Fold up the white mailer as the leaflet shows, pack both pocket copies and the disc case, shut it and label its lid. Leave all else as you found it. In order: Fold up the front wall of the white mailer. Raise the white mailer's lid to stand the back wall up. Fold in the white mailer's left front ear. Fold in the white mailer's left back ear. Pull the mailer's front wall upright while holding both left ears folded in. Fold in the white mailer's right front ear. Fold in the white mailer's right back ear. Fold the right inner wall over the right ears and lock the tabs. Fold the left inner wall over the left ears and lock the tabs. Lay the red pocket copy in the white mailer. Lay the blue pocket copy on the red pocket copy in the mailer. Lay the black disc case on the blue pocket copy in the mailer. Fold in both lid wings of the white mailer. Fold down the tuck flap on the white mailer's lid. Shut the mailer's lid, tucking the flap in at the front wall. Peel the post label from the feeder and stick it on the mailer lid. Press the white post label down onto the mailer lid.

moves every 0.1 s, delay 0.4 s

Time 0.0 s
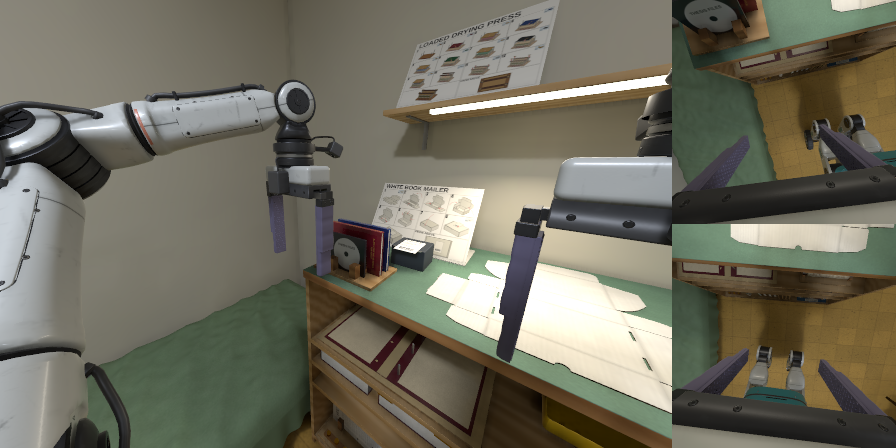C515 R552544282500600500571500429128e580491213 L482546350500600500571500429128e419499315 E545515

hold
E490504
E466513
E433526
E402538
E381546
E375548
E385544
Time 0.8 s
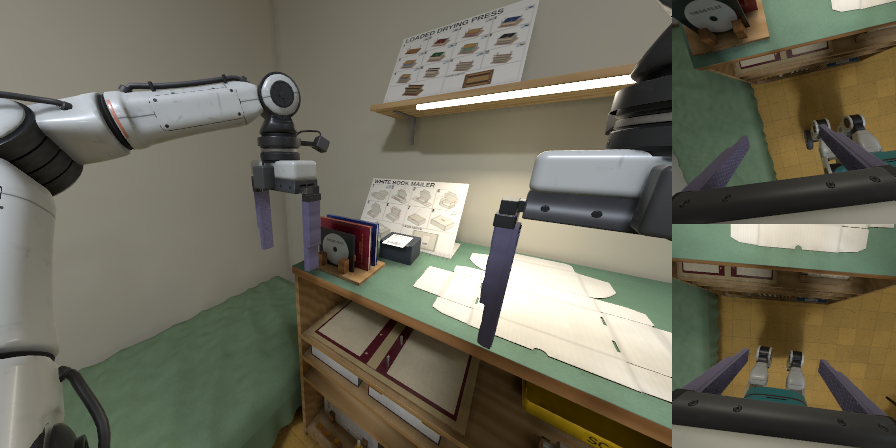C518 R545543288500600500579500439128e581490223 L467545347500600500579500439128e408498304 E538518

E410535
E446521
hold
hold
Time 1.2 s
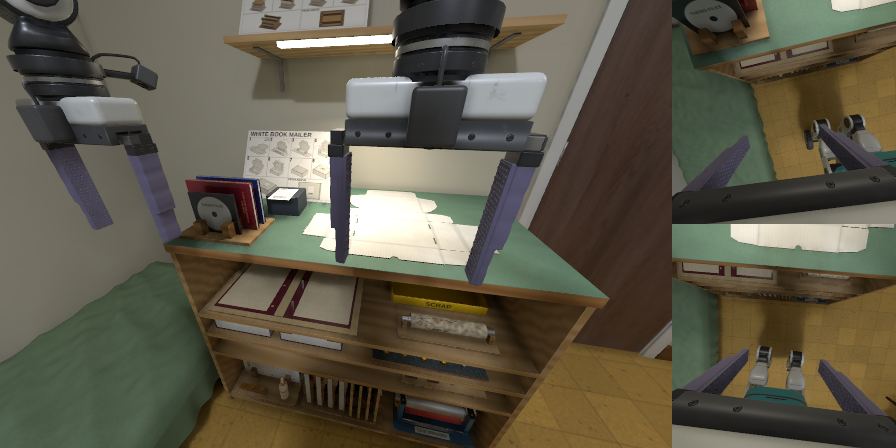C528 R513539302500600500598500481128e574486261 L417541320500600500598500481128e384494256 E511528

hold
hold
hold
hold
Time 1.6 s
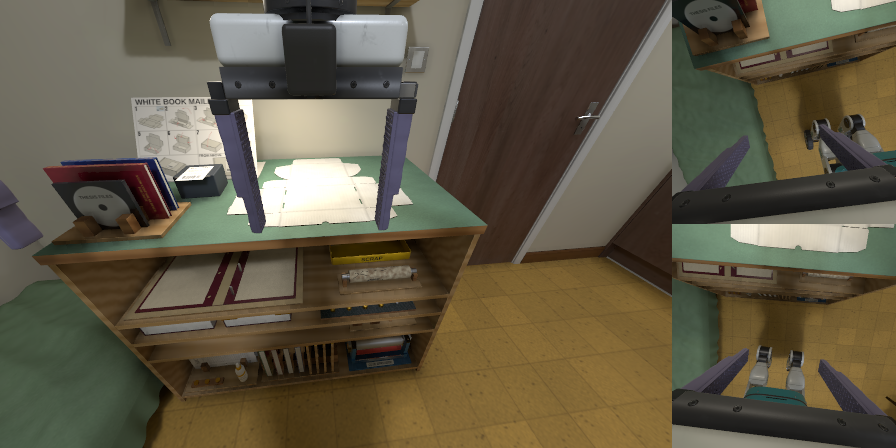C533 R495537304500600500600500505128e564484279 L397539297500600500600500505128e380492227 E497534

hold
R500497500e500497500 L500497500e500497500
R500491500e500491500 L500491500e500491500
R500485500e500484500 L500485500e500484500
R500480500e500480500 L500480500e500480500
R500475500e499479499 L500475500e501478500
R500474500e499479499 L500474500e502478501
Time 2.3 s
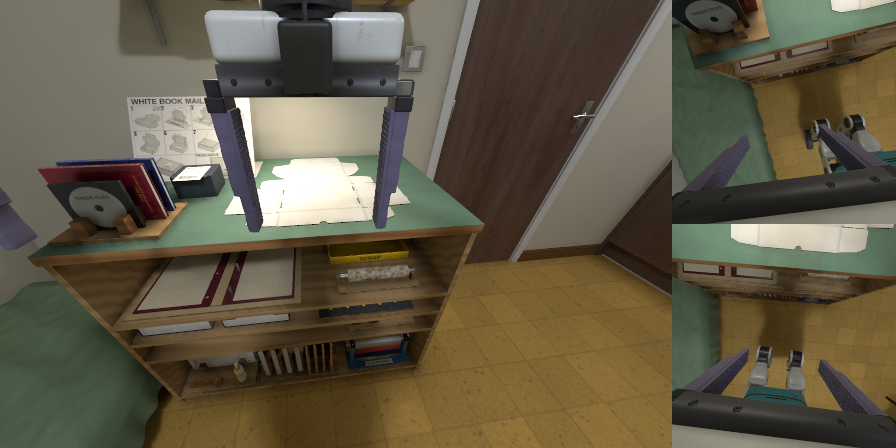C533 R494536304500600500600500506128e564484279 L397539297500600500600500506128e380492227 E497534

R500478500e499480500 L500478500e501479500
R500480500e500480500 L500480500e500480500
R500481500e500480500 L500480500e500480500
R500482500e501480500 L500482500e499481500
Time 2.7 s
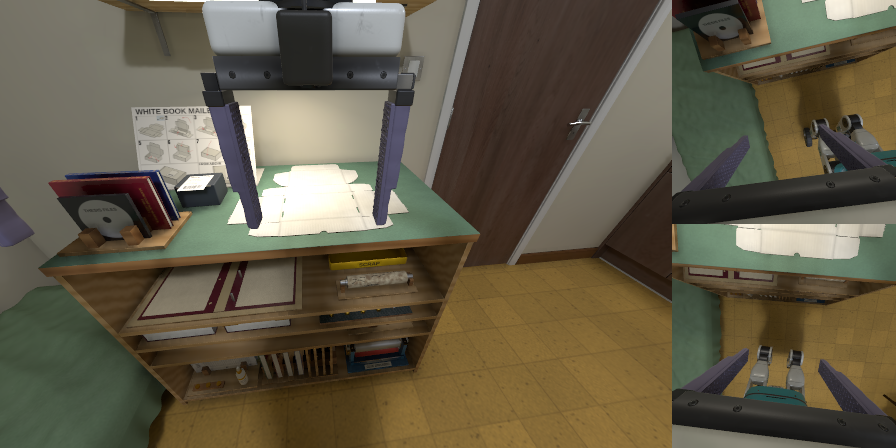C533 R494535304500600500600500506128e563485278 L397537297500600500600500506128e381493227 E497534

R500482500e501480500 L500482500e499481500
R500479500e500480500 L500480500e500480500
R500479500e500480500 L500479500e501479500
R500480500e500480500 L500479500e500479500
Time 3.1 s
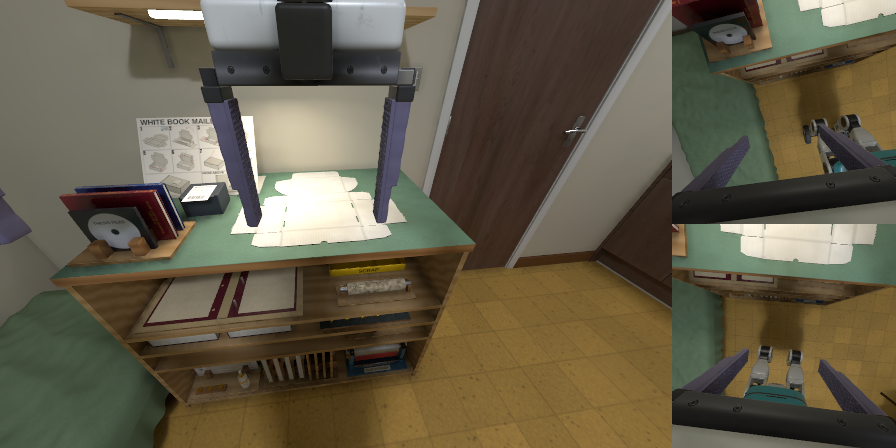C533 R494535304500600500600500506128e563485278 L397537297500600500600500506128e381492227 E497534

R500481500e500480500 L500481500e500480500
R500481500e500481500 L500482500e500481500
R500481500e500481500 L500481500e500481500
R500484500e501481501 L500483500e499482500
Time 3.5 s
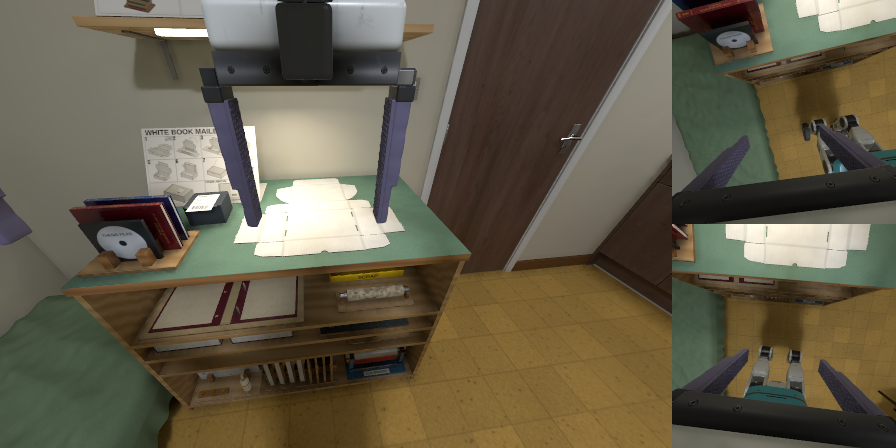C533 R494535304500600500600500506128e563483278 L397537297500600500600500506128e381491227 E497534

R500489500e502483502 L500489500e497485500
L500496500
hold
hold
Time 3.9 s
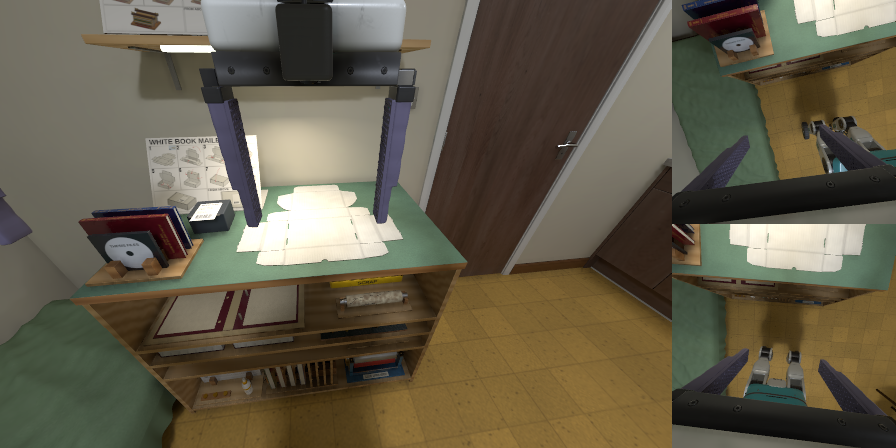C533 R494535304500600500600500506128e563483278 L397538297500600500600500506128e381491227 E497534

hold
hold
hold
B508500502
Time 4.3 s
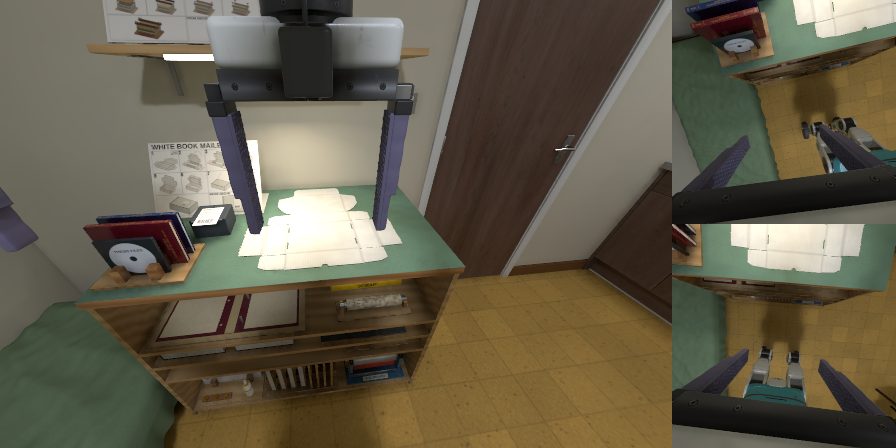C533 R494537304500600500600500506128e564484279 L397539297500600500600500506128e380492227 E497534

B521500505
B536500509
B548501511
B554501512
B554500513
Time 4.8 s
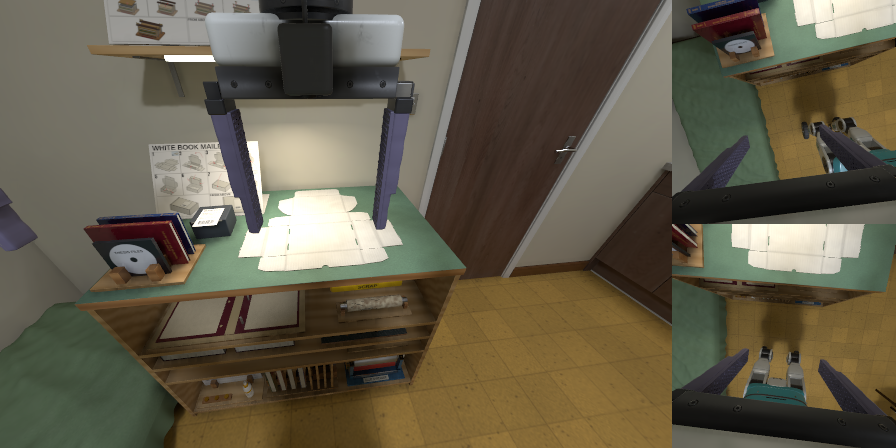C533 R494537304500600501600500506128e564484280 L397539297500600501600500506128e380492228 E497534

B548500512
B537501509
B523501506
B509500502
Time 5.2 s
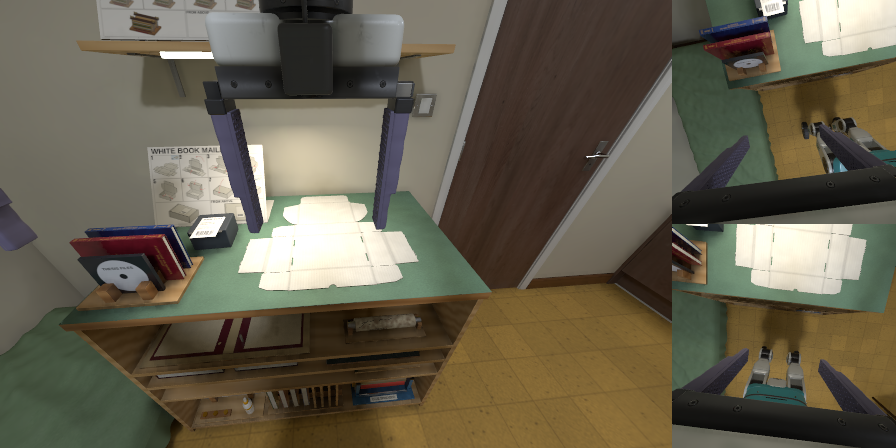C534 R494537304500600500600500506128e564484278 L397539297500600500600500506128e380492226 E497534

hold
hold
hold
hold
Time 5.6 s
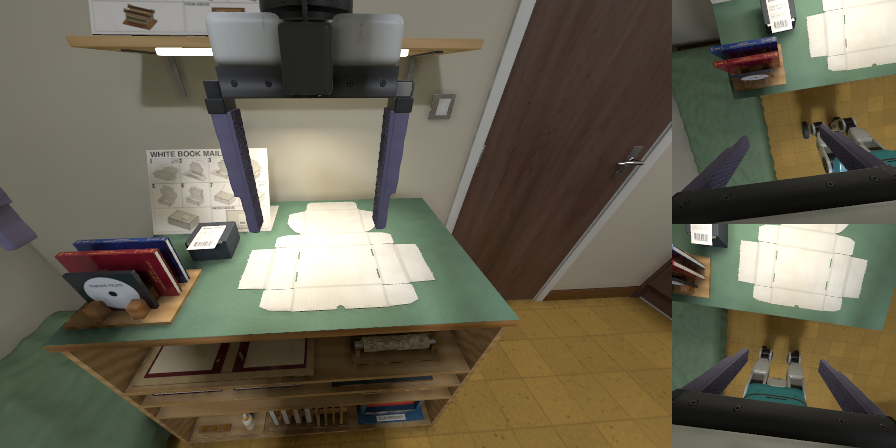C534 R494537304500600500600500506128e564484278 L397539297500600500600500506128e380492226 E497534

hold
hold
hold
hold
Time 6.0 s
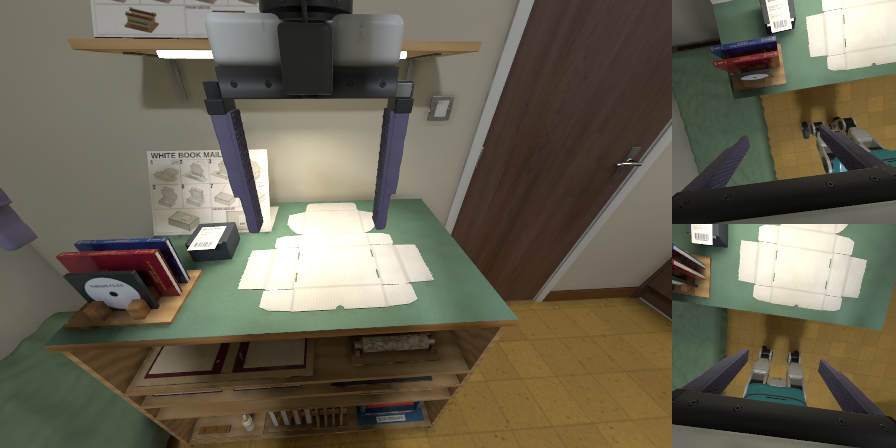C533 R494537304500600500600500506128e564484279 L397539297500600500600500506128e380492226 E497534

E509508
E529525
E549542
E553546
E538534
hold
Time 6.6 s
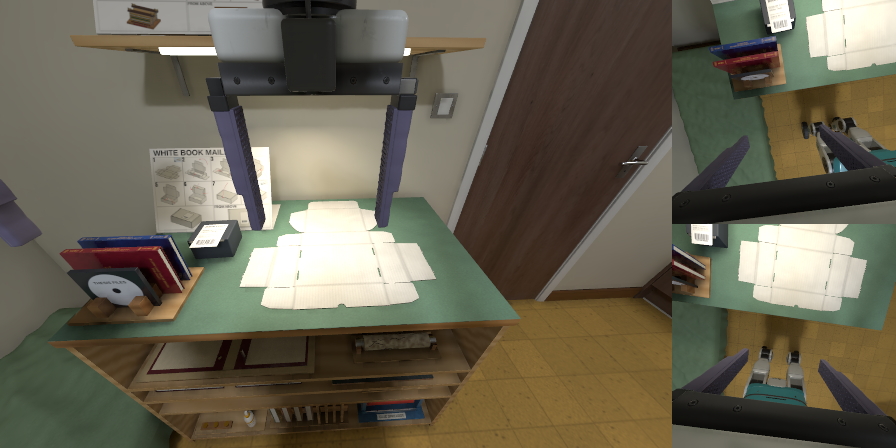C534 R496536304500600500600500504128e565483278 L398539299500600500600500504128e380492229 E498535

hold
hold
hold
hold
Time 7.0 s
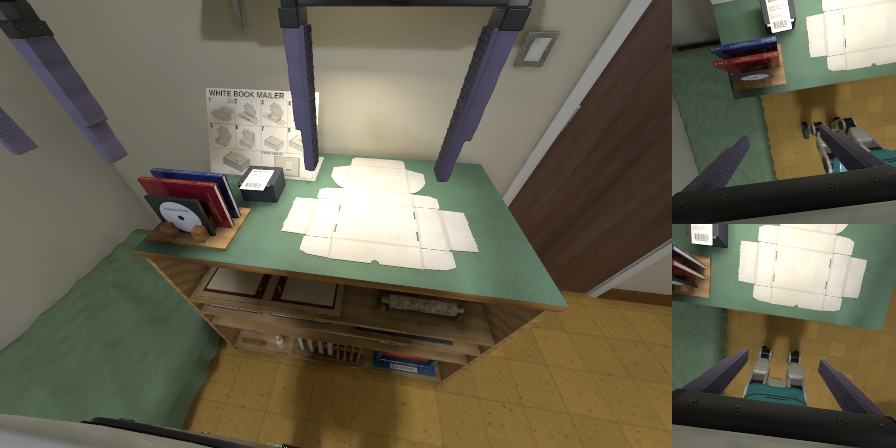C545 R511533305500600500599500483128e573480265 L415535320500600500599500483128e383488255 E510545

hold
R500504503498506502460 L499502505503499494482
R500510506494513504460 L498503510507499487500
R499518510490521507460 L497505519512499477500
R497526512486529509500 L498505526516498468500
R496531512482534509500e509522517 L503501531519499464500
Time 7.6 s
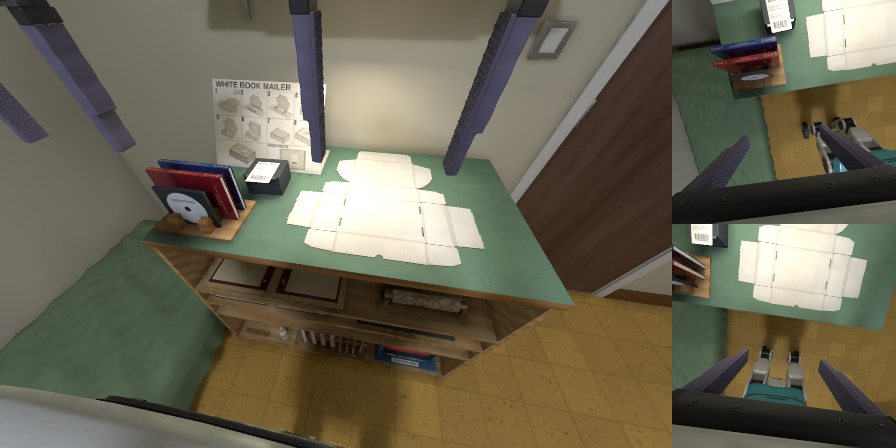C545 R512533305500600500598500483128e574480265 L415535321500600500598500483128e383488256 E510546

R494534511479535509460e510524517 L508497534520500464500
R491535509478533510460e514528517 L513492535521501465500
R486534506477532511460e516530515 L518486536521501465500
R480529503476530513460 L523479536522502466500
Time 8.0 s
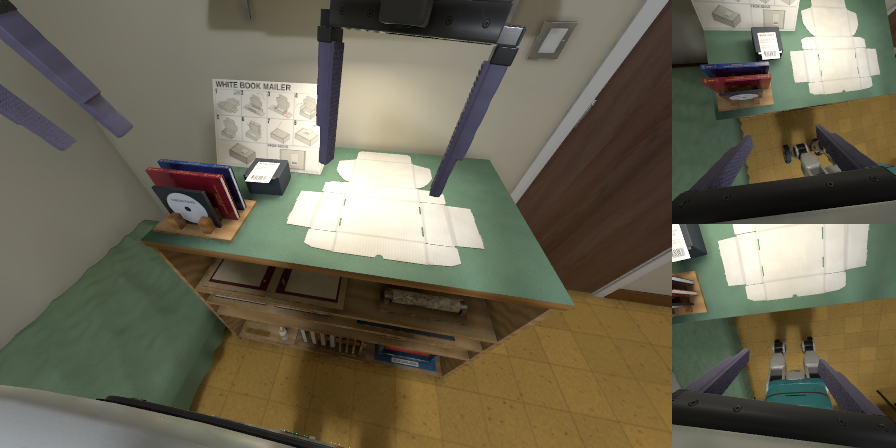C545 R511542310485598484584504446103e577488272 L415536330540589521591464481110e367515252 E510546

R475522501476528515460 L527472535523503466500
R470511499476526519460 L530467534523503468500
R466499499476525523460 L532468533523502472500
R466482500478523527460e528535498 L535479534519500480500
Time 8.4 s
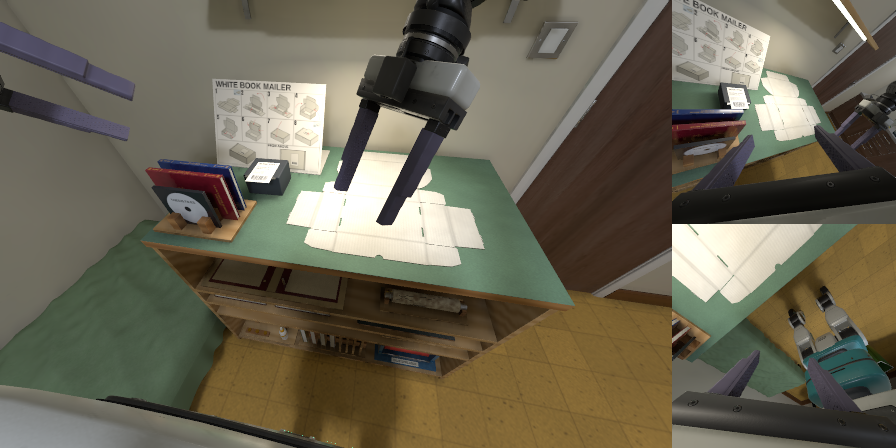C545 R506557313458584466547488413074e584502279 L421532346579545543560430462110e365546255 E510546

R470465501480521530479e529533493 L536495536512499489500
R478450504482519532500e529535490 L534518534501498501500
R487442507484518532500 L531539530491498510500
R499438510484518531500 L528551525485499514500
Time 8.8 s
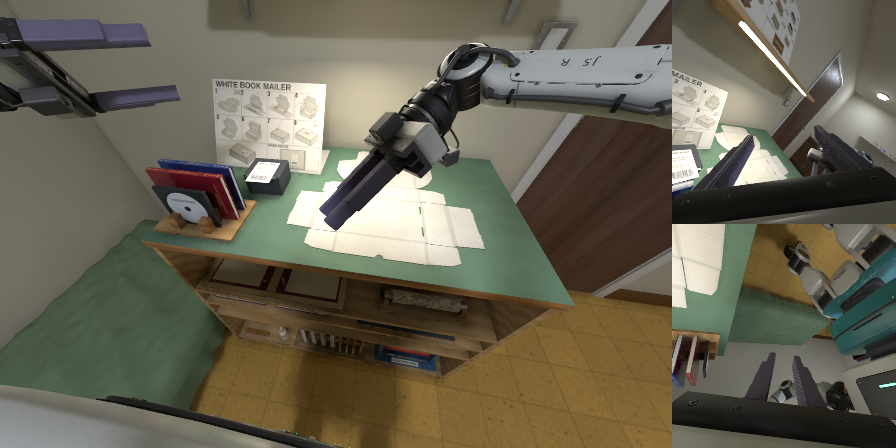C545 R492560313422550463518462409010e595518281 L435519361589490545525429434110e374565268 E510546

R510438513484517530500 L528556522481500515500
R522441517483517529500e520541481 L530556517480501516500
R532447521480517529500e518543478 L531555513480501517500
R542458524477517527500e513551475 L534553509480500517500
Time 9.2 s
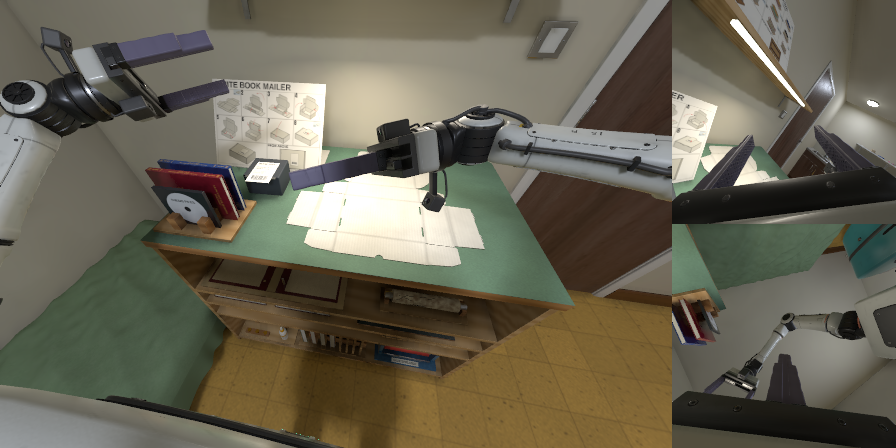C545 R483538315401499483515445418000e607534275 L450529376588494546529429436110e381565279 E510546

R547470527475516525500e507556473 L536550506481500517500
R545485524476513520500e501553474 L533543503485500516500
R538498520479509516500e494550477 L528535501488499514500
R534504519480508514500 L526531500490499512500
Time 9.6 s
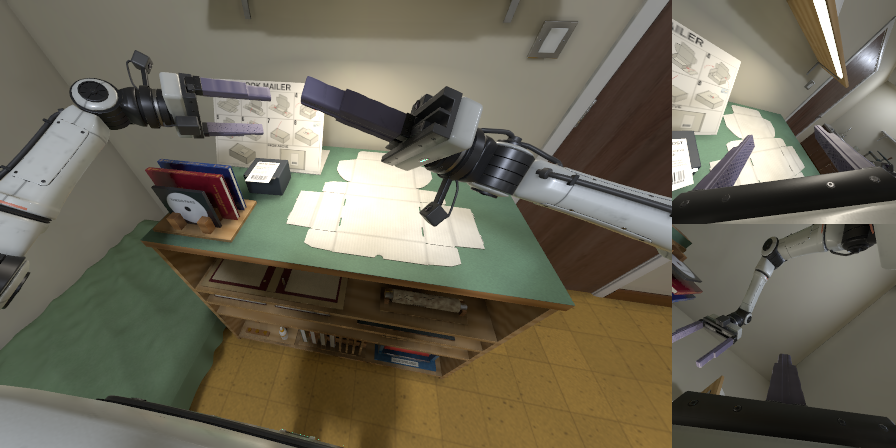C545 R492516322408462511520431430000e613547269 L462550382587525542544422456110e386561286 E510546

R533513517478506513500 L529530500491499513500
R534524516476505513500e455567473 L533532498492499515500
R536532517473505513500e453556473 L537534497493499517500
R537543515469504514500 L542537496495498521500
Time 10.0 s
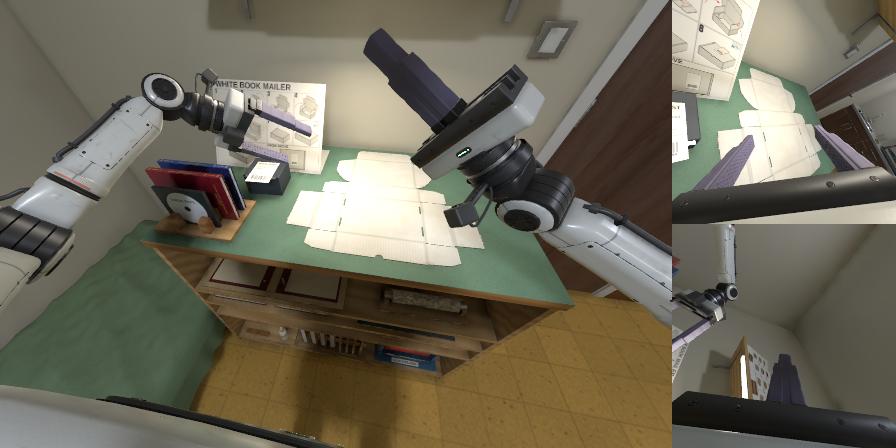C545 R513510334430448548533416457000e612576255 L478571384576556532564427476110e398557299 E510546

R534553511467503515500 L548539496498497524500
R529557504468502515500 L552537496504496525500
R523557498469500514500e486515473 L551532497510497525500
R518559492469499514500e492511473 L548524500515499524500
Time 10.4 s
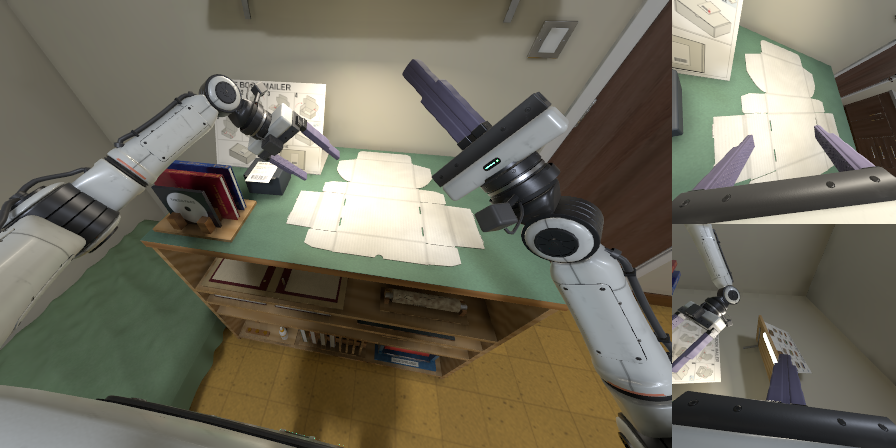C545 R528521341443460572548413489000e595600243 L494586384559577525580442485110e416553308 E510546

R516560487469499515500e498507471 L543515502517500520500
R514559483470499515500e501504470 L532507502515501514500
R511557478471499515500e502502470 L520502502511501508500
R509556473471499516500e502501468 L508501501
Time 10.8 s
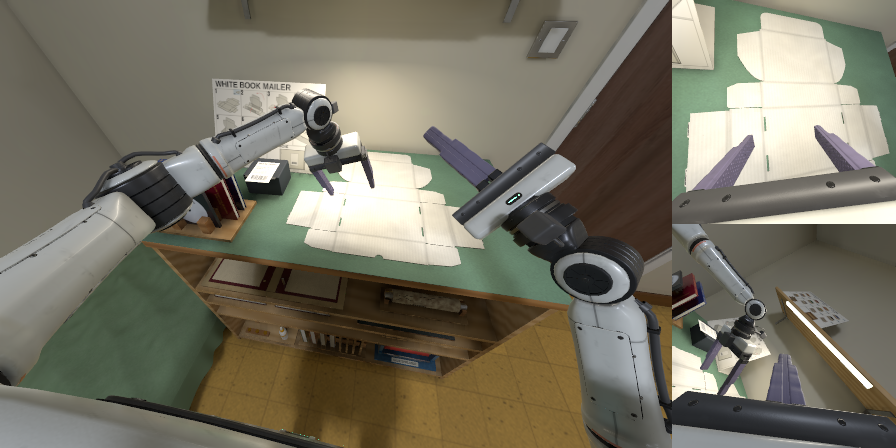C545 R539544342450484585564427524000e589606233 L513601382529590531596473487110e437550312 E510546

R508555468470499518500e502499467
R507552464470500519500e502497467
R507549461469501519500e501495466
R507545457469502521500e500493466
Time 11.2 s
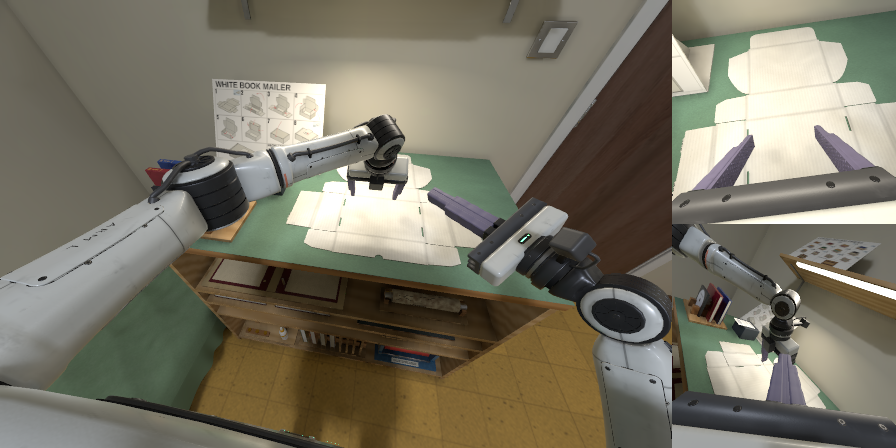C545 R546573333448515584578468554000e588609215 L528605383508585551599500484110e458548311 E510546

R508541454469503522500e499492464 L500500500501500500500
R509537452468505522500e498491465
R509532452468507523500
R510527452469508523500
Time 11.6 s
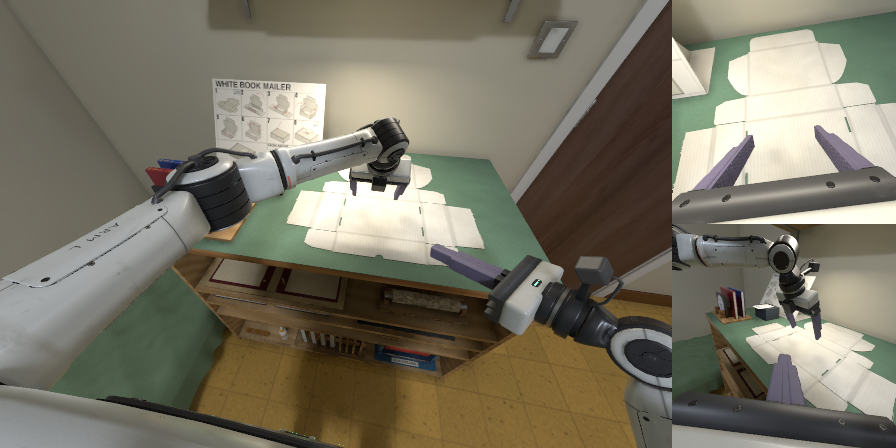C545 R550596316441536572580519556000e588607199 L528605383509585551599500484110e457548311 E510546

R510521457472508521500
R508514469480506515500
R505508482488504509500
R502503492494502504500
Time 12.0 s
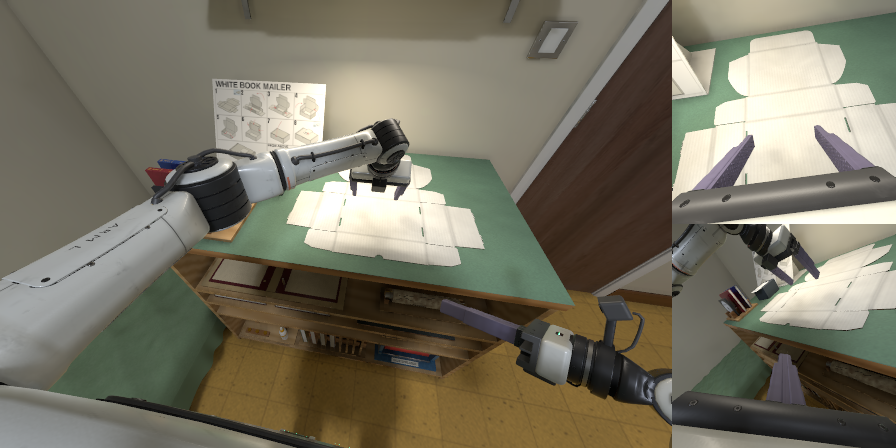C545 R554612294432545558568568527000e587602182 L528605383509585552599500484110e457548311 E510546

hold
hold
R500500501 L501509500
L501519501
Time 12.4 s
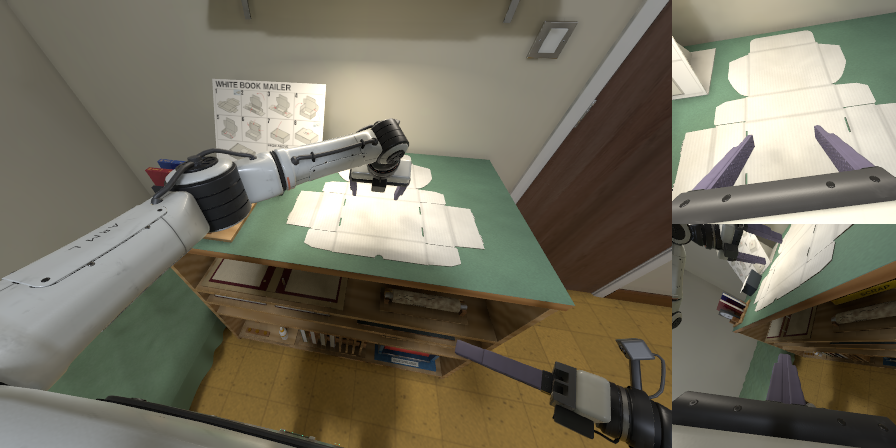C545 R557617283428546552554584502000e586599176 L528605383509585552599500484110e457548311 E510546

L500524501
L500523500
L500520500
L500515500
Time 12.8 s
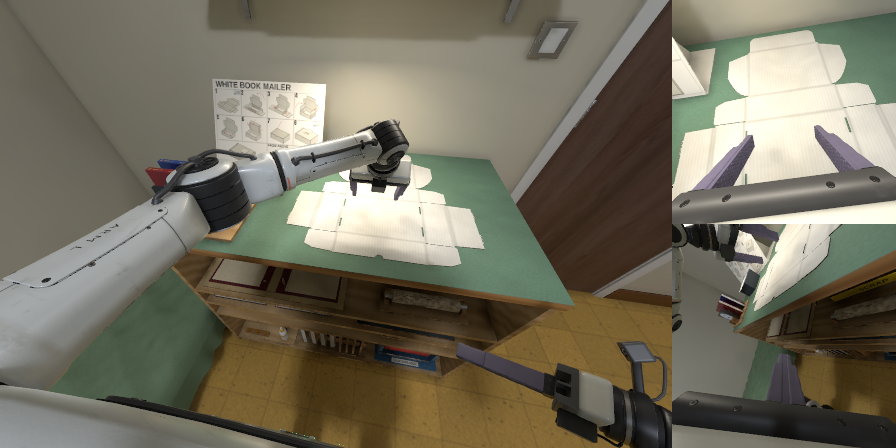C545 R557617282428546551554584500000e586599176 L528608383509585552599500484110e458550310 E510546

L500511500
L500509500e500501499
hold
L499510497498500500500
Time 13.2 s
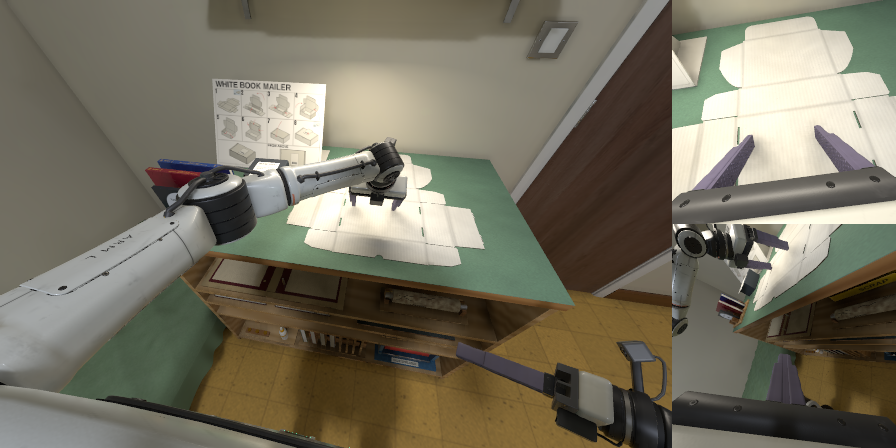C545 R557617282428546551554584500000e586599176 L528617383508585552599500484110e459555309 E510546

L498510488496500501500
L498510476493500501500
L498511467491501502500
L498511465490500502500
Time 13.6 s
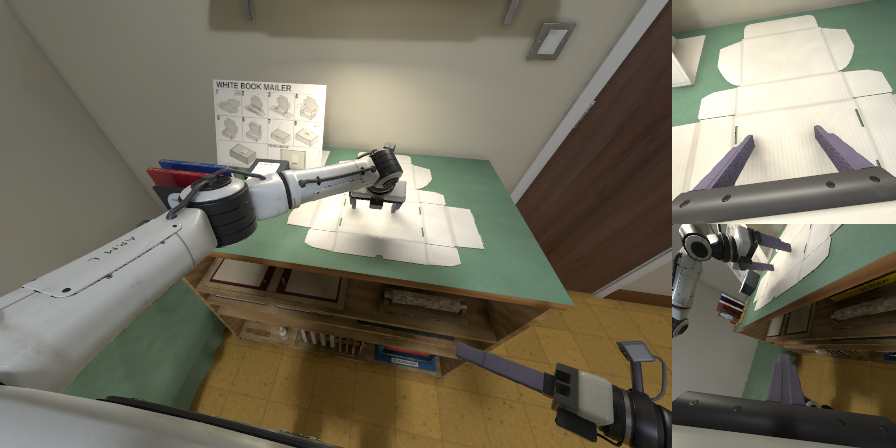C545 R557617283428546552554584501000e586599177 L529618384509584553599500483110e458554310 E510546

L497511464489500502500
L497511463489500502500e494501501
R497502501 L496511464489500502500
R493504502 L496510464489500502500
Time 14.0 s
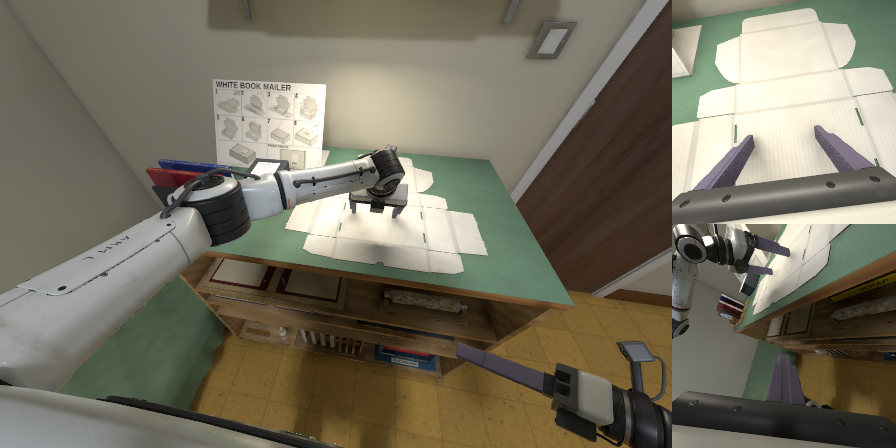C545 R557617282428546551554584501000e586599176 L528618374508588547599500483110e455555310 E510546

R487507503 L497510463490500502500
R482509504 L497510463490500502500
R480509504 L497510464490500502500
R480509504 L497511467490500502500
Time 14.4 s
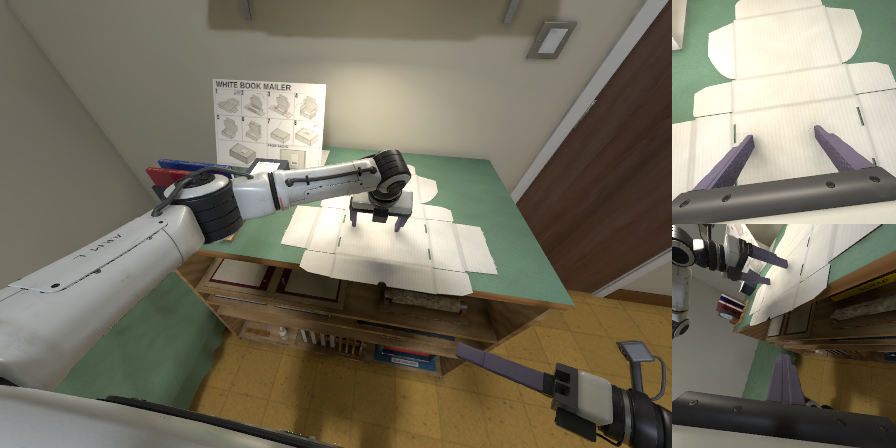C545 R556617283428546551554584501000e586599176 L527618362506593537599500483110e453554311 E510546

R485507503 L497512474492500501500
R490505502 L498513483494500501500
R495503501 L498514490
hold
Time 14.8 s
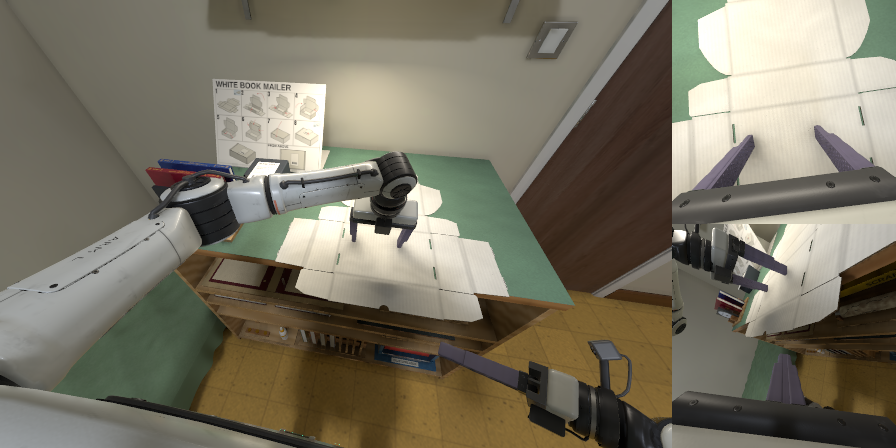C545 R548621284428546551554584501000e581601176 L527618346504597525599500483110e451556311 E510546

R500500501
hold
R500501502
R499503508e497505508
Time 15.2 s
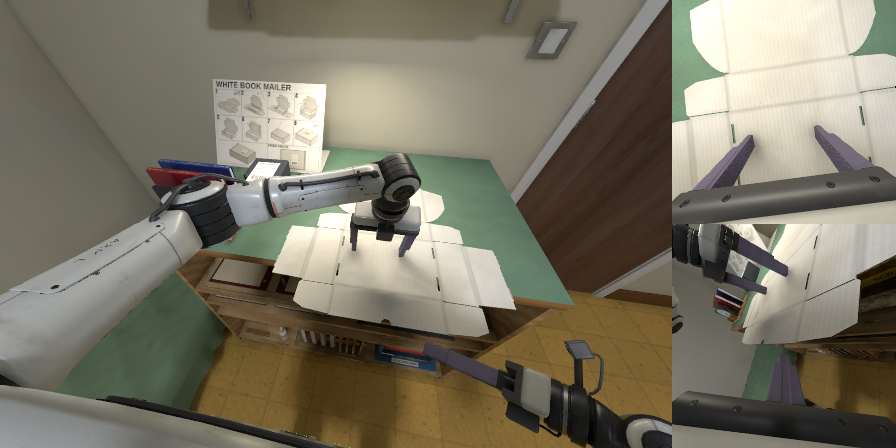C545 R544623285428546552554584501000e580601176 L527619342504598521599500484110e451557311 E510546

R497505515
R496503519
R496499519499500499500
R497491515498500498500
R499481515498501497500 L499514494
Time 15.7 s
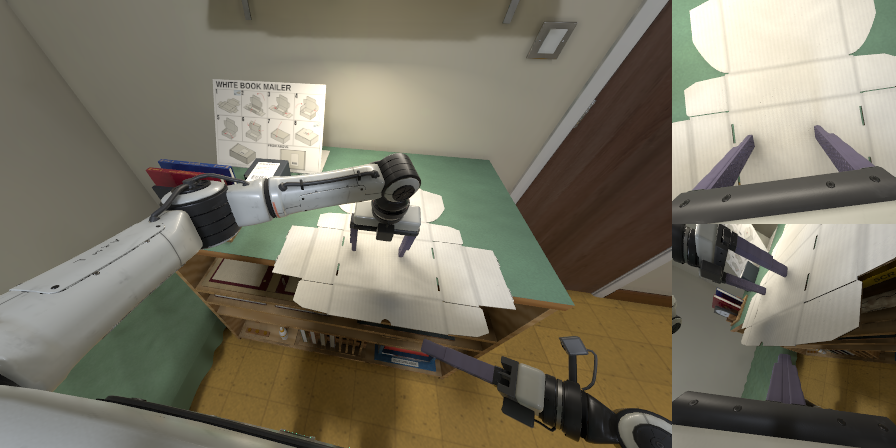C545 R543624287428546552554584501000e579602178 L527619342504598521599500484110e451557311 E510546

R499476517498501496500
R499474517497501495500
R500474519496501494500
R501475522495501494500
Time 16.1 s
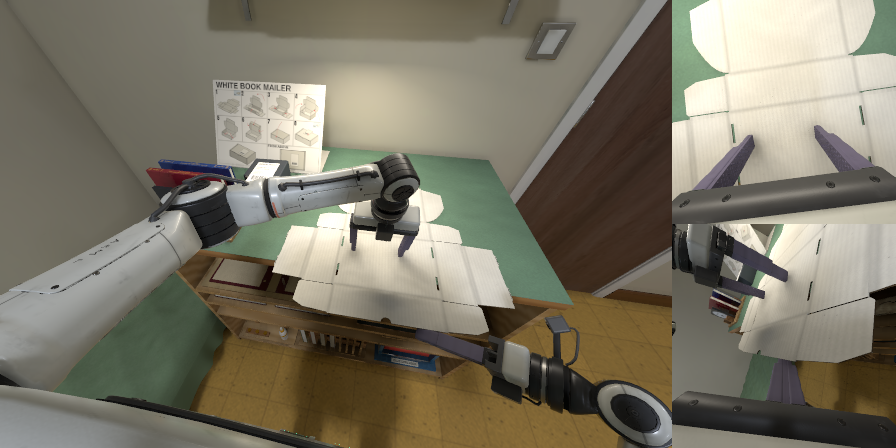C545 R542621293429550549556583499000e583605188 L526619343504598522599500484110e451557311 E510546

R502479526494500494500e518500554
R503484528495499494500e515497556
R504491531496499494500e512494551
R506499532496500495500e507493543
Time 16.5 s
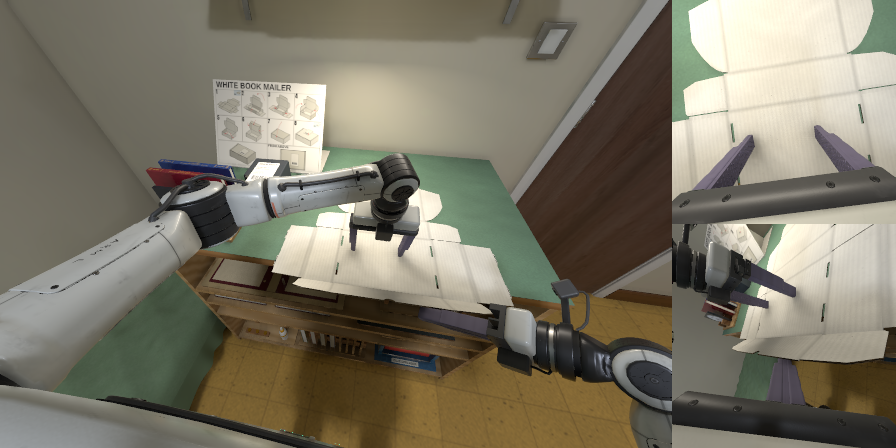C545 R543610300434559547564577493000e591606203 L526619342503598521599500484110e451557311 E510546

R506506528497500497500
R505510523
R504507515501501499500
hold
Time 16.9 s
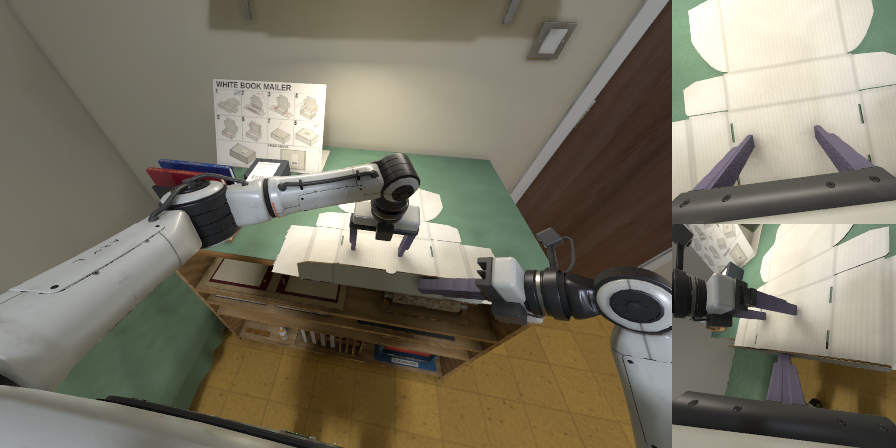C545 R544606312440569540571570488000e597604225 L526619342504598521599500484110e451557311 E510546

R502498502
R501495496502501501500
R498491485503501502500
R497489476503501503500
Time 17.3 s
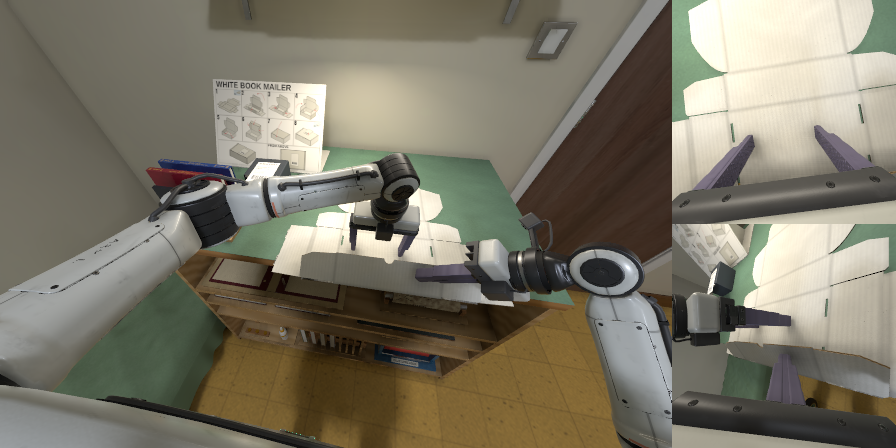C545 R545609318440570539572568487000e597603230 L526619342504598521599500484110e451557311 E510546

R496492475503501504500
R497496479503501504500
R499499488502500503500
hold
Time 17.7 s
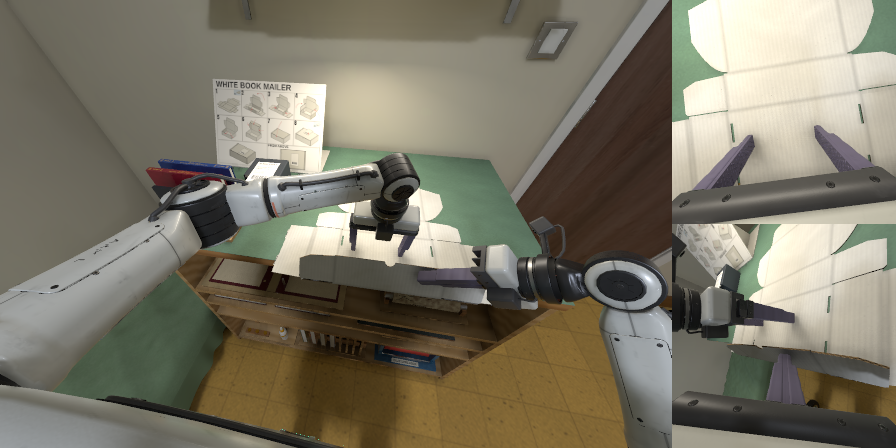C545 R544606313440568542570570488000e597604226 L526619342504598521599500484110e451557311 E510546

R500501501
hold
hold
hold
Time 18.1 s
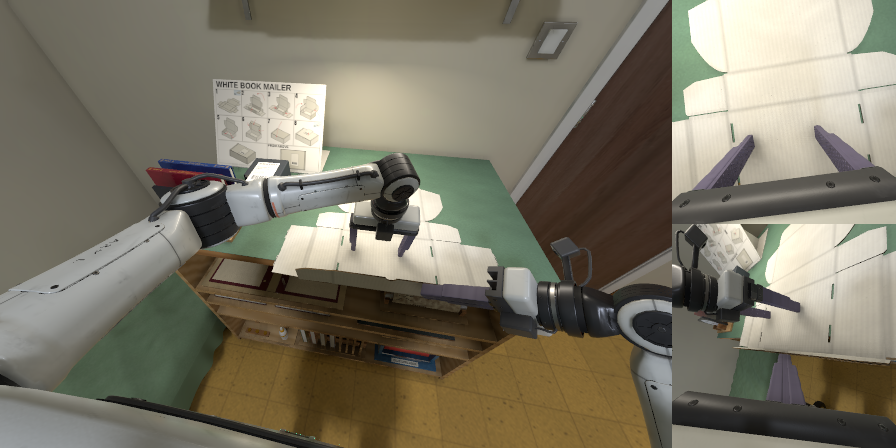C545 R543604305437563545567574490000e596605215 L526618342503598521599500484110e451557311 E510546

hold
R501502502
hold
R500501501
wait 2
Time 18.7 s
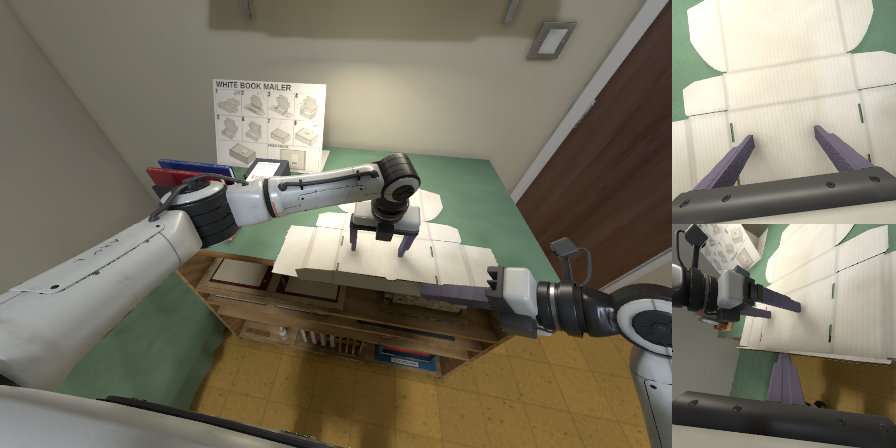C545 R543604305437563544567574490000e596605215 L526619342503598521599500484110e451557311 E510546

R507494498500500500540 L500513494498501500490
R515487495500501501540
R524478491500501502540e510494497 L500511495
R531472489500501502540e513492498 L500508496
R533470490500501502540 L500499496
R532472493500502503540 L500490495498502500500
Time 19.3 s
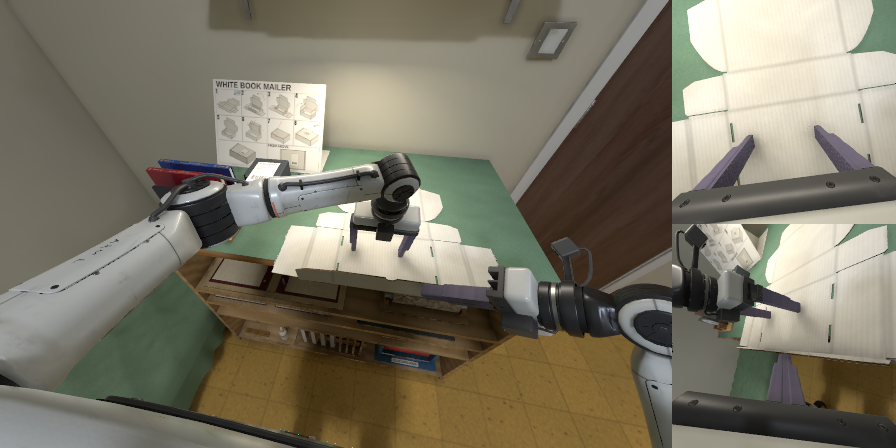C545 R545602304437563545567574490000e598604215 L526618342504598521599500484110e451557311 E510546

R531478503500503504536 L500487498500507500500e496490503
R529485516500503505500 L500493497500513500500
R529491530500504506500 L501499496500521499500
R530495539500505507500 L501500495500527499500
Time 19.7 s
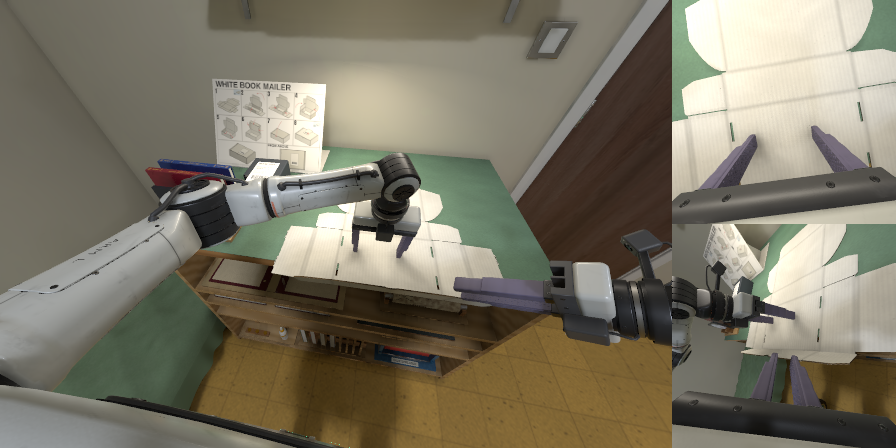C545 R559590300436561546564576489044e604600214 L526618340503598519599500483100e450556310 E510546

R529497542500505508500 L500500494500529499500
R527499544500506508500e500495528 L501500494500529499500
R521502547500506508500e496496530 L501500494501530499500
R514505550501506507500e494496531 L501500495501530499500
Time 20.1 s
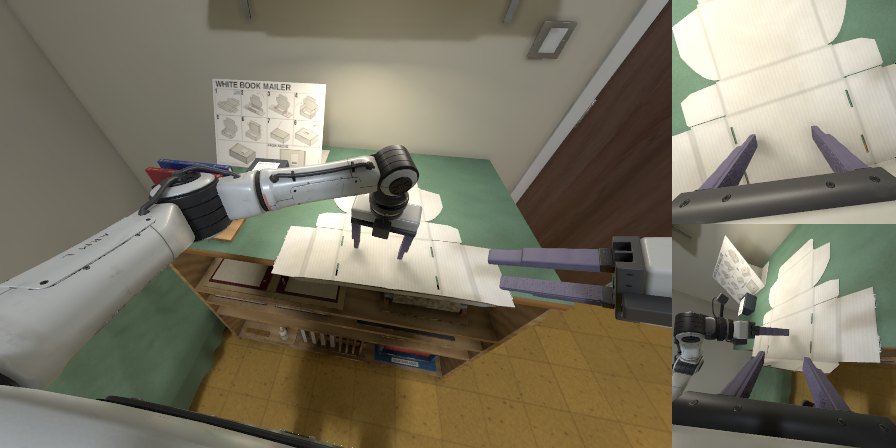C545 R572584309433555550556581486070e608596222 L526615339509598518591499458100e446554311 E510546

R508507552501506507500 L501501495501530499500
R505508553500506507500 L501501494500530499500
R503508553500506507500 L501500494500530499500
R503510552500506506500 L501500495501529500500
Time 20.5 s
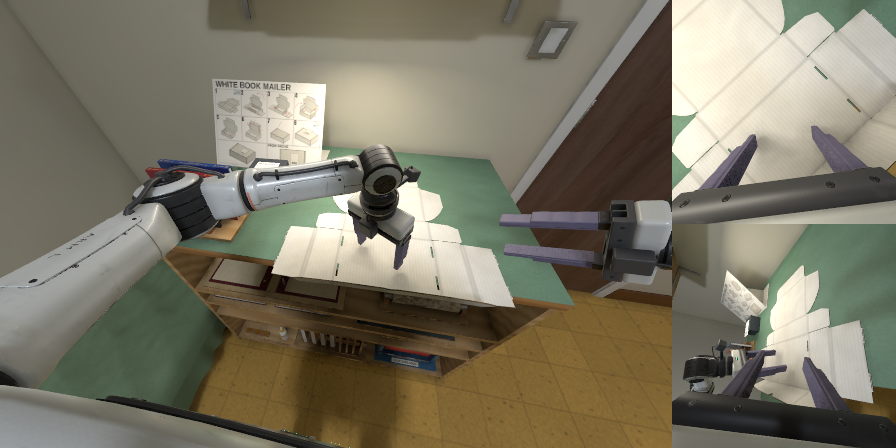C545 R582583326430547554546587482070e608594232 L527615336517598514567499426100e442554312 E510546

R502516549500505505500 L501500494501528500500
R501524544501505505500 L501500494501526499500e500497501
R499533537 L500503496500519499500
R498538529500502501500 L500506498500512500500
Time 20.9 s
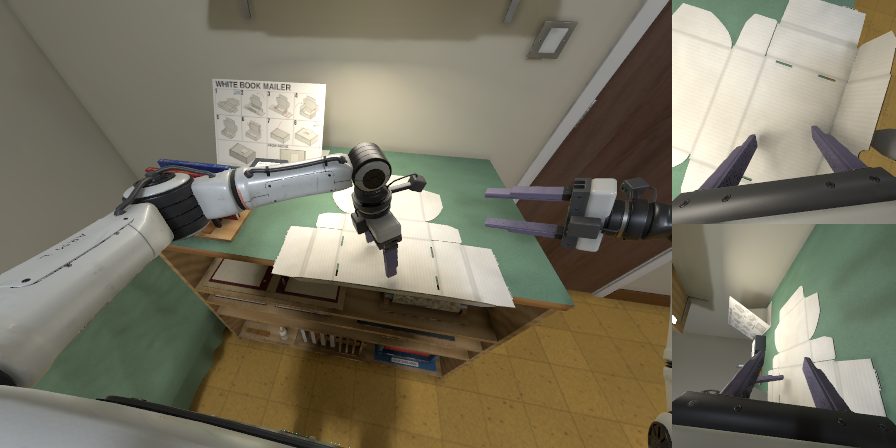C545 R585586352430538560532592479070e603589251 L527615333523597504521499402100e439555312 E510546

R498532521500502501500 L501508499501506500500
R498523514 L500509499503501499500
R499513507 L499504499509500498500
L499499500514500498500
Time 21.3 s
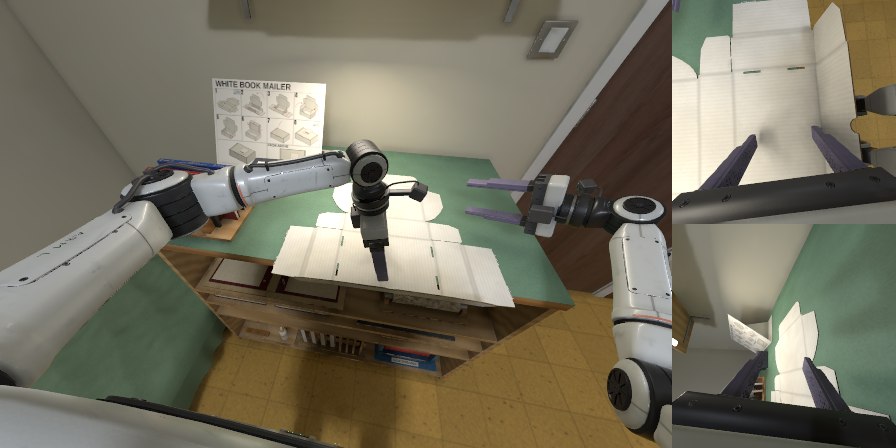C545 R585597370430533563525594478070e598584262 L527615331524597497487500401100e440554312 E510546

L499499499515500498500
L499500500514499498500
L500501500508499499500
L500502501503500500500
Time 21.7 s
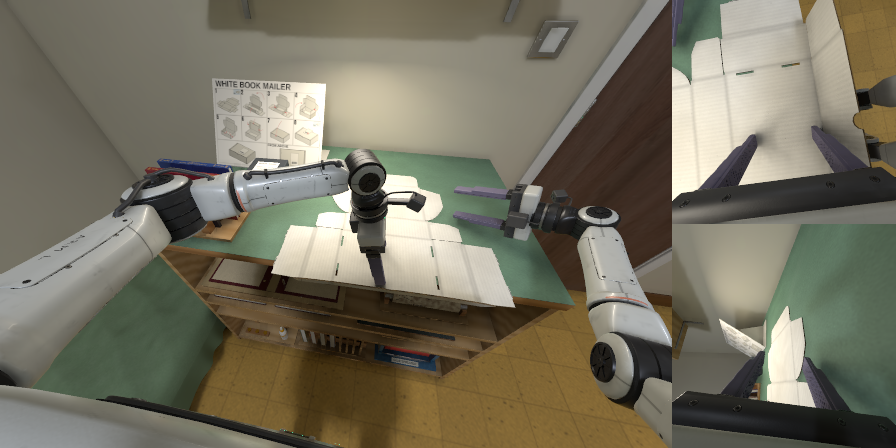C545 R585605375431532564524595478070e596582265 L528617331525597503484507401100e437555311 E510546

L500502501
hold
hold
hold
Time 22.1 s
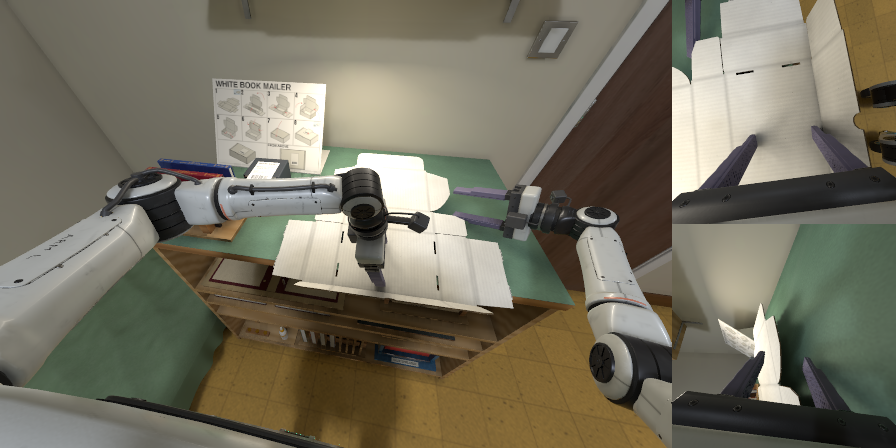C545 R585605375431533565524595478070e596583265 L528616331528594520485525404100e434555312 E510546

hold
R500500500
hold
hold
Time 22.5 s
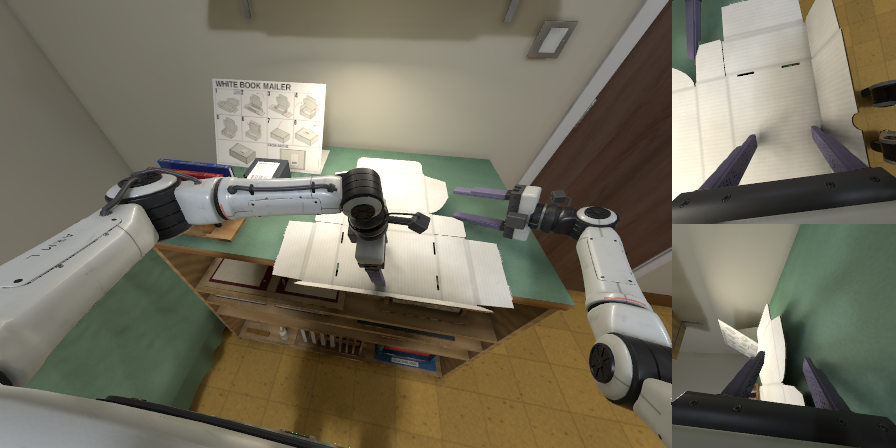C545 R585605375431533565524594478070e596583265 L528616331528594520485525404100e434555312 E510546

R492500504
R483500508
R476501512
R474500513
R476497511501499499500 L500504501499500500500
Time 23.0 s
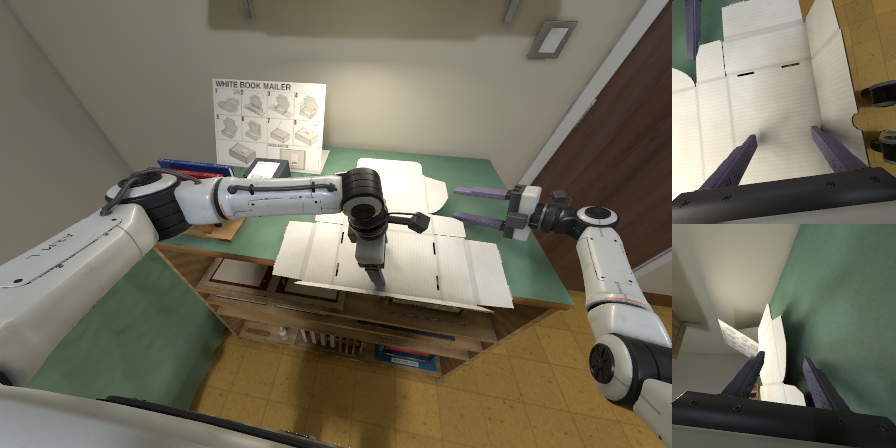C545 R585605375431533565524594478070e596583265 L528616331528594520485525404100e434555312 E510546

R480492506503496497500 L500504501497500501500
R485483499508491494500 L500506502494500501500
R488475492512486490500 L500507502490499502500
R490475488515483488500 L500508502489499502500
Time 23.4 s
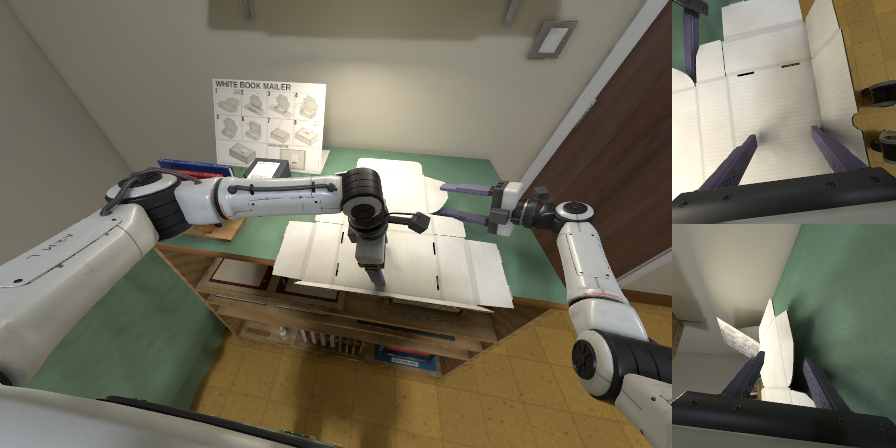C545 R574605380431533564524594478070e590584268 L528616330528594520485525404100e434555312 E510546

R490479486517481487500 L500509500489500502500
R491481485518480486500 L499510499490500502500
R491482484517480486500 L500511498491500501500
R491484483517480486500 L500511498493501501500
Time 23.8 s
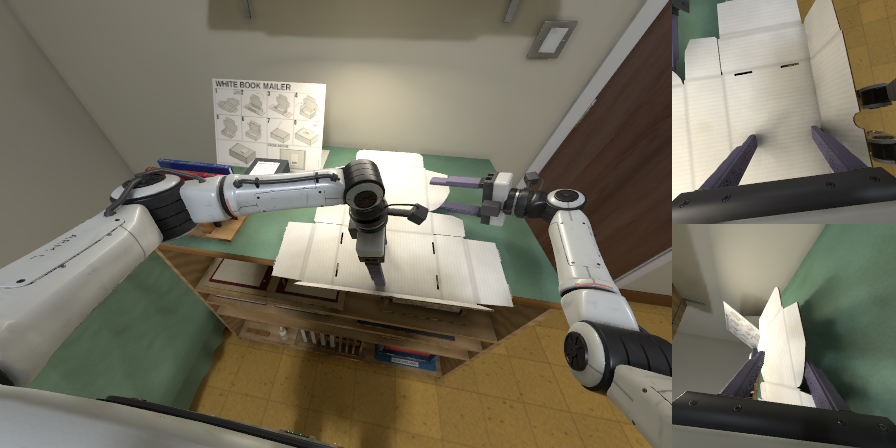C545 R567597379425533557538592496070e591581270 L528617331526596509485513402100e437555312 E510546

R491486481517480486500 L500510497
R492488480517480486500
R492490479517480486500
R492491479517480486500
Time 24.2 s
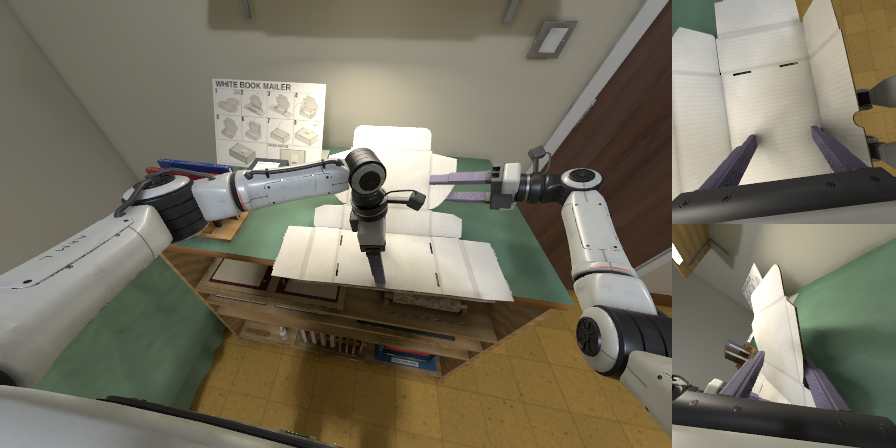C545 R564590372418536545551581529070e593576273 L528618332525597499485502401100e439556312 E510546

R493493478516479486500
R493495477516479486500
R494497477517480487500
R495499476517481487500e511501492
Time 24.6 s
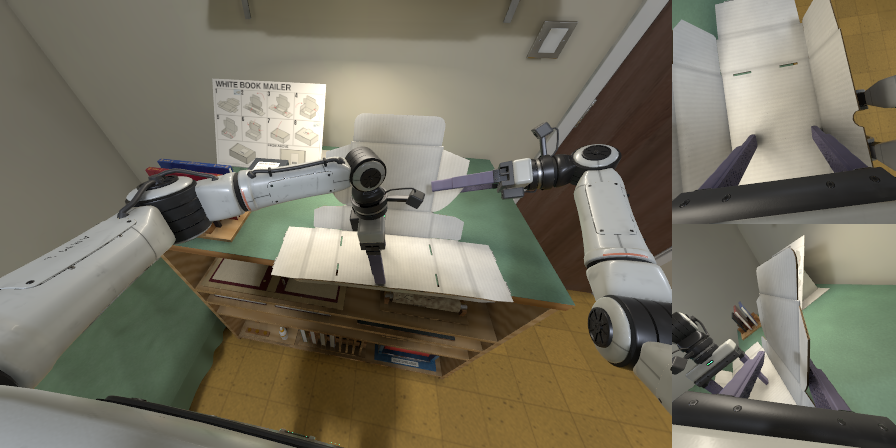C545 R560585364416545530552556564070e594572274 L528618332524597496485500401100e440556312 E510546

R495500476516481487500e515499489
R496501479512484489500e513498491
R497502485508489493500e512498492 L500510498
R498501493504494497500e508498495
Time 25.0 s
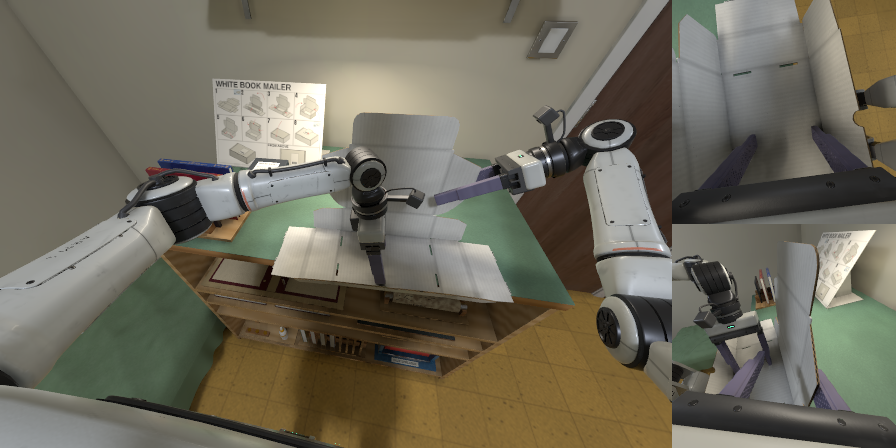C545 R558582353420557518537525589070e596571274 L528618332524597496484500401100e440556312 E510546

L500510498498500501500
hold
R501501501
R501501502500500500460
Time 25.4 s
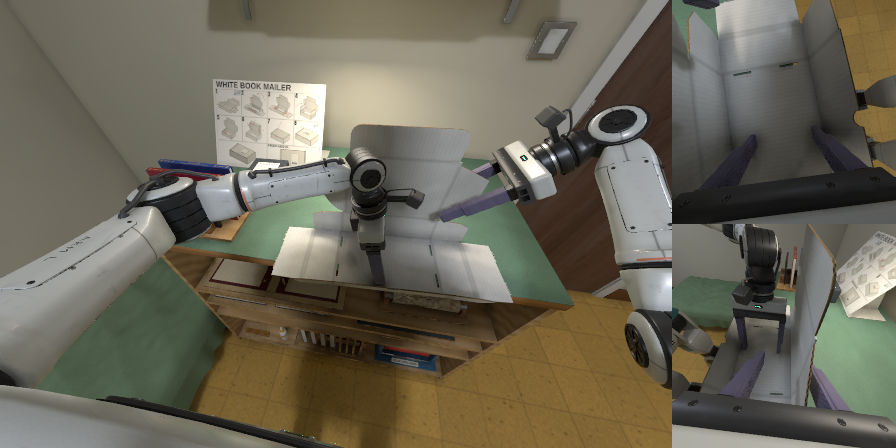C545 R556582344427567512517501599070e602571269 L528618332524597496484500401100e440556312 E510546

R501501508500499500460
R502500516500499500460
R502500519500498500500
R501501518500498500460
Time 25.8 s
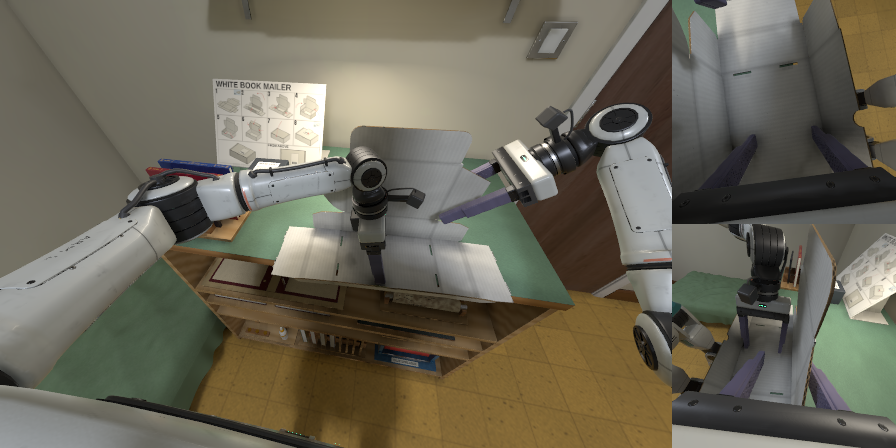C545 R556582344427567511515500599070e603570269 L528618332524597496484500401100e440556312 E510546

R501501512500499500466
hold
R500501501
hold
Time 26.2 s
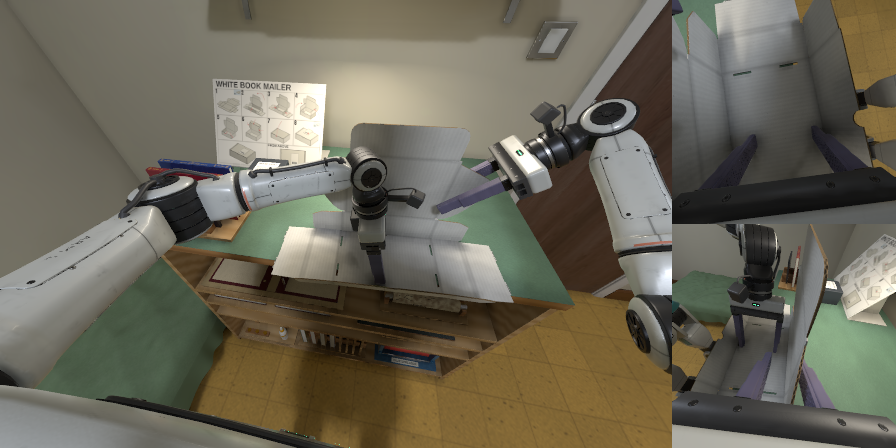C545 R556582350426567510513500599023e599564275 L528618332524597496484500401100e440556312 E510546

R500505500
R500509500 L500509498
R500514500 L500504498
R500518499 L500498498
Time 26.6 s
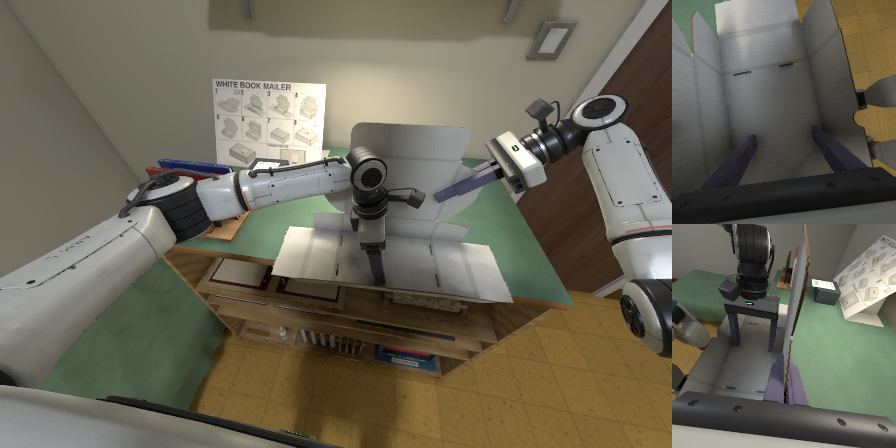C545 R556582353426567510512499599002e599563276 L528618332524597496484500401100e440556312 E510546

R500519499 L500490498e500491502
L501483501
L501489502
L501497501
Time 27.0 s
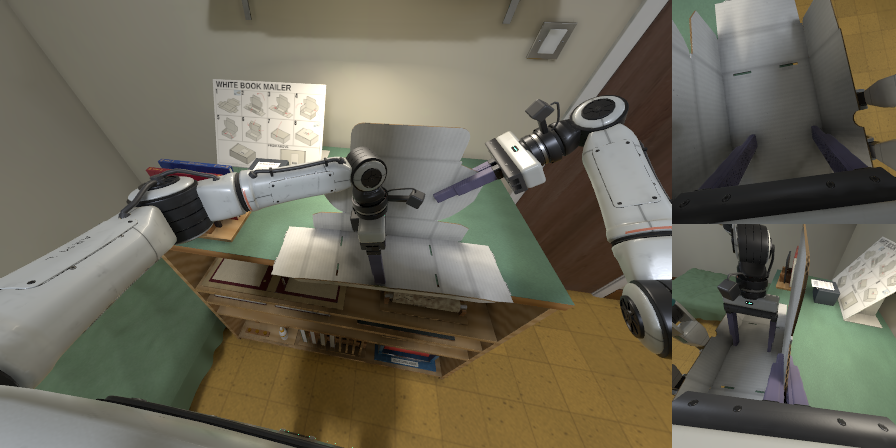C545 R557582353427567511512497599002e599564276 L528618332523597496484499401100e440556312 E510546

hold
hold
hold
hold
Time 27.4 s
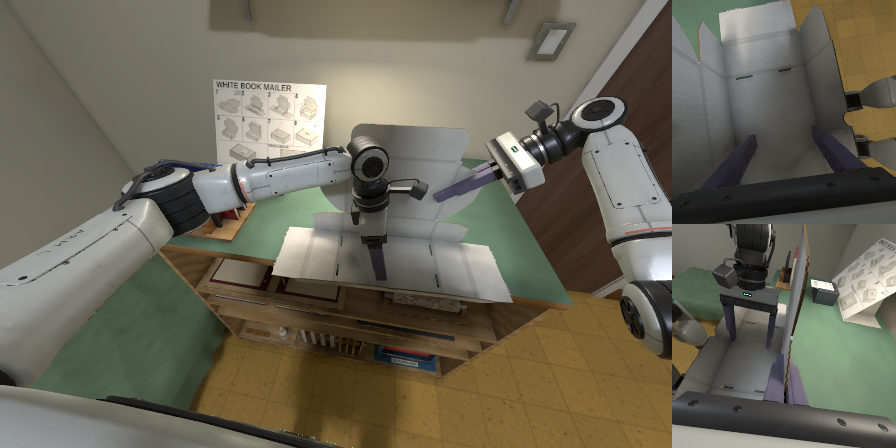C545 R557582353427567511512497599002e599564276 L528613331523597495484499401100e440553313 E510546

L501502503
hold
L501502502
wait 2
L501492501500500500460
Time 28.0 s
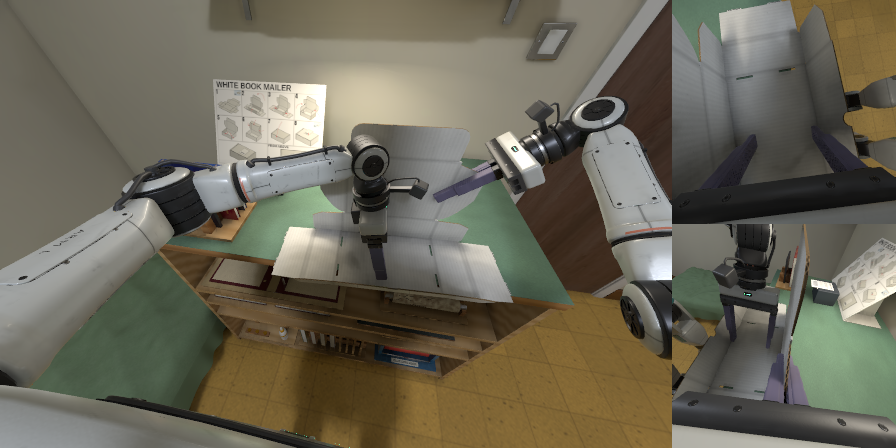C545 R557582353427567511512497599002e599564276 L528613332523597495484498401100e441553313 E510546

L500481501500500500460
L499472501500498500460
L496468499499495500500
L490476494498489501460
L483487491498483501460
L478495487497477501460
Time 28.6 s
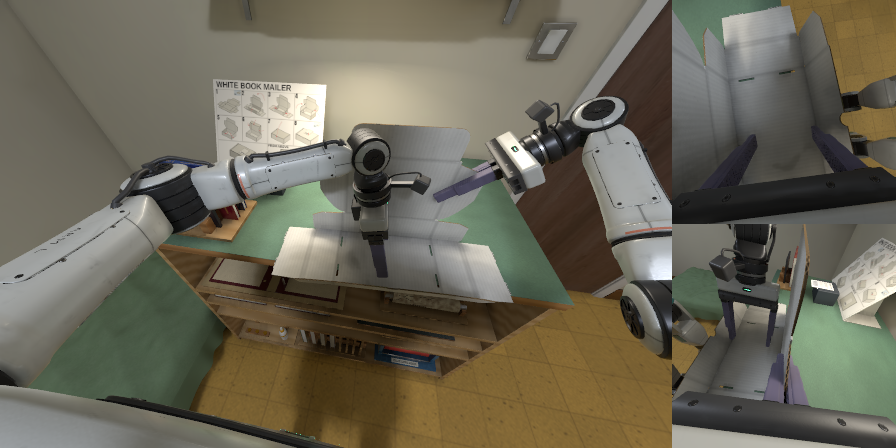C545 R557582353427567511512497599002e599564276 L528607332524597495485499401096e440549313 E510546

L475499485496472501460
L474501484496470501460e472500496
L474502484495470502470e476498496
L475501485495470502500e480497496
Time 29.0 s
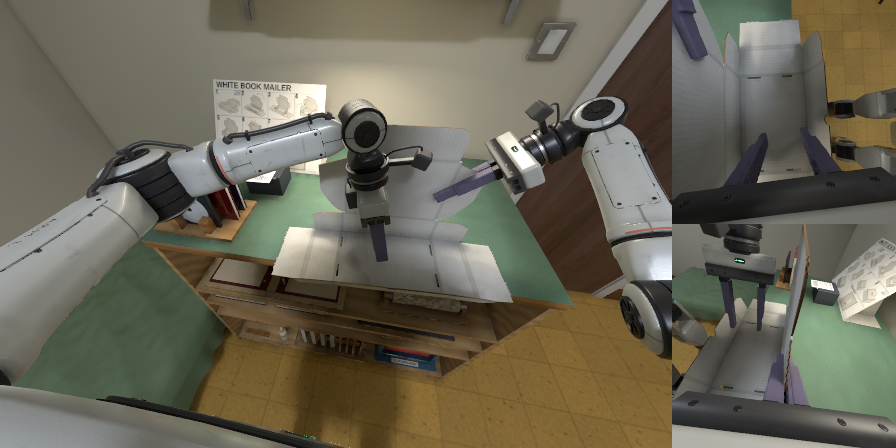C545 R557582353427567511512497599002e599564276 L522598328524597498506497400060e432547313 E510546

L475501485496470502500e480499495
L475501485496470502500
L475501484496470501500
L474501484496470501500
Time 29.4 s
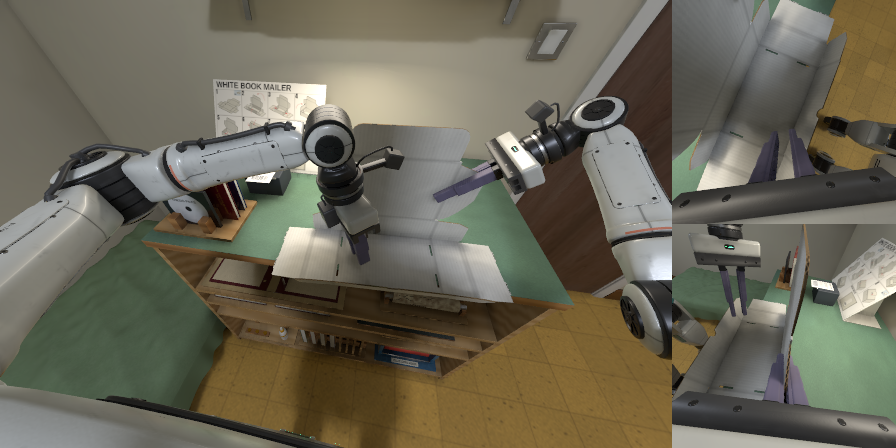C545 R557582353427567511512497599002e599564276 L510597320522597504549492413019e421546311 E510546

L474501485495470502500
L477503486496473502500
L480507488497477501500
L485518493497484501500
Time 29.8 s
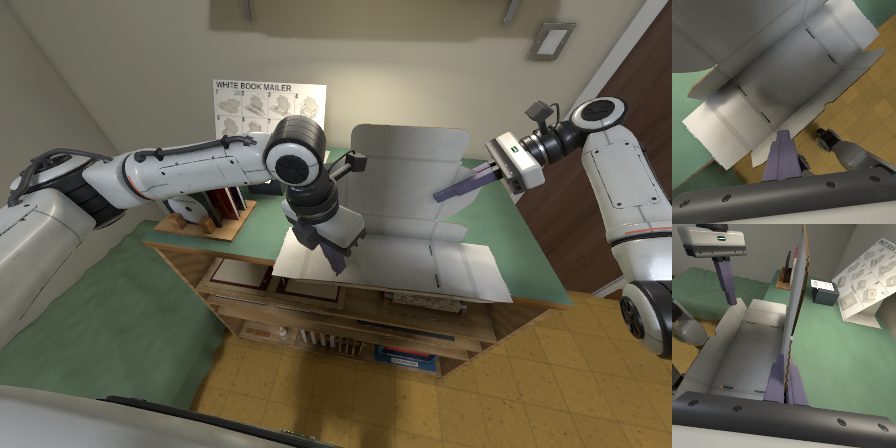C545 R557582353427567511512497599002e599564276 L498598312518598509583490445000e412547308 E510546

L492528498498491501500
L497529503
L499525509
L497517521
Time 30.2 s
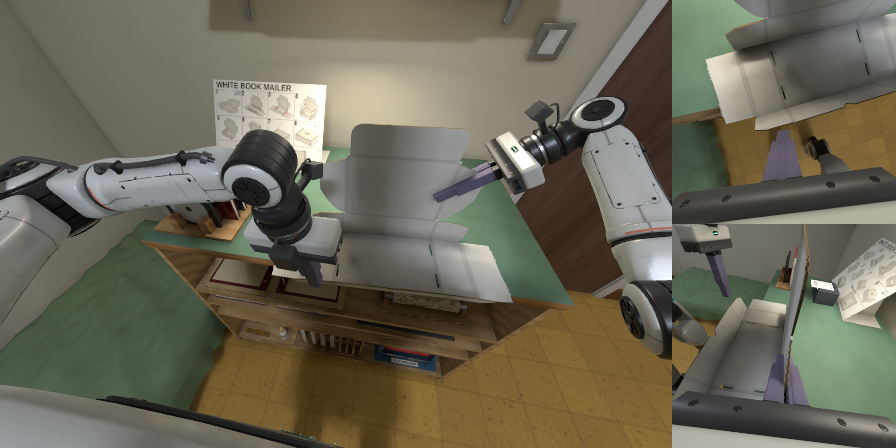C545 R557582353427567511512497599002e599564276 L488600306513599510598489481000e405549305 E510546

L497510531e496498498
L504505535
L513503536
L525502530
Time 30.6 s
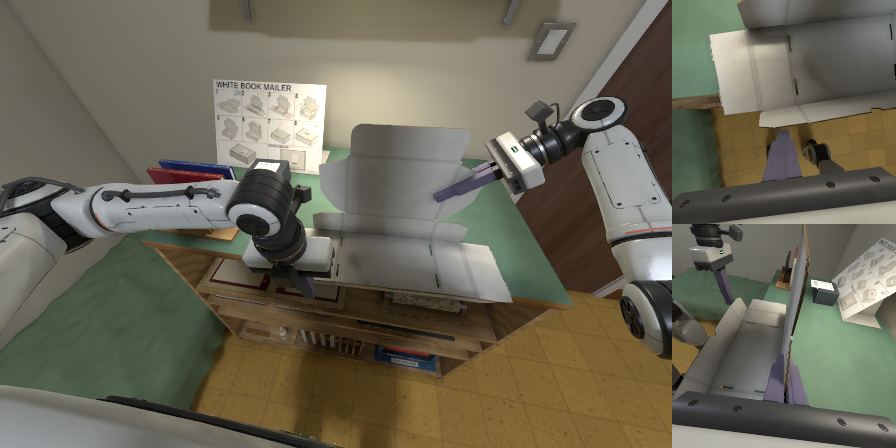C545 R557582353427567511512497599002e599564276 L486611308512599509598490486000e403554303 E510546

L532501522
L531501513
L524501506
L514501502
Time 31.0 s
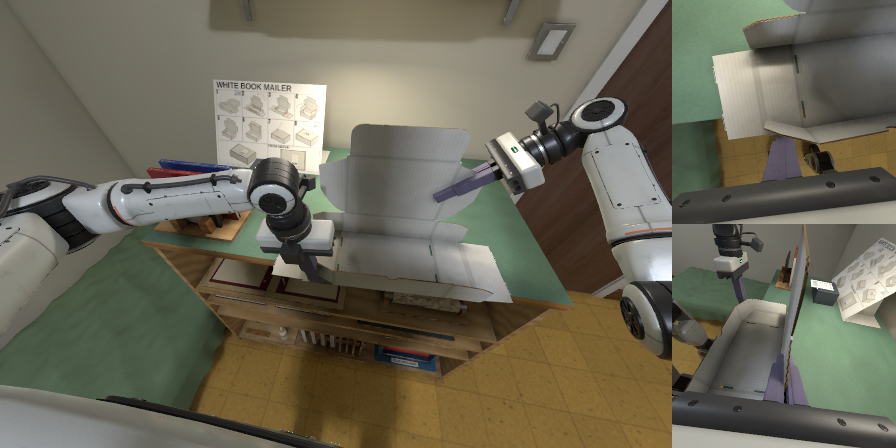C545 R557582353427567512513497599002e599564276 L489613322512599509598490486000e409553306 E510546

L505501501500499500500
hold
hold
L509503496
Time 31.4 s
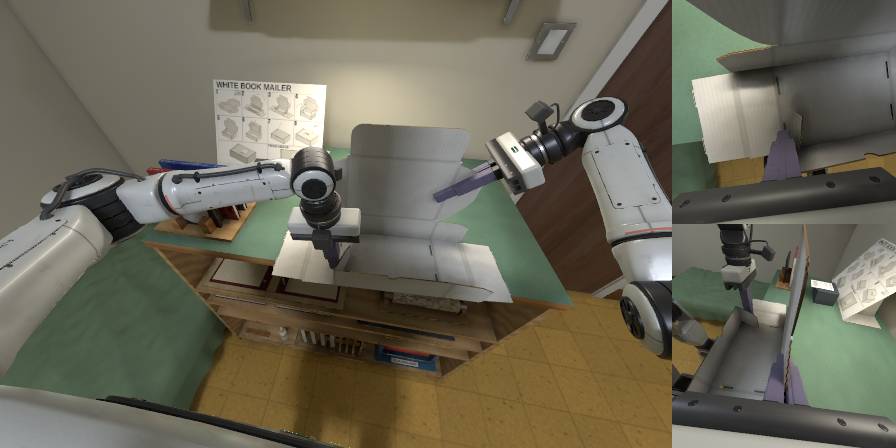C545 R557582353427567511512497599002e599564276 L500613327512599509598490486000e418554309 E510546

L518505491
L521505487
L518504485e515500503
L511503490
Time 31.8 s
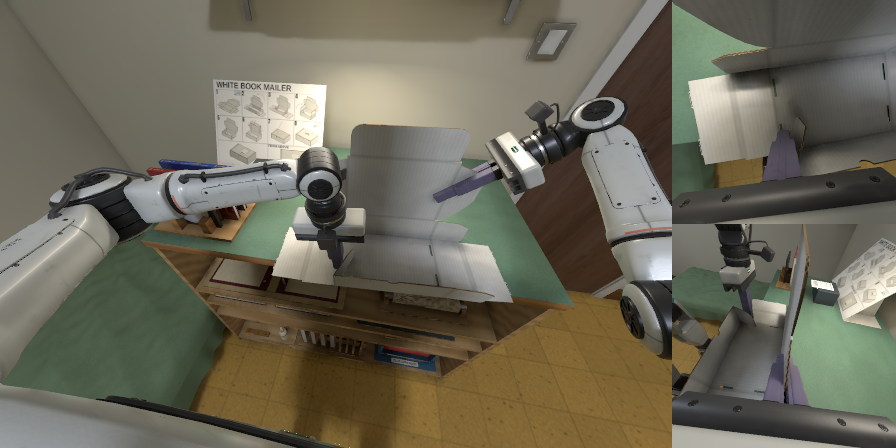C545 R557582353427567511512497599002e599564276 L501613327511599510599490487000e421554310 E510546

L505500498
L499495505
L495488511
L488478519501500499500
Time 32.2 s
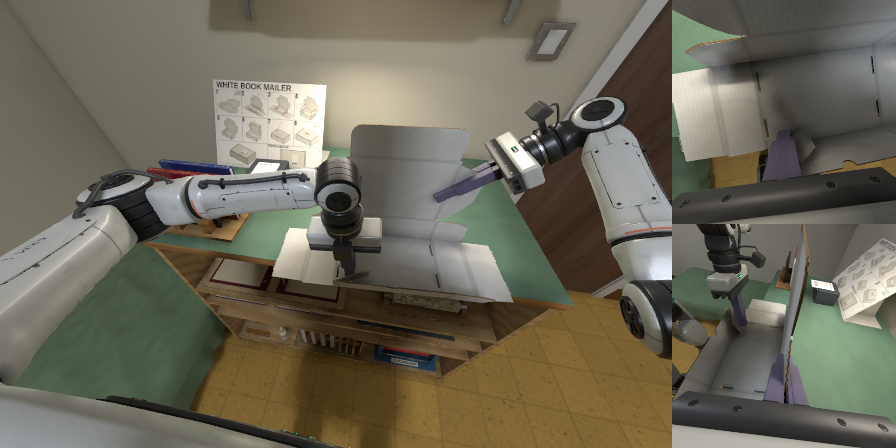C545 R557582353427567511512497599002e599564276 L509614320511599510599490487000e427554311 E510546

L483471527503500499500
L477469533508500498500
L473472537513500497500
L472480541515500497500
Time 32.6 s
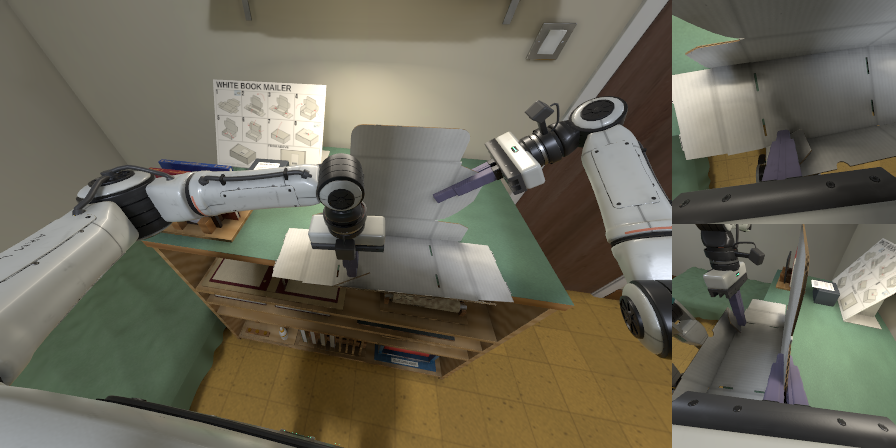C545 R557582353426567511512497599002e599564276 L508610323512599510599490487000e424551311 E510546

L473488545515500497500
L474498548514501497500
L475505549514501498500e474502487
L479511546513500498500
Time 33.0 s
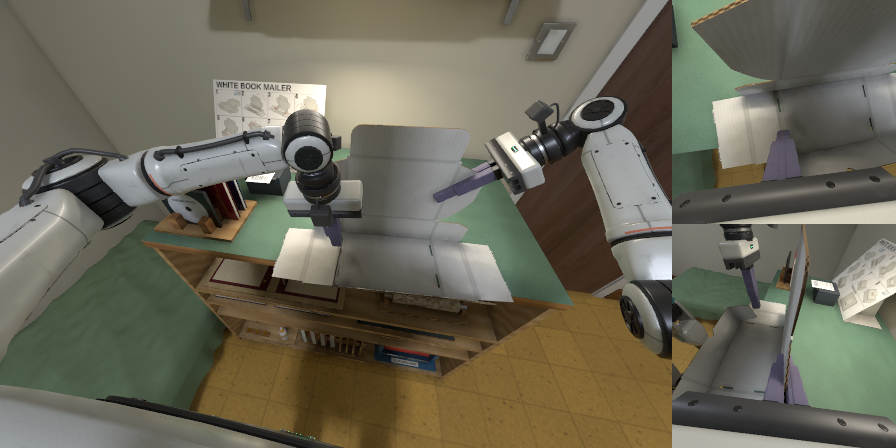C545 R557582353427567511512497599002e599564276 L497597338516596525598488485000e412546308 E510546

L486515543510500498500
L495524536506500499500
L502530530503500500500
L507529521
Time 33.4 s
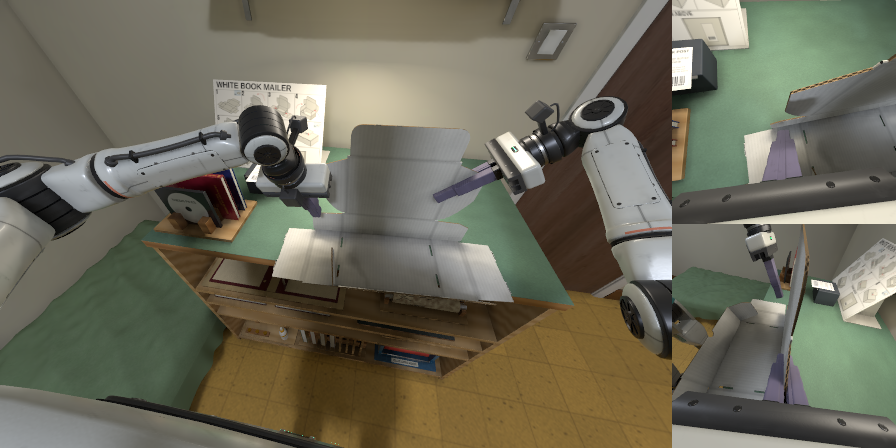C545 R557582353427567511512497599002e599564276 L485596358520587545597487481000e401547303 E510546

L510523512
L514514500
L516507488
L513503475497500500500
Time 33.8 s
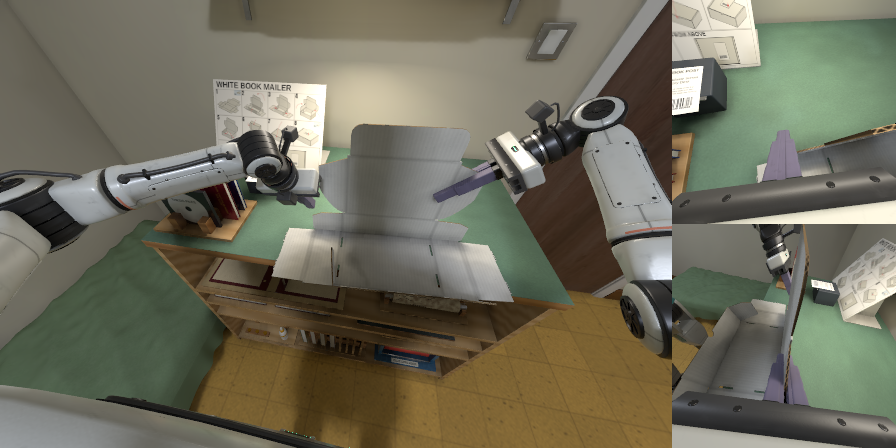C545 R557582353427567511512497599002e599564276 L483606373521583551597488480000e403553303 E510546

L509502467494500500500e499498500
L513502464491500501500e504496503
L521502464489500501500e513497507
L531502471490500501500
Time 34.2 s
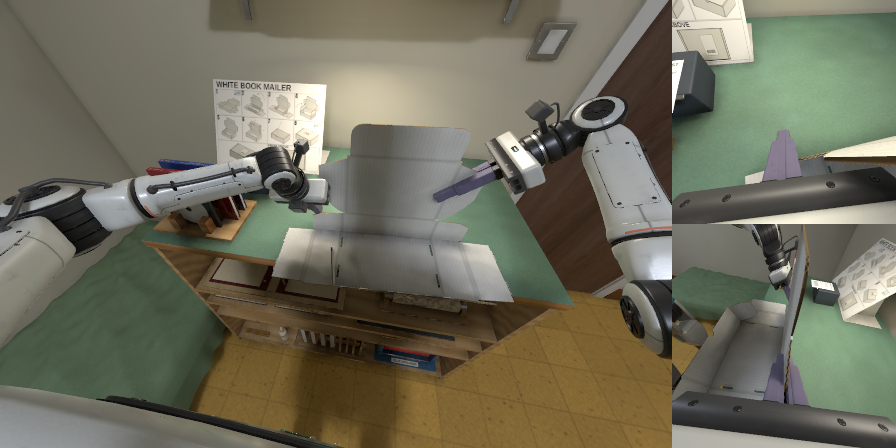C545 R557582353427567511512497599002e599564276 L489611370521583551597487480000e406555304 E510546

L538501481493500501500
L540501493496501500500
L538501502498501499500
L526500507
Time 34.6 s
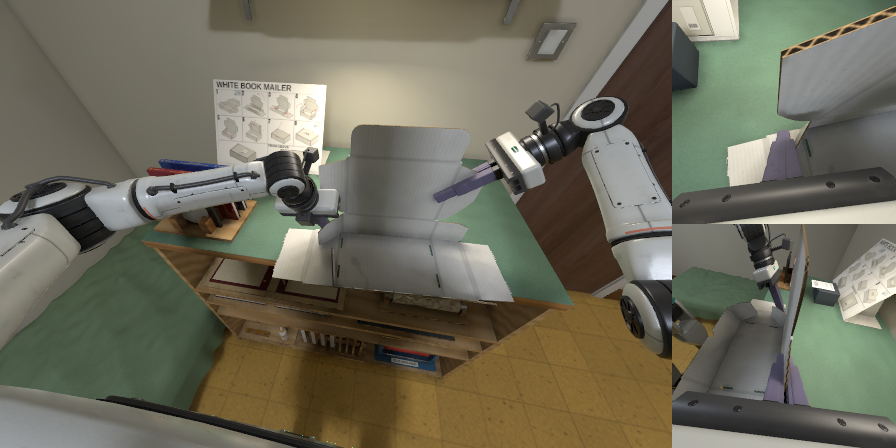C545 R557582353426567511512497599002e599564276 L494611356521589542597486482000e409554306 E510546

L513500507
L504499504
L498497500
L489489494
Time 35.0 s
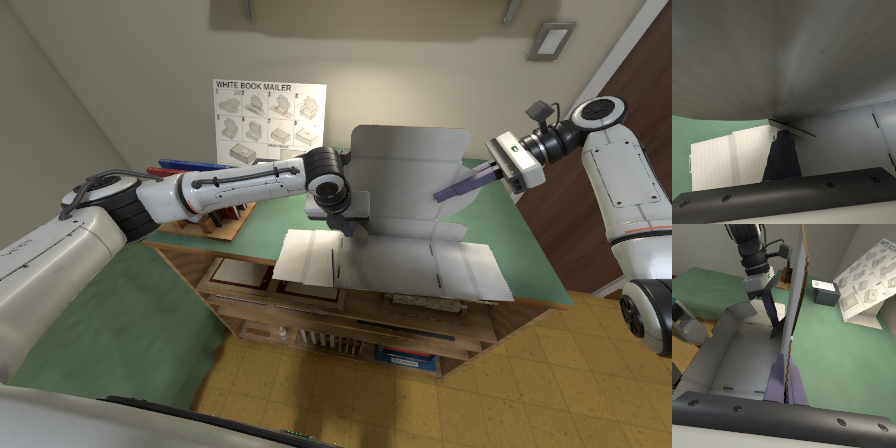C545 R557582353426567511512497599003e599564276 L512611351520591535597485482000e426555311 E510546

L481481488e479488498
L479479486505499501500
L481480486511498501500
L487484486518497502500
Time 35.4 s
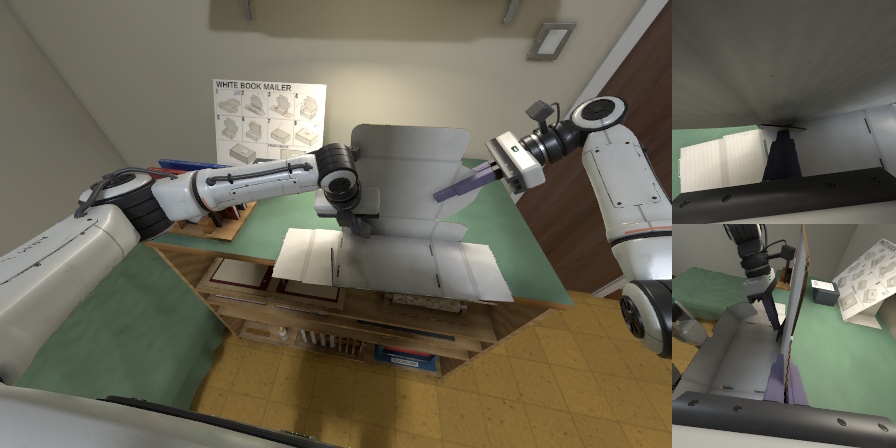C545 R557582353426567511512497599002e599564276 L512609351521591535597485482000e424554311 E510546

L491487488525496503500
L494488489528495503500
L495488489528495502500
L497489491524496501500
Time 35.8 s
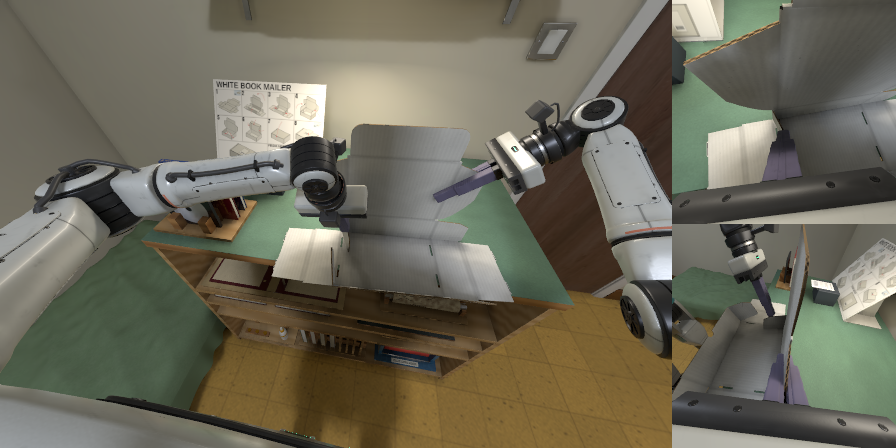C545 R557582353427567511512497599002e599564276 L503599345519586547598488483000e416550309 E510546

L498492494517497501500e518504503
L499497498509498501500
hold
hold
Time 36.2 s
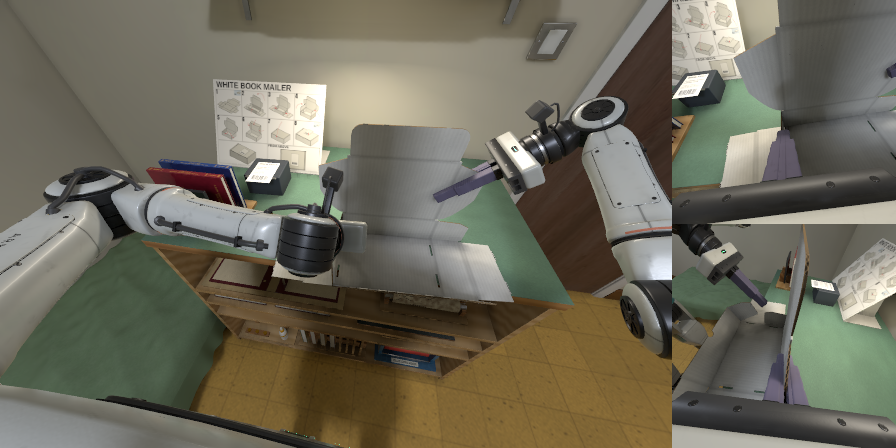C545 R557582353427567511512497599002e599564276 L500594339513560579599498486000e422554310 E510546

L501501502
L501503502500500500540
L500511503504500500540
L498520503508500499540
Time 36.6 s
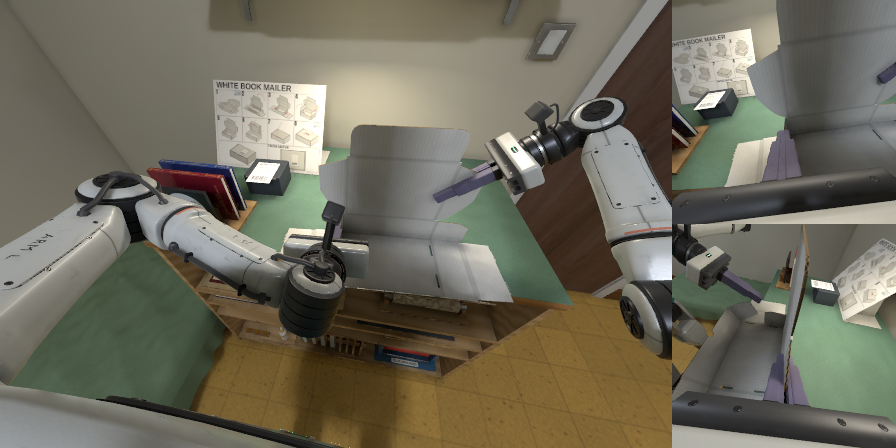C545 R557583353427567511512497599002e599564276 L500592337510549586599500488000e425554311 E510546

L497528502510500498540
L498534502510500499532e506520495
L499534501507500500500e507517496
L500529502e504514496
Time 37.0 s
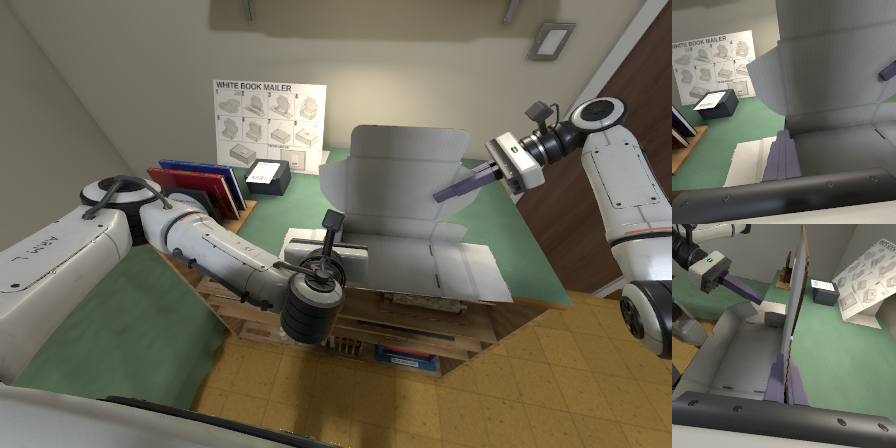C545 R557582353427567511512497599002e599564276 L499596338510544589599500489014e425557310 E510546

L502517506501500500500
L504505510501500500500
L505498513501500500500
L505495514502500500500
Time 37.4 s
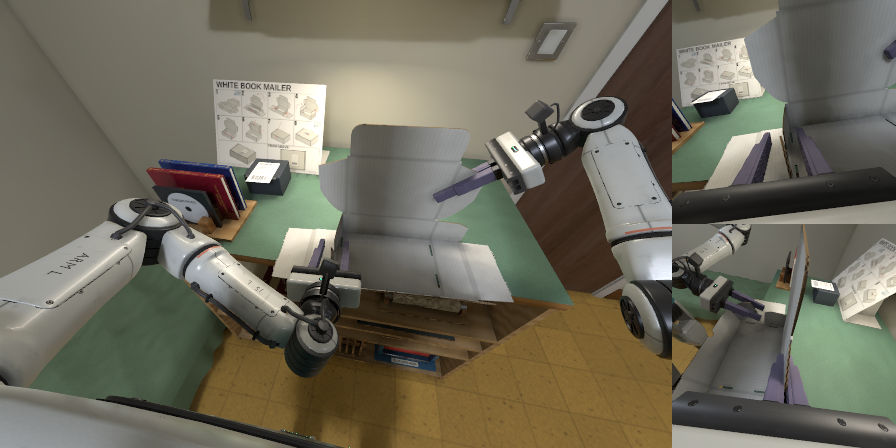C545 R557582353427567511512497599002e599564276 L498610338511534594599500489046e427565308 E510546

L504497511
hold
hold
hold
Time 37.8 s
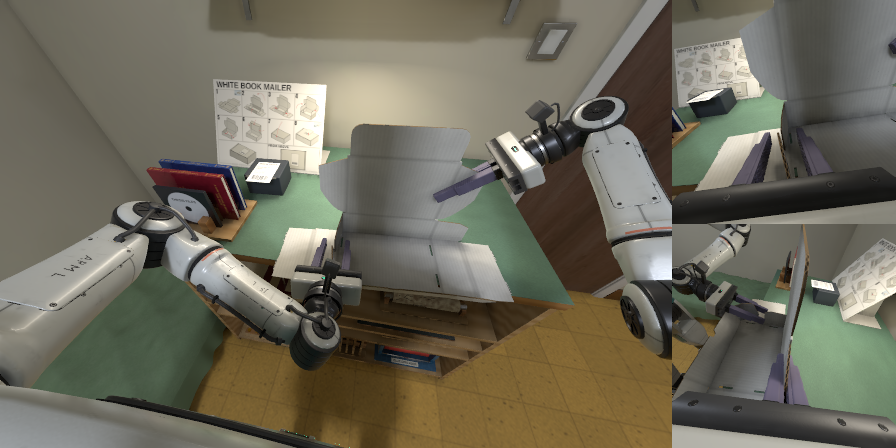C545 R557582353427567511512496599002e599564276 L500609342511532594599500488046e428565308 E510546

L504502502500499500492
L506502501
hold
hold
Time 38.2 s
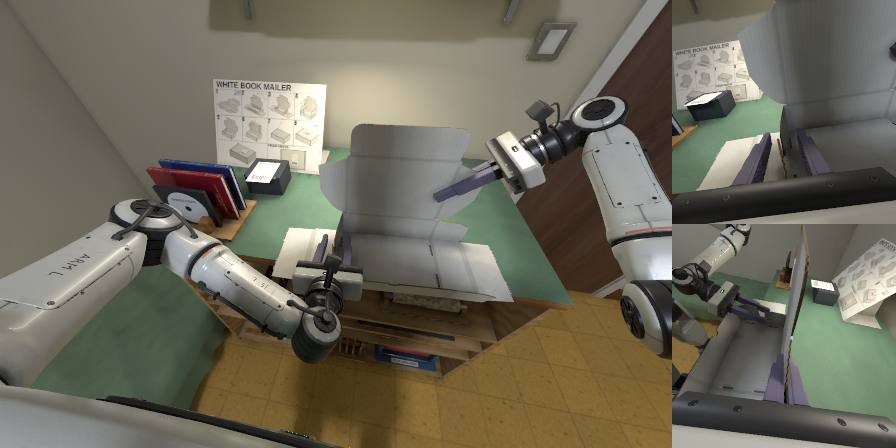C545 R557582353427567511512496599002e599564276 L500609343512531594599500488046e427564308 E510546

hold
L501502503500500501492
L501507504495500501500
L501512505490500501492e496494501
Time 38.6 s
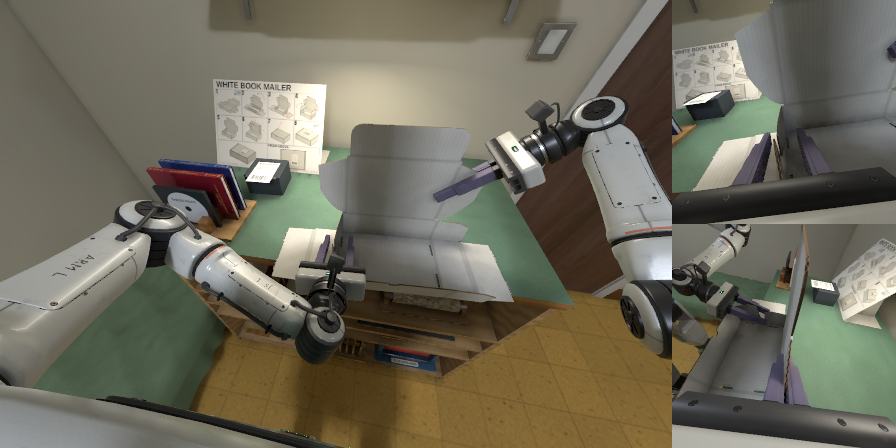C545 R557582353427567511512496599002e599564276 L502609343511531594599499488038e429565308 E510546

L500516506486500502500e494491502
L500518506485500502492
L500516505489500502500
L500513504494500501494
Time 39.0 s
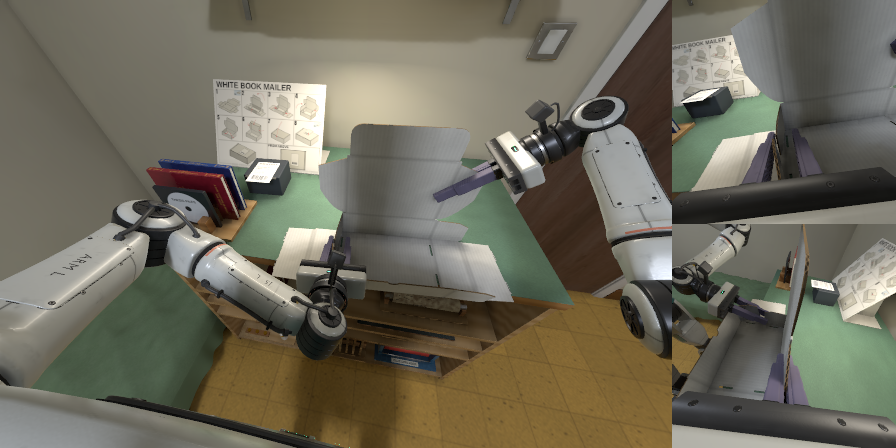C545 R557582353427567511512496599002e599564276 L502610343511536592599499488022e428565308 E510546

L500510503
L499508503500500501497
hold
L500506502
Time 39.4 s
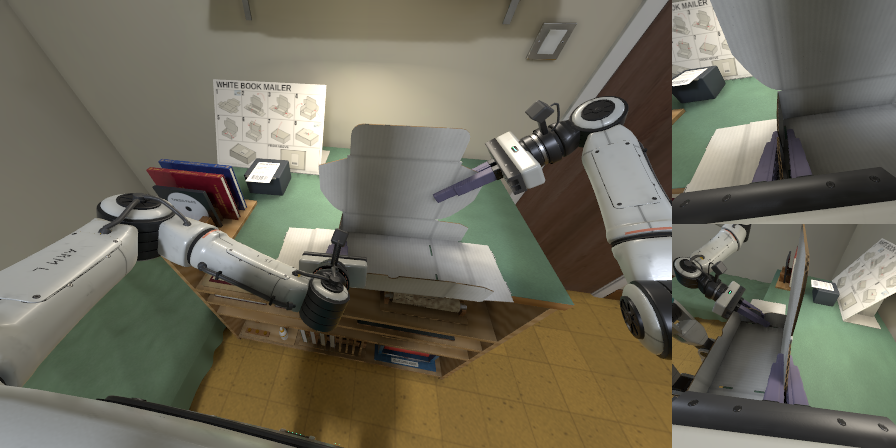C545 R557582353427567511512496599002e599564276 L502616345510554584599499488007e426562309 E510546

R500519498496501500500 L500506503502501500500
R502519496496504500500 L501506506502503500500
R503519494496506500500 L502506509502506500500
R503519494495505501500
R502518495
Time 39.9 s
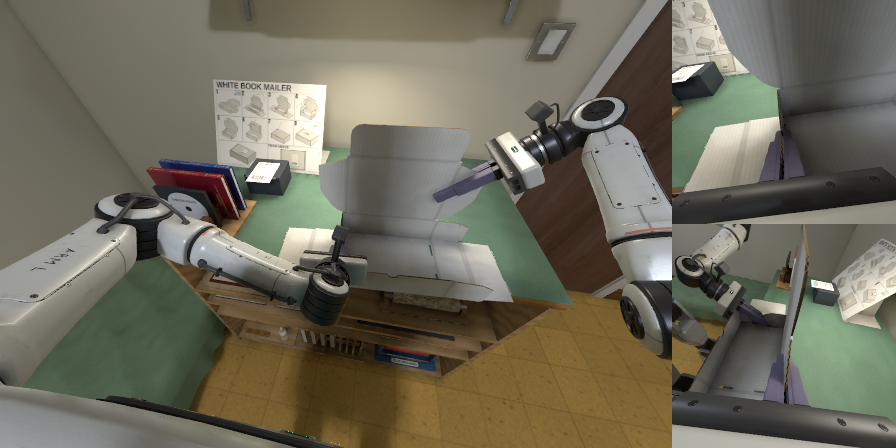C545 R557582353427567511512496599002e599564276 L502617345510556583599500489003e425561309 E510546

hold
hold
R502518496494500501519
hold
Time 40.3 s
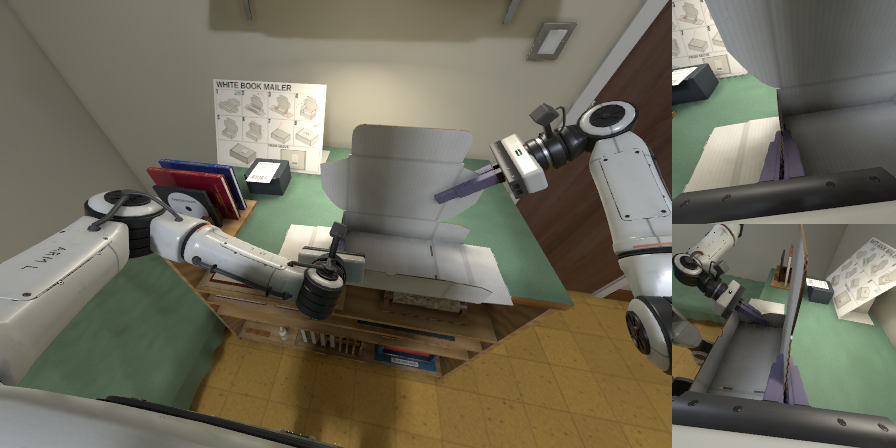C545 R557582352428567517518495598003e601568273 L503617346513556582599500484003e423560309 E510546

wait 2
L500506502502501500500
L500506502
R499497502
R499493503499499500500
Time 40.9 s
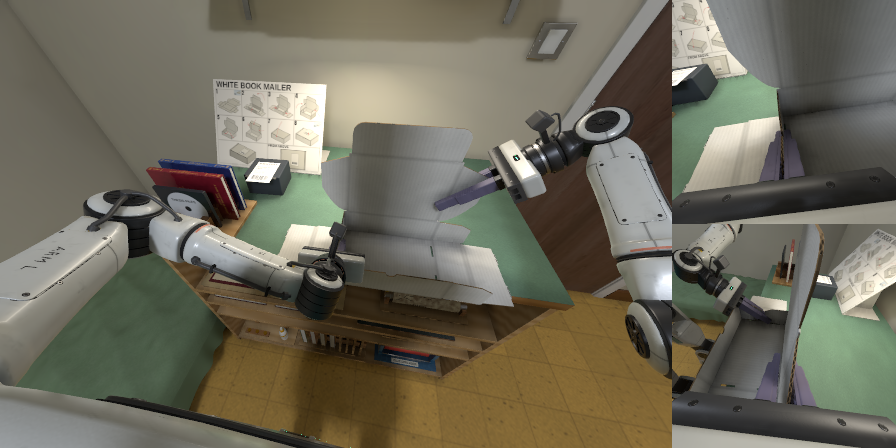C545 R557587351428567514518499598022e601569272 L502616346514556582599500483003e422560308 E510546

R501491503500498500500
R503490503500498500500
R511490501
R523489499
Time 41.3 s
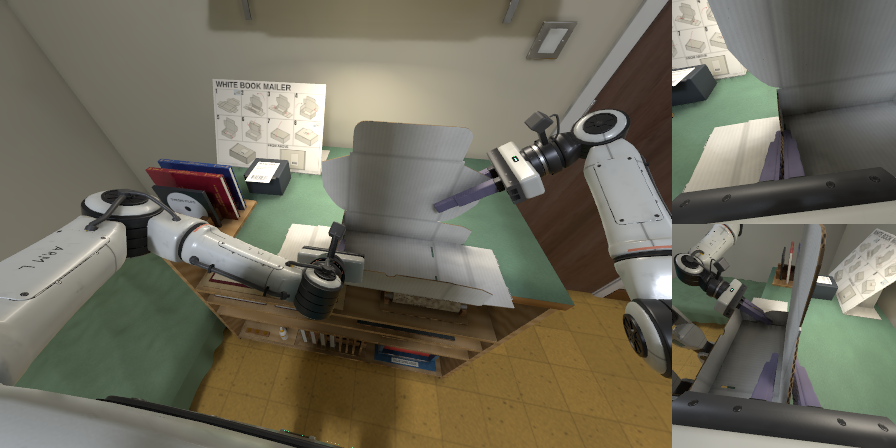C545 R557585351427567513517500598022e600567273 L503617346515556582598500483003e422560309 E510546

R536487496
R544484494
R544486491498504499500e518482492
R537493486495510497500e526493479
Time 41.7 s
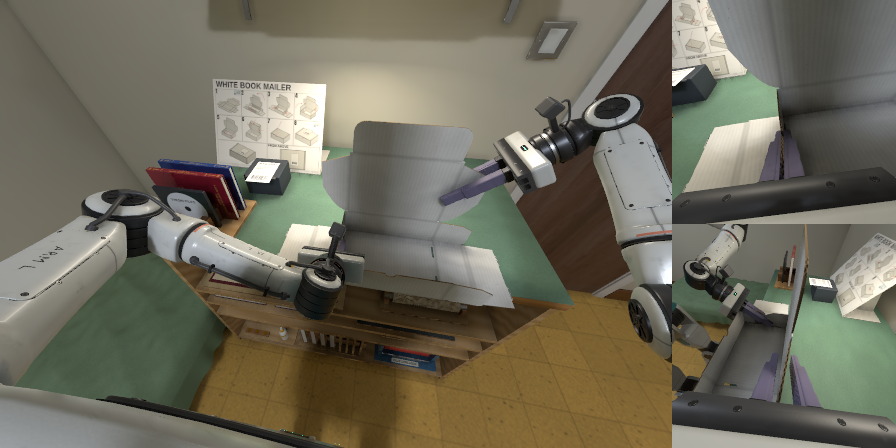C545 R563580351427567512516500599022e601563275 L503617346515556582598500483003e422560308 E510546

R530502478492516495500e533505465 L499506502502499502500
R522510470488523494500e535514453 L498505502503498504500
R514516464485529493500 L498505502503498505500
R506519461484531492500 L498505502503498505500
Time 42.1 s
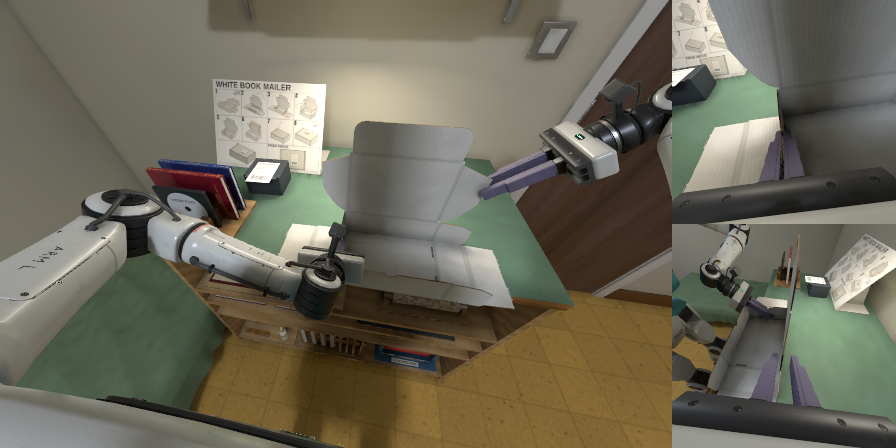C545 R581574346429569515523503597022e610556270 L503617346515556582598500482003e422560308 E510546

R495520461484532492500
R484521462484533492500
R477522463483533492500
R475522463483532492500
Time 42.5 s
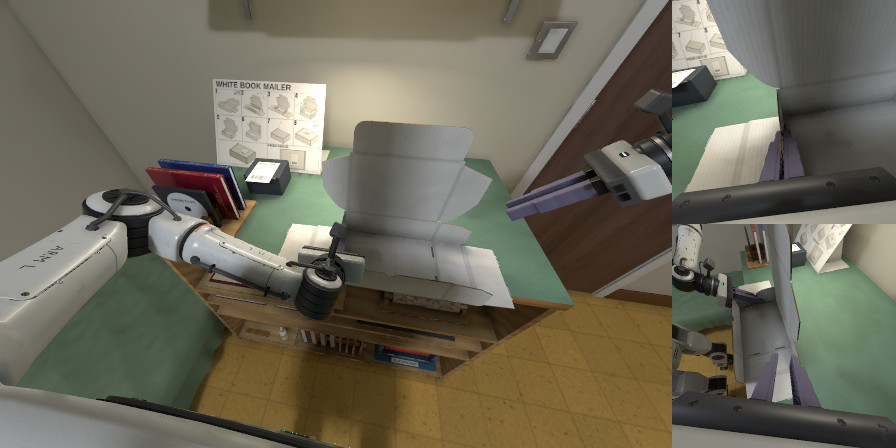C545 R588580331447581526562516577022e624562248 L503617346514556582598501482003e423560309 E510546

R475521464483532492500
R475520466484531493500e497495514
R479517471487526494500e498489515
R486513478490520496500e498491512
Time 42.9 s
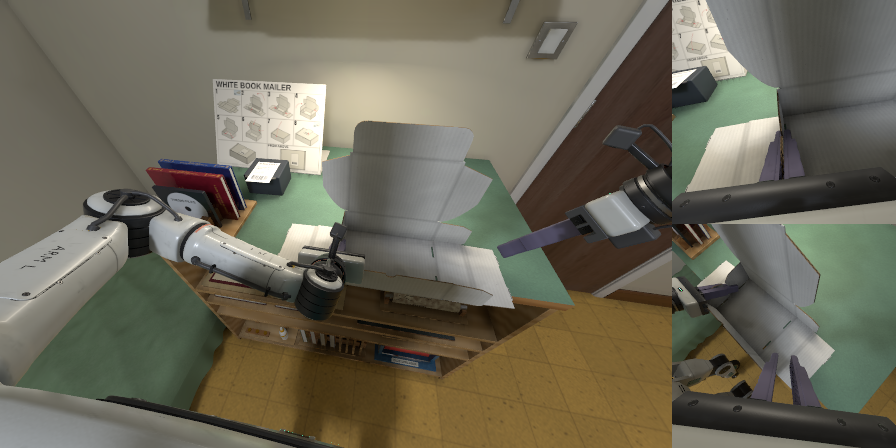C545 R579589313472593525593519532022e628562238 L503617346514556582598501483003e423560309 E510546

R491508487493512498500e498493510
R496504495
R499501500499501500500
hold
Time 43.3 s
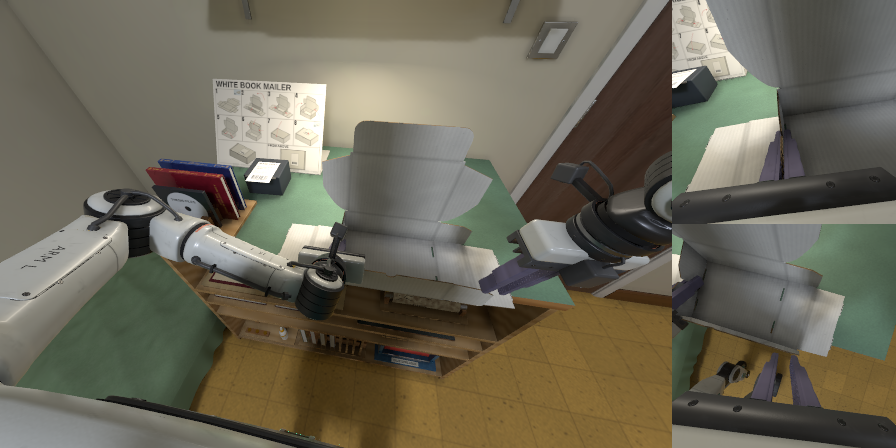C545 R570596301489598516599512493022e628560242 L503617346514556582598501483003e423560309 E510546

hold
R500510501500500501478
R500521501
R501528501500501500500
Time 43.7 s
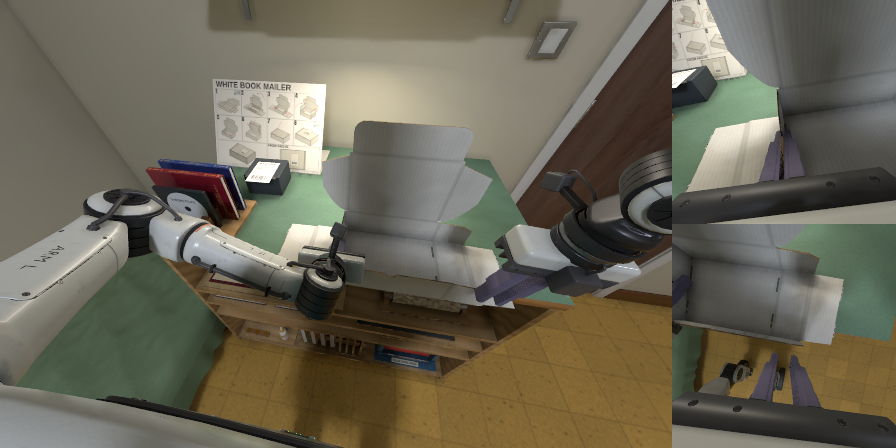C545 R569597299492599512598510485022e627558245 L503617346514556582598501483003e423560309 E510546

R502530504
R505525512
R506515521
R503508530
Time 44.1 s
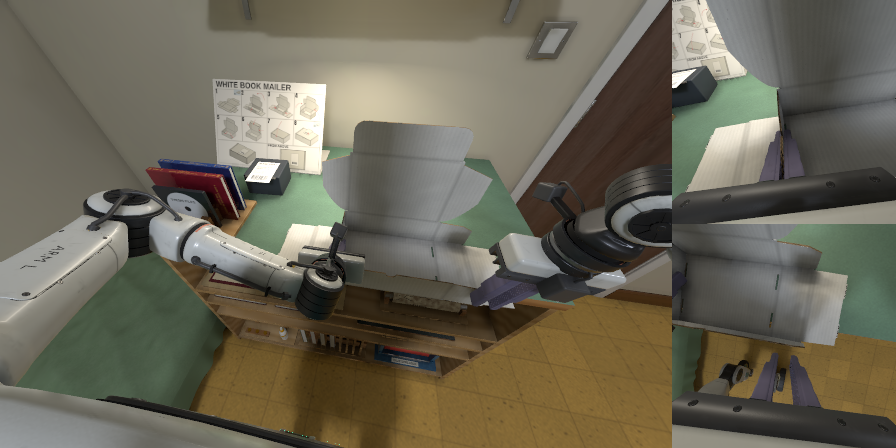C545 R569605299491599512598511484012e627561242 L502617346514556582598501483003e423560309 E510546

R498504537
R487502537
R476501531
R475500521
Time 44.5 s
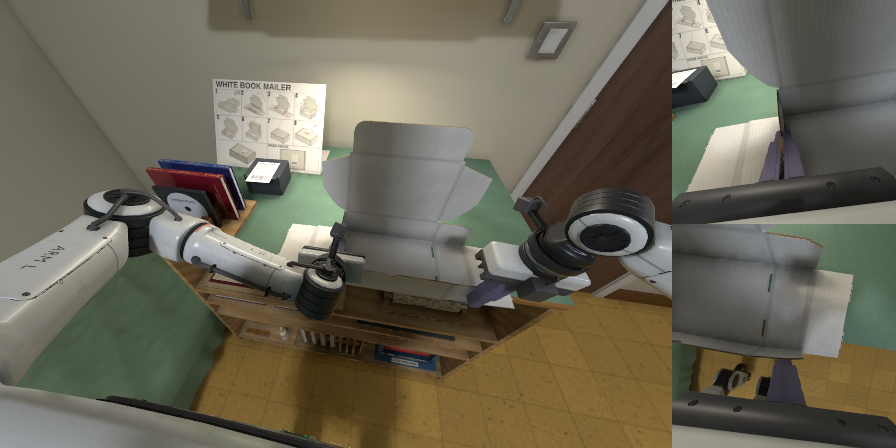C545 R570612307491599512598511484000e625564245 L502617346513556582599501483003e423560309 E510546

R479500512
R488501506
hold
hold
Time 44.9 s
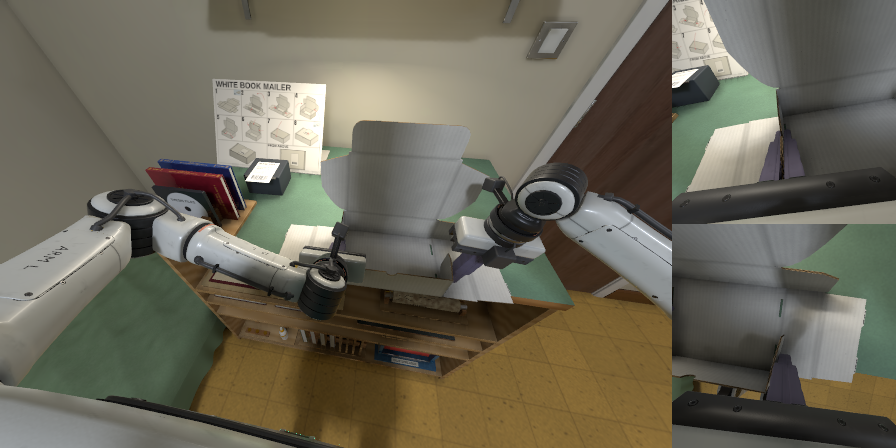C545 R562613320492599511598510484000e616567258 L502617346512556582599502485003e424560309 E510546

R489502501500499500500
R479504500500498500500
R477505496500498500500
R480506493
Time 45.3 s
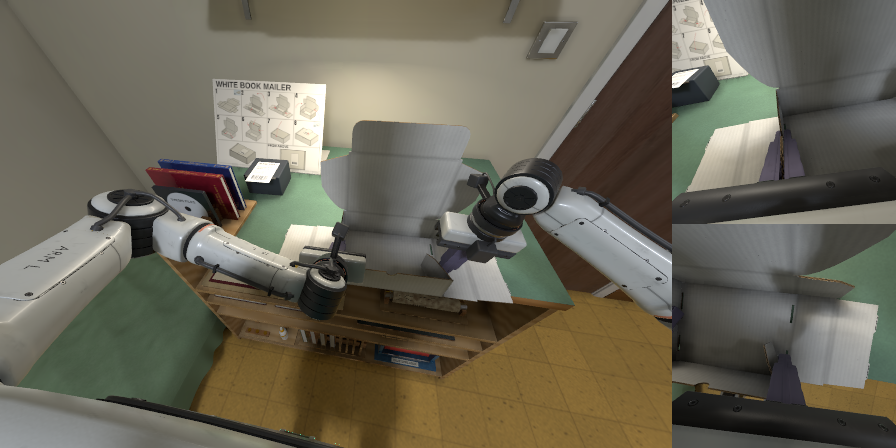C545 R559613321492599512598510484000e613568261 L502617347512556582599502484003e424560309 E510546

R488506495
R497504499
R506495505
R514484511500500500500
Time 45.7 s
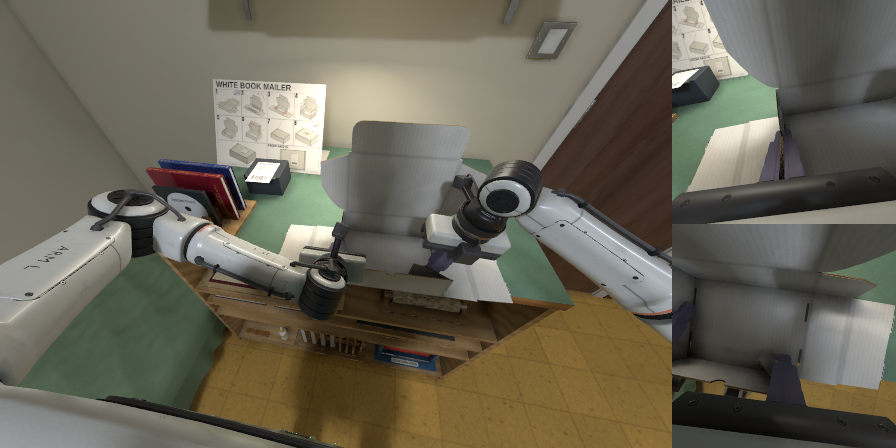C545 R551613320492599512599510487000e610569264 L502617347512555582599502484003e424560309 E510546

R523471518504500500500
R532465522508500500500
R539468524513499500500
R543475527517499499500
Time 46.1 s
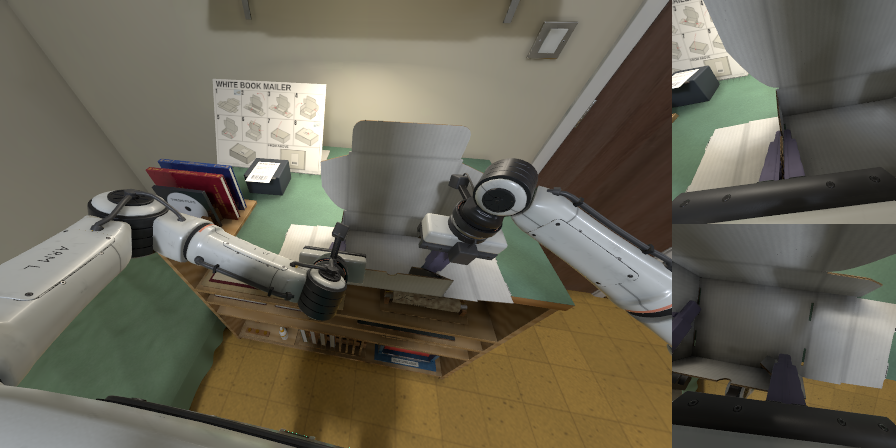C545 R552610322491599512599510487000e610568265 L502616346512556582599502484003e424560309 E510546

R543486533518500499500
R541497539516500499500e515497479
R538506541515500498500
R534512540513500498500
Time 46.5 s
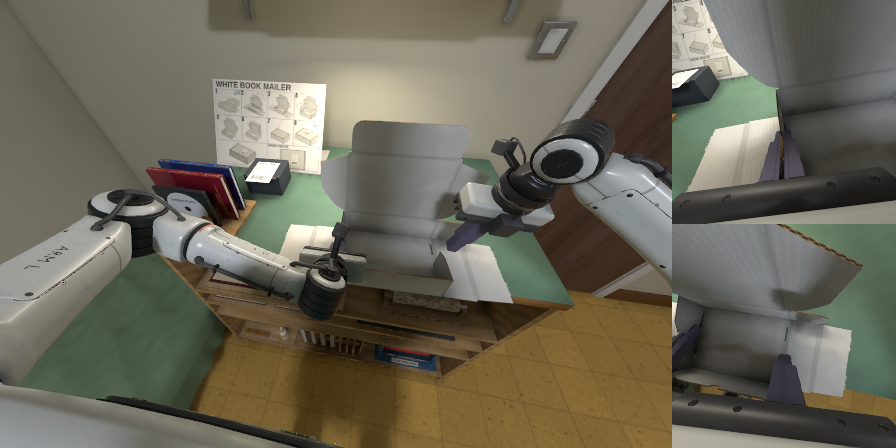C545 R568596332491595531599512490000e618561258 L502617347512556582599502484003e424560309 E510546

R523520537509500499500
R512528533506500500500
R502531526
R496528519
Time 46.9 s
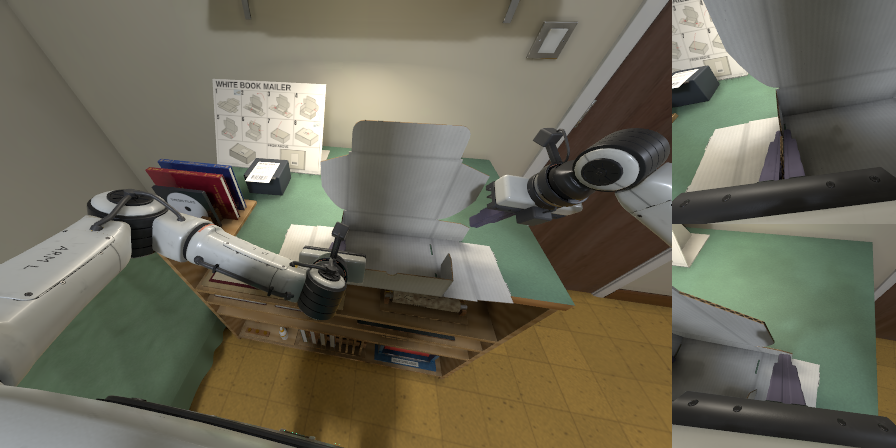C545 R585597350493586551599512493000e622562252 L502616347512556582599502484003e424560309 E510546

R487518507
R481509494
R481504479497500500500
R482502469494500501500
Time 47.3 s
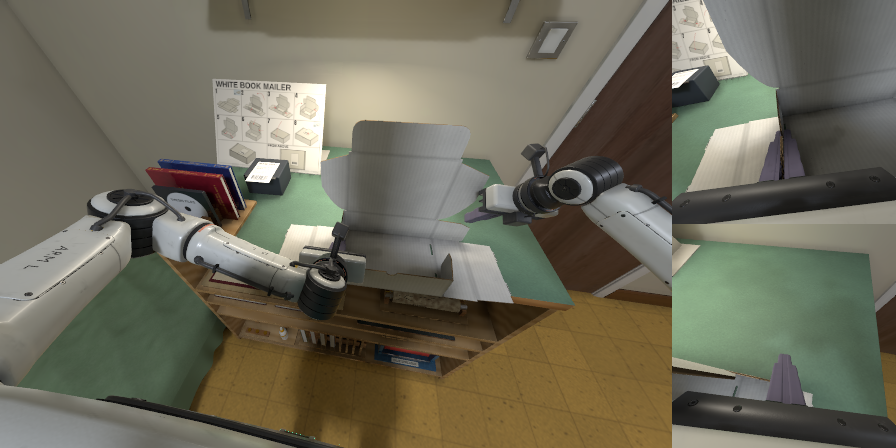C545 R587609361493583555599513494000e618567255 L502617346512556582599502484003e424560309 E510546

R476501466491499502500
R468501469489499503500
R461501480491500502500e489500516
R457501492493500501500e482501524
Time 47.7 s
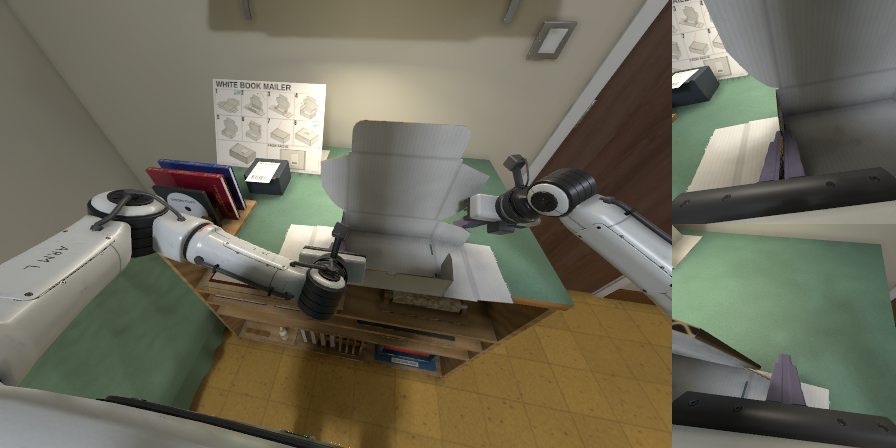C545 R579611353493585552599513493000e618569253 L502616347512555582599502484003e424560309 E510546

R460501505495499501500e478501527
R466501514e477503524
R480500513e484502516
R492500506e494500506
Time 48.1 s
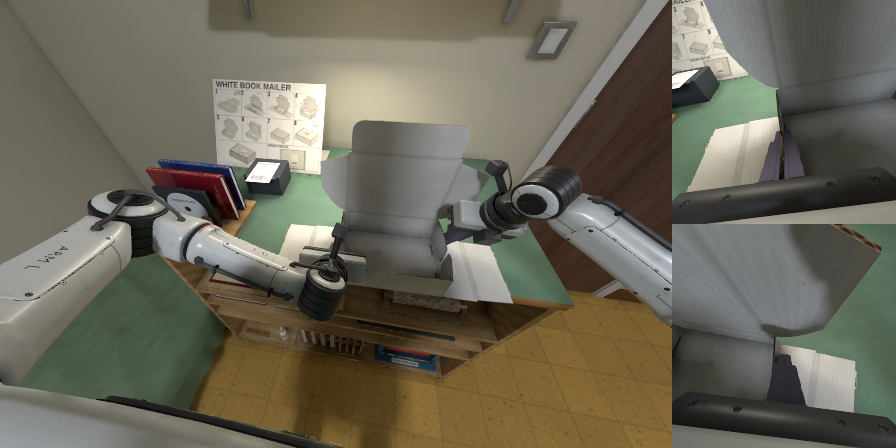C545 R566611344490590542599514492000e616569256 L502617347512555582599502484003e424560309 E510546

R501496500
R506491494
R515482484
R522473474500501502500
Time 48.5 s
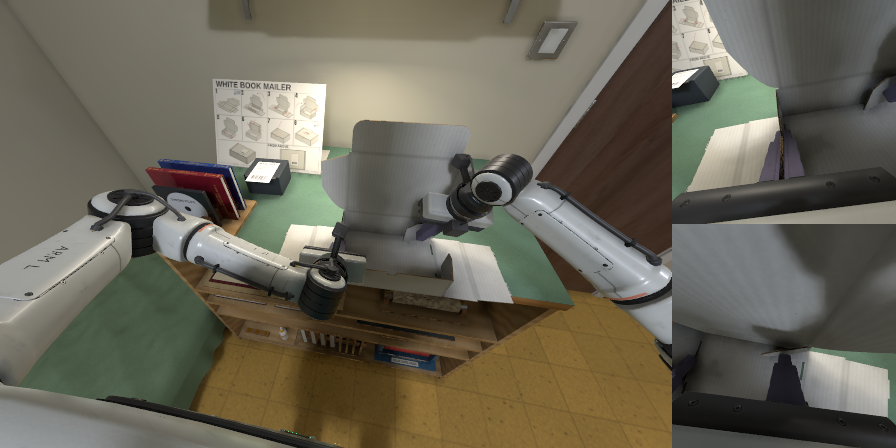C545 R554611348490592538599515492000e607570266 L502617346512556582599502484003e424560309 E510546

R528470467497503506500
R532473463495503510500
R535481463495503513500
R536491463495503515500
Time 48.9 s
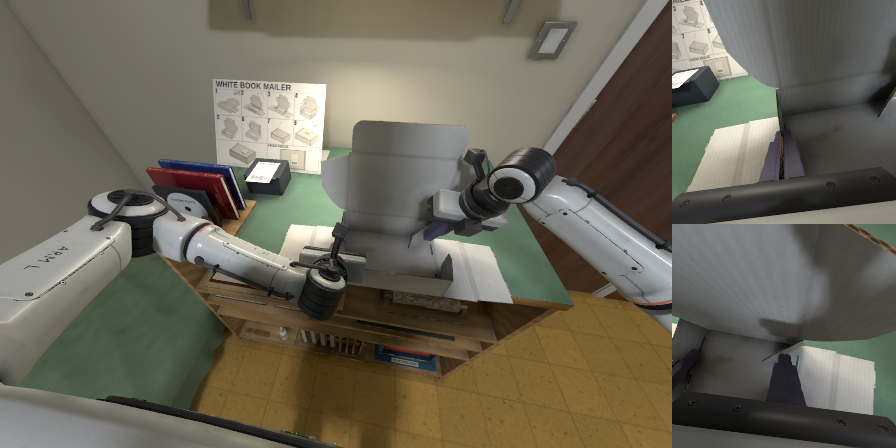C545 R559603341489591539598516491000e613567261 L502617347512556582599502484003e424560309 E510546

R538505465496501517500
R540517467498499518500
R541524468500499519500
R541525468501499518500
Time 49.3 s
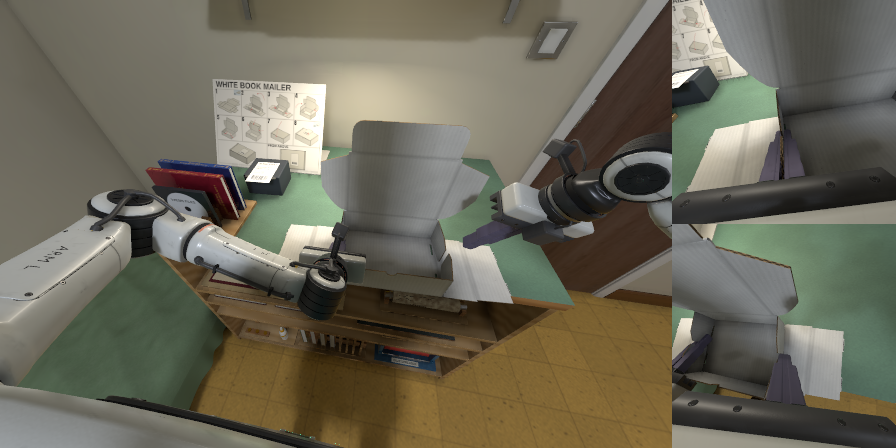C545 R574594324473590534593533485000e627562241 L502617347512556582599502484003e424560309 E510546

R541525469501498518500
R538524471501498517500
R530519478501499513500 L499506501
R520513485501499509500
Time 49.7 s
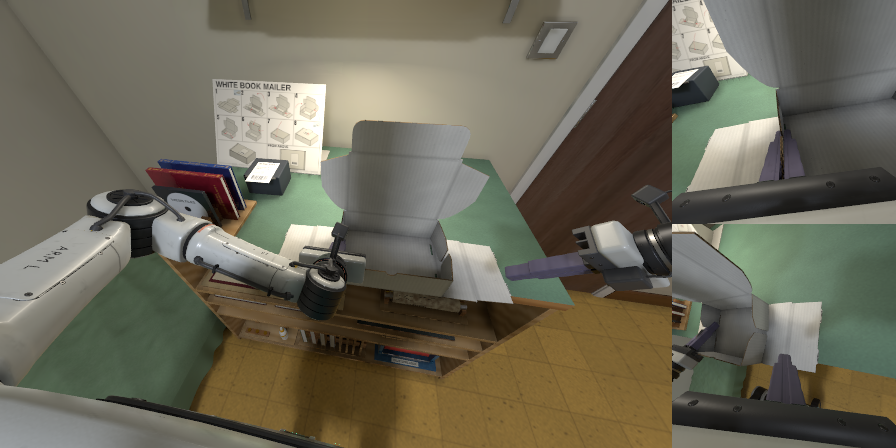C545 R592603310449579533580558486000e635551213 L502617347512555582599502484003e423560309 E510546

R510507492500499505500
R502503497
hold
R499501500
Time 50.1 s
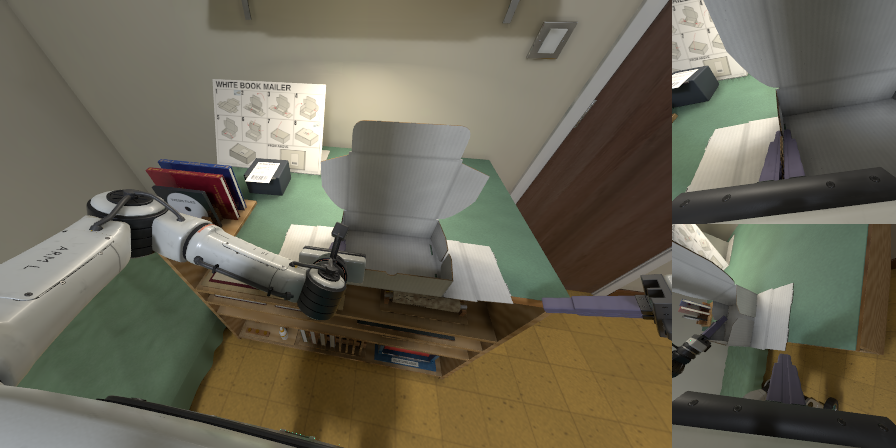C545 R607611300433566534567574489000e635545207 L502617347512556582599502484003e424560309 E510546

hold
hold
L498506497
L498506494
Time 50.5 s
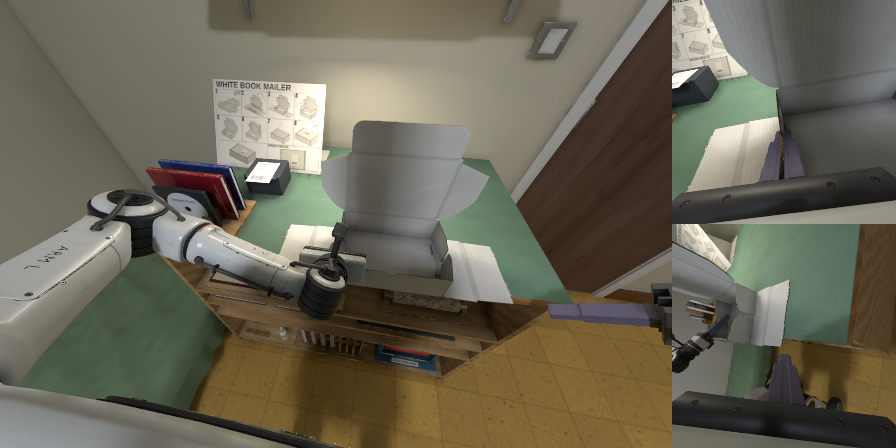C545 R607612299432565533566574489000e635546207 L502617347512556582599502484003e424560309 E510546

L497506490
L497506489
Le505502500
hold
hold
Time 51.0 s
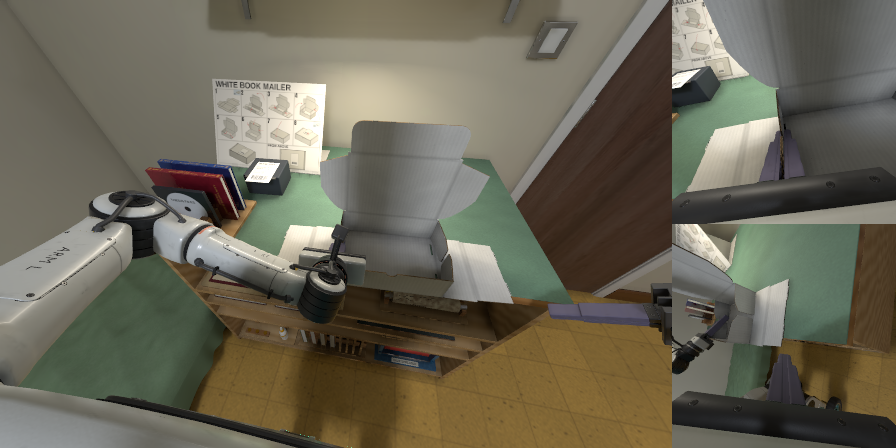C545 R607612299432565533566574489000e635546207 L502616345511555583599502485003e424561308 E510546

R501511503500500500540e499509503
R502522505500499500540e498520508
R503533508500498500540
R503540509500497500540
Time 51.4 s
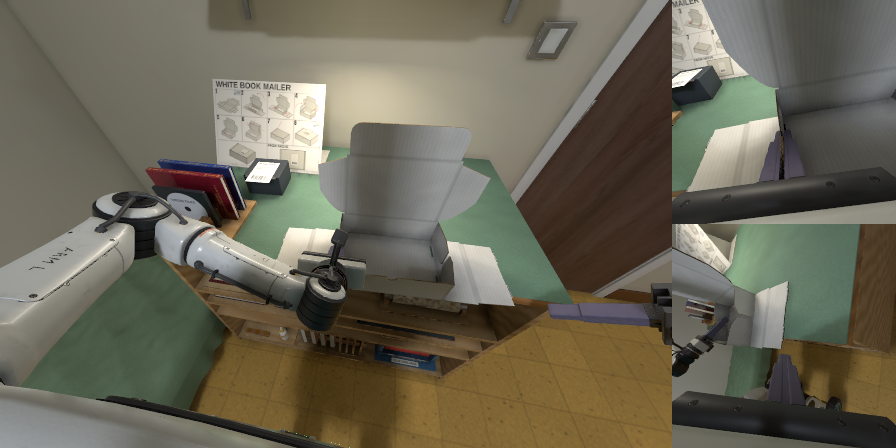C545 R607612299432565533566574489000e635545207 L502616344511555583599502485003e424561309 E510546

R499535508500497500533
R493524507500499501500
R484513507500500501500
R477504507500500502500
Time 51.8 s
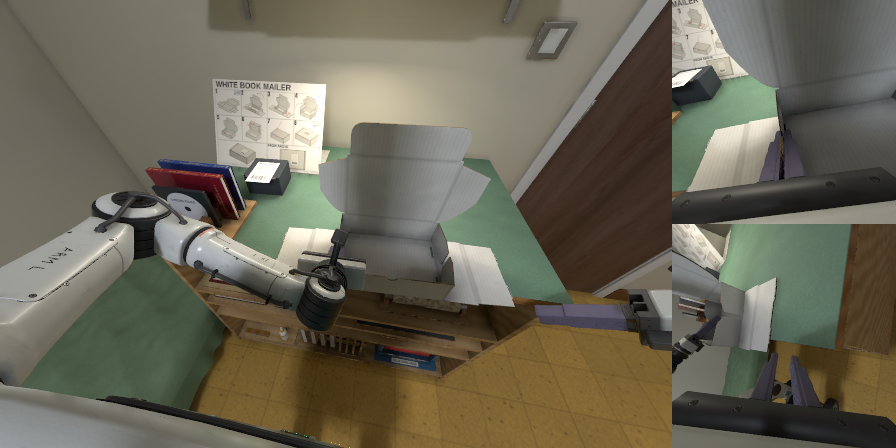C545 R608626302431565531566575491041e633559213 L502616343511555583599502485003e424561309 E510546

R478491505500500503500
R483481503500500503500
R486472503501500502500
R484468502500500502500
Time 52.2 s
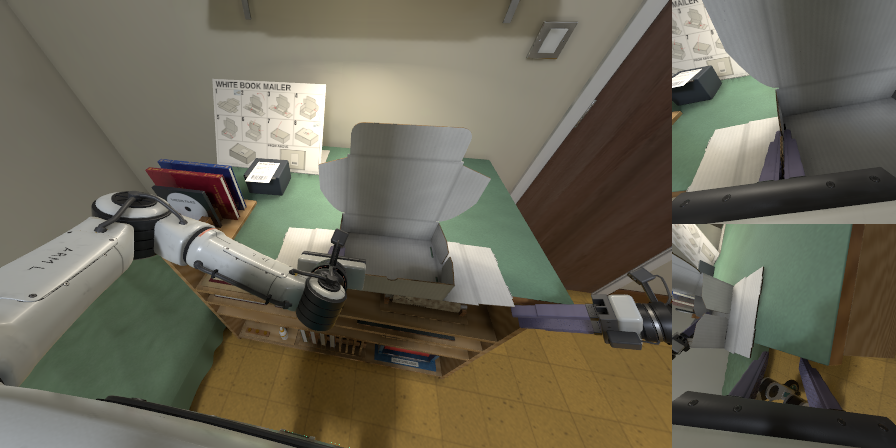C545 R602632305429563530564576492056e630566216 L502616343511555583599502485003e424561309 E510546

R480468502
R477470504500500500500
R473474505500500499500
R469478505500500498500 L499507498
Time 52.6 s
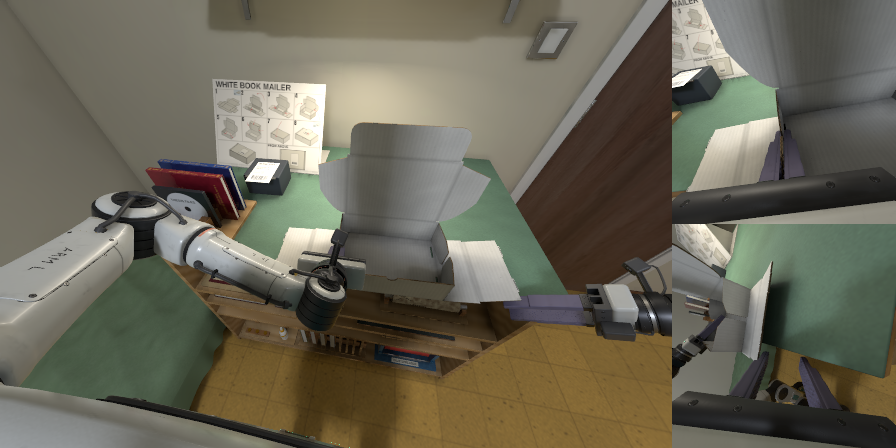C545 R594621306427561530562578492056e632561214 L502616344511555583599502485003e424561309 E510546

R468483506
R470487508500499499500
R471490510
R472493512
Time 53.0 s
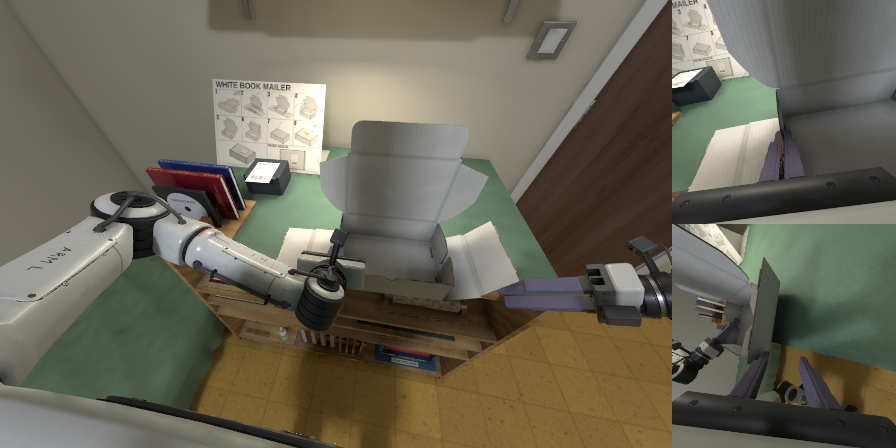C545 R583609307428562531563577492056e634556213 L502616344512554583599502485003e424561309 E510546

R472494514499500500500e496512518
R473493514498499500500
R475492512497498497500
R476491511497497493500
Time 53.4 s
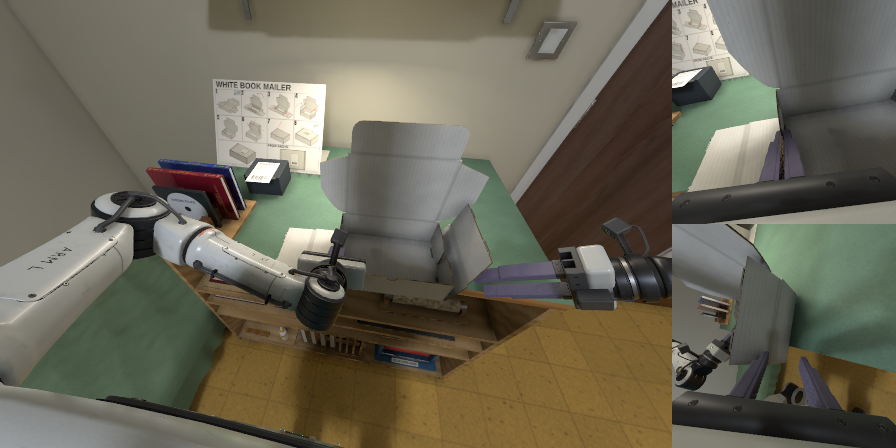C545 R570604311428563530564576492056e633560217 L502616344512554583599502485003e424561309 E510546

R480497510499499487500
R489503511502503482500
R495507513506506477500
R498509516509508473500
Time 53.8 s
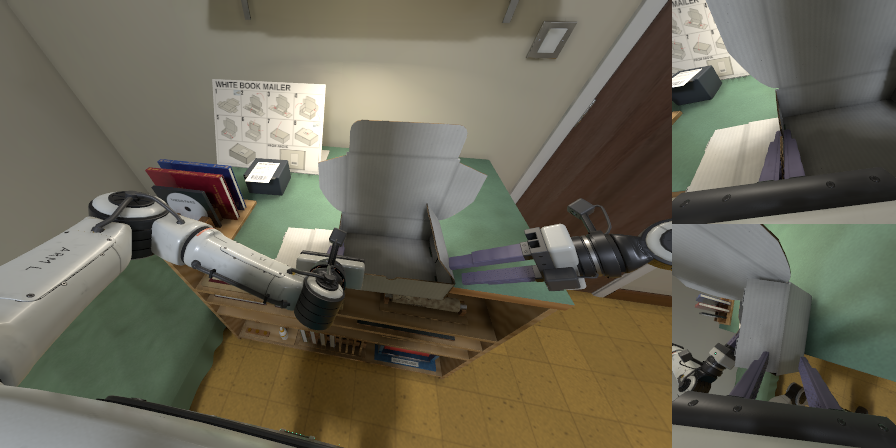C545 R559600316431568525569572492055e630564229 L501616344512555583599502485003e424560309 E510546

R501510521513509474500
R503510526518509476500
R505510529521508477500
R506509531522507478500
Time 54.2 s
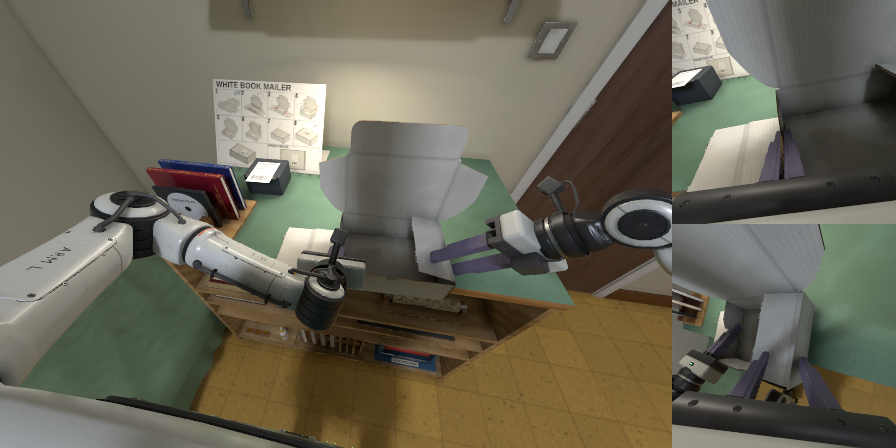C545 R556602321460585535588546490056e627564240 L502616344511555583599502485003e424561309 E510546

R507509533524505480500
R508510533524503482500
R508508528521502486500
R506507521515501490500
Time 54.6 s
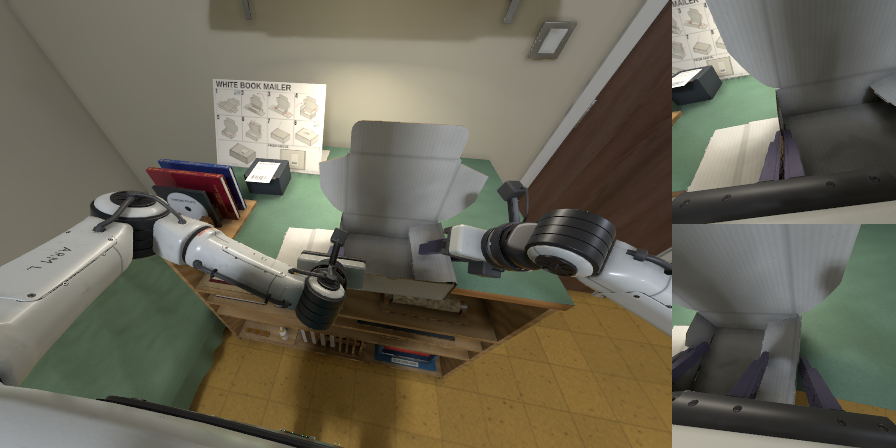C545 R557606333495577563598516488056e621570248 L502616344511555583599502485003e424561309 E510546

R505505512508501494500
hold
hold
hold
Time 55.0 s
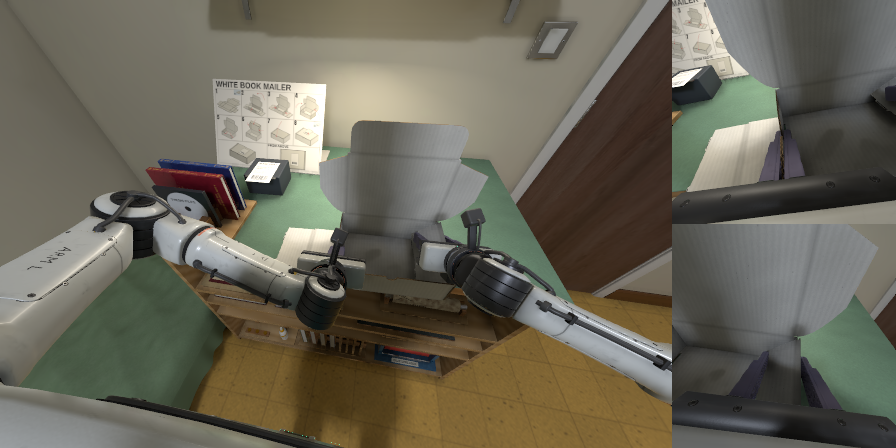C545 R558608345510553584599500488056e615578249 L502616344511555583599502485003e424560309 E510546

R508505500499501499460
R514508500499501499460
R514507500499501499460e507494494
R512505500
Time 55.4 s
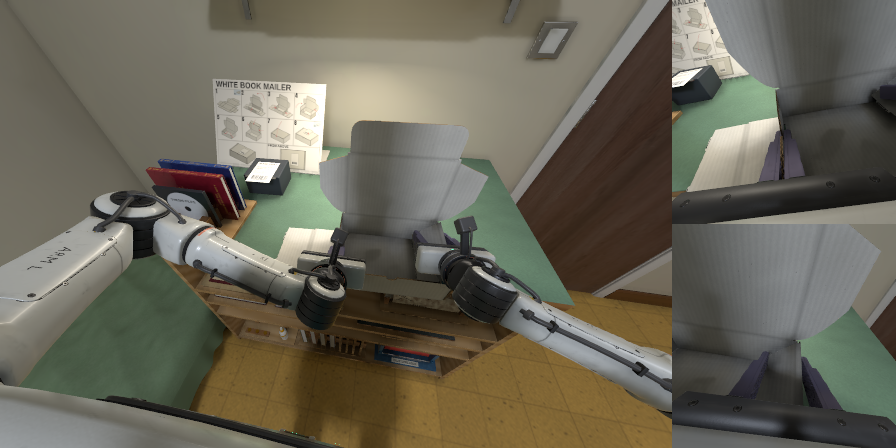C545 R559608346511551585599498488056e615579248 L502616344511555583599502485003e424560309 E510546

R508502500
R505500501499500499471
R506498502500501498500
R505498502
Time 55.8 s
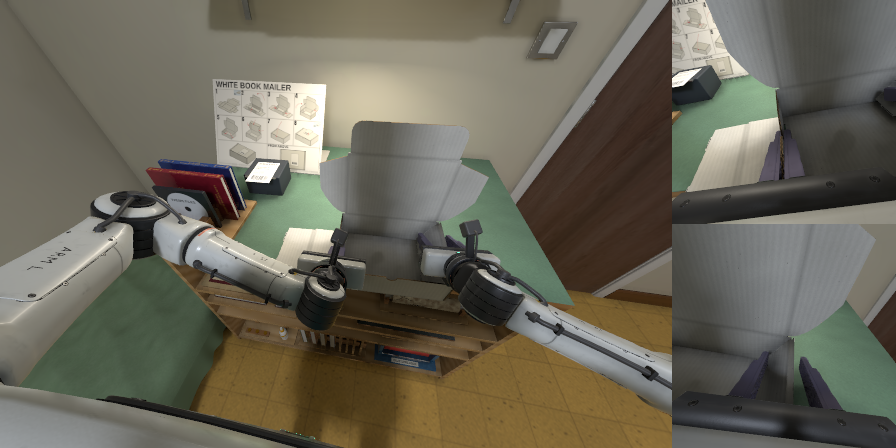C545 R563611346512552585599498487036e617578246 L502617343512555583599502484003e424561309 E510546

R505497502
R505496502
hold
hold
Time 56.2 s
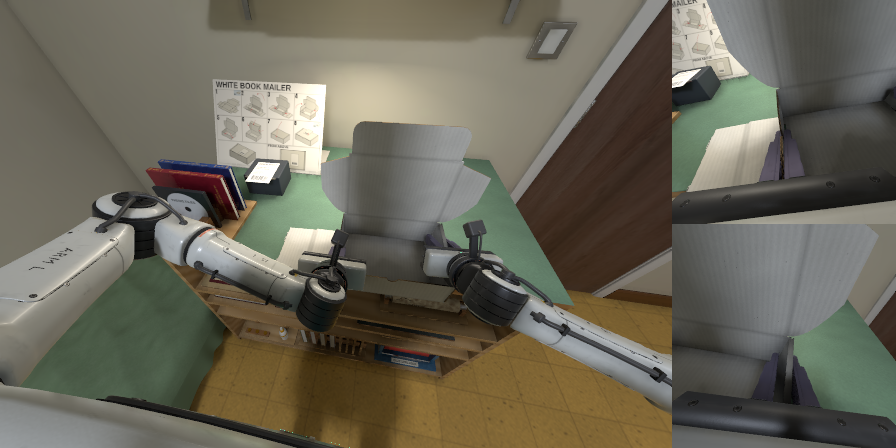C545 R563611345511552585599499488020e617578246 L502616343512554583599502484003e424561309 E510546

R500503501
R500510501
R501515500
R501521500
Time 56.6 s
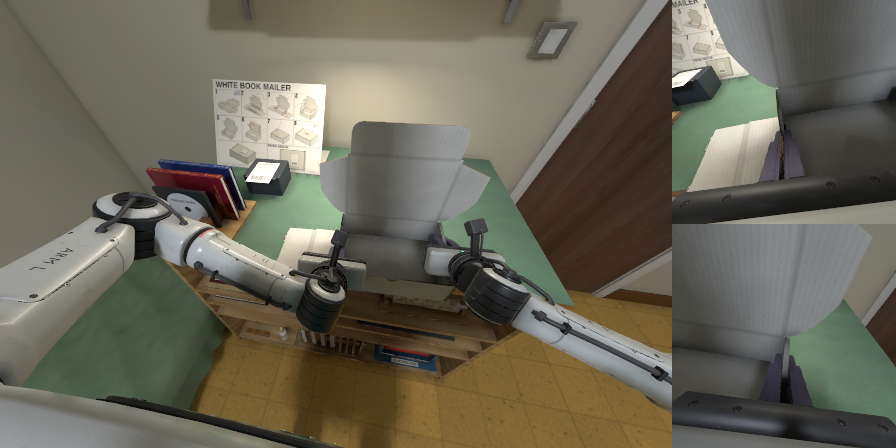C545 R564610346512552585599498487009e617577246 L502616343512554583599502485003e424561309 E510546

R501526499
R501529498
R501526498
hold
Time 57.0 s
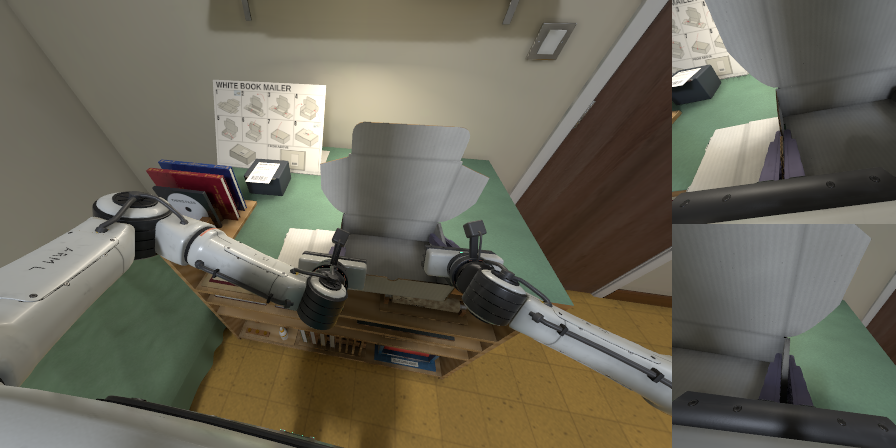C545 R564611346512550586599498487010e617578245 L502617344511555582599502485003e425561309 E510546

hold
hold
R501519499 L498504502502500501540
R501517500 L498501503501499499540
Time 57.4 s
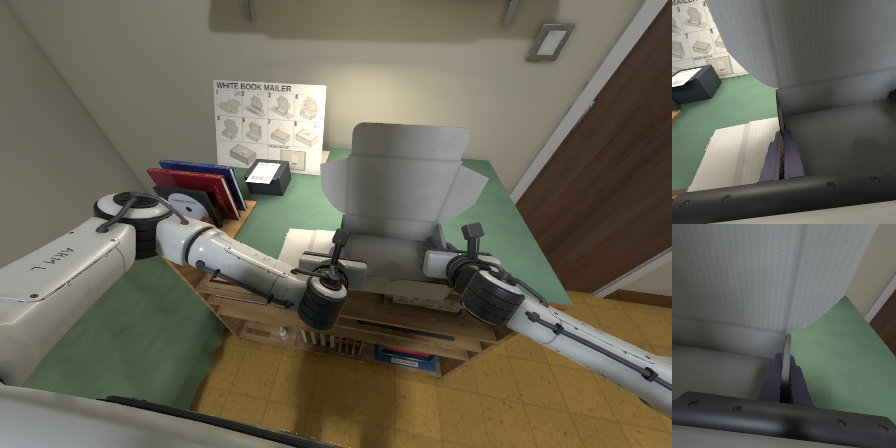C545 R564613346512553584599498487010e617579246 L502617344511555583599502485003e425561309 E510546

R501514500 L498497506501499499540
R501512500 L498492509500499499540
L498483510498499500540
L499478505495500501533e496482504
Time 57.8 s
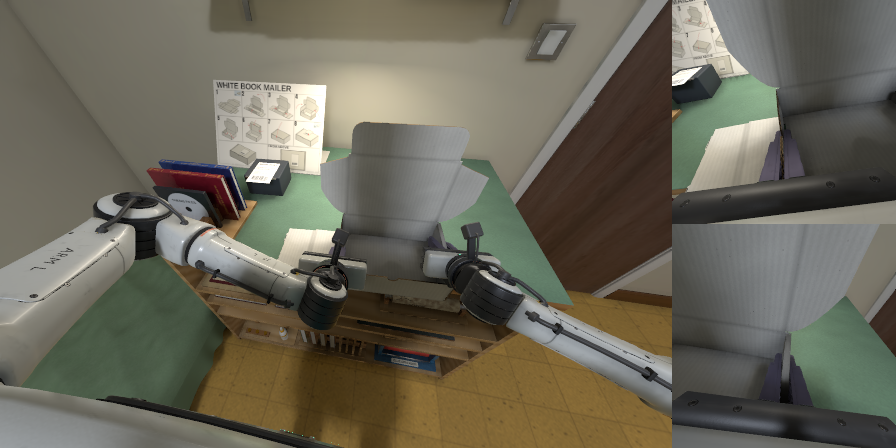C545 R564613346512553584599498487009e617579246 L502617344511555582599501486003e425561309 E510546

L496470494492500501500e492475505
L491466485490500501500
L486470482489501499500
L480479483487502496500
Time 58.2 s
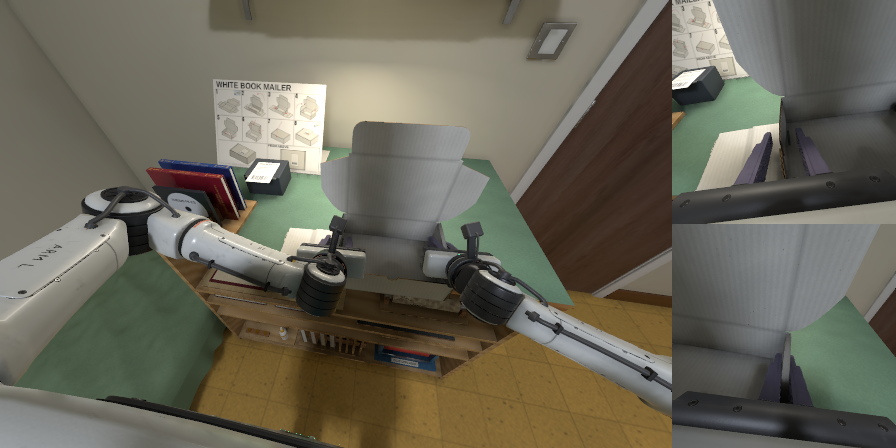C545 R564613346512553584599498487009e617579246 L501610346511559580599500487043e422556310 E510546

L471494485485504491500
L463507486484505486500
L459515486484505483500
L460517487484506483500
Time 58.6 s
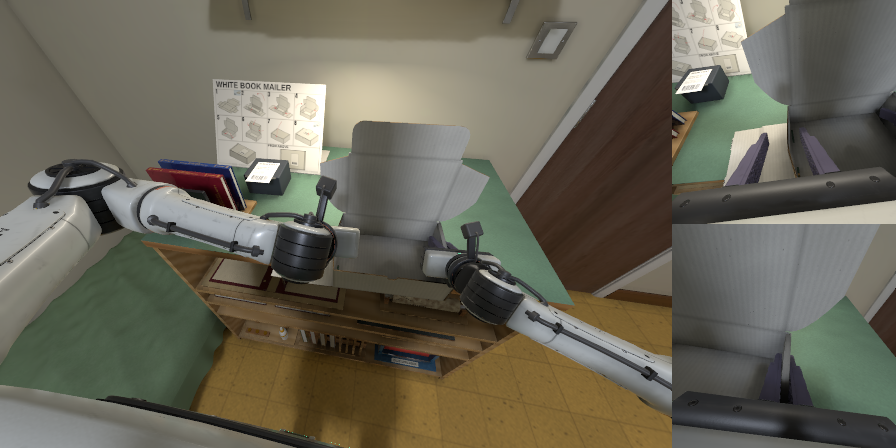C545 R564613346512553584599498487009e617579246 L495597338514571569599495486056e412547308 E510546

L462516488485506483500
L464514490486505484500
L466513491486505485500
L467513491487505485500
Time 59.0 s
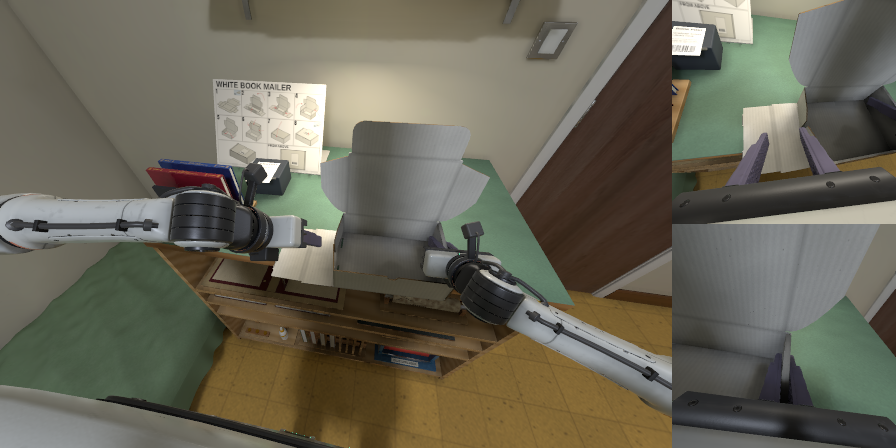C545 R564613346512553584599498487009e617579245 L478601331537580548593468482056e379546284 E510546

L468513491488505486500
L469512491488505487500
L474510491489504488500
L479509492491504490500
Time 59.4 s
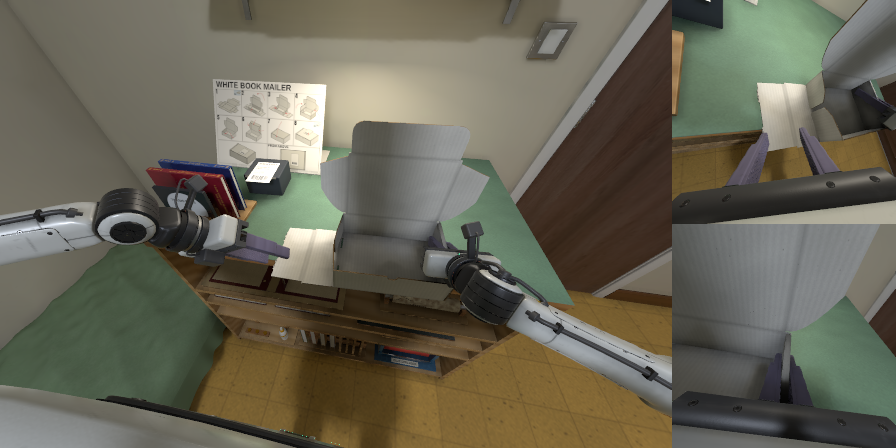C545 R564613346512553584599498487009e617579245 L464607327557577530582446484056e367542265 E510546

L488505496495503494500
L497502499498501498500
hold
hold
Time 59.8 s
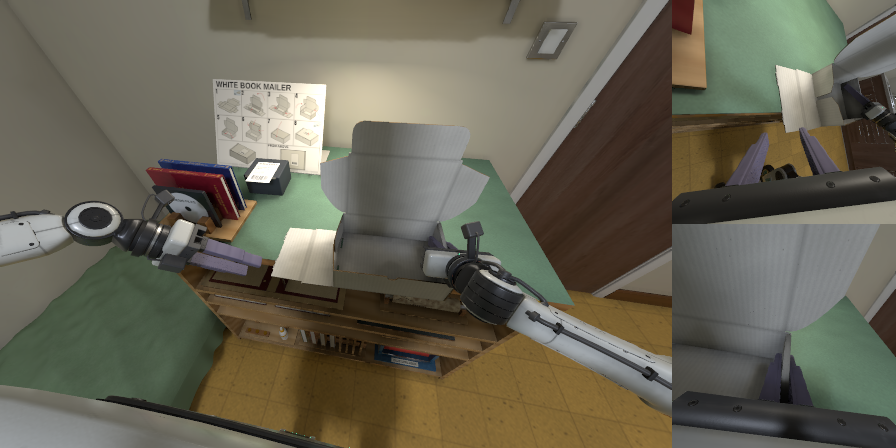C545 R564613346512553584599498487009e617579245 L450611323572568515569429490056e364539254 E510546

hold
hold
L501500501
hold
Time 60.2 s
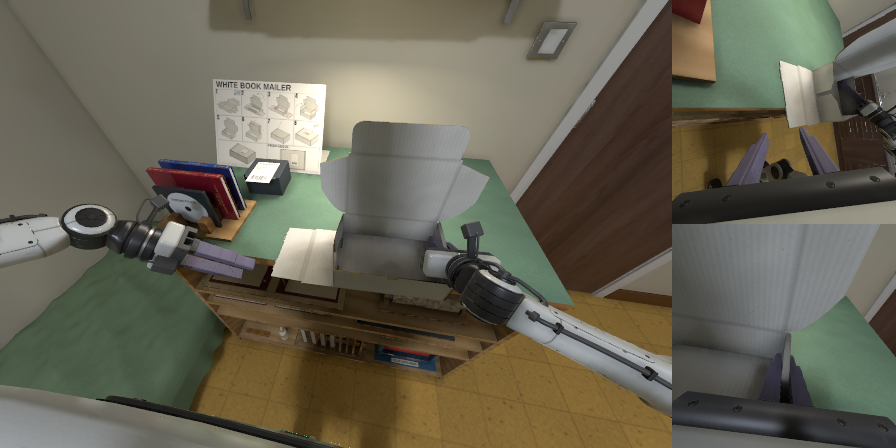C545 R564613346512553584599498487009e617579246 L448612322575566511567426491056e364539254 E510546

hold
L501510503
L501521506
L501533510
L502540513
L506536510500500499500
L510525507e508510518
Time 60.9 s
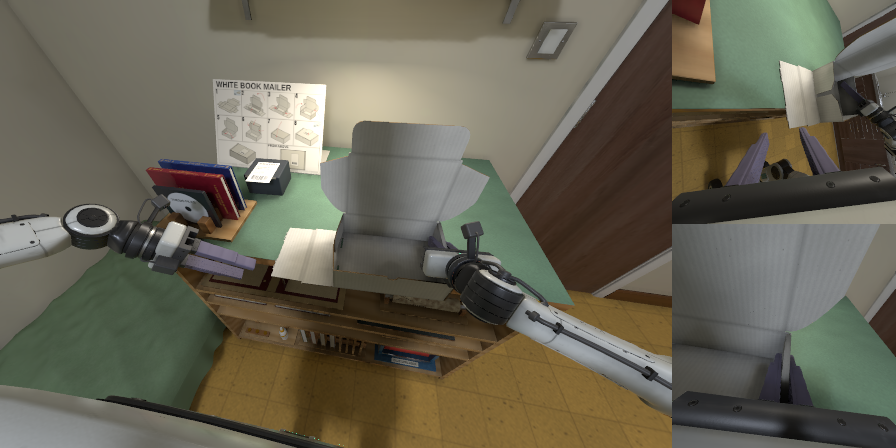C545 R564613346512553584599498487009e617579246 L448615323575566511567426491056e365540256 E510546

L517514504500500499500
L524503501500500498500
L522492498499499497500
L517481499499499497500
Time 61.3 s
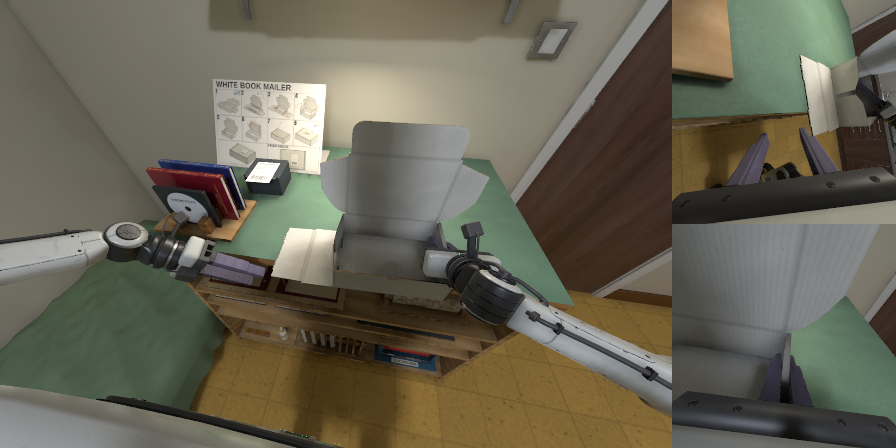C545 R564613346512553584599498487009e617579245 L450630327576565511565425491056e368547265 E510546

L516473499
L517469499500501499500
L520469498
L523471497
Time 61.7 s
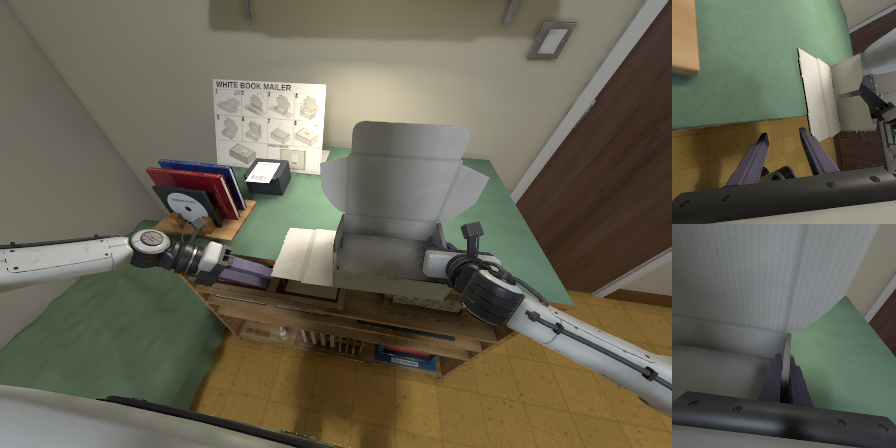C545 R564613346512553584599498487009e617579245 L459629327578562511563422492056e369548268 E510546

L527474497500500501500
L531477497500500502500
L535483496
L535491496499500502500
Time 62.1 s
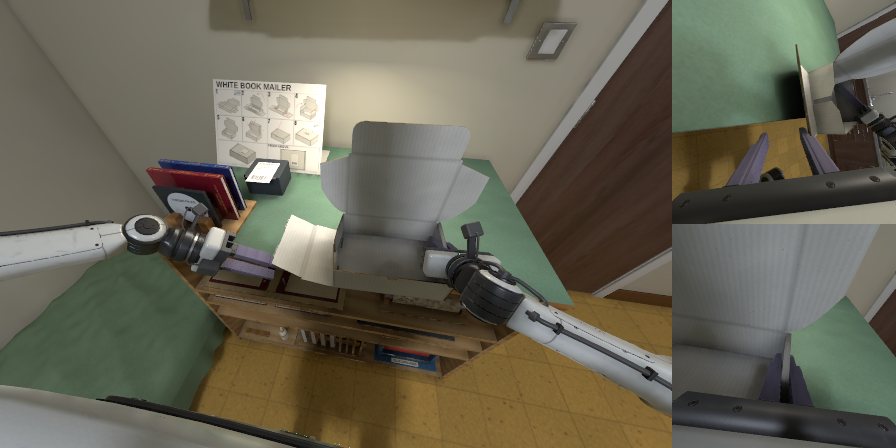C545 R564613346512553584599498487009e617579245 L467616326579561511562422491056e369545267 E510546

L534497496e513498524
L533499498
L532499500499501502500
L534499501498503502500
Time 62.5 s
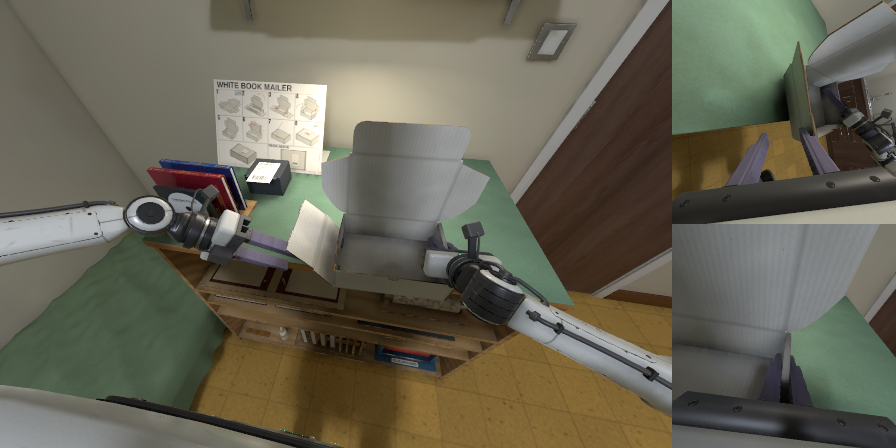C545 R564613346512553584599498487009e617579246 L479605325578561511562422491057e371544272 E510546

L530495503498503505500
L526492505499502509500
L520497507503500514500
L513504509507497518500
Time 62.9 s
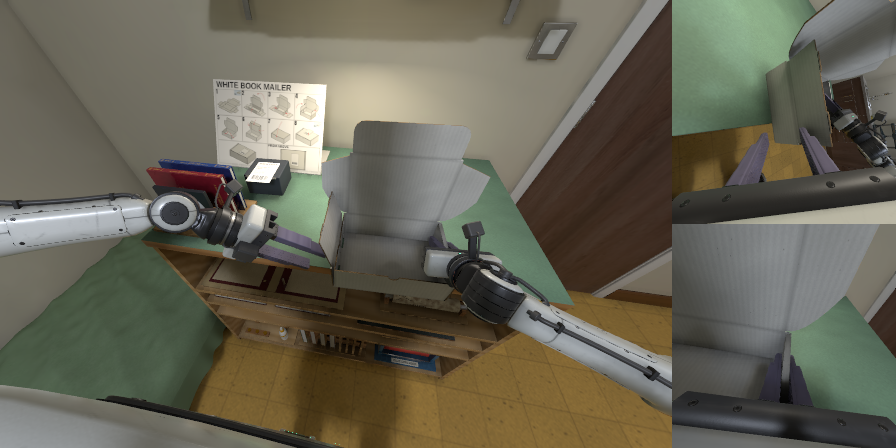C545 R564613346512553584599498487009e617578245 L493602323577563509563423492056e378543283 E510546

L508508512511493522500e536474529
L506510517516491524500
L505510523521491522500
L504510528524491519500
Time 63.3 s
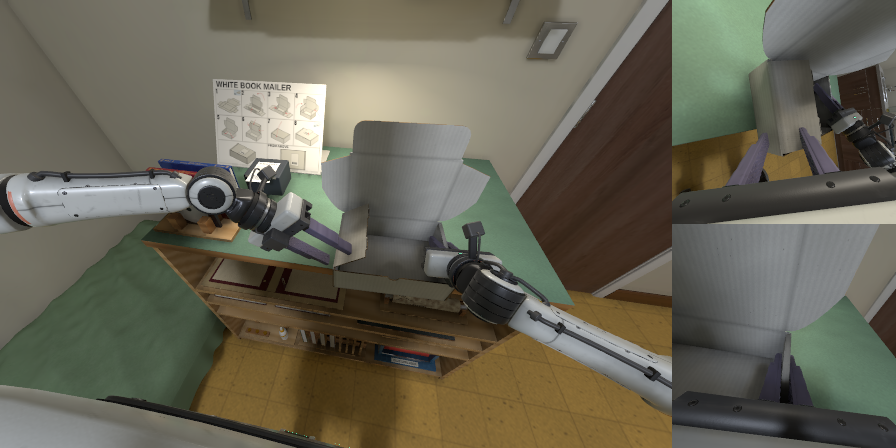C545 R564613346512553584599498487009e617578245 L502600325566574509575435489056e389537295 E510546

L504510530526492517500
L504509532527493515500
L503509534528495512500e549509512
L502510534528497510500e544513508
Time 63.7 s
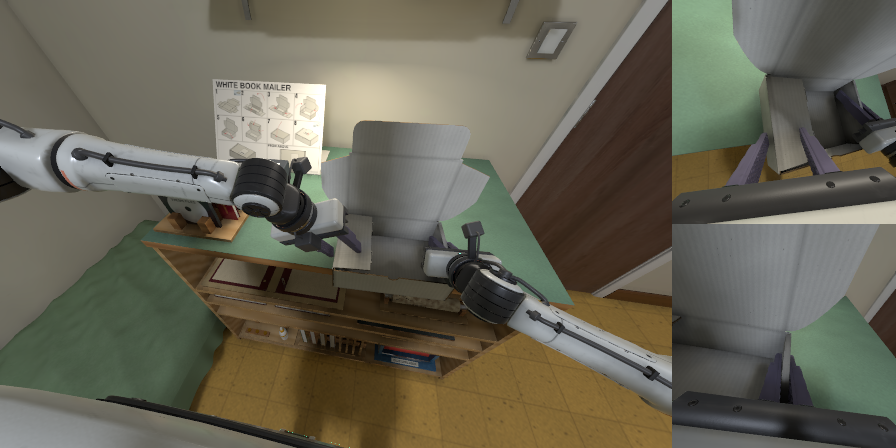C545 R564613346512553584599498487009e617578245 L505603332537585537593466486057e410529308 E510546

L501509529523498508500
L500508521516498506500
L499505512509499503500
hold
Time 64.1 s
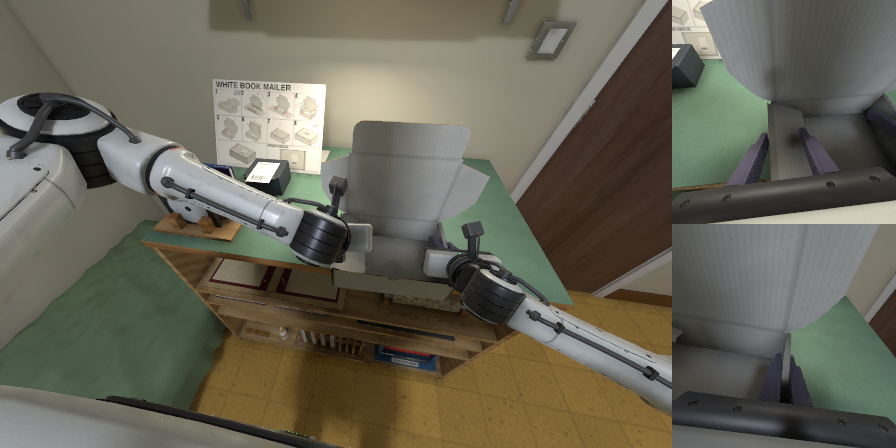C545 R564613346512553584599498487009e617578245 L507607346516567572599492486057e431532314 E510546

hold
L499502502
L498502502499499501460
L494505503499500501460
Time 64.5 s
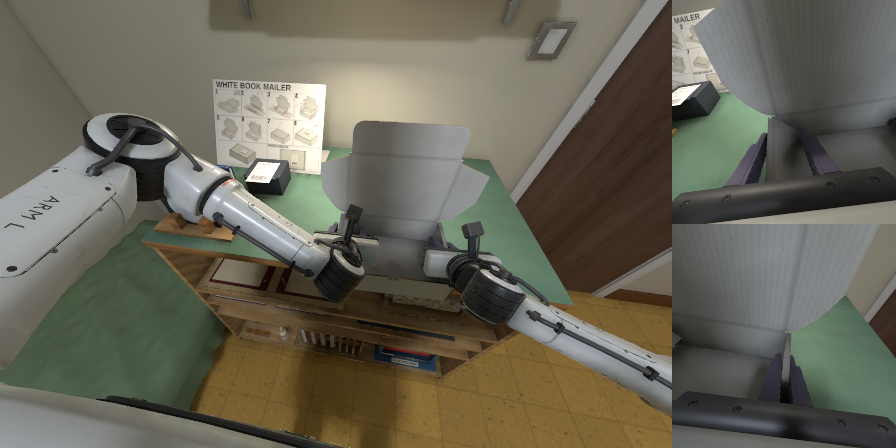C545 R564613346512553584599498487009e617578245 L508608353511551585599502486057e438537314 E510546

L490507504500500501460
L490506504
L493504503
L496501502500500500466
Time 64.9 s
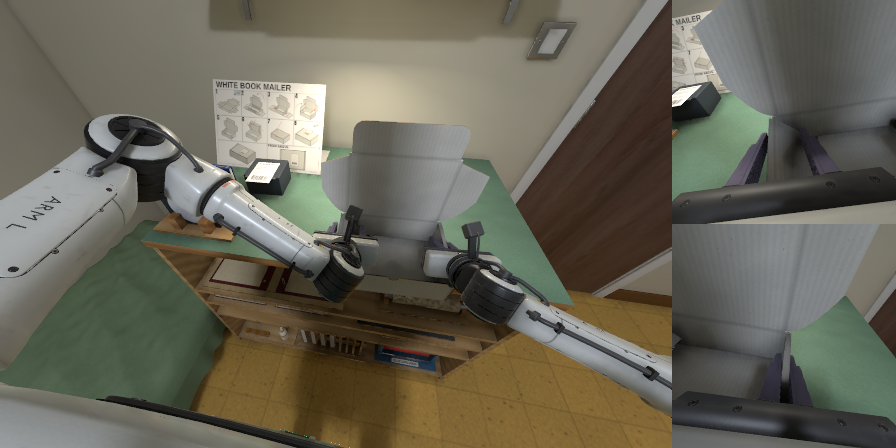C545 R564613346512553584599498487009e617579245 L507609353511551585599502486057e437537314 E510546

L495499502
L496499502
L497498502e504494500
L499498501
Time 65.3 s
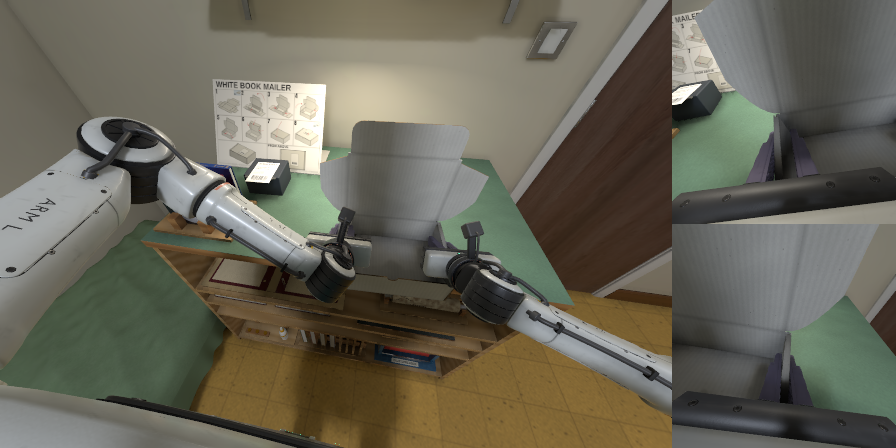C545 R564613346511553584599498488009e617578245 L504610354512551585599501486022e434537314 E510546

L501497501
hold
L501499501
L501505501
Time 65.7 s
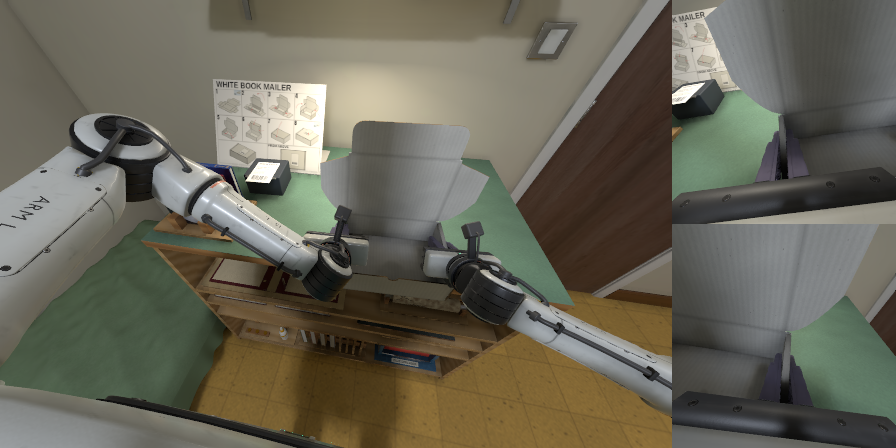C545 R564613346512553584599498487009e617578245 L503609354511551585599501487009e434536314 E510546

L501511500
L501515500
L501521500
L501526500
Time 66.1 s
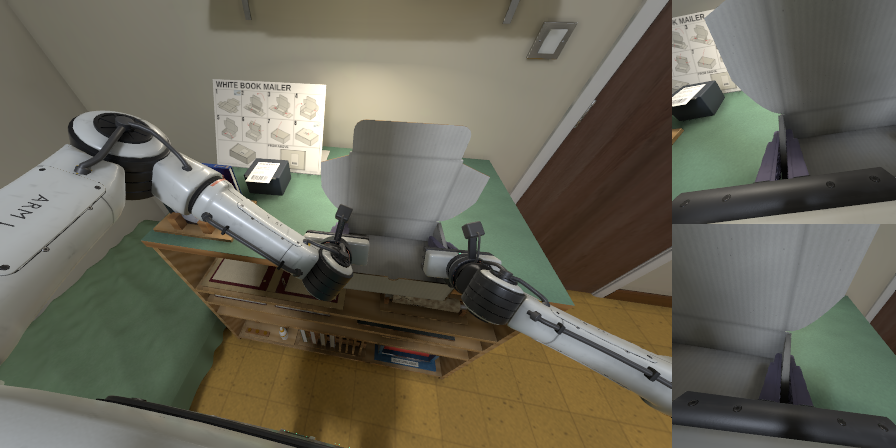C545 R564613346512553584599498487009e617579245 L503610354511551585599502486009e434536314 E510546

L501527499498500502504
L501523499
hold
L501519500
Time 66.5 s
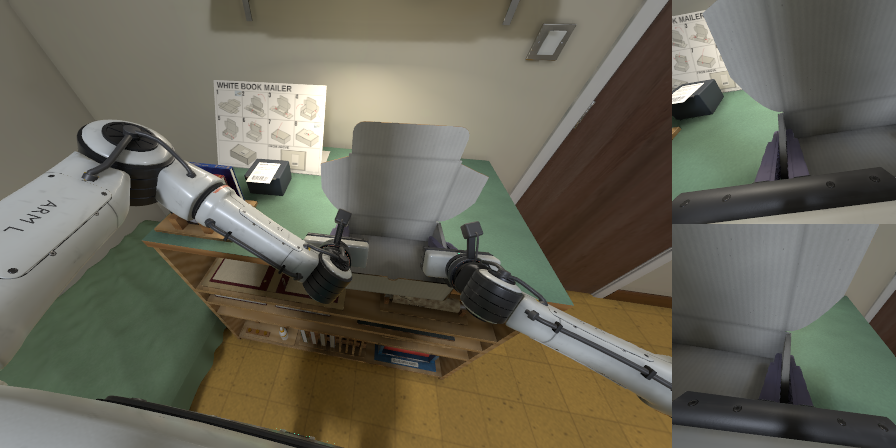C545 R564614347512553584599498487009e617579246 L504612355511550586599501487010e435539314 E510546

hold
hold
hold
R501509499 L501513501503500501523e511508500
R501506499e500501500 L501509501e509504500
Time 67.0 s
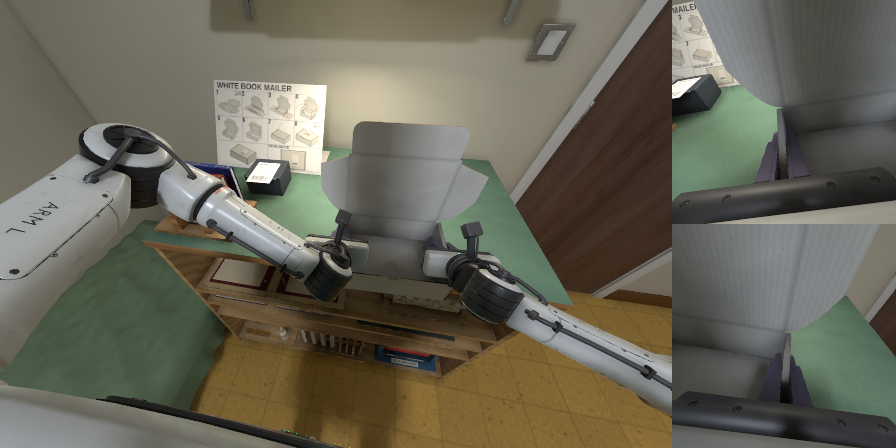C545 R564614347512553584599498487009e617579246 L504614355511553584599501486010e434539314 E510546

R501504499 L500502502
R501503499 L500496502
R501502499 L500490500
L500484498
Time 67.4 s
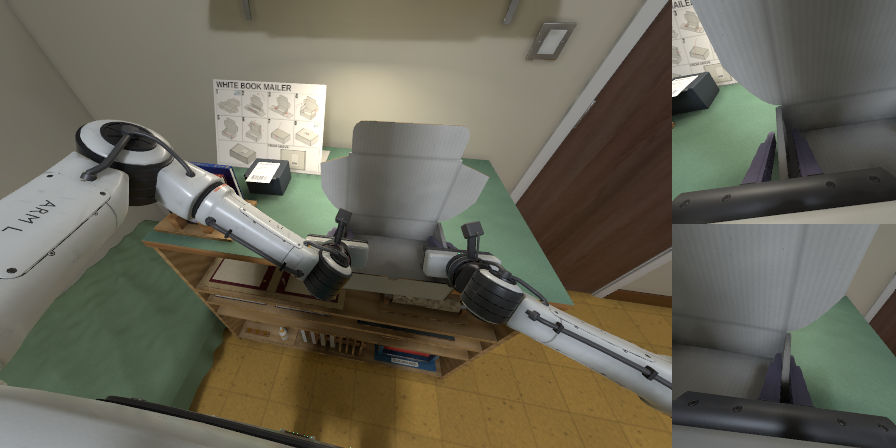C545 R564613346512553584599498487009e617578246 L504614354512555583599501485032e434537314 E510546

L499473494e497483500
R499503501e497502501 L498465492e495476498
R494503507 L496466493500501501500e491476497
R489504514500501498500 L492473496498503503500
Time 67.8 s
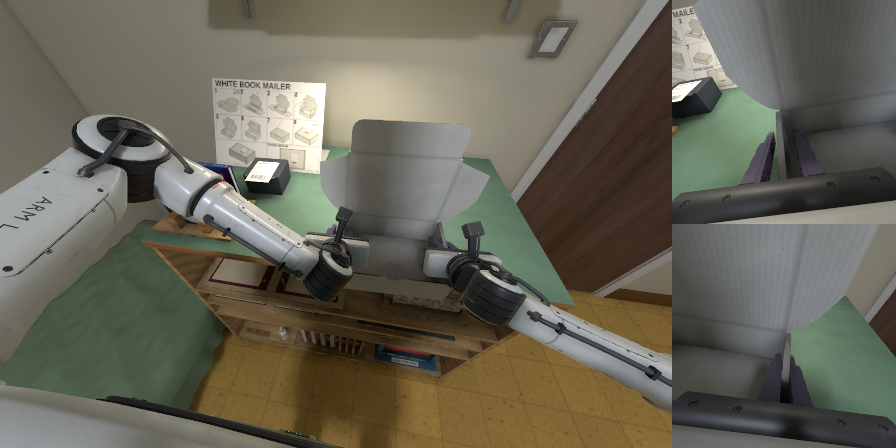C545 R564613346512552584599498487009e617578245 L504609353511552585599502486032e434536313 E510546

R484503521 L481480503495507508500
R481503523501502498500 L470488507491512513500
R480503524 L461490510488516516500e444468475
R481503523501502498500 L456489511487519518500e444468468
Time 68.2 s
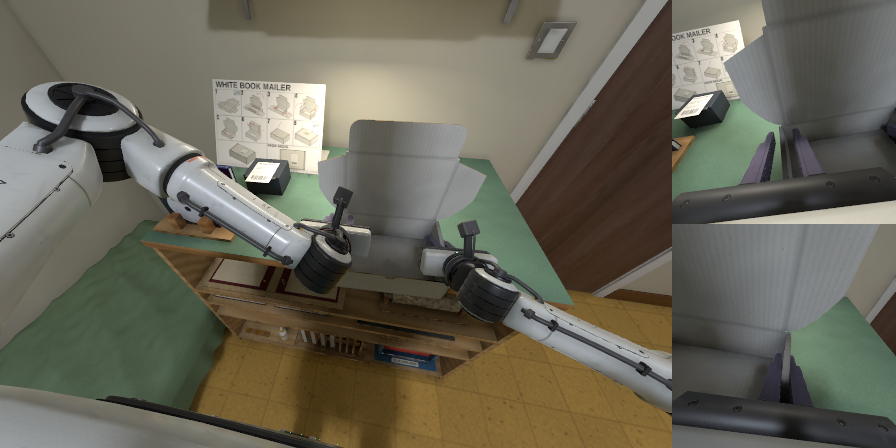C545 R561613349512553584599498487009e614579249 L501595350511553584599504484032e429526312 E510546

R484503520 L455487511487520518500e451473465
R488503516502502498500 L455488511487519518500
R493503509502502498500 L455488511487519518500
L454488512487519519500
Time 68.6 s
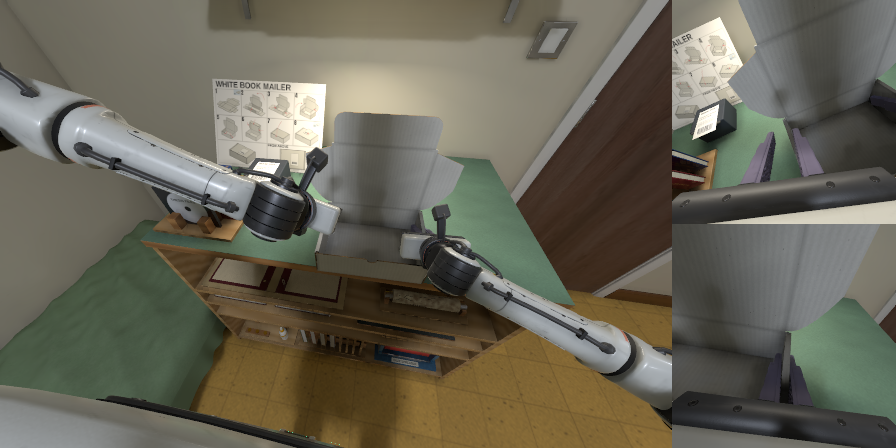C545 R553613359513554583599498486010e605582259 L485589354515569571589522459032e406512302 E510546

L453489512486520519500e487502490
L451489511486520519500e493506497
L450490511487520519500
L450489511487519518500
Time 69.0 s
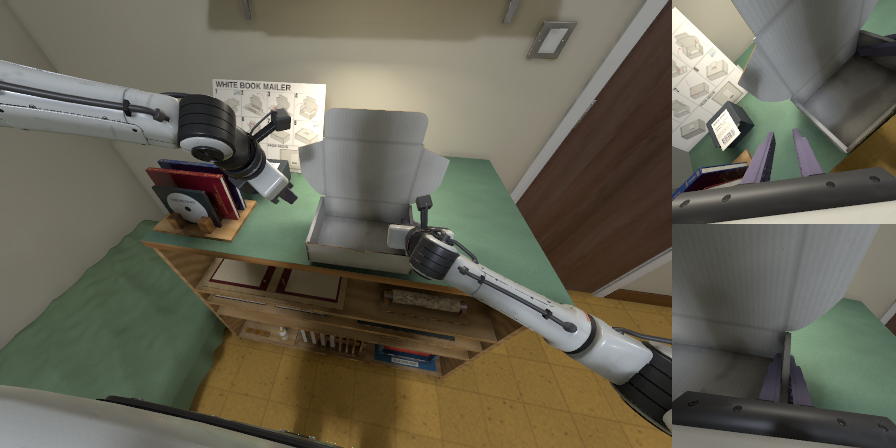C545 R549613363514553583599498485009e600582262 L465583359513585552565532431032e392506289 E510546

L450489512487518518500
L450489513488518518500e511502511
L450490513489517517500
L449490513489516516500
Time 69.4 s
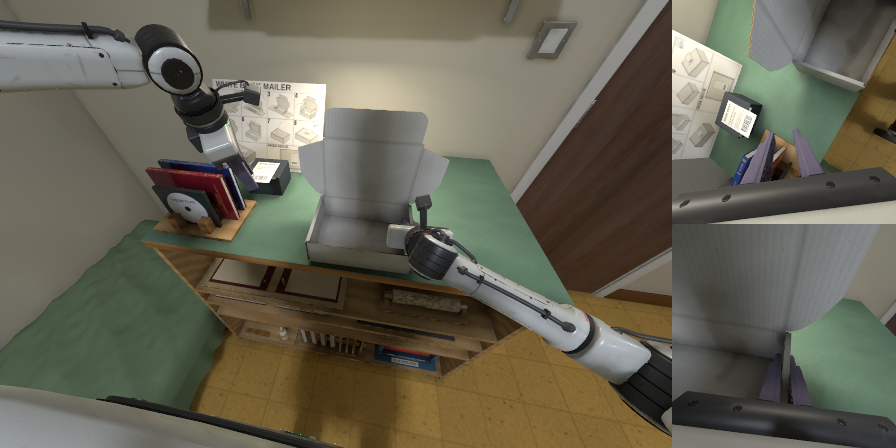C545 R549613363514553583599498485009e600582262 L445578363502594533537530412032e390508288 E510546

L450490513489515515500
L452491512490513515500
L461493510493511512500e514498509
L472495507495508509500
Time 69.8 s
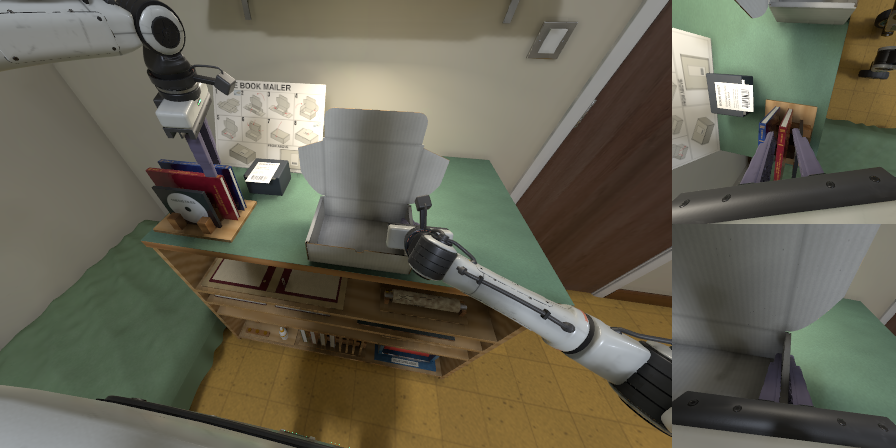C545 R549613363514553583599498485009e600583262 L420572369483597514502515401032e396509294 E510546

L485497505497504505500
hold
L499500501
hold
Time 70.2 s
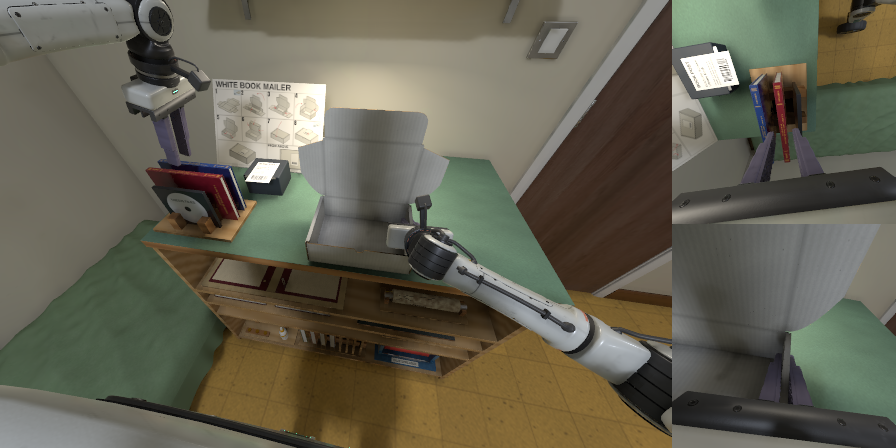C545 R549613363514553583599498485009e600582262 L403569373468595506484501401032e402508297 E510546

hold
hold
hold
hold
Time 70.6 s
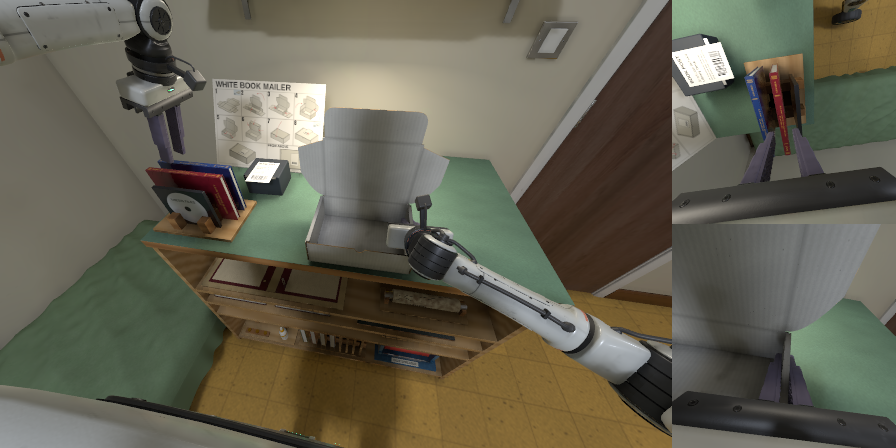C545 R549613363514553583599498485009e600582262 L401568374467594506483500401032e402508298 E510546

hold
L500509500
L501517500
L502522501
L502524501e495513502
L501525500e493514500
L500523500
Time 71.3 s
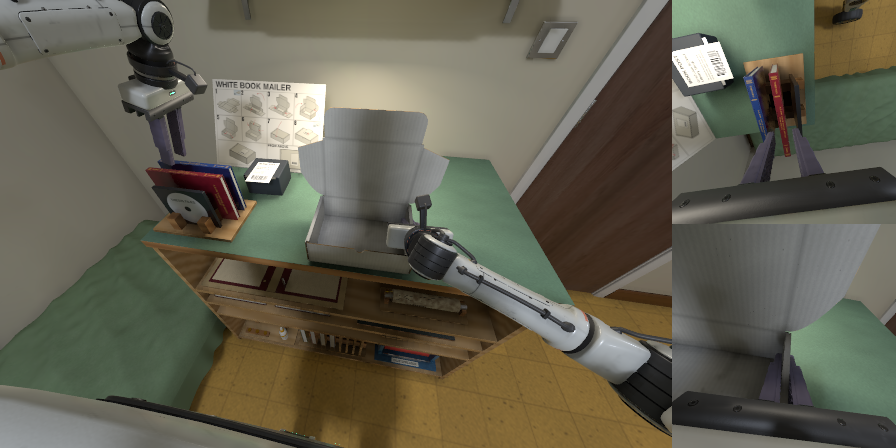C545 R549613363514553583599498485009e600582262 L401572373467594505483500401032e401510298 E510546

L500520501500501500500
L500516501
L500510500
hold
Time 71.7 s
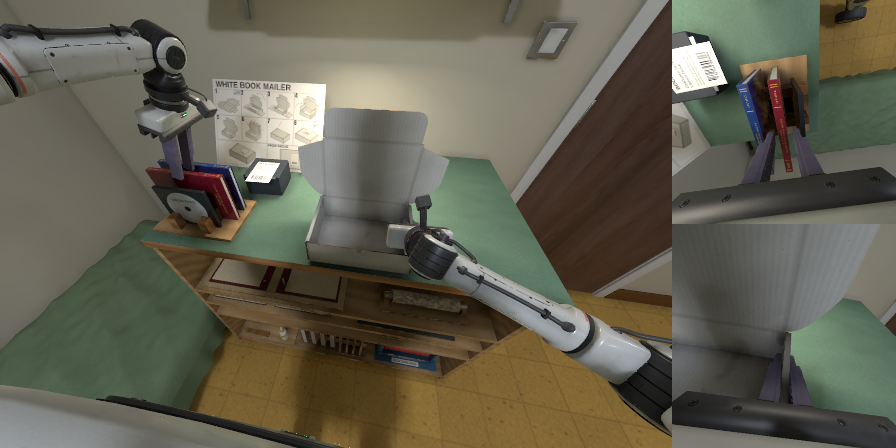C545 R549613363514553583599498485009e600582262 L402582373467594506483500401032e400515299 E510546

hold
L500500501
R500500500500500500500
hold
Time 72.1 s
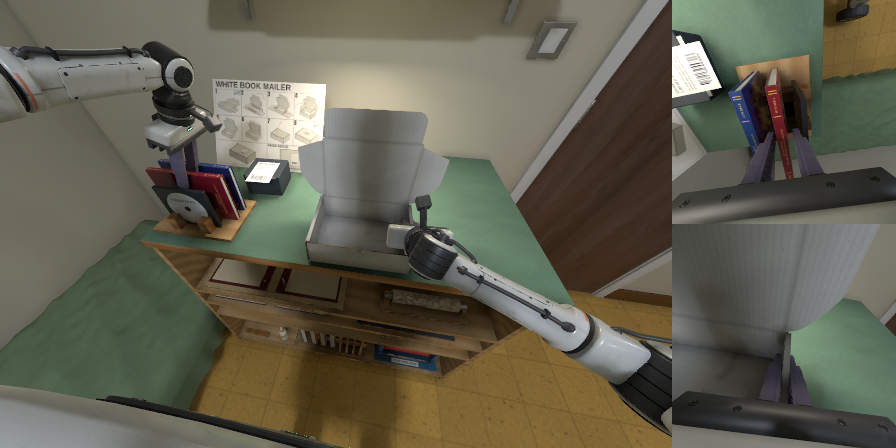C545 R549613363514553583599498485009e600582262 L402587373467594506483500402032e399517299 E510546

hold
hold
R500500500500500499511 L500500500500500500477
hold
hold
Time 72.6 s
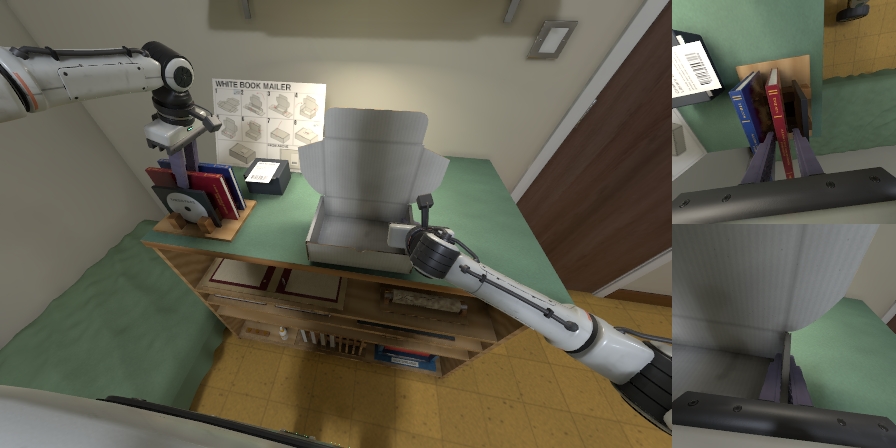C545 R549613363513554583599499485009e600582262 L402587373467594506482500402032e399517299 E510546

hold
hold
R500501501
hold
L500500500500500500493
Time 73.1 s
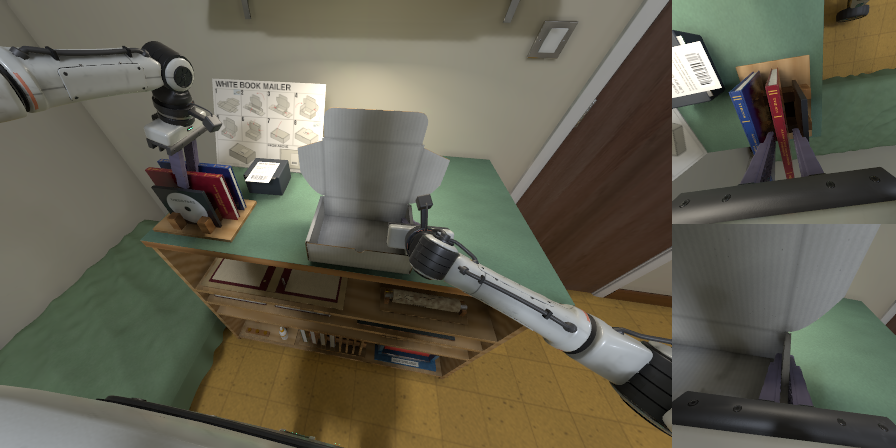C545 R549613363514554583599498485009e600582262 L402587373467594506482500402025e399517299 E510546

hold
R500501501501501499500 L501493500
R501501501502502499500 L502483499
R501501500502501499500 L505474499
R501501500 L507469498
R501497499 L513474496
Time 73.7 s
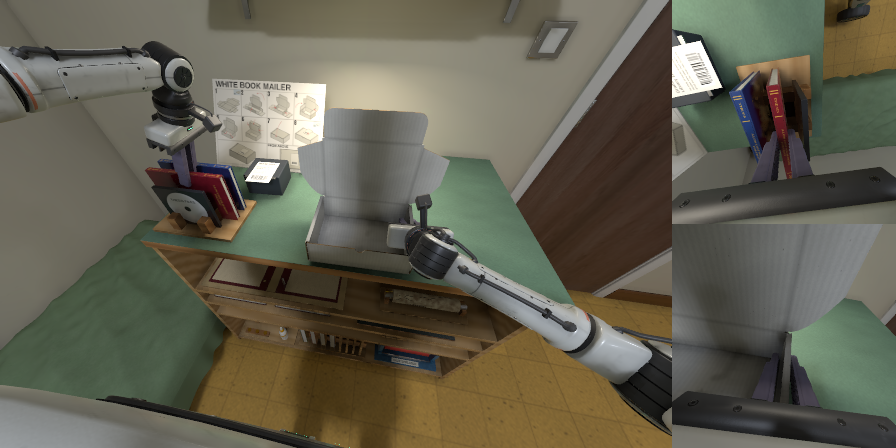C545 R549613363514554583599497485020e600582262 L402586373467594506483500401016e399517299 E510546

R501491497 L522483494501499500500
R501478494 L533488491502498499500e506489499
R500466491 L543489488503498498500e506488498
R501462490500499499500 L549490487505500497500e505490498
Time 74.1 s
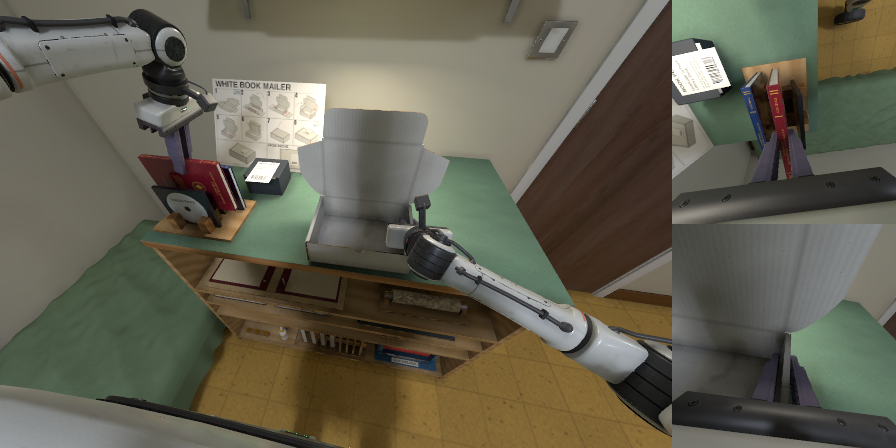C545 R549612363515553584599497484020e600582262 L406575372467594506483500402016e400512298 E510546

R503463491498496499500 L550492487506501496500e505491499
R507467494494490499500 L550493487505501496500e508492501
R510471496490483498500 L551493486504501498500e514491503
R513470495487478497500 L551494486504500499500e521490506
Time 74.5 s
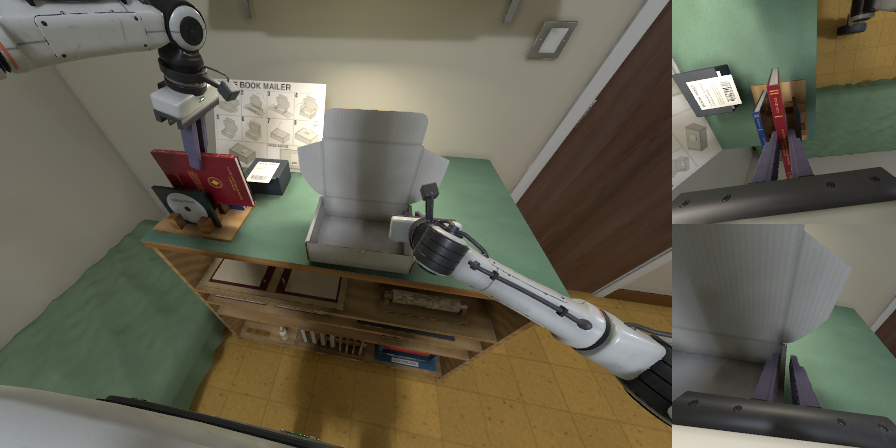C545 R549599359515552584599496485020e602579264 L423570368469595511484506401016e403508298 E510546

R515466494485474497500 L551494487504499500500e526490507
R514465494484473497500 L550495487503499501500e531491508
R514464496484473497500 L550495487502499501500e534493508
R512464498484473497500 L550496487503499501500e536493506
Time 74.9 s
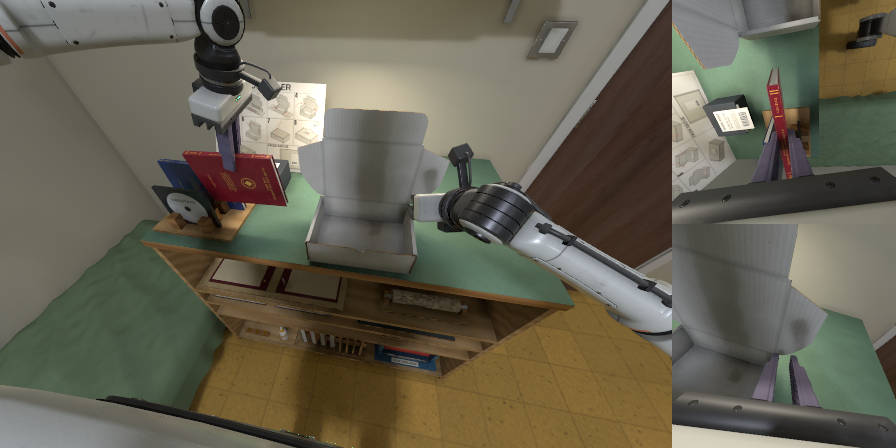C545 R553587357501561579600493504020e610570263 L443568362473595517484513402016e406505298 E510546

R510464500484473497500 L550497487503499501500e538494505
R506470500487477497500 L550497487503499500500e540494503
R503478499491483498500 L550498488504500500500e540496501
R501489499495490499500 L551499488505500500500e541498499
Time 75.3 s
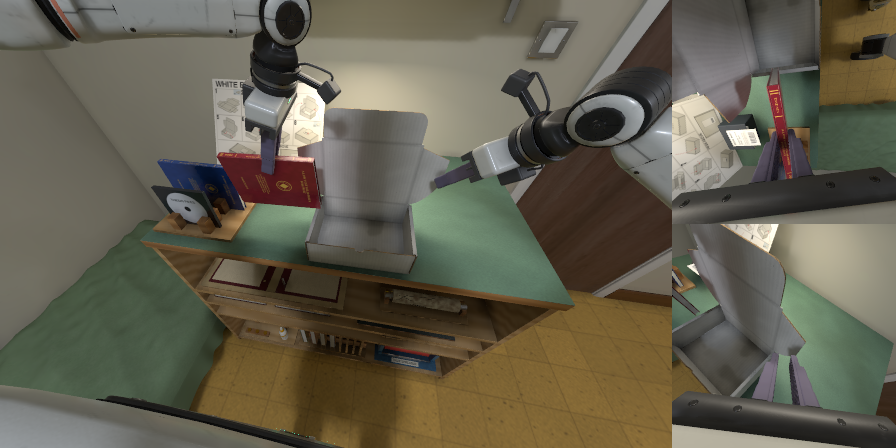C545 R560571355477578558589494545020e618553262 L466566357471593521486517403016e420501302 E510546

R501496499 L551499488504500500500e543500498
L550500489504501500500e543501495
L547501489505502499500
L537500491505502499500
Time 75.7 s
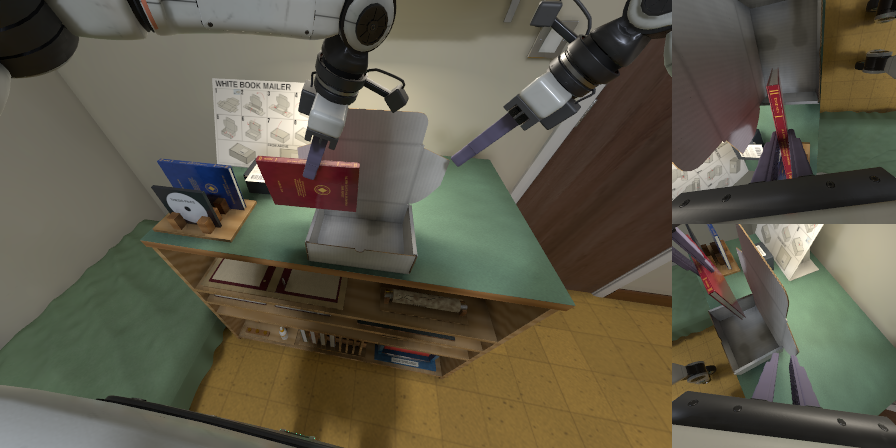C545 R562559355464588532570502572020e610538273 L491566351470592527487524404016e443499303 E510546

L526499495
L514499498
L505500499501500500500
hold
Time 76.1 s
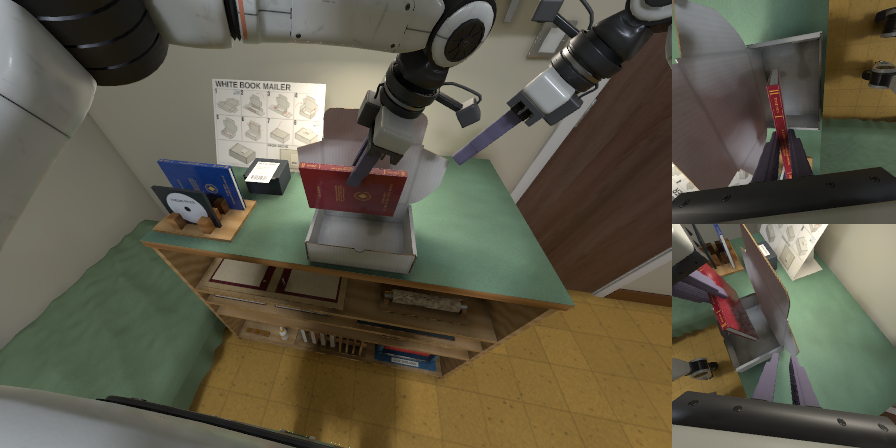C545 R562559355464588532570502572020e609538273 L510566346471590532485529405016e457500302 E510546

hold
R500500500 L499498500
hold
hold
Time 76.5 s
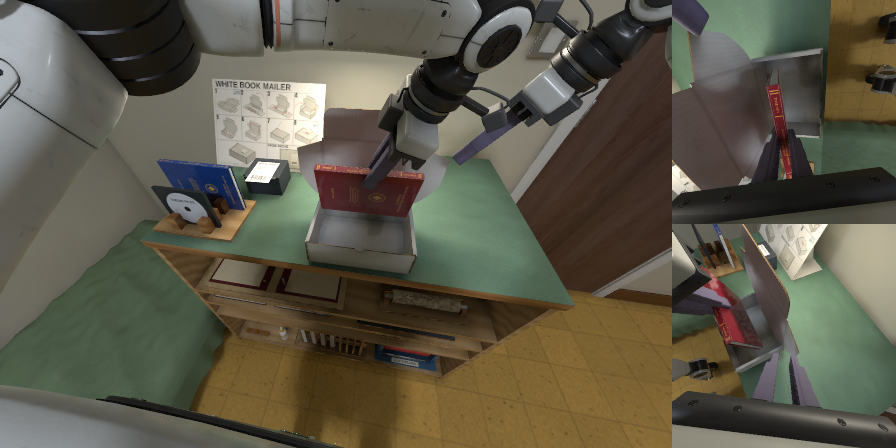C545 R562559355464588533570502572020e610539273 L515566345471590534485531406016e463501300 E510546

L499497499
hold
hold
hold
R500500500500500500540 L501509501505500499500
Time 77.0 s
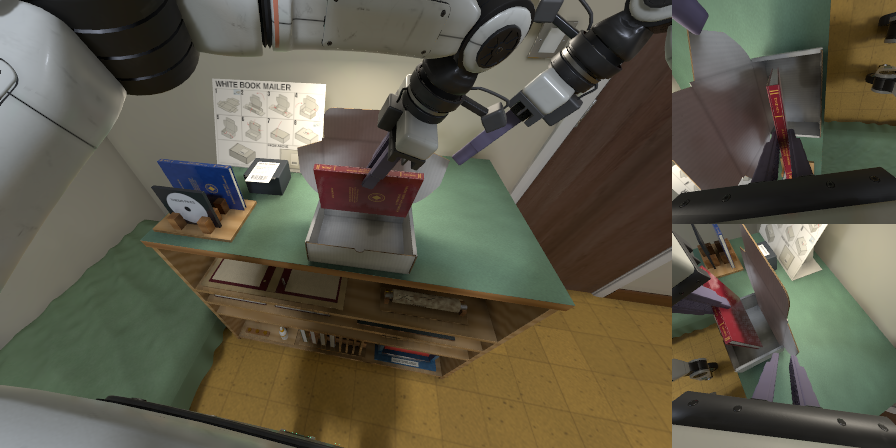C545 R562559355464588533570502571020e610539273 L515566345471589534485531406016e463501300 E510546

R500500500500500500540 L501520503511500499500
R500500500500500500540 L501531504516500498500e499501501
R500500500500500500540 L502538504519500497500e504503500
R500499500500500500540 L502537503517500497500e510507500
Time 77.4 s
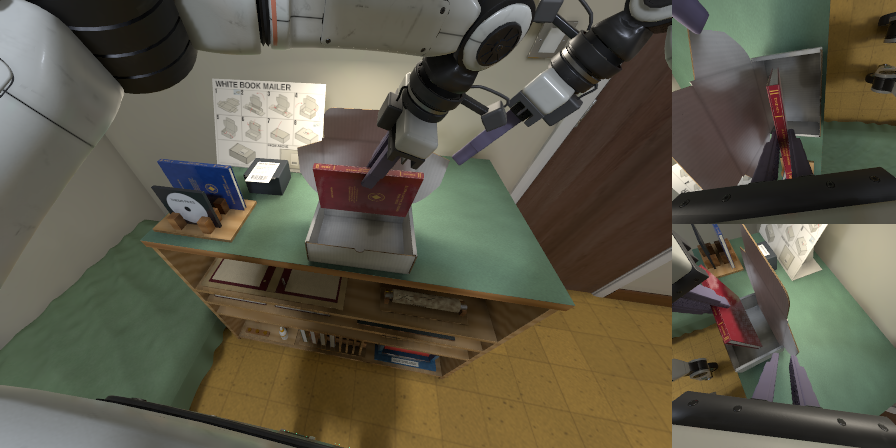C545 R562559355464588533570502571020e610539273 L515566345471589535485532406016e463501300 E510546

R500499499500500500540 L501532502515499498500e513509500
R500500499500500500530 L500527501513499498500
L501523500510500498500e509515503
R500500500 L500517500506500499500e504516505
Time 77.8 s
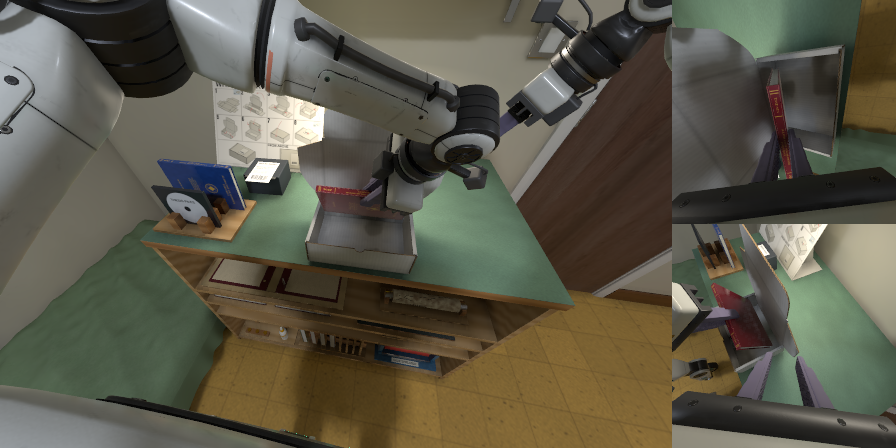C545 R562559355464588533570502571060e609538273 L516583347475577559487558419016e464502301 E510546

L500512501504500500500e502513505
L500505501
hold
L500499500
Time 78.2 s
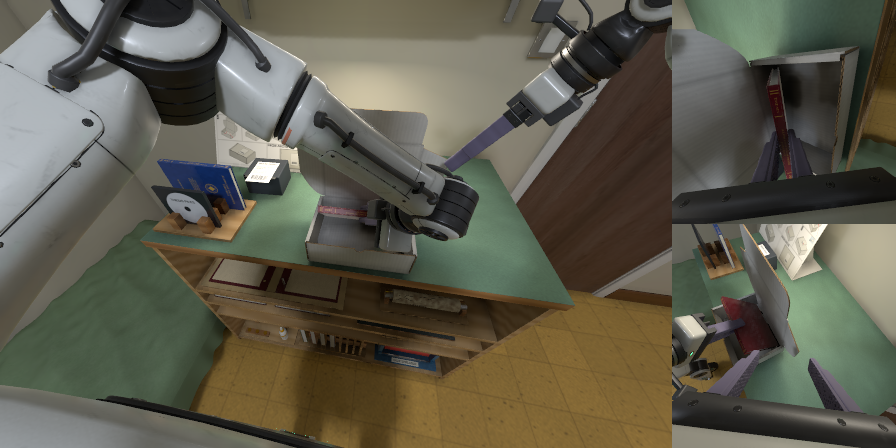C545 R562559355465588533570502571090e610538273 L516593348476568569489569429016e468507302 E510546

hold
hold
hold
L500499500500500499540
L500499500500500499540
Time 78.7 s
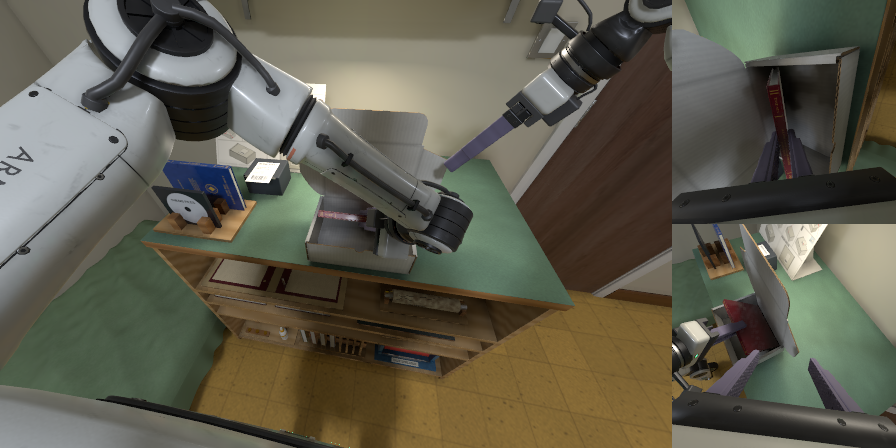C545 R562559355464588533570502571090e610539273 L516596348476566571489571430016e468511303 E510546

L500499500501500500540
L500500499501500501540
L500500499500500500540
L500500500500500500540
L500500500500500500540
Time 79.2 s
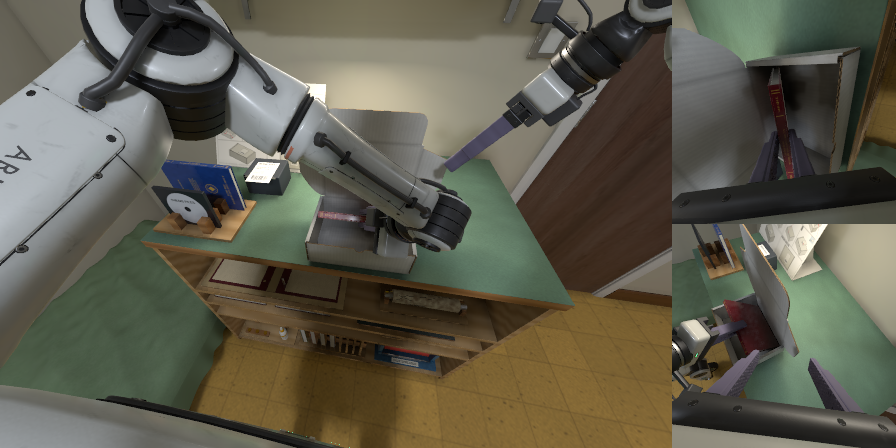C545 R562559355464588533570502571090e610539273 L516596348477567571489570430030e468511303 E510546

L500500500500500500540
hold
hold
hold
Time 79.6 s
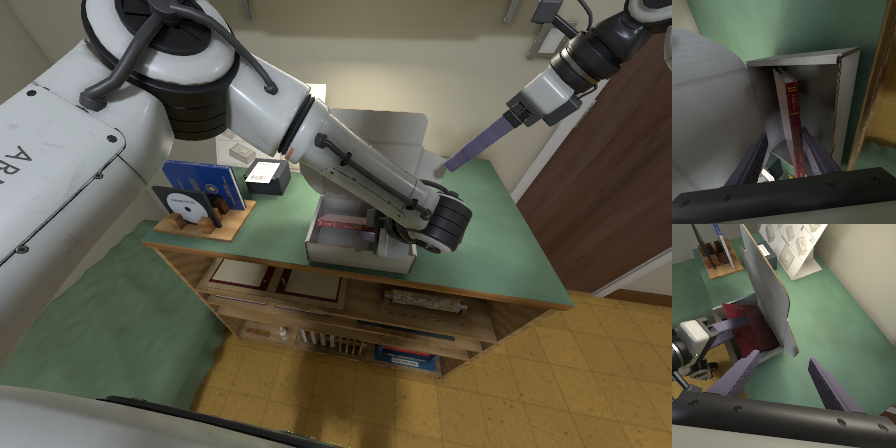C545 R562559355465588533570502571090e610539273 L516596348477566571489571430081e468511303 E510546

hold
L500501501498501500500
L500500506495503498500
L499501507491504497500
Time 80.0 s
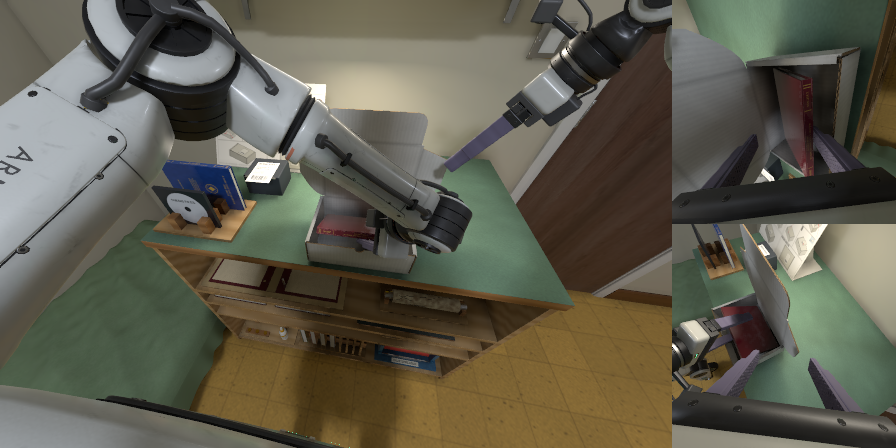C545 R562559355464588533570502571090e610539273 L516596349477566571489571430110e468511303 E510546

L499504506488505496500
L499510502485505496500
L499515499483504496500
L499518497480503497500
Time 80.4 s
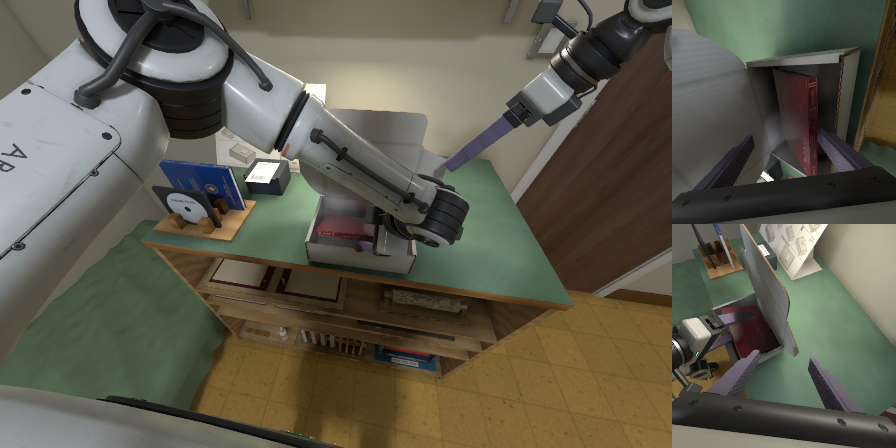C545 R562559355464588533570502571090e609539273 L516596350479569569489568428111e465511304 E510546

L500520497478503497500
L500520498478503497500
L500519498479503496500
L499518499482502495500
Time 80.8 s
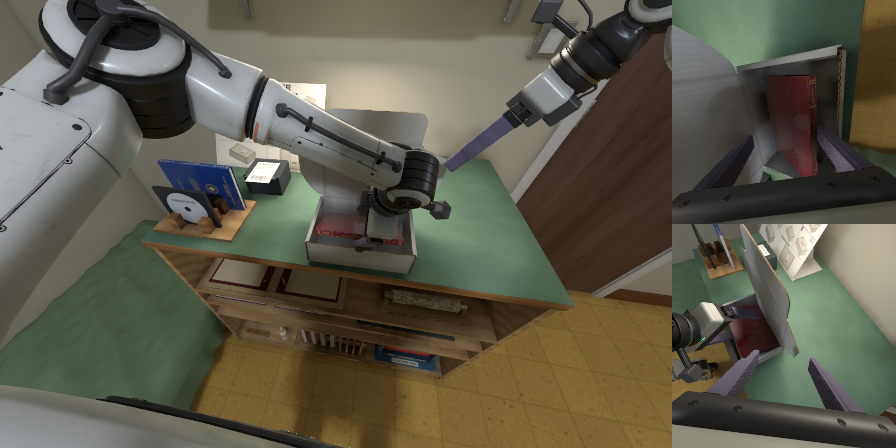C545 R562559355464588533570502571090e610539273 L515601350488586549487547413111e454515309 E510546

L498515500486502495500
L498507500492501496500e494507501
L497495499497501498500
L499480499
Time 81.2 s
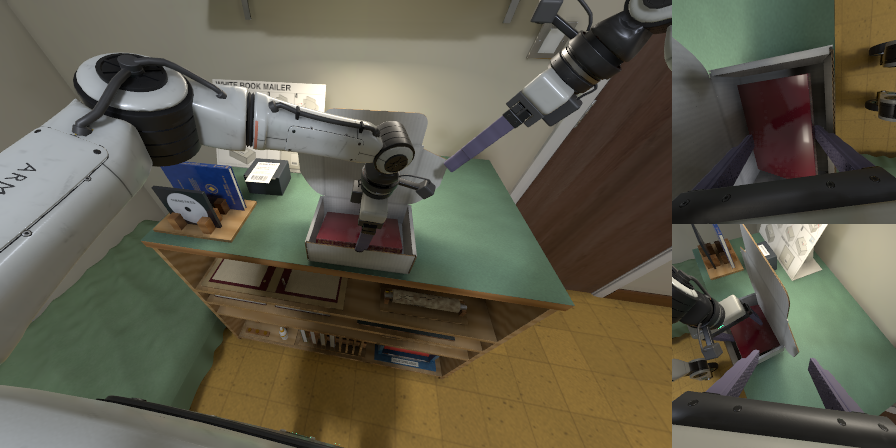C545 R562559355465588533570502571090e610539273 L516609349496598517485516402111e450526312 E510546

L500467498
L500465498
L500471499
L500482500
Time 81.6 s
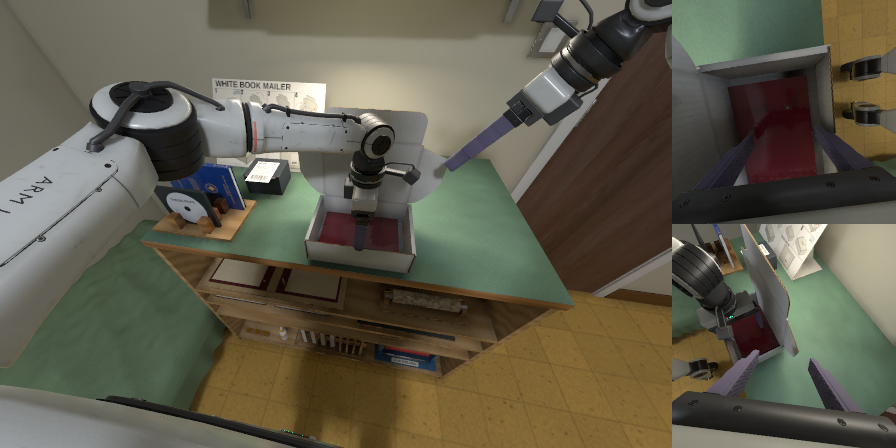C545 R562559355465588533570502571090e609538273 L515610348501600504484504401110e448527312 E510546

L500492500
hold
hold
hold
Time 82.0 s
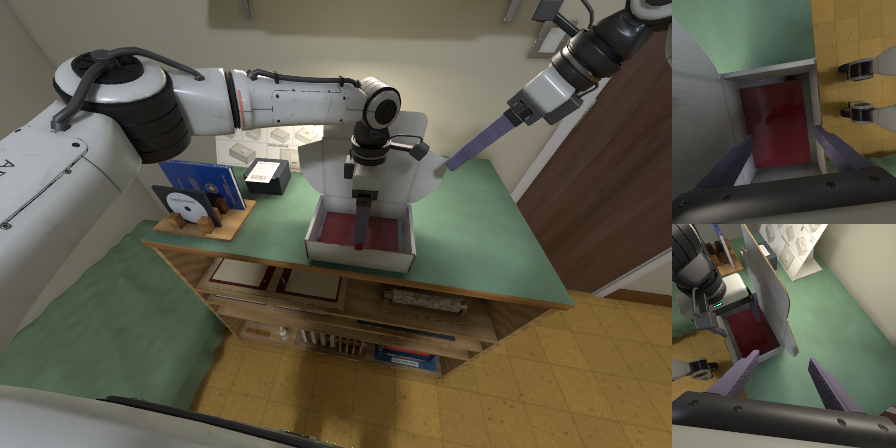C545 R562558355464588533570502572090e609538273 L515595348501600505484505401110e447520311 E510546

hold
hold
L501501500
Le502496499
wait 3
L491499502500500501460
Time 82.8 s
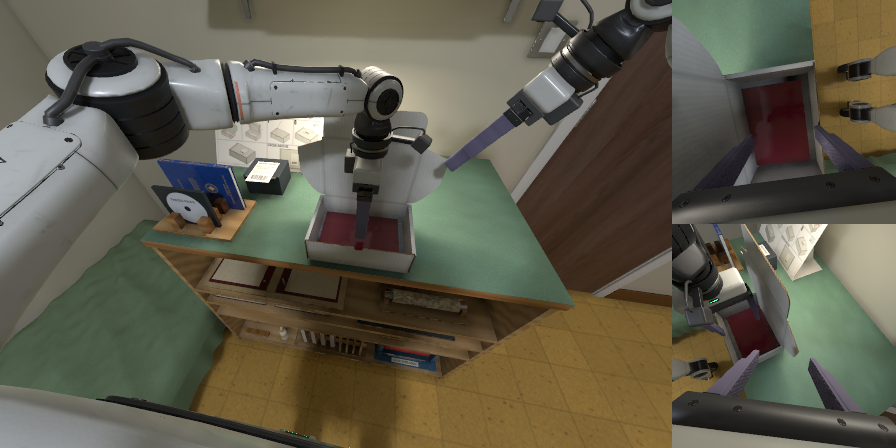C545 R562559355464588533570502571090e609538273 L515594348501600505484505401110e448520311 E510546

L481498504500500502460
L468495507501500503460
L459493509501500504500
L453492509500500504500e468492497
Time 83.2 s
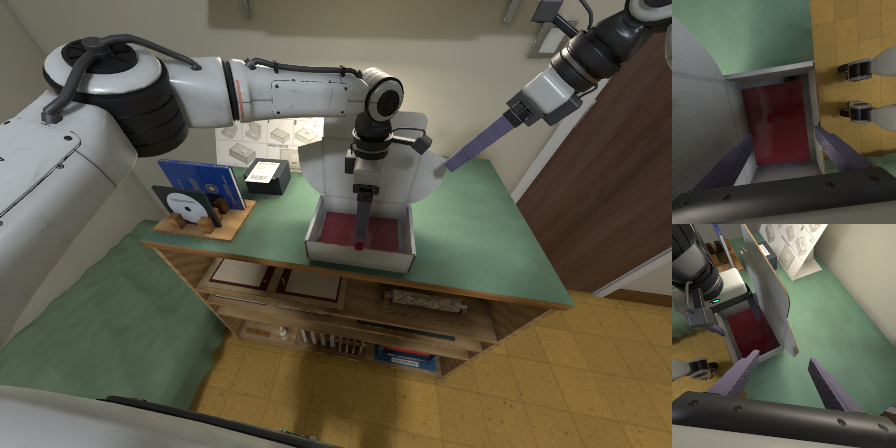C545 R562559355464588533570502571090e609539273 L515595348501600505484505401110e447519311 E510546

L451491509500501505460e469491495
L451489509501501505460e469492494
L452488510501500505462e471493493
L452488511501500505500e474494493
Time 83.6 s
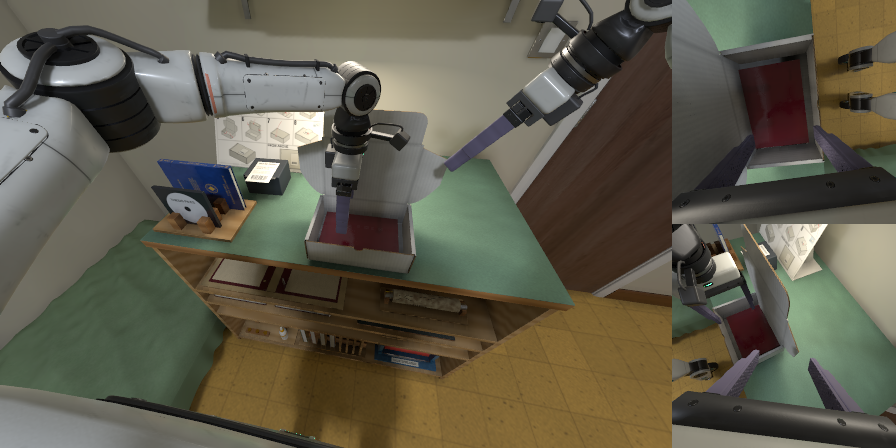C545 R562559355464588533570502572090e610539273 L500592351496600506484506401085e435517311 E510546

L453488512502500505500e475494492
L453488513501500505500e478495492
L453487515501500505500e481496492
L454487517500500505500e484498493
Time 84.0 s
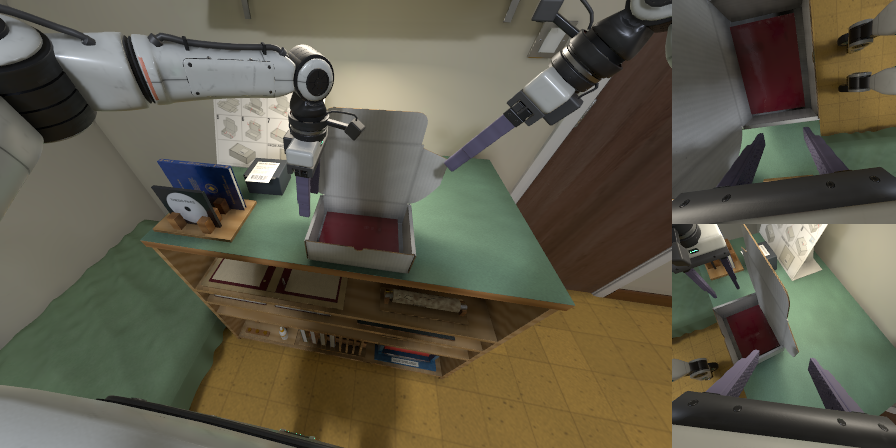C545 R562559355464588533570502572090e610538273 L478587355489599508482506402070e421514308 E510546

L455486518500500505500e488497494
L455487519500499504500e491498496
L456488520500499504500e494499497
L455489520499500505500
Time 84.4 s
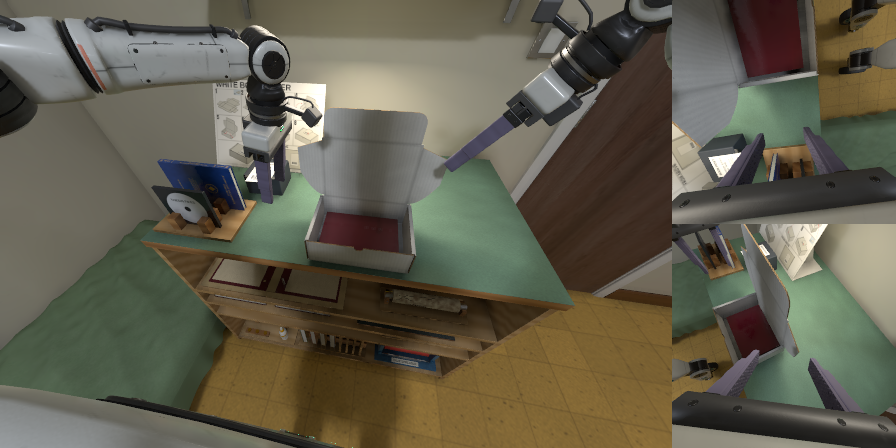C545 R562559355464588533570502571090e610539273 L459582360483598509482506402067e414512305 E510546

L455489521499500505500
L455489520499499504500
L455490519500499504500
L456491518500500505500
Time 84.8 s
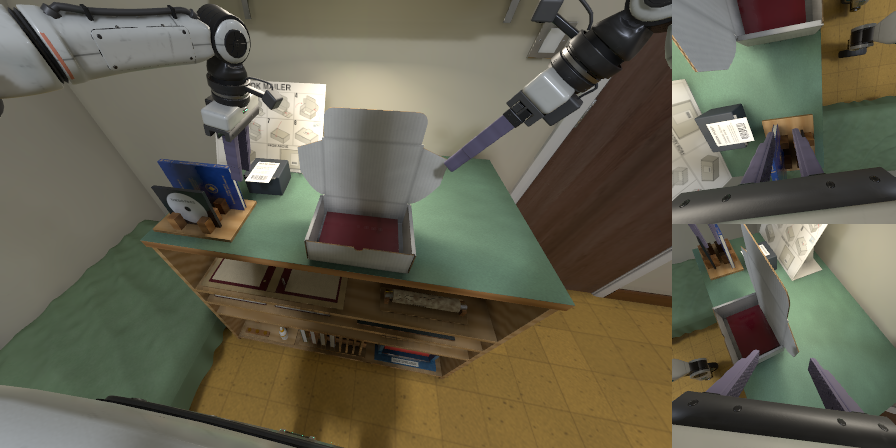C545 R562559355464588533570502571090e610538273 L436576370477597508482504402032e409512303 E510546

L458491516500500505500e509501505
L468493513500500504500e511500505
L479495509
L490498504
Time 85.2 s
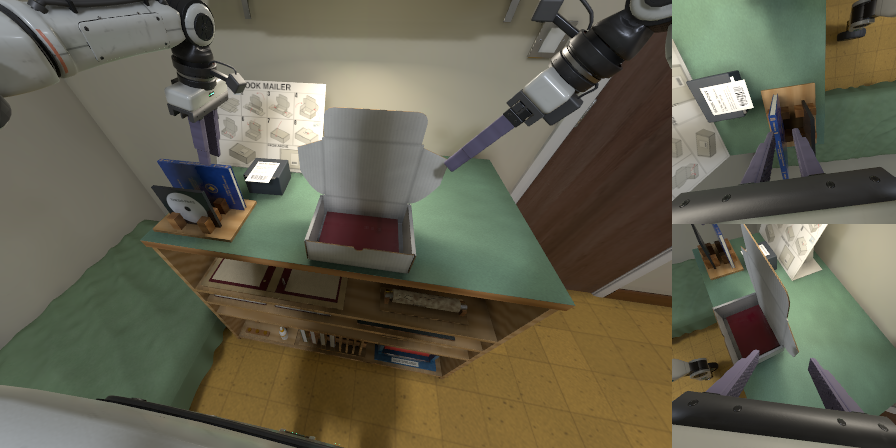C545 R562559355465588533570502571090e610538273 L416571379471595507483501401032e411513304 E510546

L497500501
hold
hold
hold
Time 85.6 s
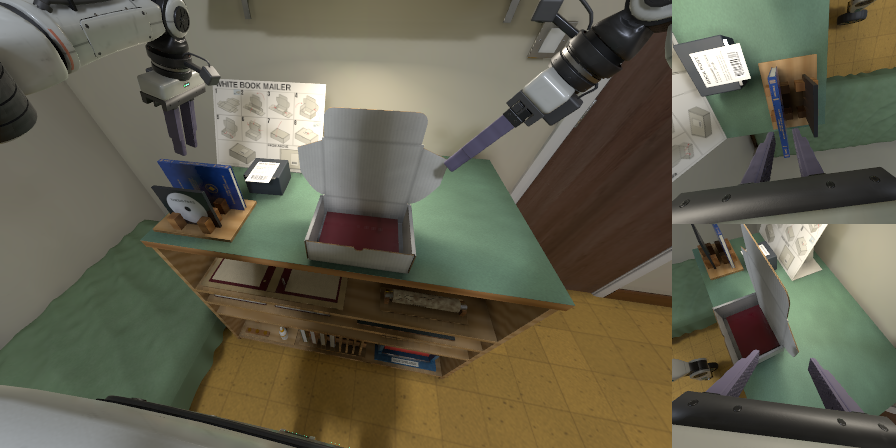C545 R562559355465588533570502571090e609538273 L403568383467594506483500401032e414514305 E510546

hold
L501507501
L501515502
L501522502
L501524501
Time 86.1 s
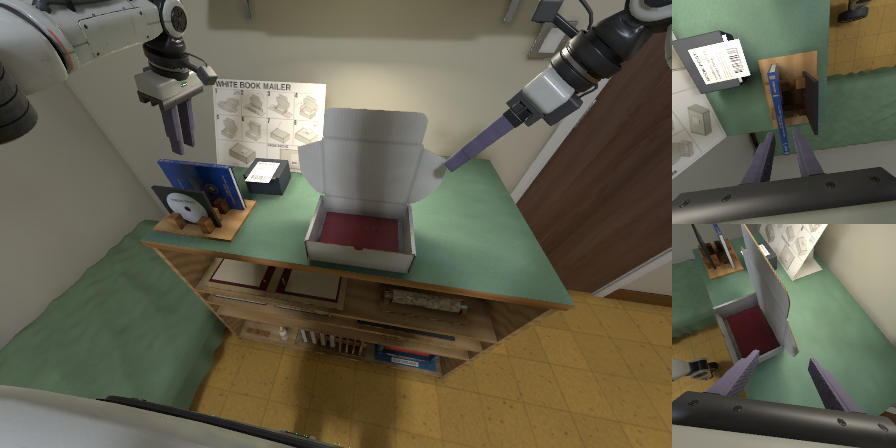C545 R562559355464588533570502571090e609539273 L403569383467594506483500402032e413514305 E510546

L501524500
L501522500
L501520500
L500516500
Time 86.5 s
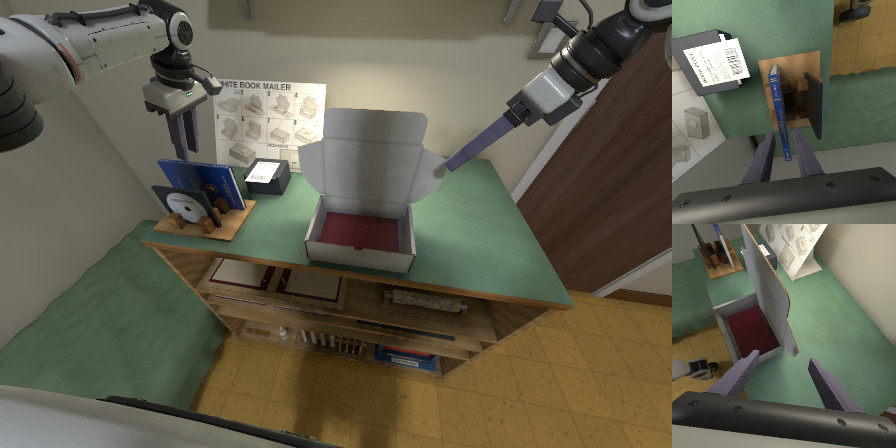C545 R562559355464588533570502571090e609539273 L403576384466594506483500402032e412518306 E510546

L500509500
hold
L500500500
hold
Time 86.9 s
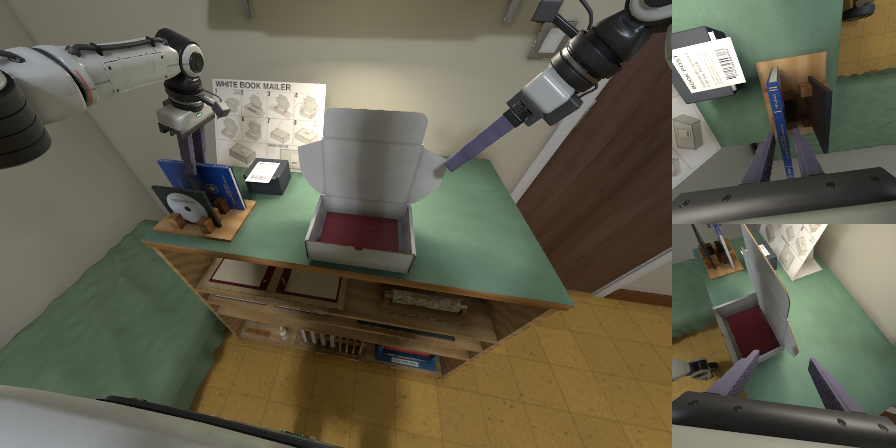C545 R562559355464588533570502571090e609538273 L404585384467594506483500402032e410522306 E510546

L499500500500500500477
hold
L500500500
hold
hold
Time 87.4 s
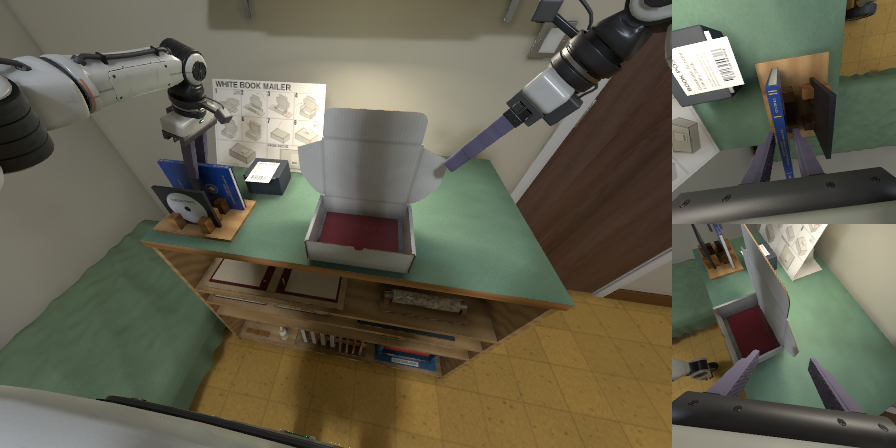C545 R562559355464588533570502571090e609538273 L404587384467594506483500402032e410522306 E510546

hold
L500500500500500500493
hold
L501498500
L502491500
R500500500 L503481499e505489501
L505471499
L508468498
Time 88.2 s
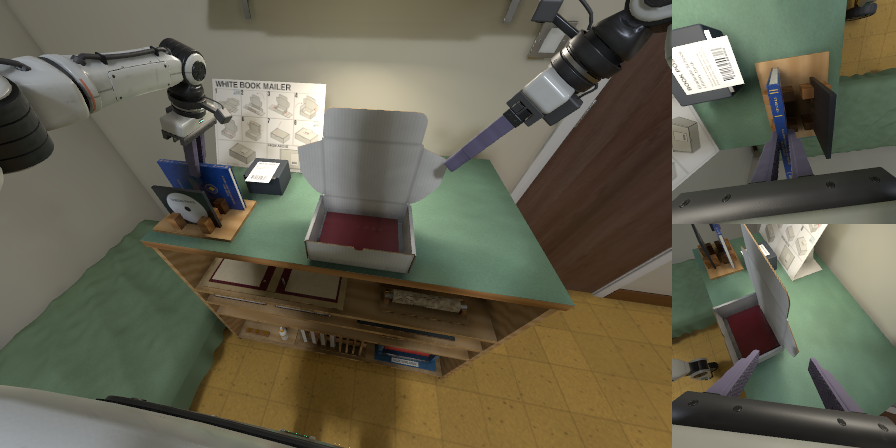C545 R562559355464588533570502571090e610538273 L404587384467594506483501401016e410522306 E510546

L516474497
L525482494501499500500
L537487492
L545487490501499499500e512488500
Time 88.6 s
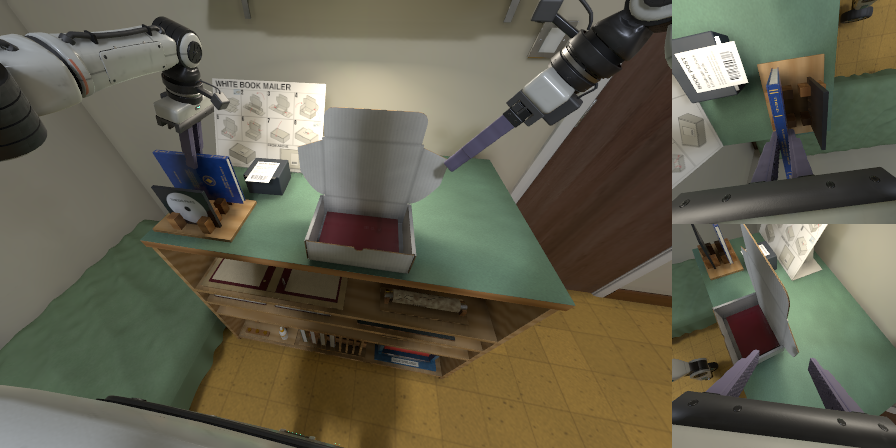C545 R562559355465588533570502571090e609538273 L406576383467594506483500402016e412517306 E510546

L550489488501498499500e516488501
L551491488e518491502
L551493487501499499500e518493503
L550494485502498499500e517493501
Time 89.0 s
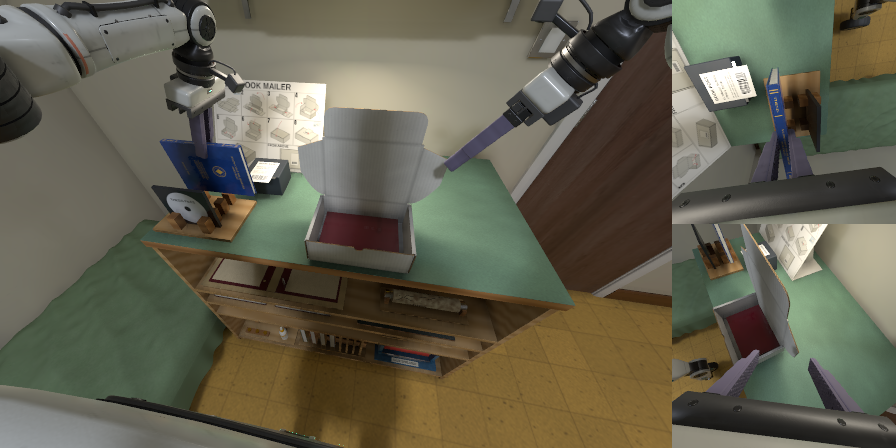C545 R562559355465588533570502571090e610538273 L421570380467594507484502401016e416512305 E510546

L550495483503499500500e517492500
L550495481503500500500e517492500
L549496480504499500500e517492499
L548497480505499500500e519492499
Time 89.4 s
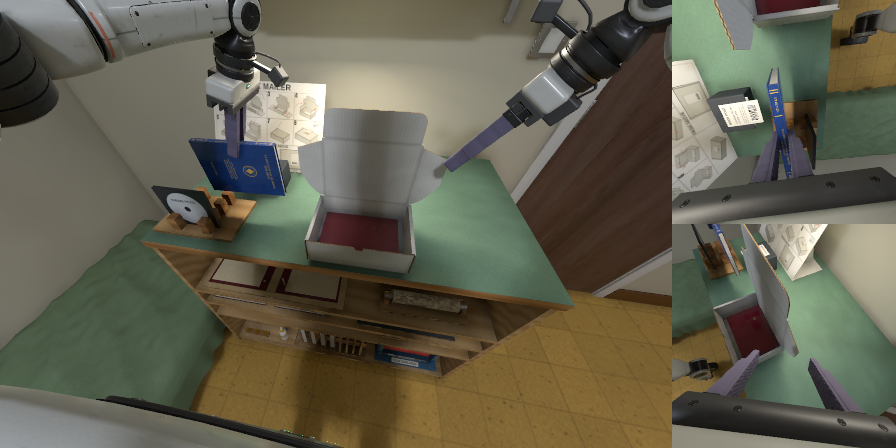C545 R562559355465588532570502571090e610538273 L444567374468594509487504401016e424509306 E510546

L548498480505500500500e521493499
L548498479505501499500e523494499
L549498479505501499500e525494497
L549498479506501499500e528494497
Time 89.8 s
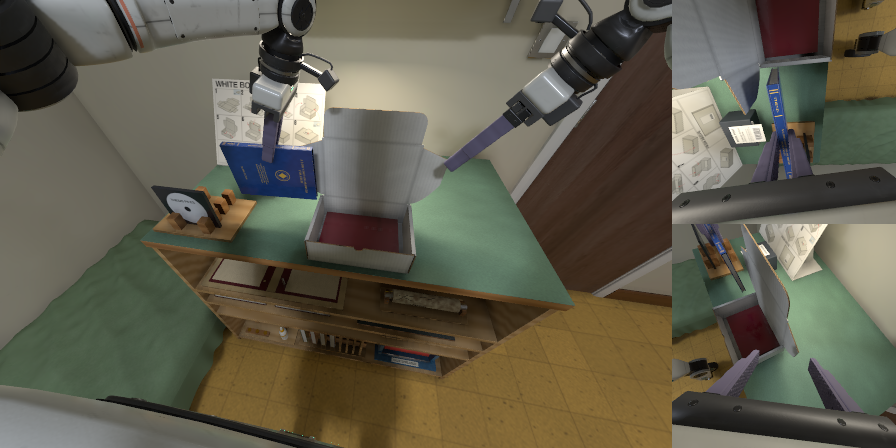C545 R562559355465588533570502571090e609538273 L463566367467594514488510401016e430506306 E510546

L548499479506501499500e530495496
L548500479506501499500e532496494
L547500480506501499500e533498493
L544500481505501499500e532499492
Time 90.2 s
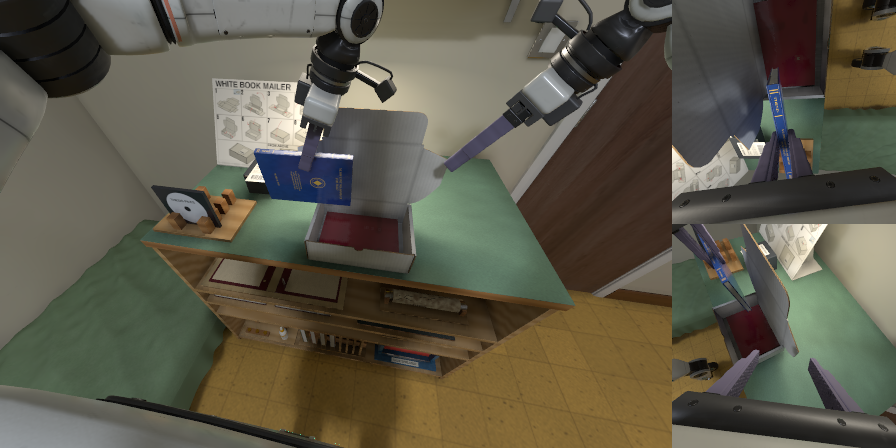C545 R562559355465588533570502571090e609538273 L488565357468592523487520403016e443503305 E510546

L534500486504501499500
L523500490503501499500
L511500495
hold
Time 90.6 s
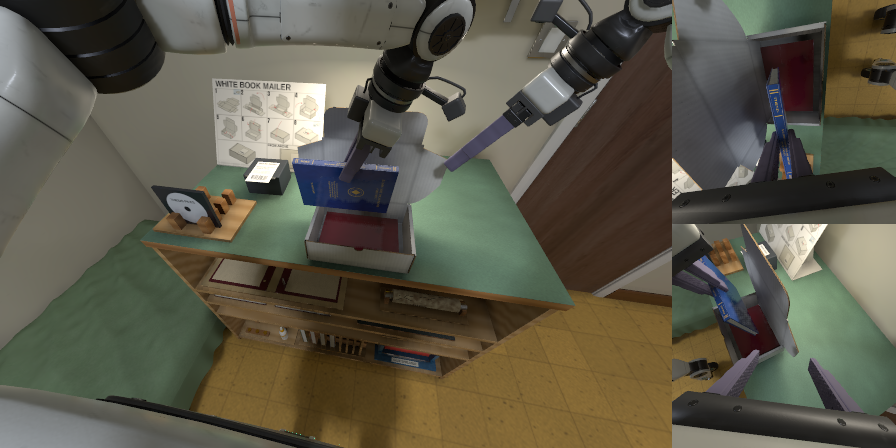C545 R562559355465588533570502571090e609538273 L509566348470590531486528405016e458502302 E510546

hold
hold
hold
L500507502506500500500
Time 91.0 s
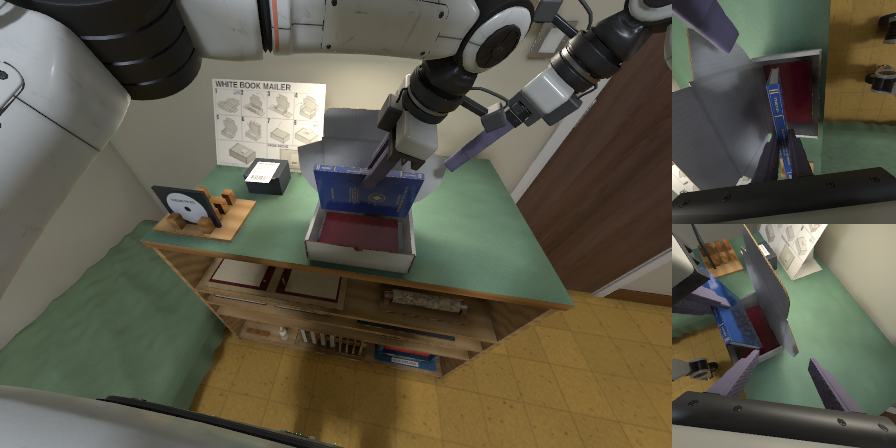C545 R562559355465588533570502571090e609539273 L515566345471590534485530406016e463502301 E510546

L501516504512501499500
L501525506517501498500
L501531507520500497500e501501500
L501533504518500497500e506504500
L501529501515500497500e509508501
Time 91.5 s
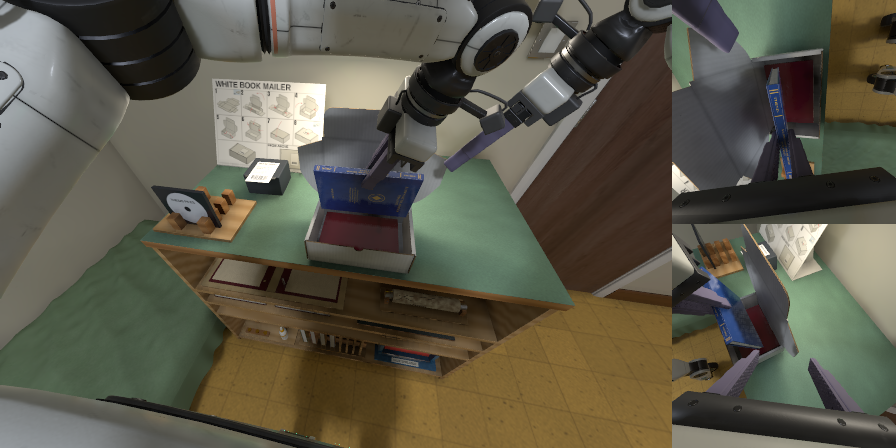C545 R562559355464588533570502571090e609539273 L515569346471587539485536408016e461502302 E510546

L500524500511500498500e510509501
L500520500508500498500e510508500
L500515501506500499500
L500511501504500500500
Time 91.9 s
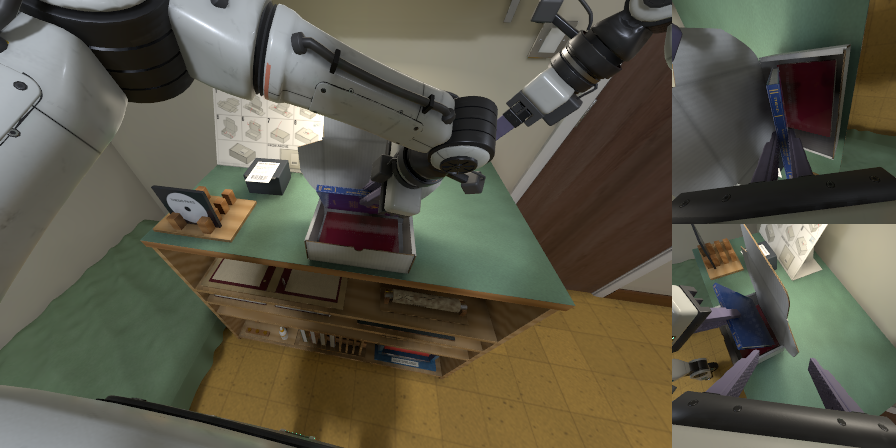C545 R562559355464588533570502571090e609539273 L516583348475574563486561422016e463504302 E510546

L500505501
hold
L500499500
hold
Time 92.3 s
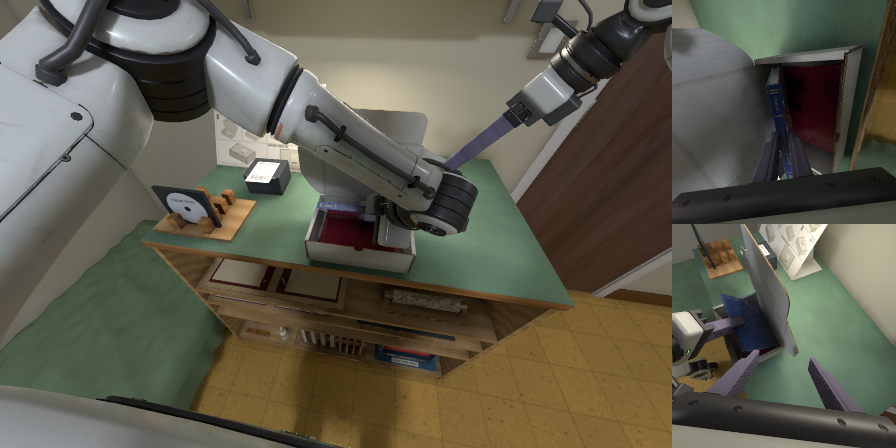C545 R562559355465588533570502571090e609539273 L516592349477567571488570430016e467508302 E510546

L500500500500500500540
L500500500500500500540
L500499500500500500540
L500499500501500500540
L500499499501500500540
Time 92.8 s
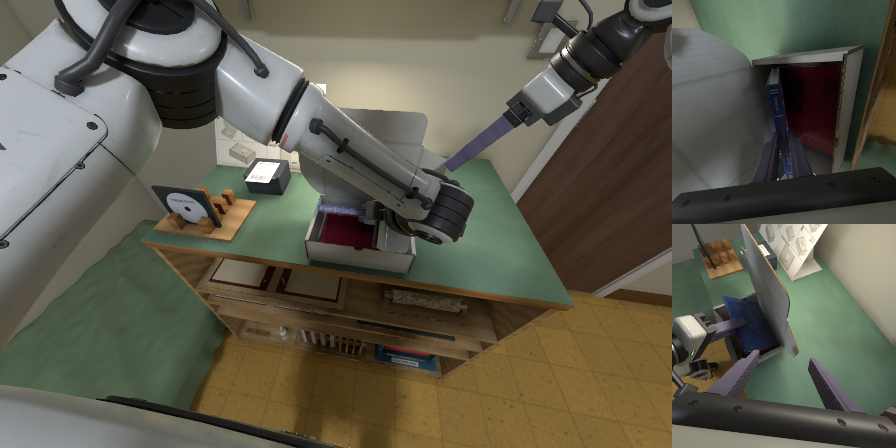C545 R562559355464588533570502571090e609539273 L516592349477567571488571430016e467508303 E510546

L500500499500500500540
L500500500500500500540
L500500500500500500540
L500500500500500500540
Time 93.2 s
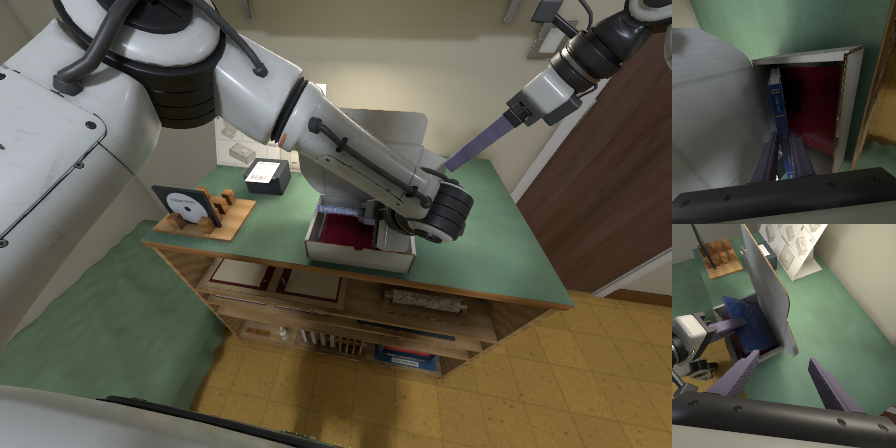C545 R562559355464588533570502571090e609539273 L516592349477566571488571430030e467508303 E510546

L500500500500500500533
hold
hold
L500499501
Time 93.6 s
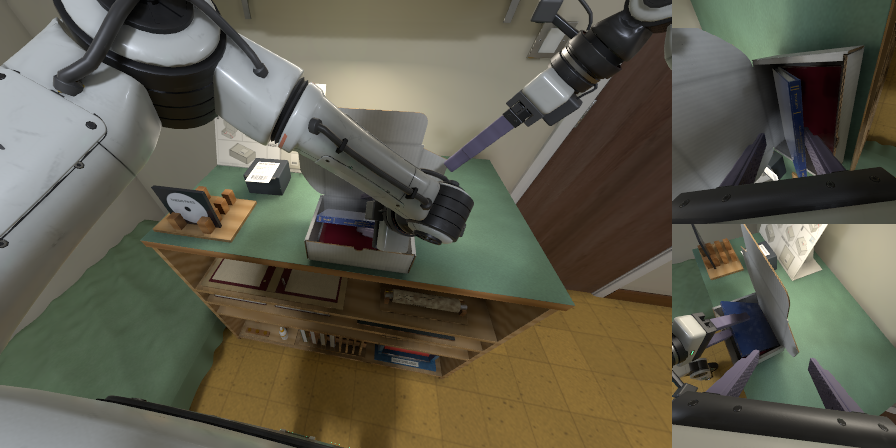C545 R562559355464588533570502571090e609539273 L516592349477566571488571430088e467508303 E510546

L500498505497502499500
L500498508495504497500
L500503505493505496500
L500510500491505496500
L499515497489504496500
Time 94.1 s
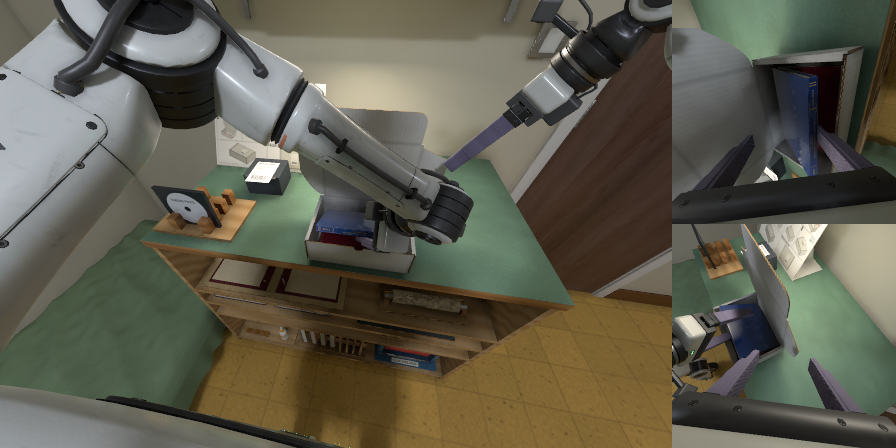C545 R562559355464588533570502571090e609539273 L516592349477566571488571430110e467508303 E510546

L499518496487504497500
L500519497483503498500
L500520499480503499500
L500520500478503498500
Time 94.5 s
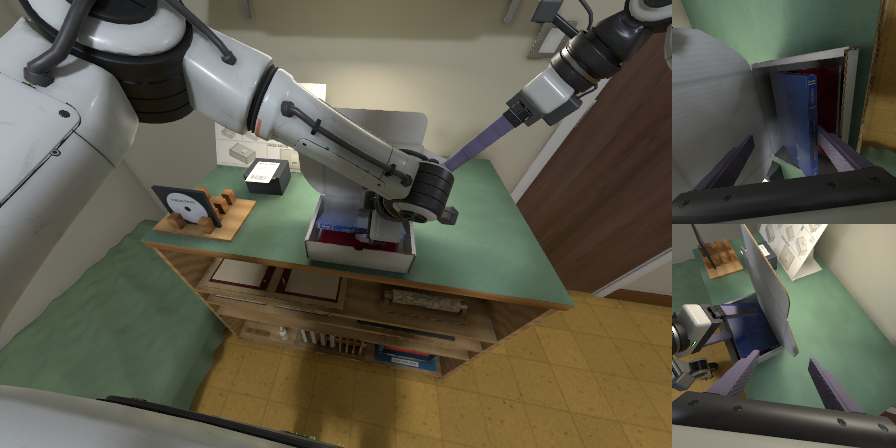C545 R562559355464588533570502571090e609539273 L516595351487576563487562423110e457509306 E510546

L499519499478502496500e490520507
L499516499480502495500
L499513500484503494500
L499503500490502495500
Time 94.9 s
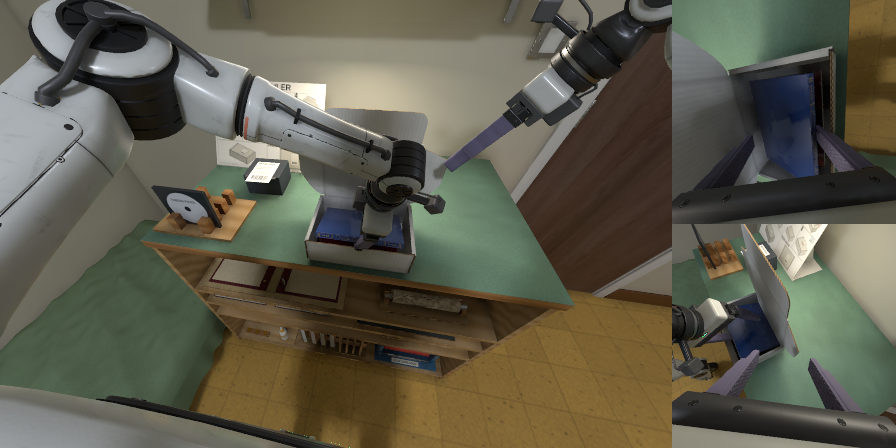C545 R562559355464588533570502571090e609539273 L515604350492591540484539409110e451517310 E510546

L499491498496501498500
L500478497
L500470497
L500471497500500500500
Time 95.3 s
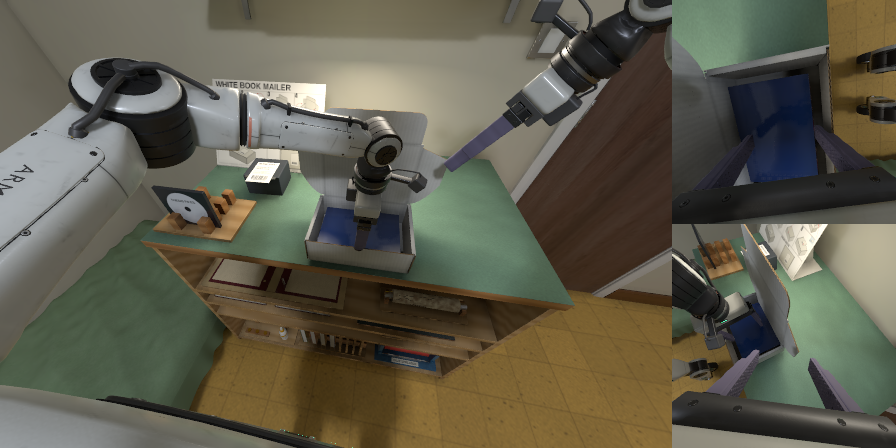C545 R562559355465588533570502571090e609539273 L515610349500599514484514402110e448524312 E510546

L500477498
L500487499e500489497
Le501494498
L500500500
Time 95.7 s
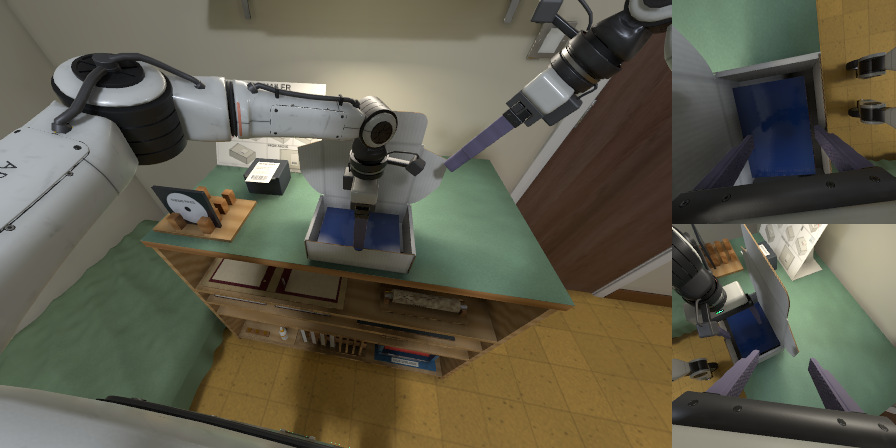C545 R562559355464588533570502571090e609539273 L515600348502599511483511402110e445520311 E510546

hold
L498500500500500500460
L490498501500500501460
L480496503500500502460
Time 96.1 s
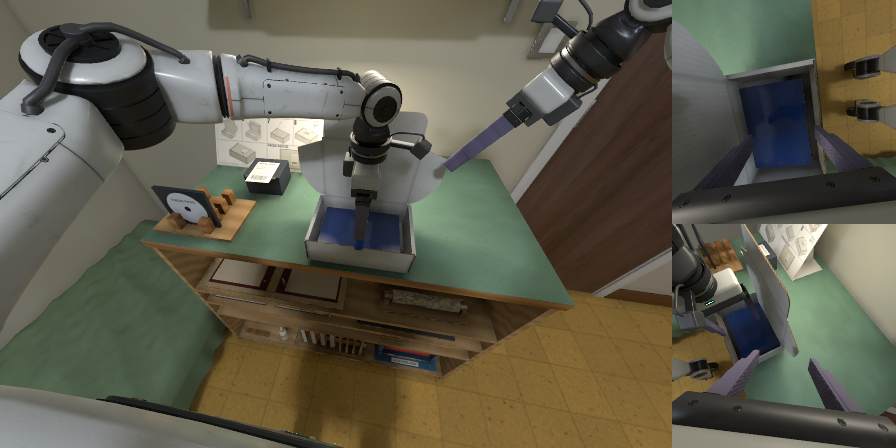C545 R562559355464588533570502571090e609538273 L515595348502599510483511402110e445517311 E510546

L466494505500499503500
L455493506499499504460
L449491507499500505460e468492496
L448491508499500505460e468489493
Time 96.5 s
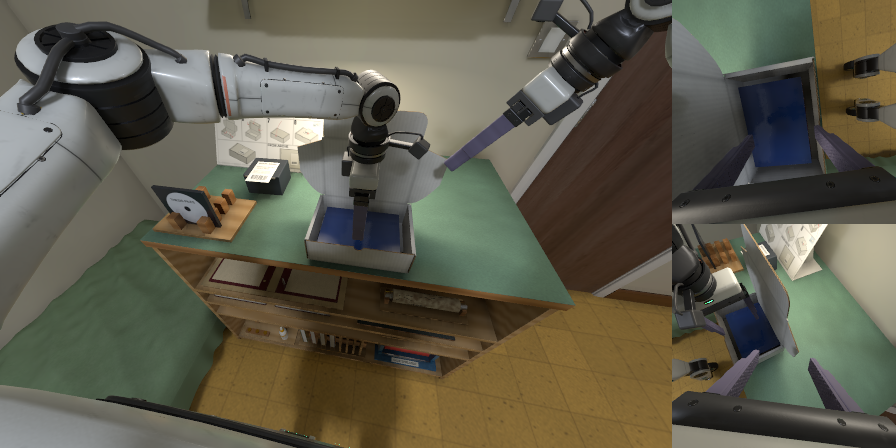C545 R562559355464588533570502571090e609538273 L512594348501599510483510402108e442516311 E510546

L448491507499500505460
L447491507499500506460
L447490508499500505481
L448490507499500505500
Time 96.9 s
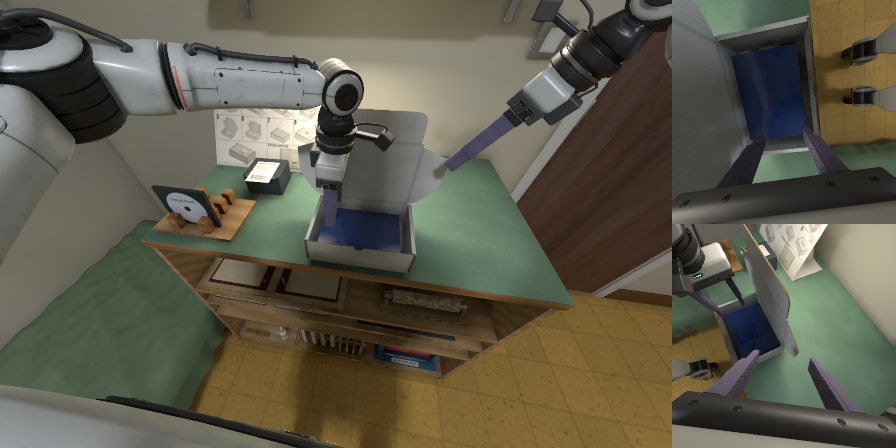C545 R562559355464588533570502572090e610538273 L492591351495599510483509402070e428513309 E510546

L448491507500499506500e475495489
L448491507500499506500e476495488
L448490507499500505500e477498488
L447491508499500505500e478499488
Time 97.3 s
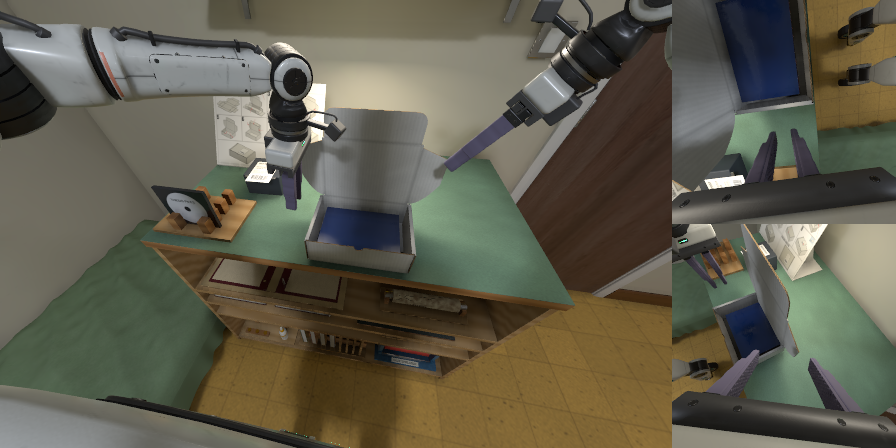C545 R562559355464588533570502572090e609539273 L468586354488599508482506402026e413513305 E510546

L448491508500500505500e479500488
L448490507500499505500e481500488
L448490507499499506500e484501489
L448490507499500506500e486501490
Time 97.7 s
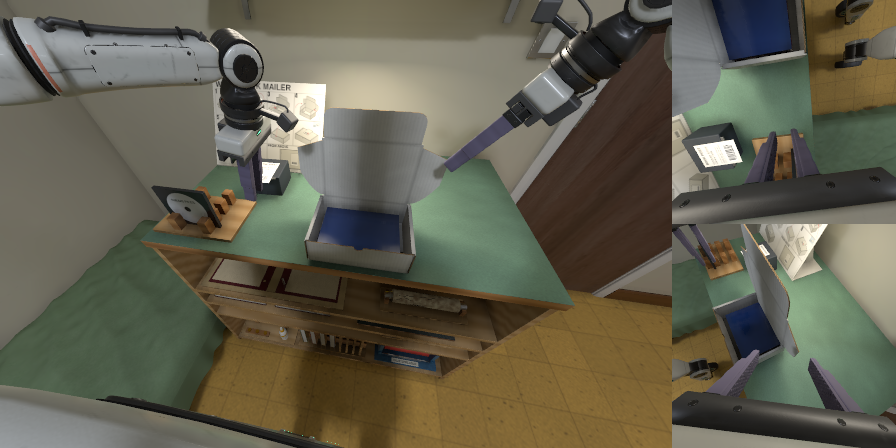C545 R562559355464588533570502571090e609538273 L445582357480598508483504402026e403511299 E510546

L449491508500500505500e487501491
L452492507500500505500e489501492
L462493505500500504500e493500495
L475495504500500503500
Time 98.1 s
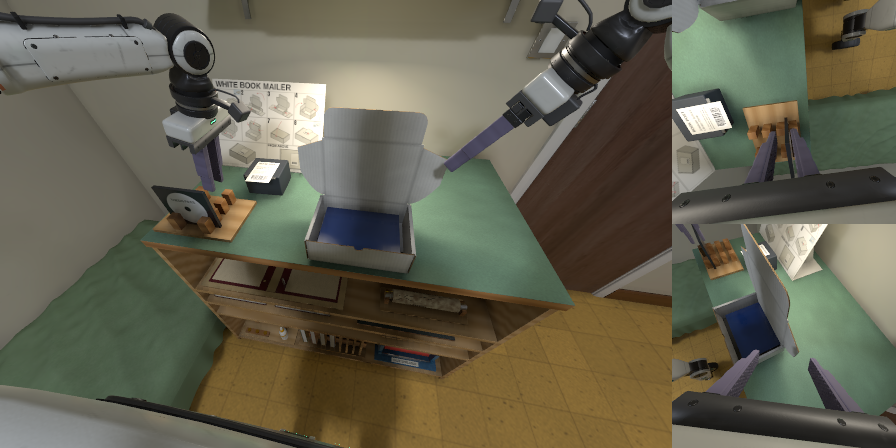C545 R562559355464588533570502571090e610539273 L421578360473596507483502401026e395512294 E510546

L488498502
hold
hold
L500500500
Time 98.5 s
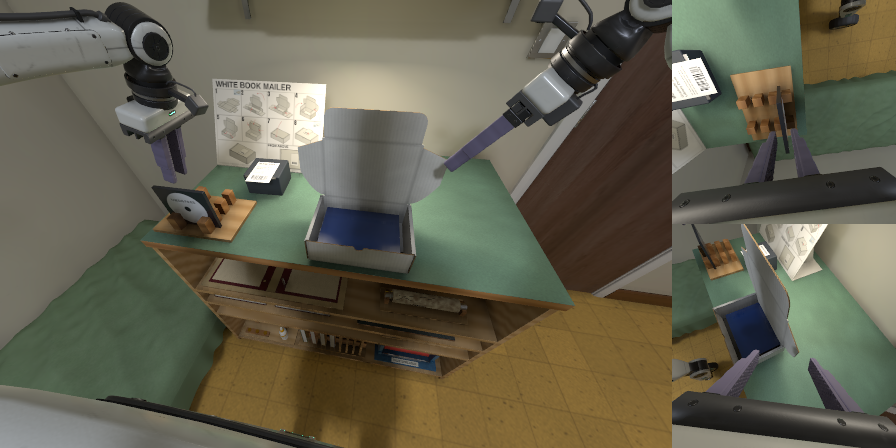C545 R562559355464588533570502571090e610539273 L404575363468594506483500401026e391512291 E510546

L500501500
L500507500
L499515501
L499521501
L499524500
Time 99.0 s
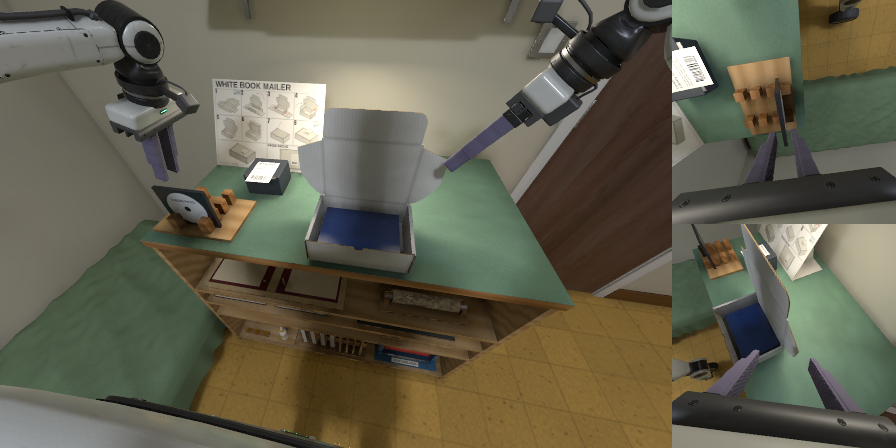C545 R562559355464588533570502571090e609539273 L400574363466594506483500402026e391512291 E510546

L500524500
L500522500
L500520500
L500516500
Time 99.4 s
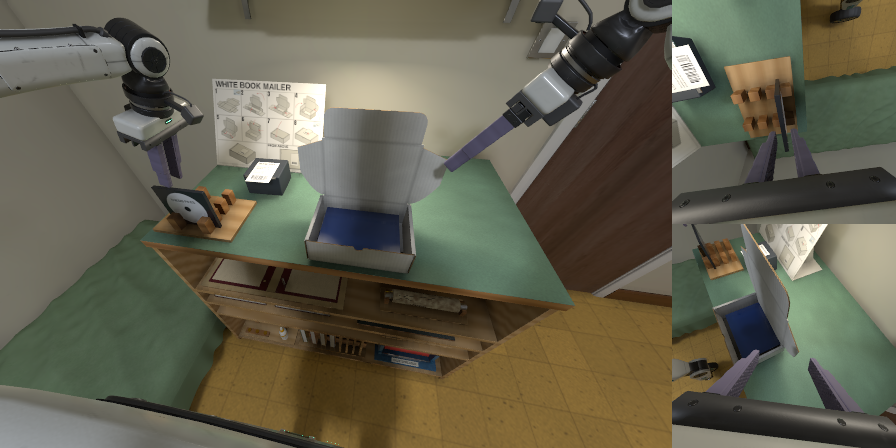C545 R562559355464588533570502571090e609539273 L400582363466594506483500402026e390516292 E510546

L500509500
hold
hold
hold
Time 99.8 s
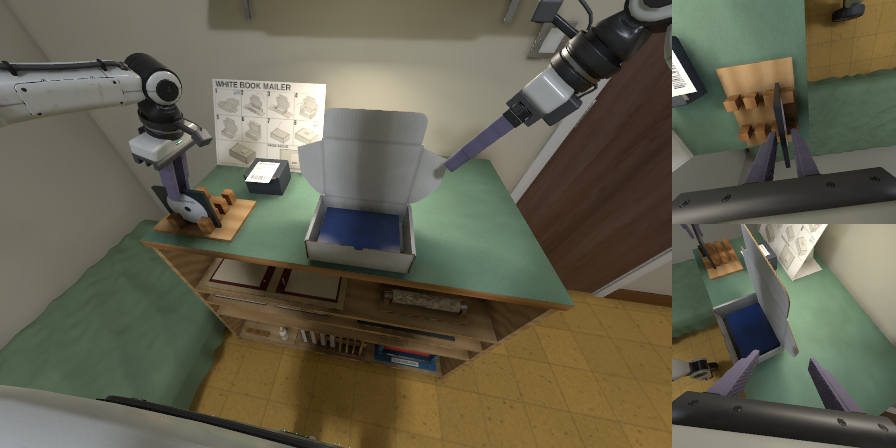C545 R562559355464588533570502571090e609539273 L400591363466594506483500401026e389519292 E510546

hold
L500500500500500500481
hold
hold
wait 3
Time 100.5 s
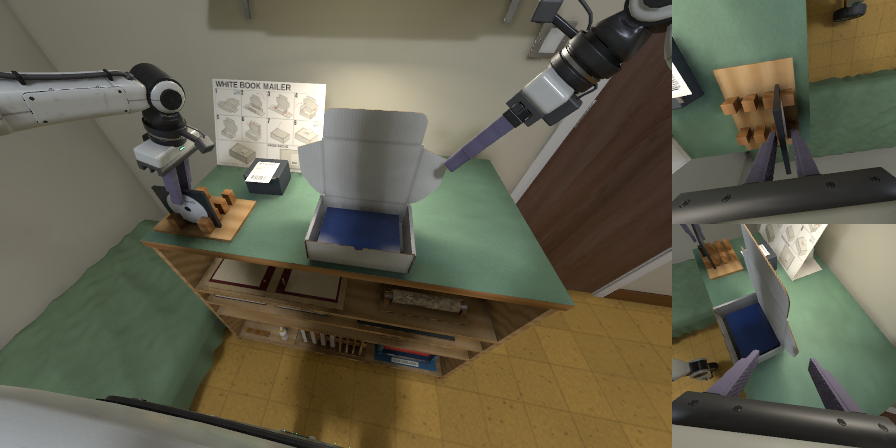C545 R562559355464588533570502571090e609539273 L400593363466594506483500402026e389519292 E510546

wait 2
L500498500
L502491500e503493500
L503481499
L505473499
L508471498
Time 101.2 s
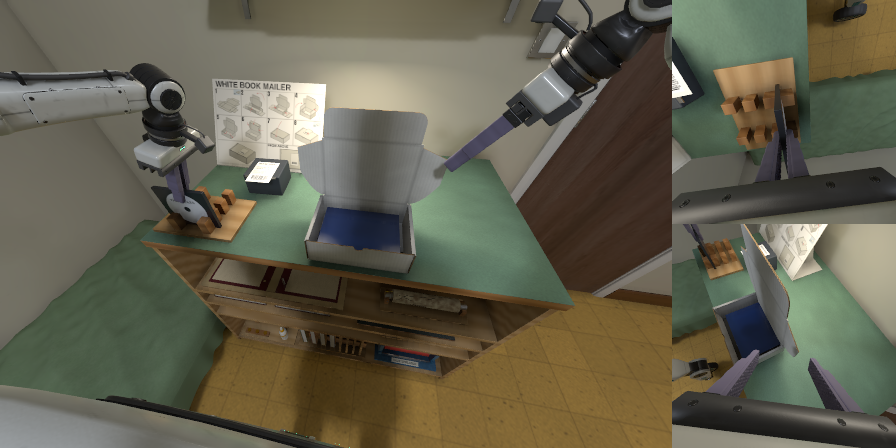C545 R562559355464588533570502571090e609539273 L400593363466594506483500401009e389519292 E510546

L515478497
L524485495502500500500
L535489493503500500500e507490502
L544489491504500499500e511488504
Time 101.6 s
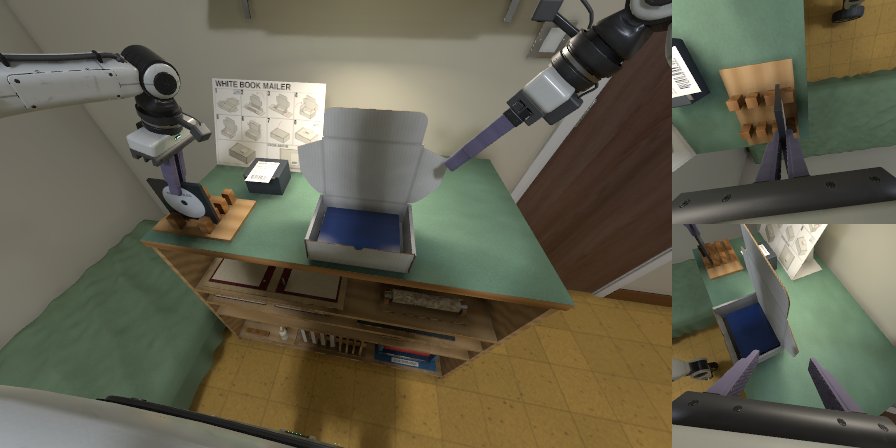C545 R562558355464588533570502571090e609538273 L401583363466594506483500401009e390515292 E510546

L549488489504499499500e514488505
L550489489504499499500e517489507
L550490490505500498500e518489508
L551491490504500498500e521489508
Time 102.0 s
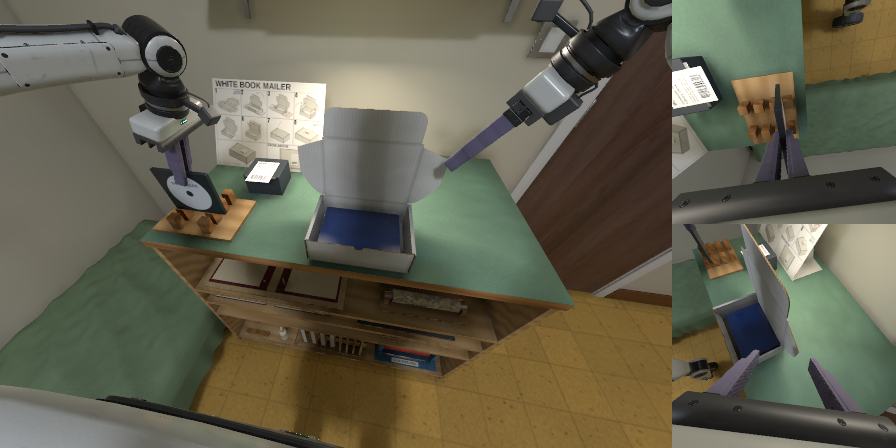C545 R562559355464588533570502572090e610539273 L414577360467594509483504402009e394511293 E510546

L551493490504500499500e527490511
L551496491503500500500e531491512
L551499492503500500500e535492512
L551500493503499500500e538494511
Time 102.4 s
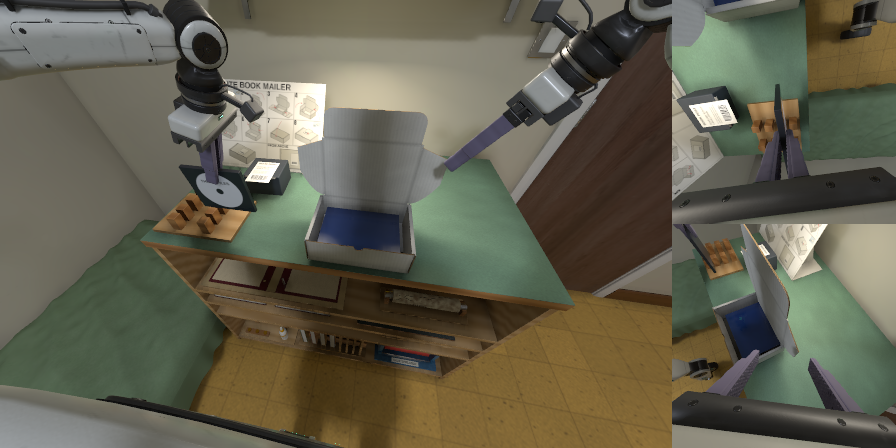C545 R562559355465588533570502571090e609539273 L437572356468593516484511402009e402506296 E510546

L552501493503500500500e540496510
L552501494504500500500e541497508
L552501495504500499500e542499506
L552502495504500499500e543500504
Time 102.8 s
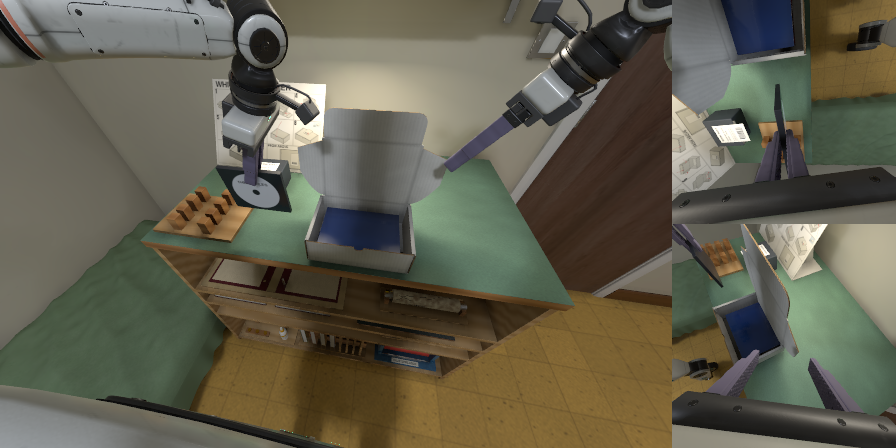C545 R562559355465588533570502571090e609539273 L460571352468592521484517403009e418502302 E510546

L551501495504501499500e543501502
L551501496504501498500e543502499
L550501496504501498500
L547500496504501498500
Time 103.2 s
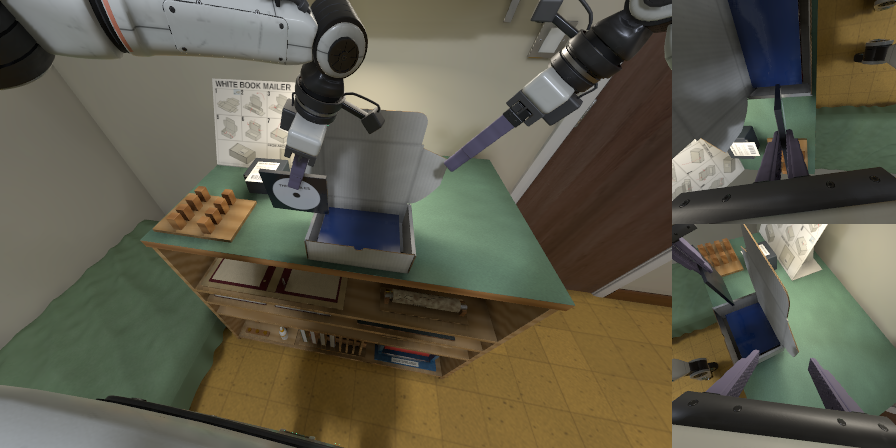C545 R562559355465588533570502571090e609538273 L483571349468591526484522404009e438501305 E510546

L537500497503500498500
L524500499503500499500
L512499500
hold
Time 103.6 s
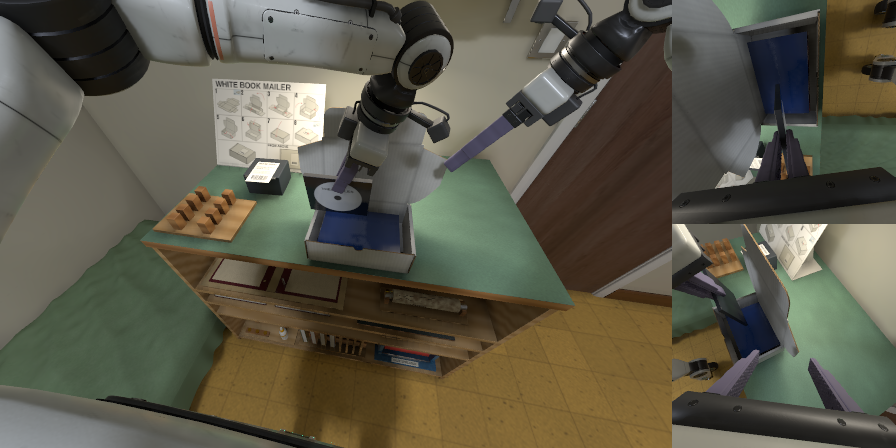C545 R562559355465588533570502571090e609538273 L506572347470590532484528405009e457503304 E510546

L500500500500501499500
hold
hold
L500504502505500499500
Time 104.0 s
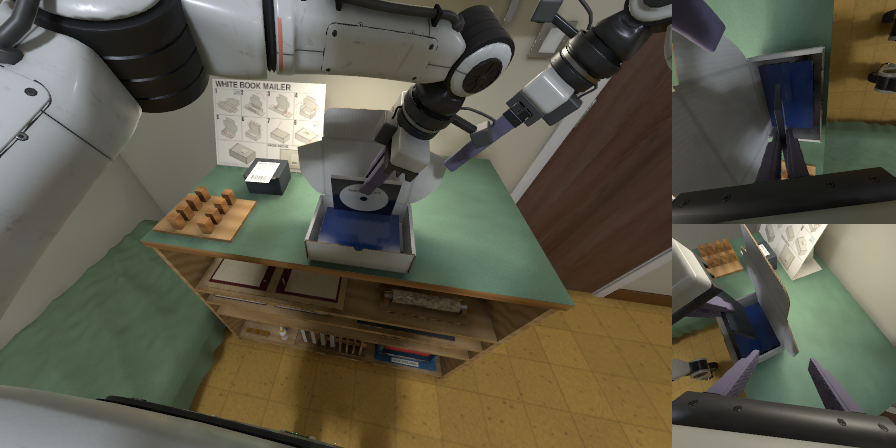C545 R562559355465588533570502571090e609538273 L515572347470589534484531406009e463505303 E510546

L501511504511500498500e496495499
L501518506517500497500
L502523507520500497500
L502526505519500497500
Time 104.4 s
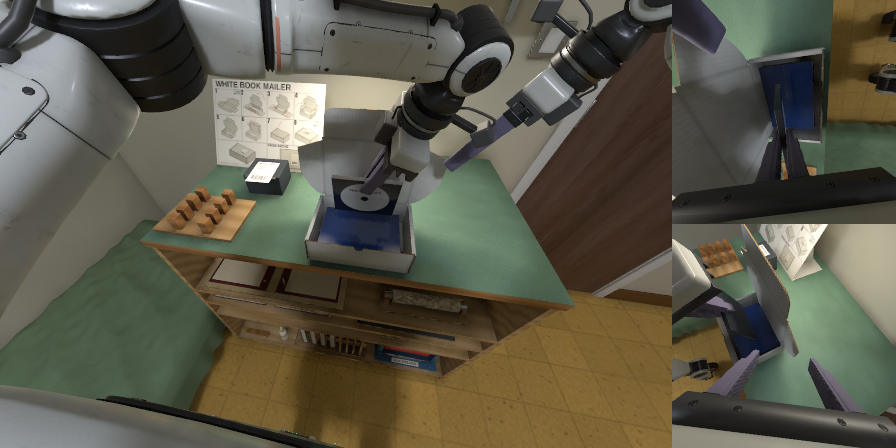C545 R562559355464588533570502571090e609538273 L515572347472589535484531406009e462505303 E510546

L501527503516500497500
L500523503512500497500
L501519503508500498500e510507499
L500515502505500499500
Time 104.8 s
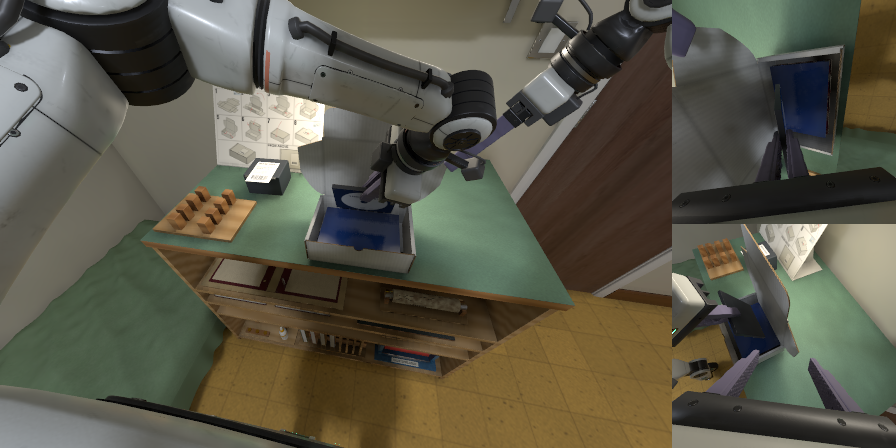C545 R562559355464588533570502571090e610539273 L515579350475580555485553417009e461504303 E510546

L500510501
L500505501501500500500
hold
hold
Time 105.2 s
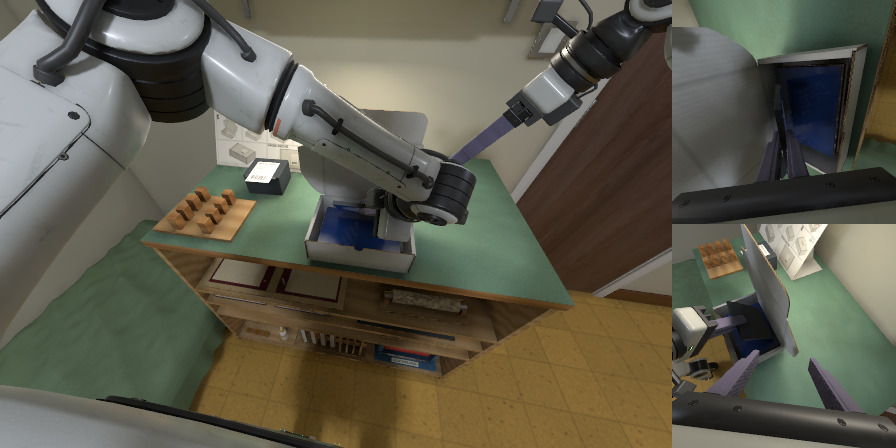C545 R562559355465588533570502571090e610538273 L516590351478568570488569429009e466507303 E510546

hold
hold
hold
L500499500
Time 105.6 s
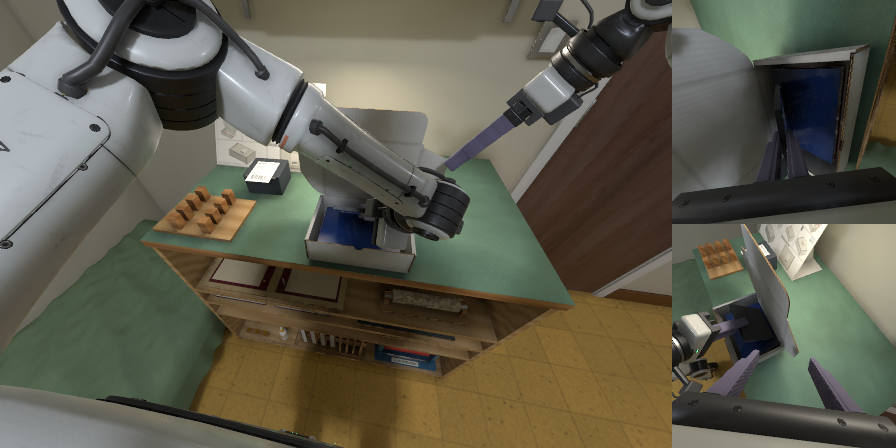C545 R562559355464588533570502571090e609538273 L516593351478566571488571430009e467509303 E510546

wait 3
L500500501500499500540
L500500501500499500540
L500500500500500500540
L500500499500501500540
L500500499500500500527
L500500500
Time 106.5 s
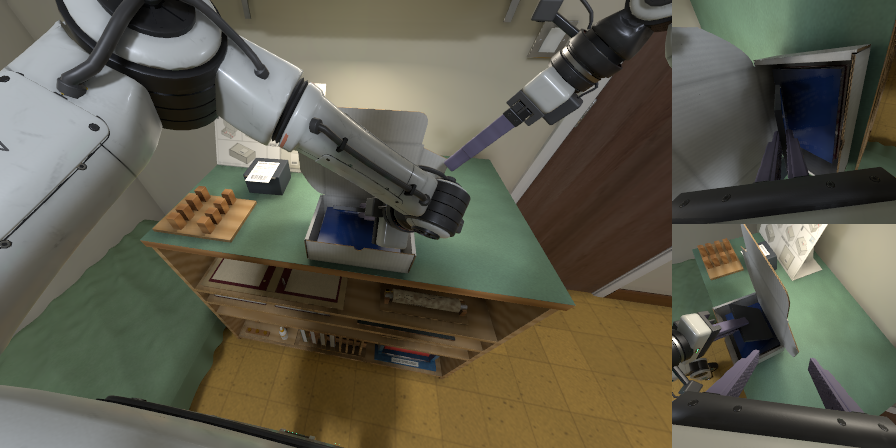C545 R562559355464588533570502571090e609538273 L516592352477566571488571430011e467509303 E510546

hold
hold
L499501499499502498500
L499503497498505496500
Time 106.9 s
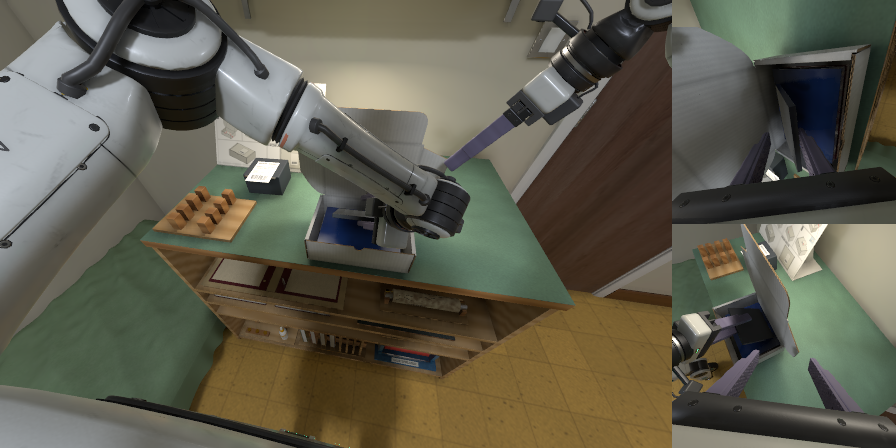C545 R562559355464588533570502571090e609538273 L516592351478566571488571430062e467509303 E510546

L499507495496506494500
L498512492494506494500
L498515491492506495500
L499517492489506495500
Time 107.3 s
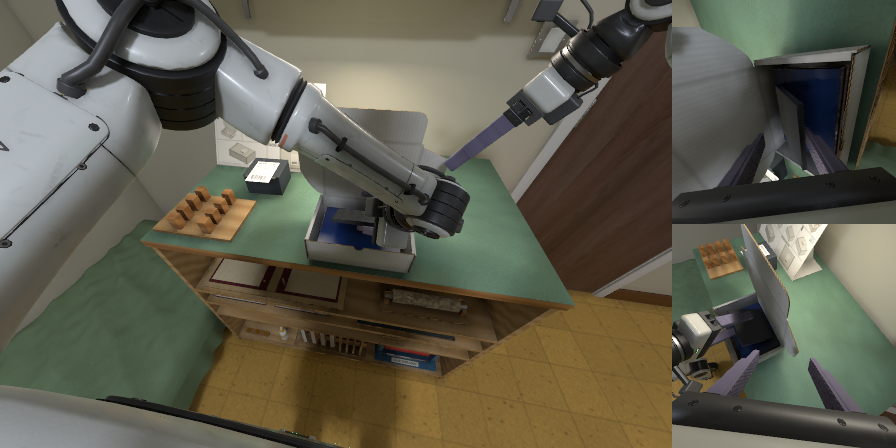C545 R562559355464588533570502571090e609538273 L516593351480568571488570430070e464508304 E510546

L499517494486506494500
L499516495482506494500
L499510496483505494500e473507506
L499501496489504495500
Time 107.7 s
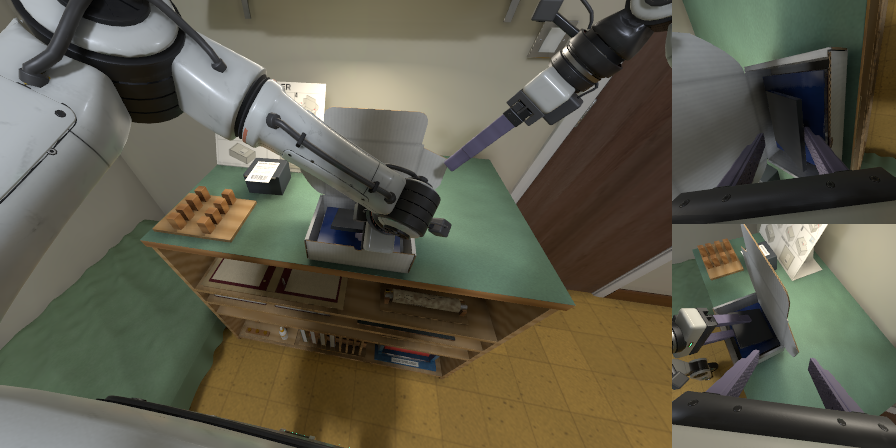C545 R562559355464588533570502571090e609538273 L515598348493576565487564424070e454509307 E510546

L499493493494502497500
L499486491
L499481492
L498480492
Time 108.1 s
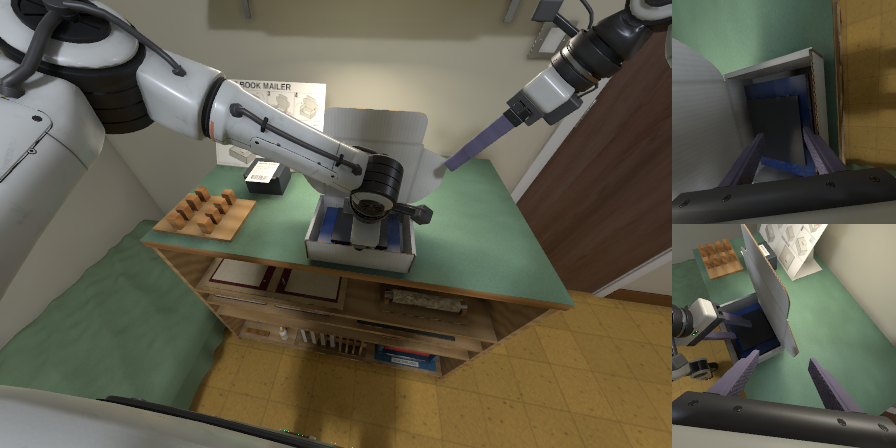C545 R562559355464588533570502571090e610539273 L515604346505589545485545412070e442512309 E510546

L499485493
L499493497
hold
hold
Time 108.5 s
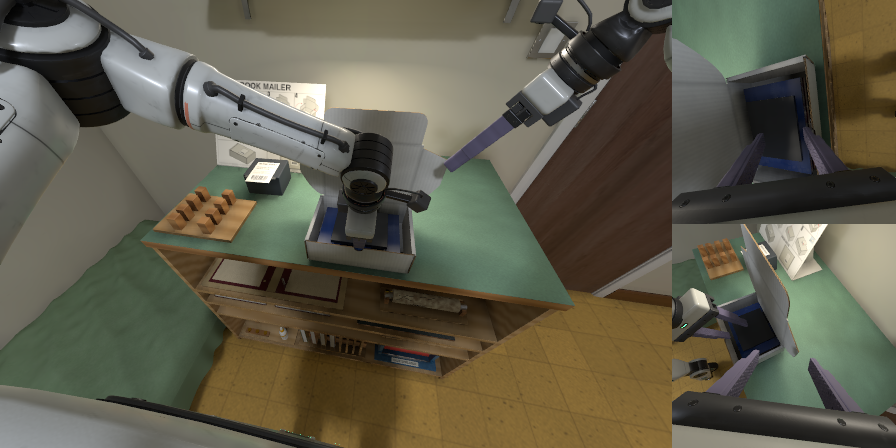C545 R562559355464588533570502571090e609539273 L514598342507590542485543411070e439508308 E510546

hold
L496495505499499498520
L489488512497496495500
L481480519495494492500e469497496
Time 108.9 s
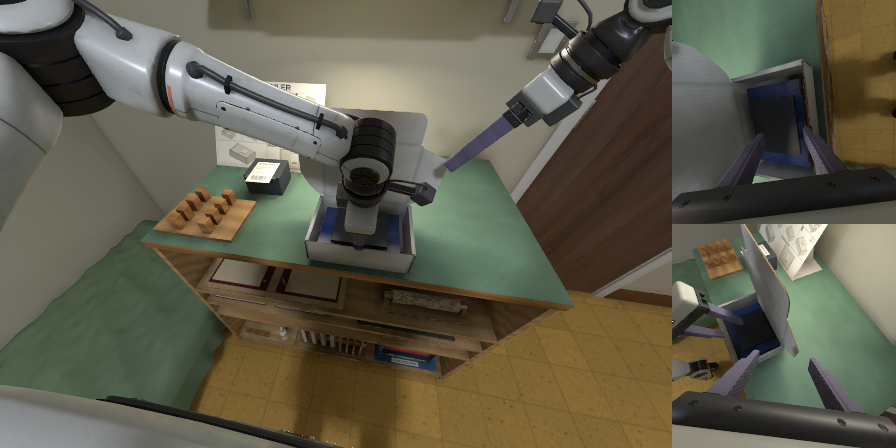C545 R562559355464588533570502571090e609539273 L514595341507591542485543411070e439507308 E510546

L476475524494492490500
L473471525493490488500
L470469524492490488500
L467468520492489487500
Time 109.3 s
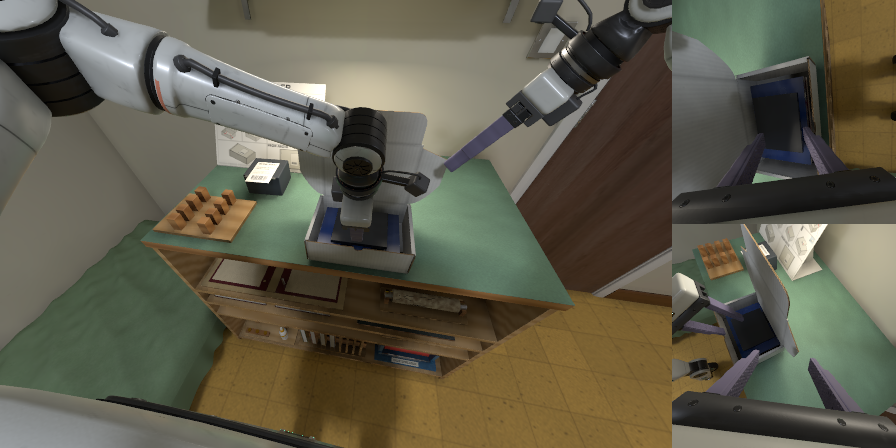C545 R562559355464588533570502571090e609539273 L510591344510591539491540409087e430507307 E510546

L466467516492489487500
L464467512492488487500e465503484
L463469511491488487500e469503484
L466474516491489487500e477507489
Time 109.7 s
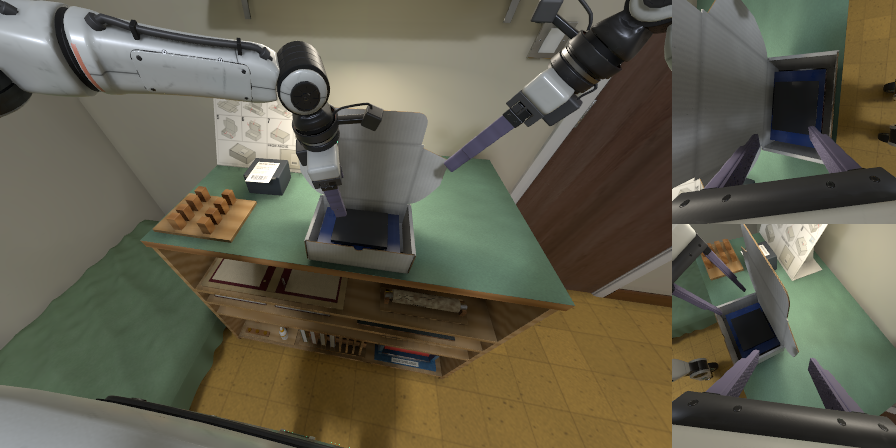C545 R562559355464588533570502572090e610539273 L498578355522592531511530405090e412509303 E510546

L472480522491490488500e488509496
L481488522493493492500e498506501
L489493518495496495500
L495497510
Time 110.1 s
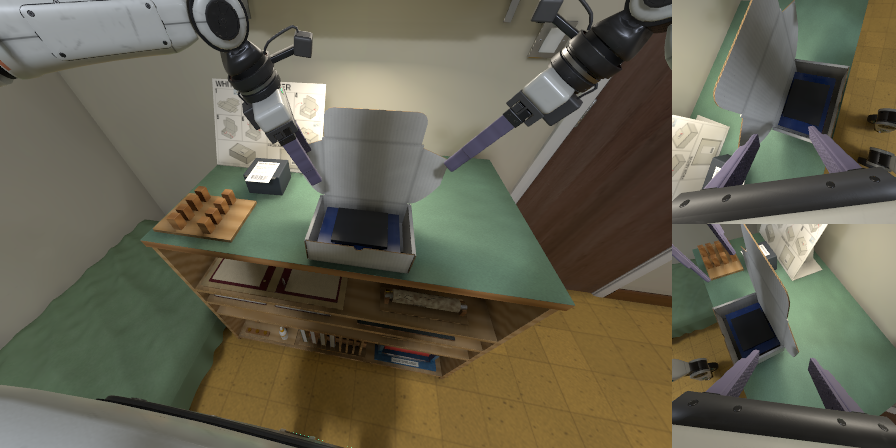C545 R562559355464588533570502572090e610539273 L482563361536590525533512406090e398511297 E510546

L499500503500499499500
hold
hold
R496509504 L504509503499500501500
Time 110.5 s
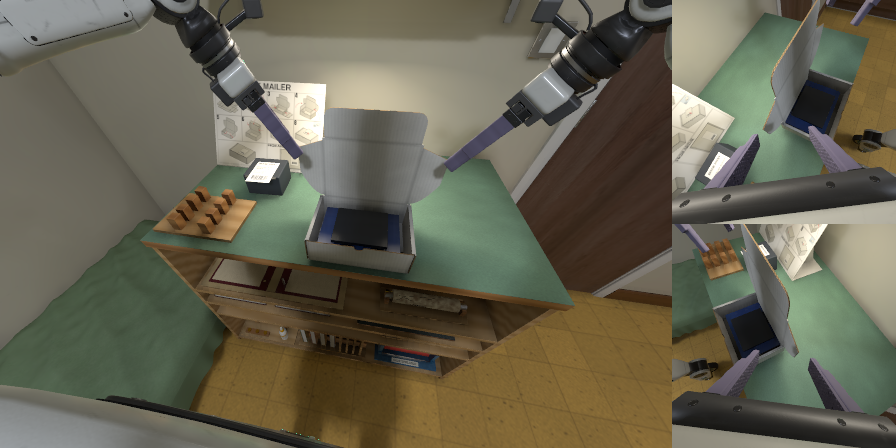C545 R562559355464588533570502571090e609539273 L474558369545587519542498409090e399513298 E510546

R491518508499500500500 L509518505
R489524511 L512524506
R489526511500501500500 L513526506
R490525509 L513524505
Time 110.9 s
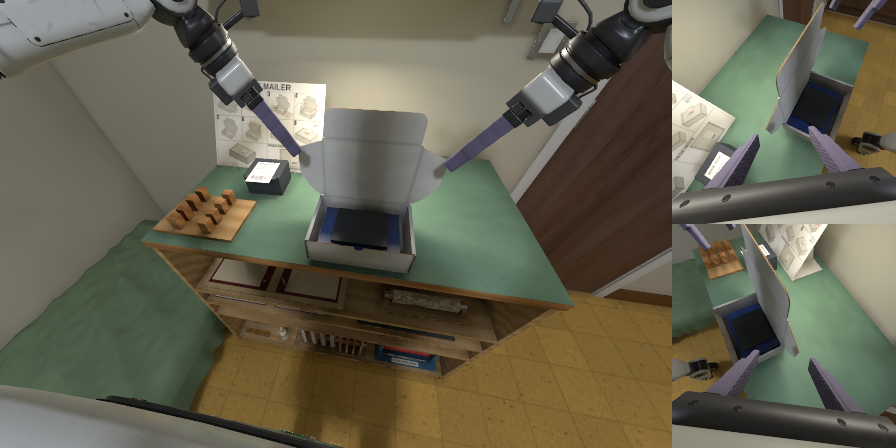C545 R562559355465588533570502571090e610539273 L474558370545587520543498410090e398514297 E510546

R493520507 L510520505500499500500e507504505
R496511505 L506511503
L502503501
hold
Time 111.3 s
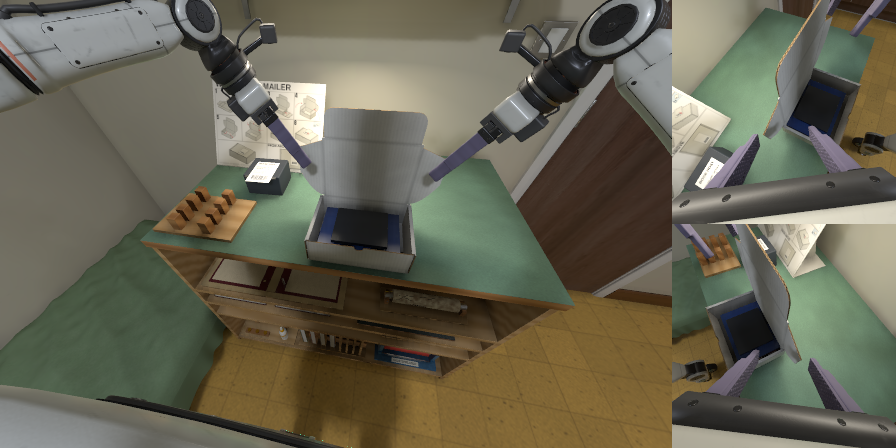C545 R557570360465588532570503571090e606544276 L480569372545587519542498410090e403518302 E510546

hold
R500500500
hold
R500500500500500500460 L500500500500500500460
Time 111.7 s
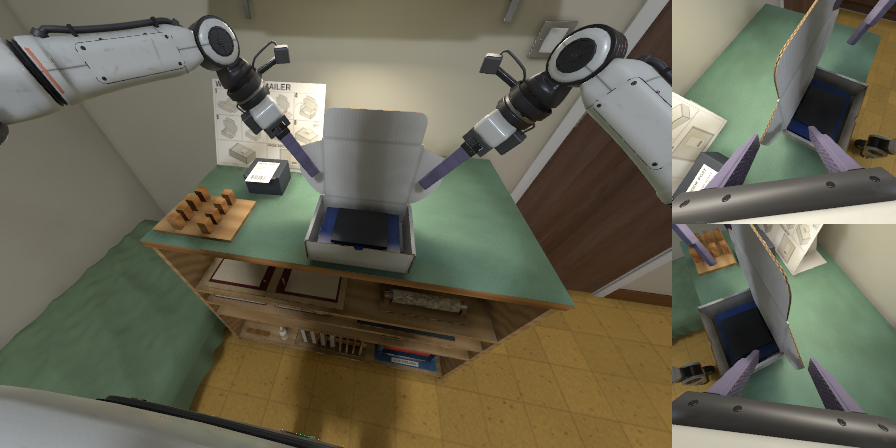C545 R556574361465588532570502571090e605545276 L482573373545587519543498410090e404518302 E510546

R500500500500500500460 L500500500500500500460
R500500500500500500460 L500500500500500500460
L500500500500500500460
R500500500500500500460 L501500499500501500460
R500500500500500500460 L501500499500500500460
R500500500500500500460 L500500499500500500460
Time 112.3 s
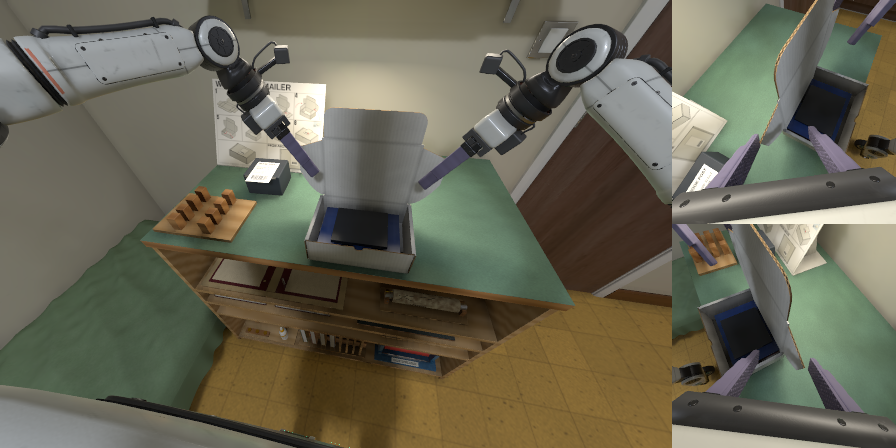C545 R556574361465588532570502571085e605545276 L481573373544587519543498410067e404518302 E510546

R500500499500500500464 L500500500500500500460
L500499500500500500460
R502501500
L501500500
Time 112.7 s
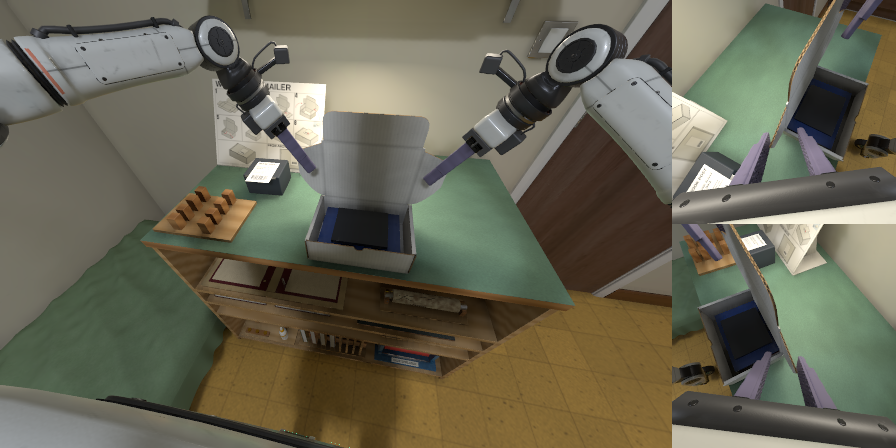C545 R556574361465588532571502571025e605545276 L482573373544587519543498410050e404518302 E510546

L499500502500499500500
hold
hold
R501501499500504501500 L499499499499495499500
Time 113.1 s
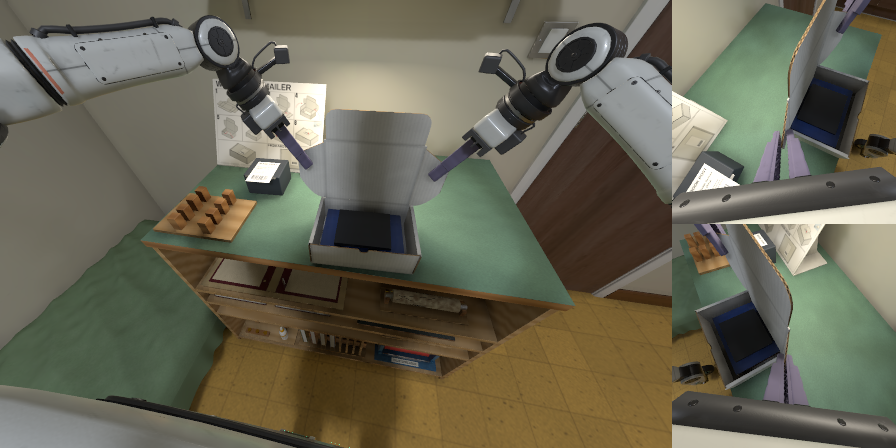C545 R555574361465588532570501571002e605545276 L482573373545587519542498409003e404518302 E510546

R499501497501510501500 L500499497500489499500
R497501495502517501500 L502498495500483499500
R494500494502522501500 L503498494500478499500
R493500494502524501500 L504498494500475499500e500483494
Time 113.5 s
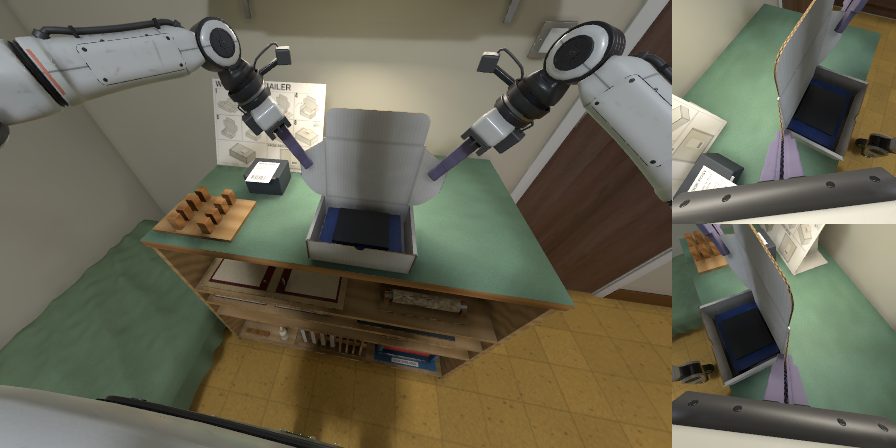C545 R555574361466588532570501571002e605545276 L482574373544587519542499409002e404518302 E510546

R491499494502524501500 L504498493501475499500e506478495
R491499494503524501500 L505498493501475499500e511480498
R491499495503524501500 L506499494501475499500e515482500
R490500496503523501500 L506499494501475499500
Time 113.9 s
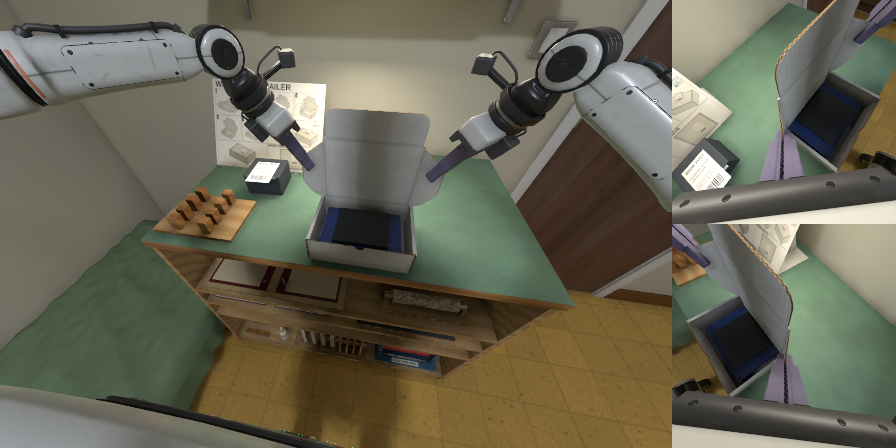C545 R553574359477588542587500549002e607547274 L484574370538587533566500425002e401513299 E510546

R490501496504523501500 L506500494501475499500
R490501496505524501500 L507500493502476498500
R491502496506523501500 L507501492504476497500
R492504493510520500500 L505503490508479497500
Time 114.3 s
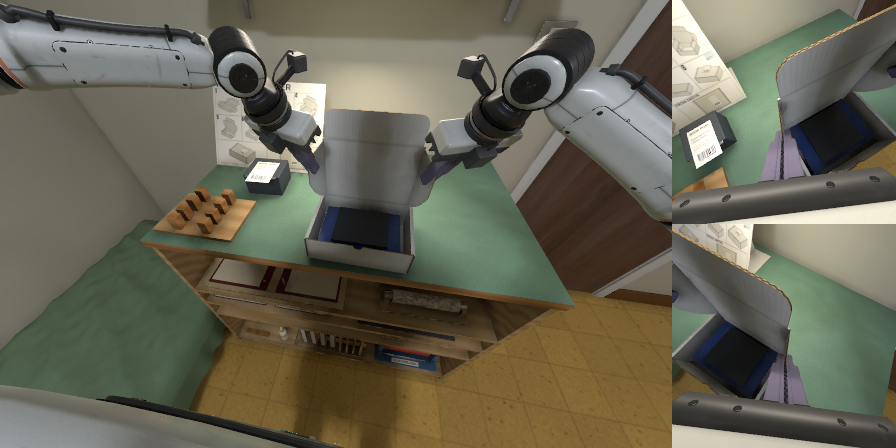C545 R549574357494586551599499513002e603546277 L486574367523585547589501454002e407504299 E510546

R493508487516514499500 L502507485514486496500
R495512483521507498500e509517491 L498511482519493496500e509496501
R497515482523500496500e516518486 L496513481521499497500e509503504
R499515483520497495500 L496513484519502499500e507514510
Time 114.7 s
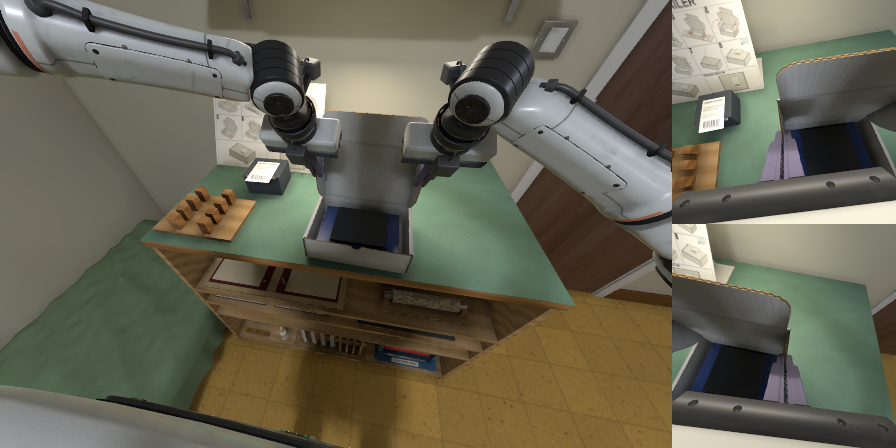C545 R545575355513582556598500478002e596548282 L490575364507581559599499490002e418500300 E510546

R500514486517497495500 L497512488515503499500e504524513
R500510491511498497500 L498508492510502499500e501522511
R500505496 Le500510504
L500500499
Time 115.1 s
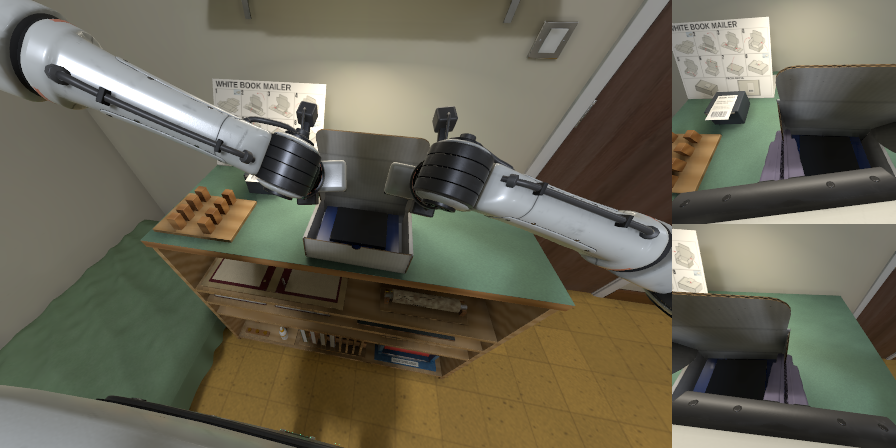C545 R543579349519562576596505471002e600554278 L489579358506561579600495497002e420500301 E510546

hold
hold
hold
hold
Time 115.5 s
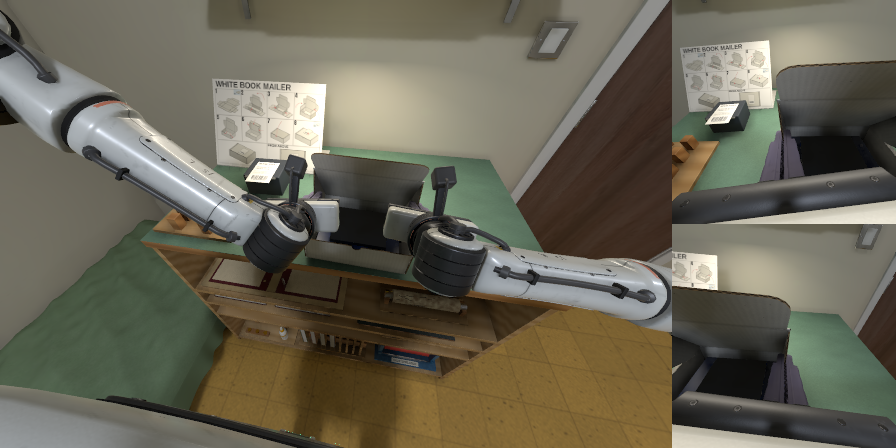C545 R543583345519547586597505476002e603559274 L488583354510546588600494492002e421509306 E510546

L501500499
hold
hold
R500500500500500500500
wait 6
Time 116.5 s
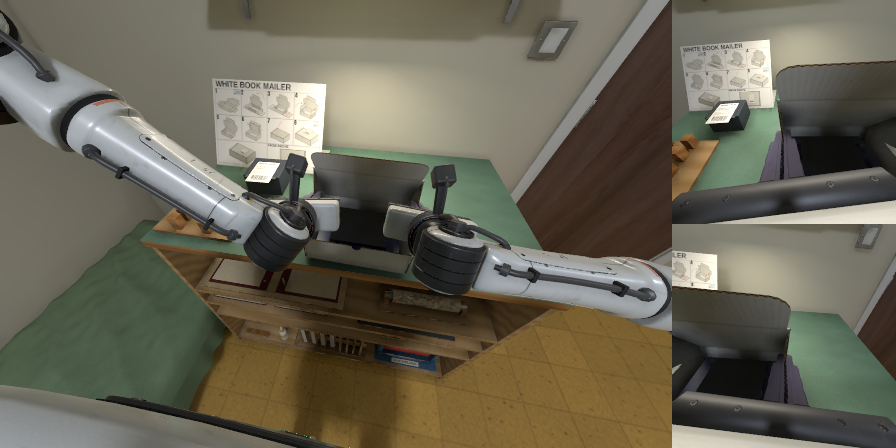C545 R543583345519547586597505476002e603559274 L488583354509547588600494493002e421509306 E510546

hold
R500500500500500500540
R500500500500500500540
R500500500500500500540
R500500500500500500540
R500500500501500500538
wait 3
R500498499
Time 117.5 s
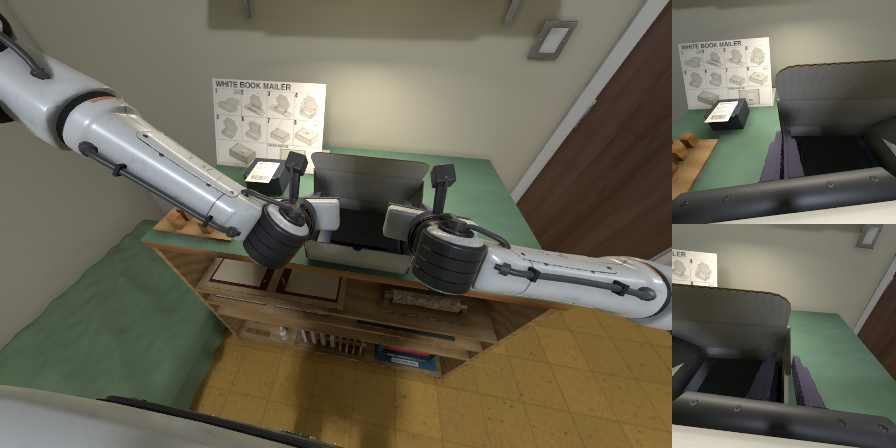C545 R543583345519547586597505476042e603559274 L488584354510548587600494493002e421508306 E510546

R499495491500501501500
R497491483499500501500
R497483478494497499500
R500473477489494497500
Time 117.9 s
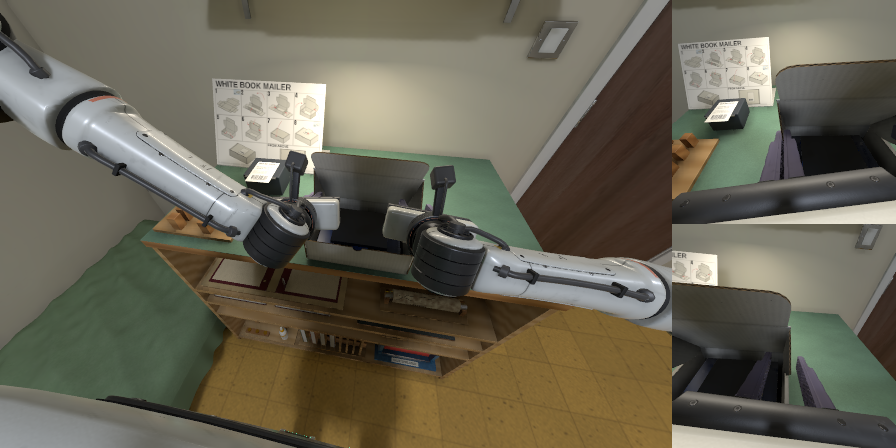C545 R543583344519547586597505476045e603559274 L488584354510548587600494493002e421508306 E510546

R502464476483490495500e508467503
R502459476479486494500e509458502
R498461483480484493500e507453501
R493467493483482492500e503451500 Le502501501
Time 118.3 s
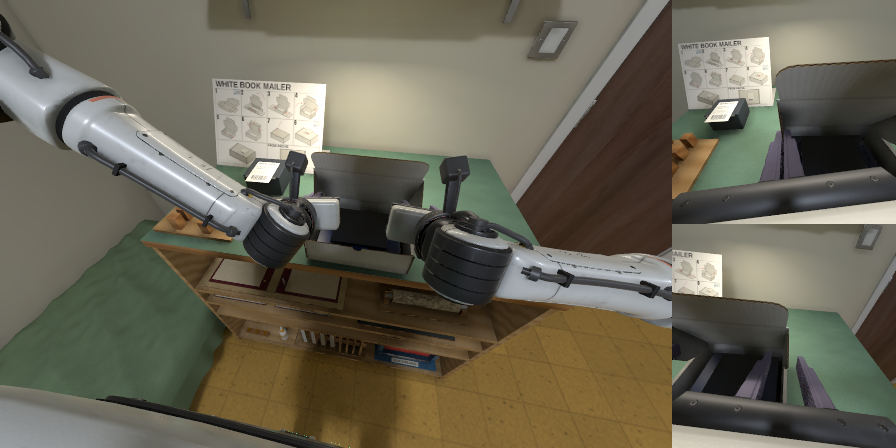C545 R541577337517552584598503478045e603557275 L488584354510548587600494492002e421508306 E510546

R485472506486478491500e499450498
R479477517488475490500e492461502
R477479522490473489500
R476480523491472489500
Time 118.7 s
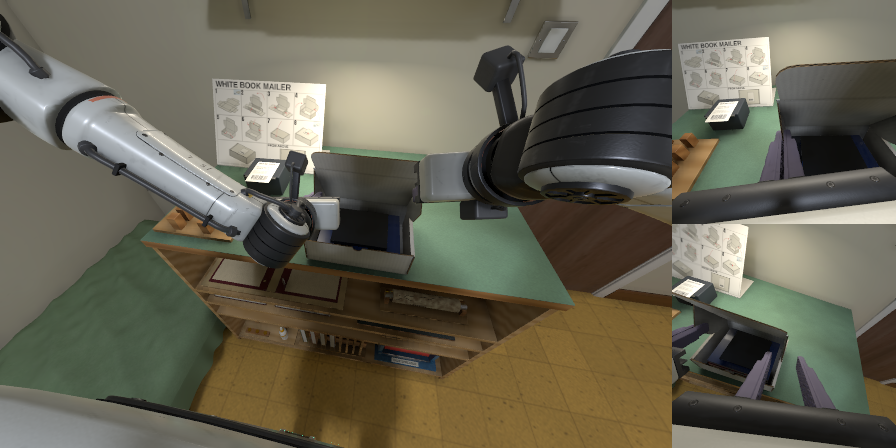C545 R541558328506575566599488505045e607535276 L488584354510548587600494493002e421508306 E510546

R476482523491472489500
R476485523490472489500
R476492524491472489500
R477499524491472489500
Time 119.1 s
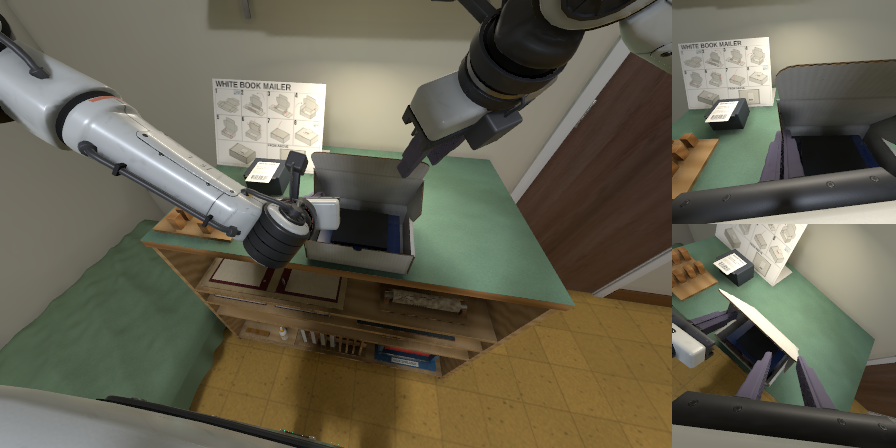C545 R531548337495585552585476547045e599521279 L488583354510548587600494493002e421508306 E510546

R479505523491472489500
R480509522492473490500
R482511518494478491500
R484513511496484493500
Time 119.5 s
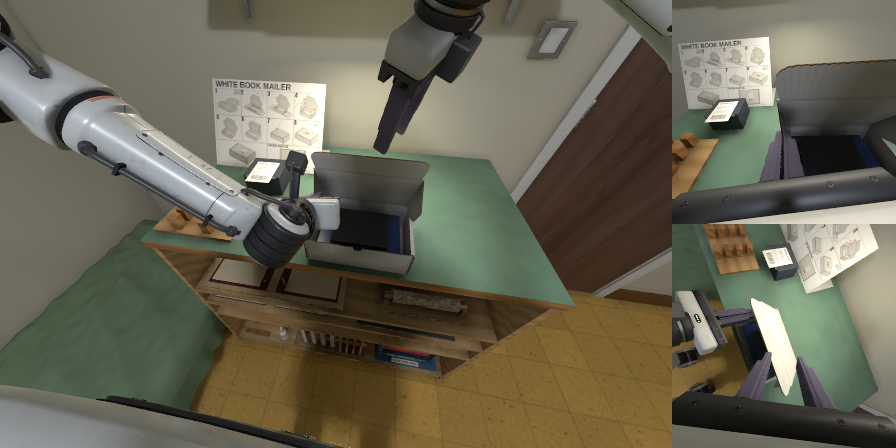C545 R520544347491593534552475582045e581515286 L488583354510548587600494493002e421508306 E510546

R485518500498492496500
R487523490
R491526484501500500500
R495527483e520515503
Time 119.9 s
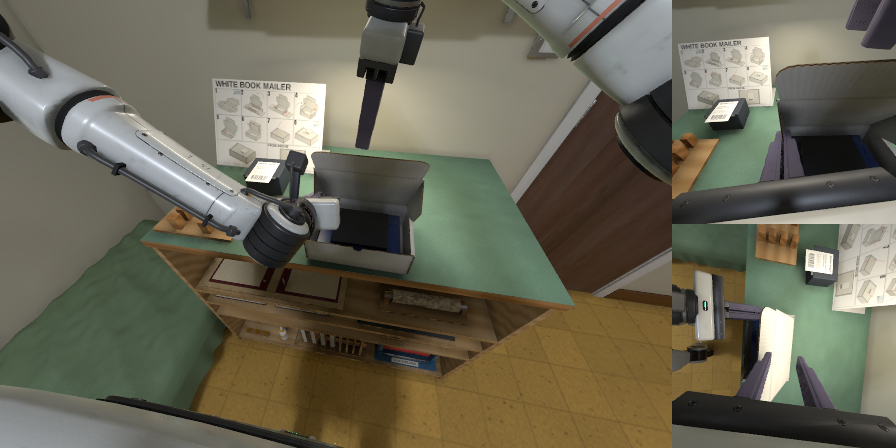C545 R512548354493598521521481596045e564513288 L488583354510548587600494492002e421508305 E510546

R497529489e516514502
R498526495
R499516498
hold
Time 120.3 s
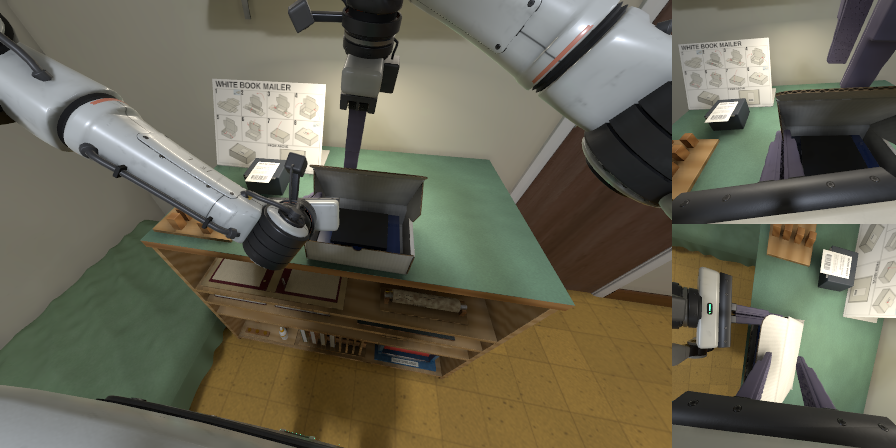C545 R507559349495598521516481597045e564519290 L488584354510548587600494492002e421509306 E510546

hold
L501498501501500501516
hold
hold
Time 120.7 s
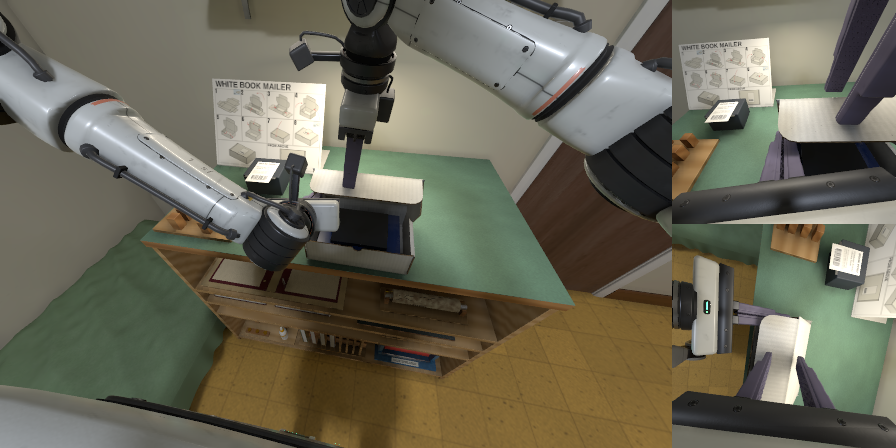C545 R506565347495598520516481597045e567522291 L488584353510547588600494492002e421509306 E510546

R500502500500500500500
hold
R500502501 L499498495
L498494487
L497491482
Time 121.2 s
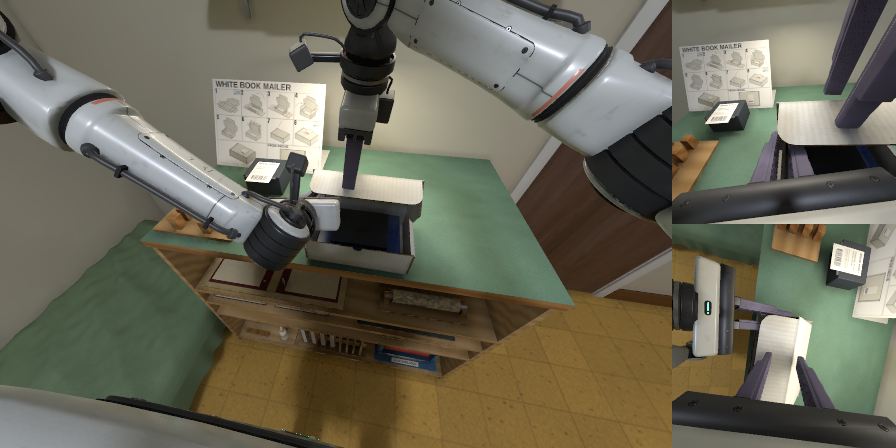C545 R506565347495598520516481597045e567523291 L488583354509547588600494492018e421509306 E510546

L497490481e499489496
L492493488498499500500
L486499499497498501500
L476506511495497501500e469510494
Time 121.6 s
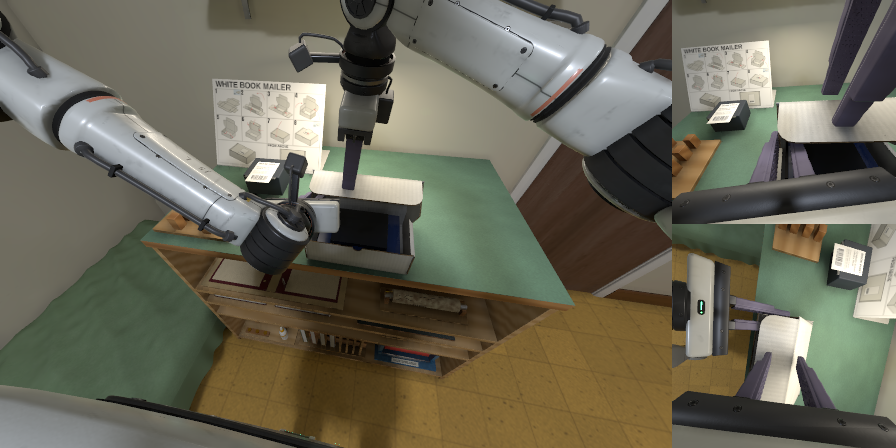C545 R506565347495598520516481597046e567522291 L488581350509547588600495492018e421507305 E510546

L467510520493497501500e454517489
L460514526491497501500e446524484
L461516531488498499500e446527479
L473514530487502496500e457522478
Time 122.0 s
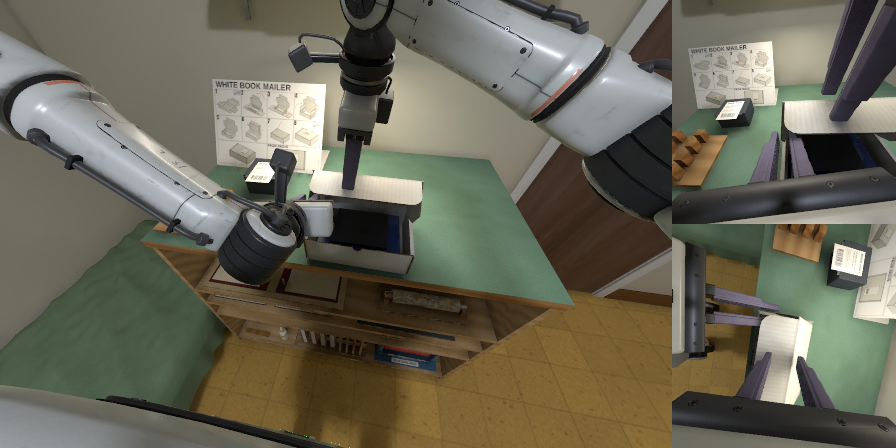C545 R506565347495598520516481597046e567523291 L483579347508550586600495494018e414507303 E510546

L488511526486505492500
L504510523485508488500
L518508522483511485500
L527508523482512483500e507506508
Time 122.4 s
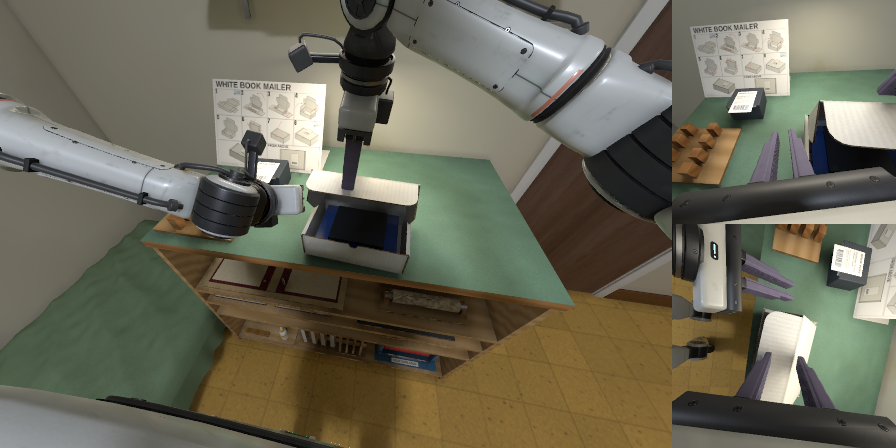C545 R506565347495598520516481597046e567523291 L468585358507563578600493497018e392517294 E510546

L532507525482511483500e513520517
L532508524482511484500e520531523
L530510522482510486500
L529510521483509488500
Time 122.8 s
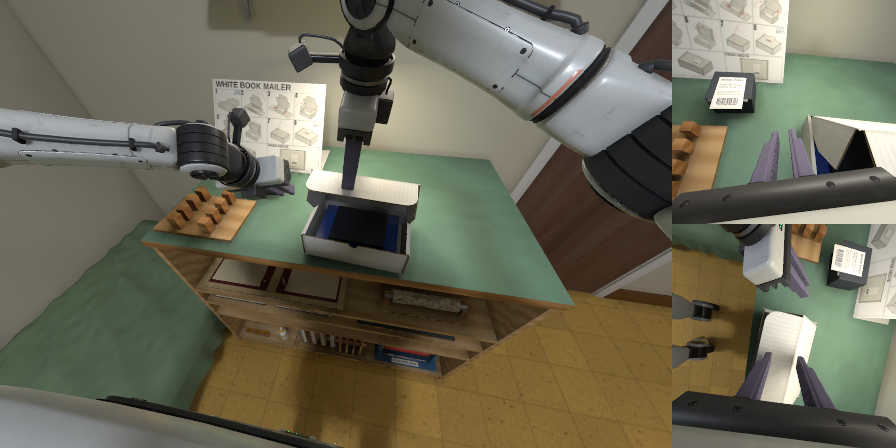C545 R506565347495598520516481597046e567523291 L469589367526575561596476489018e388518291 E510546

L529509519485509489500
L528509516487507489500
L526511510491505491500
L522515502495503495500
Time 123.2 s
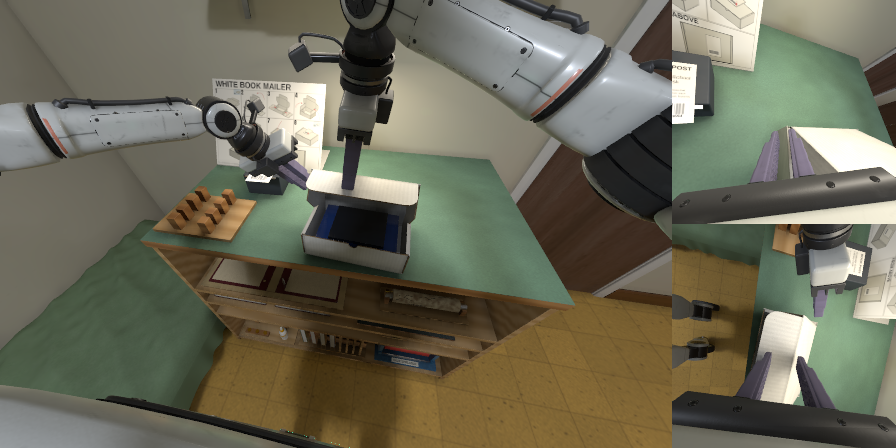C545 R506565347495598520516481597046e567522291 L483592378552579533585450486018e398529301 E510546

L517518497
L515518495
L513516495
L510515492
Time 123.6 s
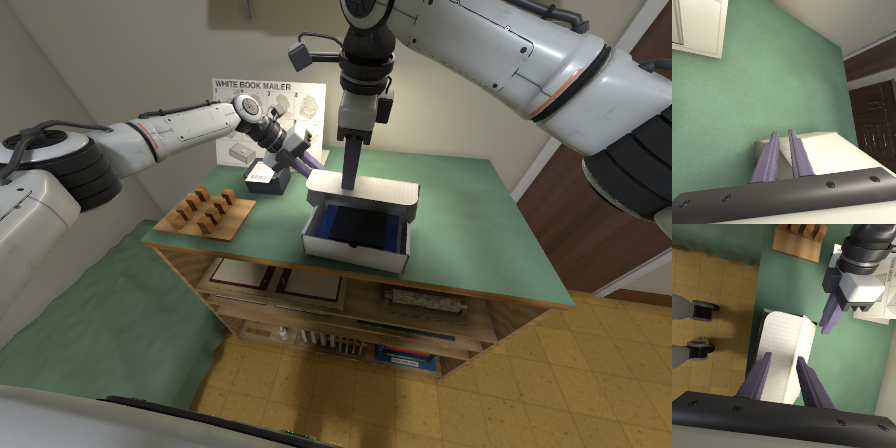C545 R506565347495598520516481597046e567522291 L497597384568573509574433488018e420542311 E510546

L508514490
hold
L504511493
hold
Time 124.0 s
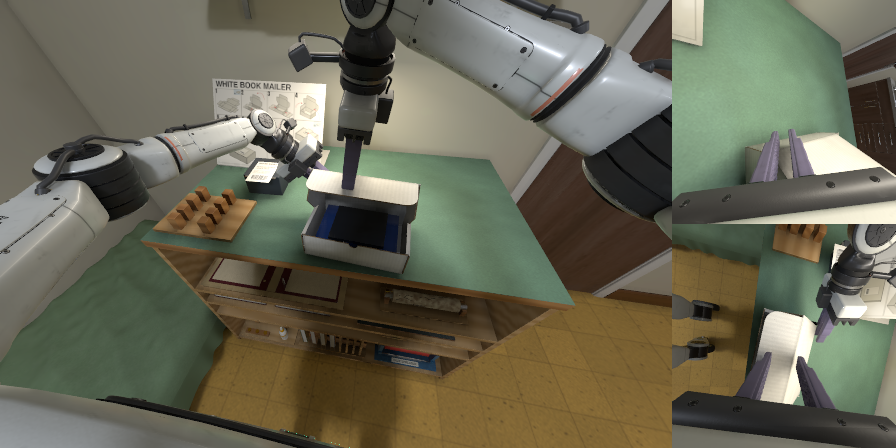C545 R506565347495598520516481597046e567522291 L502603384568572510573433488017e421544311 E510546

hold
R500509501502500500500
R500517499503500500500
R500522497503501500500
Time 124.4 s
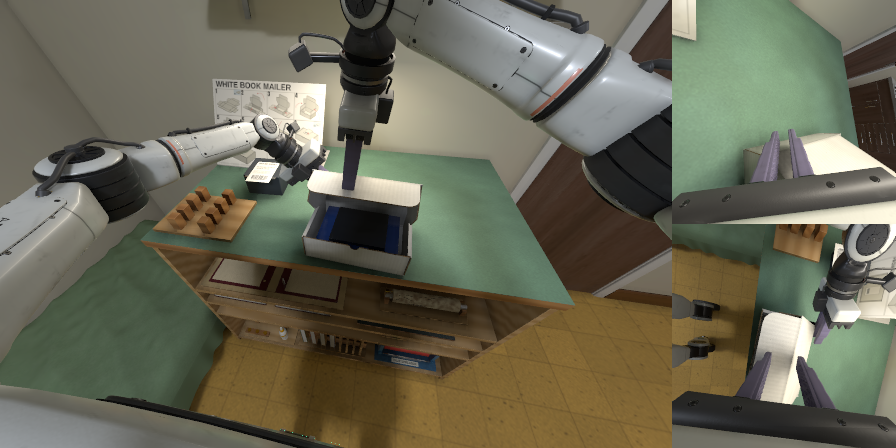C545 R506565347495598519516482597046e567522291 L503604382568573510573433488017e421545311 E510546

R500524497504501500500
R500525497506500499500
R500525497508500499500
R501525497509501499500
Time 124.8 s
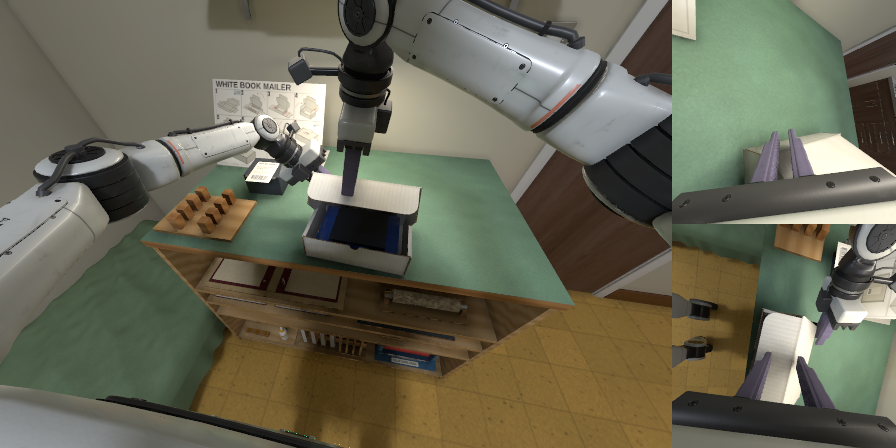C545 R506570345495597522516479597046e570526291 L504604382568573509573433488017e421545311 E510546

R501525497510501498500
R501523498511500498500
R502519499510500498500e509505498
R502513501
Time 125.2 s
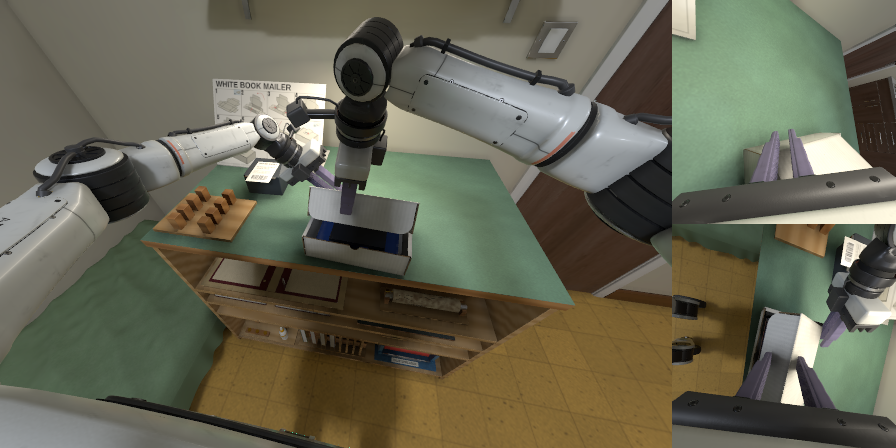C545 R505580343496595532515469594046e575531291 L504604382568573509573433488017e421545311 E510546

R502506502502501500500
hold
hold
R499509503503504499500
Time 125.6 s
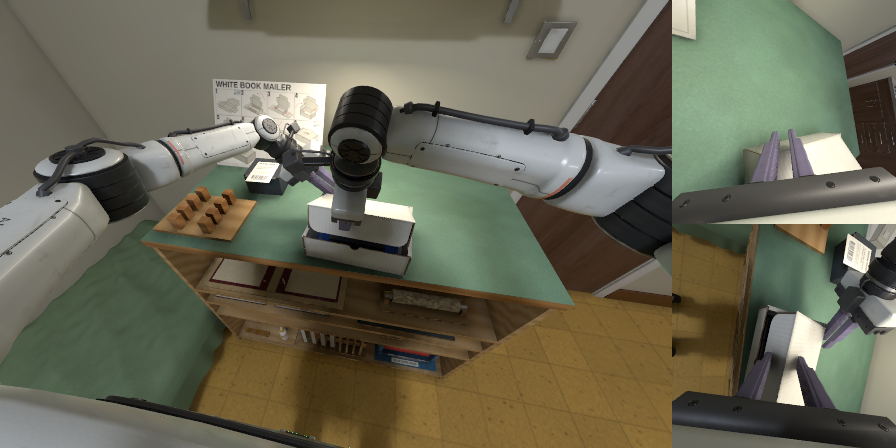C545 R505587341498590544514457589046e578534290 L504604382568573509573433488017e421545311 E510546

R497515502506507498500
R495518499504505499500
R496518495500503501500
R496513490493501503500
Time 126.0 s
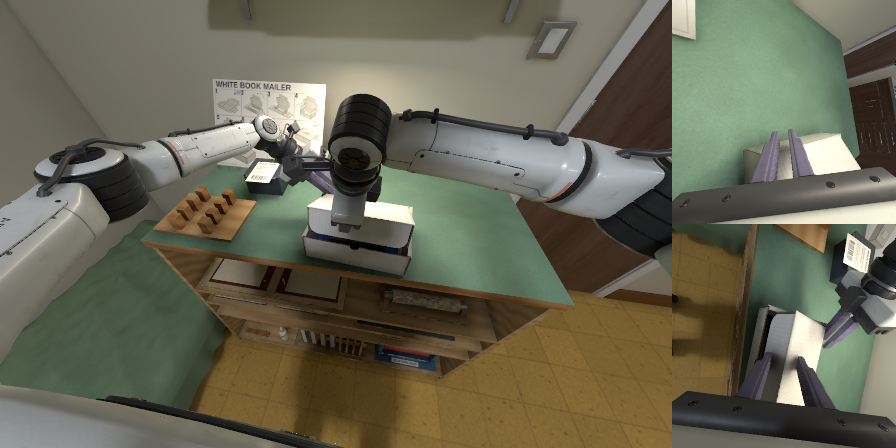C545 R505589341500589546516455588047e577535291 L504604382568573509573433488018e421545311 E510546

R496508485486500504500
R496507484482500504500
R496510485481500505500
R497511490485500504500
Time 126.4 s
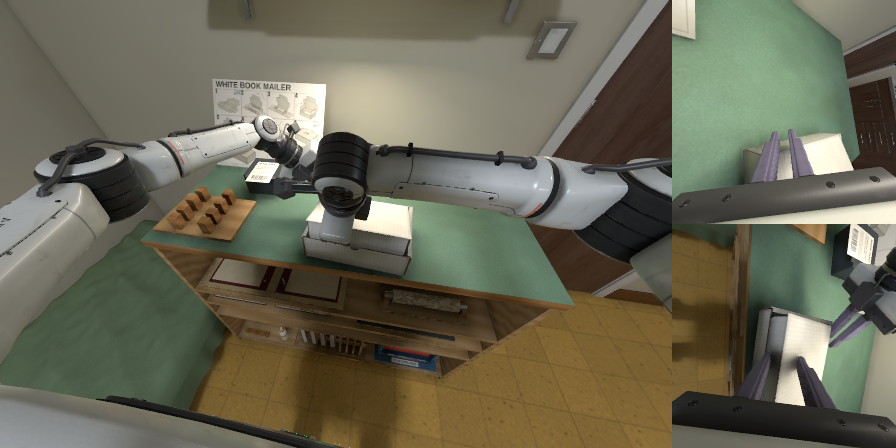C545 R503595338502589545521456587046e575538291 L504605382568573509573433488017e421545311 E510546

R499511495490500503500
R500512496492501502500
R500510498493501502500
R500507499495500501500
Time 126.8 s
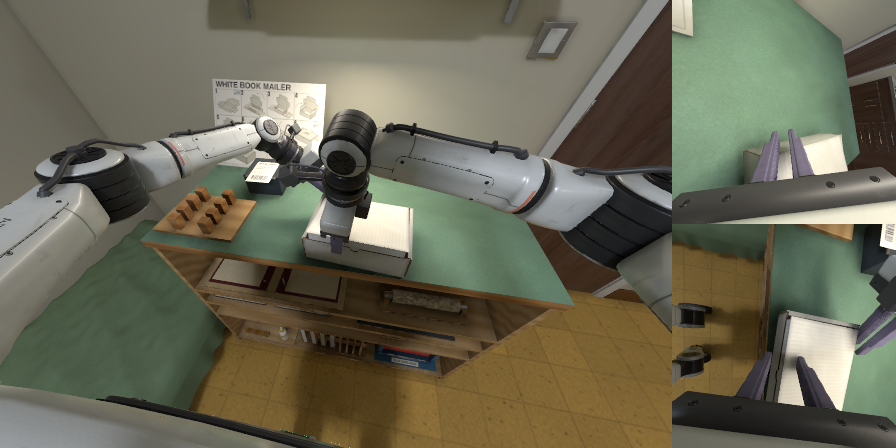C545 R501598332496598521523480595046e573541291 L504605381568573509573433488017e421545311 E510546

hold
R500501500
R500498500
R500488500
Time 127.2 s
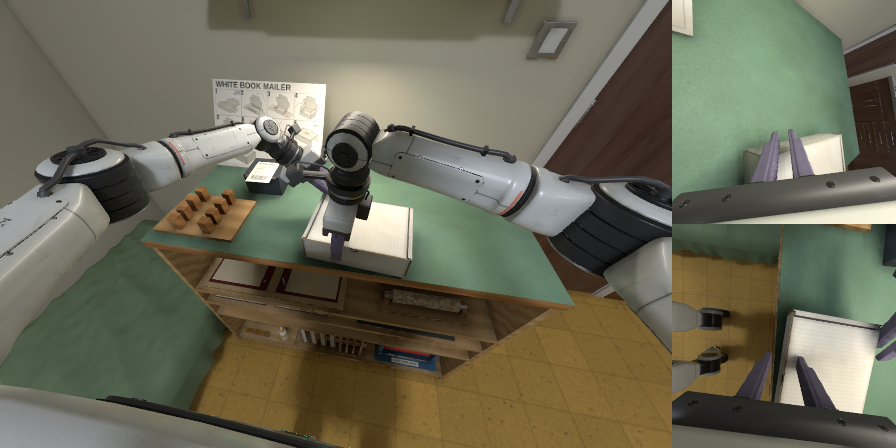C545 R501602331494599511524491597046e572544291 L504605381568573509573433488017e421545311 E510546

R500477501
R500475501
R500478501
R500488500
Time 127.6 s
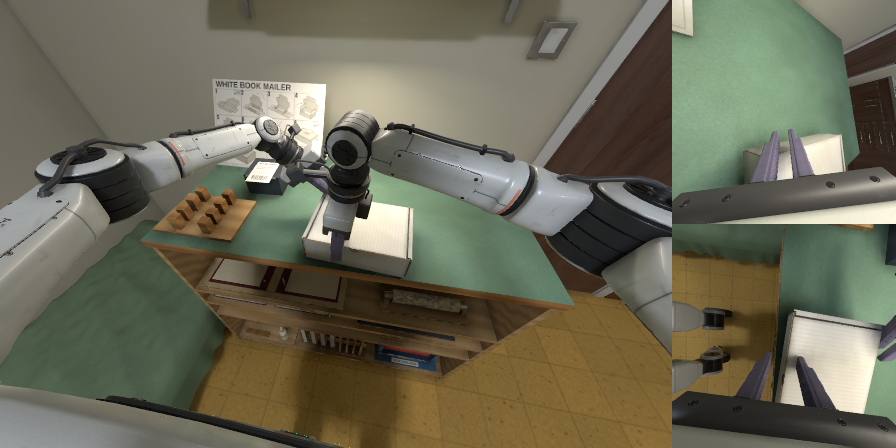C545 R501600330494599511524491597045e572543291 L504605381568573509573433488017e421545311 E510546

hold
hold
R500500501
R501500502500500500482 L499504499500500500509
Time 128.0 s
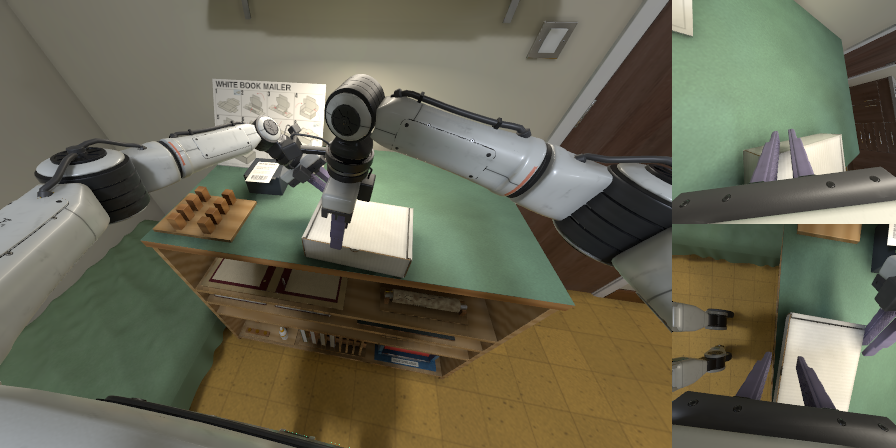C545 R501591331494599511524491597045e572538291 L504605381568573509573433488017e421545311 E510546

R507499505 L495498500500502500500
R514497510500500499500 L491491502500504500500
R523494517501500498500e510491498 L486485507e500498500
R531492522502501497500 L481483510502499500500e491488498
R537491525502501497500 L475485513505489500500
R539491527502500497500 L469488514507479500500
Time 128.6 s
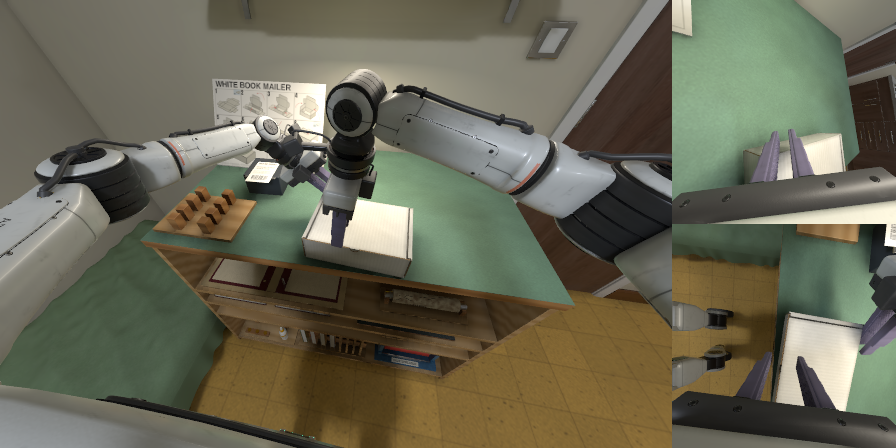C545 R502591331494599511524491597045e572538291 L504604381568573507573433487017e421545311 E510546

R538490527502500497500 L463493509507474500500
R537490526502501497500 L461495503507472499500
R532492522502501497500 L466498497506476497500e463475476
R525494517 L472500493504481496500e475478481
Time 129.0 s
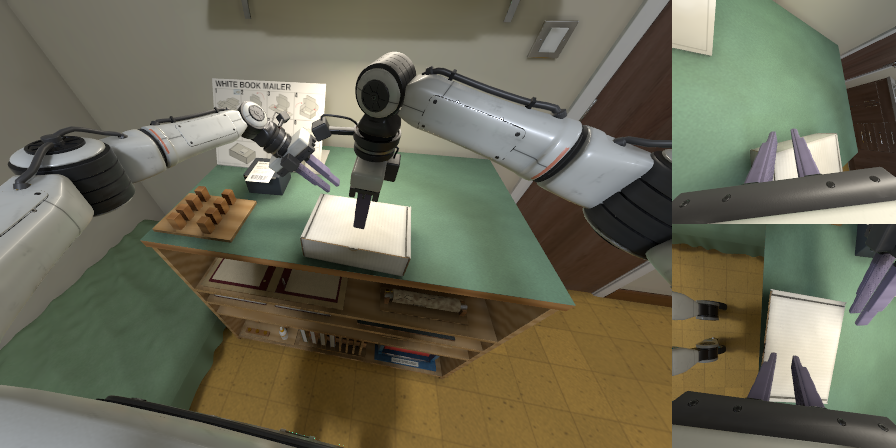C545 R517587342498599513524488596027e579534290 L493597386566573518574434491026e409539307 E510546

R521495515501500498500 L474502492502482496500e480486483
R517496513501500498500 L475503493502483493500e477504481
R513497509 L475504495504484490500e473524478
R510497507501501499500e501497500 L474504497505483488500e474535476
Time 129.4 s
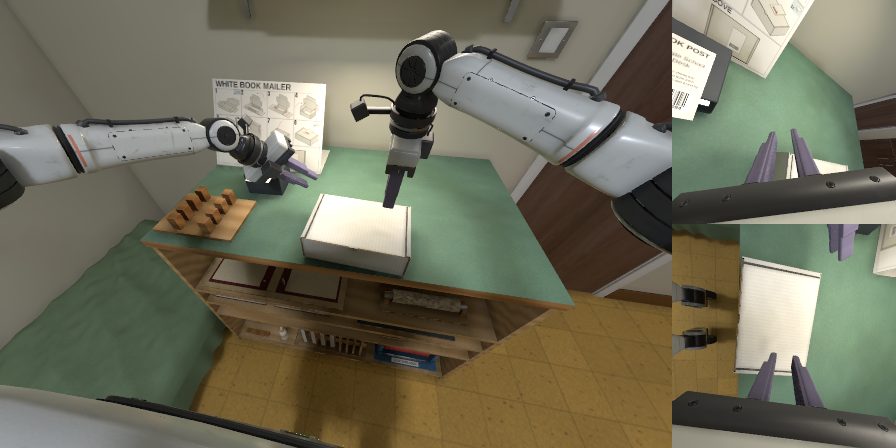C545 R532583353502599515524485596027e581532289 L478596387555568549572432513026e392529297 E510546

R506498505e501498500 L473502500506483487500e477538475
L473501502507483486500
L472501502507482486500
L471501502508480486500
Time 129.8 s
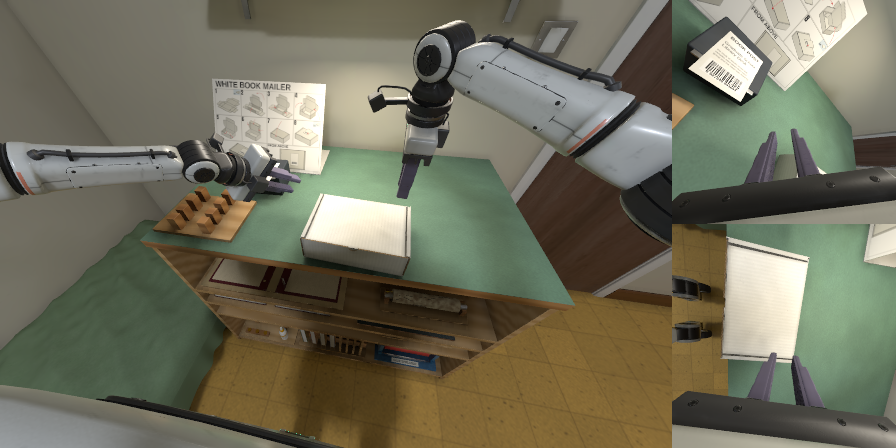C545 R540581358504599516524484596027e582530289 L466597383548558565558423526026e381538287 E510546

L471500501508479487500
L476499500507480489500e499527487
L479499499506481492500e504535487
L480501497505482495500e508539487
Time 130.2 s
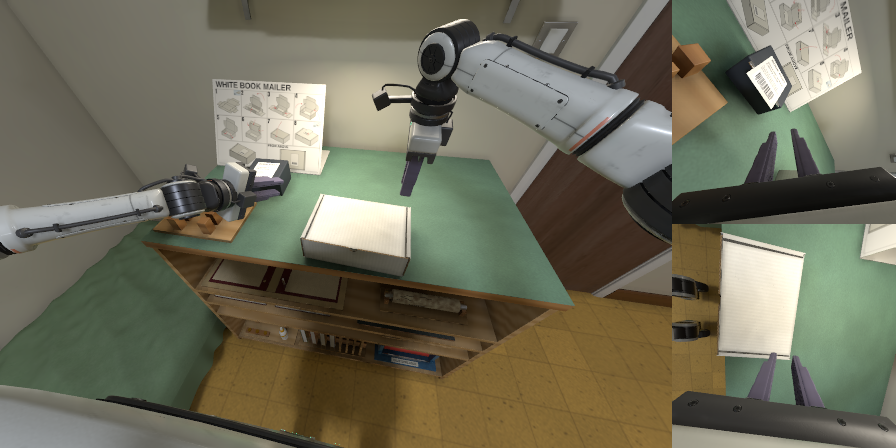C545 R540581359504599516524483596027e582530289 L454598383538542582532410530026e375552277 E510546

L480501497503484497500e509532490
L485500497502487498500e508523494
L492500498501493499500e505512497
Le502504499
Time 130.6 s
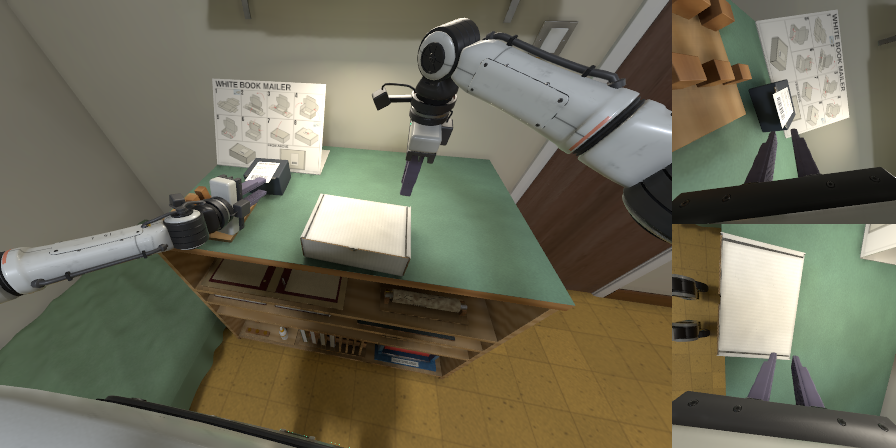C545 R540581359504599516524483596027e581530289 L444598383517529594510404527026e376566271 E510546

hold
hold
hold
hold
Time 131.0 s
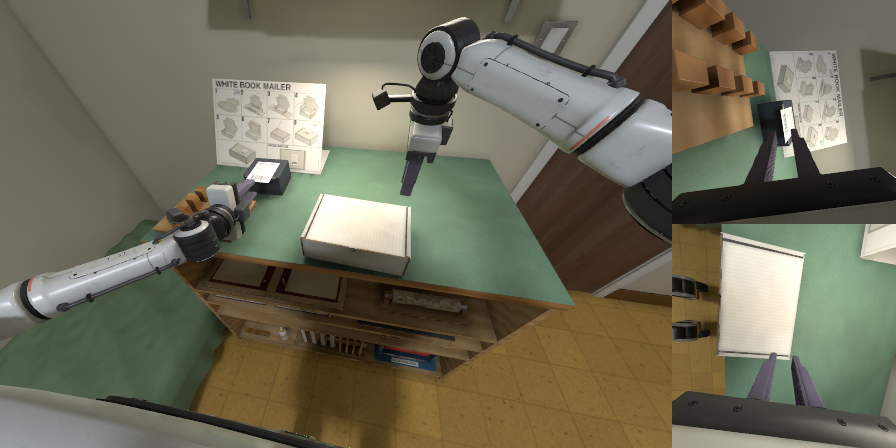C545 R540581359504599516524483596027e581530289 L438597382503526596503403526026e378572269 E510546

L500501501
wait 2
L501502507
L501503514e510514503
L500503517e513518502
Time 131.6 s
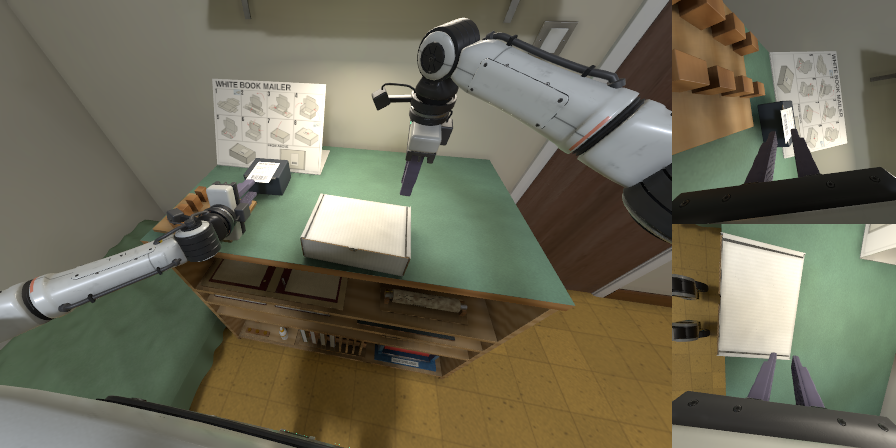C545 R540581359504599516524483596027e581530289 L438598382503526596503403526026e379572269 E510546

L500504517e513516503
L500501516e513513504
L500501514e512512503
L501500513e511510504
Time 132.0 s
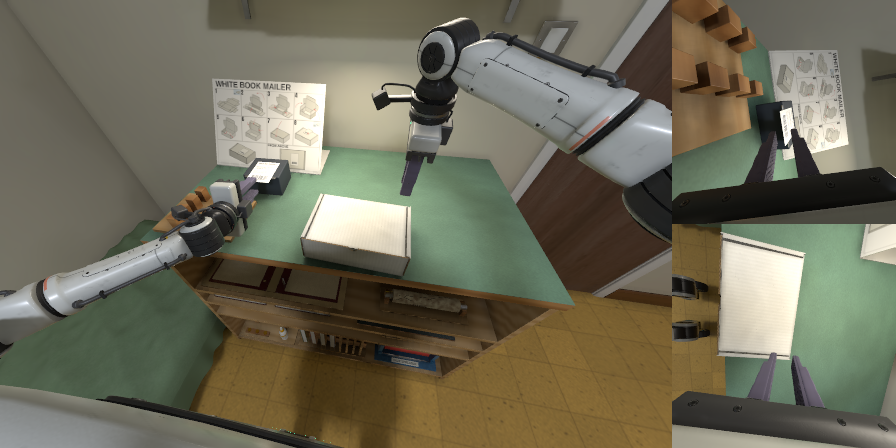C545 R540581359504599516524483596027e581530289 L439599387503526596503404526026e382577270 E510546

L501500511e509507505
L501500507
hold
L500499500
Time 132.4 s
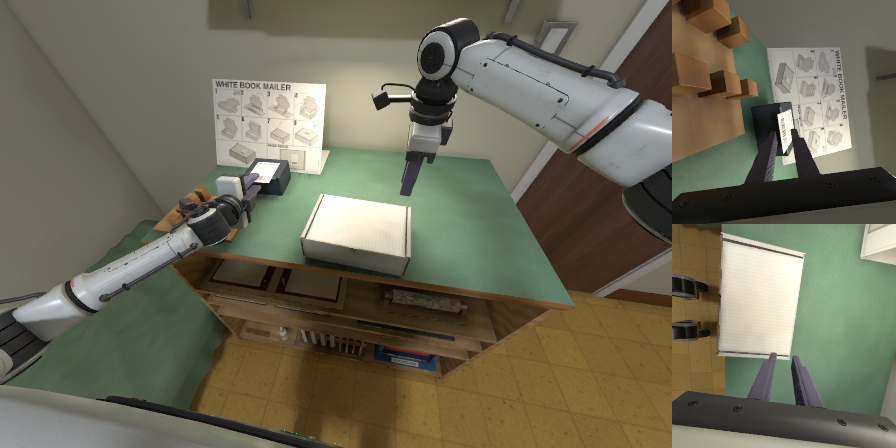C545 R540581359504599517524483596027e581530289 L439599394503526596503404526026e388582272 E510546

hold
hold
hold
L500500500500500500474
hold
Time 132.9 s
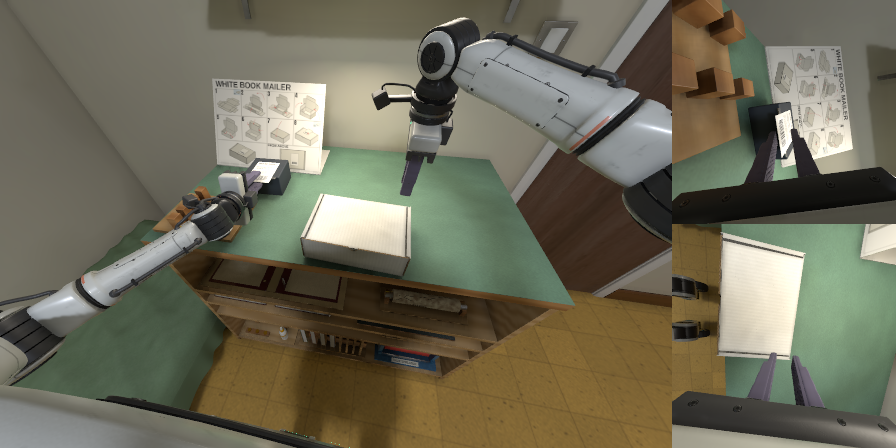C545 R540581359504599516524483596027e581530289 L439599396503526596503403526026e389583273 E510546

hold
hold
hold
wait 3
L500498501
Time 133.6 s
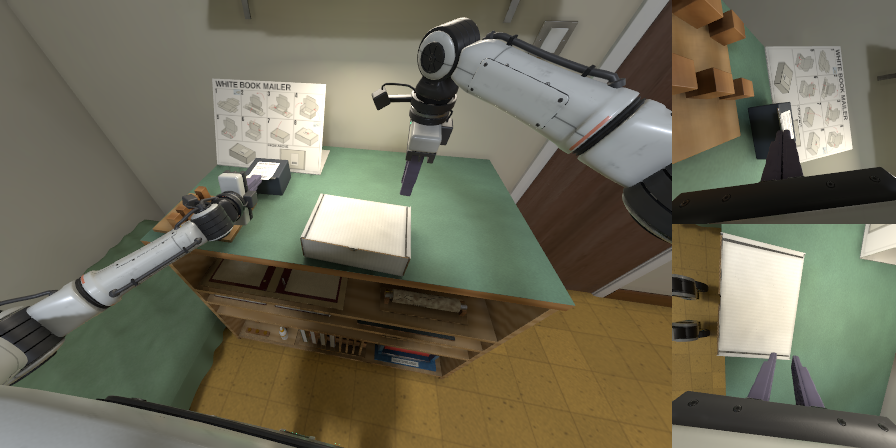C545 R540581359504599516524483596027e581530289 L439599396503526596503403526000e389583273 E510546

L500493504
L501487506e505503503
L500481506
L500485500
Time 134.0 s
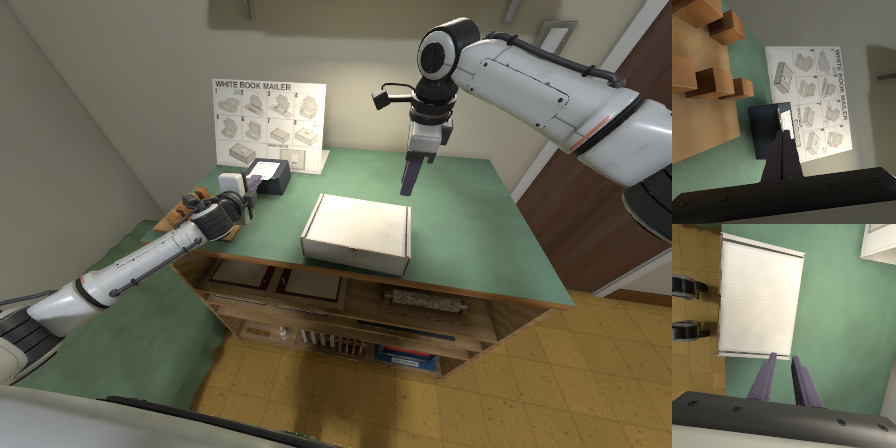C545 R540581359504599516524483596027e581530289 L439599396503526596503404526000e389583273 E510546

L498481491
L498482485501500500500
L499482481
L505485480
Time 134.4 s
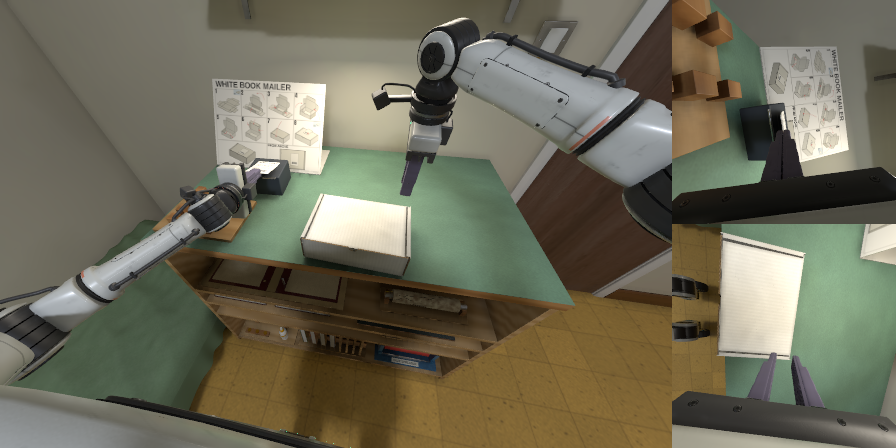C545 R540581359504599516524483596027e581530288 L439593397503526596503404526000e389582274 E510546

L513490481
L525495480500501500500e505505502
L536498478499502499500
L543498475499502499500
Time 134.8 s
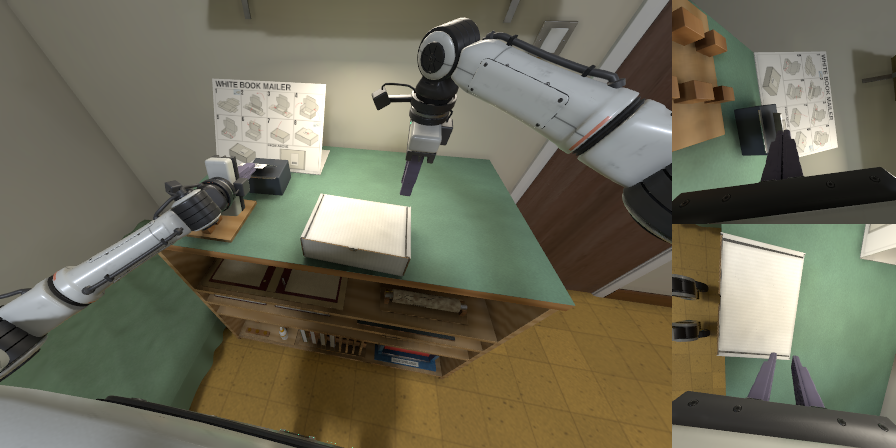C545 R540581359504599516524483596027e581530289 L439585389504526597503403525000e385580271 E510546

L545499474e525519508
L545499473500501499500e528518509
L546499473499502499500e532519509
L546499473e535519509
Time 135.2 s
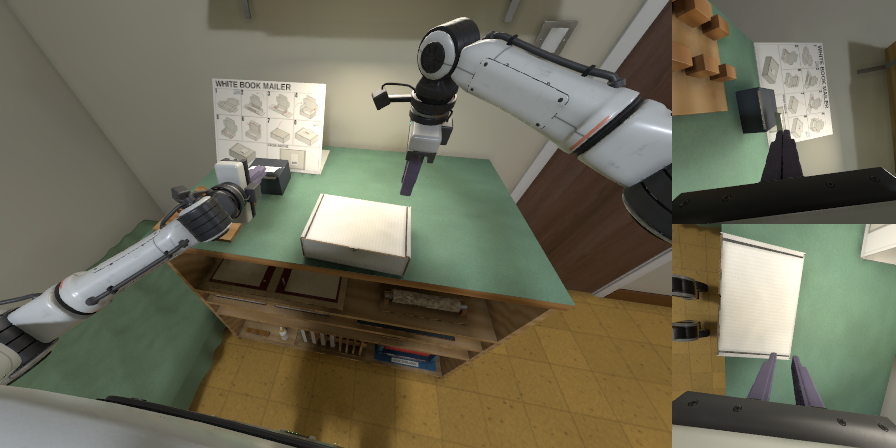C545 R540581359504599516524483596027e581530289 L454583379506527596503404526000e390585273 E510546

L545499474500501500500e538518508
L545499474e540516506
L546499473501502501500e541514504
L546500473e541512502
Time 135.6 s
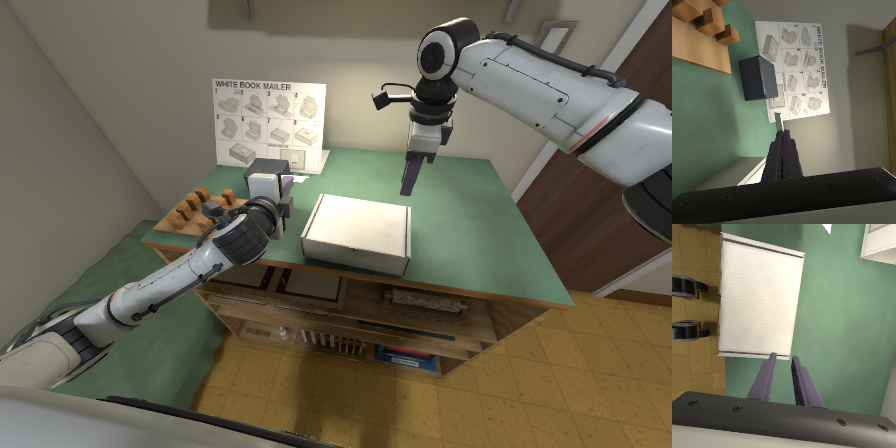C545 R540581359504599516524483596027e581530289 L475583367508527596503404527000e404593277 E510546

L545501474501502501500e541510501
L545501474501503501500e539508500
L543502474500503500500e537506498
L537501478500503500500e530503497
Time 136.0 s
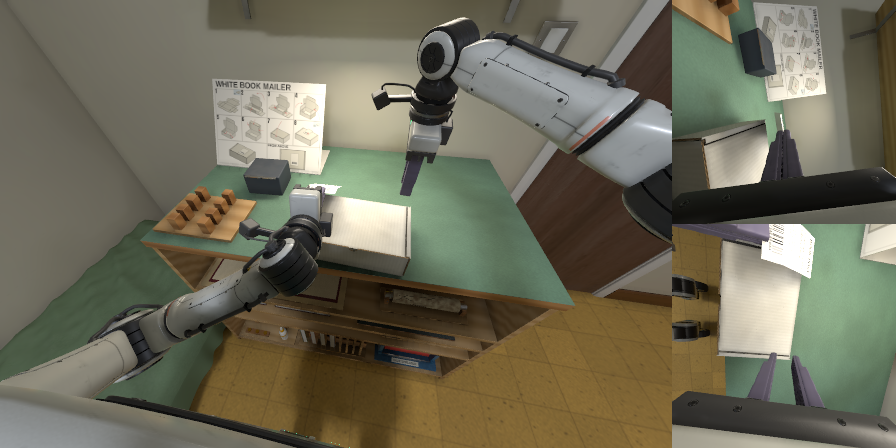C545 R540581359504599516524483596027e581530289 L495583355510526596504404526000e423600279 E510546

L527501484500503500500e521502497
L516501491e512501498
L507501496
hold
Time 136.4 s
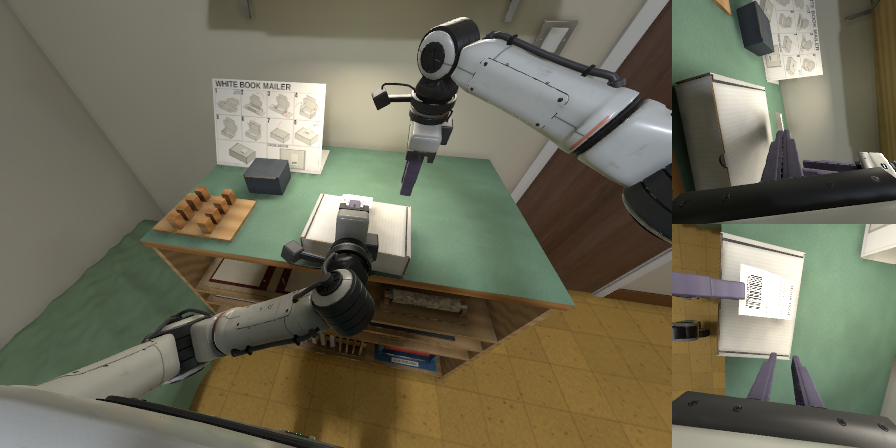C545 R540581359504599516524483596027e581530289 L512583345513525596506403525000e436602279 E510546

hold
hold
hold
hold
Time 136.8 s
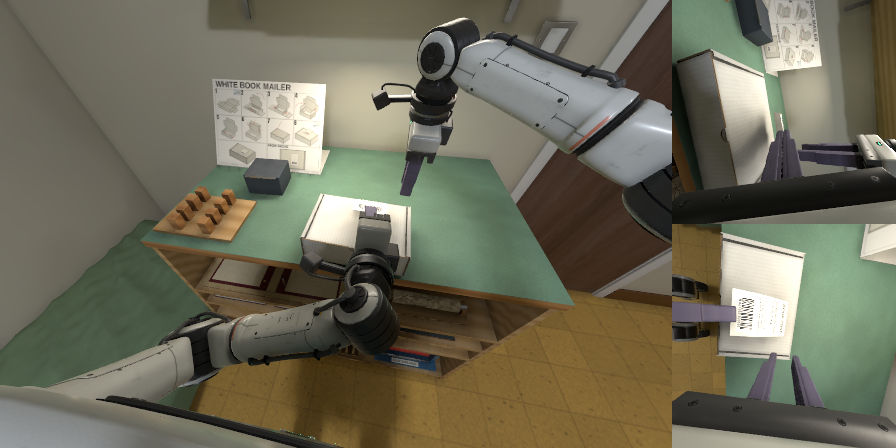C545 R540581359504599516524483596027e581530289 L518583341514525596506403525000e443603278 E510546

L499500501
hold
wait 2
L499506501
L498513502
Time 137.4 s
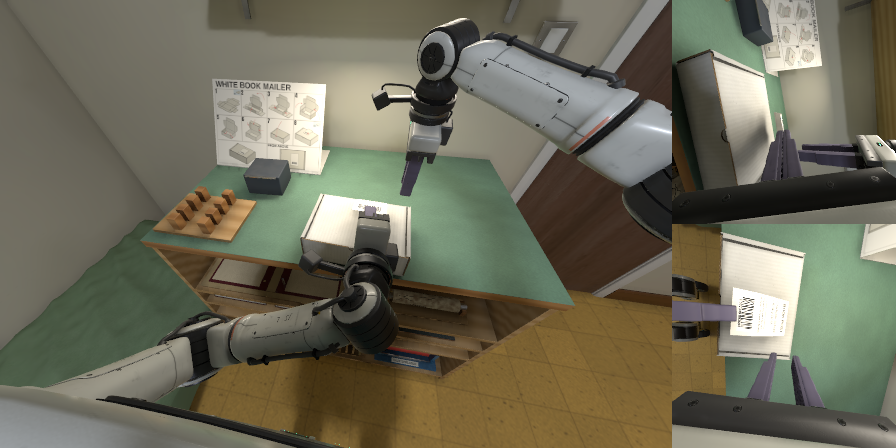C545 R540581359504599516524483596027e581530289 L518583341515525596506403525000e442603278 E510546

L498515502500499500500
R499501500 L498514502
R494504502 L498515499
R487508505500499500500 L498515495e494503496
R481512507 L499514495e495502497
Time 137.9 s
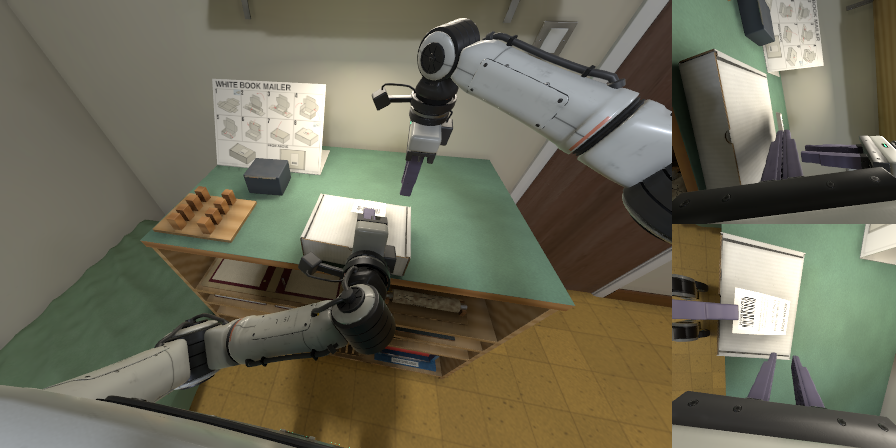C545 R540581359504599516524483596027e582530289 L517587342514526596506403525000e441604276 E510546

R479514507 L499513496
R478514507 L499508498
R477514508501499500500
R479514508 L500500500
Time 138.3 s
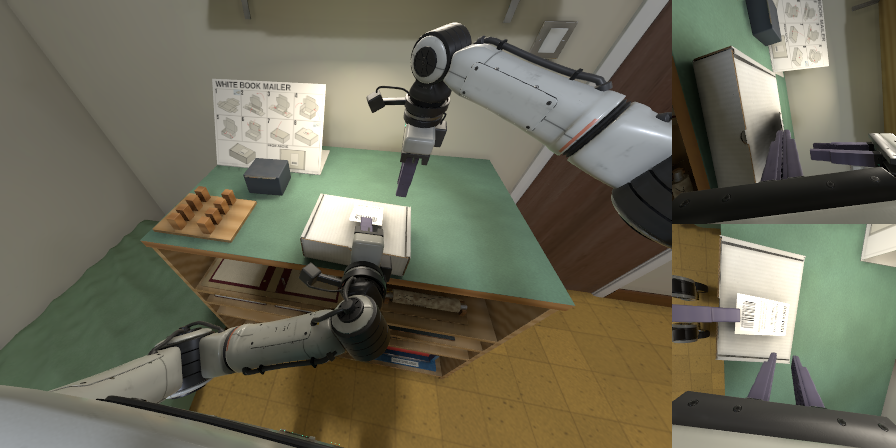C545 R537583360504599516524483596027e576531290 L517593341514525596506403525000e438605274 E510546

R483514506
R489514503500500500500
R496513501
R499512500
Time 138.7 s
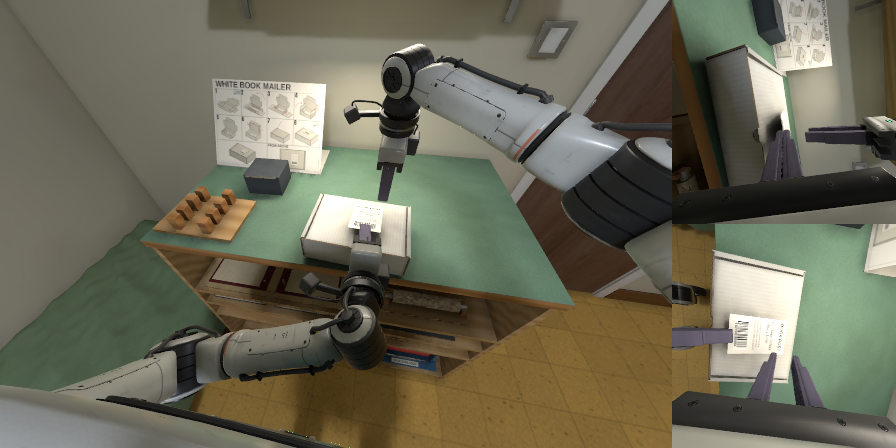C545 R526589363504599517523483596027e566534292 L516596340514525596506403525000e437605273 E510546

R500513500
R500512500
R500510499
R500506499
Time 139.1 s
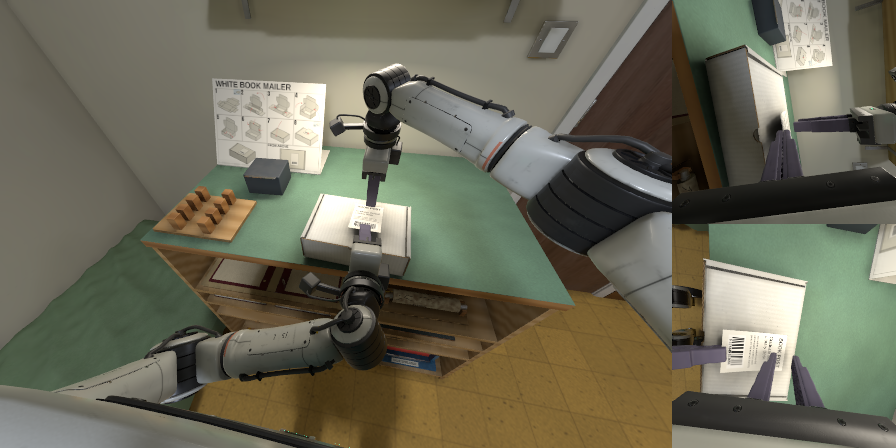C545 R523596365504599517523483596027e563537292 L516596340514526596506403525000e437605273 E510546

hold
hold
L500500500500500500513
hold
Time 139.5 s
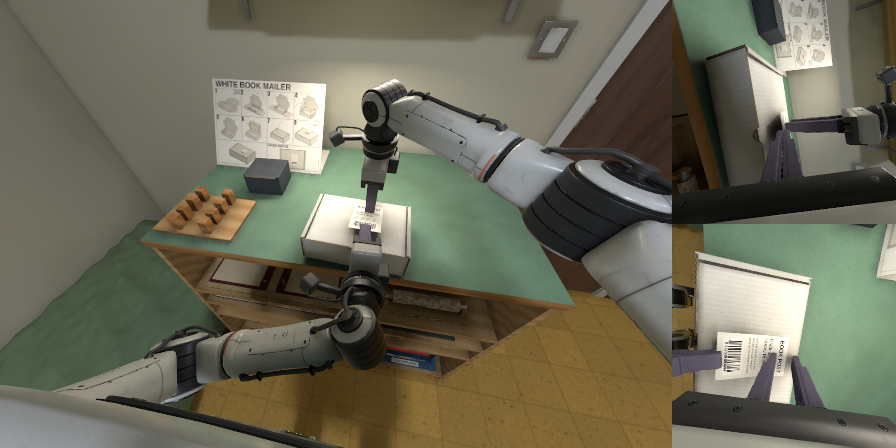C545 R522600365504598517523482596027e564539292 L516596340514526596506403525000e437605273 E510546

hold
hold
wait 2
L499500495
L498500488
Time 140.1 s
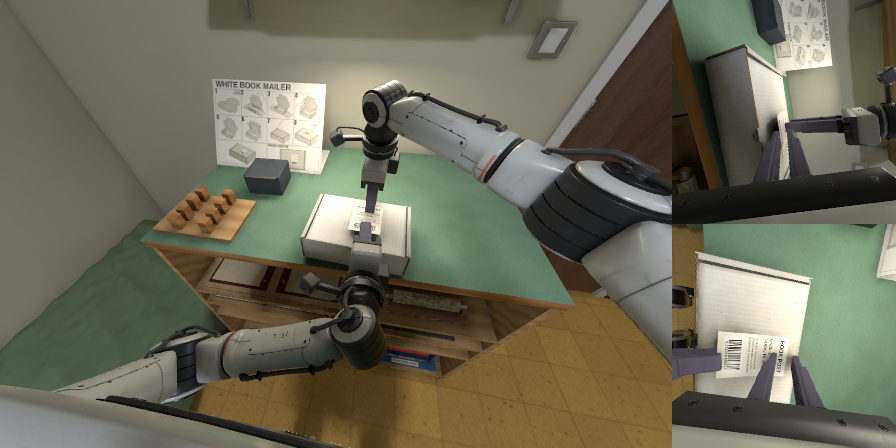C545 R522600365504598517523483596027e564539292 L516596340514525596506403525013e437605273 E510546

L496498485
R500502499 L494496486499500500500
R500497499498500500500 L489492493497499501500e497499501
R500488498497500501500 L483486502494499502500e497495508
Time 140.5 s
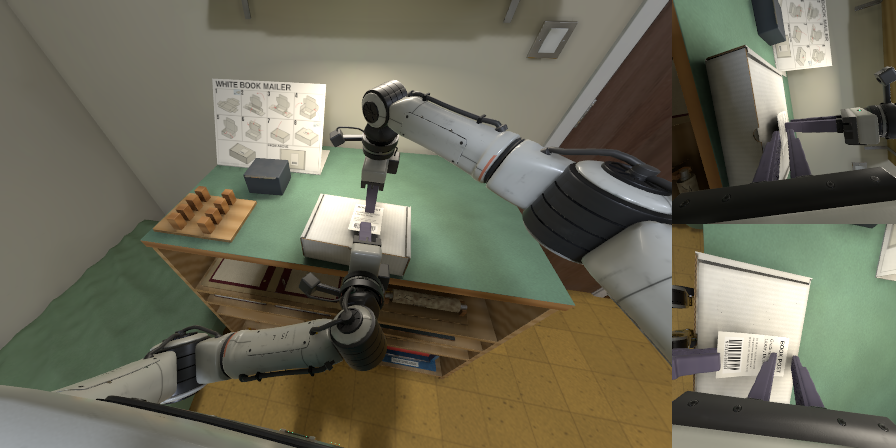C545 R522600365504598517523483596027e564539292 L516596339514525596506403525013e437606272 E510546

R498483494497500501500 L480483512492502501500e490493512
R497488487496500501500 L479486518491506498500e478491513
R495494481495500501500 L476488523489510496500
R494497476495500501500 L472488526488514495500
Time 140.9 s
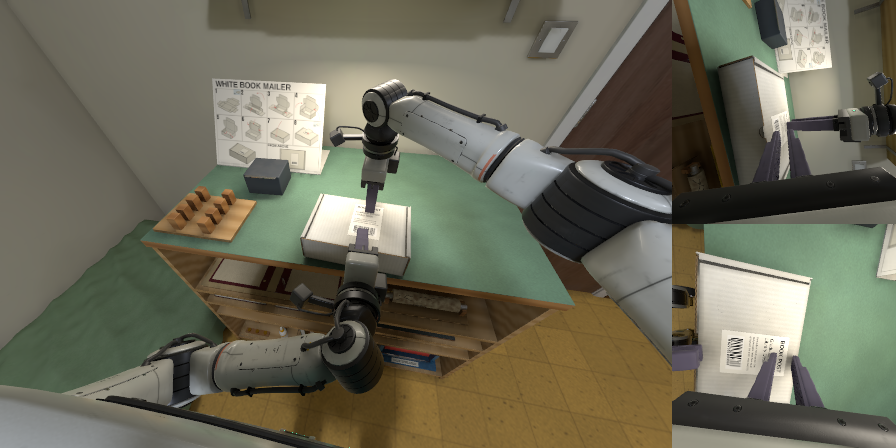C545 R522599364504599515523484596027e562537292 L512593334513529595507404528013e435606272 E510546

R494498473494500501500 L470487525488516493500
R494499475494500501500e509498499 L468486519487516492500e450479500
R495499478495500501500 L466484514487517492500e464487492
R496503484496500501500 L464484510488517492500e476494490
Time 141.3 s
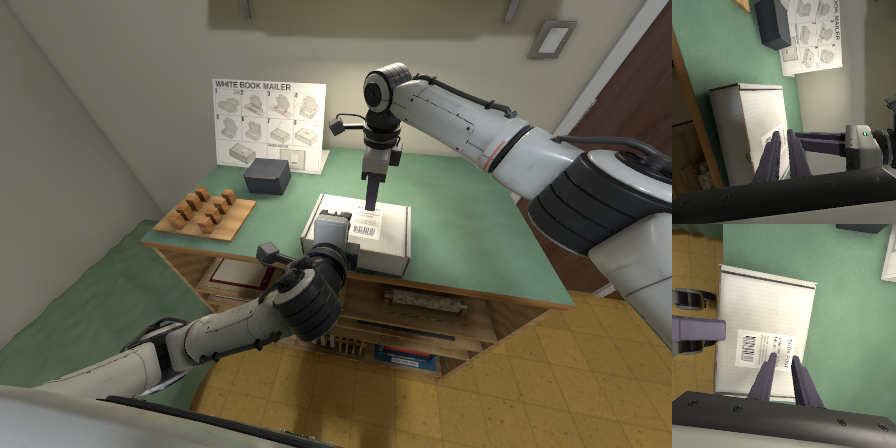C545 R521594358502600509523491597027e565537292 L502587343525542587508410542013e421600277 E510546

R498508491 L461483507488517491500e475489494
R499512496 L464483505489516492500e476483499
R499513499499500500500 L473485503492512494500
R500514500 L485491501495507496500
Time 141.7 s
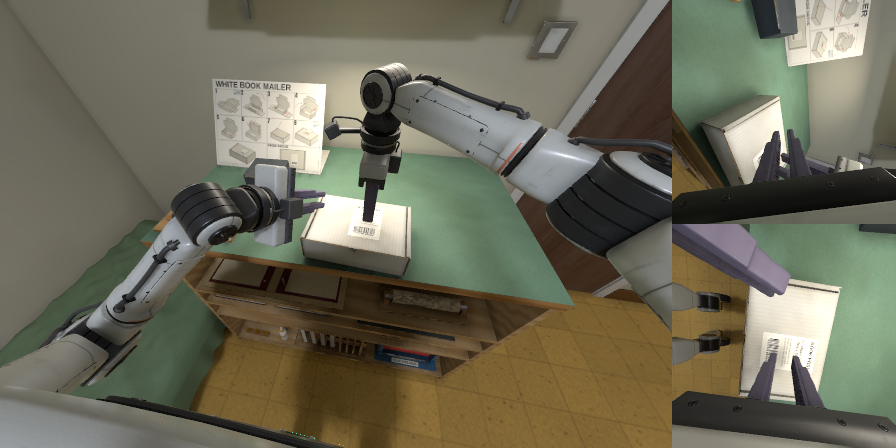C545 R518593347501600502523498597027e569537292 L487580351551553568511418556013e404594275 E510546

R500514500
R500510500 L500500500500501500500
hold
hold
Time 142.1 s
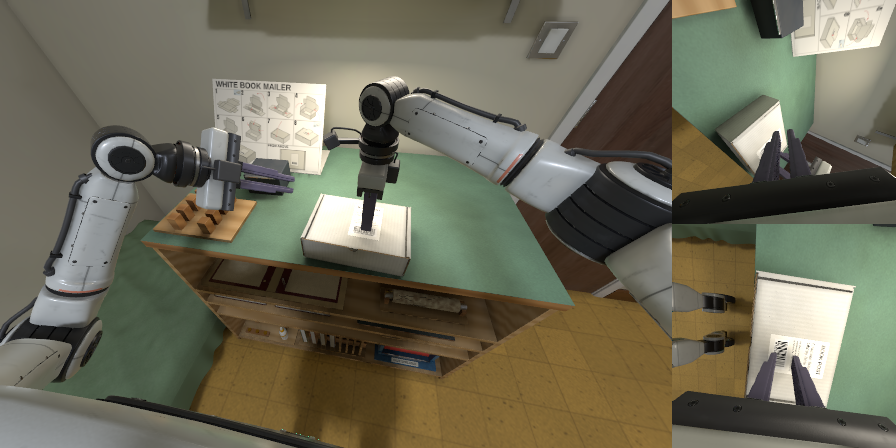C545 R518599345500600500523500597027e570540292 L472574353569555548515425565013e396588275 E510546

hold
hold
hold
hold
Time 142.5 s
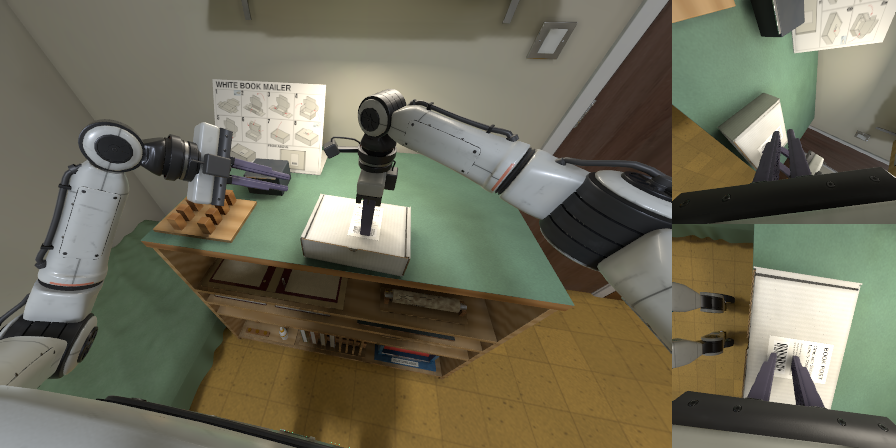C545 R518601346500600500523500597027e570541292 L472573353570555546516426565013e396588276 E510546

hold
R500493500499500500517 L500500500500500500537
R501483499
R505477498501500500500 L500500500
R511476496503500500500
R523476491504500499500
R534476486506500498500
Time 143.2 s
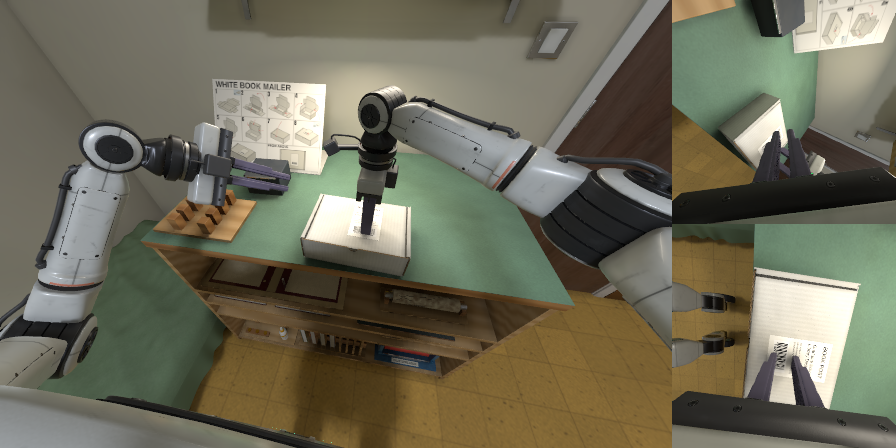C545 R518599345500600500523500597029e569541291 L472573353570555546516426565013e396588275 E510546

R542475483508500498500e549489483
R545474482508500498500e548487479
R544473482507500498500
R541475483507500498500
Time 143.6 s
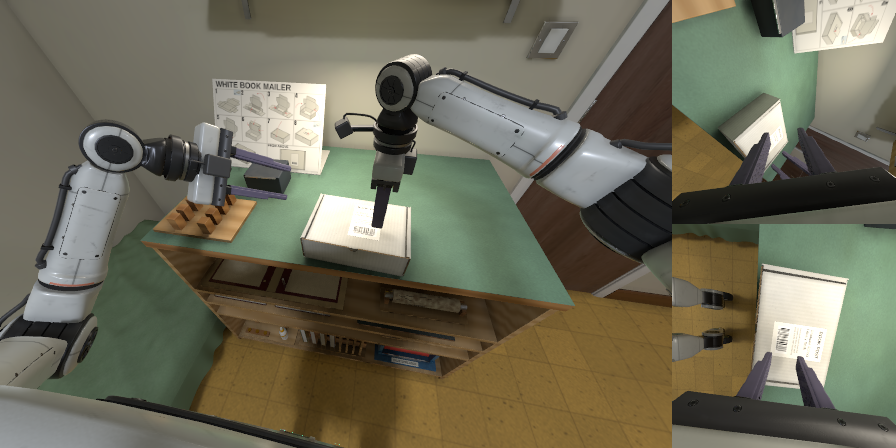C545 R528587342502600507523493597044e582536289 L472573353570555546516426565050e396588275 E510546

R533480487506500498500
R523486491503500499500e521490483
R511493496501500499500
hold
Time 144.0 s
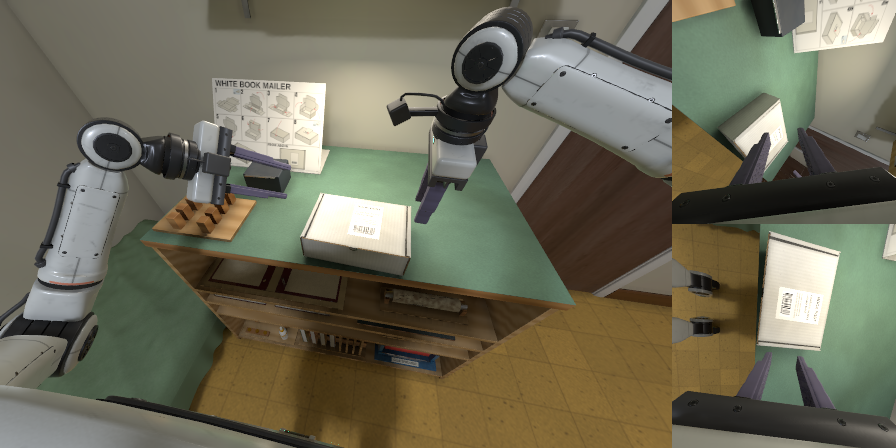C545 R547575334504598520523479595044e602530278 L472572353570555546516426565050e396588276 E510546

R500501500
hold
hold
hold
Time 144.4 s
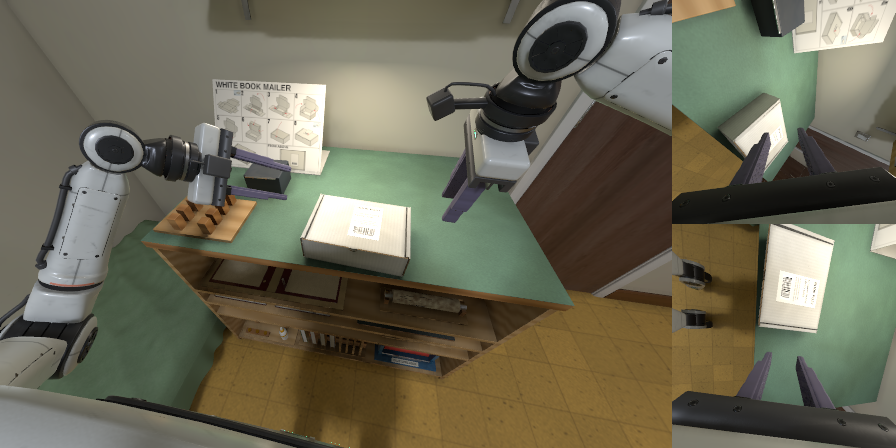C545 R553572331506597524522476594044e608528274 L472573353570555546516426565050e396588275 E510546

hold
hold
hold
hold
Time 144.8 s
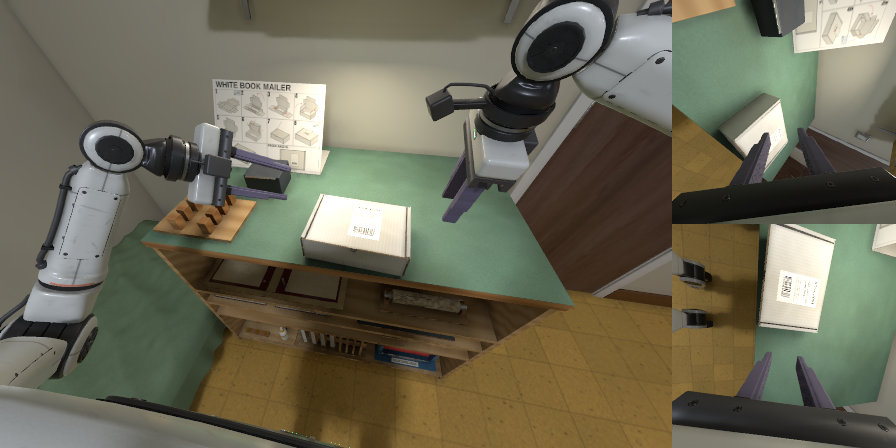C545 R553572331506597523522476594044e608528274 L472573353570555546516426565050e396588275 E510546

hold
hold
hold
hold
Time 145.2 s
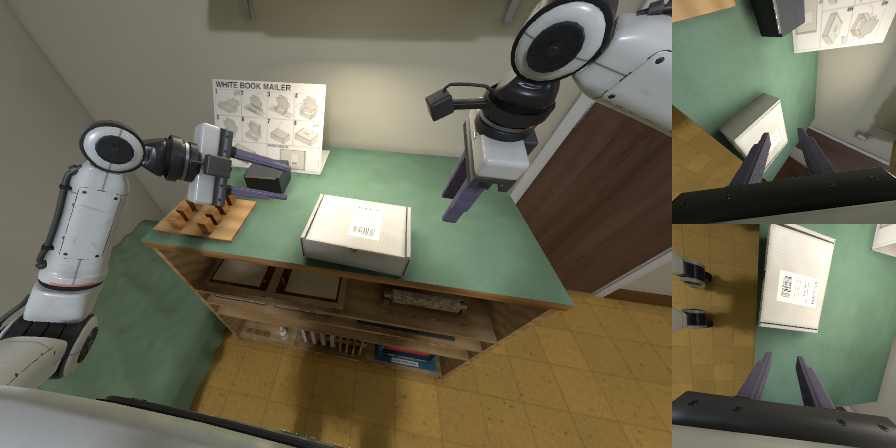C545 R553572331506597523522476594044e608528274 L472573353570555546516426565050e396588275 E510546

done
